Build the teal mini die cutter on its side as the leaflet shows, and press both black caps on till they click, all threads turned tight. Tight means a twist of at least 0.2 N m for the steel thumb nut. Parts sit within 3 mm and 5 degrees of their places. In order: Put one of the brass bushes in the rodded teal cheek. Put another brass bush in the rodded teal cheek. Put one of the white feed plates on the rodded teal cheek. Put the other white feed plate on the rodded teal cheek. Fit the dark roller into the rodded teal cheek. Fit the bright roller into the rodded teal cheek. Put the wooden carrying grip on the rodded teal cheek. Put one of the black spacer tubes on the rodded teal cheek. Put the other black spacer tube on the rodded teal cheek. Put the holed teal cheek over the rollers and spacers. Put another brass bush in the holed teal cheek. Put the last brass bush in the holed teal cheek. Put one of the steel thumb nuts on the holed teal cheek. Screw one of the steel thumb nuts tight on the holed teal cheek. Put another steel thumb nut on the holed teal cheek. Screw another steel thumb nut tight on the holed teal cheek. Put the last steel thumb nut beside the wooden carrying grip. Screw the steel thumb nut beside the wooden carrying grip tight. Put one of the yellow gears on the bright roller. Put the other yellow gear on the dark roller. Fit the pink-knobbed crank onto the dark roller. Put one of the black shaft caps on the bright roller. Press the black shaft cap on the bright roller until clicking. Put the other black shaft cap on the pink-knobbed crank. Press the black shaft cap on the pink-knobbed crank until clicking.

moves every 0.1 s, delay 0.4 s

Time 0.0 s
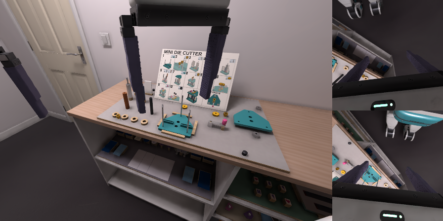C534 R507533304500600500407500463128e579481290 L412546305500600500407500463128e396493233 E478534

hold
R500498500 L500498500
R500493500e500493500 L500493500e500493500
R500486500e500485500 L500485500e500485500
R500480500e500480500 L500479500e500480500
R500475500e499479500 L500475500e501478501
R500475500e499479500 L500476500e501478501
R500478500e500479500 L500478500e501479500
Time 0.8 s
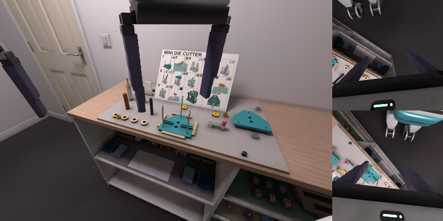C534 R507533304500600500407500463128e579481290 L412546305500600500407500463128e396493233 E478534

R500480500e500479500 L500480500e500480500
R500480500e500479500 L500481500e500480500
R500480500e500480500 L500480500e500480500
R500481500e500480500 L500481500e500480500
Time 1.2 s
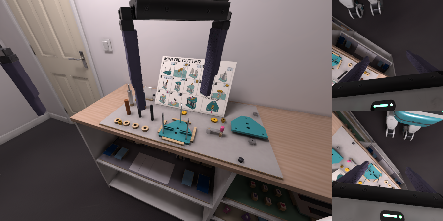C534 R507531305500600500407500463128e579482290 L412545305500600500407500463128e397493233 E478534

R500480500e500480500 L500480500e500480500
R500481500e500480500 L500481500e499480500
R500482500e500480500 L500482500e499480500
R500485500e501481501 L500486500e498481499
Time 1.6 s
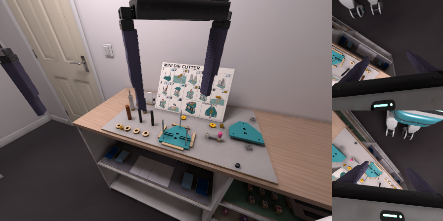C534 R507531304500600500407500463128e579482290 L412544305500600500407500463128e397493233 E478534

R500492500e501488501 L500492500e498488499
R500498500
hold
hold
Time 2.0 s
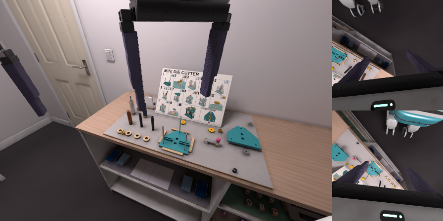C534 R507533304500600500407500463128e579481290 L412546305500600500407500463128e396492233 E478534

hold
B500500501
B501500511
B502500528
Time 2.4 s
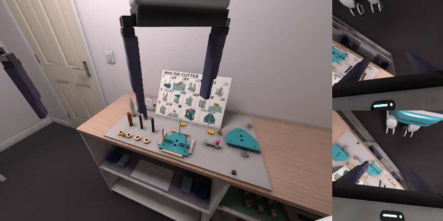C534 R507533304500600500407500463128e579481290 L412547305500600500407500463128e396493233 E478534

L498500499 B504500542
R498500500 B504500545
B503500535
B502500517
R502500499 L503499501 B507500503
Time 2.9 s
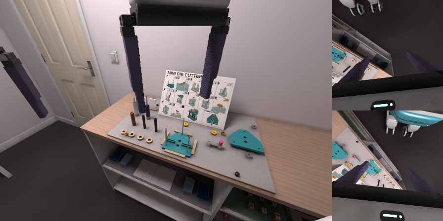C534 R507533304499600500407499463128e579481290 L412546305500600500407500463128e396493233 E478534

R502500500 B519500498
B533500498
B545500499
B554500500
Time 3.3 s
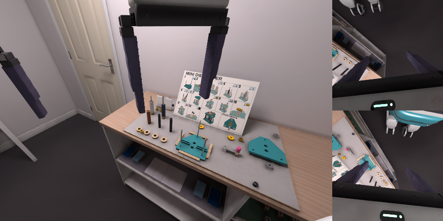C534 R507533305500600500407500463128e579481291 L411546305500600500407500463128e396493233 E478534

B558500501
B558500500
B555500500
B547500500
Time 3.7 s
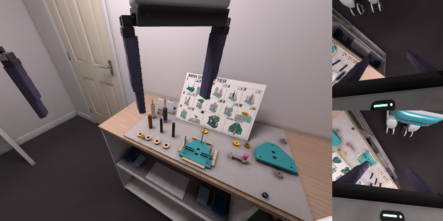C534 R507533304499600500407500463128e579481291 L412546305500600500407500463128e396493233 E478534

B536500500
B522500500
B509500499
B501500495
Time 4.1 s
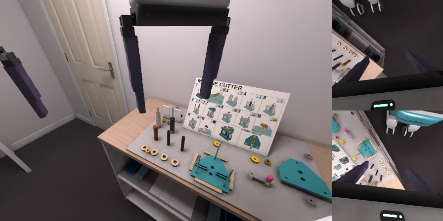C534 R507533304500600500407500463128e578481292 L412546305500600500407500463128e396493235 E478534

B499500486
B501500475
B504500464
B505500455
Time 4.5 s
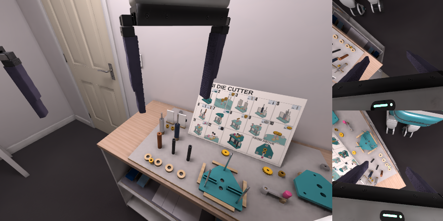C535 R507533304500600500407500463128e579481290 L412547305500600500407500463128e397493232 E478534

R501500500 L501500501 B505500447
B505500440
R501500500 B506500434
B507500430
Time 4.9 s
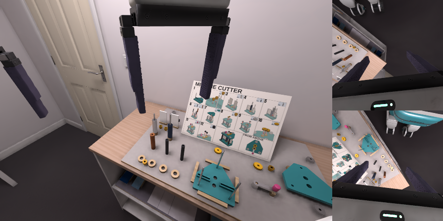C534 R507533304500600500407500463128e581481289 L412546305500600500407500463128e397493235 E478534

L500500501 B507499426
B506499423
B506499422
B507500423
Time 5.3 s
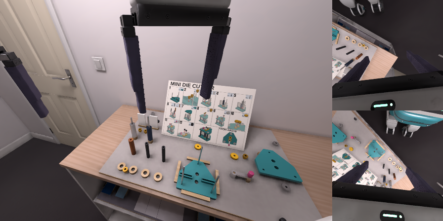C534 R507533304500600500407500463128e579481291 L412546305500600500407500463128e396493233 E478534

B507500425
R500500500 B506500429
B505499433
B505499439
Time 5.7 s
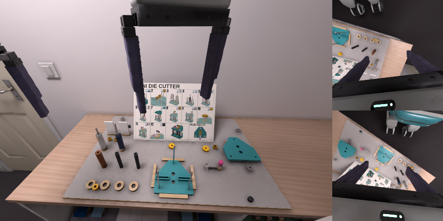C534 R507533304499600500407499463128e579481290 L412546305500600500407500463128e396493233 E478534

B505500447
R499500500 B504500455
L499500499 B503500464
B502500473
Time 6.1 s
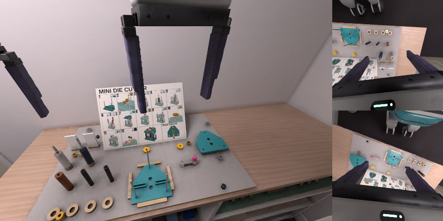C534 R507533304499600500407499463128e580481290 L412546305500600500407500463128e397493233 E478534

R499500500 L500500499 B501500483
L498500499
L498500499
hold
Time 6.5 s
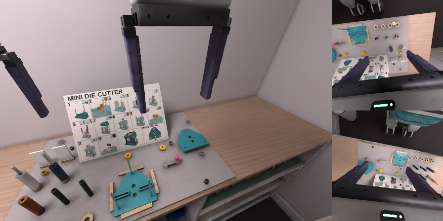C534 R507533304499600500407499463128e580481290 L412546305500600500407500463128e397493234 E478534

hold
hold
L500500500 E508506
E531523
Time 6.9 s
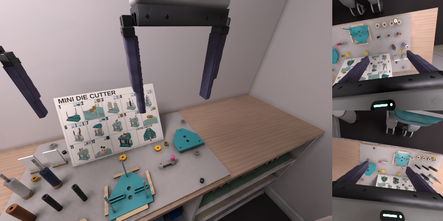C534 R507533304500600500407500463128e579481291 L412546305500600500407500463128e396493233 E478534

E559543
E578556
E575555
E552538
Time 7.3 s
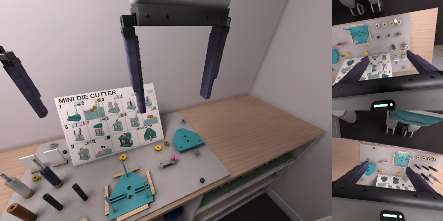C535 R508533304500600500406500465128e580481289 L413546307500600500406500465128e396492235 E479535

hold
hold
hold
hold
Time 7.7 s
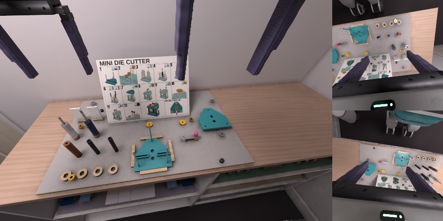C546 R528529302500600500400500491128e594477268 L437542329500600500400500491128e402488265 E495546

hold
hold
R501495504500501500500 L498496496499497500500
R502493508500503500500 L495494491499494500500
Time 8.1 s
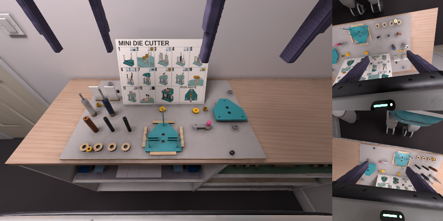C550 R535527300500600500400500501128e597475260 L447540336500600500400500500128e406487275 E500550

R504505515500505500500 L491507484498489500500
R507521522500507500500 L487523478497484500500
R509532528500509500500e503509512 L485535474496480499500
R509538530500511500500e502510513 L485541472495478498460
R509540529501511500500e501512515 L485543470495477498460e469522485
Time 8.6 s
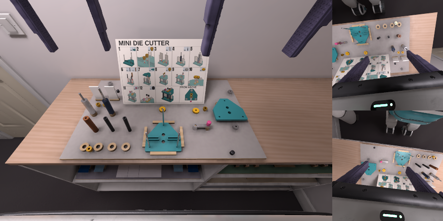C550 R536527303500600500400500505128e596476261 L445541332500600498400500491128e403487273 E500550

R509541529501511500460e500513516 L485543471495477498460e467529486
R509541530500511500460e499513517 L485542472496477498500e467534485
R509540530500511500460e497514518 L486543472496477497500e468537482
R509540530501511500500e496515518 L487544473496476497460e471541480
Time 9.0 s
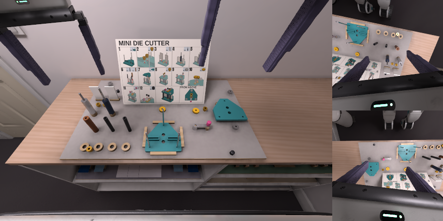C550 R540541315499600499402500518128e597479266 L439555321503600493407500463128e393491267 E500550

R509540530501511500460e499521520 L488545476496476497460e475540478
R509540529501511500460e500526522 L490547480497477496465e479538477
R509541529501511500460 L492549484497477496500e483535477
R508542527501510500460e497526520 L495549489497478496500e488531481
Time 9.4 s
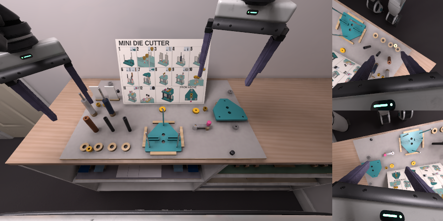C550 R544561329500600499407500537099e596487275 L432577307511599489429500429070e375510258 E500550

R507544524501510500460e498530519 L497546493498480496500
R506547521501511500478 L498537496499485497500
R505547517501511500500 L499525499500491499500
R503545511501510500500e499529513 L500513500500496500500
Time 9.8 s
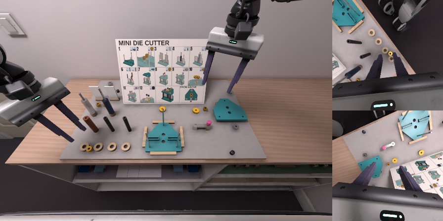C550 R548577341500600499414500550068e596496283 L429596300520598490455500411035e369522250 E500550

R502543507500509500500
R502535504500507500500
R501524502501505500500
R500512500
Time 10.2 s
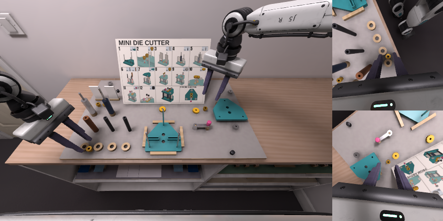C550 R551598349500600500423500564037e594508290 L428611299525597493473500404035e366530245 E500550

hold
hold
hold
L500509500
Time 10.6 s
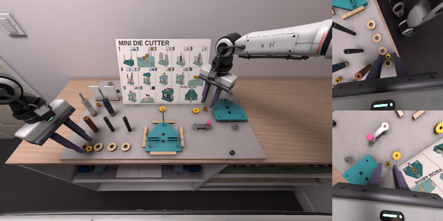C550 R551612351500600500430500571035e593518294 L428611299525597493474500404035e366530245 E500550

L500518500
L500520501e500508504
L500516501
L500509500
hold
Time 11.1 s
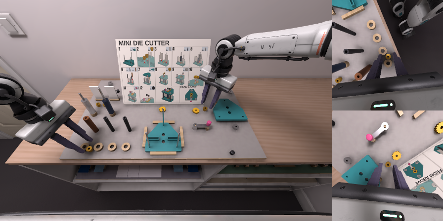C550 R551612351500600500430500571035e593518294 L428612299525597493473500404035e366530246 E500550

hold
L500500500500500500465
hold
hold
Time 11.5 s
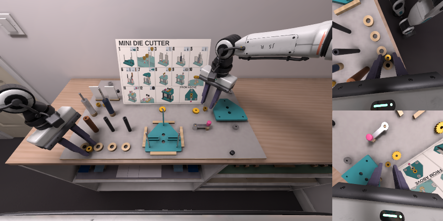C550 R551612351500600500430500571035e593518294 L428619299525597493473500404035e367532247 E500550

hold
hold
hold
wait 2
L500487500
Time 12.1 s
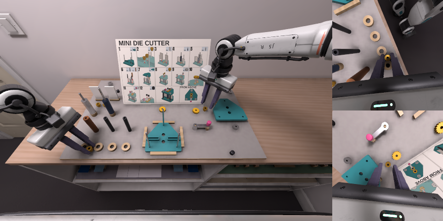C550 R551612351500600500430500571035e593518294 L428619299525597493473500404020e367532247 E500550

L503475501500499500500
L512471506500498500500
L523473511500497500500
L534475515500497500500
L541477516500497499500
L545479516500496499500e520481537
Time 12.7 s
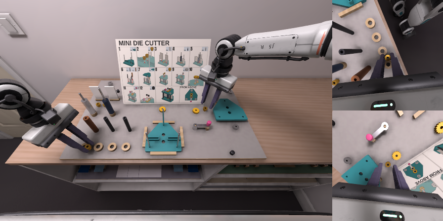C550 R551612351500600500430500571035e593518294 L429612300525597494475500403020e367531248 E500550

L546480514500496499500
L547481511500496500500
L548481508500496500500
L547480505501496499500
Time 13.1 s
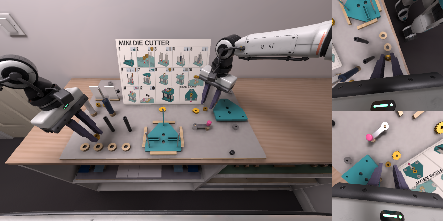C550 R551612351500600500430500571035e593518294 L442603305525597494478500402020e371526258 E500550

L547481502501496499500e531481525
L548483499500496499500e534480524
L549486497500496499500
L545497495500497499500
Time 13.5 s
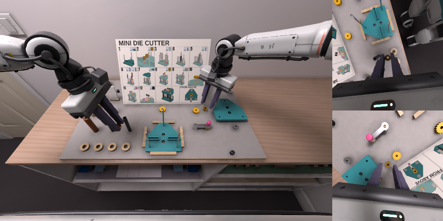C550 R551612351500600500430500571035e593518294 L466593310525597496485499401020e386516277 E500550

L539509494500497499500
L530525494500496499500
L522537495500496500500
L513543497501497500500e516513512
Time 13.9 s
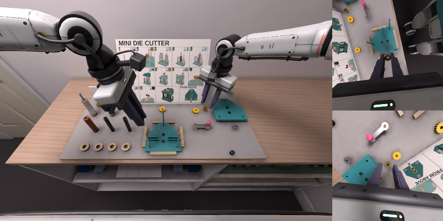C550 R551612351500600500430500571035e593518294 L485587310525597497491500400020e398510285 E500550

L505543499501497499500e511515509
L501535500e505514506
L500525500500499500500
L500513500
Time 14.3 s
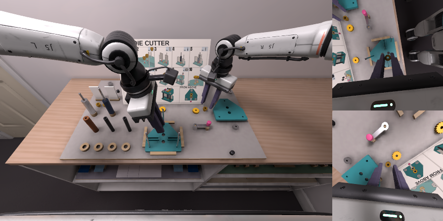C550 R551612351500600500430500571035e593518294 L499596307525597498496499400020e411512293 E500550

hold
hold
hold
hold
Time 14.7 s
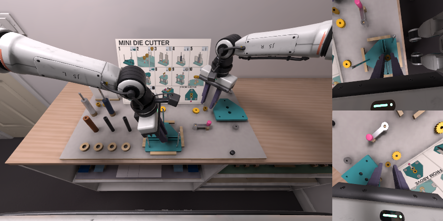C550 R551612351500600500430500571035e593518294 L501612307526597499499500400020e415518297 E500550

L499505500499500497500
L498510500498500495500
L499510500
L500506500499500499500
L501503500
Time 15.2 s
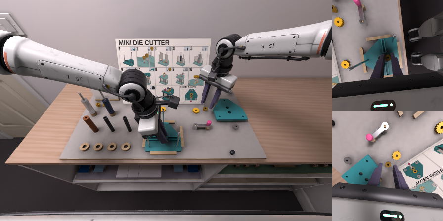C550 R551612351499600500430500571035e593518294 L501613307526597500499500400020e415518297 E500550

hold
hold
hold
L501501499
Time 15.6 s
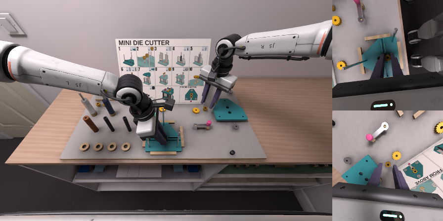C550 R551612351499600500430500571035e593518294 L500616307530595497499497400020e412522296 E500550

L500501499
hold
L500501500
L501501500500500500500
hold
L500501500
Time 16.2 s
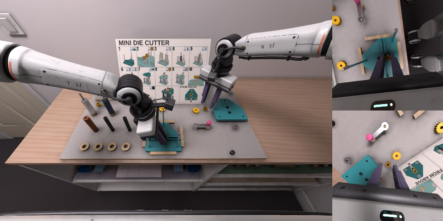C550 R551612351500600500430500571035e593518294 L500616307530595498499498400020e412522296 E500550

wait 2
L500501499
L501501499
L500501500
hold
L500501501
hold
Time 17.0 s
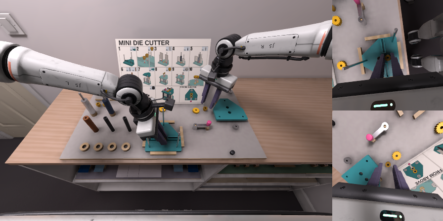C550 R551612351500600500430500571035e593518294 L500616307530595498499498400020e412522296 E500550

L501501500
L502500499
L500499499
hold
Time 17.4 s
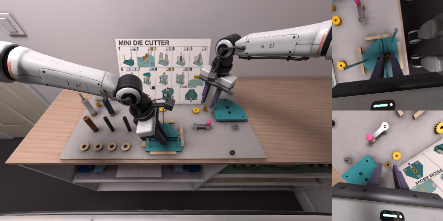C550 R551612351500600500430500571035e593518294 L500616307530595497499498400020e412522296 E500550

hold
L501500501
hold
L500500500
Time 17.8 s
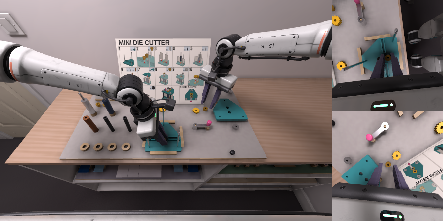C550 R551612351500600500430500571035e593518294 L500616307530595498499498400020e412522296 E500550

hold
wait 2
R499509500 L500504500
R499518501 L499507500500500500510
R500520501
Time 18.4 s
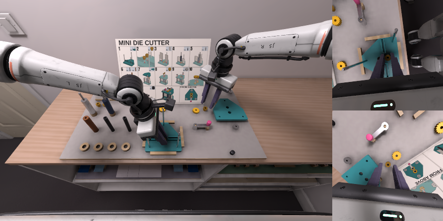C550 R551612351500600500430500571035e593518294 L501616307530595498499498400020e412522297 E500550

R500516500
R500509500
hold
L500501500
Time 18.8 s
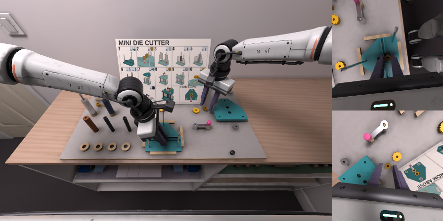C550 R551617351500600500430500571035e593520295 L500618307530595498499498400020e412523297 E500550

R500500500500500500465
hold
hold
hold
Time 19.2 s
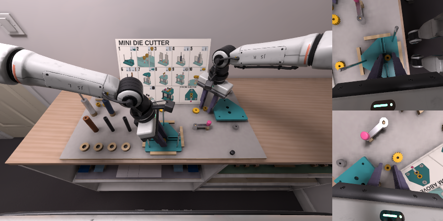C550 R551620351500600500430500571035e592523295 L500618307530595498499498400030e412523297 E500550

hold
hold
hold
hold
L500486500
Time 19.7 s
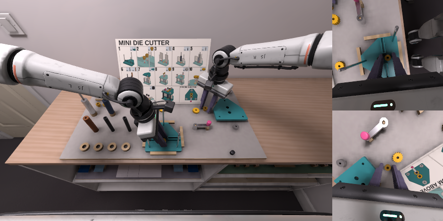C550 R551620351500600500430500571019e592523295 L500618307530595498499498400030e412523297 E500550

L500470500500500501500
L499459502500500502500
R500498500 L497453504500500503500e498473492
R499487499500498500500 L492452510500500503500
R497476496500496500500 L488455517500500504500
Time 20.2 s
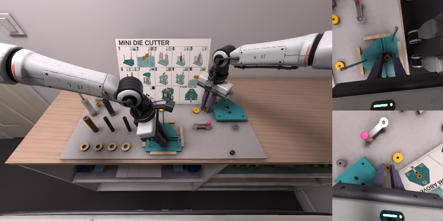C550 R551620351500600500430500571019e592523295 L500616307530595497499497400030e412522296 E500550

R491473488500492500500 L482464525500500504500
R484476478500489500500 L476474533500501504496
R476483470500486499500e499481495 L470486538500501503500
R469490465499484499500e495484497 L467495539501500503500
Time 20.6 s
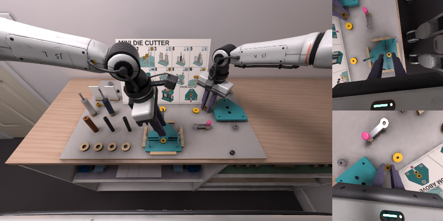C550 R551618351500600500429500570019e592521295 L498596309527596498500498400030e410512293 E500550

R464496464499483500500e490490501 L465501538501500504500
R462499466499484501500e486493504 L464503537501500504500
R459500469499484501500 L462504536501500504500
R457501471499483500500 L460505534501500504500
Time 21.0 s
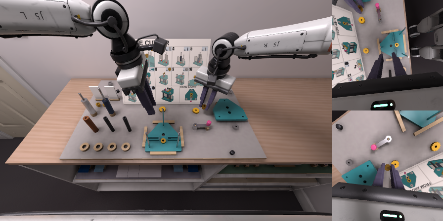C550 R544608342500600501418499558019e594514292 L488584323521598498499498400030e407509291 E500550

R455503475500483500500 L459504532501500504500
R454503479500484500500 L457504531501500504500
R456506482499485501500 L456503529501500504500
R462509487500487501500e468506506 L456503526501500504500e501503502
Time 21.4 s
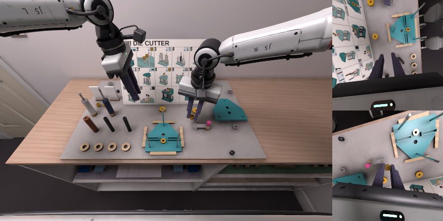C550 R524607325500600500405500532019e584510295 L470585341516599498499499400026e405514291 E500550

R475513492500491501500 L455503525501500504500e502503502
R487515496500494501500 L454503523501500504500e503505504
R495510499500497500500 L453505521501500505500
R499503500500499500500 L452506519501500505500
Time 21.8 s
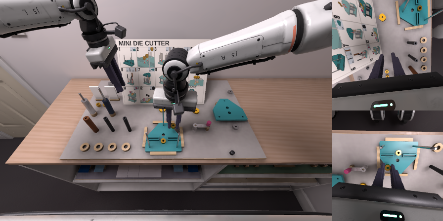C550 R505609316500600500400500508019e570512299 L451587355510599499499499400026e405516291 E500550

L455508516500500504500
R500500500 L461511513500500503500
L473515509501500503500
L486516504
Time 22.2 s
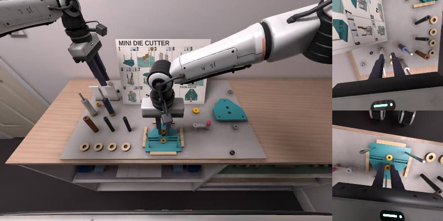C550 R499614315500600500400500500019e566515300 L433588363505600499498499400026e406518292 E500550

L495509502
L499503501
hold
hold
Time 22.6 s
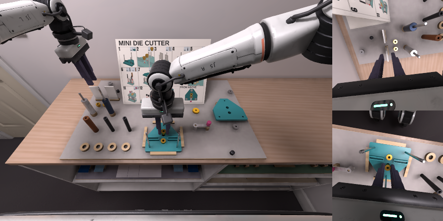C550 R499614315500600500400500500019e566515300 L416593369501600499498499400026e408523295 E500550

R500505501
R499510501
R499510500
R500507500
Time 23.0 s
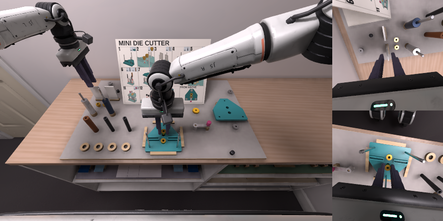C550 R499614315500600500400500500019e566515300 L415596370500600500498500400026e408525295 E500550

hold
hold
hold
R500503500 L499508499
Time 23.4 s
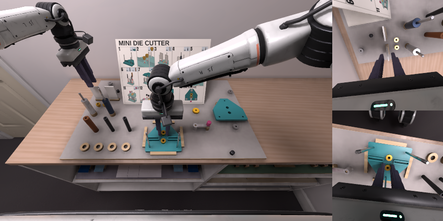C550 R499617315500600500400500500019e565517300 L415596370500600500498500400026e408525295 E500550

R500506500500500500511 L499515499500499500500
R500505500 L499518500
L500518500
L500516500
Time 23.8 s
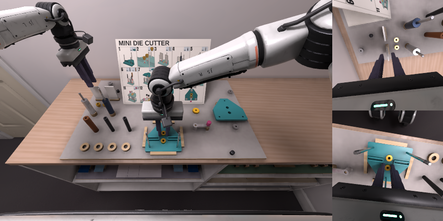C550 R499618315500600500400500500019e565517300 L415596370500600500498500400026e408525295 E500550

L500513500
L500508500
hold
hold
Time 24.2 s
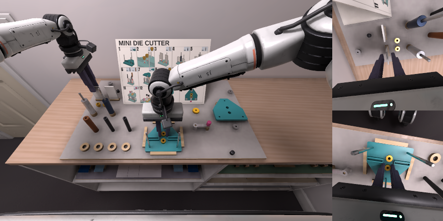C550 R499620315500600500400500500023e565518301 L415604369500600500499500400026e407528295 E500550

L500500500500500500474
hold
hold
hold
hold
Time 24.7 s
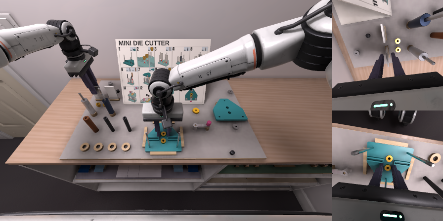C550 R499620315500600500400500500030e565518301 L415607369500600500499500400026e407530295 E500550

hold
hold
hold
R500487500 L500485500
R502473500 L500469500
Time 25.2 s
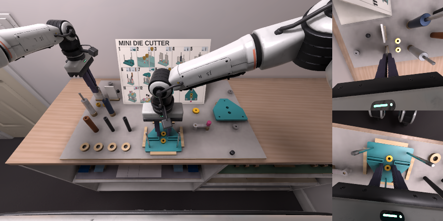C550 R499620315500600500400500500030e565518301 L415607369500600500499500400004e407530295 E500550

R511469501500498500500 L502456499
R522473503500496500500 L505450498
R535479507500496500500 L512451496
R545486509499496500540e539491489 L520456493
R549494512499495500540e540495488 L532467489e504477495
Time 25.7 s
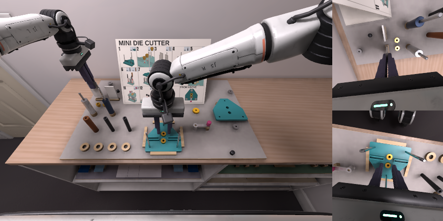C550 R500612315500600500400500500030e566515300 L415598369500600500499500400004e407527295 E500550

R549497515500495499540 L540480485
R549499518500495499540 L544495480
R548500520500495500540 L546505477
R547501523500496500540 L546509475
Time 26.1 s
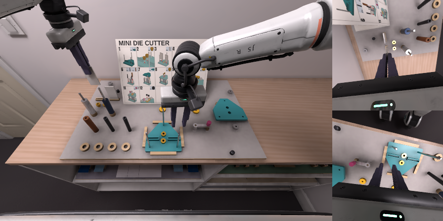C550 R517604318499600500400499493030e581510296 L421577367500600500499500400004e408517293 E500550

R546501525500496499540 L545511474
R543500527500495499529e515505492 L543512471
R541500530500495499500e511505494 L541512469
R540500533501495499500e507506497 L539511467
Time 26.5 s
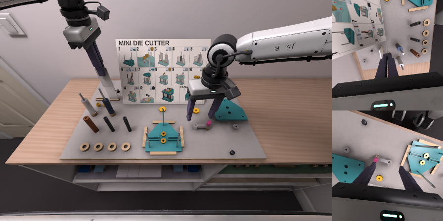C550 R538604327499600500401499486089e598511290 L441576358499600500499500400004e407510291 E500550

R539503534501495499500 L539511466
R534506533500496500500 L537512464e508493501
R528509530500496500500 L535512462
R518513521501497499500 L533512460
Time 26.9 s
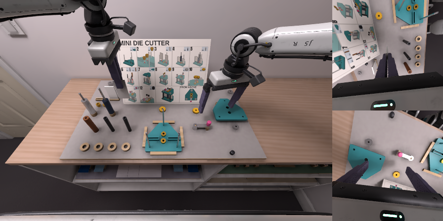C550 R558604339499600499402499479128e606515286 L460581345500600500499500400004e408509291 E500550

R509514511501498499500 L531513459
R503509505 L527515461
R500503502 L523517465
L515519475
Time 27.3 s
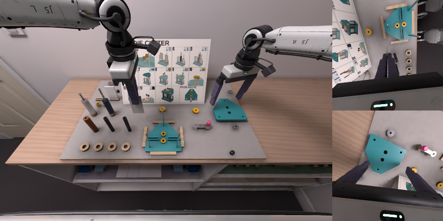C550 R573608353499600499404499472128e605521288 L478587326500600500499500400004e412506291 E500550

L507518487
R500500500 L503511495
hold
hold
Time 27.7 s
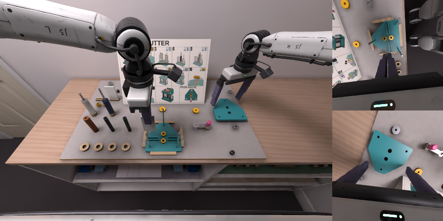C550 R573610354500600499404500471128e604523289 L487593312500600500499500400004e417506293 E500550

hold
hold
L500506501
L500511501501499500500e503501501
L501510501
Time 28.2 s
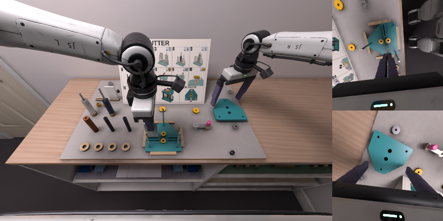C550 R574610354500600500404500471128e604523289 L489597309500600500499500400004e418507294 E500550

L501506501
hold
L500503500
hold
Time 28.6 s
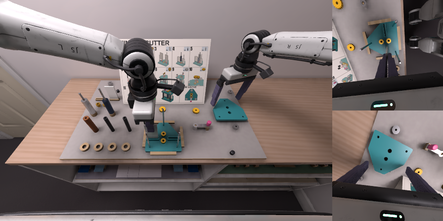C550 R574610354500600500404500471128e604523289 L489600310500600501500501400004e419508295 E500550

hold
L500500500
L500498500
L500498499
hold
L500500499
L500502499
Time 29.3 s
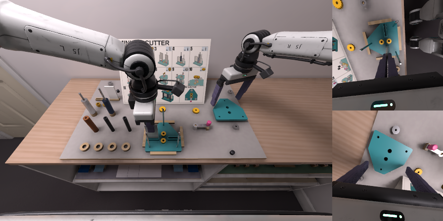C550 R574610354500600500404500471128e604523289 L489601310500600501500501400004e419508295 E500550

L500503500
L500503500
L500502500
hold
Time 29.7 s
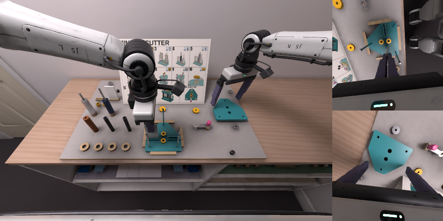C550 R574610354500600500404500471128e604523289 L489600309500600501500501400004e419508295 E500550

hold
L500503502498501500500
L500505503497500500500
L500505502498500500500
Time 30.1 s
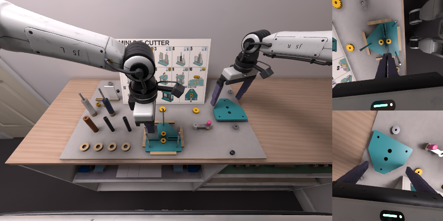C550 R574610354500600500404500471128e604523289 L489601309500600501500501400004e419508295 E500550

L500505501
L500503501
L500501501500500500518
hold
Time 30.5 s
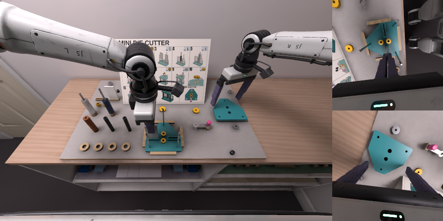C550 R574610354500600500404500471128e604523289 L489603310500600497500497400004e420510296 E500550

hold
hold
hold
hold
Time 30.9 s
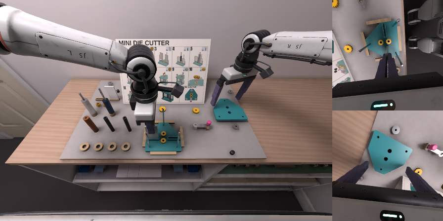C550 R574610354500600500404500471128e604523289 L489604310500600497499497400004e420511296 E500550

L500497500
L500486500
L500474500
L497470502
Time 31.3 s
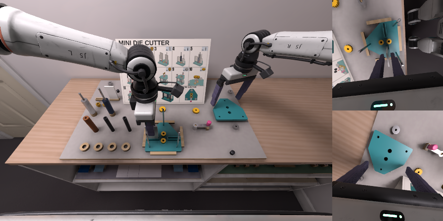C550 R574610354500600500404500471128e604523289 L489604310500600497500497400022e420511296 E500550

L493472507
L484480517
L474489528500500500500
L468495534e483503494
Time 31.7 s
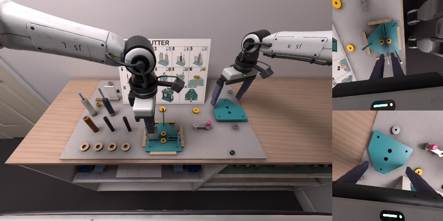C550 R574610354500600500404500471128e604523289 L489598310500600497499497400022e419508295 E500550

L465498537501500500504e485504495
L464499538
L464501538
L464502538
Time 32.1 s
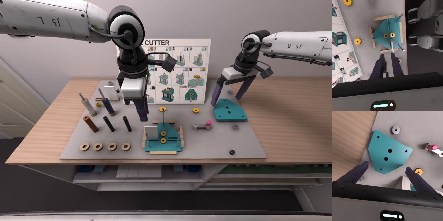C550 R573610354500600500404500471128e604523289 L482589318500600498499498400022e413506292 E500550

L464502538501501501500
L464501538
L465501538
L465501538
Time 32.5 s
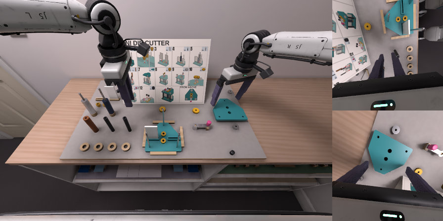C550 R574610354500600500404500471128e604523289 L466588334501600498499498400026e407510290 E500550

L466503538
L468506535502500500500
L472509530
L481513520
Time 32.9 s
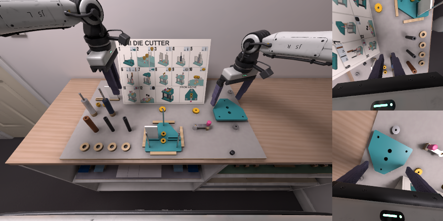C550 R574610354500600500404500471128e604523289 L450589351500600498499498400026e406514292 E500550

L492515511501501501500
L498510505
hold
hold
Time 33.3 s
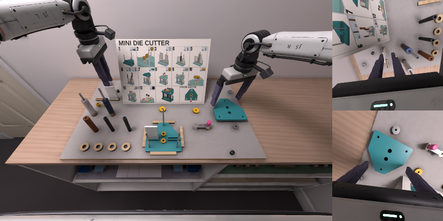C550 R574610354500600500404500471128e604523289 L436591367501600499499499400026e412520296 E500550

L499500500
L499502500
L500508501500499500500
L500514501500498500500
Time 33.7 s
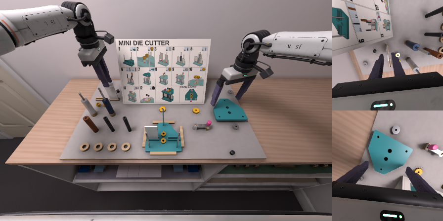C550 R574610354500600500404500471128e604523289 L433596369500600500498500400026e414523297 E500550

L500517500
L500518500
L500517500
L500513500
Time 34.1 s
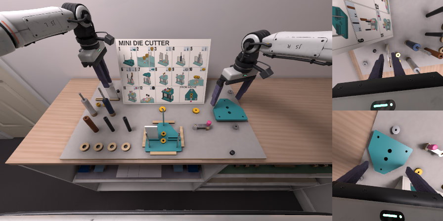C550 R574610354500600500404500471128e604523289 L433597370500600500498500400026e413524297 E500550

L500507500
L500502500
hold
L500500500500500500474
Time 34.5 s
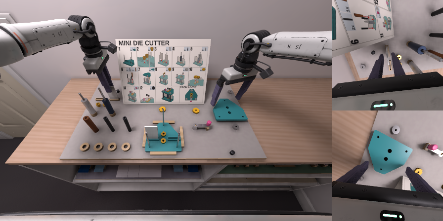C550 R574610354500600500404500471128e604523289 L433605370500600500499500400026e413528298 E500550

hold
hold
hold
hold
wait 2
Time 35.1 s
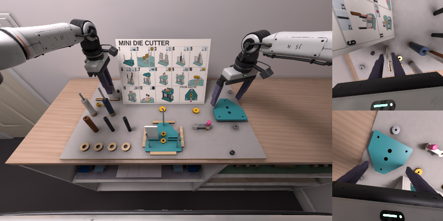C550 R574610354500600500404500471128e604523289 L433607370500600500499500400026e413529298 E500550

hold
L500486500e501489499
L502471499
L508460494
L514458489
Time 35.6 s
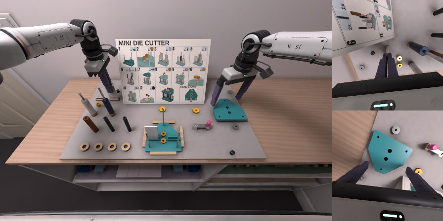C550 R574610354500600500404500471128e604523289 L433607370500600500499500400004e413529298 E500550

L523462482
L532470475
L536478471
L539484470
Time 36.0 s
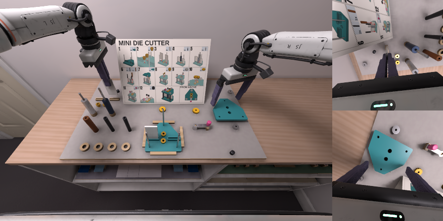C550 R574610354500600500404500471128e604523289 L435593368500600500499500400004e413522297 E500550

L540488469
L540489469
L540489469e509485498
L540489469
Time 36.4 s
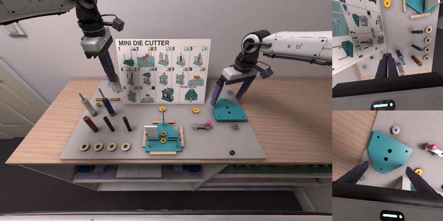C550 R574610354500600500404500471128e604523289 L452580355500600501500501400004e410511292 E500550

L540489469
L541489469
L540490469
L540490469
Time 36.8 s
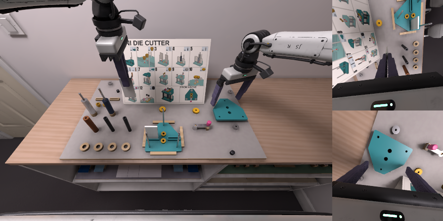C550 R574610354500600500404500471128e604523289 L467576343500600500500500400004e412506291 E500550

L540490469
L540493469e526487500
L538502471
L534514474
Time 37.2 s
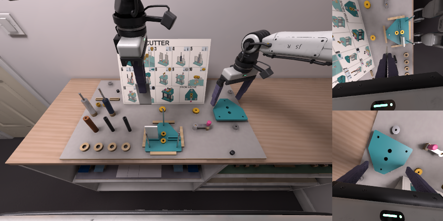C550 R574610354500600500404500471128e604523289 L487571327500600500500500400004e421499292 E500550

L527529480
L519540485
L511544491
L505543496
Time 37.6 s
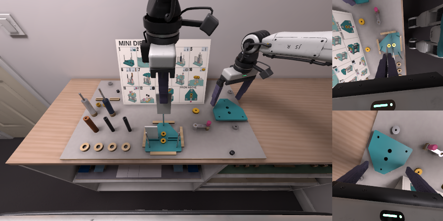C550 R573610354500600500404500471128e604523289 L504572314500600500500500400004e433496292 E500550

L502535499e506513506
L500525500
L500512500
L500503500
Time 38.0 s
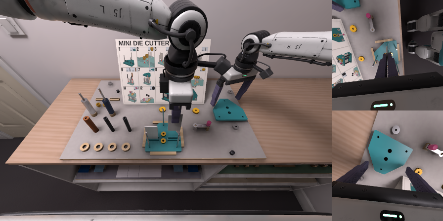C550 R573610354500600500404500471128e604523289 L510588310500600500499500400004e438501295 E500550

L500500500
hold
L500501500
L500505500
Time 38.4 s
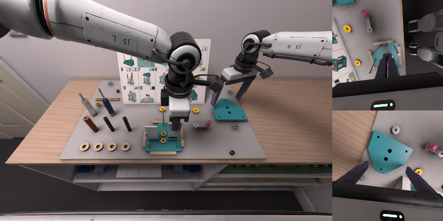C550 R574610354500600500404500471128e604523289 L510597309500600500499500400004e440506297 E500550

L501510500
L501510501500499500500
L500507501
hold
L500502500
hold
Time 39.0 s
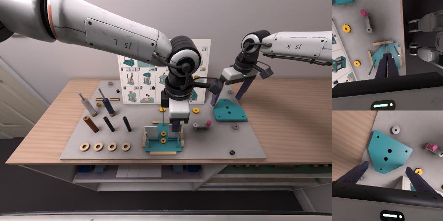C550 R574610354500600500404500471128e604523289 L510600309500600500499500400004e440507298 E500550

hold
L500502501498500500500
L500505503497500500500
L500506502498500500500
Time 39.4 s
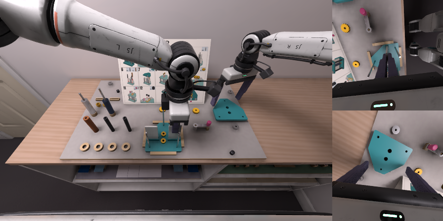C550 R574610354500600500404500471128e604523289 L510602310500600500500500400004e441508298 E500550

L500504501
L501502501
L501501501500500500518
hold
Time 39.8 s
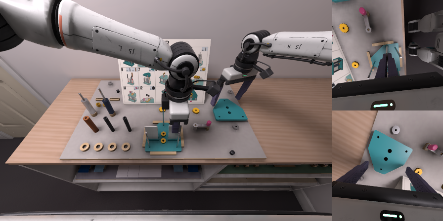C550 R574610354500600500404500471128e604523289 L510603310500600496500496400004e441510299 E500550

hold
L500501500
L500498499
L500486500
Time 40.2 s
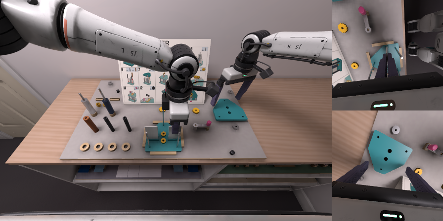C550 R574610354500600500404500471128e604523289 L510604310500600496500496400004e441511299 E500550

L499474500
L494470502
L488471505
L475475512
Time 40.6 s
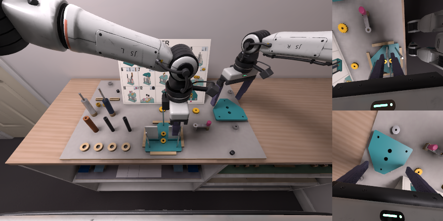C550 R574610354500600500404500471128e604523289 L510604310500600496500496400022e441511299 E500550

L463480517e468491492
L456484520501500500500e465493490
L454487521501500501506e465497490
L454488522e466500490
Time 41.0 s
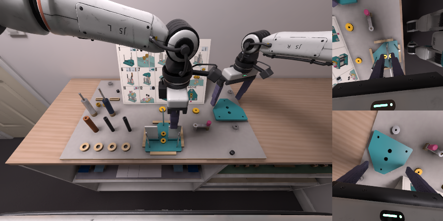C550 R573610354500600500404500471128e604523289 L506590312500600497500497400022e433504296 E500550

L454489522e468501489
L453489521501500500500e470502488
L454488521e473502487
L454488522
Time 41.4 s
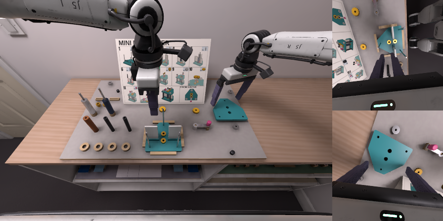C550 R574610354500600500404500471128e604523289 L490584320500600498500498400022e421502293 E500550

L454489522
L454490521501500501500
L454491521
L458495520
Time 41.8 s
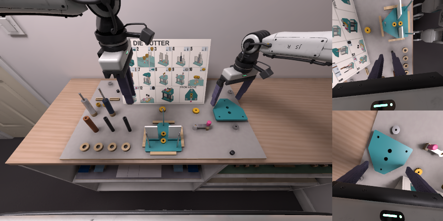C550 R574610354500600500404500471128e604523289 L467578331501600499500499400028e405504286 E500550

L464500517e491503495
L476507511
L488511506
L495509503
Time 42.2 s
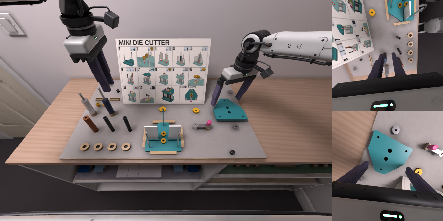C550 R574610354500600500404500471128e604523289 L448574339501600499500499400028e399506283 E500550

L499503501501500500500
hold
hold
L501509500
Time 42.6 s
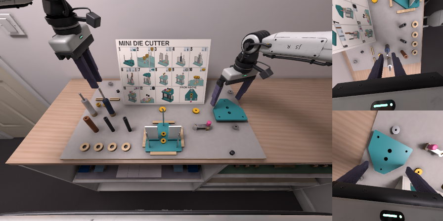C550 R574610354500600500404500471128e604523289 L437577345500600499500499400028e396508282 E500550

L501519499
L500522499
L500521500
L500520500
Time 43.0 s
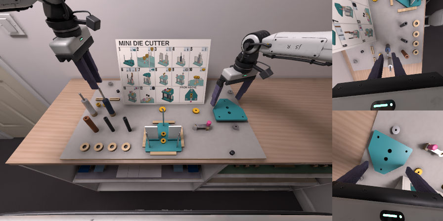C550 R574610354500600500404500471128e604523289 L437577345500600500500500400028e395509282 E500550

L500517500
L500510500
L500503500
hold
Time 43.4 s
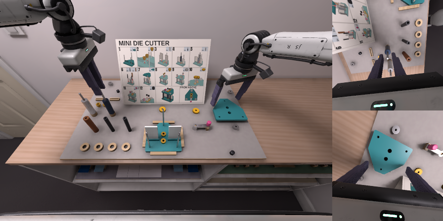C550 R574610354500600500404500471128e604523289 L437586344500600500500500400028e394512283 E500550

L500500500500500500472
hold
hold
hold
hold
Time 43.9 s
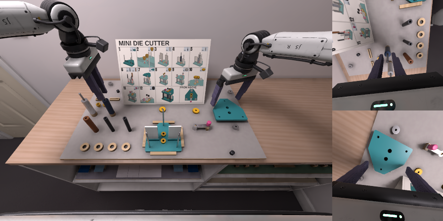C550 R573610354500600500404500471128e604523289 L437591345500600500500500400028e394514283 E500550

hold
hold
hold
L500486500
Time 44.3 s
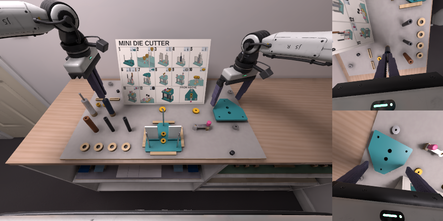C550 R574610354500600500404500471128e604523289 L437591345500600500500500400007e394514283 E500550

L502473499
L514467498e509483500
L526469495
L538472491
L545476487
L547479484
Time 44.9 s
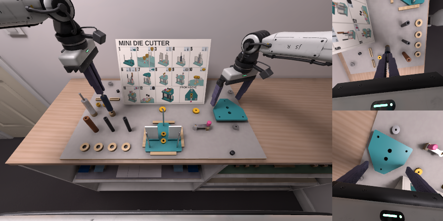C550 R574610354500600500404500471128e604523289 L438584344500600500500500400007e394512283 E500550

L548480481
L547481478e524483504
L545481476e524482502
L543482473e523484501
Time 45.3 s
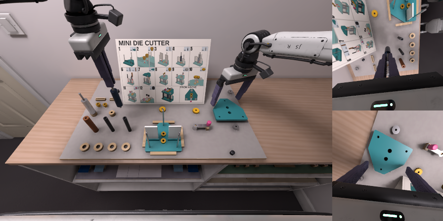C550 R574610354500600500404500471128e604523289 L455572340500600500500500400007e402505285 E500550

L541482470e522485500
L540483467e522484498
L538486465e522485497
L533493467e519489498
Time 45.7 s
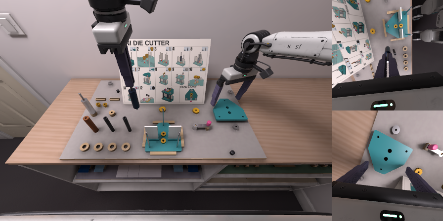C550 R574610354500600500404500471128e604523289 L478563328500600500500500400007e415496287 E500550

L526503470e516493499
L517517480e510500503
L508529489e505507507
L503537496e503512509
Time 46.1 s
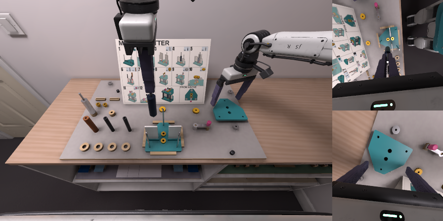C550 R573610354500600500404500471128e604523289 L493558315500600500500500400007e422491286 E500550

L501540500e503514510
L500534500e503512509
L499524500e502509506
L499512500e501505503
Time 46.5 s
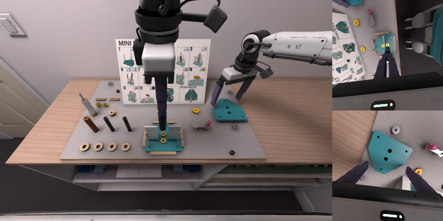C550 R573610354500600500404500471128e604523289 L500568307500600500500500400007e427491287 E500550

Le501501501
hold
hold
L500504500
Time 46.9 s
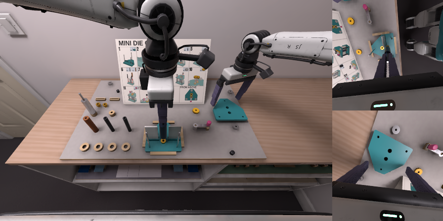C550 R574610354500600500404500471128e604523289 L499582307500600500500500400007e428496291 E500550

L500509501
L500509501
L501506500
L500504499
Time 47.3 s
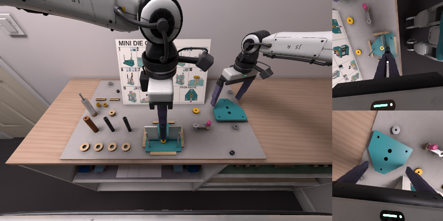C550 R574610354500600500404500471128e604523289 L500582307500600500500500400007e428496291 E500550

L500503500
L500501500
hold
hold
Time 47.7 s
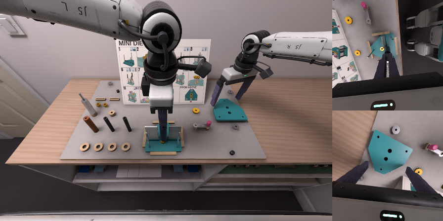C550 R574610354500600500404500471128e604523289 L500586307500600500500500400007e429498293 E500550

L500502500
L500506500
L500507500
L500505500500500500510
L500503500
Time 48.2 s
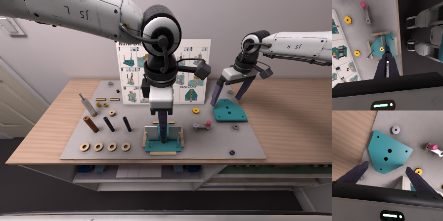C550 R574610354500600500404500471128e604523289 L500587307500600500500500400007e429499293 E500550

hold
hold
L500498499
L500486499
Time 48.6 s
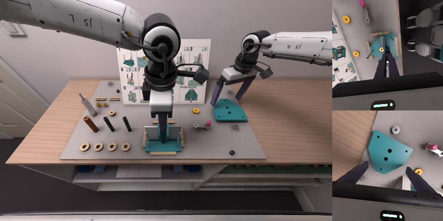C550 R574610354500600500404500471128e604523289 L500590307500600500500500400010e429500294 E500550

L500472500
L498467501500499500500
L494468503500497500500
L481477508500494500500e483491489
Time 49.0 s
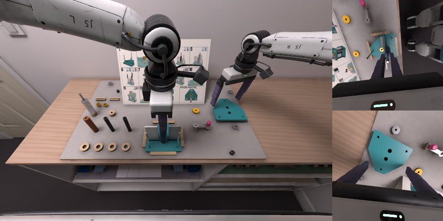C550 R574610354500600500404500471128e604523289 L500589307500600500500500400017e429499293 E500550

L468487514500492500500e474495489
L458495518499490500500e468501490
L453500521499488500510
L451502521500487501500
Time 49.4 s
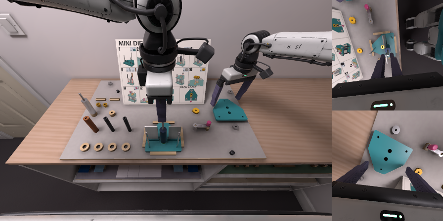C550 R573610354500600500404500471128e604523289 L498577308500600500502500400017e426495290 E500550

L451503521500488501500
L451503521501488501500
L451503521500487501500e475507486
L451502522500487500500e478507487
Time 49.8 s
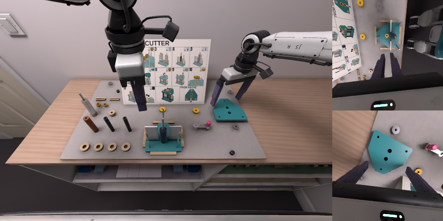C550 R574610354500600500404500471128e604523289 L479573317501600499520499402017e409496284 E500550

L452502522500488500500e480508489
L451504521500488501500
L451504521500488501500
L452504521501488501500
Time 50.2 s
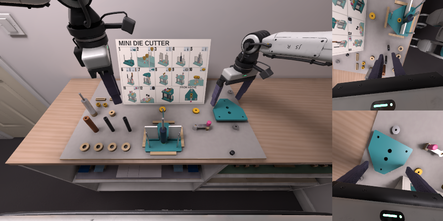C550 R574610354500600500404500471128e604523289 L459574325501600500536500407027e399499280 E500550

L452504521501488501500
L455507520500488501500
L461511517500489501500
L474515512500493501500e498506500
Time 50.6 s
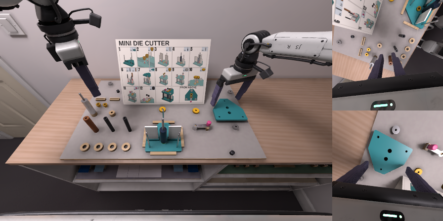C550 R574610354500600500404500471128e604523289 L438576334501600499553499415027e391504276 E500550

L486516507501496501500e500504502
L495510503501498501500
L499503500500499500500
hold
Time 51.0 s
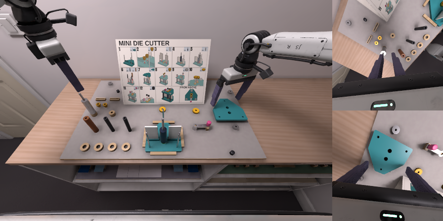C550 R574610354500600500404500471128e604523289 L417580344500600499569499427027e388509275 E500550

hold
L501508500
L501517500
L500520499
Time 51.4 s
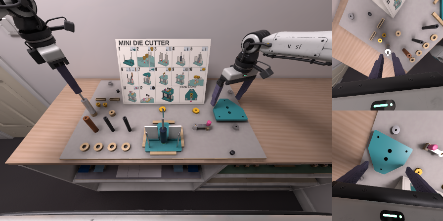C550 R574610354500600500404500471128e604523289 L414583345500600500571500429027e387509275 E500550

L500519500e495513500
L500517500e496513501
L500515500
L500508500
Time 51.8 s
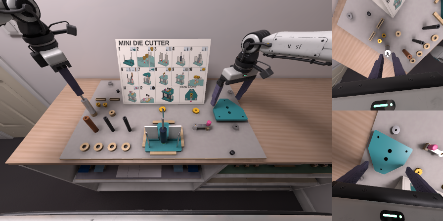C550 R574610354500600500404500471128e604523289 L415588345500600500570500429027e387512276 E500550

L500502500
L500500500
L500500500500500500472
hold
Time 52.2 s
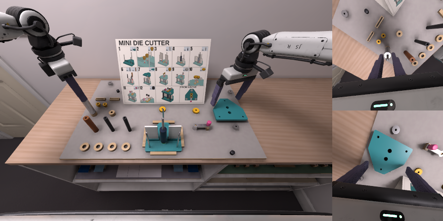C550 R574610354500600500404500471128e604523289 L415595345500600500571500429027e386516276 E500550

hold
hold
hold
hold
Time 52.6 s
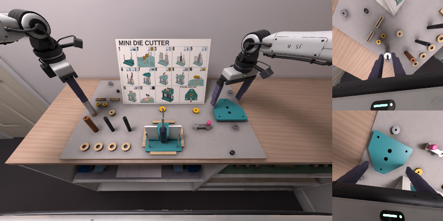C550 R574610354500600500404500471128e604523289 L414595345500600500571500429025e386516276 E500550

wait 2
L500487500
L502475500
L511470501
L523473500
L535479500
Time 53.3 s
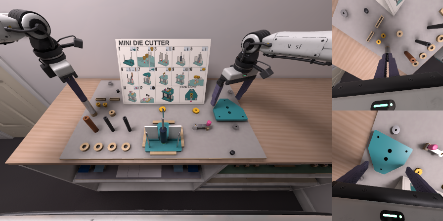C550 R574610354500600500404500471128e604523289 L414595344500600499571500429007e386516276 E500550

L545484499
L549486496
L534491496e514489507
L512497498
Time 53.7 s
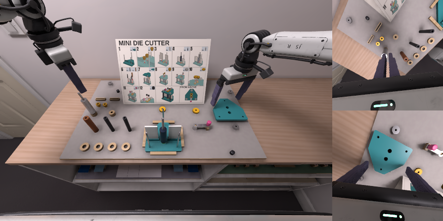C550 R574610354500600500404500471128e604523289 L421583345500600500571500429004e388511277 E500550

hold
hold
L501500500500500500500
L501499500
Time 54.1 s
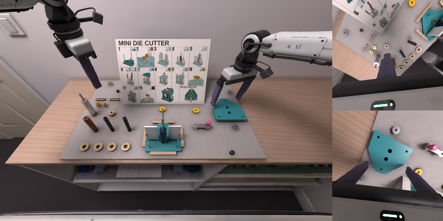C550 R573610354500600500404500471128e604523289 L438578343499600500571500429000e395507282 E500550

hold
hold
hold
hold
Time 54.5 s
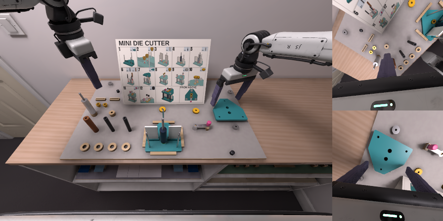C550 R573610354500600500404500471128e604523289 L438578343500600500571500429000e396506282 E500550

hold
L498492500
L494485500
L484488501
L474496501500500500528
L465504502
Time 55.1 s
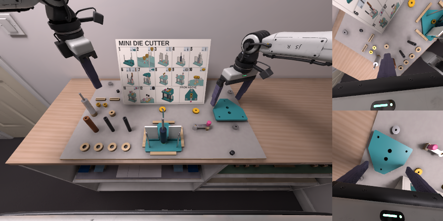C550 R574610354500600500404500471128e604523289 L438578343500600500571500429000e396506282 E500550

L461509502
L464514501
L472517501
L483518501
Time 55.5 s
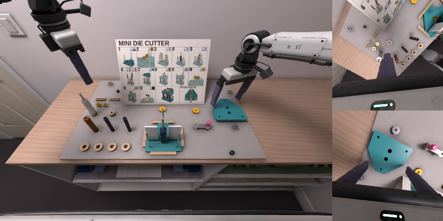C550 R574610354500600500404500471128e604523289 L429574344500600500571500429000e393506279 E500550

L493517501
L498510500e499500499
hold
hold
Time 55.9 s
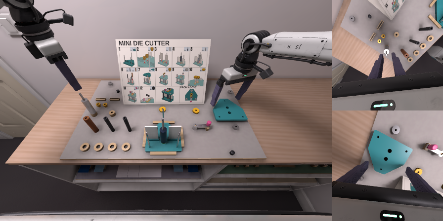C550 R574610354500600500404500471128e604523289 L415581345500600500571500429028e387512275 E500550

hold
L501508501
L501516501
L500520500
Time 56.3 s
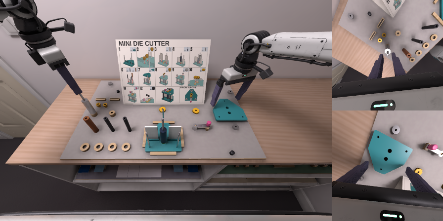C550 R574610354500600500404500471128e604523289 L414584345500600500571500429028e386512275 E500550

L500520500
L500518500
L500515500
L500508500
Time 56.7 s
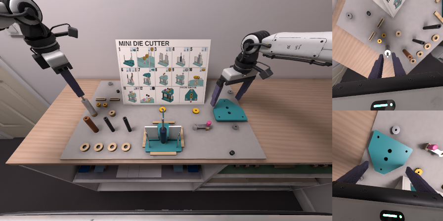C550 R574611354500600500404500471128e604523289 L415589345500600500571500429028e386513276 E500550

hold
hold
L500500500500500500472
hold
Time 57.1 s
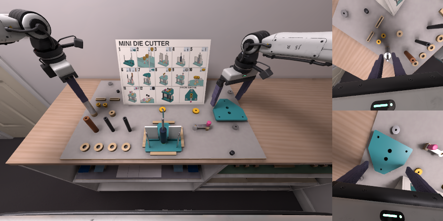C550 R574611354500600500404500471128e604523289 L414596345500600500571500429028e386516277 E500550

hold
hold
hold
hold
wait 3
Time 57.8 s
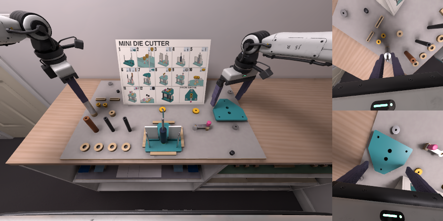C550 R574611354500600500404500471128e604523289 L414596345500600500571500429012e386516277 E500550

hold
L500496500
L500491500
L500486501
L501483500
L503477500
L507472501
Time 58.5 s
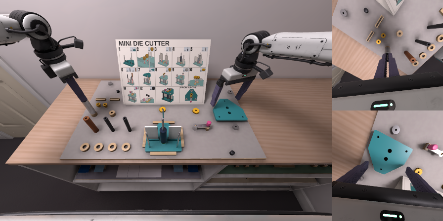C550 R574611354500600500404500471128e604523289 L414595345500600499571500429007e386516276 E500550

L521474501e509486502
L536478500e515485508
L546482498e518486510
L551484496e520487511
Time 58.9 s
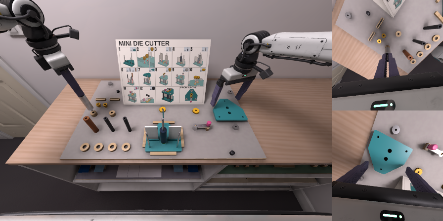C550 R574610354500600500404500471128e604523289 L416585345500600500571500429007e387513276 E500550

L553487493e522488512
L552488491e522488511
L551488488e522488509
L551488486e523488508
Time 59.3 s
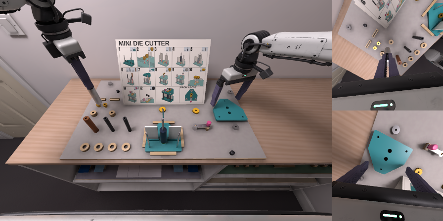C550 R574610354500600500404500471128e604523289 L432578344500600500571500429007e392508279 E500550

L551488483e524488507
L549488481e524488506
L548487479e524488504
L547488476e525487503
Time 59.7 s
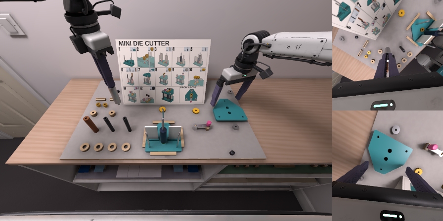C550 R574610354500600500404500471128e604523289 L458572339500600500571500429007e405501285 E500550

L546489473e525487502
L544491471e525488501
L538495472e523491500
L532501476e519494500
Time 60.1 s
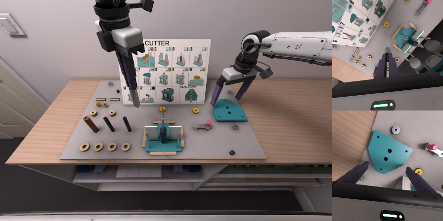C550 R574610354500600500404500471128e604523289 L477568331500600500571500429007e414497287 E500550

L521512484500500499500e513500503
L510524492e506505505
L503534497
L500538499
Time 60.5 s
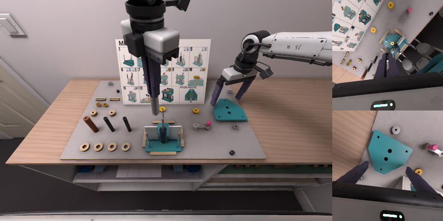C550 R574610354500600500404500471128e604523289 L496566317500600500571500429007e428491288 E500550

L500534500
L500525500
L499512500
hold
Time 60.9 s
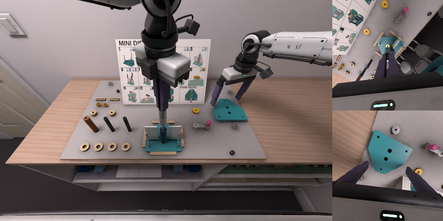C550 R574610354500600500404500471128e604523289 L499578315500600500571500429007e430494290 E500550

hold
hold
L500499500
hold
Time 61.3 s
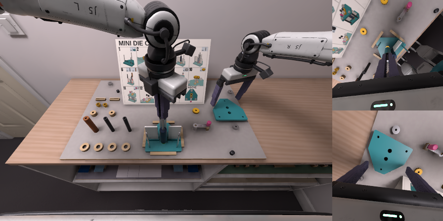C550 R574610354500600500404500471128e604523289 L499587315500600500571500429007e430499293 E500550

L500502500
L501507500
L501509500
L501507500
L500505500
L500504500
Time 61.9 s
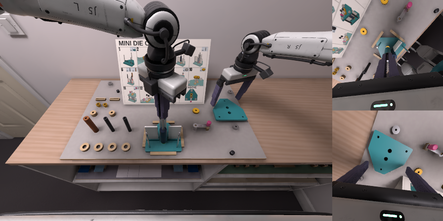C550 R574610354500600500404500471128e604523289 L499588315500600500571500429007e430499294 E500550

L500502499
hold
L500499500
hold
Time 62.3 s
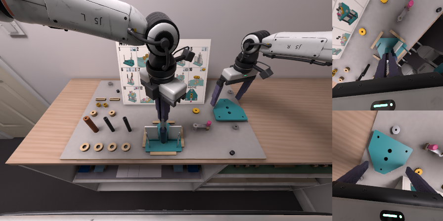C550 R574610354500600500404500471128e604523289 L499591315500600500571500429007e431501294 E500550

hold
L500502500
L500506500
L500507500
L500505500500500500511
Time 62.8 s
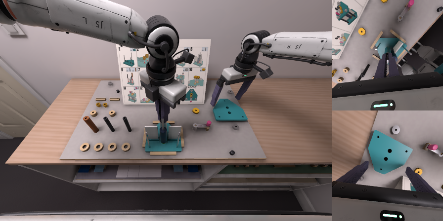C550 R574610354500600500404500471128e604523289 L499592315500600500571500429007e431501294 E500550

L500502499
hold
hold
L500501500
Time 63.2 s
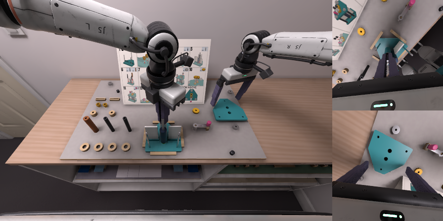C550 R574610354500600500404500471128e604523289 L499595315500600500571500429007e431502295 E500550

hold
L500498500
L500485500
L500472500
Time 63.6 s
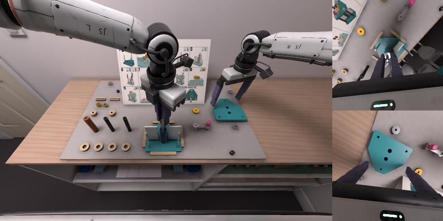C550 R574610354500600500404500471128e604523289 L499595315500600500571500429018e431502295 E500550

L500464500
L498463500
L490471501e491486490
L479482502
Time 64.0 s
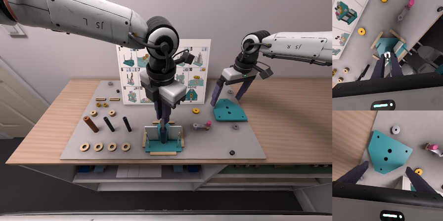C550 R574610354500600500404500471128e604523289 L499591315500600500571500429018e431501295 E500550

L464494503
L453503504500500500523
L448508505
L447511505
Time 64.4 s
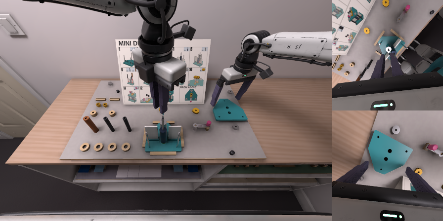C550 R573610354500600500404500471128e604523289 L495576315500600500571500429018e425494290 E500550

L448512504e462510483
L448511504e465510481
L448510505e466513480
L447511505e468515479
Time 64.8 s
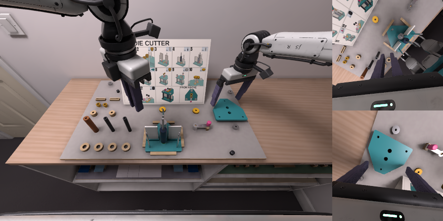C550 R574610354500600500404500471128e604523289 L473579318501600500571500429018e406498284 E500550

L447512505e470516478
L449513505e473517479
L452515504e478516481
L457518504
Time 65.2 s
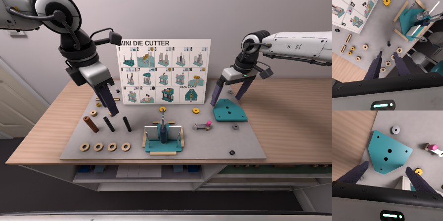C550 R574610354500600500404500471128e604523289 L452583319501600500571499429041e394502277 E500550

L471519503e488517491
L485518501e493518498
L495511501
hold
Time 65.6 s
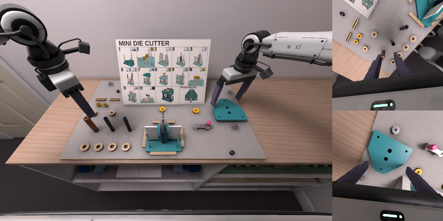C550 R574610354500600500404500471128e604523289 L430590322501600500571499429041e381510267 E500550

hold
L500500500
L500501500
L500508500
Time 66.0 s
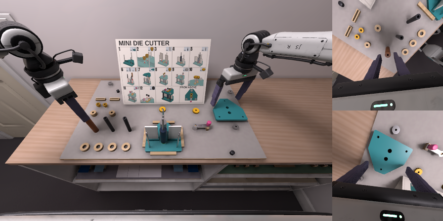C550 R574610354500600500404500471128e604523289 L424596322500600500571500429041e377516265 E500550

L501515500
L501519500
L500519500
L500517500
L500514500
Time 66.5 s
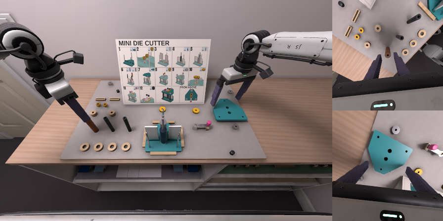C550 R573610354500600500404500471128e604523289 L424598322500600500571500429041e377517265 E500550

L500508500
hold
L500500500
L500500500500500500460
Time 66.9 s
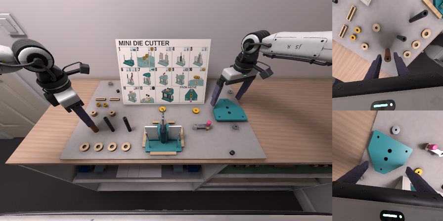C550 R574610354500600500404500471128e604523289 L424606322500600500571500429041e377520267 E500550

hold
hold
hold
hold
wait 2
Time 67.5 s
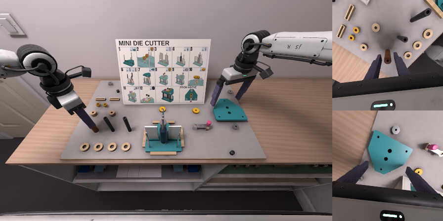C550 R574610354500600500404500471128e604523289 L424607322500600500571500429041e377520267 E500550

hold
L500486500
L500471500
L503460500e501485495
L507455500e504482498
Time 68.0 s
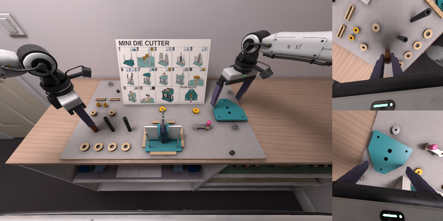C550 R574610354500600500404500471128e604523289 L424607322500600500571500429021e377520267 E500550

L517454501e510480505
L527458502e515479511
L537467502e521479517
L544476503e526480521
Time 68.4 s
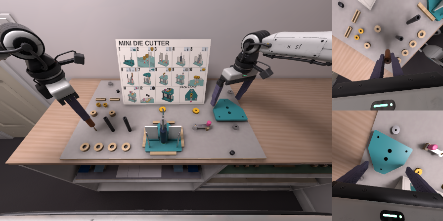C550 R574610354500600500404500471128e604523289 L425594322500600501571500429021e377517265 E500550

L548483504
L550488503
L551491503
L551491503
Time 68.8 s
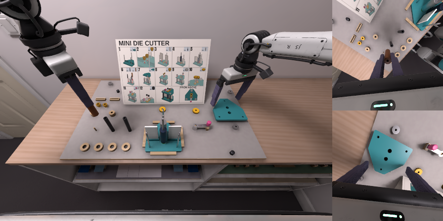C550 R574610354500600500404500471128e604523289 L439577323500600500571500429021e383507269 E500550

L551491503e539487519
L551491503
L551491504
L550493504
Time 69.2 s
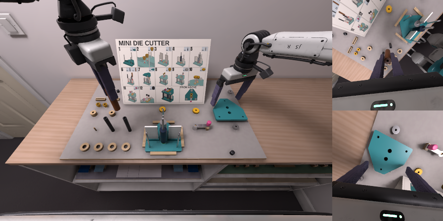C550 R574610354500600500404500471128e604523289 L461572324500600500571500429021e398501280 E500550

L546497503
L540502502
L526508502
L513512501
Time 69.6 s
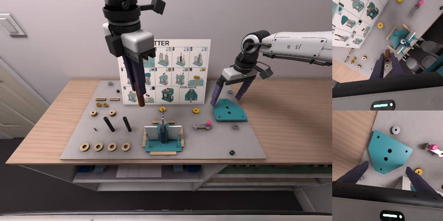C550 R574610354500600500404500471128e604523289 L484568326500600500571500429021e416496288 E500550

L505509501
hold
L500500500
hold
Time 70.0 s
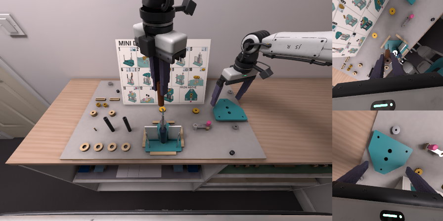C550 R573610354500600500404500471128e604523289 L499570326500600500571500429021e432497293 E500550

L499501500
L500506500
L500510500
L500510500
L500507501
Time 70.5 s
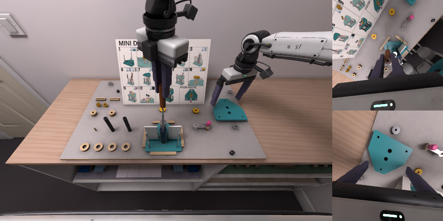C550 R573610354500600500404500471128e604523289 L499571326500600500571500429021e432498293 E500550

L500505501
L500504500
L500503499
L500501500
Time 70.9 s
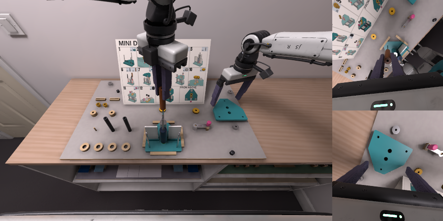C550 R574610354500600500404500471128e604523289 L499575326500600500571500429021e432499294 E500550

hold
hold
L500511499e501500500
L500522499
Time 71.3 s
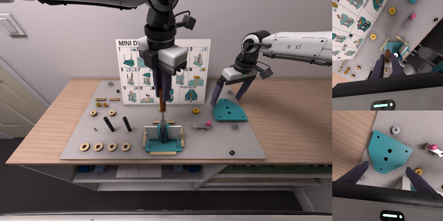C550 R574610354500600500404500471128e604523289 L499576327500600500571500429021e432500294 E500550

L501530500
L500535501
L500535500
L500534499
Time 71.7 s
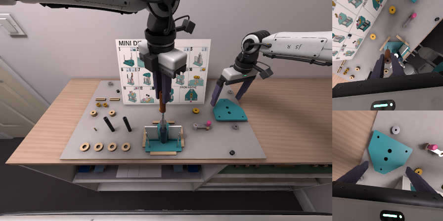C550 R574610354500600500404500471128e604523289 L499579327500600500571500429022e432500294 E500550

L500529500
L500523500
L500516500
L500510500501500500510
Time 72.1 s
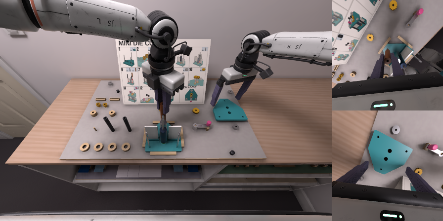C550 R574610354500600500404500471128e604523289 L499595326500600500571500429021e433506297 E500550

hold
L500501500500500500500
hold
L500497500
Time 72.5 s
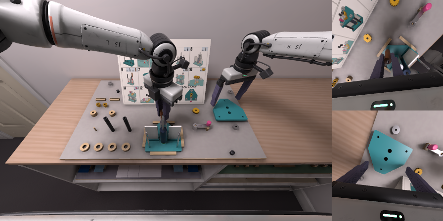C550 R574610354500600500404500471128e604523289 L499604327500600500571500429021e434511299 E500550

L500485500
L500473500
L497467499
L492465500
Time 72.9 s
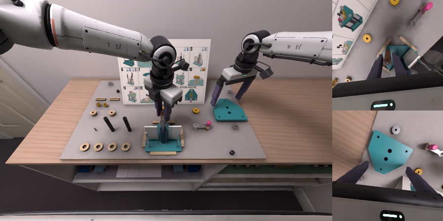C550 R574610354500600500404500471128e604523289 L499604326500600500571500429031e434511299 E500550

L479472498e480484490
L465482497500500500504e469488488
L455492496e461494486
L449498496499500500500e457499484
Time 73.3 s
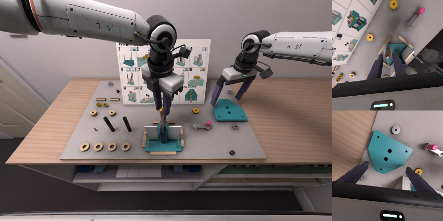C550 R573610354500600500404500471128e604523289 L498593326500600501571500429031e432507297 E500550

L448502496
L448505496
L448507496
L449507496
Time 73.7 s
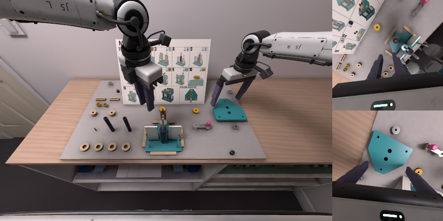C550 R574610354500600500404500471128e604523289 L479586325501600501571500429035e414502290 E500550

L453510496e469508478
L459513496
L472516497
L485517499
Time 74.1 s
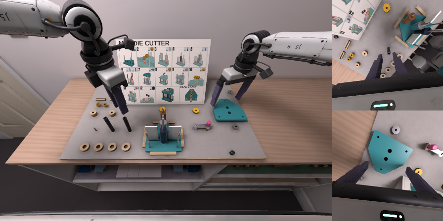C550 R574610354500600500404500471128e604523289 L456588323501600500571499429035e395506281 E500550

L495511500
L499503500500500501500
hold
hold
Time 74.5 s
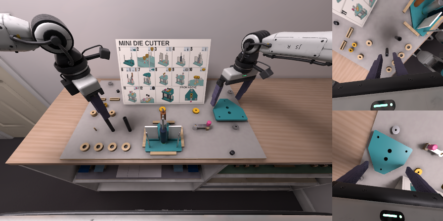C550 R574610354500600500404500471128e604523289 L444594322501600500571499429035e387509275 E500550

L501508500
L501516500
L500519500
L500519500
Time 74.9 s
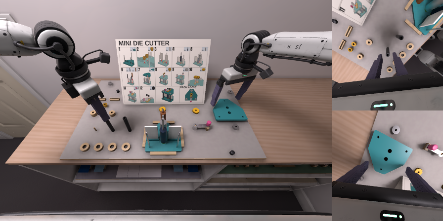C550 R574610354500600500404500471128e604523289 L443596322500600500570500429035e387510275 E500550

L501517500
L500514500
L500508500
hold
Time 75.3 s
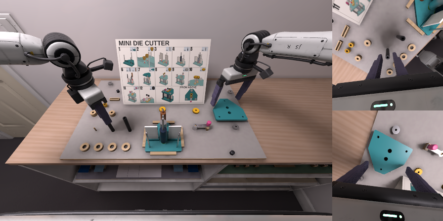C550 R574610354500600500404500471128e604523289 L443602322500600500571500429035e387512276 E500550

L500500500
L500500500500500500465
hold
hold
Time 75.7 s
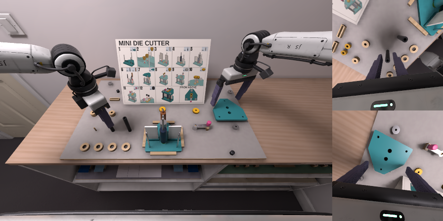C550 R574610354500600500404500471128e604523289 L443607322500600500571500429035e388515278 E500550

hold
hold
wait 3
L500487500
L501474500e500486494
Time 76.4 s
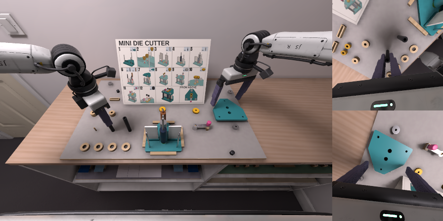C550 R574610354500600500404500471128e604523289 L443607322500600500571500429014e388515278 E500550

L504465498
L508462495
L518463491
L528466487
L534470484
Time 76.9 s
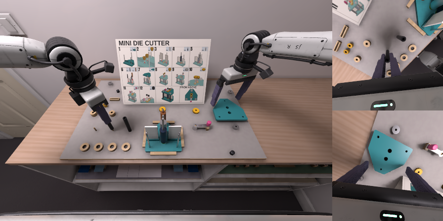C550 R574610354500600500404500471128e604523289 L444600322500600500571500429014e388510276 E500550

L537474482
L538477481e523480507
L539478481e525480507
L540479481e526481507
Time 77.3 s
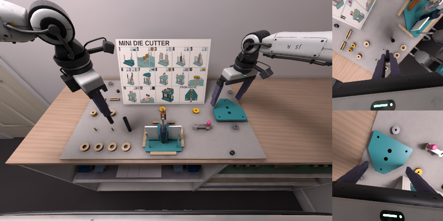C550 R574610354500600500404500471128e604523289 L453584317500600501570501429014e392503276 E500550

L539482481e527483506
L535487484e525486505
L529493487
L519502491
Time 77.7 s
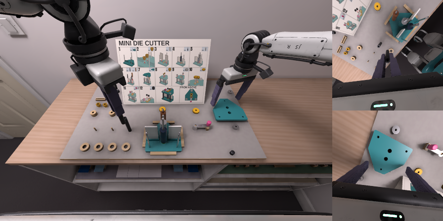C550 R574610354500600500404500471128e604523289 L468575310499600500570501429014e400496279 E500550

L510509495
L503508498
hold
L500500500
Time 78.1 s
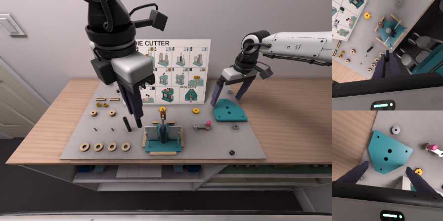C550 R573610354500600500404500471128e604523289 L483569302500600500571501429014e412490281 E500550

hold
L500501500
L500506500
L500510499
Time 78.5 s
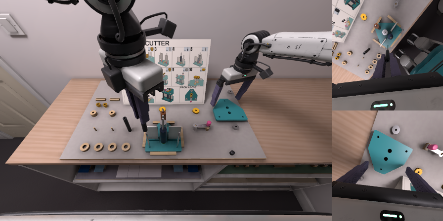C550 R573610354500600500404500471128e604523289 L486571301500600500571500429014e414490282 E500550

L501509499500500499500
L501507500
L500505500
L500504500
L500503500
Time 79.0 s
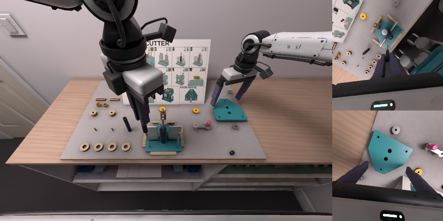C550 R574610354500600500404500471128e604523289 L486574301500600500571500429014e414491283 E500550

hold
hold
hold
L500510500
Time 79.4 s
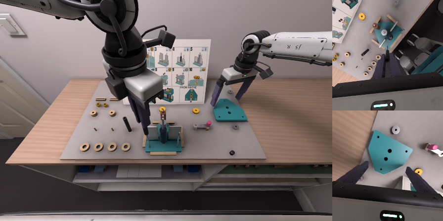C550 R574610354500600500404500471128e604523289 L486576301501600500571500429014e414492284 E500550

L500522500
L500531500
L500537500
L500535500e507511509
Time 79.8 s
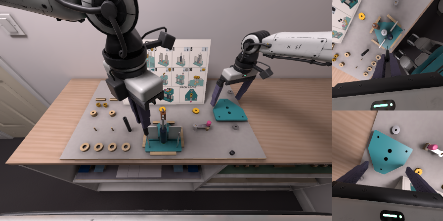C550 R574610354500600500404500471128e604523289 L486577301501600500571500429014e414492284 E500550

L500533500e508510509
L500528500
L500523500
L500516500
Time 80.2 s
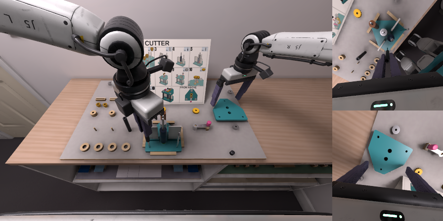C550 R574610354500600500404500471128e604523289 L486591301501600500571499429014e416497288 E500550

L500509500500500500510
L500504500
hold
hold
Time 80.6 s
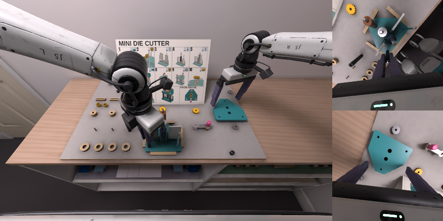C550 R574611354500600500404500471128e604523289 L486604301501600500571499429014e419502292 E500550

L500498500
L500487500
L500475500
L500468500
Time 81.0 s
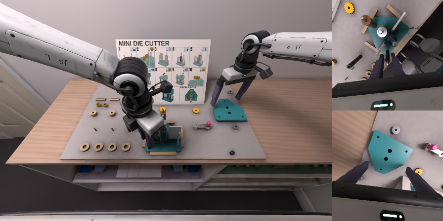C550 R574610354500600500404500471128e604523289 L486605301501600500570499429024e419503293 E500550

L499466501
L495471504
L489480509500500500511
L480490518e485499492
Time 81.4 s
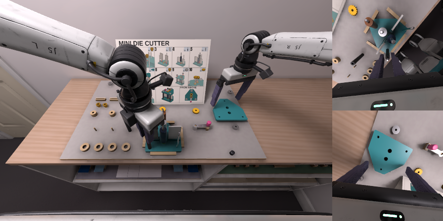C550 R574610354500600500404500471128e604523289 L486597301501600500570500429024e418500291 E500550

L471498525
L467505529
L465510530500500501500
L468513528
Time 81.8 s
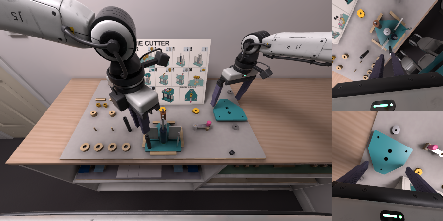C550 R573610354500600500404500471128e604523289 L482586304501600500570500429024e413497287 E500550

L474516523
L483517515
L492517507
L498510502
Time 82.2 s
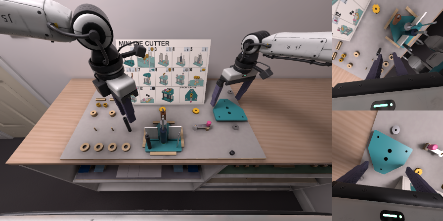C550 R574611354500600500404500471128e604523289 L468589317501600500570499429035e404501284 E500550

L500503500
hold
hold
L500508500
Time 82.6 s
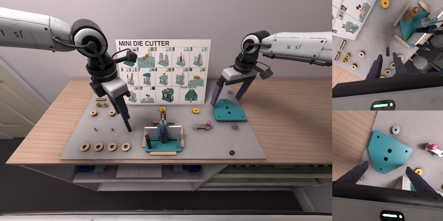C550 R574611354500600500404500471128e604523289 L462596322500600500570500429035e400506285 E500550

L501516500
L501519500
L500518500e504505504
L500517500
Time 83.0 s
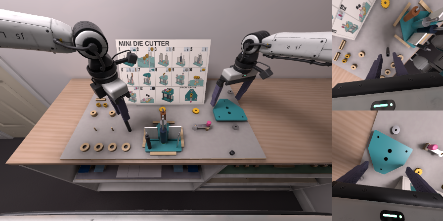C550 R574611354500600500404500471128e604523289 L462596322500600500570500429035e400506285 E500550

L500514500
L500508500
hold
hold
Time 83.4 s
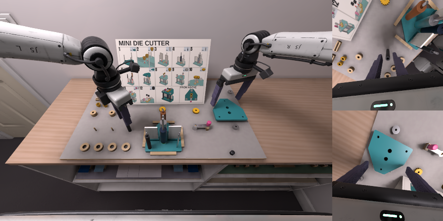C550 R573610354500600500404500471128e604523289 L462605322500600500570500429035e402509287 E500550

L500500499500500500465
hold
L500500500
hold
hold
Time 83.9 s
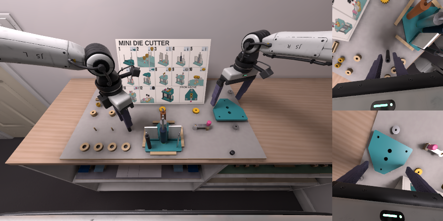C550 R573610354500600500404500471128e604523289 L462607322500600500570500429035e402510288 E500550

hold
hold
hold
L500486500
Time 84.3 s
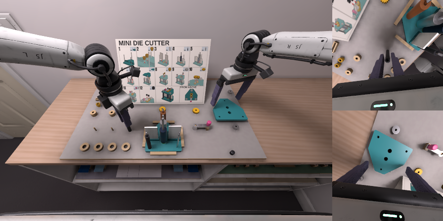C550 R574610354500600500404500471128e604523289 L462607322500600500570500429014e402510288 E500550

L500471500
L501460498
L503455495
L507453488e500477488
L511455481e503476488
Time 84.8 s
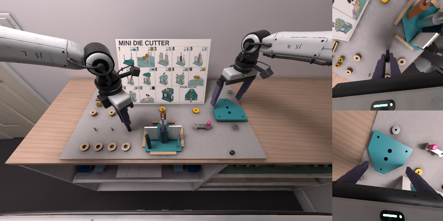C550 R574610354500600500404500471128e604523289 L462603322500600500570500429014e401508286 E500550

L517462474
L524469469
L531477468
L537484469
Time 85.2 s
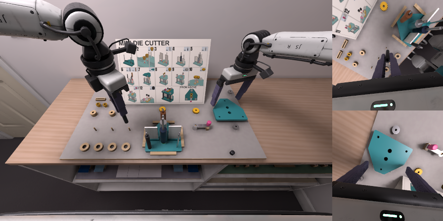C550 R574610354500600500404500471128e604523289 L463586319500600501570500429014e400501282 E500550

L543489475e534483506
L547492482e540485508
L550494491e544490511
L550495498e546495511
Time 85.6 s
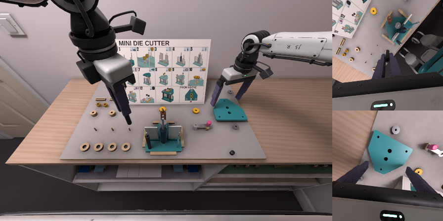C550 R574610354500600500404500471128e604523289 L476571305500600501570501429014e408491279 E500550

L547499504e544500510
L540504508e538504509
L527509507
L514512505
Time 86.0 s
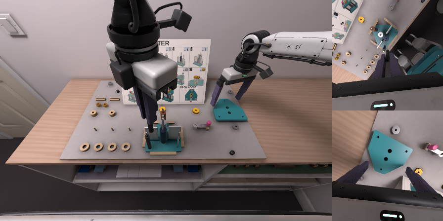C550 R574610354500600500404500471128e604523289 L494568298499600500570501429014e422486282 E500550

L505509502
L501503501
hold
hold
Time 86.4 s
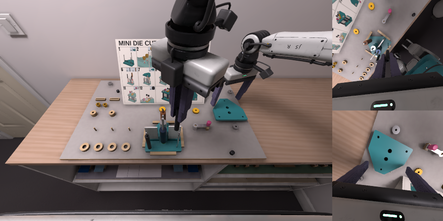C550 R573610354500600500404500471128e604523289 L511569300499600500570500429014e439487286 E500550

L500506500
L500511500
L500511500
L500507500
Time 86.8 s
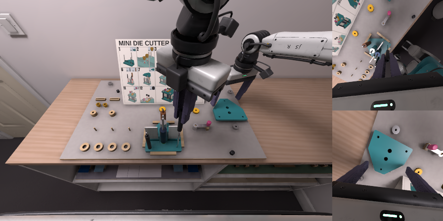C550 R573610354500600500404500471128e604523289 L513571301500600500570500429014e440488287 E500550

L500505500
L500504500
L500503500
hold
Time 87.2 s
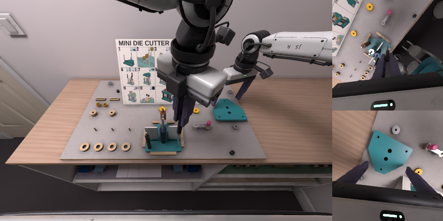C550 R574610354500600500404500471128e604523289 L513575301500600500570500429014e441489288 E500550

hold
hold
R500511501 L500511500
R499522501 L500522500
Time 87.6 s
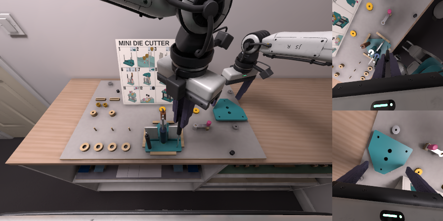C550 R574610354500600500404500471128e604523289 L513577301500600500570500429014e441490288 E500550

R499525500 L500531501
R500520501500500500460 L500535500
R501511501500500500460 L500535500
R500503500500500500460 L500534500
R500500500 L500529500
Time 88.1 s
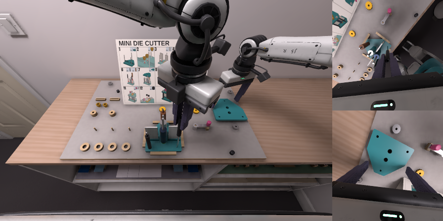C550 R573615355500600499404500471128e604525290 L513581301500600500570500429014e442491290 E500550

R500500500500500500490 L500522500e507506503
R500500500500500500490 L500515500
R500500500500500500490 L500510500500500500510
L500505500
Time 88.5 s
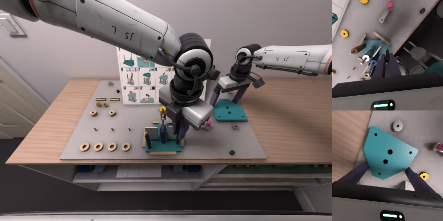C550 R573621355500600499404500471124e603528291 L513597301500600500570500429014e445498294 E500550

hold
hold
hold
hold
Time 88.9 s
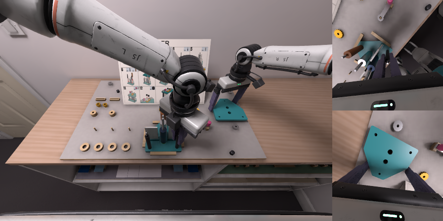C550 R573621355500600499404500471123e603528291 L513605301500600500570500429014e447501295 E500550

hold
hold
hold
hold
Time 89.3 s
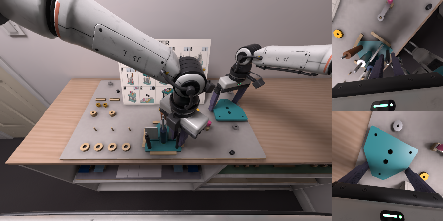C550 R573621355500600499404500471123e603528291 L513605301500600500570500429024e447501295 E500550

L500486500
R500499500 L500472500
R500494499 L500464500
R500488499 L499460501
R498482499 L495456503500501500500
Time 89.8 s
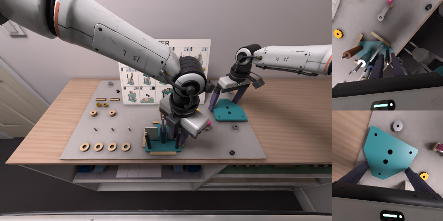C550 R573621355500600499404500471123e603528291 L513605301500600500570500429024e447501295 E500550

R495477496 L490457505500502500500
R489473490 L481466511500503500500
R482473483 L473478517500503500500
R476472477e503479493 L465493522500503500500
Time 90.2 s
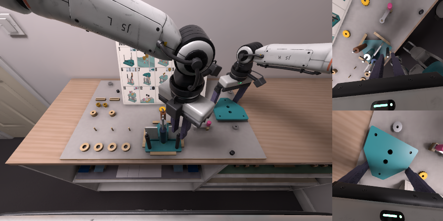C550 R573618354500600499404500471123e603527290 L512590301500600500570500429024e443495292 E500550

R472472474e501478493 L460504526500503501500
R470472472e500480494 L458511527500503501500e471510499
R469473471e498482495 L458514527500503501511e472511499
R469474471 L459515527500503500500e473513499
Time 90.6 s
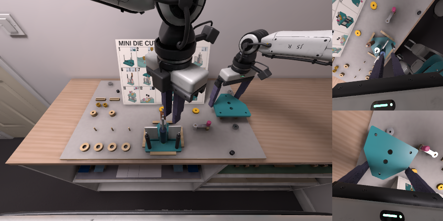C550 R568607350500600500404500471123e605521288 L505574306501600501567500426024e433491289 E500550

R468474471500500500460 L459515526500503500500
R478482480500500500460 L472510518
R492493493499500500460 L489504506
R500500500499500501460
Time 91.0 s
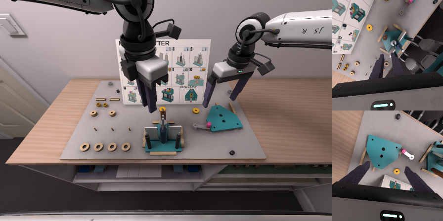C550 R555595338500600500404500471113e606512285 L487578318500600500564500423024e419495288 E500550

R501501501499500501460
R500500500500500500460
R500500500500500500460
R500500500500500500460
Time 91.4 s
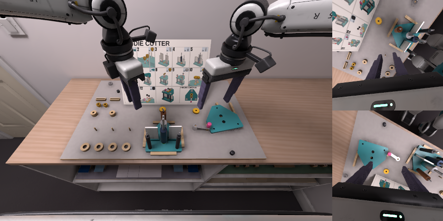C550 R546587330501600500404501471089e604507284 L475583325501600500562499421035e411500288 E500550

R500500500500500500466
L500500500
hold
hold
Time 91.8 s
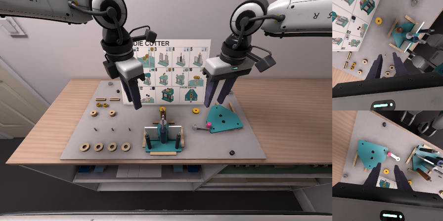C550 R546587330500600500404500472033e604507284 L475583325500600500562500421035e411499288 E500550

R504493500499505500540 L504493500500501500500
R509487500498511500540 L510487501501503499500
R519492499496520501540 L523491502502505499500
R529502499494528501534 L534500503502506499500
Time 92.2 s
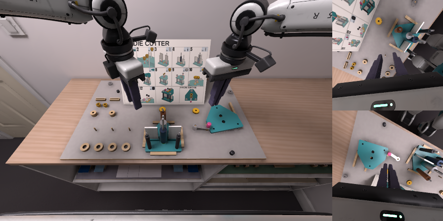C550 R546587330500600500404500471000e604507284 L475583325500600500562500421035e411499288 E500550

R533509500493532502500 L543508504503508498500
R533512500493533502500e517507489 L547512505504509497465
R533513500494534503500e518508487 L548514504503509497500
R532513501495534504500e520511485 L547515504503509497500
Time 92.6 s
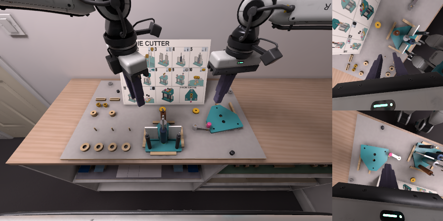C550 R551584330499600497401499488002e606506282 L480579326502600502558501419035e415498289 E500550

R532514501495534505500e521513483 L548516504504509497500
R531515502496534505500 L548515504504510496500
R530516502497533506500e523520479 L547515504503510496500
R529516502497533506500e522522478 L547516504503509496500
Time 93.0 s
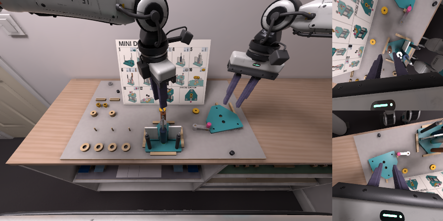C550 R567589330490599488411496545034e616511275 L502585328506600506546503411035e433502296 E500550

R527518503498532506500e518517479 L546519504503509497500
R523519504499529505500 L544521504503509496500
R515518503500521504500 L537525503503508496500
R506516501501513502500 L528529503503508496500
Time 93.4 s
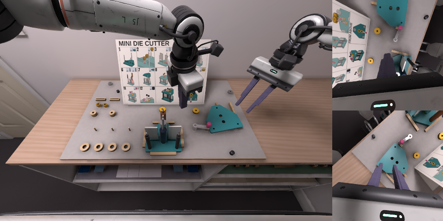C550 R579595330477597490440493580034e624517269 L521591329511599509534505406000e445507298 E500550

R502509500500506501500 L516527502502506497500
L506521501501503498500
L501511501
L500503500
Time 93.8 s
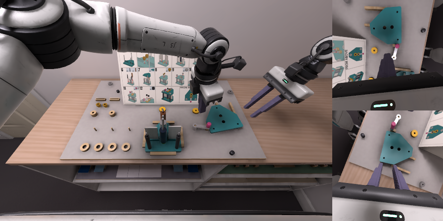C550 R589603332466594500480492598034e630524260 L540600330517598511521507403000e460517299 E500550

R500500500
hold
R500502500 L500502500
R500511501 L500511500
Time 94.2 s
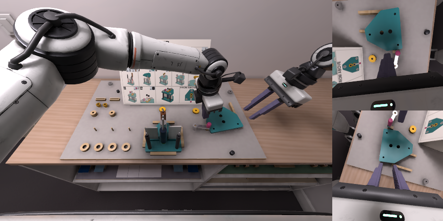C550 R590606332466594502485492599034e631525259 L545609331520597511516508402000e463523299 E500550

R500520501 L500520500500500501500
R500522501 L500522500
R500519501501500500500 L500519500
R499515500 L499515500
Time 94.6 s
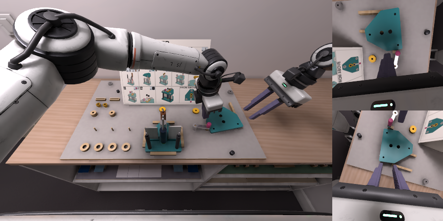C550 R590606332466594502485492599034e631525259 L545610331520597511516508402000e463523299 E500550

R498511499 L500512500
R497507499 L503506501
R495503499 L505502501
R494500499 L506500500
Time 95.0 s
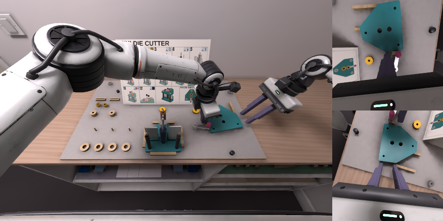C550 R589615332466594503485492598034e630528261 L544619331519597511516508402000e464529300 E500550

R495500500 L506500500
R495500499 L505499501
R495500499
hold
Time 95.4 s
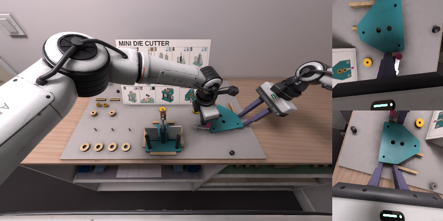C550 R588618332466594503485491598034e630529262 L546622331520597511516508402000e466531299 E500550

hold
R496494499 L506492500
R497487499 L507486500e502491499
R498485499 L507483499e501489499
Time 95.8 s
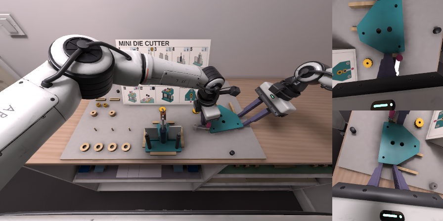C550 R588618332467594503486491599034e630528262 L546622331518598511516508402000e467531299 E500550

R501487499 L504486499e500491499
R501492500 L502492501
L501497500
hold
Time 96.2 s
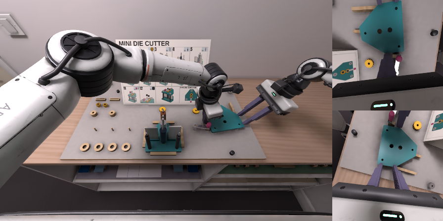C550 R587615332466594503485491598034e630528261 L548618331519598511516508402000e468530298 E500550

hold
L499493501502507501500
L499486501505516502500
L499483501508525503500
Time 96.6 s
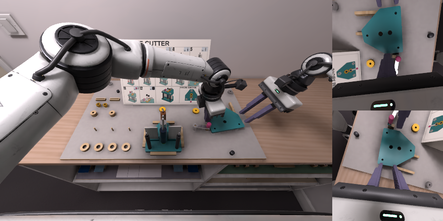C550 R588612332466594503485491598034e631527260 L548615331520597511516508402000e468527298 E500550

R500499500500501500500 L499483501510531504530
R501496500498505499500 L499483502512534503500
R501492501495512497500 L498486501512535501500
R501494501491520495500e496498507 L497493501512535499500
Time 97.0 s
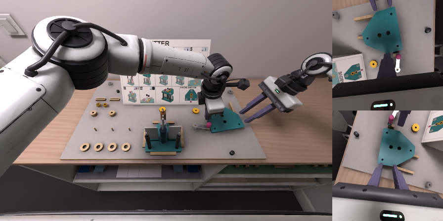C550 R588612332466594503485491598034e631527260 L548611331520597513499514401000e467525298 E500550

R501498502488526495496e494500511 L497501502512535497500
R501500503486530496500 L502508501511534495500
R500501502485531497500 L507512500510534494500
R499501502485530499500 L510513499509533493500
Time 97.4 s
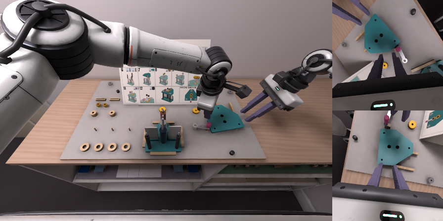C550 R588610332469595502498497600034e630526261 L547605332526595519450530419030e462521299 E500550

R499501502486530501500 L510511500508531493500
R498501502486530503500 L509510500505523494500
R497501502486530505500e495500506 L508509499503514496500
R497501503487530506500 L504506500502507498500
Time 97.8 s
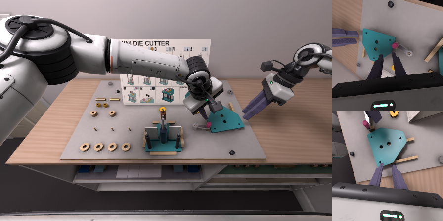C550 R588610333473596494542518589030e627525266 L549608332543589517420546461030e451526302 E500550

R496500504488529507500
R496501503490528508500
R496502503492525508500 L500500500
R495505502495517506500
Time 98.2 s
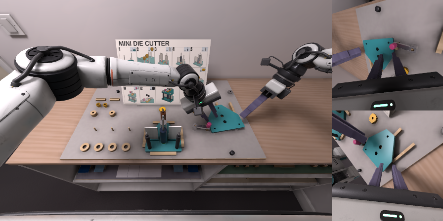C550 R587610334461591488577539550030e624526271 L553613332554584508417555490030e447538303 E500550

R494507501498509504500
R495505500499504502500
hold
hold
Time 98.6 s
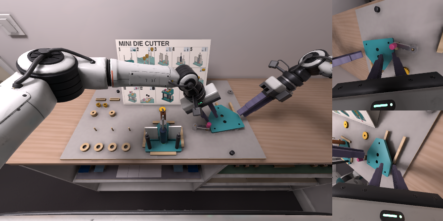C550 R585611335448585493584552516030e625529270 L553613332554584508417555490030e447538303 E500550

hold
R500507500 L500507500
R500514500 L500514500
R500514501 L500513500
R500509501 L500508500
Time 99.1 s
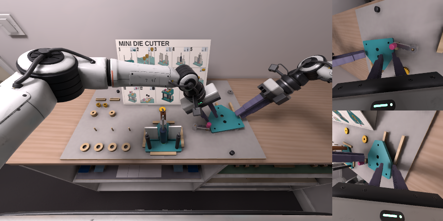C550 R584613335446584494583555511030e626530269 L553613332554584508417555490030e447538303 E500550

R500506500 L500505500
R500507500 L500505500
R500508500 L500504501
hold
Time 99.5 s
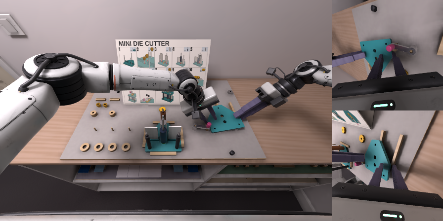C550 R584617335446584494583555511029e625532270 L553617332554584508417555490030e448541303 E500550

hold
hold
hold
hold
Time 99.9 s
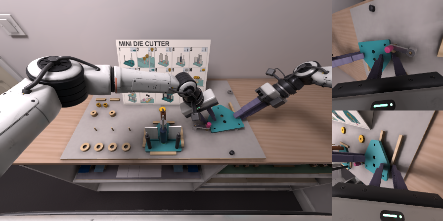C550 R584617336445584495583555511028e625533270 L553619332554584508417555490030e448542303 E500550

hold
L501501502
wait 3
R499502499
R499498498
R500498495
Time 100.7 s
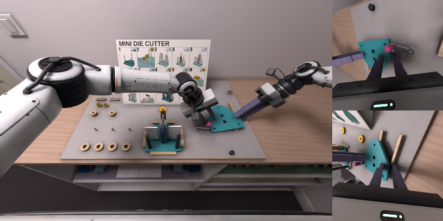C550 R584617336445584495583555511028e625533270 L553619333554584508417555490030e448542303 E500550

R500498491
R500501493
R500504498
R501506500
R500505501
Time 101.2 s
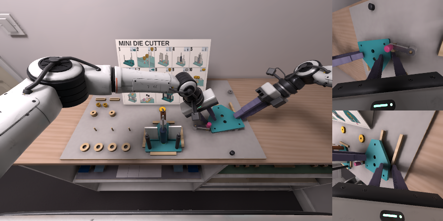C550 R584617334446584494583554511030e626532269 L553619332554584508417555490030e448542303 E500550

R500504500
hold
hold
R500500500
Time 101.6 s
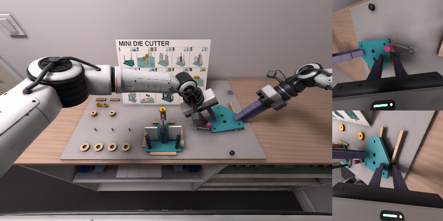C550 R584618333446584494583555511030e627532268 L553619332554584508417555490030e448542303 E500550

R499500500
R497500500 L502500500
R495500499 L504500500
R494500499 L505500500
R495500499 L504500501
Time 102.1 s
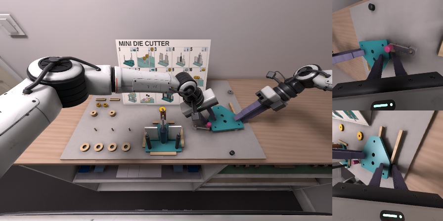C550 R584619333446584494583555511030e627533268 L553619332554584508417555490030e448542303 E500550

R497500500 L502500501
L502499500
R498498500 L502497500
R498495500 L502494500
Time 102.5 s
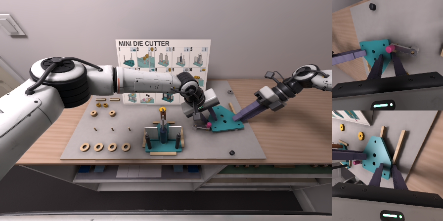C550 R582619333446584494583554511030e627533268 L554619332554584508417555490030e450542303 E500550

R498491500 L502491500
R498489500 L502488500
R499488500 L503487500
R499488500 L503487500
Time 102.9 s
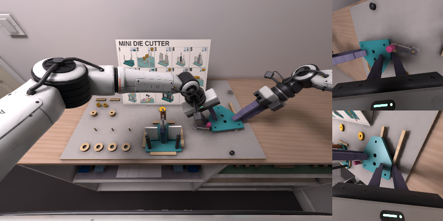C550 R582619332446584494583554511031e627532268 L554619333553584508416554490031e450542303 E500550

hold
R498497500
hold
L502498500
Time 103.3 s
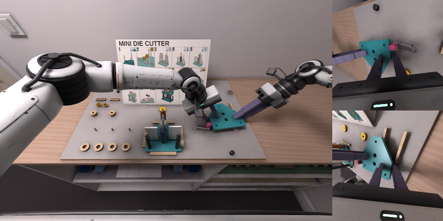C550 R582614333446584494583554511031e627530266 L555614332553584508416554490031e450539303 E500550

R498497499 L502496500
R497487498 L501486499499501500500
R495476497499501501500 L499475499499502500500
R492469496499502501500e503495496 L496468498499502500500e493481501
R488467494499502502500e505491489 L492466496499502500500
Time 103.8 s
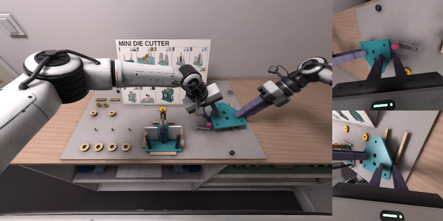C550 R582613333446584494583554511031e627530266 L555613333553584508416554490031e450538303 E500550

R482467491499503502500e505490489 L486465494499502499500
R476467489 L480466492500503499500
R472467488500501501500 L476467490
R470468487500502501500 L474468490500502499500
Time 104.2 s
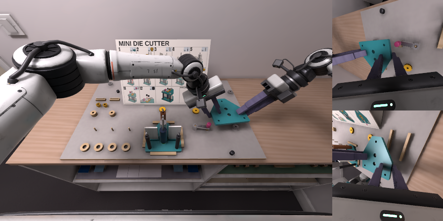C550 R581604331446584494583554509031e629528264 L553604332553585506416553491031e448533303 E500550

R468470487500502501500 L472469489499502499500
R466472487500502501500 L470471489500502499500
R464475487 L468475488500502499500
R462480486499501501500 L465479488500502500500
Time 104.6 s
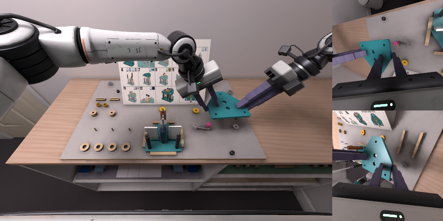C550 R572590327445583496583555506031e631524259 L544590329553585504415553494031e438525302 E500550

R459486486e494486506 L463485488500502500500
R458491486500501501500e492487509 L461490488500502499500
R457495487e490489512 L460495488
R457498487 L460498488500501500500
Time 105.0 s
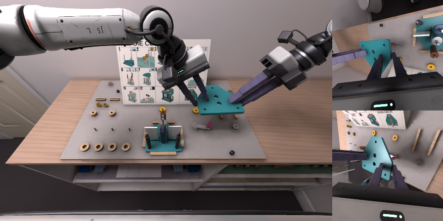C550 R558578322445584498583555503031e631520257 L531578324553585502415553496031e423519300 E500550

R457499488500501501500 L460498488499501500500e465502479
R457499488 L461498488e464503476
R458499488 L461499488500501499500e467506475
R460499488500500501500 L463500489500502499500e470507475
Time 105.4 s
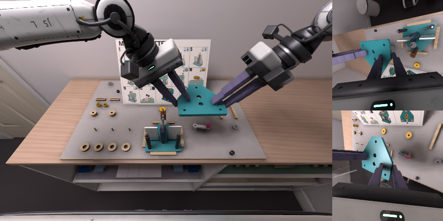C550 R540574316445583499583555501031e628515261 L513574319553585501415553498031e406519293 E500550

R469501491 L472502492
R479503495500500501500 L483503494
R489503498 L493502496
R496500500500500501500 L499500499
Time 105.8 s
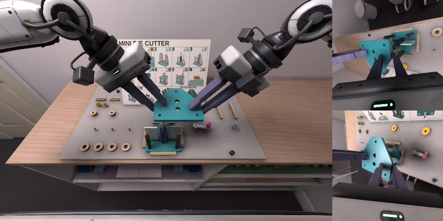C550 R522574311445583500583555500031e621509268 L495574314553585500415553499031e391521283 E500550

hold
hold
R499507501501500500500 L502508499
R499515501 L502516499501500498500
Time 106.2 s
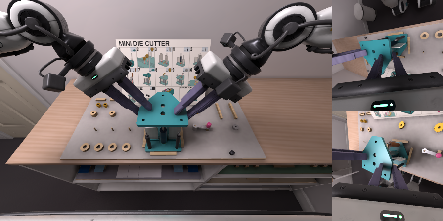C550 R513575308445583500583555499031e615506273 L486575311553585499415553500031e384523276 E500550

R499521501501499500500 L501522500
R498523501 L501524500
R499523501 L502523500
R499520501 L502519500
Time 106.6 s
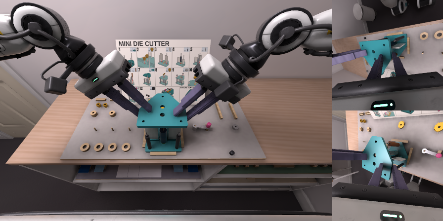C550 R513579308445584500584555499031e615506274 L486579311553584500416553500031e383525276 E500550

R499513501 L502513499
R499508500 L502508499
R499506501 L502505500
R499505501 L502504500
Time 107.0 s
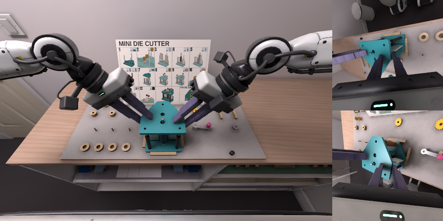C550 R513588308446584500584554500031e614510277 L486588311554584500416554500031e383529276 E500550

hold
hold
hold
R499503501 L502503500
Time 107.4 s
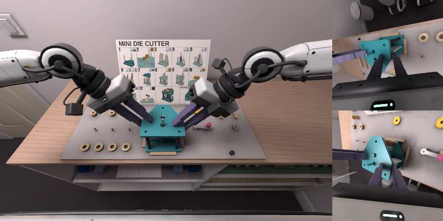C550 R513591308446584500584554500031e614511277 L486591311554584500416554500031e383530277 E500550

R499506501 L502506500
R499507501 L501507500
R500506501 L500505500e499500499
R501504501 L500504500e499499499
R502503501 L499503500
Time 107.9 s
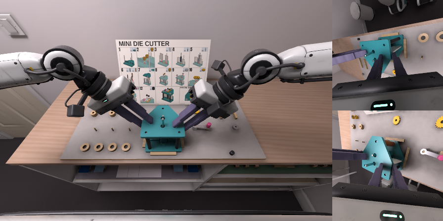C550 R513593308446584500584554500031e614512278 L486593311554584500416554500031e383531277 E500550

R503503501 L498502500
R503502500 L498501500
R503501500 L497501500
R505500500 L495500500
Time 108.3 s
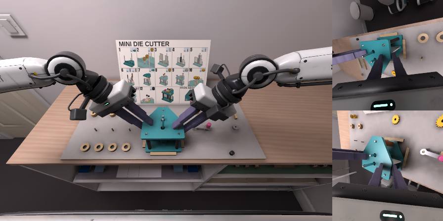C550 R513595308445584500584555500030e614513278 L485595311554584500416554500030e383532276 E500550

R508497500 L492497499
R509494500 L491494499
R506495500 L494495500
hold
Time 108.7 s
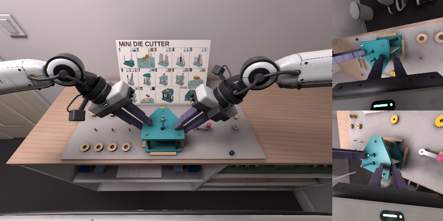C550 R514596308445584500584555501030e615513278 L484596311554584500416554500030e382532276 E500550

hold
hold
hold
hold
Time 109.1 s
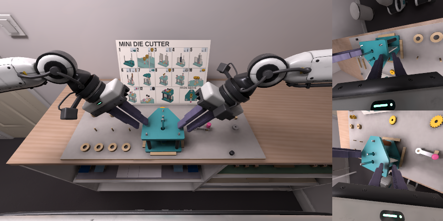C550 R517594308445584500584555501030e617514275 L481594311554584500416554500030e380532273 E500550

L500500499
hold
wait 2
R508493503500501499500 L491493504500496502500
R518488509501501497500 L481489509500492504500
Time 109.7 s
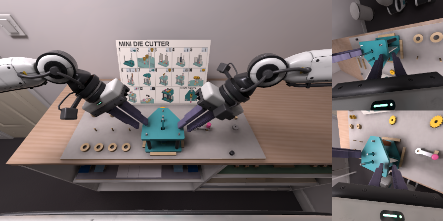C550 R517594308445584500584555501030e617514275 L481594311554584500416554500030e380532273 E500550

R527491519502501495500 L471494518499488507500
R532499528503500494500 L464502529499483510505
R535504535503501493500e500498498 L461508534498480511500e501492500
R536507537503501492510 L460511536497479511500e504492504
R536508538504501491500 L460513536496479511500e507495509
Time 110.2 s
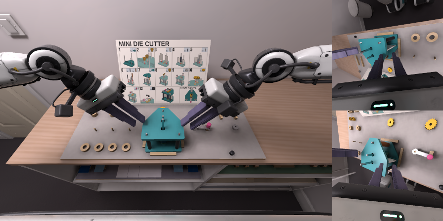C550 R523591311448585502585552500030e620513272 L476591314551586504414551493030e378530271 E500550

R536510538504501491500 L460514535495479511500e510495512
R536511538504501492500 L460513534494479510500
R536510538504501492500 L461513534494480510500
R535508538504502492500 L461514533493480509500
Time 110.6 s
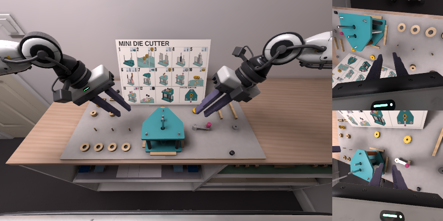C550 R536592324456590506590544501030e620512272 L460594327536593513413538469035e379527271 E500550

R535509538504502492500 L462515532493479509500
R536509538504501491500 L465517530493480508500
R536509538504501491500 L470519526493482507500
R535509538504501492500 L480520517495487505500
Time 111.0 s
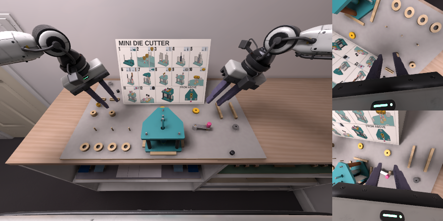C550 R552596341467594511595533502040e617514275 L443599343516598512423520439035e384525277 E500550

R535509538504501492500 L490519508497492503500
R535509537504502492500 L496512503
R535510537504502492500
R533513535504501492500
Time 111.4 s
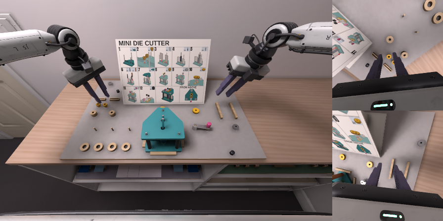C550 R568600358480597517598520502040e613516280 L427607356503600503444504417035e394528287 E500550

R528515531504501493500 L501500500500500500500
R518517521504501495500
R509517511503501496500
R504510504 L500500499
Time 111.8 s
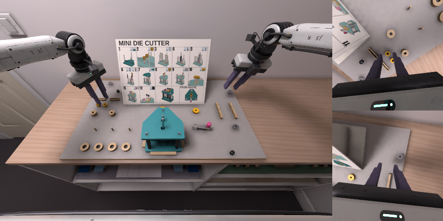C550 R584604374491597521600509501040e605522288 L424612358500600500450500414035e397530289 E500550

R501503501
hold
hold
L500509500
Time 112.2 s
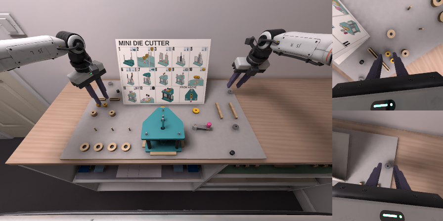C550 R593611383499597525600501500040e599529293 L425612358500600500450500413035e397530289 E500550

L500518500
L500520500
L500515500
L500508500
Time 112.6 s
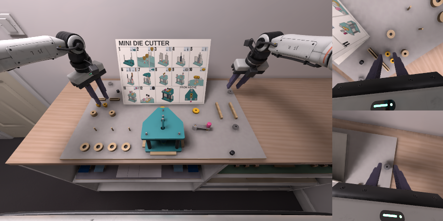C550 R593612384500597526600500499040e599529293 L425612358500600500450500414035e397530289 E500550

hold
hold
L500500500500500500465
hold
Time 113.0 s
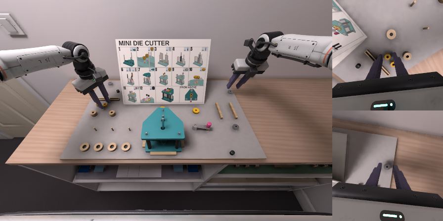C550 R593612384500597526600500499040e599529293 L424620358500600500450500414035e398534290 E500550

hold
hold
hold
hold
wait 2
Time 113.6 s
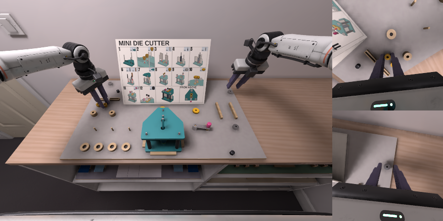C550 R593612384500597526600500499040e599529293 L424620358500600500450500414020e398534290 E500550

L502488499
L506475497500501500500e498485498
L517469490500502500500e498480498
L529470483500503500500
L537472479500504500500
L540475478499504500500
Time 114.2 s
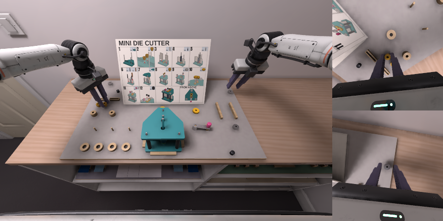C550 R593612384500597526600500499040e599529293 L425616358500600500450500414020e398533290 E500550

L541476477499504500500
L542477476499505499500
L543477476499505499500
L542477476499504500500
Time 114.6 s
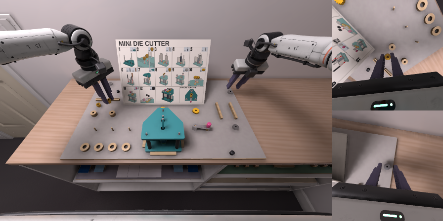C550 R593612384500597526600500499040e599529293 L438604350499600501445500416020e396525288 E500550

L542477476500504500500e517483506
L542477477500504499500e519483506
L542478477499504499500e521485506
L542478476499504500500
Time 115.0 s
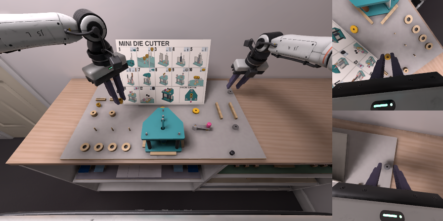C550 R593612384500597526600500499040e599529293 L457593339500600500440500420020e400520290 E500550

L542477476500504500500
L542479477500504500500
L538484479500504499500
L533490482500503499500
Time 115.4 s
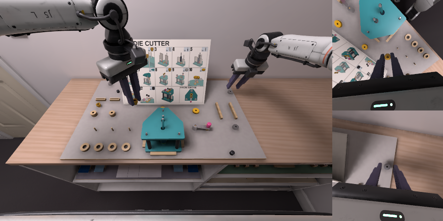C550 R593612384500597526600500499040e599529293 L478582327500600500434500425020e412511293 E500550

L522501487500502499500
L513509493
L505508497499501500500
L501503500
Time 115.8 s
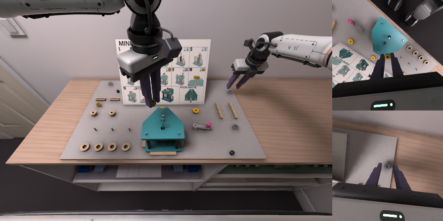C550 R593612384500597526600500499040e599529293 L495575318500600501430500429020e423506295 E500550

hold
hold
L501509499
L503517497
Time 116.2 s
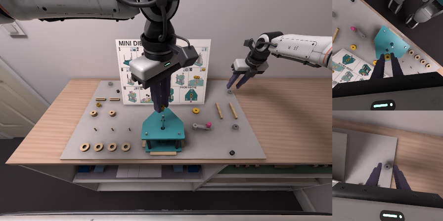C550 R593612384500597526600500499040e599529293 L498577316500600500429500430020e426507296 E500550

L503516498
L502511499
L500510499e499500500
L500511500
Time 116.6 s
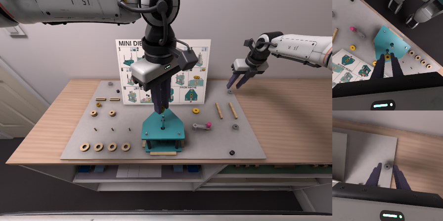C550 R593612384500597526600500499040e599529293 L499580316500600500429500430020e426508297 E500550

L500513500
L499516500
L500512500
L500507500
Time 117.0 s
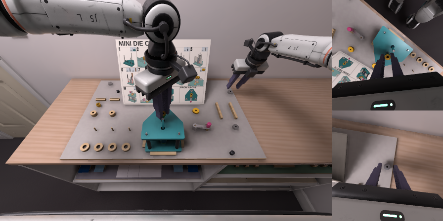C550 R593612384500597526600500499040e599529293 L499586315500600500429500429020e427510298 E500550

hold
hold
hold
L500503500
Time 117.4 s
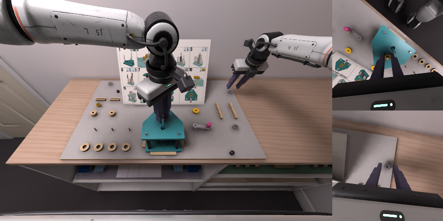C550 R593612384500597526600500499040e599529293 L499591315500600500429500430020e427512298 E500550

L500506500500500500510
L500505500
hold
hold
L500498500
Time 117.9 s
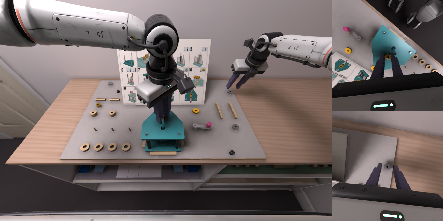C550 R593612384500597526600500499040e599529293 L499592315500600500429500430020e427513299 E500550

L500486500
L500472500
L500465500
L498465501
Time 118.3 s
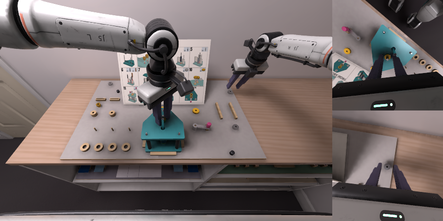C550 R593612384500597526600500499040e599529293 L499593315500600500429500430030e427513299 E500550

L491475504500501500500
L481487510500502500500
L469500516500503500500
L460509521500503500500e470508493
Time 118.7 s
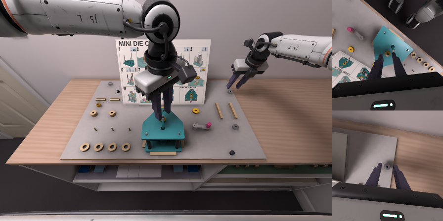C550 R593612384500597526600500499040e599529293 L499583315500600500429500430030e427509297 E500550

L455515523500503500500e469510492
L455517523500504500505
L455518523500504500500
L455518523500504501500
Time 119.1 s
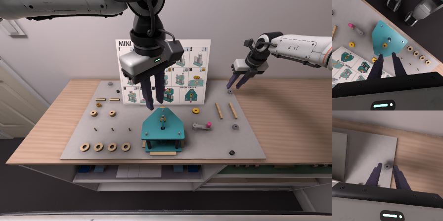C550 R593612384500597526600500499040e599529293 L491576319500600500427500432030e420508295 E500550

L456517522500504501500
L456517522500504501500
L456518523501504500500
L455518523501504500500e485510492
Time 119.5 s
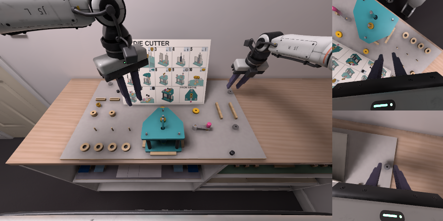C550 R593612384500597526600500499040e599529293 L469585331501600500423500436035e404515291 E500550

L455517523500503501500e490507494
L456517523500503501500
L457518523501504500500
L457519522501504500500
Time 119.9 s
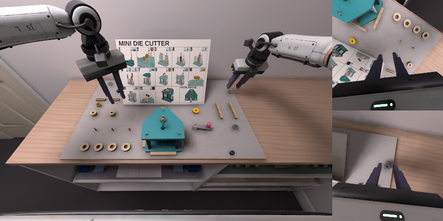C550 R593612384500597526600500499040e599529293 L452591340501600500419500441035e397520288 E500550

L459521521501504501500
L465523519500504501500
L477522512
L489519506501501500500
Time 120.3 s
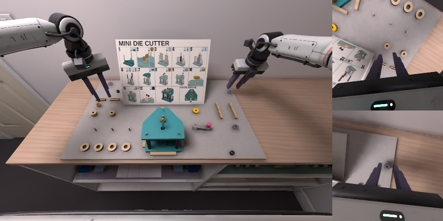C550 R593612384500597526600500499040e599529293 L429600351501600500416500446035e393526286 E500550

L496511503
L499504501
hold
hold
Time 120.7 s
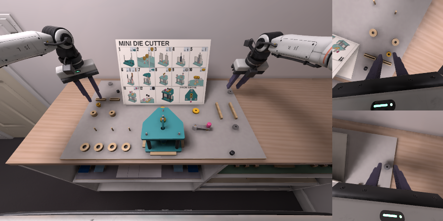C550 R593612384500597526600500499040e599529293 L417609358500600499414500450035e394531287 E500550

L500508500
L500517500
L500520499
L500516500
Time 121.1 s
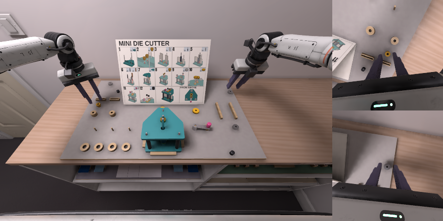C550 R593612384500597526600500499040e599529293 L416612358500600500413500450035e394532287 E500550

L500509500
hold
hold
L500500500500500500465
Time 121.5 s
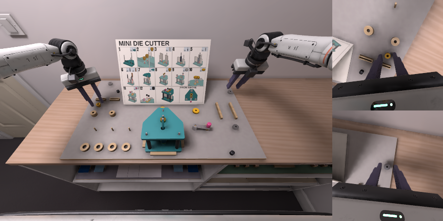C550 R593612384500597526600500499040e599529293 L416618358500600500413500450035e395535288 E500550

hold
hold
hold
hold
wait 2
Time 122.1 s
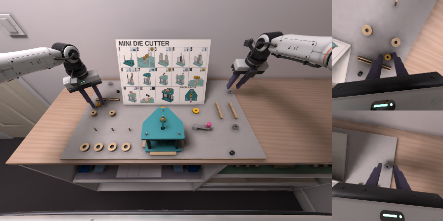C550 R593612384500597526600500499040e599529293 L416620358500600500413500450035e395536288 E500550

hold
L502487499
L506474496
L517469489
L530470482e496480496
L537472478
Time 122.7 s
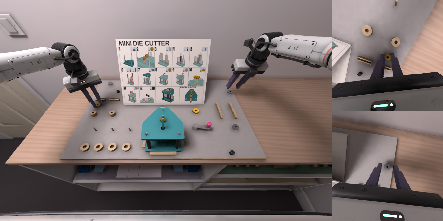C550 R593612384500597526600500499040e599529293 L416620358500600500413500450020e395536288 E500550

L540474476
L541476475
L542476475
L542477475
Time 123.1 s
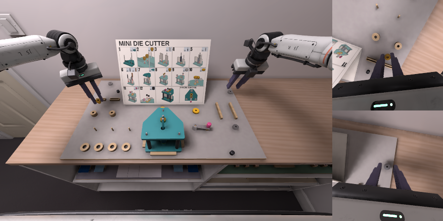C550 R593612384500597526600500499040e599529293 L423608354500600501413500450020e393529286 E500550

L542477475
L542477475
L542477475e517482507
L542477475
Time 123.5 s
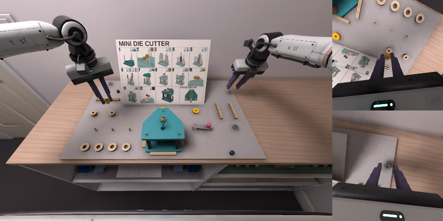C550 R593613384500597526600500499040e599529293 L441597343500600501413500450020e393523285 E500550

L542477475
L542477476
L542477475
L542477475
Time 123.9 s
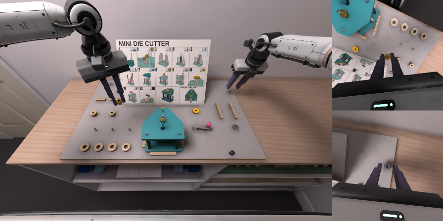C550 R593613384500597526600500499040e599529293 L460587332500600501413500450020e399516288 E500550

L542479475
L538483477e530484504
L533490481e527487503
L522500487
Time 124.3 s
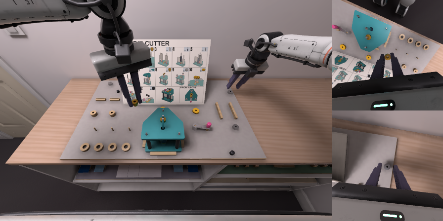C550 R593612384500597526600500499040e599529293 L478576320500600500413500450020e409509291 E500550

L512509493
L505508497
hold
hold
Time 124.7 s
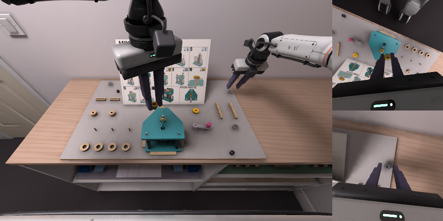C550 R593612384500597526600500499040e599529293 L496569309500600500413500450020e424502294 E500550

hold
L501509499
L503517497
L503515497
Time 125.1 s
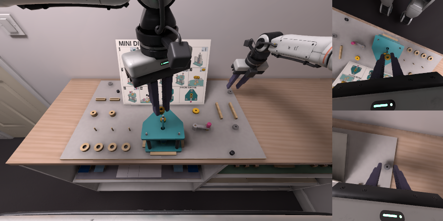C550 R593612384500597526600500499040e599529293 L499571308500600500413500450020e424503294 E500550

L501510499
L500510500
L500513499
L500519499
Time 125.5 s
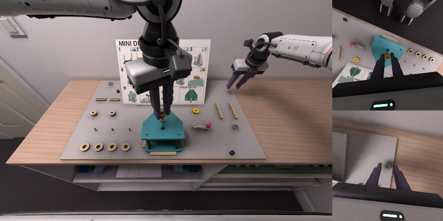C550 R593612384500597526600500499040e599529293 L499577307500600500413500450020e425505295 E500550

L500524500
L500522500
L500518500
L500512500
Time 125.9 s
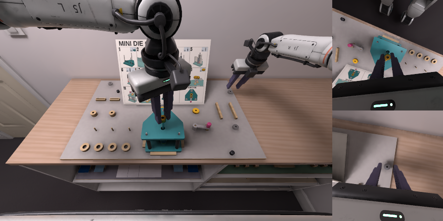C550 R593612384500597526600500499040e599529293 L499582307500600500413500450020e425507296 E500550

L500507500
hold
hold
hold
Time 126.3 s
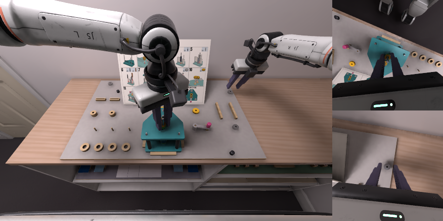C550 R593612384500597526600500499040e599529293 L499591307500600500413500450020e426512298 E500550

L499502500
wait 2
L500502501
L500502500
L499502499
hold
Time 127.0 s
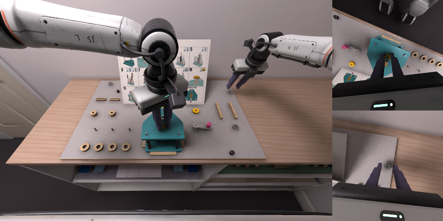C550 R593612384500597526600500499040e599529293 L500591307501600500413501450020e425512298 E500550

L500502500
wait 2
L499502501
hold
L500502500
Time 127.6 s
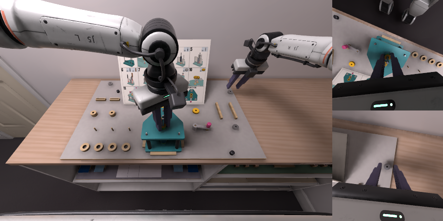C550 R593612384500597526600500499040e599529293 L500591307501600500413501450020e425512298 E500550

L501502500
L501502499e504498500
L500502499e502497499
L498502499
L498502500
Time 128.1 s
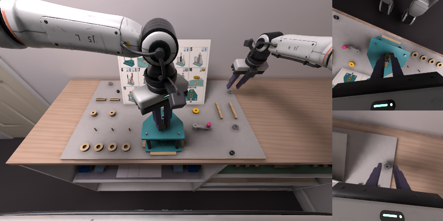C550 R593612384500597526600500499040e599529293 L500591307500600500413501450020e426512298 E500550

L499502501
L500502501
L500502500
L499502499
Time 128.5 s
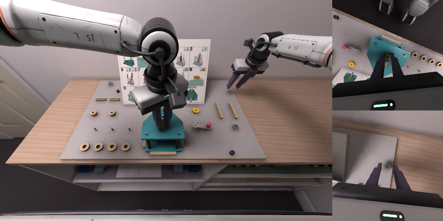C550 R593612384500597526600500499040e599529293 L499591307501600501413501450020e425511298 E500550

hold
L499502500
hold
hold
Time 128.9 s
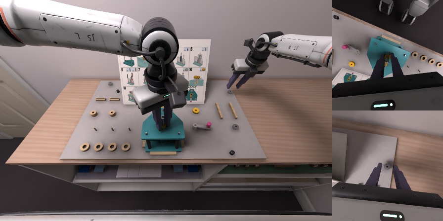C550 R593612384500597526600500499040e599529293 L500591307501600500413501450020e426511298 E500550

L499502501
hold
L500502500
L501502500
L501502499
L500502499
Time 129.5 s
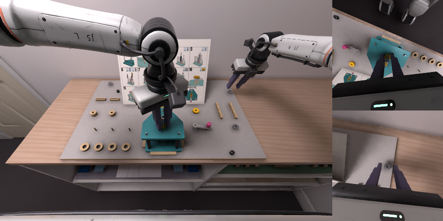C550 R593612384500597526600500499040e599529293 L499591307501600500413501450020e425511298 E500550

L498502499
L497502500
L499502501
L500502501
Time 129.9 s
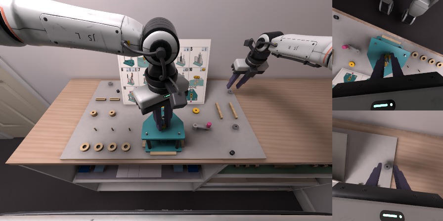C550 R593612384500597526600500499040e599529293 L500591307500600500413501450020e426511298 E500550

L500502500
L499502499
hold
L499502500
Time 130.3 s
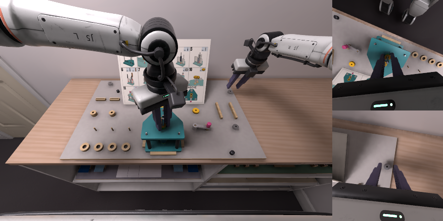C550 R593612384500597526600500499040e599529293 L500591307501600500413501450020e425511298 E500550

hold
hold
L499502501
hold
L500502500
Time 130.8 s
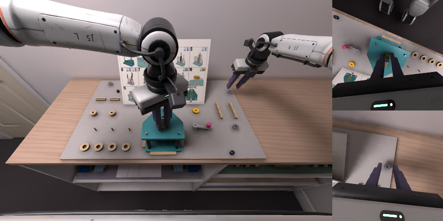C550 R593612384500597526600500499040e599529293 L499591307501600500413501450020e425511298 E500550

L501502499
hold
L499502499
L498502500
L498502501
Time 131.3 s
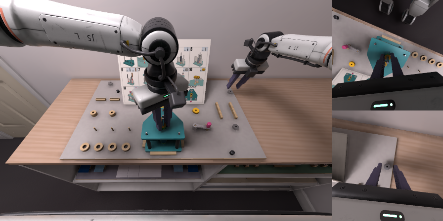C550 R593612384500597526600500499040e599529293 L500591307501600500413501450020e425511298 E500550

L499502501
L500502501
L500502500
L499502499
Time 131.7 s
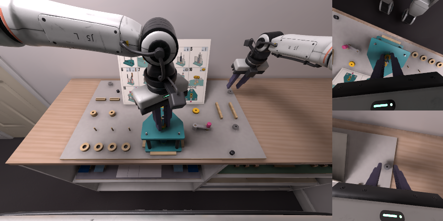C550 R593612384500597526600500499040e599529293 L499591307501600500413501450020e425511298 E500550

hold
L499502500
hold
hold
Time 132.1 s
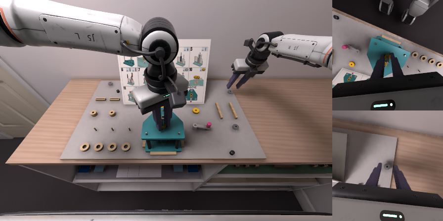C550 R593612384500597526600500499040e599529293 L500591307501600500413501450020e426511298 E500550

L499502501
L499502502
L500502501
L502502499
L501502498
L499502498
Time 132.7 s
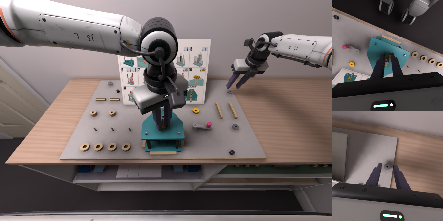C550 R593612384500597526600500499040e599529293 L499591307501600500413501450020e425511298 E500550

L498502499
L497502501
L499502502
L501502501
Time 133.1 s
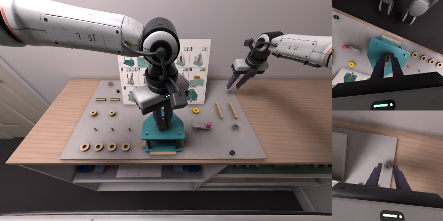C550 R593612384500597526600500499040e599529293 L500591307500600501413501450020e426511298 E500550

L500502500
L498502498
L499502499
hold
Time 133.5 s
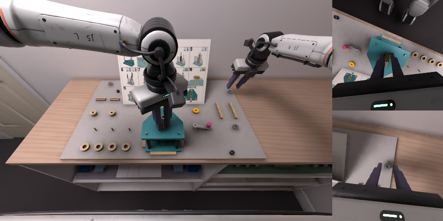C550 R593612384500597526600500499040e599529293 L500591307501600500413501450020e425512298 E500550

L500500501
hold
L500500500
hold
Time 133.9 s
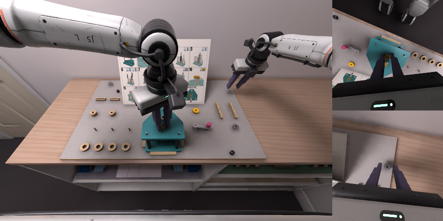C550 R593612384500597526600500499040e599529293 L499592307500600500413500450020e426512298 E500550

R500502500
R500510501 L500503500
R499519501 L500506500500500500510
R499521501 L500505500
R500518500
R501509500
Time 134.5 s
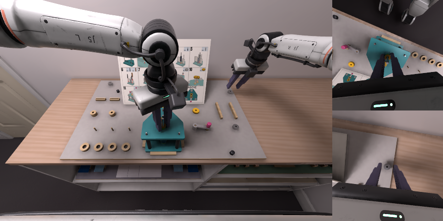C550 R593613384500596526600500499040e599529293 L499592307500600500413500450020e426512298 E500550

R501503500
hold
R499500500500500500460
hold
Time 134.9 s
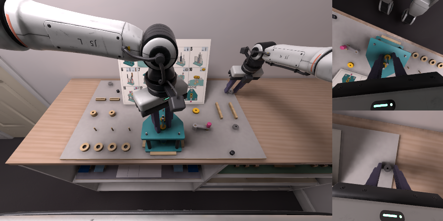C550 R593621384500597526600500499040e597534294 L499593307500600500413500450030e426513298 E500550

hold
hold
hold
hold
hold
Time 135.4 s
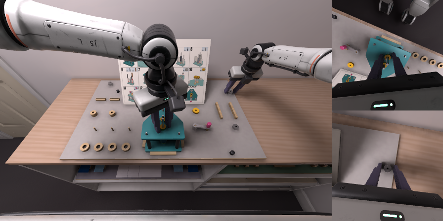C550 R593621384500597526600500499039e597535294 L499593307500600500413500450030e426513298 E500550

hold
R499488499 L500486500
R497477496 L500471500
R488472486 L499464500
R478475475 L497465503500500501500
R472478469e522478483 L488475512502502502500e494486493
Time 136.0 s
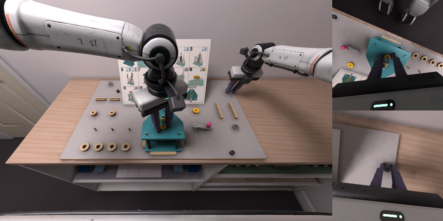C550 R593621384500597526600500499025e597535294 L499593307500600500413500450030e426513298 E500550

R468480466e519484484 L478487522504503503500
R466482465e513481486 L469497532505503503500
R466483464 L462503539506504503500
R467484464 L460506540506504503500
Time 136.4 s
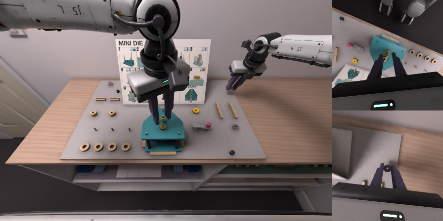C550 R588611378501596527600500499025e603524290 L499579308500600500413500450030e425507296 E500550

R467484463 L461508540506504503510
R466484463 L461508540507504504500
R466484464 L461508540507505504500
R467483465 L461508540507505503500
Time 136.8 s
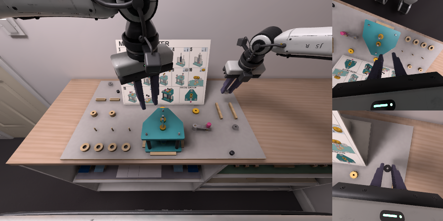C550 R572602361500596527600500499025e611514282 L484577323496600509411500455030e414507293 E500550

R467483465e492482497 L461508540507504503500
R466484464e489481499 L461507540508504503500e486506493
R466484464e487482500 L461508540508504502500
R466483464 L462507540507504502500
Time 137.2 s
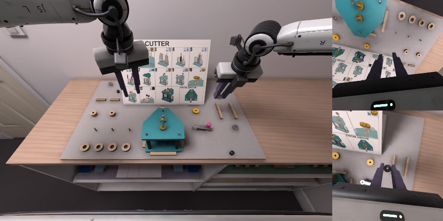C550 R558595347500596527600500499025e611509279 L469580339492598517408500461040e408510291 E500550

R467484464 L462508540507504503500
R467484465 L462508541508504503500
R467483465 L463509541508504502500
R467484464 L464512541507504502500
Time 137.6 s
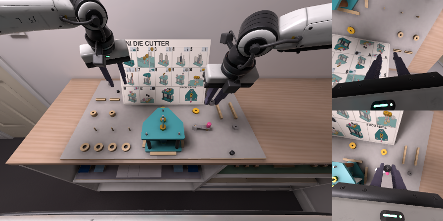C550 R543588331500596527600500499025e606501279 L451584357490595528406500467040e401514289 E500550

R467486465e472480500 L467517541507505502500
R470491469e472482500 L473523540508505501500
R474496473e475487501 L478529539508504501500
R483504482 L485534536507504501500
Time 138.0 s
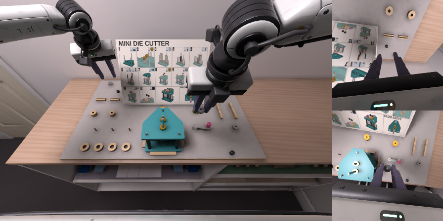C550 R527579313500596527600500499025e595491280 L432588377489591539404500474040e398521289 E500550

R491511490 L492536532507503501500
R496509496 L496531524
L499523516
L502511508501500500500
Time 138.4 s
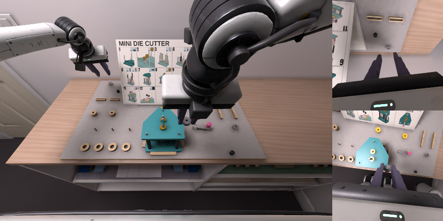C550 R515576301501596526600500499025e586485280 L421597393490587548402500480040e400528291 E500550

L502503502
hold
hold
R500508503
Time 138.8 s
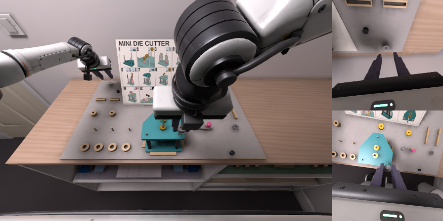C550 R513579298500597526600500499025e582485281 L418611403491584553402500483040e408538296 E500550

R500516506
R500520507
R500519507
R500514505
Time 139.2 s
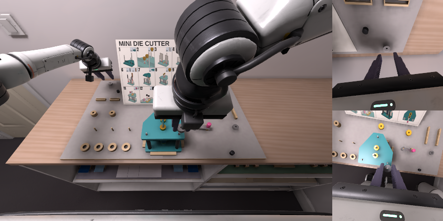C550 R513579298500597526600500499025e582485281 L418612404490584554402500483040e409539296 E500550

R500509503
R500506501
R500505500
hold
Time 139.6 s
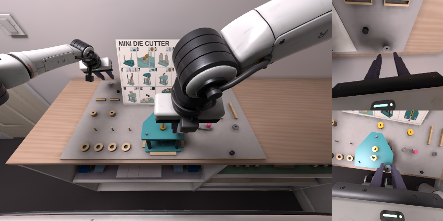C550 R513588302500597526600500499025e580490285 L418612404490584554402500483040e408539296 E500550

hold
hold
R500502500
R500504500500500500511
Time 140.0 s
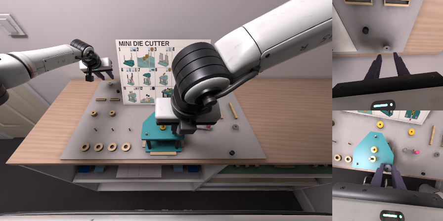C550 R513590302500597526600500499025e579490286 L418612404490584554402500483040e408539296 E500550

R500503500
hold
hold
hold
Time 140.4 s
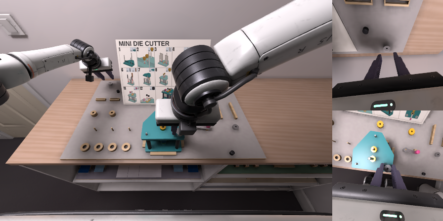C550 R513591302500597526600500499025e579491286 L418612404490584554402500483040e408539296 E500550

R500501500495500500500
R500501499490500500500
R500502498487500500500
R499502498486500500500
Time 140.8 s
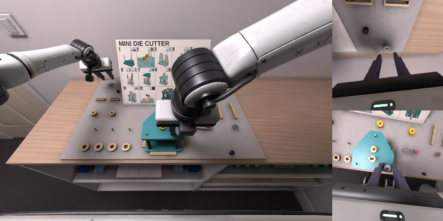C550 R513591302500597526600500499036e579491286 L418612404490584554402500483040e408539296 E500550

R499501498488500500500
R500501499492497500500
R500500500496479500500
R500500500499461500500e503509503
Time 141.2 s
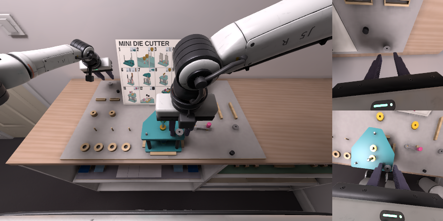C550 R513592301500599511600500499036e581495288 L418612404490584554402500483040e408539296 E500550

R500500500500453500500
R500500500500451500500
R500500501500451500500
R500500500500451500500e502507503
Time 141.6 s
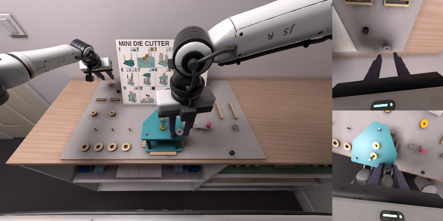C550 R512592301500600500595500530036e583501291 L418611404490584554402500483040e408539296 E500550

R500500500500451500500
R500500500500451500500
R500501500500452500500
R500500500500452500500
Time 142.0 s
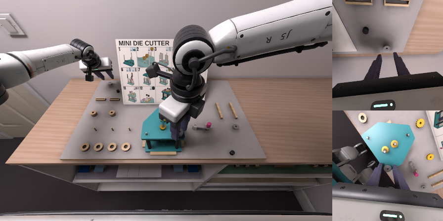C550 R512592301500600500557500582036e585505293 L418611404490584554402500483040e408538296 E500550

R500500500500451500500
R500500500500454500500e501507502
R500500500500472500500
R500500500500491500500
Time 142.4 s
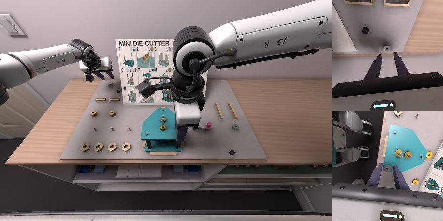C550 R513592301500600500477500597036e586511295 L418611404490584554402500483040e408539296 E500550

hold
R500500500500500500464
hold
hold
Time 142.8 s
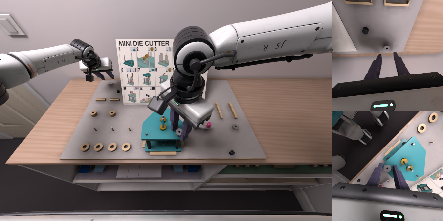C550 R513592301500600500438500578036e587513295 L418612404490584554402500483040e408539296 E500550

hold
hold
hold
R500500500500500500500
hold
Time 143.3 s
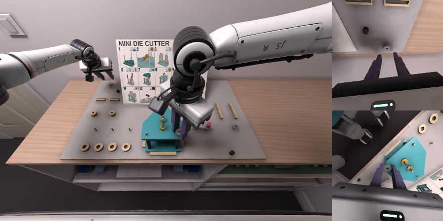C550 R513592301500600500438500578025e587513295 L418612404490584554402500483040e408539296 E500550

hold
R500501500
R500502500500504500500
R500502500500523500500
R500502500500543500500e497492498
R500502500500552500500
R500502500500554500500
R500502500500555500500e496489497
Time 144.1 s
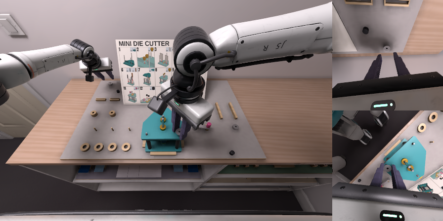C550 R513592301500600500450500587025e587512295 L418611404490584554402500483040e408539296 E500550

R500502500500555500500
R500502500500554500500
R500502500500554500500 L500501501
R500502500500555500500e494486495
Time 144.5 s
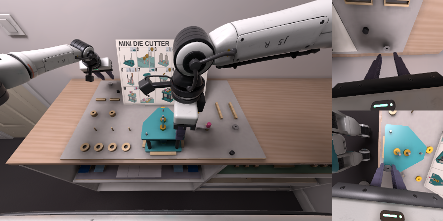C550 R513592301500600500528500596025e585508294 L418612404490584554402500483040e408539296 E500550

R500502500500555500500
R500501500500554500500
R500501500500554500500 L500500500
R500501500500554499500
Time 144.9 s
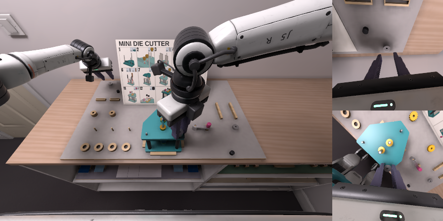C550 R513592301500600500584500554025e585504293 L418612404490584554402500483040e409539296 E500550

R500501500500554499500
R500501500500554500500e490483492
R500501500500554500500
R500501500500554499500
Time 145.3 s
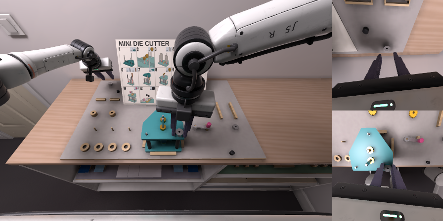C550 R513592301500600500593500464025e582497290 L418612404490584554402500483040e409539296 E500550

R500501500500553499500
R500501500500547500500e486483489
R500502499500542500500e466466474
R500501500500534499510e454460465
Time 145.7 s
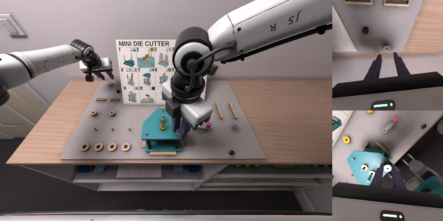C550 R513593301500600500546500411025e579492287 L418612404490584554402500483040e409539296 E500550

R500501500501518499509
Re489493493
R500501500500500500500
hold
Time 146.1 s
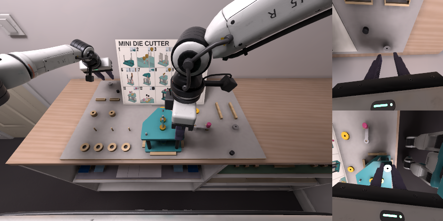C550 R512593301499600500479499402025e570481280 L418612404490584554402500483040e408539296 E500550

hold
hold
hold
R500500500500477500500
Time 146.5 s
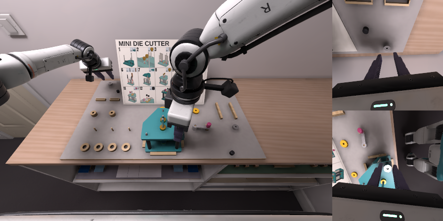C550 R513593301500600500470500405034e562475274 L418612404490584554402500483040e409539296 E500550

R500500500500455500500
R500500501500448500500
R500500500500448500500
R500500500500448500500
R500500500500448500500
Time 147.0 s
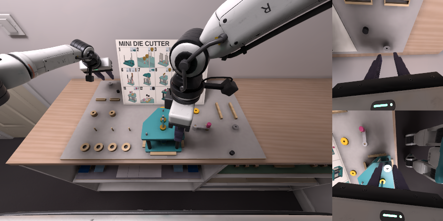C550 R513593301500600500494500400034e566478277 L418612404491584554402500483040e409539296 E500550

R500500500500448500500
R500500500500447500500
R500501500500447500500
R500501500500448500500
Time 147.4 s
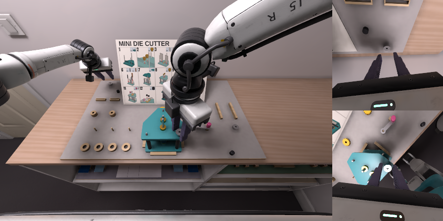C550 R513593301500600500559500420034e572483282 L418612404490584554402500483040e409539296 E500550

R500500500500448500500
R500500500500448500500e506512506
R500500500500448500500
R500500500500447500500
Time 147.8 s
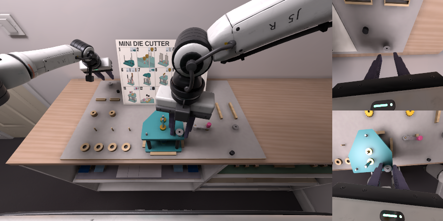C550 R513593301500600500600500497034e579493288 L418612404490584554402500483040e409539296 E500550

R500500500500447500500
R500500500500448500500
R500500500500448500500e503511504
R500500500500447500500
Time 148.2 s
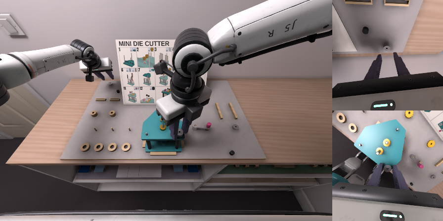C550 R513593301500600500578500562034e581497290 L418612404490584554402500483040e409539296 E500550

R499500500499447500500
R500500500500448500500e501509503
R500501500500448500500
R500500500500447500500
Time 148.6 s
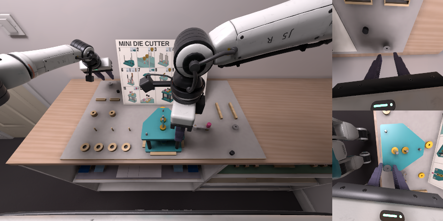C550 R513593301500600501509499600034e584503292 L418612404490584554402500483040e409539296 E500550

R500500500500447499500
R500500500500448499500e500508503
R500500500500448500500
R500500500500447500500
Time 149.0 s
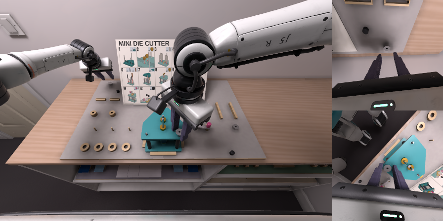C550 R513593301500600500434500575034e586508294 L418612404490584554402500483040e409539296 E500550

R500500500500447500500e501507502
R500500500500451500500
R500500500500470500500
hold
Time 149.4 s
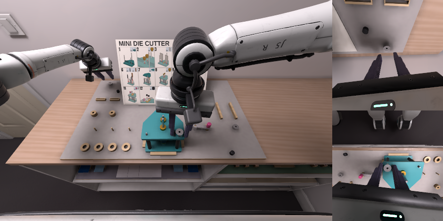C550 R513593301500600500400500505034e587512295 L418612404491584554402500483040e409539296 E500550

R500500500500499500500
R500500500500500500466
hold
hold
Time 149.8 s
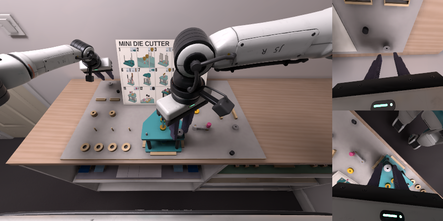C550 R513593301500600500419500442034e587516296 L418612404490584554402500483040e409539296 E500550

hold
hold
hold
hold
hold
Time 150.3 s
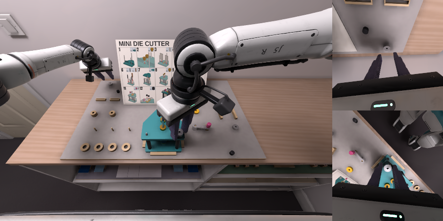C550 R513593301500600500419500441029e587516296 L418612404490584554402500483040e409539296 E500550

R500500500500522500500
R500500500500544500500e497492498
R500500500500551500500
R500500500500551500500
R500500500500551500500e496491498
R499500500500551500500
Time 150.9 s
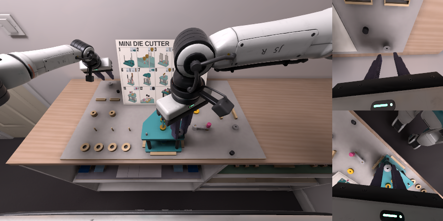C550 R513593301500600500412500453025e587515296 L418612404490584554402500483040e409539296 E500550

R499500500500551500500
R499500500500551500500e497489497
R499500500500551500500
R499500500500552500500
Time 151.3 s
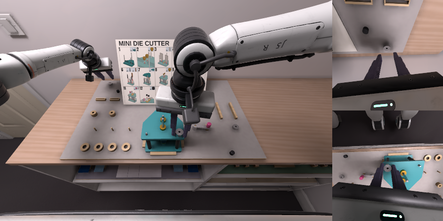C550 R513593301500600500407500538025e586510294 L418611404490584554402500483040e409539296 E500550

R499500500500552500500e496488496
R499500500500551500500
R499500500500551500500
R499500500500551500500e495487495
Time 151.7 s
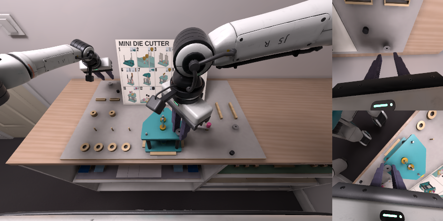C550 R513593301500600500461500592025e585506293 L418612404490584554402500483040e409539296 E500550

R499500501501551500500
R499500501501552500500
R499500501500552500500
R499500501500551500500e492485493
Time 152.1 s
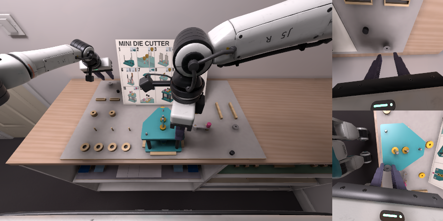C550 R513593301500600500538500593025e583500291 L418612404490584554402500483040e409539296 E500550

R499500501501551500500
R500500501501551500500
R500500501501551500500
R500500501500551500500
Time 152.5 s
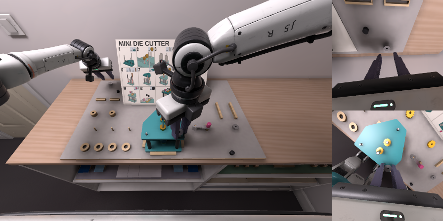C550 R513593301500600500588500547025e581496290 L418611404490584554402500483040e409539296 E500550

R500500501500551500500
R500499501500551499500e484481488
R500499501500552499500
R500499501501552499500
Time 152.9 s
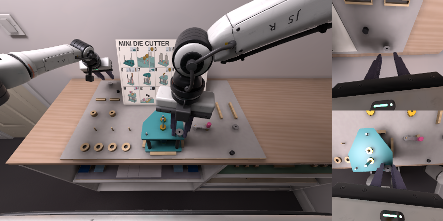C550 R513593301500600500596500471025e577490286 L418611404490584554402500483040e409539296 E500550

R500499501501551499500
R500499500500547500510
R500499500500529500509
R500499500500510499500
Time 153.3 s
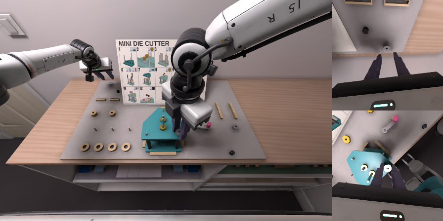C550 R513593301500600500547500412025e571483281 L418612404490584554402500483040e409539296 E500550

hold
R500500500
hold
hold
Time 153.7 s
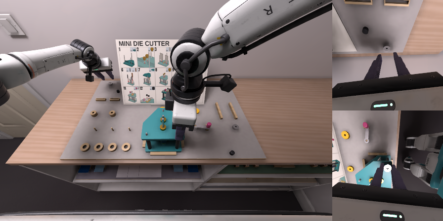C550 R513593301500600500485500401025e565477276 L418612404490584554402500483040e409539296 E500550

hold
R500500499500478500500
R500500499500456500500
R501500500500449500500
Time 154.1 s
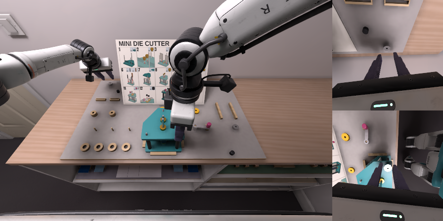C550 R512593301500600500483500401034e564477276 L418612404490584554402500483040e409539296 E500550

R501500501500449500500
R500500500500449500500
R500500500500449500500
R500501500500449500500
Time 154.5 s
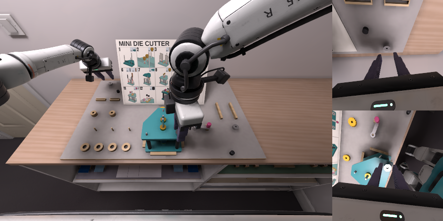C550 R513593301500600500535500406034e570481280 L418612404490584554402500483040e409539296 E500550

R500501500499449500500
R500500500499449500500
R499500501500449501500
R499500500500449501500
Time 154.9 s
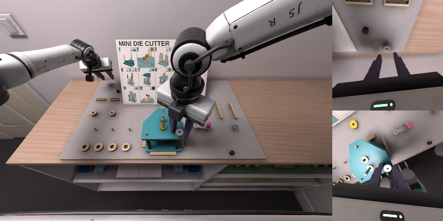C550 R513593301500600500587500450034e575487284 L418612404490584554402500483040e409539296 E500550

R500500499500449500500e506511505
R500500500500449500500
R500500500500449500500
R500500500500449500500
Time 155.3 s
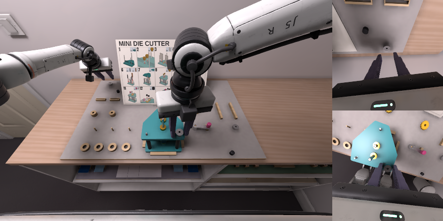C550 R512593301500600500597500526034e580494288 L418612404490584554402500483040e409539296 E500550

R500500500500449500500
R500500500500449500500e503508503
R500500500500449500500
R500500500500449500500
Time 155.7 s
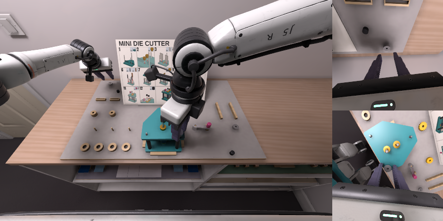C550 R513593301500600500550500587034e583500291 L418612404490584554402500483040e409539296 E500550

R500500500500449500500
R500500500500449500500
R500500500500449499500e501508503
R500500500500448499500
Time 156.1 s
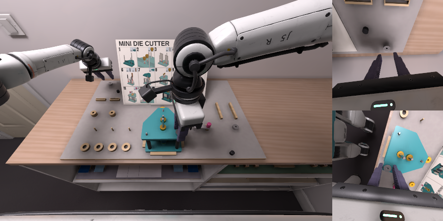C550 R513593301500600500474500597034e585505293 L418612404490584554402500483040e409539296 E500550

R499500500500448500500
R500501500499449500500e501508502
R500500500499449500500
R500500500500449500500
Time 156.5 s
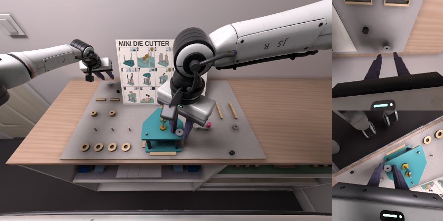C550 R513593301500600500413500550034e586510294 L418612404490584554402500483040e409539296 E500550

R500500500500453500500
R500500500500471500500
R500500500500490500500
hold
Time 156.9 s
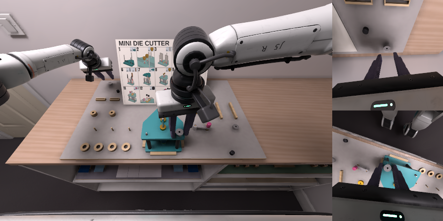C550 R513593301500600500407500464034e587515296 L418611404490584554402500483040e409539296 E500550

R500500500500500500466
hold
hold
hold
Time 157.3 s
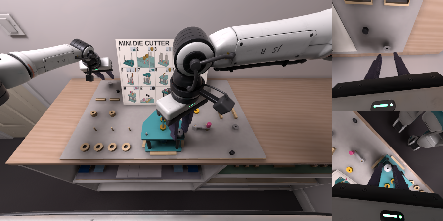C550 R513593301500600500419500441034e587516296 L418611404490584554402500483040e409539296 E500550

hold
hold
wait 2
R500500500500522500500e497494499
R500500500500544500500
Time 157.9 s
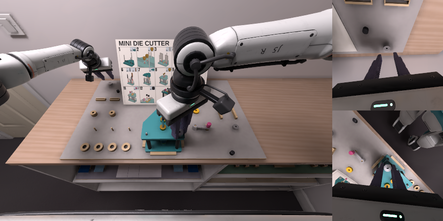C550 R513593301500600500419499441025e587516296 L418611404490584554402500483040e409539296 E500550

R500500500501551500500
R500500500500551500500e498489497
R500500500500551500500
R499500500500551500500
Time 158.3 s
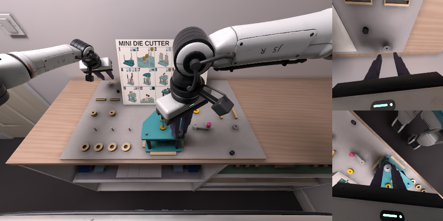C550 R513593301500600500408500462025e587515296 L418612404490584554402500483040e409539296 E500550

R499500500500551500500
R499500500500551500500e496489497
R499500500500551500500
R499500500500552500500
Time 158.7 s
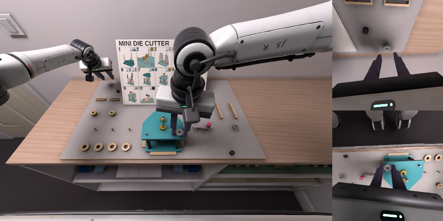C550 R513593301500600500404500529025e586511295 L418612404490584554402500483040e409539296 E500550

R499500500500552500500
R499500500500551500500e495487496
R499500500500551500500
R499500501500551500500
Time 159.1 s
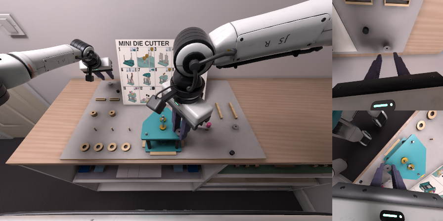C550 R513593301500600500452500588025e585507294 L418611404490584554402500483040e409539296 E500550

R499500501501551500500
R499500501501552500500e493486494
R499500501501552500500
R499500501501551500500
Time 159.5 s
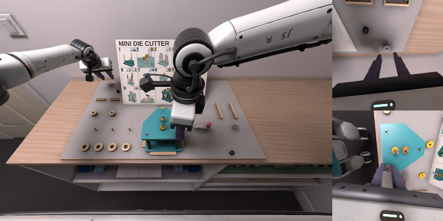C550 R513593301500600500529500596025e584502292 L418612404490584554402500483040e409539296 E500550

R499500501501551500500e491484493
R499499501500551500500
R500499501500551500500
R500499501501552500500
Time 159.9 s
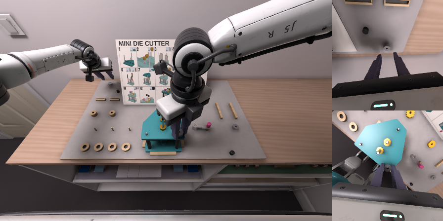C550 R513593301500600500592500538025e581496289 L418611404490584554402500483040e409539296 E500550

R500499501501552499500e486482489
R500499501500551499500
R500499501500551500500
R501499501500551500500
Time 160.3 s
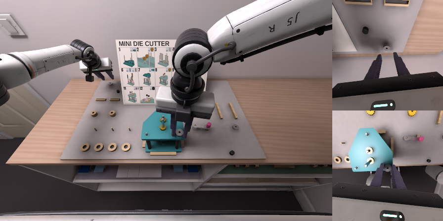C550 R513593301500600500596500471025e578491287 L418612404490584554402500483040e409539296 E500550

R501499501500551499500
R501499501500548499510
R501499501500530499509
hold
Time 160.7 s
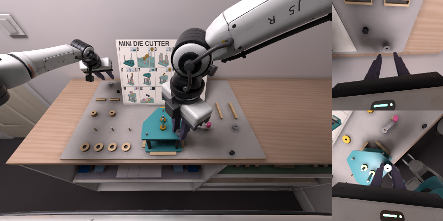C550 R512593301499600500547500412025e572484282 L418612404490584554402500483040e409539296 E500550

hold
R500500499
hold
R500500499500500500500
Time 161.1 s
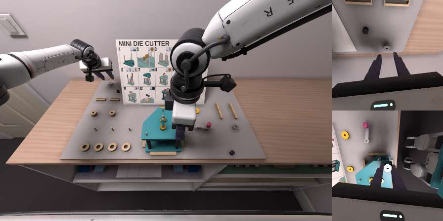C550 R513593301500600500484500401025e566479278 L418612404490584554402500483040e409539296 E500550

hold
hold
hold
hold
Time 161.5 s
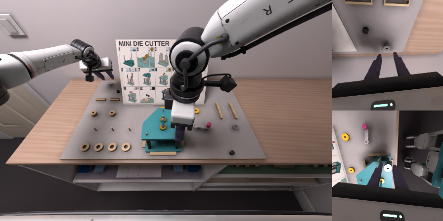C550 R513593301500600500483500401034e566478277 L418612404490584554402500483040e409539296 E500550

R500501500500478500500
R500501500500456500500
R500500500500449500500
R500500500500449500500
R500500500500449500500
R500500500500449500500
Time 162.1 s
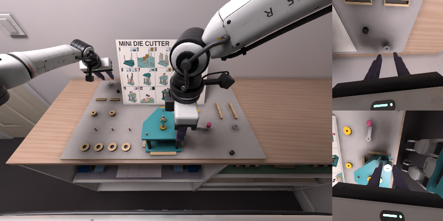C550 R513593301500600500507500400034e568479279 L418612404490584554402500483040e409539296 E500550

R499500500500449500500
R499500500500449500500
R500500500499449500500e509513507
R500500500499449500500
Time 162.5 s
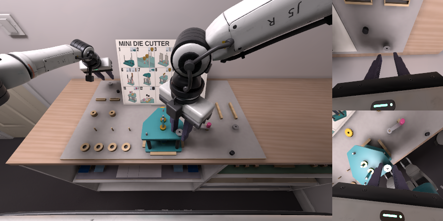C550 R513593301500600500575500434034e574486284 L418612404490584554402500483040e409539296 E500550

R500500501500449500500
R500500500500449501500
R500500499500449501500
R500500500500449500500e504511505
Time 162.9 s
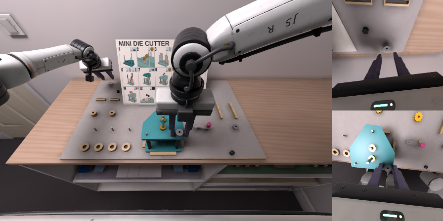C550 R513593301500600500599500516034e580494289 L418612404490584554402500483040e409539296 E500550

R500500500500449499500
R500500500500449500500
R500501500500449500500
R500501500499449500500e502509503
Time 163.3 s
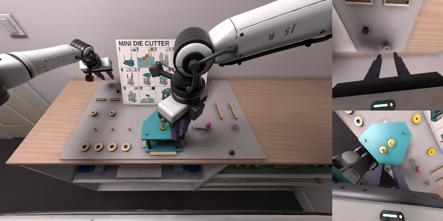C550 R513593301500600500566500575034e583500291 L418612404490584554402500483040e409539296 E500550

R499500500499449500500
R500499500500449500500
R500500500500448500500
R500500500500448500500
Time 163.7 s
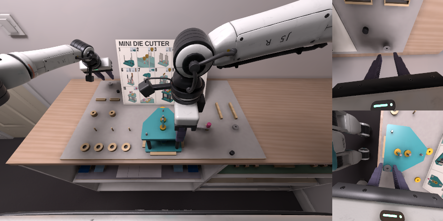C550 R513593301500600500493500600034e584505293 L418612404490584554402500483040e409539296 E500550

R500500500500449500500e501507502
R500500500500449500500
R500500500500449500500
R500500500500449500500
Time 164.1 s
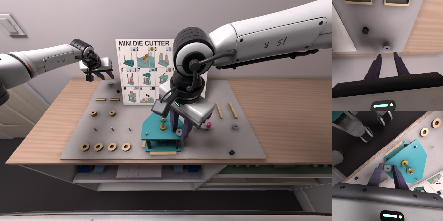C550 R512593301500600500424500565034e586509294 L418611404490584554402500483040e409539296 E500550

R500501500500449500500e500507502
R500500500500452499500
R500500500500470500500
R500500500500490500500
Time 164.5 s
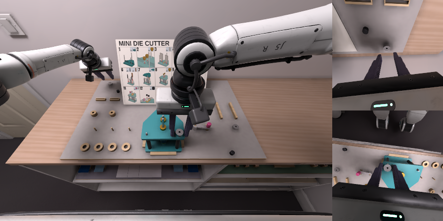C550 R513593301499600500401499483034e587515296 L418611404490584554402500483040e409539296 E500550

hold
R500500500500501500466
hold
R500500500500500500500
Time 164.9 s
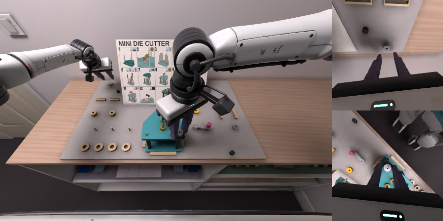C550 R513593301500600500419500441034e587516296 L418612404490584554402500483040e409539296 E500550

hold
hold
hold
hold
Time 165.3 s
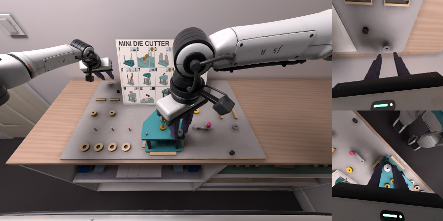C550 R513593301500600500419500441025e587516296 L418612404490584554402500483040e409539296 E500550

hold
R500500500500522500500
R500500500500544500500e498491498
R500500500500551500500
R500500500500551500500
R499500500500551500500
R499500500500551500500e497489497
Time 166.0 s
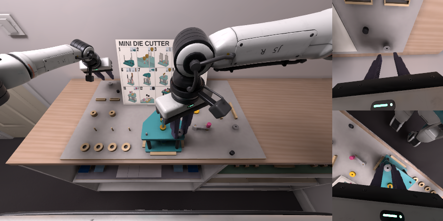C550 R513593301500600500408500462025e587516296 L418612404490584554402500483040e409539296 E500550

R499500500500551500500
R499500500500551500500
R499500500500551500500
R499500500500552500500e496488497
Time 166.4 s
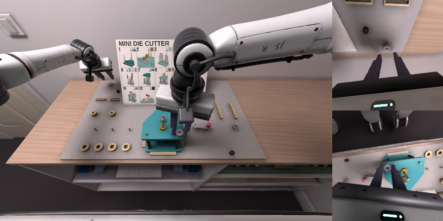C550 R513593301500600500412500547025e586511295 L418612404490584554402500483040e408539296 E500550

R499500500500552500500
R499500500500551500500
R499500500500551500500
R499500501500551500500e494486495
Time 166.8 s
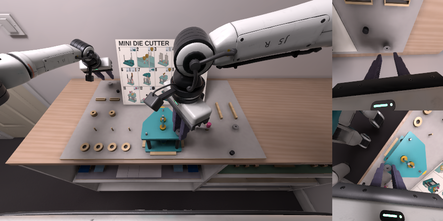C550 R513593301500600500461500592025e586508294 L418611404490584554402500483040e408539296 E500550

R499500501501551500500
R499499501501551500500
R499499501500552500500
R499499501500552500500
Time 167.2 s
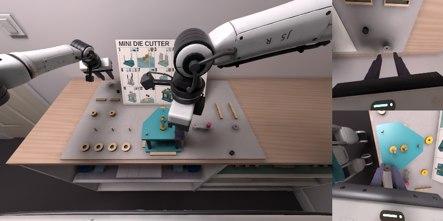C550 R513593301500600500547500588025e583502292 L418612404490584554402500483040e409539296 E500550

R499499501501551500500e491484492
R499499501501551500500
R500499501501551500500
R500499501500551499500
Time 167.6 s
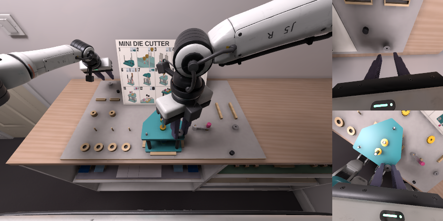C550 R513593301500600499592500538025e582498290 L418612404490584554402500483040e409539296 E500550

R500499501500551499500
R500499501501552500500e486482489
R500499501501552500500
R500499501500551499500
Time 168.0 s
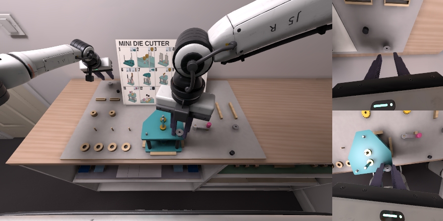C550 R513593301500600500593500462025e578491287 L418612404490584554402500483040e409539296 E500550

R500499501500551499500
R500499501500548500510
R500499501501529500509
R500499500501510499500
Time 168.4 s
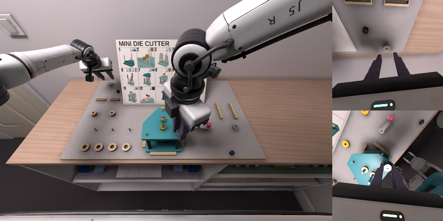C550 R512593301500600500529500404025e571483282 L418612404490584554402500483040e409539296 E500550

hold
hold
hold
hold
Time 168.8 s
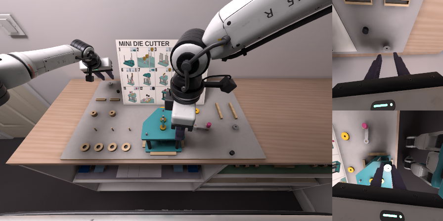C550 R512593301500600500484500401025e567479278 L418612404490584554402500483040e409539296 E500550

hold
R500500500499478500500
R500500500499456500500
R501501500500449500500
R501501500500449500500
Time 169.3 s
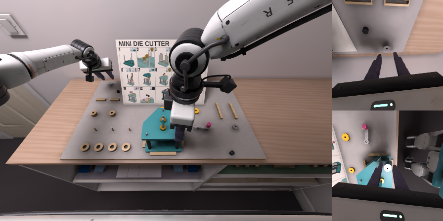C550 R512593301500600500483500401034e566479278 L418612404490584554402500483040e409539296 E500550

R500500500500449500500
R500500500500449500500
R500500500500449500500
R500500500500449500500
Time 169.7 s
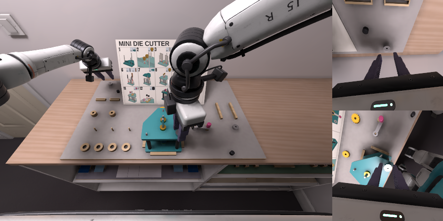C550 R512593301500600500535500406034e572483282 L418612404490584554402500483040e409539296 E500550

R500500500500449500500
R500500500499449500500e507513506
R500500500499449500500
R500500500500449500500
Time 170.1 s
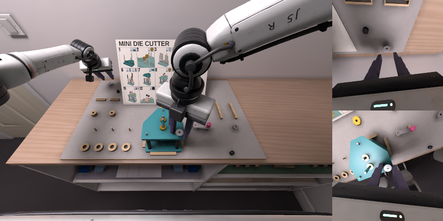C550 R512593301500600500595500468034e579492287 L418612404490584554402500483040e409539296 E500550

R500500500500449500500
R500500500500449500500e505511505
R500500500500449500500
R500501500500448500500
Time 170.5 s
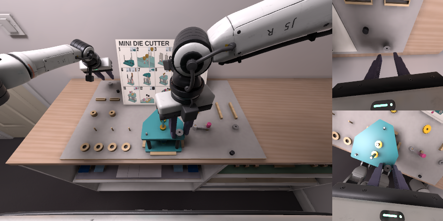C550 R513593301500600500594500535034e581497290 L418612404490584554402500483040e409539296 E500550

R499501500499448500500
R500500500499449500500e503509503
R500500500500449500500
R500500500500449500500
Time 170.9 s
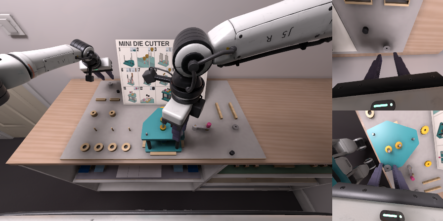C550 R513593301500600500541500591034e584502292 L418612404490584554402500483040e409539296 E500550

R500500500500449500500
R500500500500449500500e502508502
R500500500500449500500
R500500500500449500500
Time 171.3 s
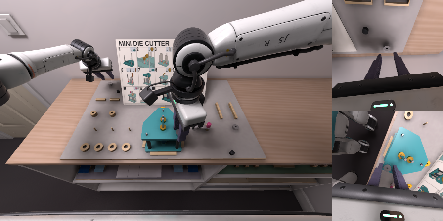C550 R513593301500600500464500593034e585507294 L418612404490584554402500483040e409539296 E500550

R500500500500449500500
R500500500500449499500e500506502
R500500500500448499500
R500500500500452500500
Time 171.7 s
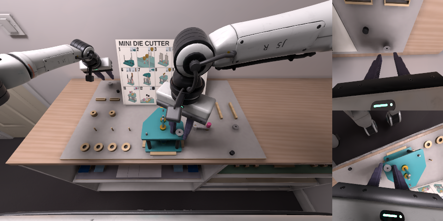C550 R513593301500600500409500541034e587512295 L418612404491584554402500483040e409539296 E500550

R500500500499471500500
R500500500500490500500
hold
R500500500500500500466
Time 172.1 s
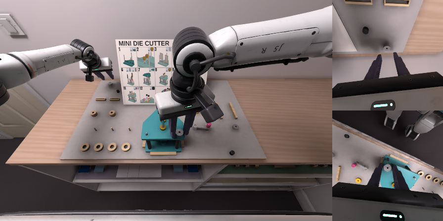C550 R513593301500600500407500464034e587515296 L418612404490584554402500483040e409539296 E500550

hold
hold
hold
hold
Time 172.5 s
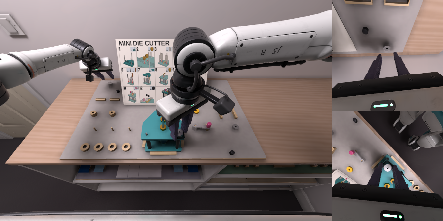C550 R513593301500600500419500441034e587517296 L418611404490584554402500483040e409539296 E500550

hold
hold
hold
R500500500500522500500e498494499
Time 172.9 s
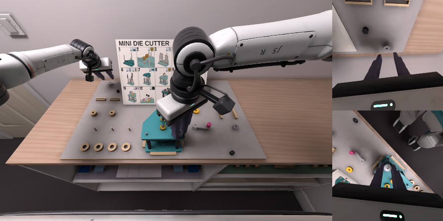C550 R513593301500600500419500441025e587517296 L418611404490584554402500483040e409539296 E500550

R500500500500544500500
R500500500500550500500
R500500500500550500500e498489497
R499500500500551500500
R499500500500551500500
R499500500500551500500
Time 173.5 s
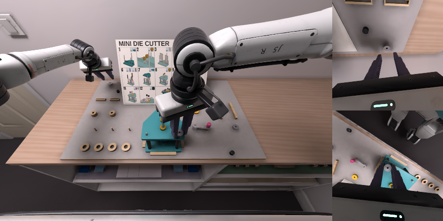C550 R513593301500600500402500480025e587515296 L418612404490584554402500483040e409539296 E500550

R499500500500551500500
R499500500500550500500e496489497
R499500500500550500500
R499500500500551500500
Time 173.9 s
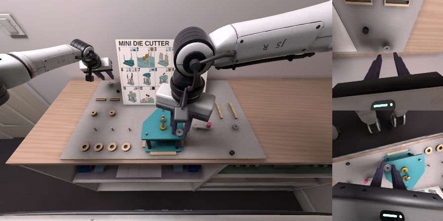C550 R513593301500600500411500546025e586511295 L418611404490584554402500483040e409539296 E500550

R499500500500551500500
R499500500501551500500e495487496
R499500501501551500500
R499500501500550500500
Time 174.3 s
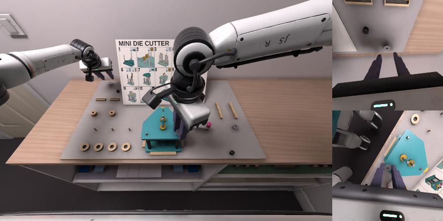C550 R513593301500600500468500595025e585507294 L418611404490584554402500483040e409539296 E500550

R499500501500550500500e494487495
R499500501501551500500
R499500501501551500500
R499500501501551500500
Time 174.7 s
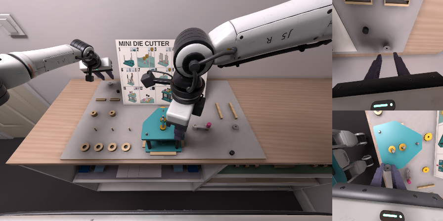C550 R513593301500600500545500590025e584503292 L418612404490584554402500483040e409539296 E500550

R499500501500551500500e491485493
R499500501500550500500
R500500501501550500500
R500500501501551499500
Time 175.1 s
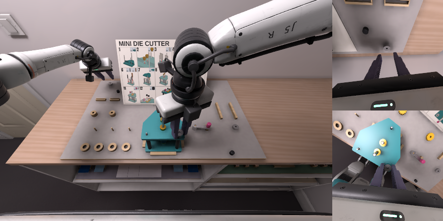C550 R513593301500600500594500533025e582497290 L418612404490584554402500483040e409539296 E500550

R500500501500551499500
R500500501500551500500
R500499501500551500500e485482487
R499499500500551500500
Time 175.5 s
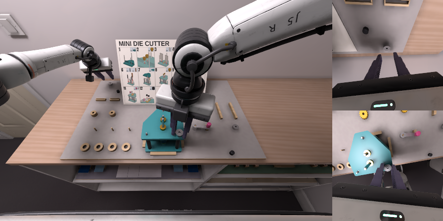C550 R513593301499600500591500458025e578491287 L418612404490584554402500483040e409539296 E500550

R499499500500547500500
R499499500500530500500
hold
hold
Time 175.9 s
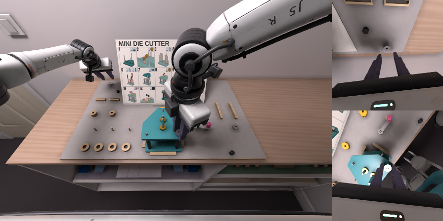C550 R513593301500600500535500406025e572484282 L418612404490584554402500483040e408539296 E500550

hold
R500499501500512500500
R500500500500520500500e482486486
R500500501501515500500
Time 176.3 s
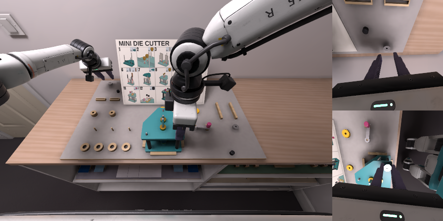C550 R513593301500600500490500400024e568480279 L418612404490584554402500483040e409539296 E500550

hold
hold
hold
R500499501500500500510
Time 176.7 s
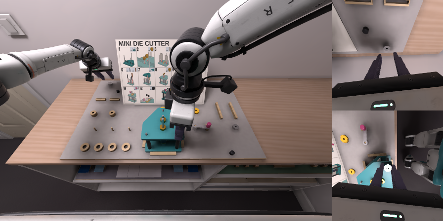C550 R512593301500600499476499403025e564477276 L418611404490584554402500483040e408539296 E500550

R500500501500500500509
hold
R501500499
hold
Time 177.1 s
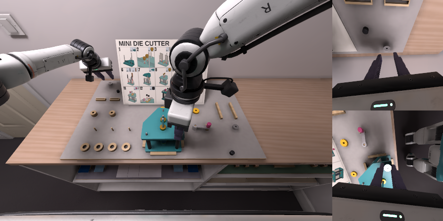C550 R512593301500600500471500404025e563476275 L418612404490584554402500483040e409539296 E500550

hold
hold
hold
hold
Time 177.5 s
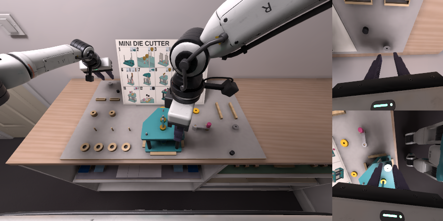C550 R513593301500600500471500404034e563476275 L418612404490584554402500483040e409539296 E500550

hold
R500500500500478500500
R500500500500456500500
R500500501500450500500
R500500501500453500500
R500500500500471500500
R500500500500490500500
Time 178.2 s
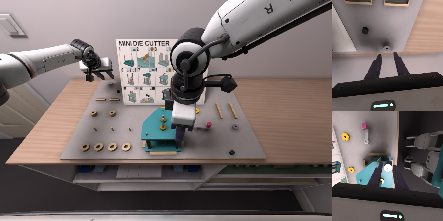C550 R513593301500600500494500400034e565477276 L418612404491584554402500483040e409539296 E500550

hold
R500500500500501500466
hold
hold
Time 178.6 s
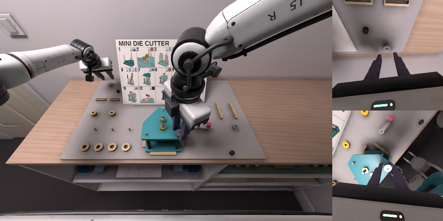C550 R513593301500600500547500412034e571482281 L418612404490584554402500483040e409539296 E500550

hold
hold
hold
hold
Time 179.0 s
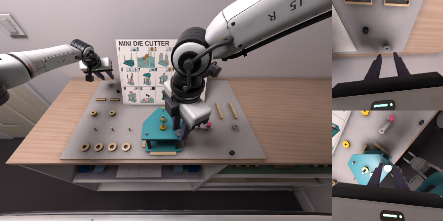C550 R513593301500600500547500412026e571482281 L418612404490584554402500483040e409539296 E500550

hold
R499500500500503500500
R499500500500505500500
R500500500500504500500
R500500501
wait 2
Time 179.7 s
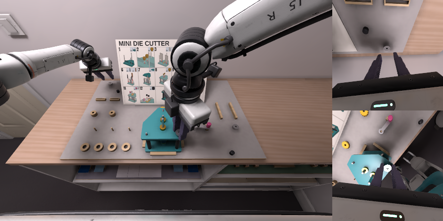C550 R513593301500600500545500411025e571482281 L418612404490584554402500483040e409539296 E500550

R500500501500504500500
R500500501500506500500
R500500500501504500500
hold
hold
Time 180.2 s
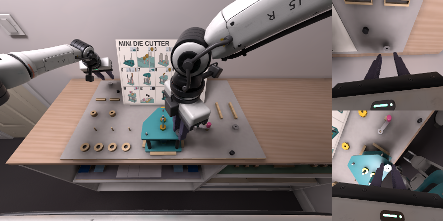C550 R513593301500600500543500410025e571482281 L418612404490584554402500483040e409539296 E500550

R499500500500503500500
R499500500500506500500
hold
R500500501500502500500
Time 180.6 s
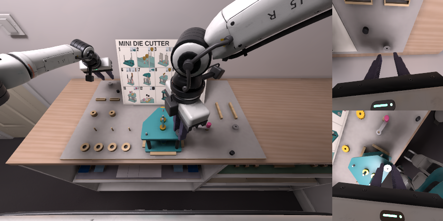C550 R513593301500600500538500407025e570481280 L418612404490584554402500483040e409539296 E500550

hold
hold
R500500501500516500500
R500500501500532500500
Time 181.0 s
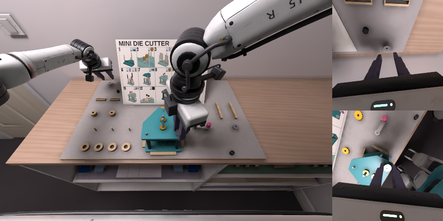C550 R513593301500600500533500406025e569481280 L418612404490584554402500483040e409539296 E500550

R499500500500537500500
R499500501500535500500
R500500501500522500500
R500500501501509500500
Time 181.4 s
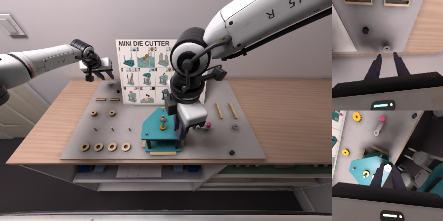C550 R513593301500600500517500401025e567479278 L418612404490584554402500483040e409539296 E500550

hold
hold
R500500501500501500500
R500500501500502500500
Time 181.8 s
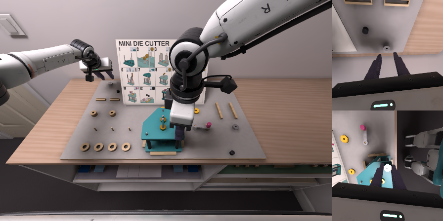C550 R513593301500600500477500403025e563476275 L418612404490584554402500483040e409539296 E500550

R500500501500503500500
hold
hold
R501500501500501500510
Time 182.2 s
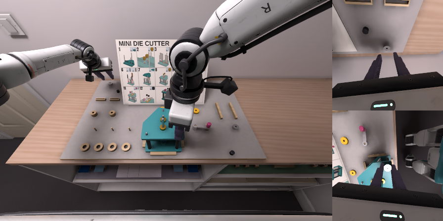C550 R512593301500600500475500403025e563476275 L418612404490584554402500483040e409539296 E500550

hold
hold
hold
R500500499
hold
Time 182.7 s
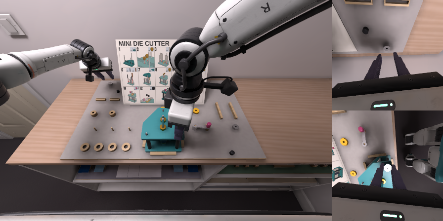C550 R513593301500600500473500404025e563476275 L418612404490584554402500483040e409539296 E500550

hold
hold
L500510500
L500520500
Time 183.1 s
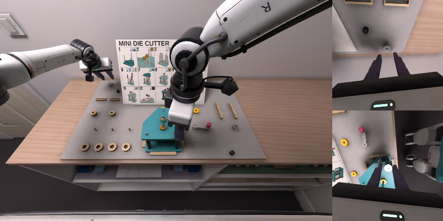C550 R513593301500600500472500404035e563476275 L418612404490584554402500483040e409539296 E500550

L500522500
L499518500
L500510500
L500503500
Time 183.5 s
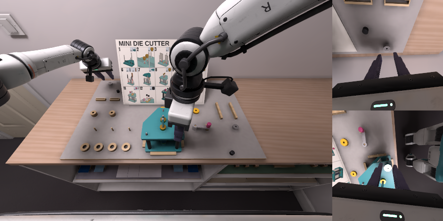C550 R513593301500600500472500404035e563476275 L418613404490584554402500483040e409540296 E500550

hold
L500499500500500500460
hold
L500500500
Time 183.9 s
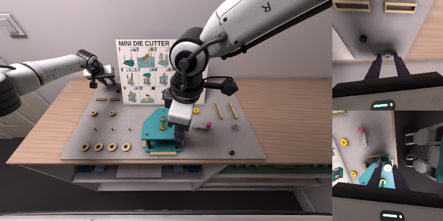C550 R513593301500600500472500404035e563476275 L418621404491584554402500483040e411544297 E500550

hold
hold
hold
hold
hold
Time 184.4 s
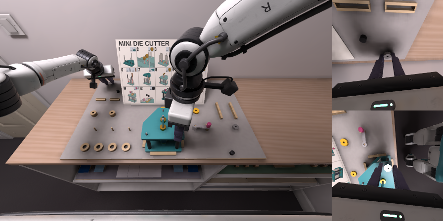C550 R513593301500600500472500404035e563476275 L418621404490584554402500483025e411544297 E500550

R500489500500498500500 L502488493
R502480501500495500500 L503475484
R510482503501484500500 L504466477
R518491506500473500500 L508464472
R524500509499467500500 L515467467e476471483
R526504510500465500500 L521472462499499500500
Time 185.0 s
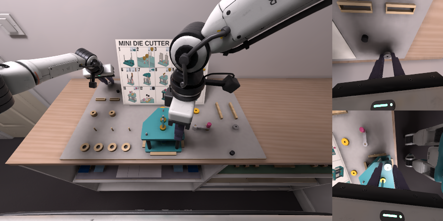C550 R513589301500600500475500403035e564475274 L419617402490584554402500483025e409542296 E500550

R527506508500464500500e534519508 L525478458
R526508508500463500500e537525510 L528482457499499500500
R526509509500463500500e537528509 L530485458499499500500
R526509510501464500505e535530507 L531486458499498500500
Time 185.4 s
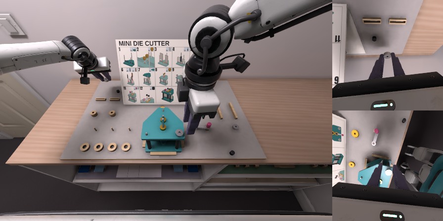C550 R521587304500600500516500401035e576477275 L423602388490583554402500482025e396530289 E500550

R526509510501464500500e530526502 L530487457
R526509509500464499500e524520498 L531487457
R525509509500464499500e521518497 L531487458499499499500
R525509509500464500500e522519496 L532487458
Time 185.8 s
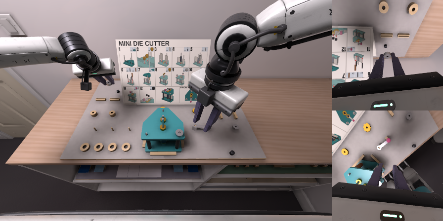C550 R534591309499600500571500430035e596492279 L437594367489583554402500480025e390521282 E500550

R526509509500463500500e525525495 L532487458499499500500
R526509509500463500500 L531487457
R526510509500464500500 L531487457499498500500
R525509509501464500500 L532487458
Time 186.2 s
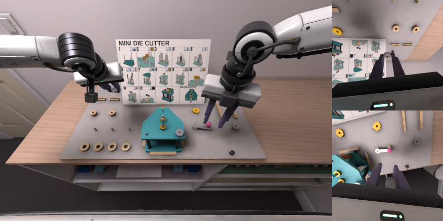C550 R546595313500600500598500478040e607500278 L451588348489584554402500479025e391516282 E500550

R525509509501463500500 L532487458
R526510509500463500500 L532487457499499500500
R525510509500464500500e510510493 L532487457
R525510509500464500500e509508493 L531489458499499500500
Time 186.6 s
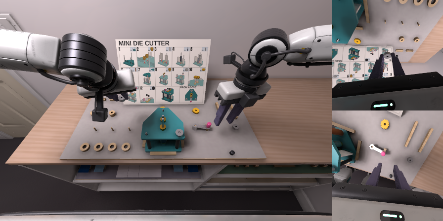C550 R558598317500600500594500533040e616509274 L464582330488584554403500477025e400510286 E500550

R525511509500463500500e509510493 L528492463
R524513509500463499500e508511494 L524496470499499500500
R522514508501465499500e506509495 L516503483
R518515507500468500500 L509509494
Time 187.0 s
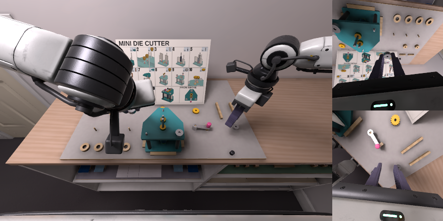C550 R567603320499600500568501574040e620514272 L476577313487584553403500476025e411505290 E500550

R511515505500476500500e504512499 L504508499500500500500
R505514502500485500500e504513499
R502508500e503510499
Re501505500
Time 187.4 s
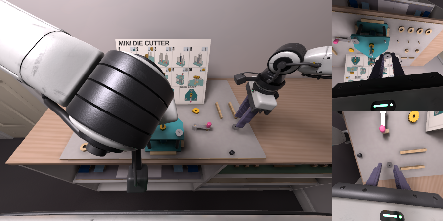C550 R578608324500600500520500598040e624518269 L485576302486584553403500474025e426500293 E500550

R500500500501500500500
hold
R500500500
L500502500
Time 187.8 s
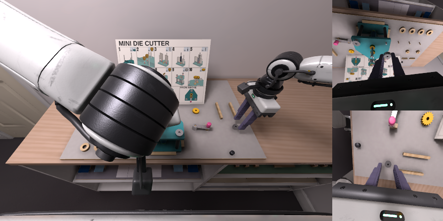C550 R580613324500600500501500600040e625523269 L485578302486584553403500474025e428501294 E500550

L500512500
L500522500
L500523500
L501519500
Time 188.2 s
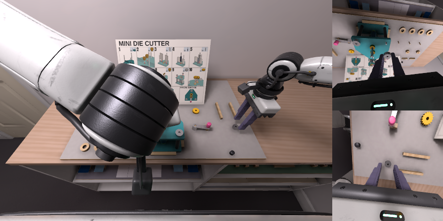C550 R580613324500600500501500600040e625524268 L485578302486584553403500474025e428501294 E500550

L500513500
L500508500
L500504500
hold
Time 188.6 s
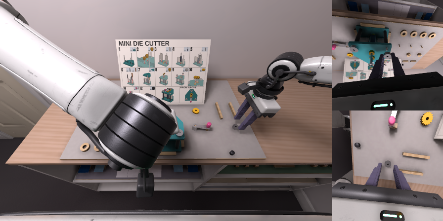C550 R580613324500600500501500600040e625524268 L485586302486584553403500474025e430505296 E500550

hold
hold
L500502500
L500503500500500500511e501498500
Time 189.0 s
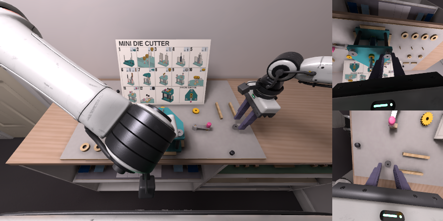C550 R580613324500600500501500600040e625524268 L485590302486584553403500474025e431507297 E500550

L500503500
hold
hold
L500500500499500500500
L500500500495500498500
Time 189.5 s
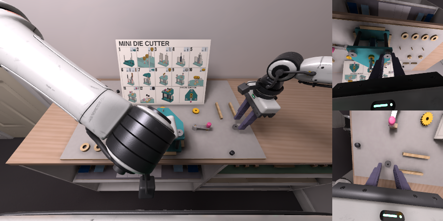C550 R580613325500600500501500600040e625524268 L485591302486584553403500474025e432507297 E500550

L500501499490500497500
L500503499486500496500
L501503499483500496500
L501502499482500495500
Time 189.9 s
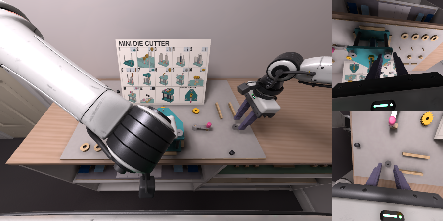C550 R580613324500600500501500600040e625524268 L485591302486585551403500475036e432507297 E500550

L500502498482500495500
L500502498483500495500
L501502498484500495500
L501501499488500496500
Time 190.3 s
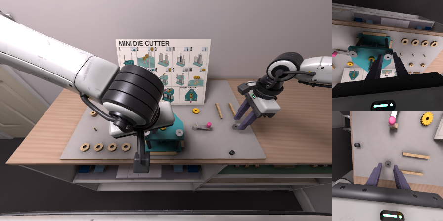C550 R580613324500600500501500600040e625524268 L486592302492596527403500474036e418512296 E500550

L500500499492496498500
L500500499496478499500
L500500500499458500500e500495499
L500500500500449500500
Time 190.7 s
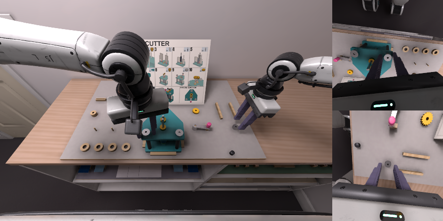C550 R580613324500600500501500600040e625524268 L486593301499600506403500474036e412517295 E500550

L500500500500447500500e501491498
L500500500500447500500
L500500500500447500500
L500500500500447500500e501492498
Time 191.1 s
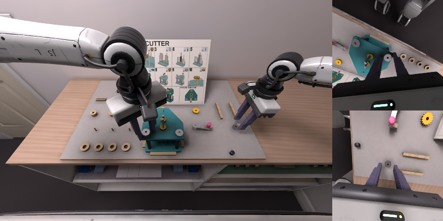C550 R580613324500600500501500600040e625524268 L486593301500600500423500436036e412517295 E500550

L500500501501447500500
L500500500501448500500
L500500500500451500500e501490497
L500500500500470500500
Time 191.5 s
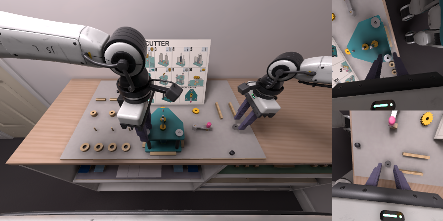C550 R580613324500600500501500600040e625524268 L486593301500600500494500400036e412514294 E500550

L500500500500490500500
hold
L500500500500500500464
L500500500
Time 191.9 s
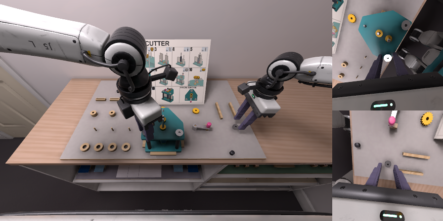C550 R580613324500600500501500600040e625524268 L486592301500600500564500423036e413509293 E500550

hold
hold
hold
hold
hold
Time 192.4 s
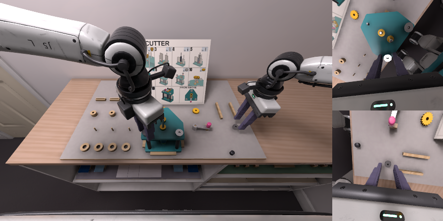C550 R580613324500600500501500600040e625524268 L486593301500600500566500425036e413509293 E500550

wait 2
L500501500500504500500
L500501500500523500500
L500501500500542500500
L500501500500551500500
L500501500500553500500e498508502
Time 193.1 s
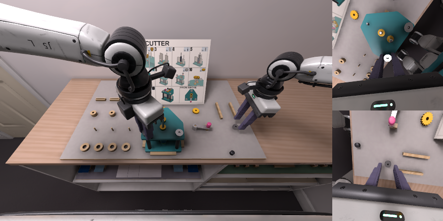C550 R580613324500600500501500600040e625524268 L486593301500600500566500424025e413509293 E500550

L500501500500553500500
L500501500500552500500
L500501501500552500500e498506501
L500501501500553500500
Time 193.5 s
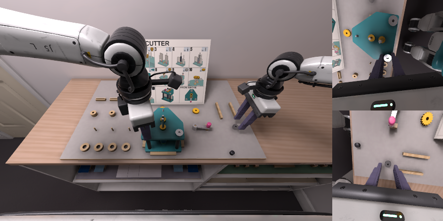C550 R580613325500600500501500600040e625524268 L486593301500600500518500402025e412513294 E500550

L500501501500553500500
L500501501500552500500
L500501501500552500500
L500501501500552500500e500504501
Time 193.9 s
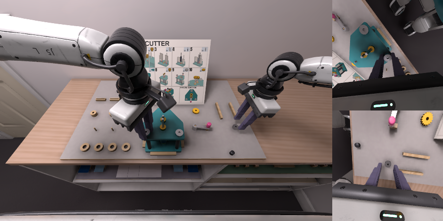C550 R580613325500600500501500600040e625524268 L486593301500600500434500425025e411516295 E500550

L500501501500552500500
L500501501500553500500
L500501501500553500500
L500501501501552500500
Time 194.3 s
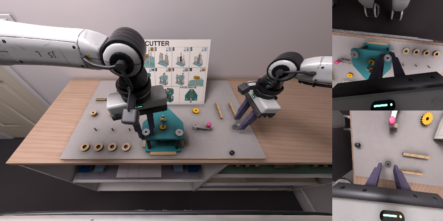C550 R580613325500600500501500600040e625524268 L486593301500600500401500486025e411520295 E500550

L500501501501552500500e502504501
L501501501500549500510
L501501501500531500500
hold
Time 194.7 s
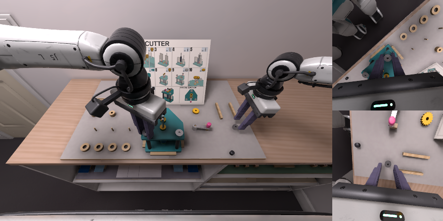C550 R580613325500600500501500600040e625524268 L486593301500600500421500562025e411522296 E500550

hold
L500500500
hold
hold
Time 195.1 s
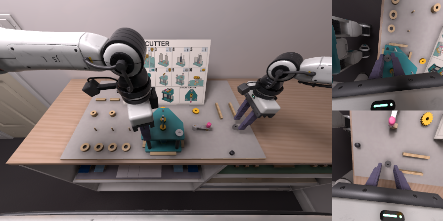C550 R580613325500600500501500600040e625524268 L486593301500600500476501597025e411524296 E500550

hold
L500500500500478500500
L500500500500457500500e501493499
L500500500500450500500
L500500500500449500500
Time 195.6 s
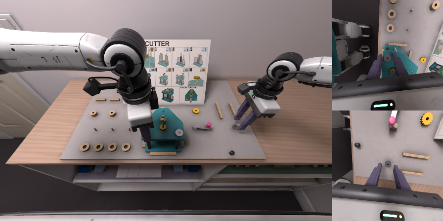C550 R580613324500600500501500600040e625524268 L486593301500600500477500597035e411524296 E500550

L500500499500449500500
L500500499500449500500e501493499
L500500500500449500500
L500500500500449500500
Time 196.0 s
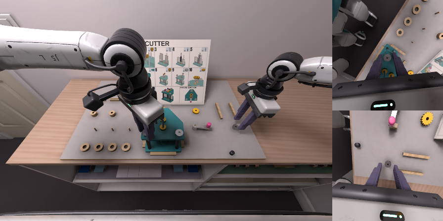C550 R580613324500600500501500600040e625524268 L486593301500600500425500566035e411522296 E500550

L500500500500449500500e501494499
L500500500500449500500
L500500500500449499500e501493498
L500500500500449499500
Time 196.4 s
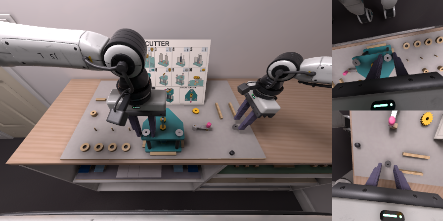C550 R580613325500600500501500600040e625524268 L486593301500600500401500484035e411519296 E500550

L500499500500449500500
L500500500500449500500e502491498
L500500500500449500500
L500500500500449500500
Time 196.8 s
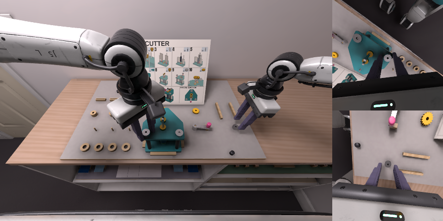C550 R580613324500600500501500600040e625524268 L486593301500600500434500425035e412517295 E500550

L500500500500449500500
L500500500500449500500e501490497
L500500500500449500500
L501500500501449500500
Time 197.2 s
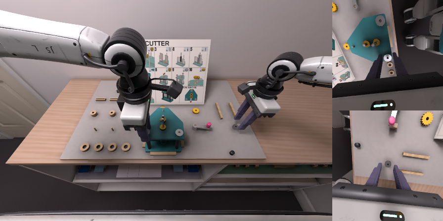C550 R580613324500600500501500600040e625524268 L486593301500600500506500400035e412513294 E500550

L500500500501449500500
L500500500500449500500e502489497
L500500500500449500500
L500500500500449500500
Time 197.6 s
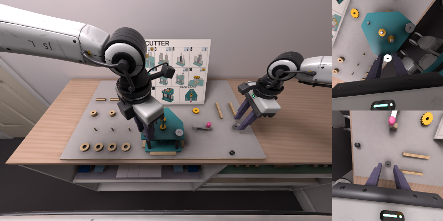C550 R580613324500600500501500600040e625524268 L486593301500600500575500434035e413510293 E500550

L500500500500449500500
L500500500500449500500e504489496
L500500500500449500500
L500499500500449500500
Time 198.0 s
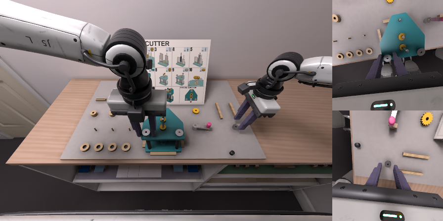C550 R580613325500600500501500600040e625524268 L486593301500600500600500506035e414506292 E500550

L500500500500449500500
L500500500500452500500e506486494
L500500500500471500500
L500500500500490500500
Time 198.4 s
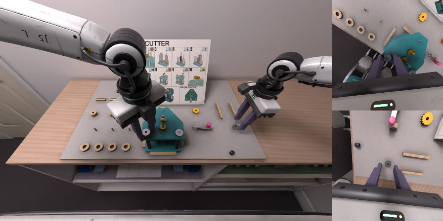C550 R580613324500600500501500600040e625524268 L486593301500600500559500581035e416500290 E500550

hold
L500500500500501500465
hold
hold
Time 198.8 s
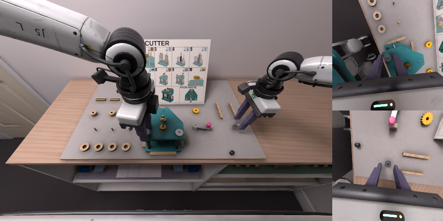C550 R580613325500600500501500600040e625524268 L486593301500600500517500599035e418496288 E500550

hold
hold
hold
hold
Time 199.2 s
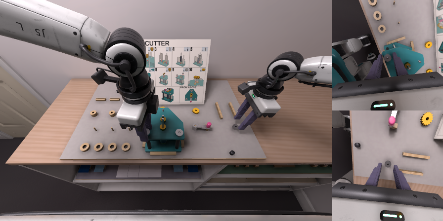C550 R580613324500600500501500600040e625524268 L486593301500600500517500598035e418496288 E500550

hold
L500500501500522500500
L500500501500544500500
L500500501500552500500
L500500501500552500500
L500500501500552500500
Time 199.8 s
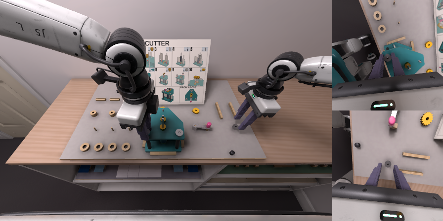C550 R580613324500600500501500600040e625524268 L486593301500600500518500598024e418496288 E500550

L500500501500553500500e496509503
L500500501500553500500
L500500501500552500500
L500500501500552500500
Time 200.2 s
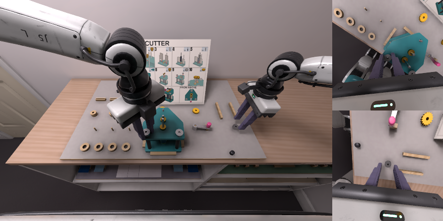C550 R580613325500600500501500600040e625524268 L486593301500600500579500562024e415502291 E500550

L500500501500552500500
L500499501500553499500e498508502
L500499501500553499500
L500499501500552500500
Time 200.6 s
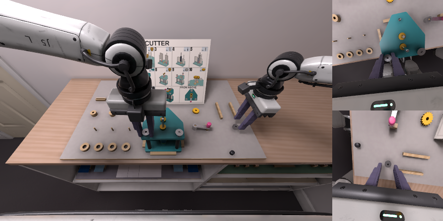C550 R580613325500600500501500600040e625524268 L486593301500600500599500486024e414506292 E500550

L501499501500552500500
L501499501500553500500e499507502
L501499500500553500500
L501499500500552500500
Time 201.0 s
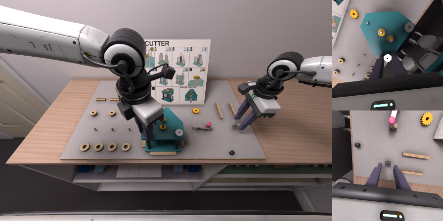C550 R580613325500600500501500600040e625524268 L486593301500600500558500419024e412511294 E500550

L501499500500552499500e499506501
L501499500500553499500
L501499500500553500500
L501499500500553500500
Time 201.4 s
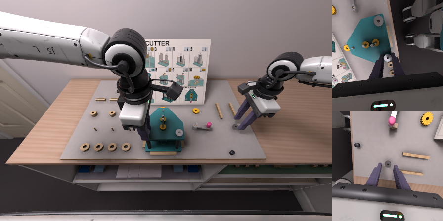C550 R580613324500600500501500600040e625524268 L486593301499600500482500402024e412515295 E500550

L500499500500552500500e498503500
L500499500500552500500
L500499500500553500500
L500499500500553500500
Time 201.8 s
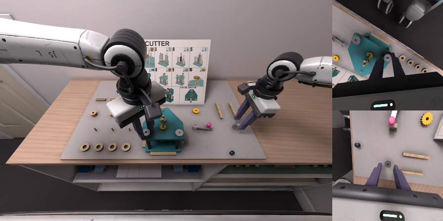C550 R580613324500600500501500600040e625524268 L486593301500600500412500453024e411519295 E500550

L500499500500552500500
L500499500500552500500e501504501
L500499500500549500510
L500499500500531500500
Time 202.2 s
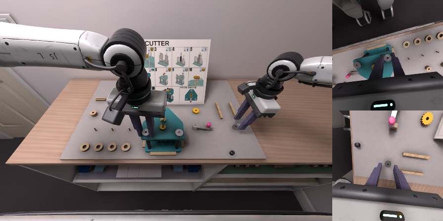C550 R580613324500600500501500600040e625524268 L486593301500600500402500522024e411521296 E500550

hold
hold
hold
hold
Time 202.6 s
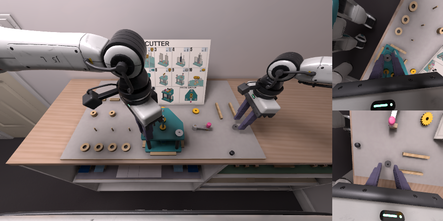C550 R580613325500600500501500600040e625524268 L486594301500600500446500584024e411524296 E500550

L500500500500478500500
L500500500500456500500e501493499
L500500500500448500500
L500500500500447500500
L500500499500447500500
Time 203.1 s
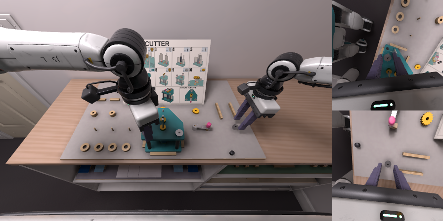C550 R580614324500600500501500600040e625524268 L486593301500600500454500589034e411524296 E500550

L500500500500448500500e500491498
L500500500500448500500
L500500500500447500500
L500500500500447499500
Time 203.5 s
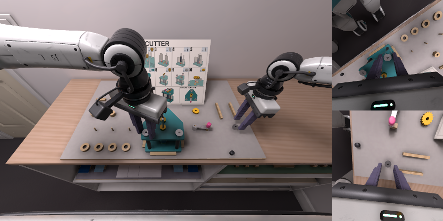C550 R580613324500600500501500600040e625524268 L486593301500600500406500535034e411521296 E500550

L500500500500447499500
L500500500500448500500e500490498
L500500500500448500500
L500500500500447500500
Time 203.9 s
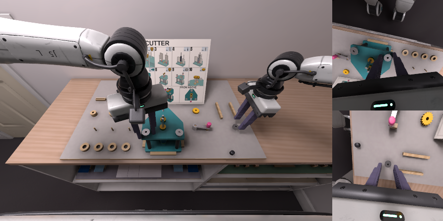C550 R580613324500600500501500600040e625524268 L486593301499600500410500456034e412518295 E500550

L500500500500447500500
L500500500500448500500e501491498
L500500500500448500500
L500499500500447500500
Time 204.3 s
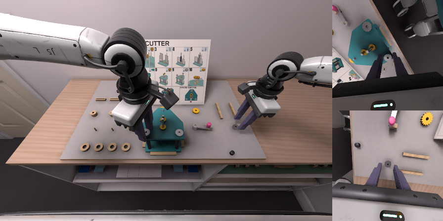C550 R580613325500600500501500600040e625524268 L486593301500600500469500405034e412515295 E500550

L500500500500447500500
L501500500501448500500e502490497
L500500500501448500500
L500500500500448500500e503488496
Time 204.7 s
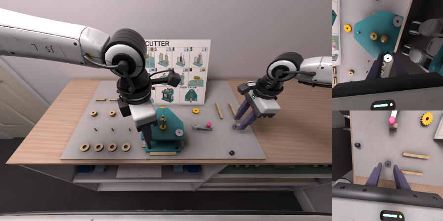C550 R580613325500600500501500600040e625524268 L486593301500600500556500417034e413511294 E500550

L500500500500447500500
L500499500500447500500
L500500499500448500500
L500500500500448500500
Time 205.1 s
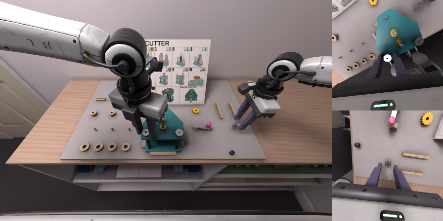C550 R580613324500600500501500600040e625524268 L486593301500600500596500473034e413508293 E500550

L500500500500448500500e505486495
L500500500500447500500
L500500500500451500500
L500500500500470500500
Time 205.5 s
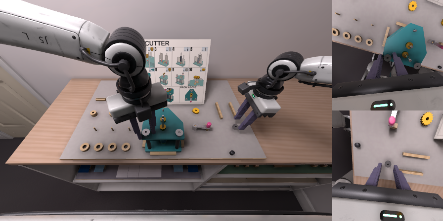C550 R580613324500600500501500600040e625524268 L486593301500600500586500551034e415503291 E500550

L500500500500490500500
hold
L500500500500500500466
hold
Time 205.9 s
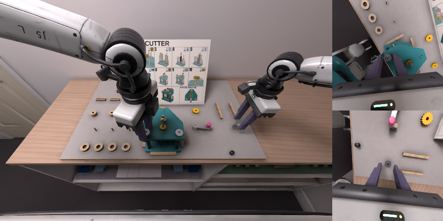C550 R580613325500600500501500600040e625524268 L486593301500600500525500597034e417497289 E500550

hold
hold
hold
hold
hold
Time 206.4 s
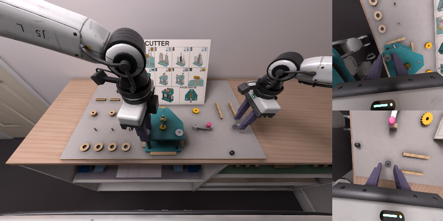C550 R580613324500600500501500600040e625524268 L486593301500600500516500599034e418497289 E500550

hold
L500500500500523500500
L500500500500545500500
L500500500500552500500
L500500500500552500500
L500500500500552500500e496509503
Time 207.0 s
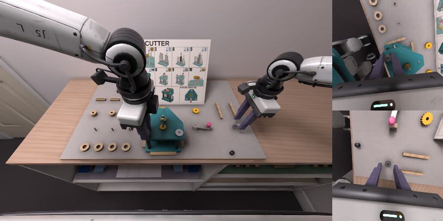C550 R580613325500600500501500600040e625524268 L486593301500600500521500598023e418497289 E500550

L500500500500552500500
L500500500500553500500
L500500500500553500500
L500500500500552500500
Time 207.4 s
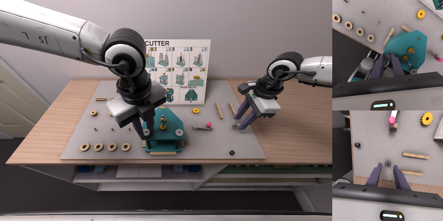C550 R580613324500600500501500600040e625524268 L486593301500600500584500554023e415502291 E500550

L500500500500552500500e498507502
L500500500500553500500
L500500500500553500500
L500499500500552500500
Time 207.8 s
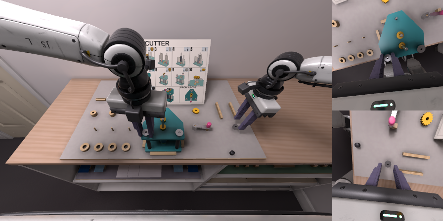C550 R580613324500600500501500600040e625524268 L486593301500600500597500477023e413507292 E500550

L500499500500552500500
L500499500500553500500e500507502
L500499500500553500500
L500499500500552500500
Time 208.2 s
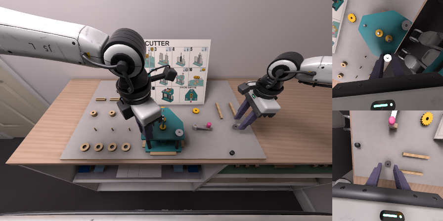C550 R580613324500600500501500600040e625524268 L486593301500600500551500414023e412511293 E500550

L500499500500552500500e500505501
L500499500500553500500
L500499500500553500500
L500499500500552500500
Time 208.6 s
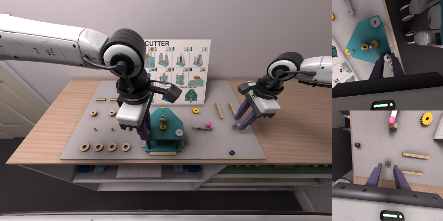C550 R580613324500600500501500600040e625524268 L486593301500600500473500404023e411515294 E500550

L500499500500552500500e501504501
L500499500500553500500
L500499500500553500500
L500499500500552500500
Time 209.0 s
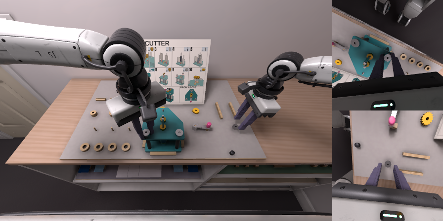C550 R580613324500600500501500600040e625524268 L486593301500600500408500461023e411519295 E500550

L500499500500552500500e501504501
L500499500500553500500
L500499500500549500511
L500499500500530500500
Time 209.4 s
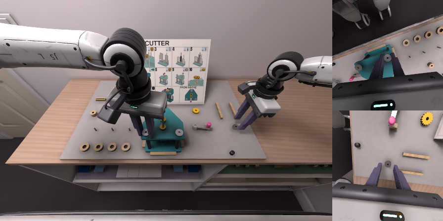C550 R580613324500600500501500600040e625524268 L486593301500600500405500530023e411521296 E500550

hold
L500499500500502500500
L500500500500500500500
hold
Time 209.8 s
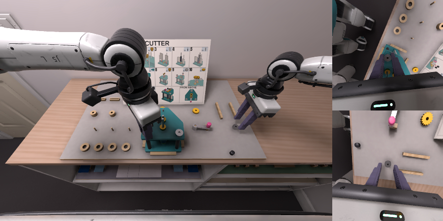C550 R580613324500600500501500600040e625524268 L486593301500600500452500588023e411524296 E500550

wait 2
L500500500500478500500e500494499
L500500500500455500500
L500499500500448500500
L500500499500448500500
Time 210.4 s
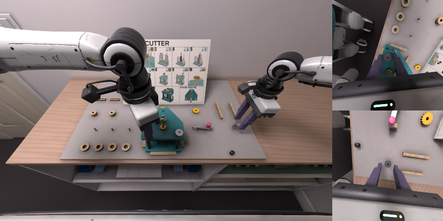C550 R580613324500600500501500600040e625524268 L486593301500600500453500588034e411524296 E500550

L500500500500448500500e501493499
L500500500500448500500
L500500500500447500500
L500500500500447500500
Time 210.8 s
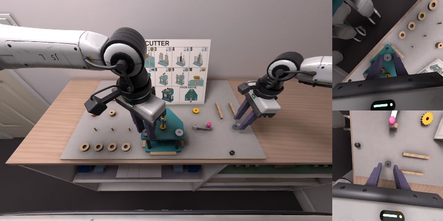C550 R580613324500600500501500600040e625524268 L486593301500600500414500552034e411522296 E500550

L500500500500448500500e500491498
L500500500500448499500
L500500500500447499500
L500499500500447500500
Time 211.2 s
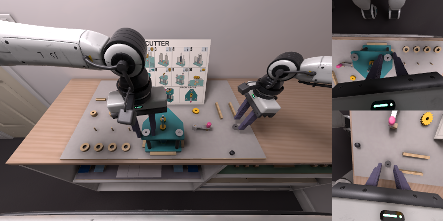C550 R580613325500600500501500600040e625524268 L486593301500600500403500474034e411519296 E500550

L500500500500448500500e502490498
L500500500500448500500
L500500500500447500500
L500500500500447500500
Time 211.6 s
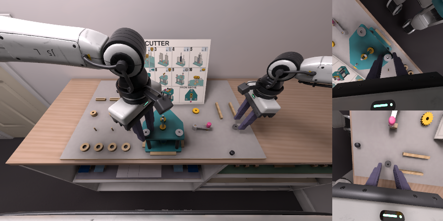C550 R580613324500600500501500600040e625524268 L486593301500600500452500413034e411516295 E500550

L500500500500448500500
L500500500500448500500e503489497
L500500500500448500500
L500499500500448500500
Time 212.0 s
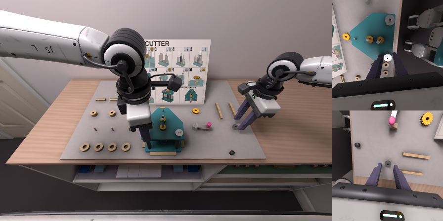C550 R580613325500600500501500600040e625524268 L486593301500600500530500404034e412513294 E500550

L500500500500447500500
L500500500500447500500
L501500500500448500500e505487496
L500500500500448500500
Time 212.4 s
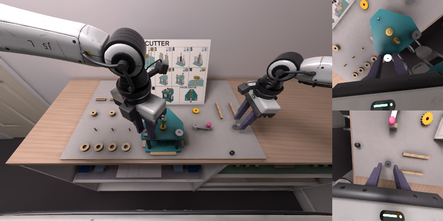C550 R580613324500600500501500600040e625524268 L486593301500600500593500464034e413508293 E500550

L500500500500448500500
L500500500500448500500
L500500500500447500500
L500500500500451500500
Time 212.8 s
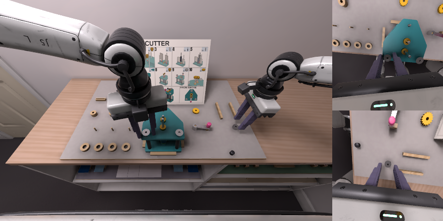C550 R580613324500600500501500600040e625524268 L486593301500600500594500533034e414504291 E500550

L500500500500470500500
L500500500500490500500
hold
L500500500500500500466
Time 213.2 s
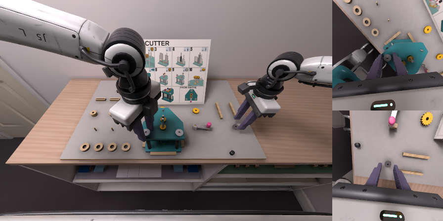C550 R580613324500600500501500600040e625524268 L486593301500600500542500591034e416499290 E500550

hold
hold
hold
hold
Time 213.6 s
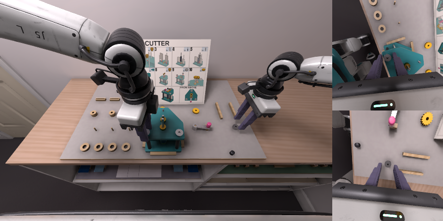C550 R580613324500600500501500600040e625524268 L486593301500600500516500599034e417498289 E500550

hold
L500500500500522500500e499502501
L500500500500545500500
L500500500500552500500
L500500501500552500500
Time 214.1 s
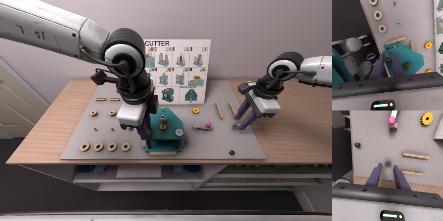C550 R580613325500600500501500600040e625524268 L486593301500600500516500599024e417498289 E500550

L500500501500552500500
L500500501500553500500
L500499501500553500500e498508503
L500499501500552500500
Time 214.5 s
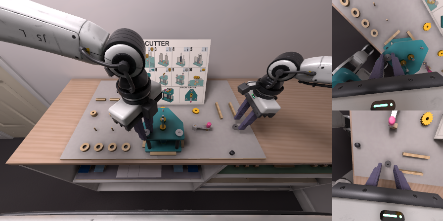C550 R580613324500600500501500600040e625524268 L486593301500600500564500577023e415501290 E500550

L500499501501552500500
L500499501501552500500
L501499501500553500500
L501499501500553500500e499507502
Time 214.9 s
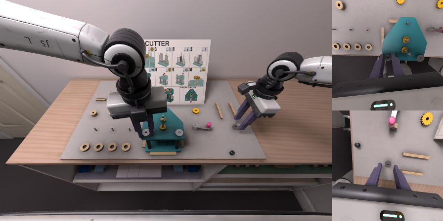C550 R580613324500600500501500600040e625524268 L486593301500600500600500507023e414506292 E500550

L501499501500552500500
L501499501500552500500
L501499500500553500500
L501499500500553500500e498505501
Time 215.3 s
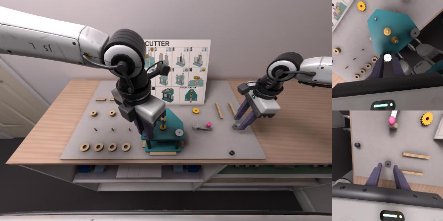C550 R580613324500600500501500600040e625524268 L486593301500600500574500433023e413511294 E500550

L501499500500552499500
L501499500500552500500
L501499500500553500500
L501499500500553500500e499505501
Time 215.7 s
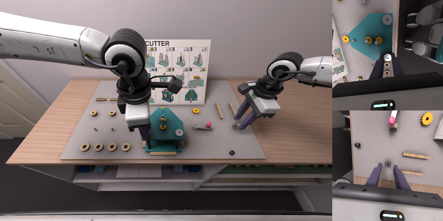C550 R580613324500600500501500600040e625524268 L486593301500600500503500400023e412515295 E500550

L501499500500553500500
L501499500500552500500
L501499500500552500500
L501499500500553500500e499505501
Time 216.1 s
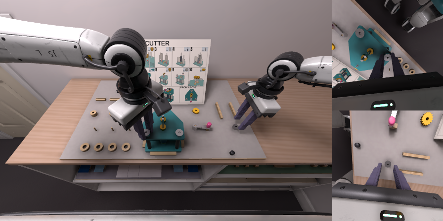C550 R580613324500600500501500600040e626524268 L486593301500600500430500428023e412518295 E500550

L500499500500553500500
L500499500500552500500
L500499500500552500500e500502500
L500499500500549500511
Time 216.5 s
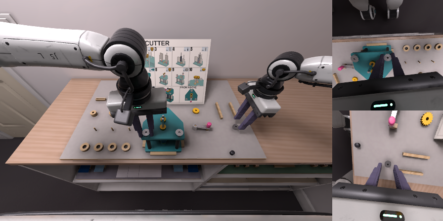C550 R580613324500600500501500600040e625524268 L486593301500600500401500510023e411521296 E500550

L500499500500531500500
hold
hold
hold
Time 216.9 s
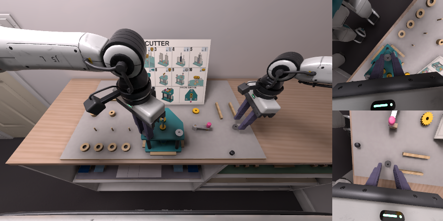C550 R580613324500600500501500600040e625524268 L486593301500600500431500572023e411523296 E500550

hold
hold
hold
L500500499500478500500
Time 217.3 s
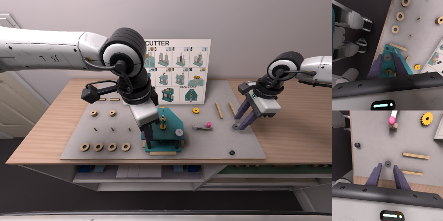C550 R580613324500600500501500600040e625524268 L486593301500600500453500588034e411523296 E500550

L500500500500456500500
L500500500500448500500
L500500500499447500500e501492499
L500500500499448500500
L500500500500448500500
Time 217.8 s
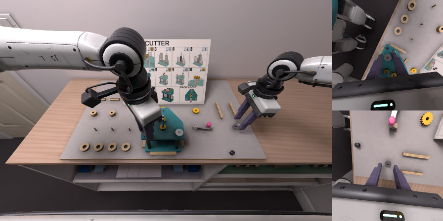C550 R580613324500600500501500600040e625524268 L486593301500600500433500575034e411523296 E500550

L500500500500447500500
L500500500500447500500
L500500500500448500500e501491498
L500500500500448500500
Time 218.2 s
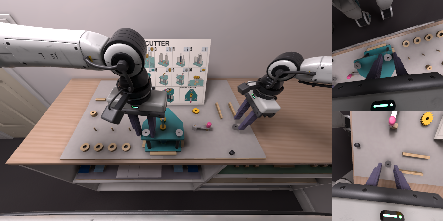C550 R580613325500600500501500600040e625524268 L486593301500600500400500504034e411521296 E500550

L500500500500448500500
L500500500500448500500
L500499500500447500500
L500500500500447500500e501491498
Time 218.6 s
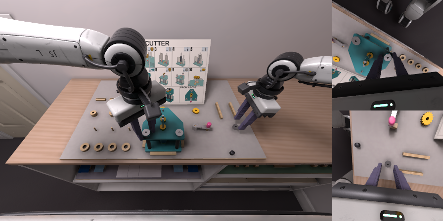C550 R580613324500600500501500600040e625524268 L486593301500600500428500431034e412518295 E500550

L500500500501448500500
L500500500501448500500
L500500500500447499500e501491497
L500500500500447500500
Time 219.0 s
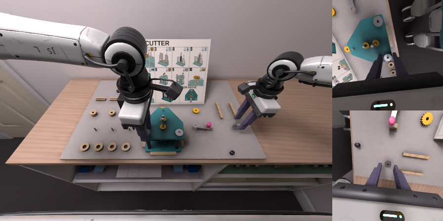C550 R580613324500600500501500600040e625524268 L486593301500600500500500400034e412515295 E500550

L500500499500448500500
L500500500500448500500
L500500500500448500500e504489497
L500500500500448500500
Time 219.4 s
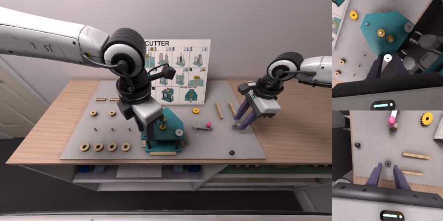C550 R580613324500600500501500600040e625524268 L486593301500600500579500438034e413510293 E500550

L500499500500447500500
L500500500500447500500
L500500500500448500500e506488496
L500500500500448500500
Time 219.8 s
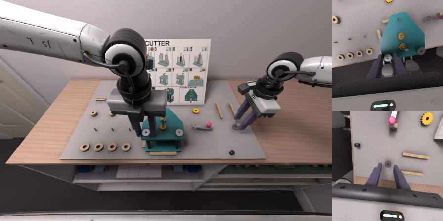C550 R580613324500600500501500600040e625524268 L486593301500600500599500513034e414506292 E500550

L500500500500448500500
L500500500500451500500
L500500500500470500500
L500500500500490500500
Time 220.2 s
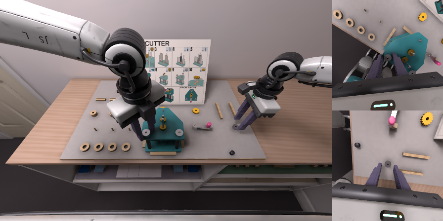C550 R580613324500600500501500600040e625524268 L486593301500600500567500574034e415502291 E500550

hold
L500500500500500500466
hold
hold
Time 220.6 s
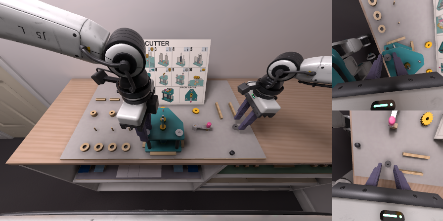C550 R580613324500600500501500600040e625524268 L486593301500600500516500599034e417498289 E500550

hold
hold
hold
L500500500500522500500
L500500500500545500500
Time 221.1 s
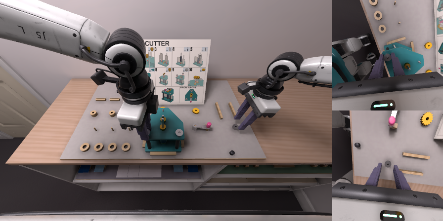C550 R580613325500600500501500600040e625524268 L486593301500600500516500599024e417498289 E500550

L500500500500552500500e496510504
L500500500500552500500
L500500500500552500500
L500500500500552500500
L500500500500553500500
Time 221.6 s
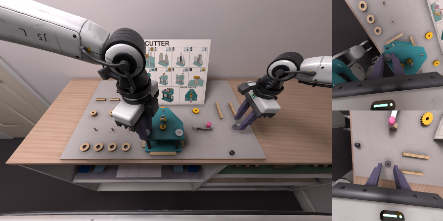C550 R580613324500600500501500600040e625524268 L486593301500600500556500583024e416502291 E500550

L500500500500553500500e497508502
L500500500500552500500
L500499500500552500500
L500499500500552500500
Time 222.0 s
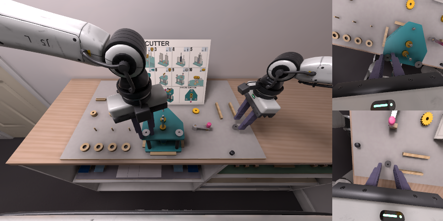C550 R580613324500600500501500600040e625524268 L486593301500600500596500527024e414506292 E500550

L501500500500552500500
L500500500499552500500e499507502
L500500500499553500500
L500500500500553500500
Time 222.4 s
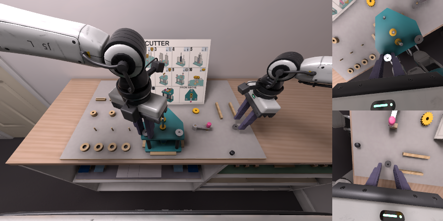C550 R580613324500600500501500600040e625524268 L486593301500600500581500441024e412511293 E500550

L500500500500552500500
L500500500500552500500e500505501
L500500500500552500500
L500500500500552500500
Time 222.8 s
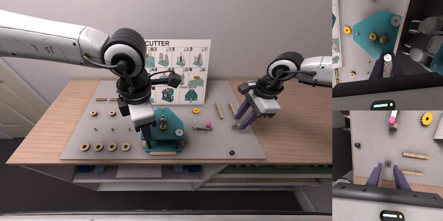C550 R580613325500600500501500600040e625524268 L486593301500600500514500401023e412515294 E500550

L500500500500553500500
L500499500500553500500
L500499500500552500500e500504501
L500499500500552500500
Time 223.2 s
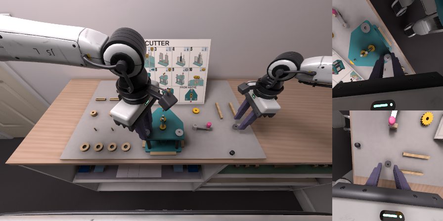C550 R580613324500600500501500600040e625524268 L486593301500600500447500415023e411517295 E500550

L500499500500552500500
L500499500500553500500
L500499500500553500500e502504501
L500499500500553500500
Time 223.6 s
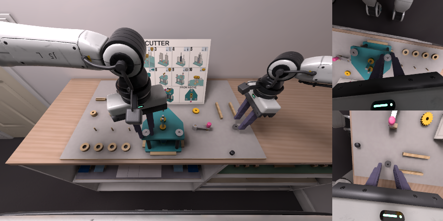C550 R580613324500600500501500600040e625524268 L486593301500600500402500479023e411520295 E500550

L500499500500549500500
L500499500500531500500
L500500500500512500500
hold
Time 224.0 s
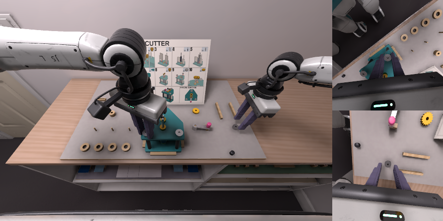C550 R580613324500600500501500600040e625524268 L486593301500600500417500555023e411523296 E500550

hold
L500500500500511500500
L500500500500520500500e501498500
L500500500500514500500
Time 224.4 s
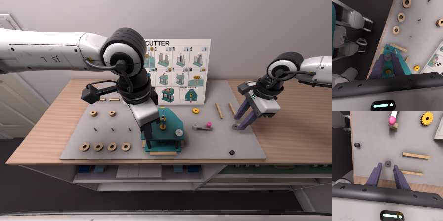C550 R580613324500600500501500600040e625524268 L486593301500600500451500587025e411525296 E500550

hold
L500500500500501500500
hold
R500502500 L500500500500500500510
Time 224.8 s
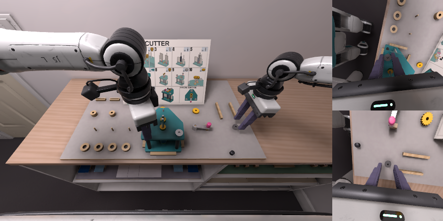C550 R580613324500600500501500600040e625524268 L486593301500600500465500594025e411524296 E500550

R499510501
R499519501
R500520501
R500517500
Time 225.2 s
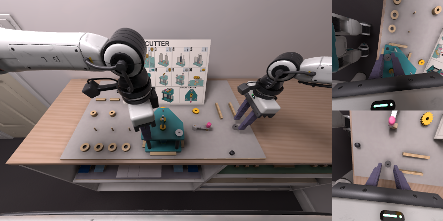C550 R580613325500600500501500600040e625524268 L486593301500600500469500595025e411524296 E500550

R500510500500500500500
hold
hold
R500499500500500500460
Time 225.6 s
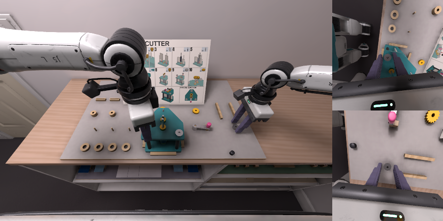C550 R580622325500600500501500600040e624527270 L486593301500600500469500595035e411524296 E500550

hold
R500500500
hold
hold
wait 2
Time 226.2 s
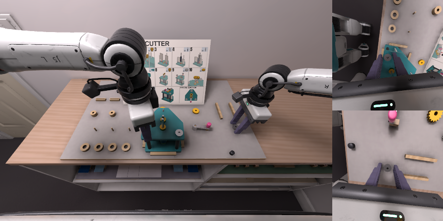C550 R580622325500600500501500600040e624527271 L486593301500600500469500595035e411524296 E500550

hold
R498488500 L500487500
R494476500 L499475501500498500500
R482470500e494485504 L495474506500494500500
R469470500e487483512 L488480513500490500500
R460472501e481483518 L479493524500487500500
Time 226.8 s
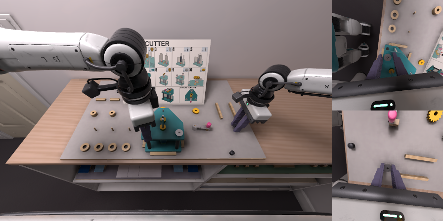C550 R580622325500600500501500600023e624527271 L486593301500600500469500595035e411524296 E500550

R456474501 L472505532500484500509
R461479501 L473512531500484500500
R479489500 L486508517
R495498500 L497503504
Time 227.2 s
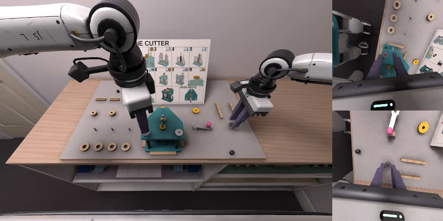C550 R572610325500600500501500600019e622521273 L483583304500600500461500592035e409520294 E500550

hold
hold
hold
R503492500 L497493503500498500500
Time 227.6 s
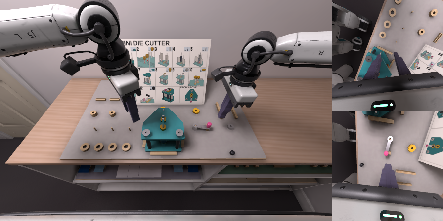C550 R557601325500600500501500600000e614516279 L474586315501600500443501582044e403522291 E500550

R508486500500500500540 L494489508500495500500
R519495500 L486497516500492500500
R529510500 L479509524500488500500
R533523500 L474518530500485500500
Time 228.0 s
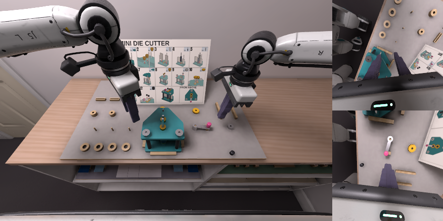C550 R557602325500600500501500600000e614516279 L474586315500600500444500583044e402522292 E500550

R531529500 L472523533500483500500
R521528500 L471526533500482500500
R509523500 L472527533500483501500
R502513500 L472527533501483501500
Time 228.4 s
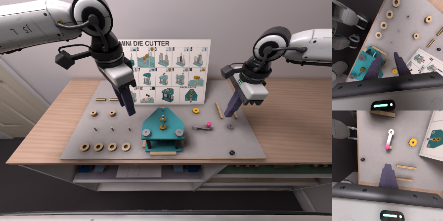C550 R567602325500600500501500600005e620519273 L466586324500600500432501573044e399524290 E500550

L473527532501483500500
L475528529501483500500
L479529524501485500500
L487526516501489500500
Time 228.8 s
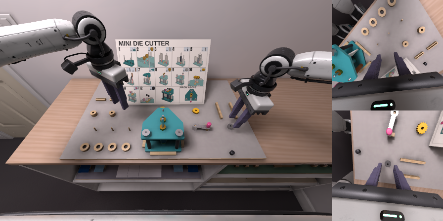C550 R574612325500600500501500600040e623523272 L455596337500600499416501555044e397529289 E500550

L494520508501494501500
L498511503501497501500
hold
hold
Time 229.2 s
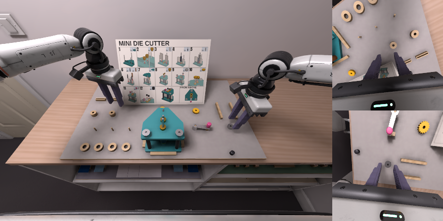C550 R574613325500600500501500600040e623524272 L444609349501600499405501532044e399535290 E500550

hold
R500510501e497501504
R500520501e496504506
R500522501
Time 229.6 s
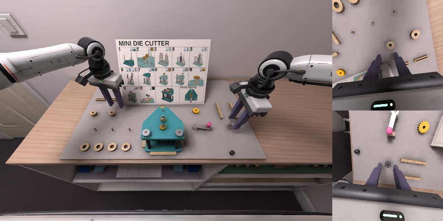C550 R574613325500600500501500600040e623524272 L443614352500600500403500526044e399537291 E500550

R500518500
R500509500
hold
R500500500
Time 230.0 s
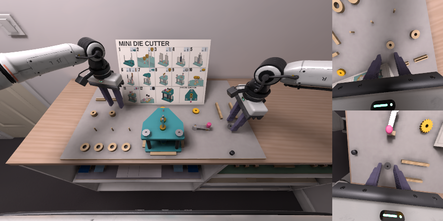C550 R574619325500600500501500600040e622524273 L443614352500600500403500526044e399537291 E500550

R500500500500500500460
hold
hold
hold
hold
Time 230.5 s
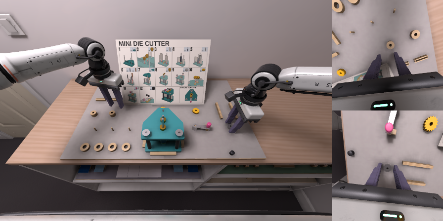C550 R574622326500600500501500600040e621526274 L443614352500600500403500526044e399538291 E500550

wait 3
R498487500
R493474500
R480468500
R466468500
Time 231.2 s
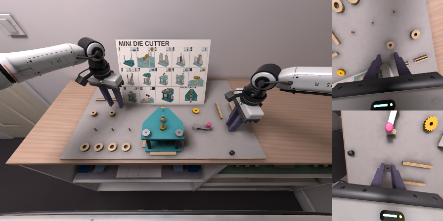C550 R574622326500600500501500600023e621526274 L443614352500600500403500526044e399538291 E500550

R457469500e477482519
R453472500e473481520
R452473501e471483520 Le500496500
R453474501e469485519
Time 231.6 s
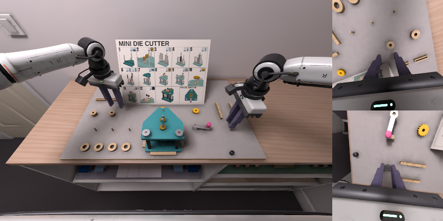C550 R568611326500600500501500600023e618521277 L443614352500600500403500526044e399538291 E500550

R452474500e467485518
R452475500e465486516
R452474501
R452474501
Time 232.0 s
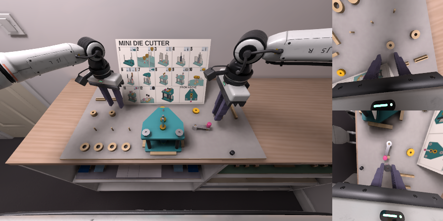C550 R547598326500600500501500600023e605513285 L443614352500600500403500526044e399536291 E500550

R452475500
R452477500
R455481501
R462487500
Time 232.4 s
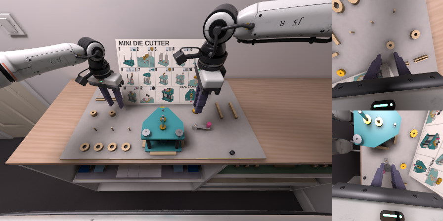C550 R528588326500600500501500600023e593508291 L443614352500600500403500526044e399536291 E500550

R474499500
R486508500
R494508501
hold
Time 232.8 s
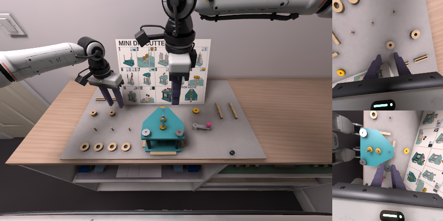C550 R507578326500600499501501600023e575504295 L443614352500600500403500526044e399536291 E500550

hold
hold
R500512500e499501501
R500523500
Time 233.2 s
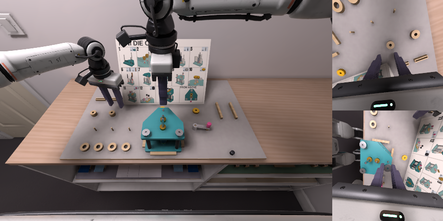C550 R499579326500600500501500600023e568506296 L443614352500600500403500526044e399536291 E500550

R500524500
R500519500
R499513499
R500507500
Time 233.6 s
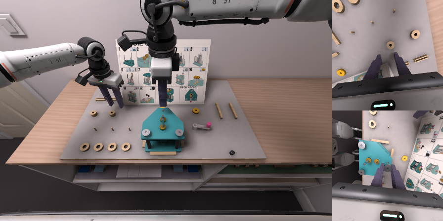C550 R499585326500600500501500600023e568507297 L443614352500600500403500526044e399536291 E500550

R500503500
R500501500
hold
hold
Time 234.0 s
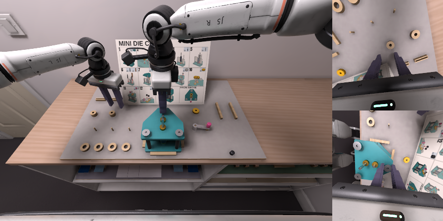C550 R499591326500600500501500600023e568510298 L443614352500600500403500526044e399536291 E500550

R500502500
R499505500500504500500
R499504500500522500500
R500502500500541499500
R500502500500551499500
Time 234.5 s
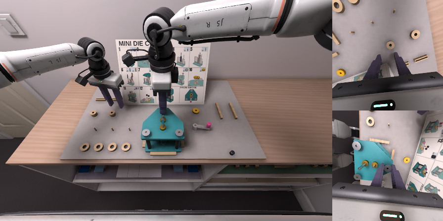C550 R499592326500600500501500600023e568510298 L443614352500600500403500526044e399536291 E500550

R500502500501553500500e495489496
R500502500501553500500
R500502500500552500500
R500502500500552500500
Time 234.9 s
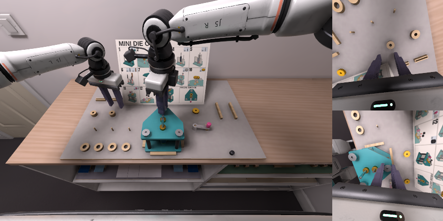C550 R499592327500600500542500591023e567509298 L443614352500600500403500526044e399536291 E500550

R500502500500553499500e491487494
R500502500500553499500
R500502500501553500500
R500502500501553499500
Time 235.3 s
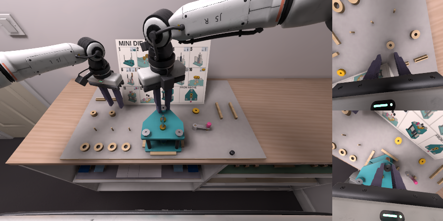C550 R499592327500600500594500534023e565505296 L443614352500600500403500526044e399536291 E500550

R499502500500553499500
R499502500500552500500
R499502500500552500500
R499502500500553500500
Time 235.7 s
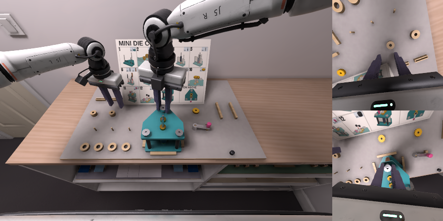C550 R499592327500600500585500447023e561498293 L443614352500600500403500526044e399536291 E500550

R499501500500553500500
R499501500500553500500e483487489
R499501500500549499511
R499501500500530499500
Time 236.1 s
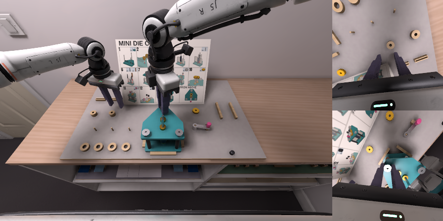C550 R499592327500600500531500405023e558494291 L443614352500600500403500526044e399536291 E500550

R499501500500510500500
hold
hold
hold
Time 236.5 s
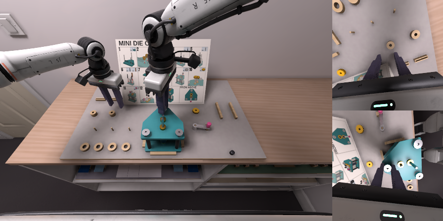C550 R499592327500600500459500409023e552489287 L443614352500600500403500526044e399536291 E500550

hold
hold
R500500500500478500500
R500500500500457500500
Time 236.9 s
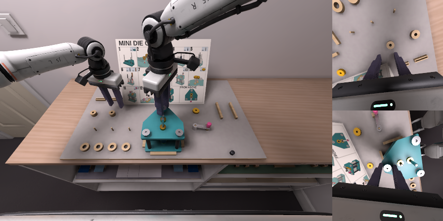C550 R499592326500600500456500410034e551489286 L443614352500600500403500526044e399536291 E500550

R501501500500450500500
R501500501500449500500
R500500500500449500500
R500500500500449500500
R500500500499449500500
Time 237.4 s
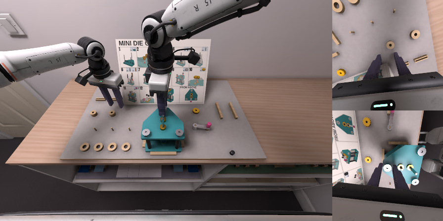C550 R499592326500600500496500400034e553490288 L443614352500600500403500526044e399536291 E500550

R500500500499449500500
R500501500500449500500
R500501500500449500500
R500500500500449500500
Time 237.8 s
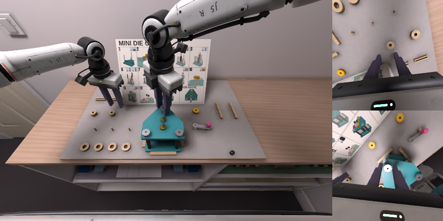C550 R499592326500600500568500427034e559496292 L443614352500600500403500526044e399536291 E500550

R500500500500449500500
R500500500499449500500e505509504
R500500500499449500500
R500500500500449501500
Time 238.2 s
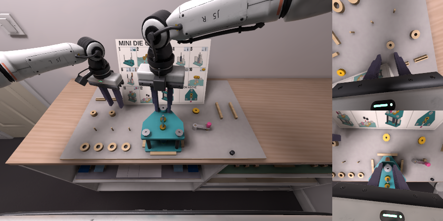C550 R499592327501600500600499496034e563501295 L443614352500600500403500526044e399536291 E500550

R500500500500449500500
R500500500500449500500
R499501500499449500500e503507502
R500500500499449500500
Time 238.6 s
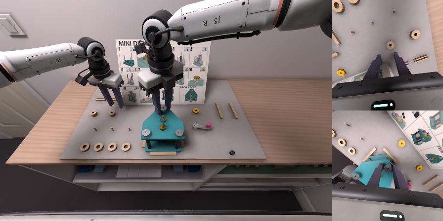C550 R499592326500600500573500568034e565506297 L443614352500600500403500526044e399536291 E500550

R500500499500449500500
R500500500500449500500
R500500500500449500500
R500500500500449500500
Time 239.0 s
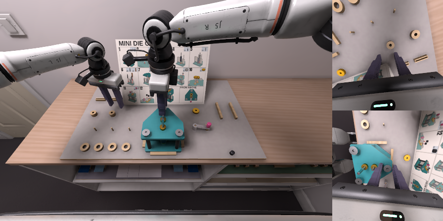C550 R499592327500600500494500600034e567511299 L443614352500600500403500526044e399536291 E500550

R500500500499449500500
R500501500499449500500e500504501
R500500500500449500500
R500500500500449500500
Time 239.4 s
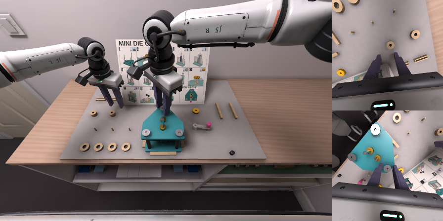C550 R499592326500600500432500574034e569514300 L443614352500600500403500526044e399536291 E500550

R500500500500449500500
R500500500500449500500
R500500500500452500500
R500500500500471500500
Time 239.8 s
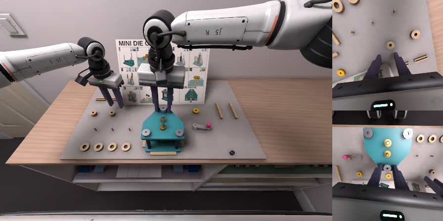C550 R499592326500600500400500504034e569517300 L443614352500600500403500526044e399536291 E500550

R500500500500490499500
hold
R500500500500500500466
hold
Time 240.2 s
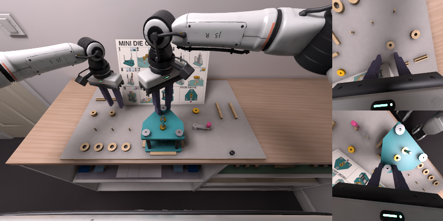C550 R499592326500600500422500437034e570520301 L443614352500600500403500526044e399536291 E500550

hold
hold
hold
hold
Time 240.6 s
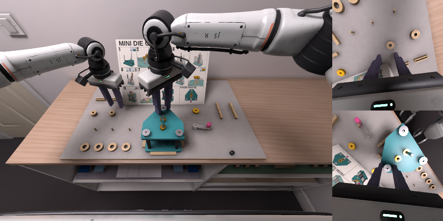C550 R499592326500600500424500434034e569521301 L443614352500600500403500526044e399536291 E500550

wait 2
R499500500500523500500
R499500500500545500500e499491498
R499500500501552500500
R499500500501552500500
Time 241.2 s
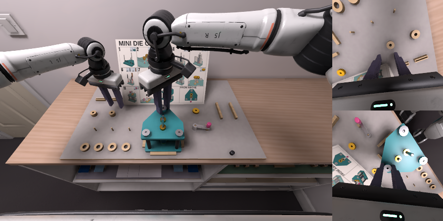C550 R499592327500600500424500435025e570521301 L443614352500600500403500526044e399536291 E500550

R499500500500552500500
R499500500500553500500
R499500500501553500500
R499500500501552500500
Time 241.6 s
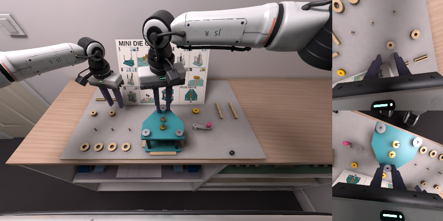C550 R499592327500600500400500493025e569518300 L443614352500600500403500526044e399536291 E500550

R499500500500552500500e498490497
R499500500500553501500
R499500500501553501500
R499500500501553500500
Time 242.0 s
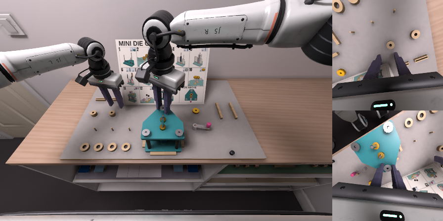C550 R499592327501600500426500567025e568516300 L443614352500600500403500526044e399536291 E500550

R499500500501552500500
R499500500501552500500e496489496
R499500500501553500500
R499500500501553500500
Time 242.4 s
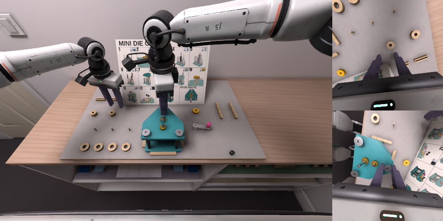C550 R499592326500600500497500600025e568512299 L443614352500600500403500526044e399536291 E500550

R499500500501552500500
R499500500501552500500
R499500500501553500500e493487495
R499500500500553500500
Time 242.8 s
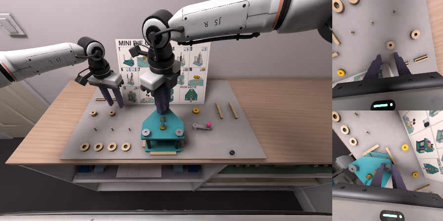C550 R499592326500600500570500572025e566507297 L443614352500600500403500526044e399536291 E500550

R500500500500552500500
R500500500501552500500
R500500500501553500500e489485492
R500500500500553500500
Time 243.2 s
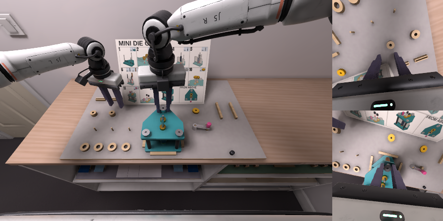C550 R499593326500600500600500499025e564503296 L443614352500600500403500526044e399536291 E500550

R500500500500552500500
R500499500500552500500
R500499500500553499500
R500499500500549499510
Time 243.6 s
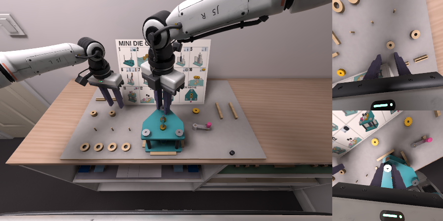C550 R499593327500600500561500421025e560496292 L443614352500600500403500526044e399536291 E500550

R500499500500530500509
R500499500500510500500
hold
hold
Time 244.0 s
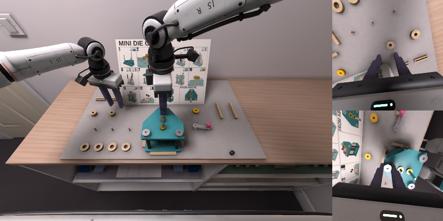C550 R499593326500600500496500400025e556492289 L443614352500600500403500526044e399536291 E500550

hold
hold
hold
R500501500500477500500
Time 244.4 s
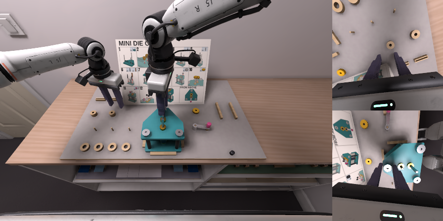C550 R499592327500600500479500402034e554491288 L443614352500600500403500526044e399536291 E500550

R500501500500454500500
R501500500500447500500
R500500500500447500500
R500500500500446500500
R500500500500446500500
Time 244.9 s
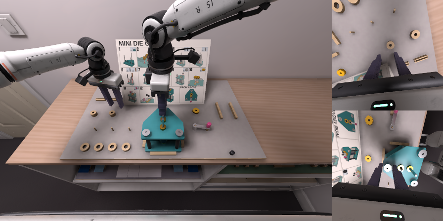C550 R499592326500600500503500400034e555492289 L443614352500600500403500526044e399536291 E500550

R500500500500447500500
R500500500499447500500
R500500500499446500500e505510505
R500500500500446500500
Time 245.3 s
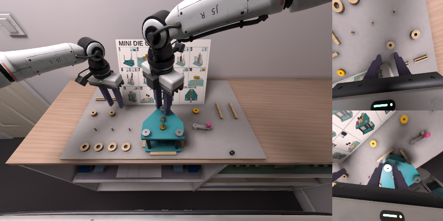C550 R499592327500600500575500434034e560497293 L443614352500600500403500526044e399536291 E500550

R500500500500446500500
R500500500500446500500
R500501500500447500500
R500501500499447500500
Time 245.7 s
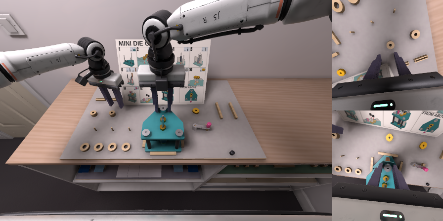C550 R499592327500600500599500511034e564503295 L443614352500600500403500526044e399536291 E500550

R500500500499446500500
R500500500500446500500e503507502
R500500500500446500500
R499500500499446500500
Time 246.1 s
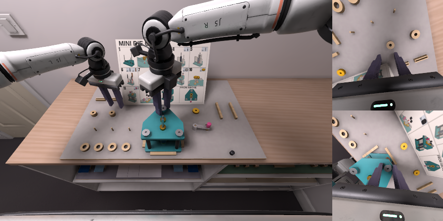C550 R499593326501600500560500580034e566508297 L443614352500600500403500526044e399536291 E500550

R500500500499446500500
R500500500500447500500
R500500500500447500500e502505501
R500500500500446500500
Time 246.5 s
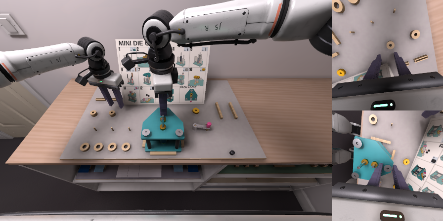C550 R499592327500600500482500598034e568512299 L443614352500600500403500526044e399536291 E500550

R500500500499446500500
R500500500499446500500
R500500500500446500500
R500500500500446500500e500503501
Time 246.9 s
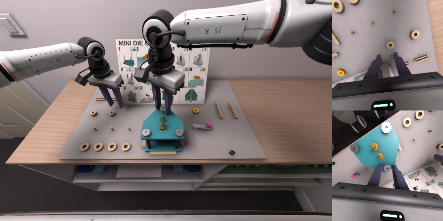C550 R499592327500600500415500553034e569515300 L443614352500600500403500526044e399536291 E500550

R500501500500446500500
R500500500500450500500
R500500500500469500500
hold
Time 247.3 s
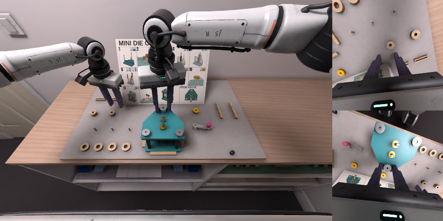C550 R499592326500600500403500474034e569519301 L443614352500600500403500526044e399536291 E500550

hold
R500500500500500500466
hold
hold
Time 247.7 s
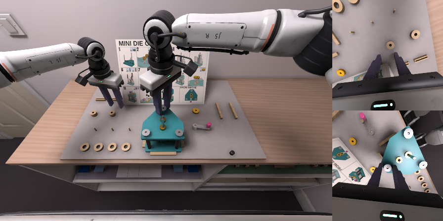C550 R499593327500600500434500425034e570521301 L443614352500600500403500526044e399536291 E500550

hold
hold
hold
hold
hold
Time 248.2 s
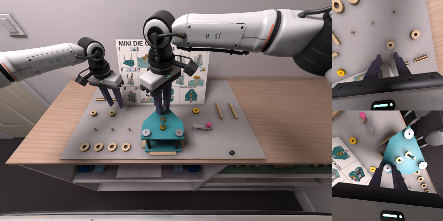C550 R499593327500600500434500425024e570521301 L443614352500600500403500526044e399536291 E500550

R500500500500523500500
R500500500500545500500
R500500500500552500500
R500500499500552500500e498490498
R499500499500552500500
R499500499500552500500
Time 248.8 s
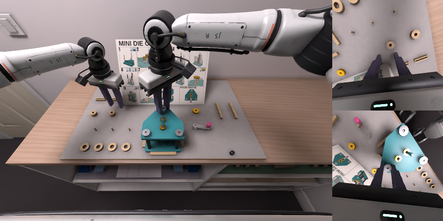C550 R499593327500600500418500443024e570521301 L443614352500600500403500526044e399536291 E500550

R499500499500553500500
R499500499500553500500
R499500499500552500500
R499500500500552500500
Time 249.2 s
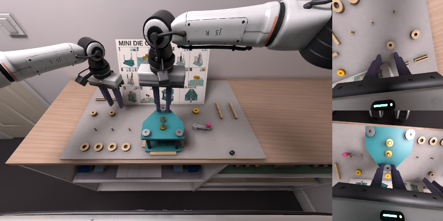C550 R499592327500600500402500519024e569517300 L443614352500600500403500526044e399536291 E500550

R499500500500553500500e497490497
R499500500501553500500
R499500500501552500500
R499500500501552500500
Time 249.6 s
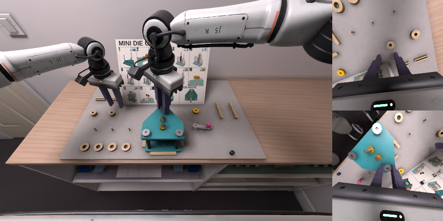C550 R499592327501600500445500584024e568515300 L443614352500600500403500526044e399536291 E500550

R499500500501553500500
R499500500501553500500e497488496
R500500500501552500500
R500499500501552500500
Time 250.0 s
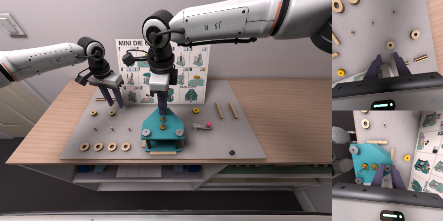C550 R499592327501600500522500597023e567511299 L443614352500600500403500526044e399536291 E500550

R500499500501553500500
R500499500500553500500e493487494
R499499500500552500500
R500499500501552500500
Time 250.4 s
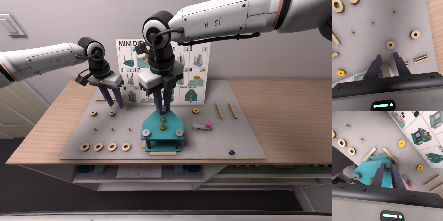C550 R499593326500600500591500543023e565506297 L443614352500600500403500526044e399536291 E500550

R500499500501553499500
R500499500500553499500
R500499500500552500500
R500499500500552500500
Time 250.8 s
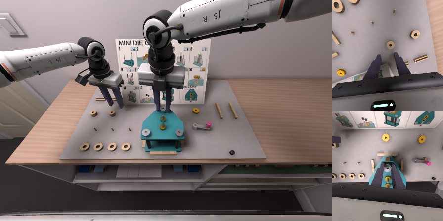C550 R499592327500600500596500474023e563502295 L443614352500600500403500526044e399536291 E500550

R500499500500553500500
R500499500500549500511
R500499500500530499500
R500499500500510499500
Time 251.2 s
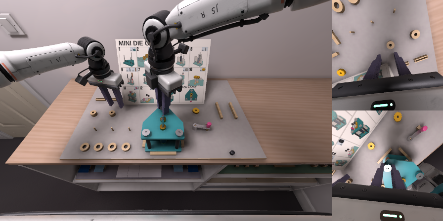C550 R499592326500600500548500412023e560497292 L443614352500600500403500526044e399536291 E500550

hold
hold
R500500500500500500500
hold
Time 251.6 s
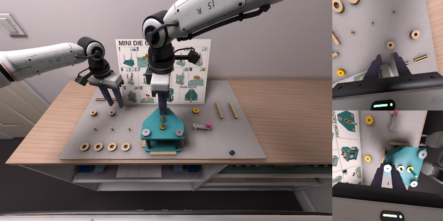C550 R499592326500600500492500400024e556493290 L443614352500600500403500526044e399536291 E500550

hold
R500501500500477500500
R500501500500455500500
R500500500500448500500
R500500500500448500500
R500500500500448500500e508509506
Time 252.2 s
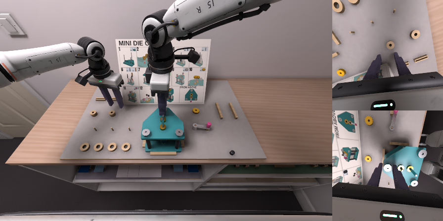C550 R499592327500600500497500400034e557493290 L443614352500600500403500526044e399536291 E500550

R500500500499448500500
R500500500499447500500
R500500500500447500500
R500500500500448500500
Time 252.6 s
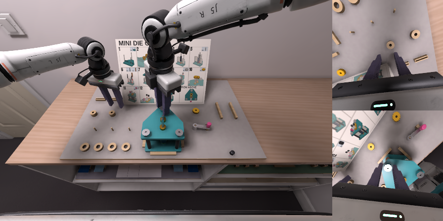C550 R499592327500600500569500428034e561498293 L443614352500600500403500526044e399536291 E500550

R500500500500448500500
R500500500500448501500
R500500500499448500500e504508503
R500500500499447500500
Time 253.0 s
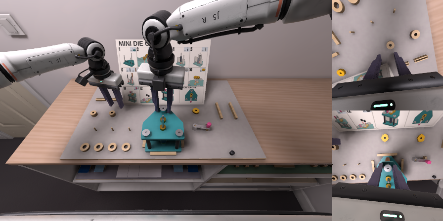C550 R499593326501600500599499490034e563503295 L443614352500600500403500526044e399537291 E500550

R500500500500447500500
R500501500500448500500
R500500500500448500500
R500500500499448500500
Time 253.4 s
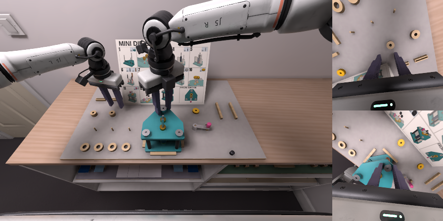C550 R499593327500600500570500572034e566509298 L443614352500600500403500526044e399537291 E500550

R500500500499447500500e503506501
R500500500500447500500
R500500500500448500500
R500500500499448500500
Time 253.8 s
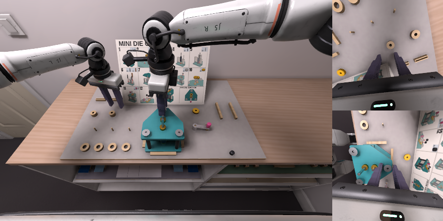C550 R499593327500600500497500600034e568513299 L443614352500600500403500526044e399537291 E500550

R500500500500448500500
R500500500500447500500
R500500500500447500500
R499500500500448500500e499503501
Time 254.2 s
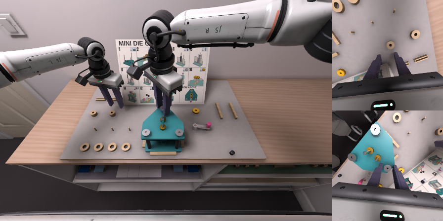C550 R499592326500600500433500574034e569515300 L443614352500600500403500526044e399536291 E500550

R500501500500448500500
R500500500500447500500
R500500500500451499500
R500500500500470499500
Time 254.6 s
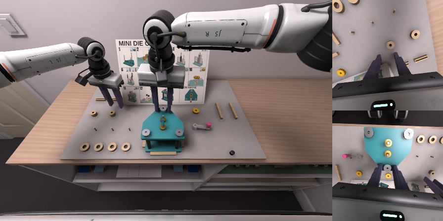C550 R499592327500600500400500502034e570519301 L443614352500600500403500526044e399536291 E500550

hold
R500500500500499500500
R500500500500500500466
hold
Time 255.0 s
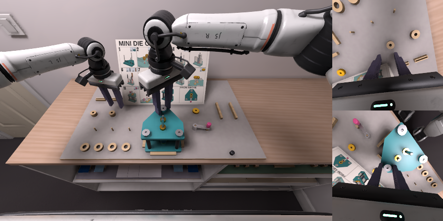C550 R499592327500600500431501427034e569521301 L443614352500600500403500526044e399536291 E500550

hold
hold
hold
hold
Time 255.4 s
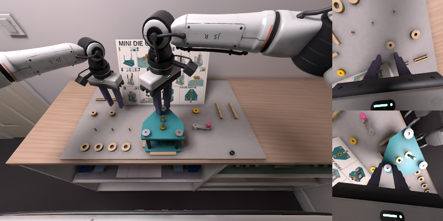C550 R499593327501600500434501425034e570521301 L443614352500600500403500526044e399536291 E500550

R500500500500522500500
R500500500500545500500
R500500500500552500500e500492498
R500500500500552500500
R500500499501552500500
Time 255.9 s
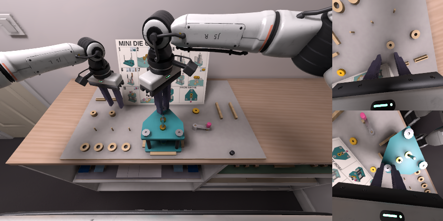C550 R499593327501600500430501428024e569521301 L443614352500600500403500526044e399536291 E500550

R499500499501553500500
R499500499500553500500
R499500499500552500500e498491498
R499500500500552500500
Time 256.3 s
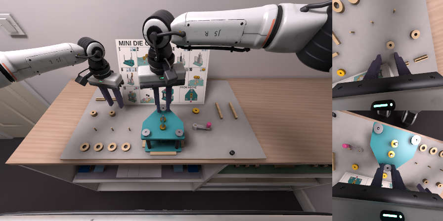C550 R499592327500600500400500509023e569518300 L443614352500600500403500526044e399536291 E500550

R499500500500553500500
R499500500501553500500
R499500500501552500500
R499500500501552500500e497490497
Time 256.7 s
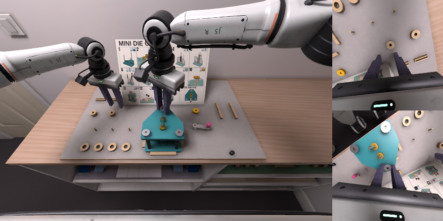C550 R499593327500600500430500571023e568516300 L443614352500600500403500526044e399537291 E500550

R499500500501553500500
R499500500501553500500
R499500500501552500500
R499500500501552500500e495487495
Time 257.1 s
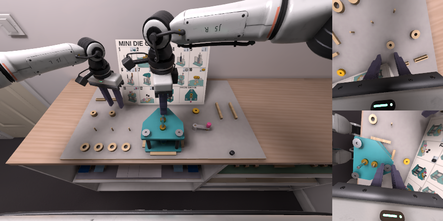C550 R499593326501600500502500600023e568513299 L443614352500600500403500526044e399536291 E500550

R499499500501553500500
R499499501501553500500
R499499501501552500500
R499499501501552499500
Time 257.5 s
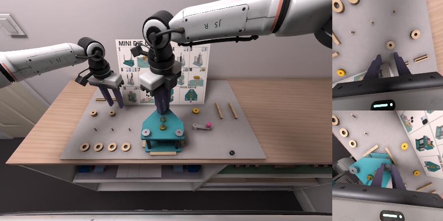C550 R499593326500600499574500567023e566509298 L443614352500600500403500526044e399536291 E500550

R500499501501553499500
R500499501501553499500
R500499501501552499500e490485493
R500499500501552499500
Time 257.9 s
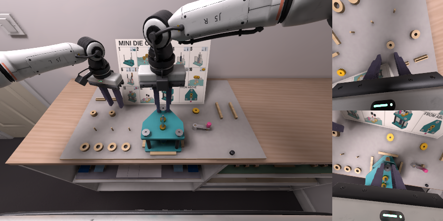C550 R499592326500600499600500494023e564504296 L443614352500600500403500526044e399536291 E500550

R500499500501553499500
R500499500501553500500
R500499500500549500511
R500499500500530500500
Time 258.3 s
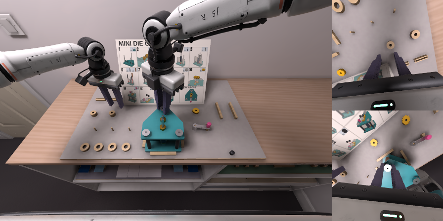C550 R499593326500600500564500424023e561499294 L443614352500600500403500526044e399537291 E500550

hold
hold
hold
hold
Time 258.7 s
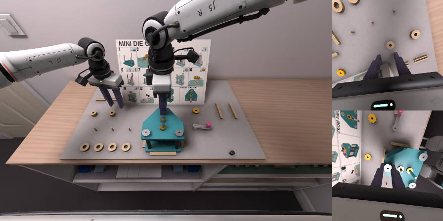C550 R499593326500600500493500400023e557493290 L443615352500600500403500526044e399537291 E500550

R500500500500478500500
R500500500500456500500
R501501500500448500500
R500501500500447500500
R500500500500448500500
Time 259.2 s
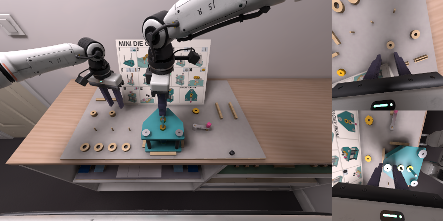C550 R499593327500600500497500400034e557494291 L443614352500600500403500526044e399537291 E500550

R500500500500448500500
R500500500500447500500e505509504
R500500500500447500500
R500500500500448500500
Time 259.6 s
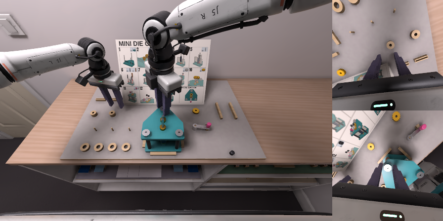C550 R499593326500600500569500428034e562500294 L443614352500600500403500526044e399537291 E500550

R500500500500448500500
R500500500500448500500
R500500500499448500500
R500501500499447500500
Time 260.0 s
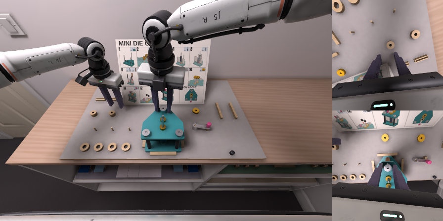C550 R499592326500600500600500500034e565504296 L443614352500600500403500526044e399536291 E500550

R500500500500447500500
R500500500500448500500e502506502
R500500500500448500500
R499500500500448500500
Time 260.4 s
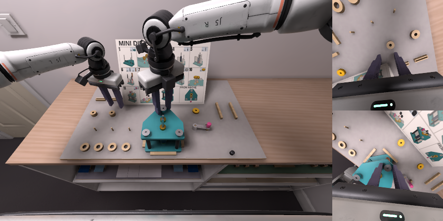C550 R499592326500600500577500564034e566508298 L443614352500600500403500526044e399536291 E500550

R500500500500448500500
R500500500499447500500
R500500500499447500500
R500500500500448500500e501505501
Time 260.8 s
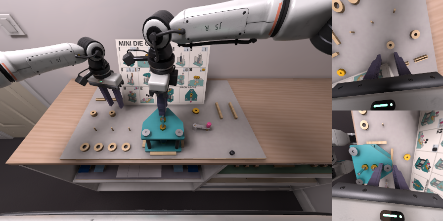C550 R499592327500600500496500600034e568513299 L443614352500600500403500526044e399536291 E500550

R500500500500448500500
R500500500500447500500
R500501500500447500500
R500500500500448500500
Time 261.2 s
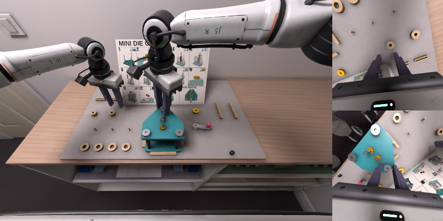C550 R499592326500600500432500574034e569516300 L443614352500600500403500526044e399536291 E500550

R500500500500448499500e499503501
R500500500500447500500
R500500500500451500500
R500500500500470500500
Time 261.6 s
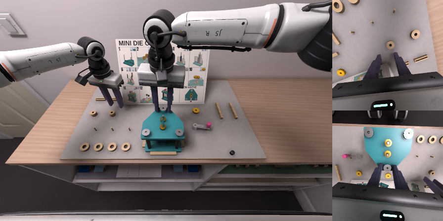C550 R499592326500600500400500492034e570520301 L443614352500600500403500526044e399536291 E500550

hold
hold
R500500500500500499466
hold
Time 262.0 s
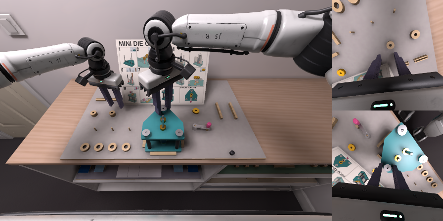C550 R499593327500600500431500427034e570522301 L443614352500600500403500526044e399537291 E500550

R500500500500500500500
hold
hold
hold
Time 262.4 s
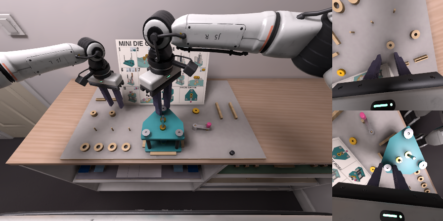C550 R499593327500600500434500425034e569522301 L443614352500600500403500526044e399537291 E500550

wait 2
R500500500500522500500
R500500500500545500500
R500500500500552500500e500492498
R500500499500552500500
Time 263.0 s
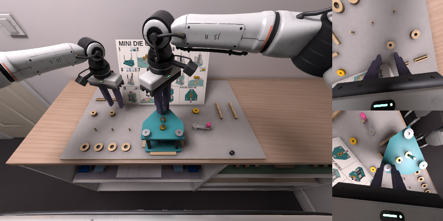C550 R499593327500600500434501425024e570522301 L443614352500600500403500526044e399536291 E500550

R500500499500552500500
R499500500501552500500
R499500500501553500500
R499500500501553500500
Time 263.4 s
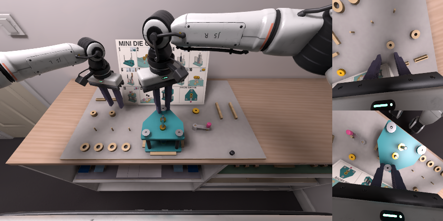C550 R499592327500600500405500469024e569520301 L443614352500600500403500526044e399536291 E500550

R499500500500552500500e498491498
R500500500500552500500
R500500500501552500500
R499500500501552500500
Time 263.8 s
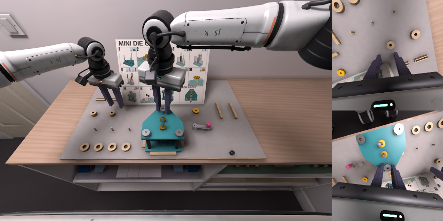C550 R499592327500600500412500547023e569517300 L443614352500600500403500526044e399536291 E500550

R499500500501553500500
R499500500501553500500e497489496
R500500500501552500500
R500500500501552500500
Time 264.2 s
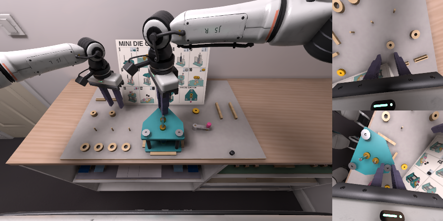C550 R499593326501600500482500598023e568513299 L443614352500600500403500526044e399537291 E500550

R500500500501552500500
R500500500501552500500
R500500500501553500500e495486495
R500500500501553500500
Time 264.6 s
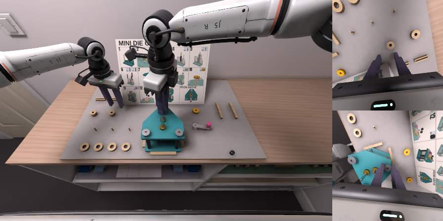C550 R499592326500600500550500587023e567510298 L443614352500600500403500526044e399536291 E500550

R500500500501552499500
R500500500500552499500
R500500500500552500500
R500500500500552500500
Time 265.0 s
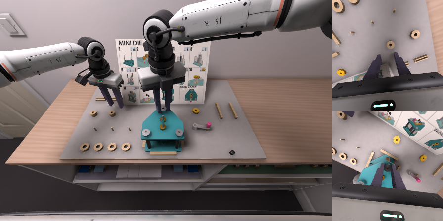C550 R499593326500600500599500514023e565504296 L443614352500600500403500526044e399536291 E500550

R500500500500553499500
R500500500500553499500e488486492
R500500500500553500500
R500500500501550500500
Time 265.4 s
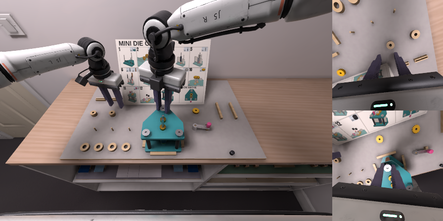C550 R499593327500600500579500439023e562500294 L443614352500600500403500526044e399536291 E500550

R500499500500531499500
R500499500500511500500
R500499500500502500500
hold
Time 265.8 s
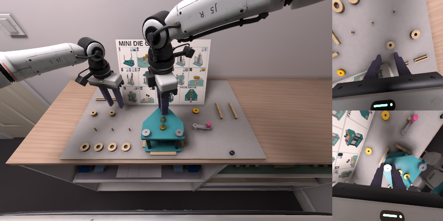C550 R499593327500600500512500401026e558494291 L443614352500600500403500526044e399536291 E500550

hold
hold
hold
R501499500
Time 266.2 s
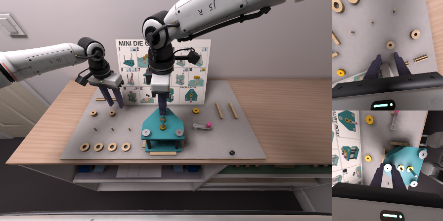C550 R499593326500600500494500400025e557493290 L443614352500600500403500526044e399536291 E500550

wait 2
R501499500500511500500
R501499500500520500500
R500499500500514500500
hold
R499499500500501500500
hold
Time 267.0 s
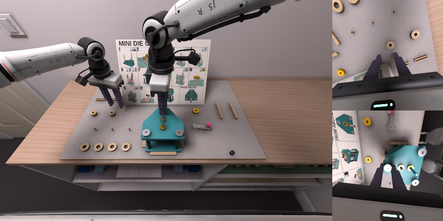C550 R499593326500600500483500401025e557493290 L443614352500600500403500526044e399536291 E500550

R499499500500500500511
hold
hold
hold
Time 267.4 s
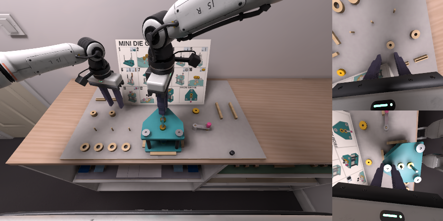C550 R499593326500600500475500403024e556492289 L443614352500600500403500526044e399536291 E500550

R501498500
R501487500500498500500
R502476501500496500500
R510478505500491500500
R520488511500486500509
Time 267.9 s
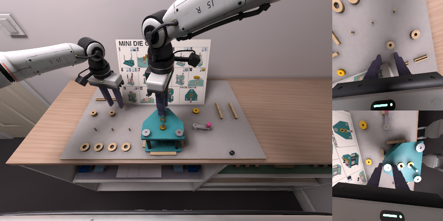C550 R499592327500600500475500403035e556492289 L443614352500600500403500526044e399536291 E500550

R530504517500480500500
R538518521499476500500
R540526522499474500500e531525513
R540528523500473500500e532529512
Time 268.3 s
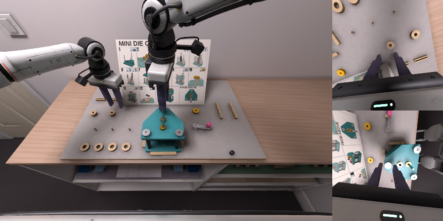C550 R502584328500600500486500401035e561490288 L443614352500600500403500526044e400537291 E500550

R540530523501473500500e529529510
R539531522501473500500
R535532520500473500500
R530532518500475499500e517532506
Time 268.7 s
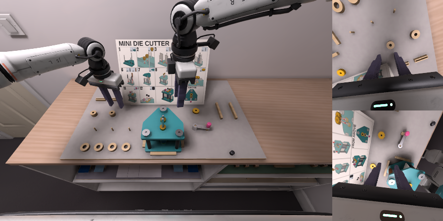C550 R516590336500600499517499401044e571497292 L443614352500600500403500526044e399536291 E500550

R520528512501482499500e513529505
R511523506501489500500e506518503
R504512502501495500500
R501504500
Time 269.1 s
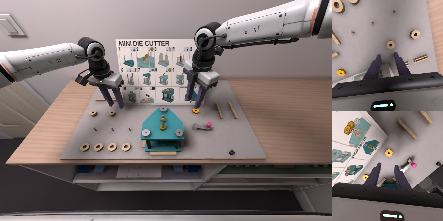C550 R533604346499600499555500417044e582510296 L443614352500600500403500526044e399537291 E500550

hold
R500499500500500500500
hold
R499501500
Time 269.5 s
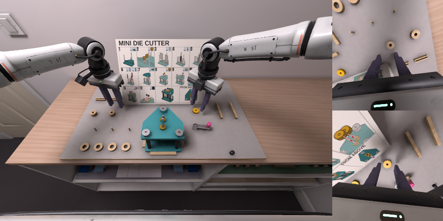C550 R540614349500600500570500429044e586518297 L443614352500600500403500526044e399536291 E500550

R499509501
R500517501
R500519500
R499516500
R500509500
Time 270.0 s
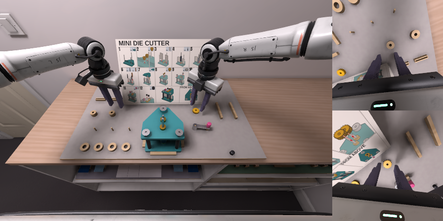C550 R539614349500600500570500429044e586518297 L443614352500600500403500526044e399536291 E500550

R500503500
hold
R500500500500500500460
R500500500500500500460
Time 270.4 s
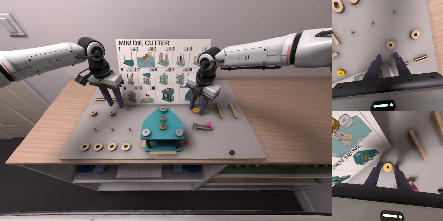C550 R539622349500600500570500429044e585522298 L443614352500600500403500526044e399536291 E500550

R500500500500500500460
hold
hold
R500500500500500500470
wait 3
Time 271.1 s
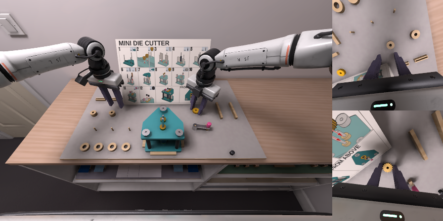C550 R539622349500600500570500429030e585523298 L443614352500600500403500526044e399536291 E500550

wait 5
R498487499
R495473496500499500500
R487465488500498500500
R477463480500498500500
R472464475499497500500
R470465473499497500500
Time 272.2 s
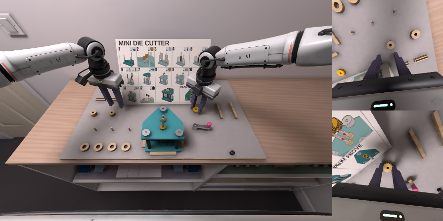C550 R539618349500600500571500429029e585522298 L443614352500600500403500526044e399536291 E500550

R469467472499497500500
R469467473500497500500
R469467472500497500500
R469467472499497500500
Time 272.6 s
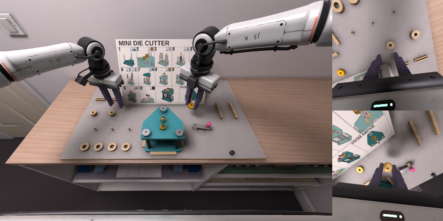C550 R529602340500600500573500432029e584511295 L443614352500600500403500526044e399536291 E500550

R468468472499497500500e481479493
R468470473499498500500
R471475475499498500500
R476482478499498500500
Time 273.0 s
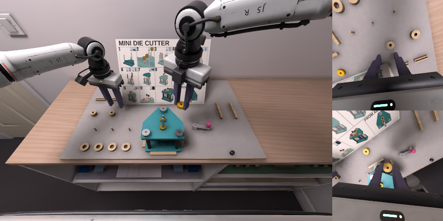C550 R515587327500600501576500436029e579502293 L443614352500600500403500526044e399536291 E500550

R483495485
R490506491500499501500
R496507496
hold
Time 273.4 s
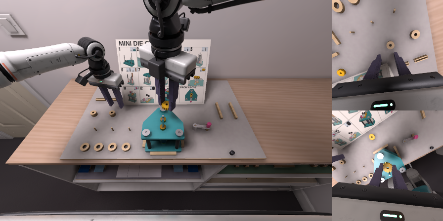C550 R501575316501600500579500438029e571493290 L443614352500600500403500526044e400536291 E500550

hold
hold
R504505506
R507511510
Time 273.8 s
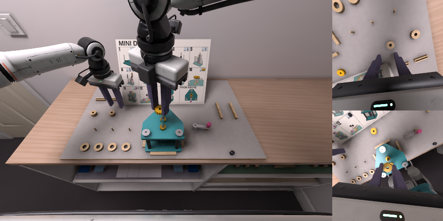C550 R497576312500600500580500439029e567493290 L443614352500600500403500526044e399536291 E500550

R505517508
R501520503
R500516500
R500511499
R500507500
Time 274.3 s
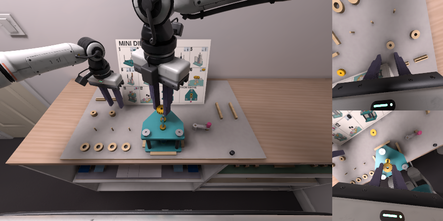C550 R499578315500600500580500439029e568494291 L443614352500600500403500526044e399536291 E500550

R500505500
R500503500
hold
hold
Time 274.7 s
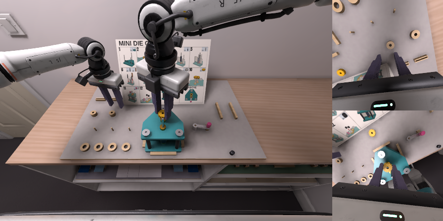C550 R499585315500600500579500439029e568497292 L443614352500600500403500526044e399536291 E500550

hold
R500505500
R500510500
R499510500
R499507500500500499511
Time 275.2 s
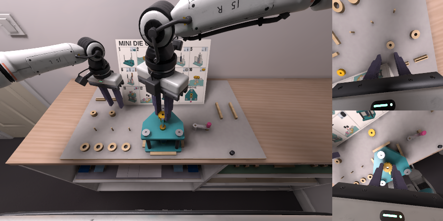C550 R499587315500600500579500439029e568498293 L443614352500600500403500526044e399536291 E500550

hold
hold
hold
hold
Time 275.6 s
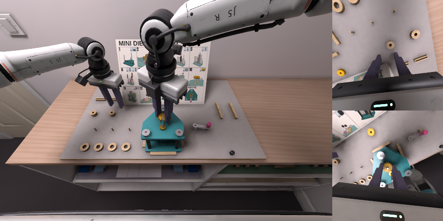C550 R499590315500600500579500439029e566499294 L443614352500600500403500526044e399536291 E500550

hold
hold
hold
hold
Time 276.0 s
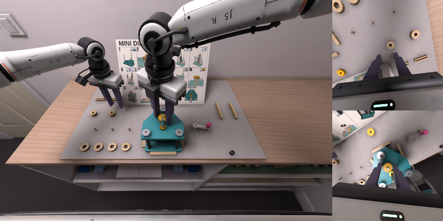C550 R499591315501600500579499439040e566499294 L443614352500600500403500526044e399536291 E500550

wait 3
R500498500
R500486500
R501473500
R503469500500497501500
R506474501500492500500 L501499500
R518486503500483500500 L504491500
R531499504500474500500 L510484500
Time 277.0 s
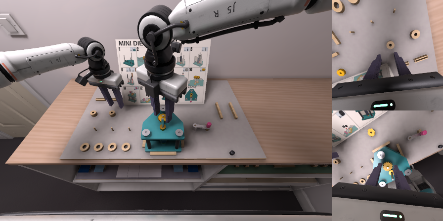C550 R499585315501600500579499439040e567497292 L443614352500600500403500526044e399536291 E500550

R540509505500467500500 L525485500
R542514506499464500497e537514497 L538490500
R542516507499463500500 L545494501
R542516506500463499500 L548497500
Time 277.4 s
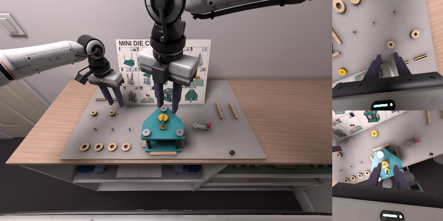C550 R505578316500600500590500456040e573495291 L444612352500600500403500526044e400536291 E500550

R542516506500463499500 L550499500
R542517506500463500500 L550501500
R542517506500463500500 L549502500
R542517506500463500500e529515486 L548503500
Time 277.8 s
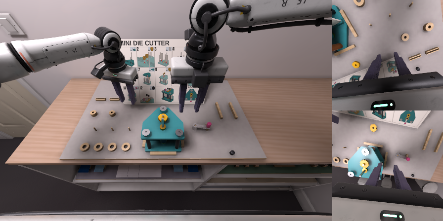C550 R524584319500600500600500509040e589501289 L461607352500600500403500526044e408534296 E500550

R541518505500463499500 L544506500
R540519505500463499500 L538509500
R537521505500464500500 L525513501
R533521505500467500500 L512515501
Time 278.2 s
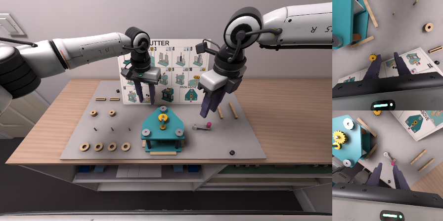C550 R542591321500600500579500561037e605510285 L483608351500600500403500526044e425534302 E500550

R522521504500476499500 L504510500
R510519502500485499500
R503511500500492500500
R501503500
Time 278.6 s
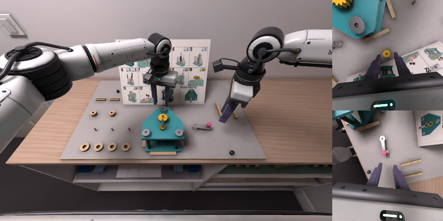C550 R560600323499600500535500594037e616518278 L497613352499600500403499526044e439537303 E500550

hold
hold
hold
L500509500
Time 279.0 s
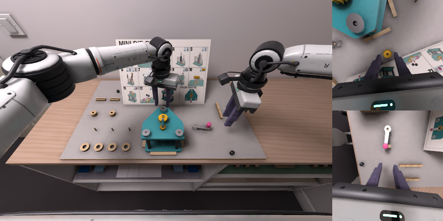C550 R564607324500600500515500599037e619522276 L498614351500600500403500526044e441538303 E500550

L500518500
L500520500
L500517500
L500510500
hold
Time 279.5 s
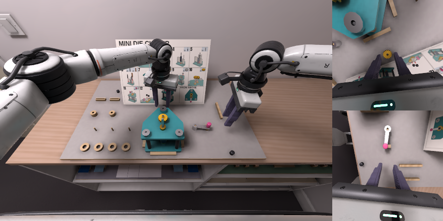C550 R564607324500600500516500599037e619522276 L498617351500600500403500526044e441539303 E500550

hold
L500500500500500500460
L500500500500500500460
L500500500500500500460
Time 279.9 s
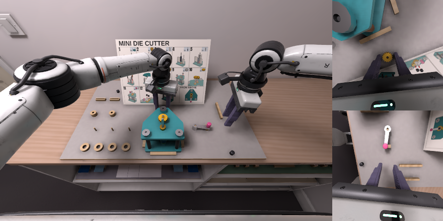C550 R564607324500600500516500599037e619522276 L498623351500600500403500526044e442543303 E500550

hold
L500499500500500500490
L500499500500500500490
L500500500500500500490
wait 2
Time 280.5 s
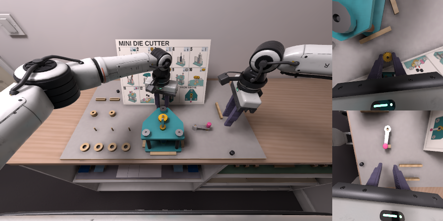C550 R564607324500600500516500599037e619522276 L498623352500600500403500526029e442543303 E500550

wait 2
L500486499
L500471499500499500500
L500459497500497500500
L500454493499495500500
L500452487499495500500
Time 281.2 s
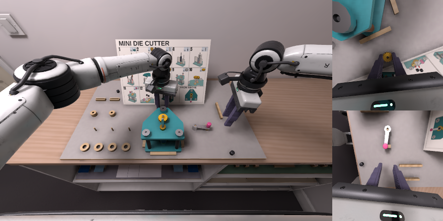C550 R564607324500600500516500599037e619522276 L498623352500600500403500526029e442543303 E500550

L501454482500496500500
L501457475500496500500
L501460469499495500500e488475496
L501465465499495500500
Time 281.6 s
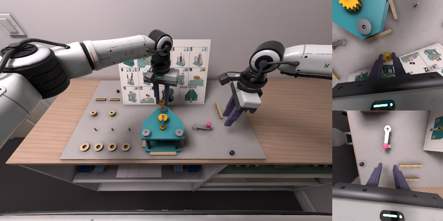C550 R564607324500600500516500599037e619522276 L498606350500600500402500522029e439534303 E500550

L502469461499495500500
L502472458499495500500
L502474458499495500500
L502480463499496500500
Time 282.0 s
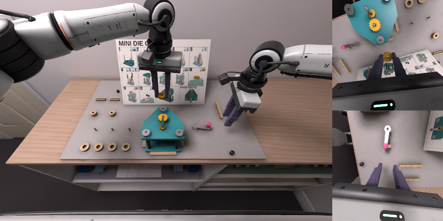C550 R564607324500600500516500599037e619522276 L498585337500600501401500514029e431521301 E500550

L502488469498497500500
L501499478498498500500
L501507487499499500500
L501507495
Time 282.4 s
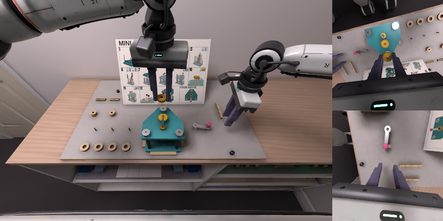C550 R564606324500600500516500599037e619522276 L499574321500600501400500508029e427515299 E500550

L500503499
hold
hold
L501508494
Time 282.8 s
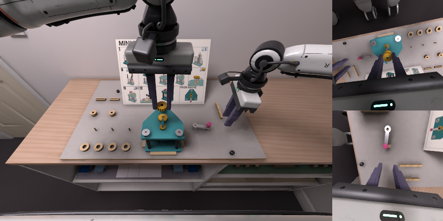C550 R564606324500600500516500599037e619522276 L499572311500600500400500504029e426514299 E500550

L501516488
L500516490
L500512496
L500509499
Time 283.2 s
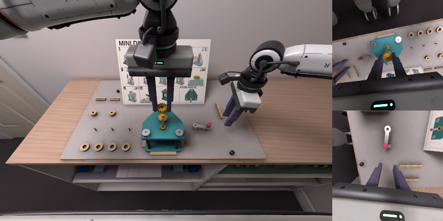C550 R564606324500600500516500599037e619522276 L499573311500600500400500504029e425514299 E500550

L500506499
L500503500
hold
hold
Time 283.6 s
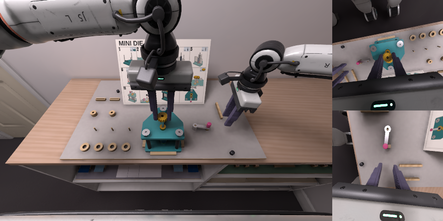C550 R564606324500600500516500599037e619522276 L499579307500600500400500504029e425517299 E500550

hold
L500510500e500500500
L500519499e500505501
L500520500
L500518500
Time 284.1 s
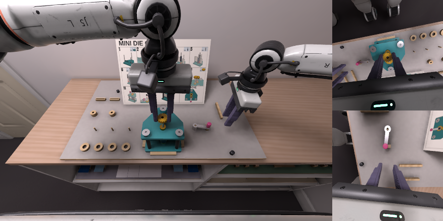C550 R564606324500600500516500599037e619522276 L499581307500600500400500504029e425518299 E500550

L500513500
L500509500500500500511
L500504500
L500501500
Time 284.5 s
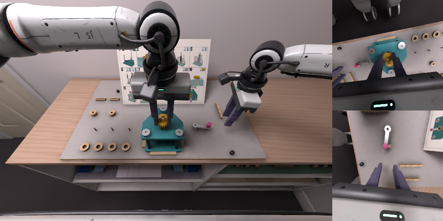C550 R564606324500600500516500599037e619522276 L499588307500600500400500504029e424521300 E500550

hold
hold
hold
hold
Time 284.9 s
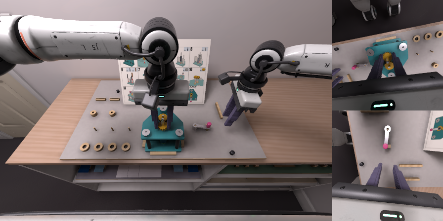C550 R564606324500600500516500599037e619522276 L499591307500600500400500504040e424522300 E500550

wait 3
L500498500
L500486500501500500500
R500498500 L499472501
R497491500e497492501 L492466504503500500500
R491483500 L483468509505500500500
R478484500 L471479516506500500500
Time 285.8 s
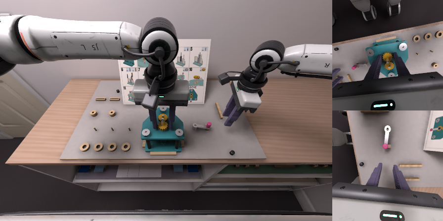C550 R564606324500600500516500599037e619522276 L499591307500600500400500504040e424522300 E500550

R466490500 L461492523506499500500
R458496500 L456503527507499500500
R455500500 L455510529507500500490
R458505500 L457513531507500500500
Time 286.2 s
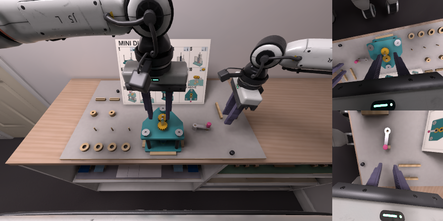C550 R561602324500600500516500599037e616519278 L494576310500600506400500505040e417515297 E500550

R465510500 L459515532508499500500e470510483
R478514500500500500500 L461516534508499500500e473509483
R489515500 L462515536508499500500
R496511500 L463515538508499500500
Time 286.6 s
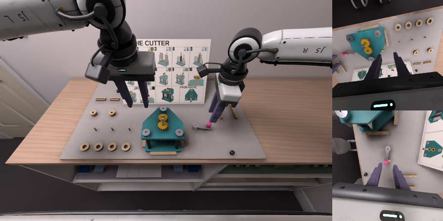C550 R545600324500600500516500599037e607517285 L477577321501599515400500504040e404518292 E500550

L465515539508499500500
L467515540508500501500
L468514542508500501500
L471515544508499500500
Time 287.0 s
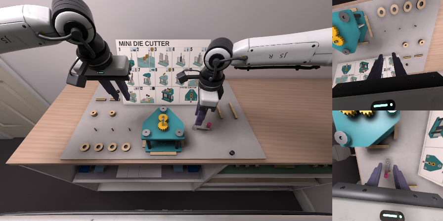C550 R534606324501600500516500599037e599519292 L460585336501597526400501503030e392523284 E500550

L474517545508499500500
L479520545508499500500
L484523545508499500500
L490527543508500500500
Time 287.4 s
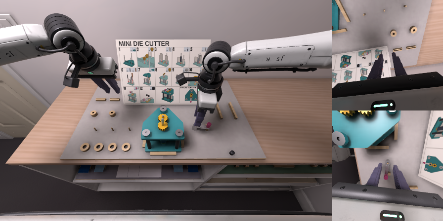C550 R534607324500600500516500599037e599520292 L443592356501592538400500502030e386530280 E500550

L496528538507500500500
L500525528506499500500
L503519518
L503510509502500499500
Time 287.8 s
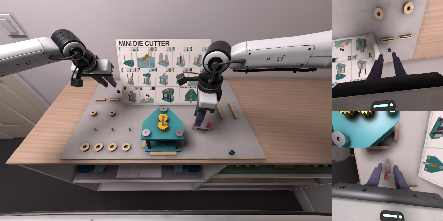C550 R534607324500600500516500599037e599520292 L434602376500588548400500501030e390537284 E500550

hold
hold
hold
R500510500500499500500
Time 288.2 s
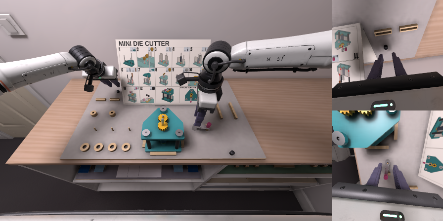C550 R534607324500600500516500599037e599520292 L433611387500585553400499500030e395541288 E500550

R500521500500498500500
R500525500
R500524500500499500500e495509504
R499521500 Le500496500
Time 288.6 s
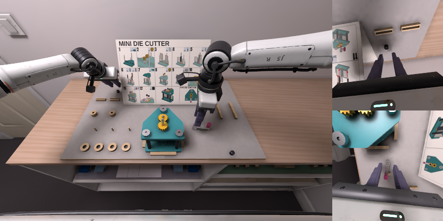C550 R534607324500600500516500599037e599520292 L433612387500584554400500500030e395542288 E500550

R499517500
R500509500
hold
hold
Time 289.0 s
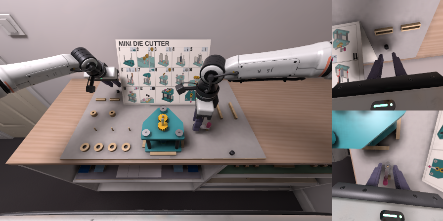C550 R534618324500600500513500599037e597525294 L434612387500584554400500500030e395541288 E500550

R500500500500500500463
hold
hold
hold
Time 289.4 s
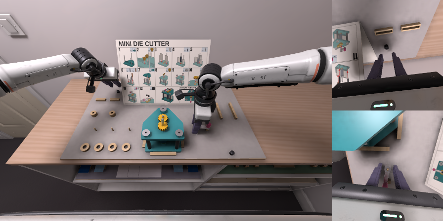C550 R534622324500600500513500599037e597526294 L434612387500584554400500500030e395541288 E500550

hold
hold
hold
hold
R500487500
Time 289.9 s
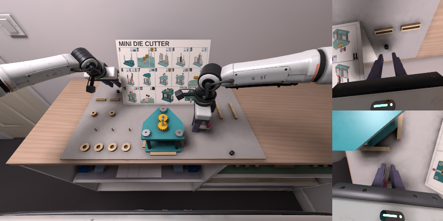C550 R534622324500600500513500599020e597526294 L434612387500584554400500500030e395541288 E500550

R500472500500502500500
R498461499500511500500
R494456497500520500500 L500500500
R488454493500527500500
R482456489500532500500e488472497
R475459486500533499500
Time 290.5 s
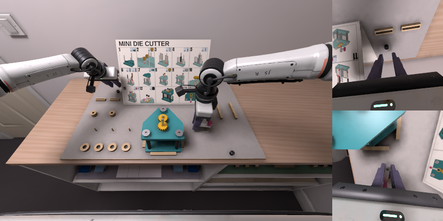C550 R534616324500600500515500599020e598524293 L434612387501584554400500500030e395541288 E500550

R471462484500533499500
R469465483500534500500
R468468482500534501500
R466470481500533501500
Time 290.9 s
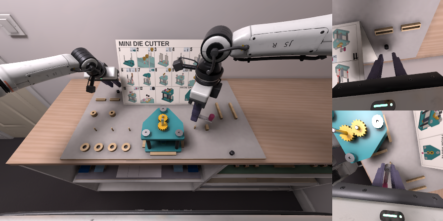C550 R529596321500600500552500586020e596513291 L434612387500584554400500500030e395541288 E500550

R466472481500532500500
R469477483500528500500e472477493
R475485486500523500500
R483497491500516501500
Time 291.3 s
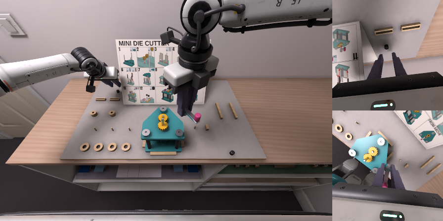C550 R515580314500600501587500549020e586501291 L434612387500584554400500500030e395541288 E500550

R491507495499509501500
R497507497499504500500
hold
hold
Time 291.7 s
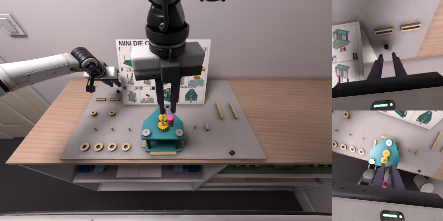C550 R502570306501600501600499509020e573491288 L434612388500584554400500500030e395541288 E500550

hold
R500508505500501500500
R499516508
R499516506
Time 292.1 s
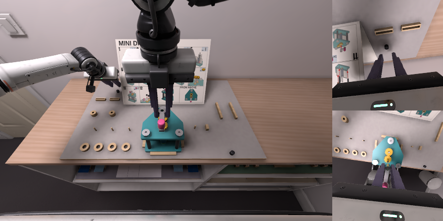C550 R499571305500600500600500500020e571491288 L434612387501584554400500500030e395541288 E500550

R500511503500500501500
R500507501
R500505501
R500504500
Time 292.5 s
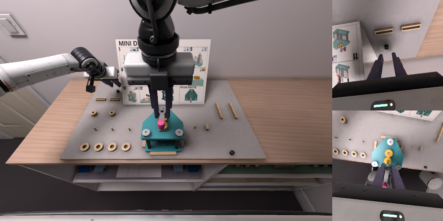C550 R499576307501600500600499499020e570494290 L434612387500584554400500500030e395541288 E500550

hold
hold
hold
R500510500 L500510500
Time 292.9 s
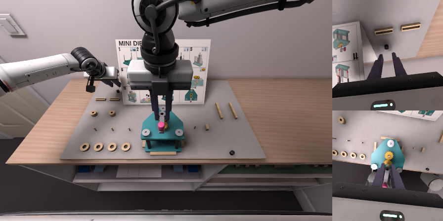C550 R499579307500600500600500499020e570495291 L434612387500584554400500500030e395541288 E500550

R500520500 L500520500
R500520500 L501523500
R500513500 L501518500
R500506499 L500510499
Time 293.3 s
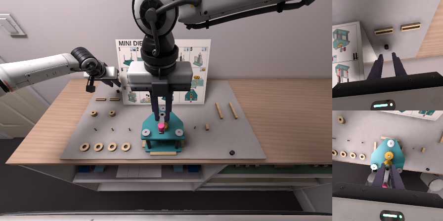C550 R499581307500600500600500499020e570496291 L434613388500584554400500500030e395541288 E500550

hold
L500500500
R500501500500500499510 L500500500500500500470
hold
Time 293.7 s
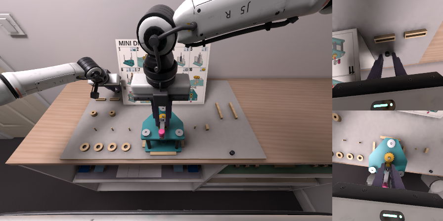C550 R499587307500600500600500499020e570498293 L434621387500584554400500500030e396544288 E500550

hold
hold
hold
hold
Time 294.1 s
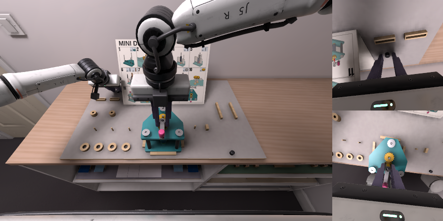C550 R499587307500600500600500499020e569498293 L434621387500584554400500500030e396545288 E500550

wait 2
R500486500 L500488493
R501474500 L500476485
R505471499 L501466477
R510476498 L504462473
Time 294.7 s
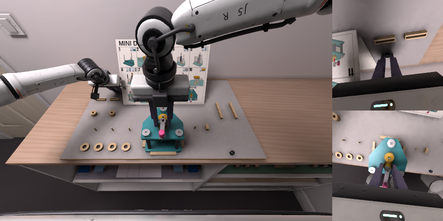C550 R499587307500600500600500499030e569498293 L434621387500584554400500500015e396545288 E500550

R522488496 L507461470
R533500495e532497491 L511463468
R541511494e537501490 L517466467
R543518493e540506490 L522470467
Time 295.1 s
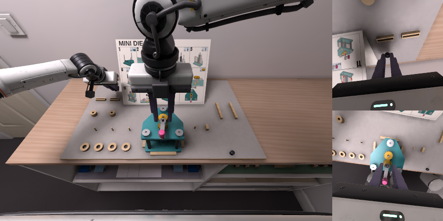C550 R500579307500600500600500499030e571495291 L434612381500584555400500500015e391540285 E500550

R544523492e540510489 L527476466
R544524492e539512488 L532481466
R543524492e538514486 L536485467
R543524493e537515484 L538488468
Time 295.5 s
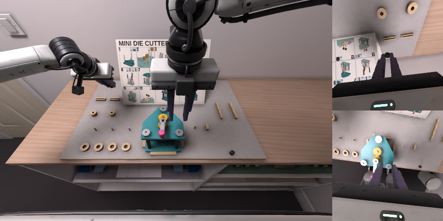C550 R516579305500600500600500499030e589495286 L440593366501584555400500500015e384532278 E500550

R544524493e536517481 L538490469
R543524493e535518479 L538490469
R542524492500499500500 L538490468
R541525493e535530475 L538490468
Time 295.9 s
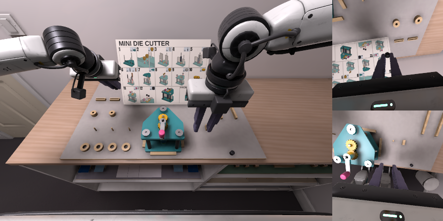C550 R533588301500600500600500499030e602499281 L452586353500584555400500500015e386529280 E500550

R538526494e532536475 L538490468
R533527495e525534477 L538490469
R521524496e514523486 L538490469
R510519498e505514496 L537491470
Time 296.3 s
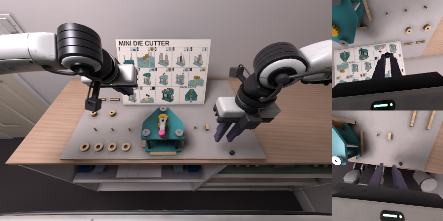C550 R554600298499600500600501500030e622512268 L471581337500584555400500500015e398524289 E500550

R504511500e501508500 L533495475
L528500481e534492508
L520506491
L511510499
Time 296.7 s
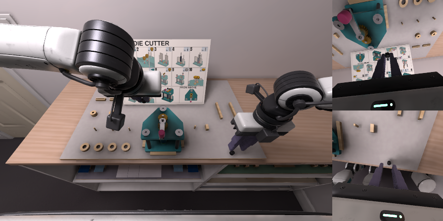C550 R566611296500600500600500500030e629523261 L488576322500584554400500500015e415518297 E500550

L504508502
hold
hold
hold
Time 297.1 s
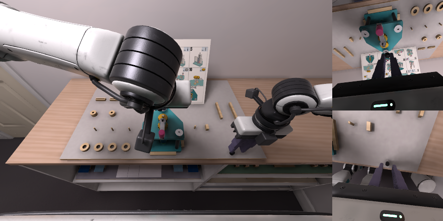C550 R567613296500600500600500500030e630524261 L498576316500584554400500500015e425516299 E500550

L501508500
L502516501
L501515501
L500511500
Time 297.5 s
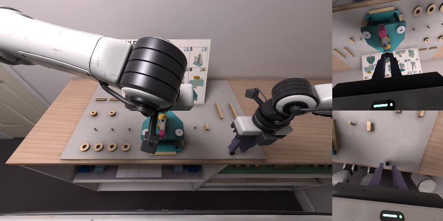C550 R567613296500600500600500500030e630524261 L499578316500584554400500500015e426517300 E500550

L500507500
L500505500
L500503500
hold
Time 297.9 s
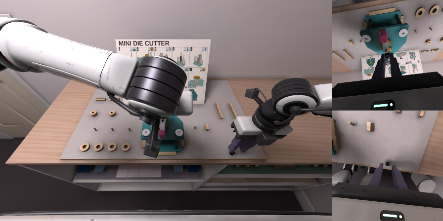C550 R567613296500600500600500500030e630524261 L499584317500584554400500500015e427520301 E500550

hold
L500502500
L500504500500500500510
L500503500500500500509
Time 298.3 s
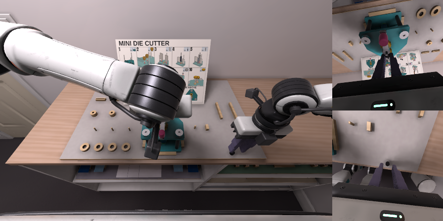C550 R567613296500600500600500500030e630524261 L499586317500584554400500500015e427521301 E500550

hold
hold
hold
hold
L500498499
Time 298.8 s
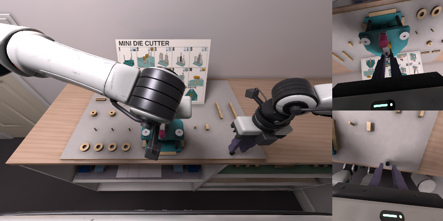C550 R567613296500600500600500500030e630524261 L499587317501584554400500500015e427522301 E500550

L500489497
L500481495497500500476
L500485496486500500500
L500494499475500500500
L500499502469500500500
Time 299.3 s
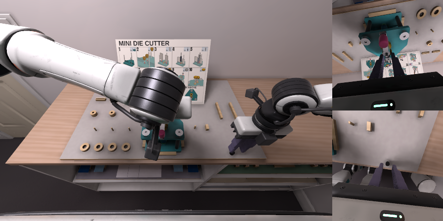C550 R567613296500600500600500500030e630524261 L499586316500584554400500500024e427521301 E500550

L500501502468500500500
L500506500477500500500
L501511499487500500500
L500508500495500500500
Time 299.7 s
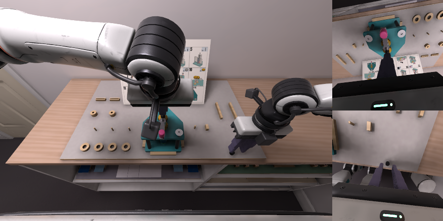C550 R567613296500600500600500500030e630524261 L499581315500595530400500500000e424521300 E500550

hold
L500503500
L500506500
L500505500
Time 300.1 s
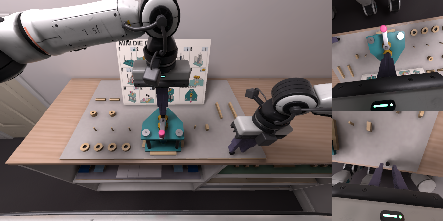C550 R567613296500600500600500500030e630524261 L500584315500600500400500500000e426526301 E500550

hold
hold
L500506500
L499509500
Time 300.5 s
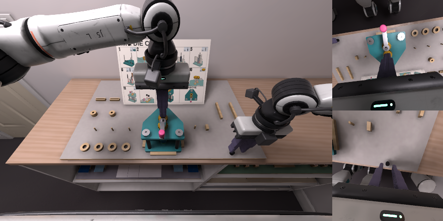C550 R567613296500600500600500500030e630524261 L500585315500600500400500500000e426527301 E500550

L499512500
L499515500
L499515500
hold
hold
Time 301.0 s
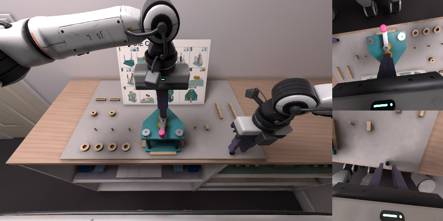C550 R567613296500600500600500500030e630524261 L500585315501600501400501500000e426527302 E500550

R500511502 L499510500
R499520503 L499505500
R499521502e497511507 L499500501
R500516501e501513502 L499496500
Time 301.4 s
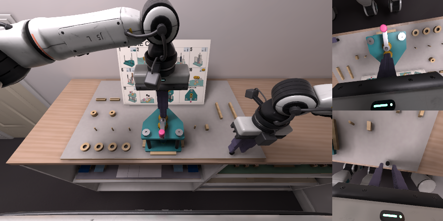C550 R567613296500600500600500500030e630524262 L500585316501600501400501500000e426527302 E500550

R500509500 L500495500
R500503500
hold
R500500500500500500470
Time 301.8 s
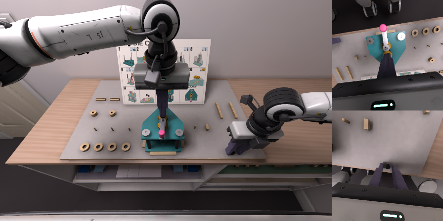C550 R566621296500600500600500500030e629527263 L499585315500600500400500500000e426527301 E500550

hold
hold
hold
hold
hold
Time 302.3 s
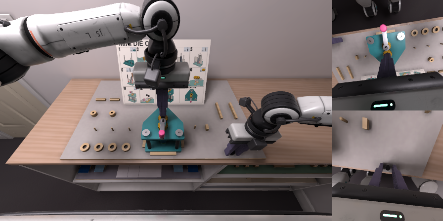C550 R566622296500600500600500500030e629529264 L499584315500600500400500500000e426526301 E500550

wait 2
R498487501 L498491499499497500500
R494473501 L493484498497492500500
R482467502 L482487497495484499500
R469466504 L471496495493476499500
R461466506 L464503494491471498500
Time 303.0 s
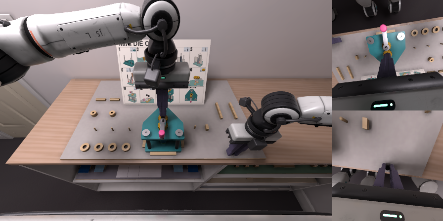C550 R566622296500600500600500500015e629529264 L499584315500600500400500500000e426526301 E500550

R458468506e469476531 L462507493490468496540
R457469506 L462510494491467495540
R456470506 L463511494491468494540
R456471506 L464510495492468493538
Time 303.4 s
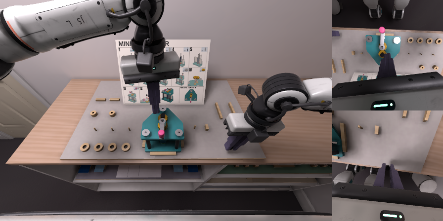C550 R556607297500600500600500500015e622521272 L490580314503600492404500471000e415526298 E500550

R457470506 L464511496493467492500
R457470506 L464512496494467492500
R456471506e459480513 L465512497496468491500
R456471506 L469514499497470491500
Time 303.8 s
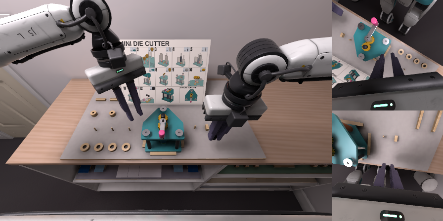C550 R540595300500600500600500500015e611513281 L475583311516597483426500433033e398531290 E500550

R457472506 L474516499498474492500
R461478506 L486516500499481495500
R467485505 L497515501500488497500
R477497504 L501509501500495498500
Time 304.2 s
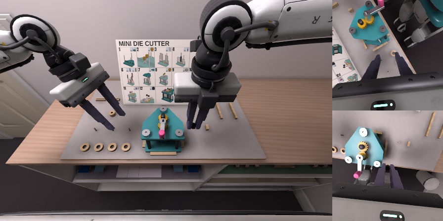C550 R520581303500600500600500500015e593505289 L459588310536592488468500405049e378537270 E500550

R487507502 L500503500
R494507501
hold
hold
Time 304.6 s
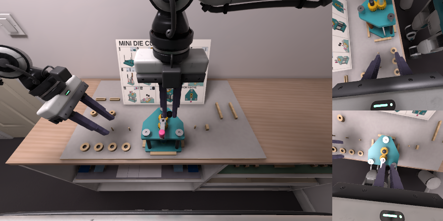C550 R503571305500600500600500500015e577500292 L453595310547588500499500400049e370539256 E500550

hold
R501508503
R502516506
R501515505
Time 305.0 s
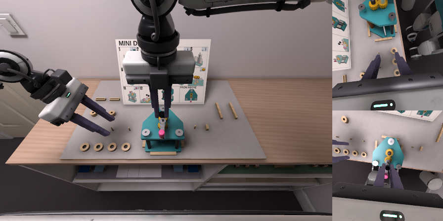C550 R499573306500600500600500500015e573500294 L453596310547588500499500400049e369540255 E500550

R500510502
R500507500
R500506500
hold
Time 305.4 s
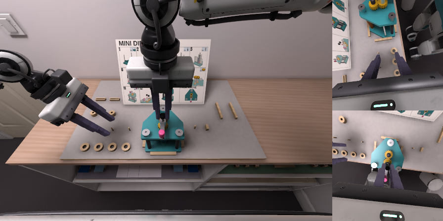C550 R499577307500600500600500500015e573502294 L453596310547588500499500400049e370540255 E500550

hold
hold
R500501500
R499503500500500500510
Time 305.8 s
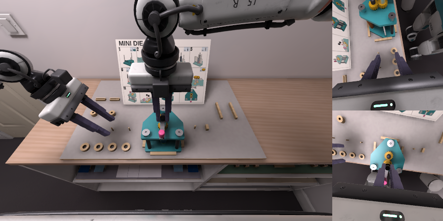C550 R499580307500600500600500500015e573504295 L453596310547588500499500400049e370540255 E500550

R499503500500500500509
hold
hold
R500499500
R500492500
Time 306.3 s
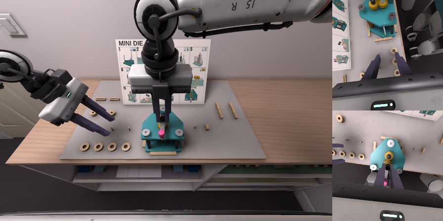C550 R499581307500600500600500500016e573504295 L453596310547588500499500400049e370540255 E500550

R500486500
R500490499
hold
hold
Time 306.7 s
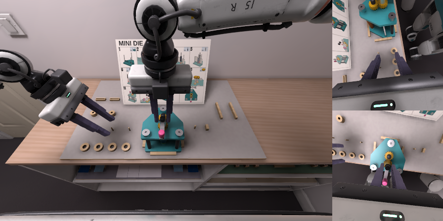C550 R499581307500600500600500500024e573504295 L453596310547588500499500400049e370540255 E500550

R500500500500500500476
hold
hold
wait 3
R500501500
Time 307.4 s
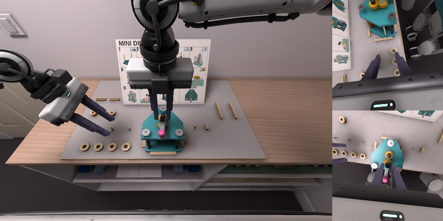C550 R499577307500600500600500500024e573503295 L453596310547588500499500400049e370540255 E500550

R500503500
R500505500
R500504500
hold
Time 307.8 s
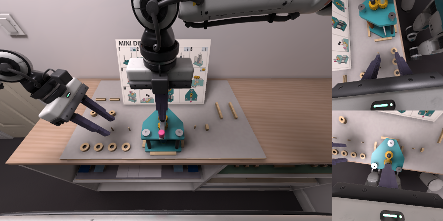C550 R499577307500600500600500500000e573503295 L453596310547588500499500400049e370540255 E500550

R501502500
hold
hold
R500505500
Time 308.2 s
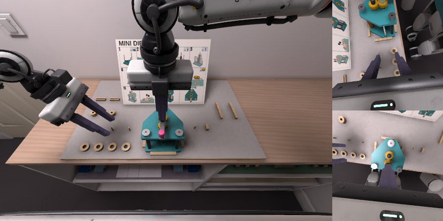C550 R499578307500600500600500500000e573503295 L453596310547588500499500400049e370540255 E500550

R500509500
R501512500
R501515500
hold
L500501501
hold
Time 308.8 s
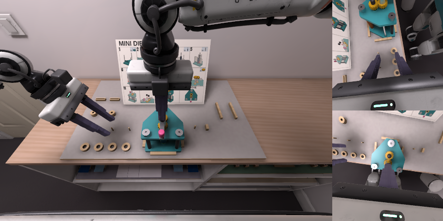C550 R499579308499600501600501500000e573503295 L453596310547588500499500400049e370540255 E500550

hold
R502510499
R502505499
R501500500
R501495500500499499500
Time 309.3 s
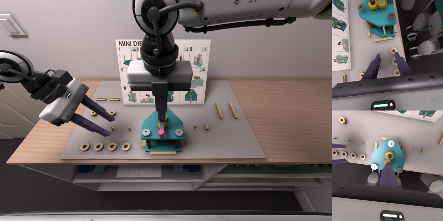C550 R499579308499600501600501500000e573504296 L453596310547588500499500400049e369540256 E500550

R504488501501496500500
R509485501503491500500
R520492502505483501500
R530501504507475502540
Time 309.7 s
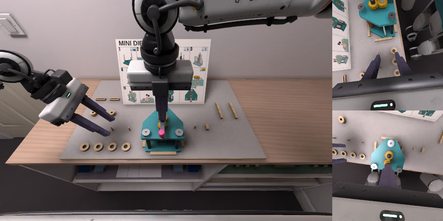C550 R499578307500600500600500500000e573503295 L453596310547588500499500400049e370540255 E500550

R535508504509470503540e547509489
R537512504509469504540e552513484
R537514503508468504540
R536514503508468505540
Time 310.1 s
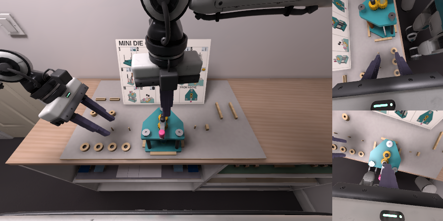C550 R504574308499600505599500515000e579502293 L453596310547588500499500400049e370540255 E500550

R535514502507468507534
R535515501506467508500
R535516501505467508500
R534517500504468508500
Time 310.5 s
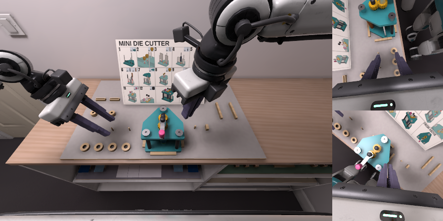C550 R522579310486598516577500563027e608512283 L453596310547588500499500400049e370540255 E500550

R530518499502470508500
R524519499502473508500
R513519499501480506500
R503516499500488503500
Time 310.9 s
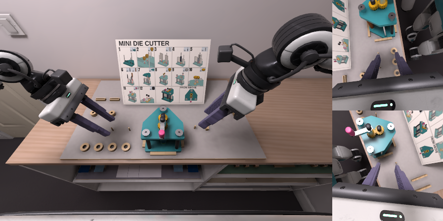C550 R537586310466593514538500593050e628527264 L453596310547588500499500400049e369540255 E500550

R498509500500494501500
R499503500
hold
hold
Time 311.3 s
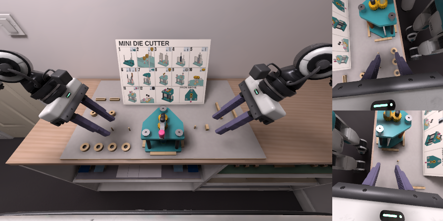C550 R546593309454589502506500600050e632532257 L453596310547588500499500400049e369540255 E500550

R490505500500500500484e496498508
R478510501e491498517
R469514502499500500500e485500526
R464516502498500500500 Le499498499
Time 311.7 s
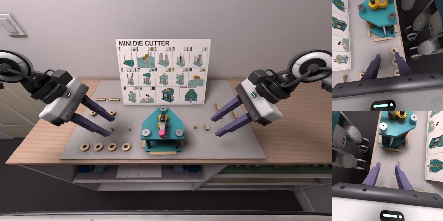C550 R546596309453588500500500600050e632533258 L453596310547588500499500400049e370540255 E500550

R463515502
R466513501499501500500
R473510500
R479507500
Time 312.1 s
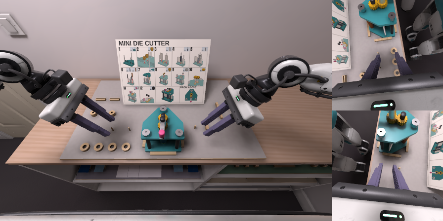C550 R535600310453588498500502600034e628533265 L453596310547588500499500400049e370540255 E500550

R483505500
R485503500
R491502500
hold
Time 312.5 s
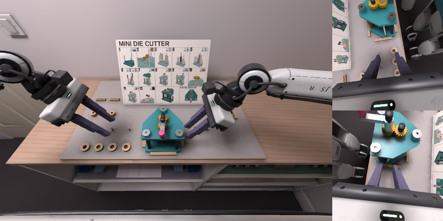C550 R521606310454589497501503600034e619534277 L453596310547588500499500400049e370539255 E500550

hold
R501499500500500500466
R500500500
hold
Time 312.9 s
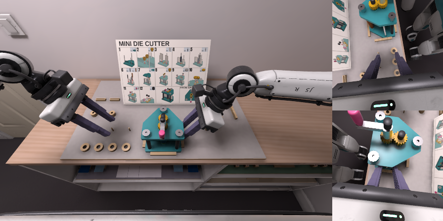C550 R516608310453588498501503600034e615535282 L453596310547588500499500400049e370539255 E500550

R500500500
hold
hold
hold
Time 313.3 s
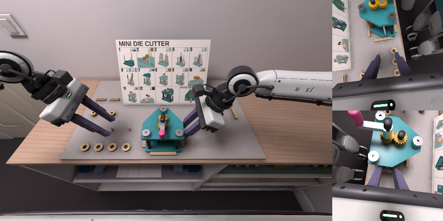C550 R516608310453588498501503600027e615535282 L453596310547588500499500400049e370539255 E500550

hold
hold
R500500501501500500530
hold
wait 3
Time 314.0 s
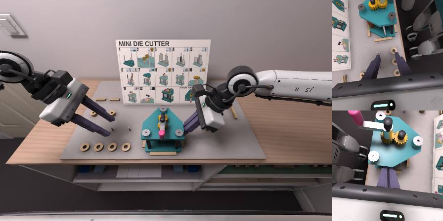C550 R516608310453588497501504600004e615535282 L453596310547588500499500400049e369539255 E500550

hold
R502499499
R510497500
R521495500
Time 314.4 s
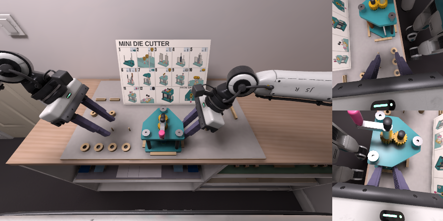C550 R516608311453588498501503600034e615535282 L453596310547588500499500400049e369539255 E500550

R531490499
R538486499
R542483499501499500500
R542482498502499500500
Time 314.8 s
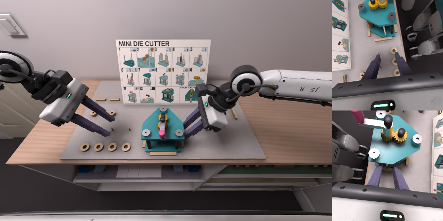C550 R519607310453588498501503600034e617535280 L453596310547588500499500400049e370539255 E500550

R535485498
R525490498
R512495500
hold
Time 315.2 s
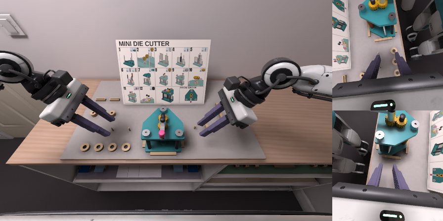C550 R539599310453588500500500600034e629534264 L453596310547588500499500400049e369539255 E500550

R500500500
hold
hold
R500500500501500500500
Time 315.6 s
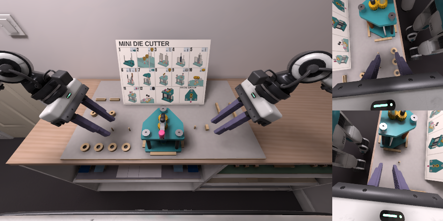C550 R545596309453588500500500600034e632534258 L453596310547588500499500400049e369539255 E500550

hold
R500500500500500500500
hold
hold
hold
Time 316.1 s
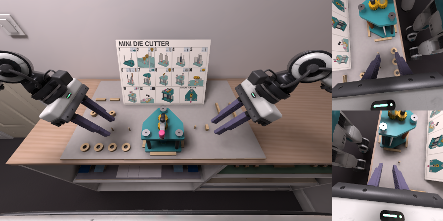C550 R546596309453588500500500600034e632534258 L453596310547588500499500400049e369539255 E500550

hold
hold
hold
hold
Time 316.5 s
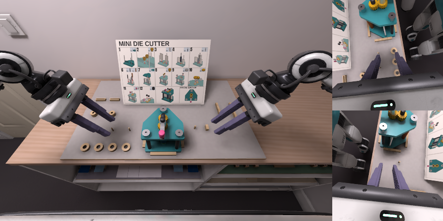C550 R546596309453588500500500600034e632534258 L453596310547588500499500400049e369539255 E500550

hold
hold
hold
hold
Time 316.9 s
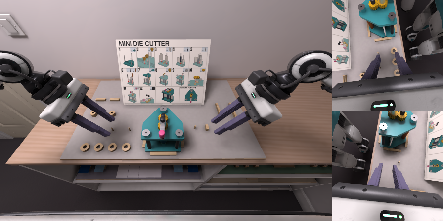C550 R546596309453588500500500600034e632534258 L453596310547588500499500400049e369539255 E500550

hold
hold
hold
hold
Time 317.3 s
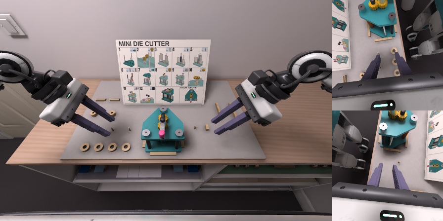C550 R546596309453588500500500600034e632534258 L453596310547588500499500400049e369539255 E500550

done
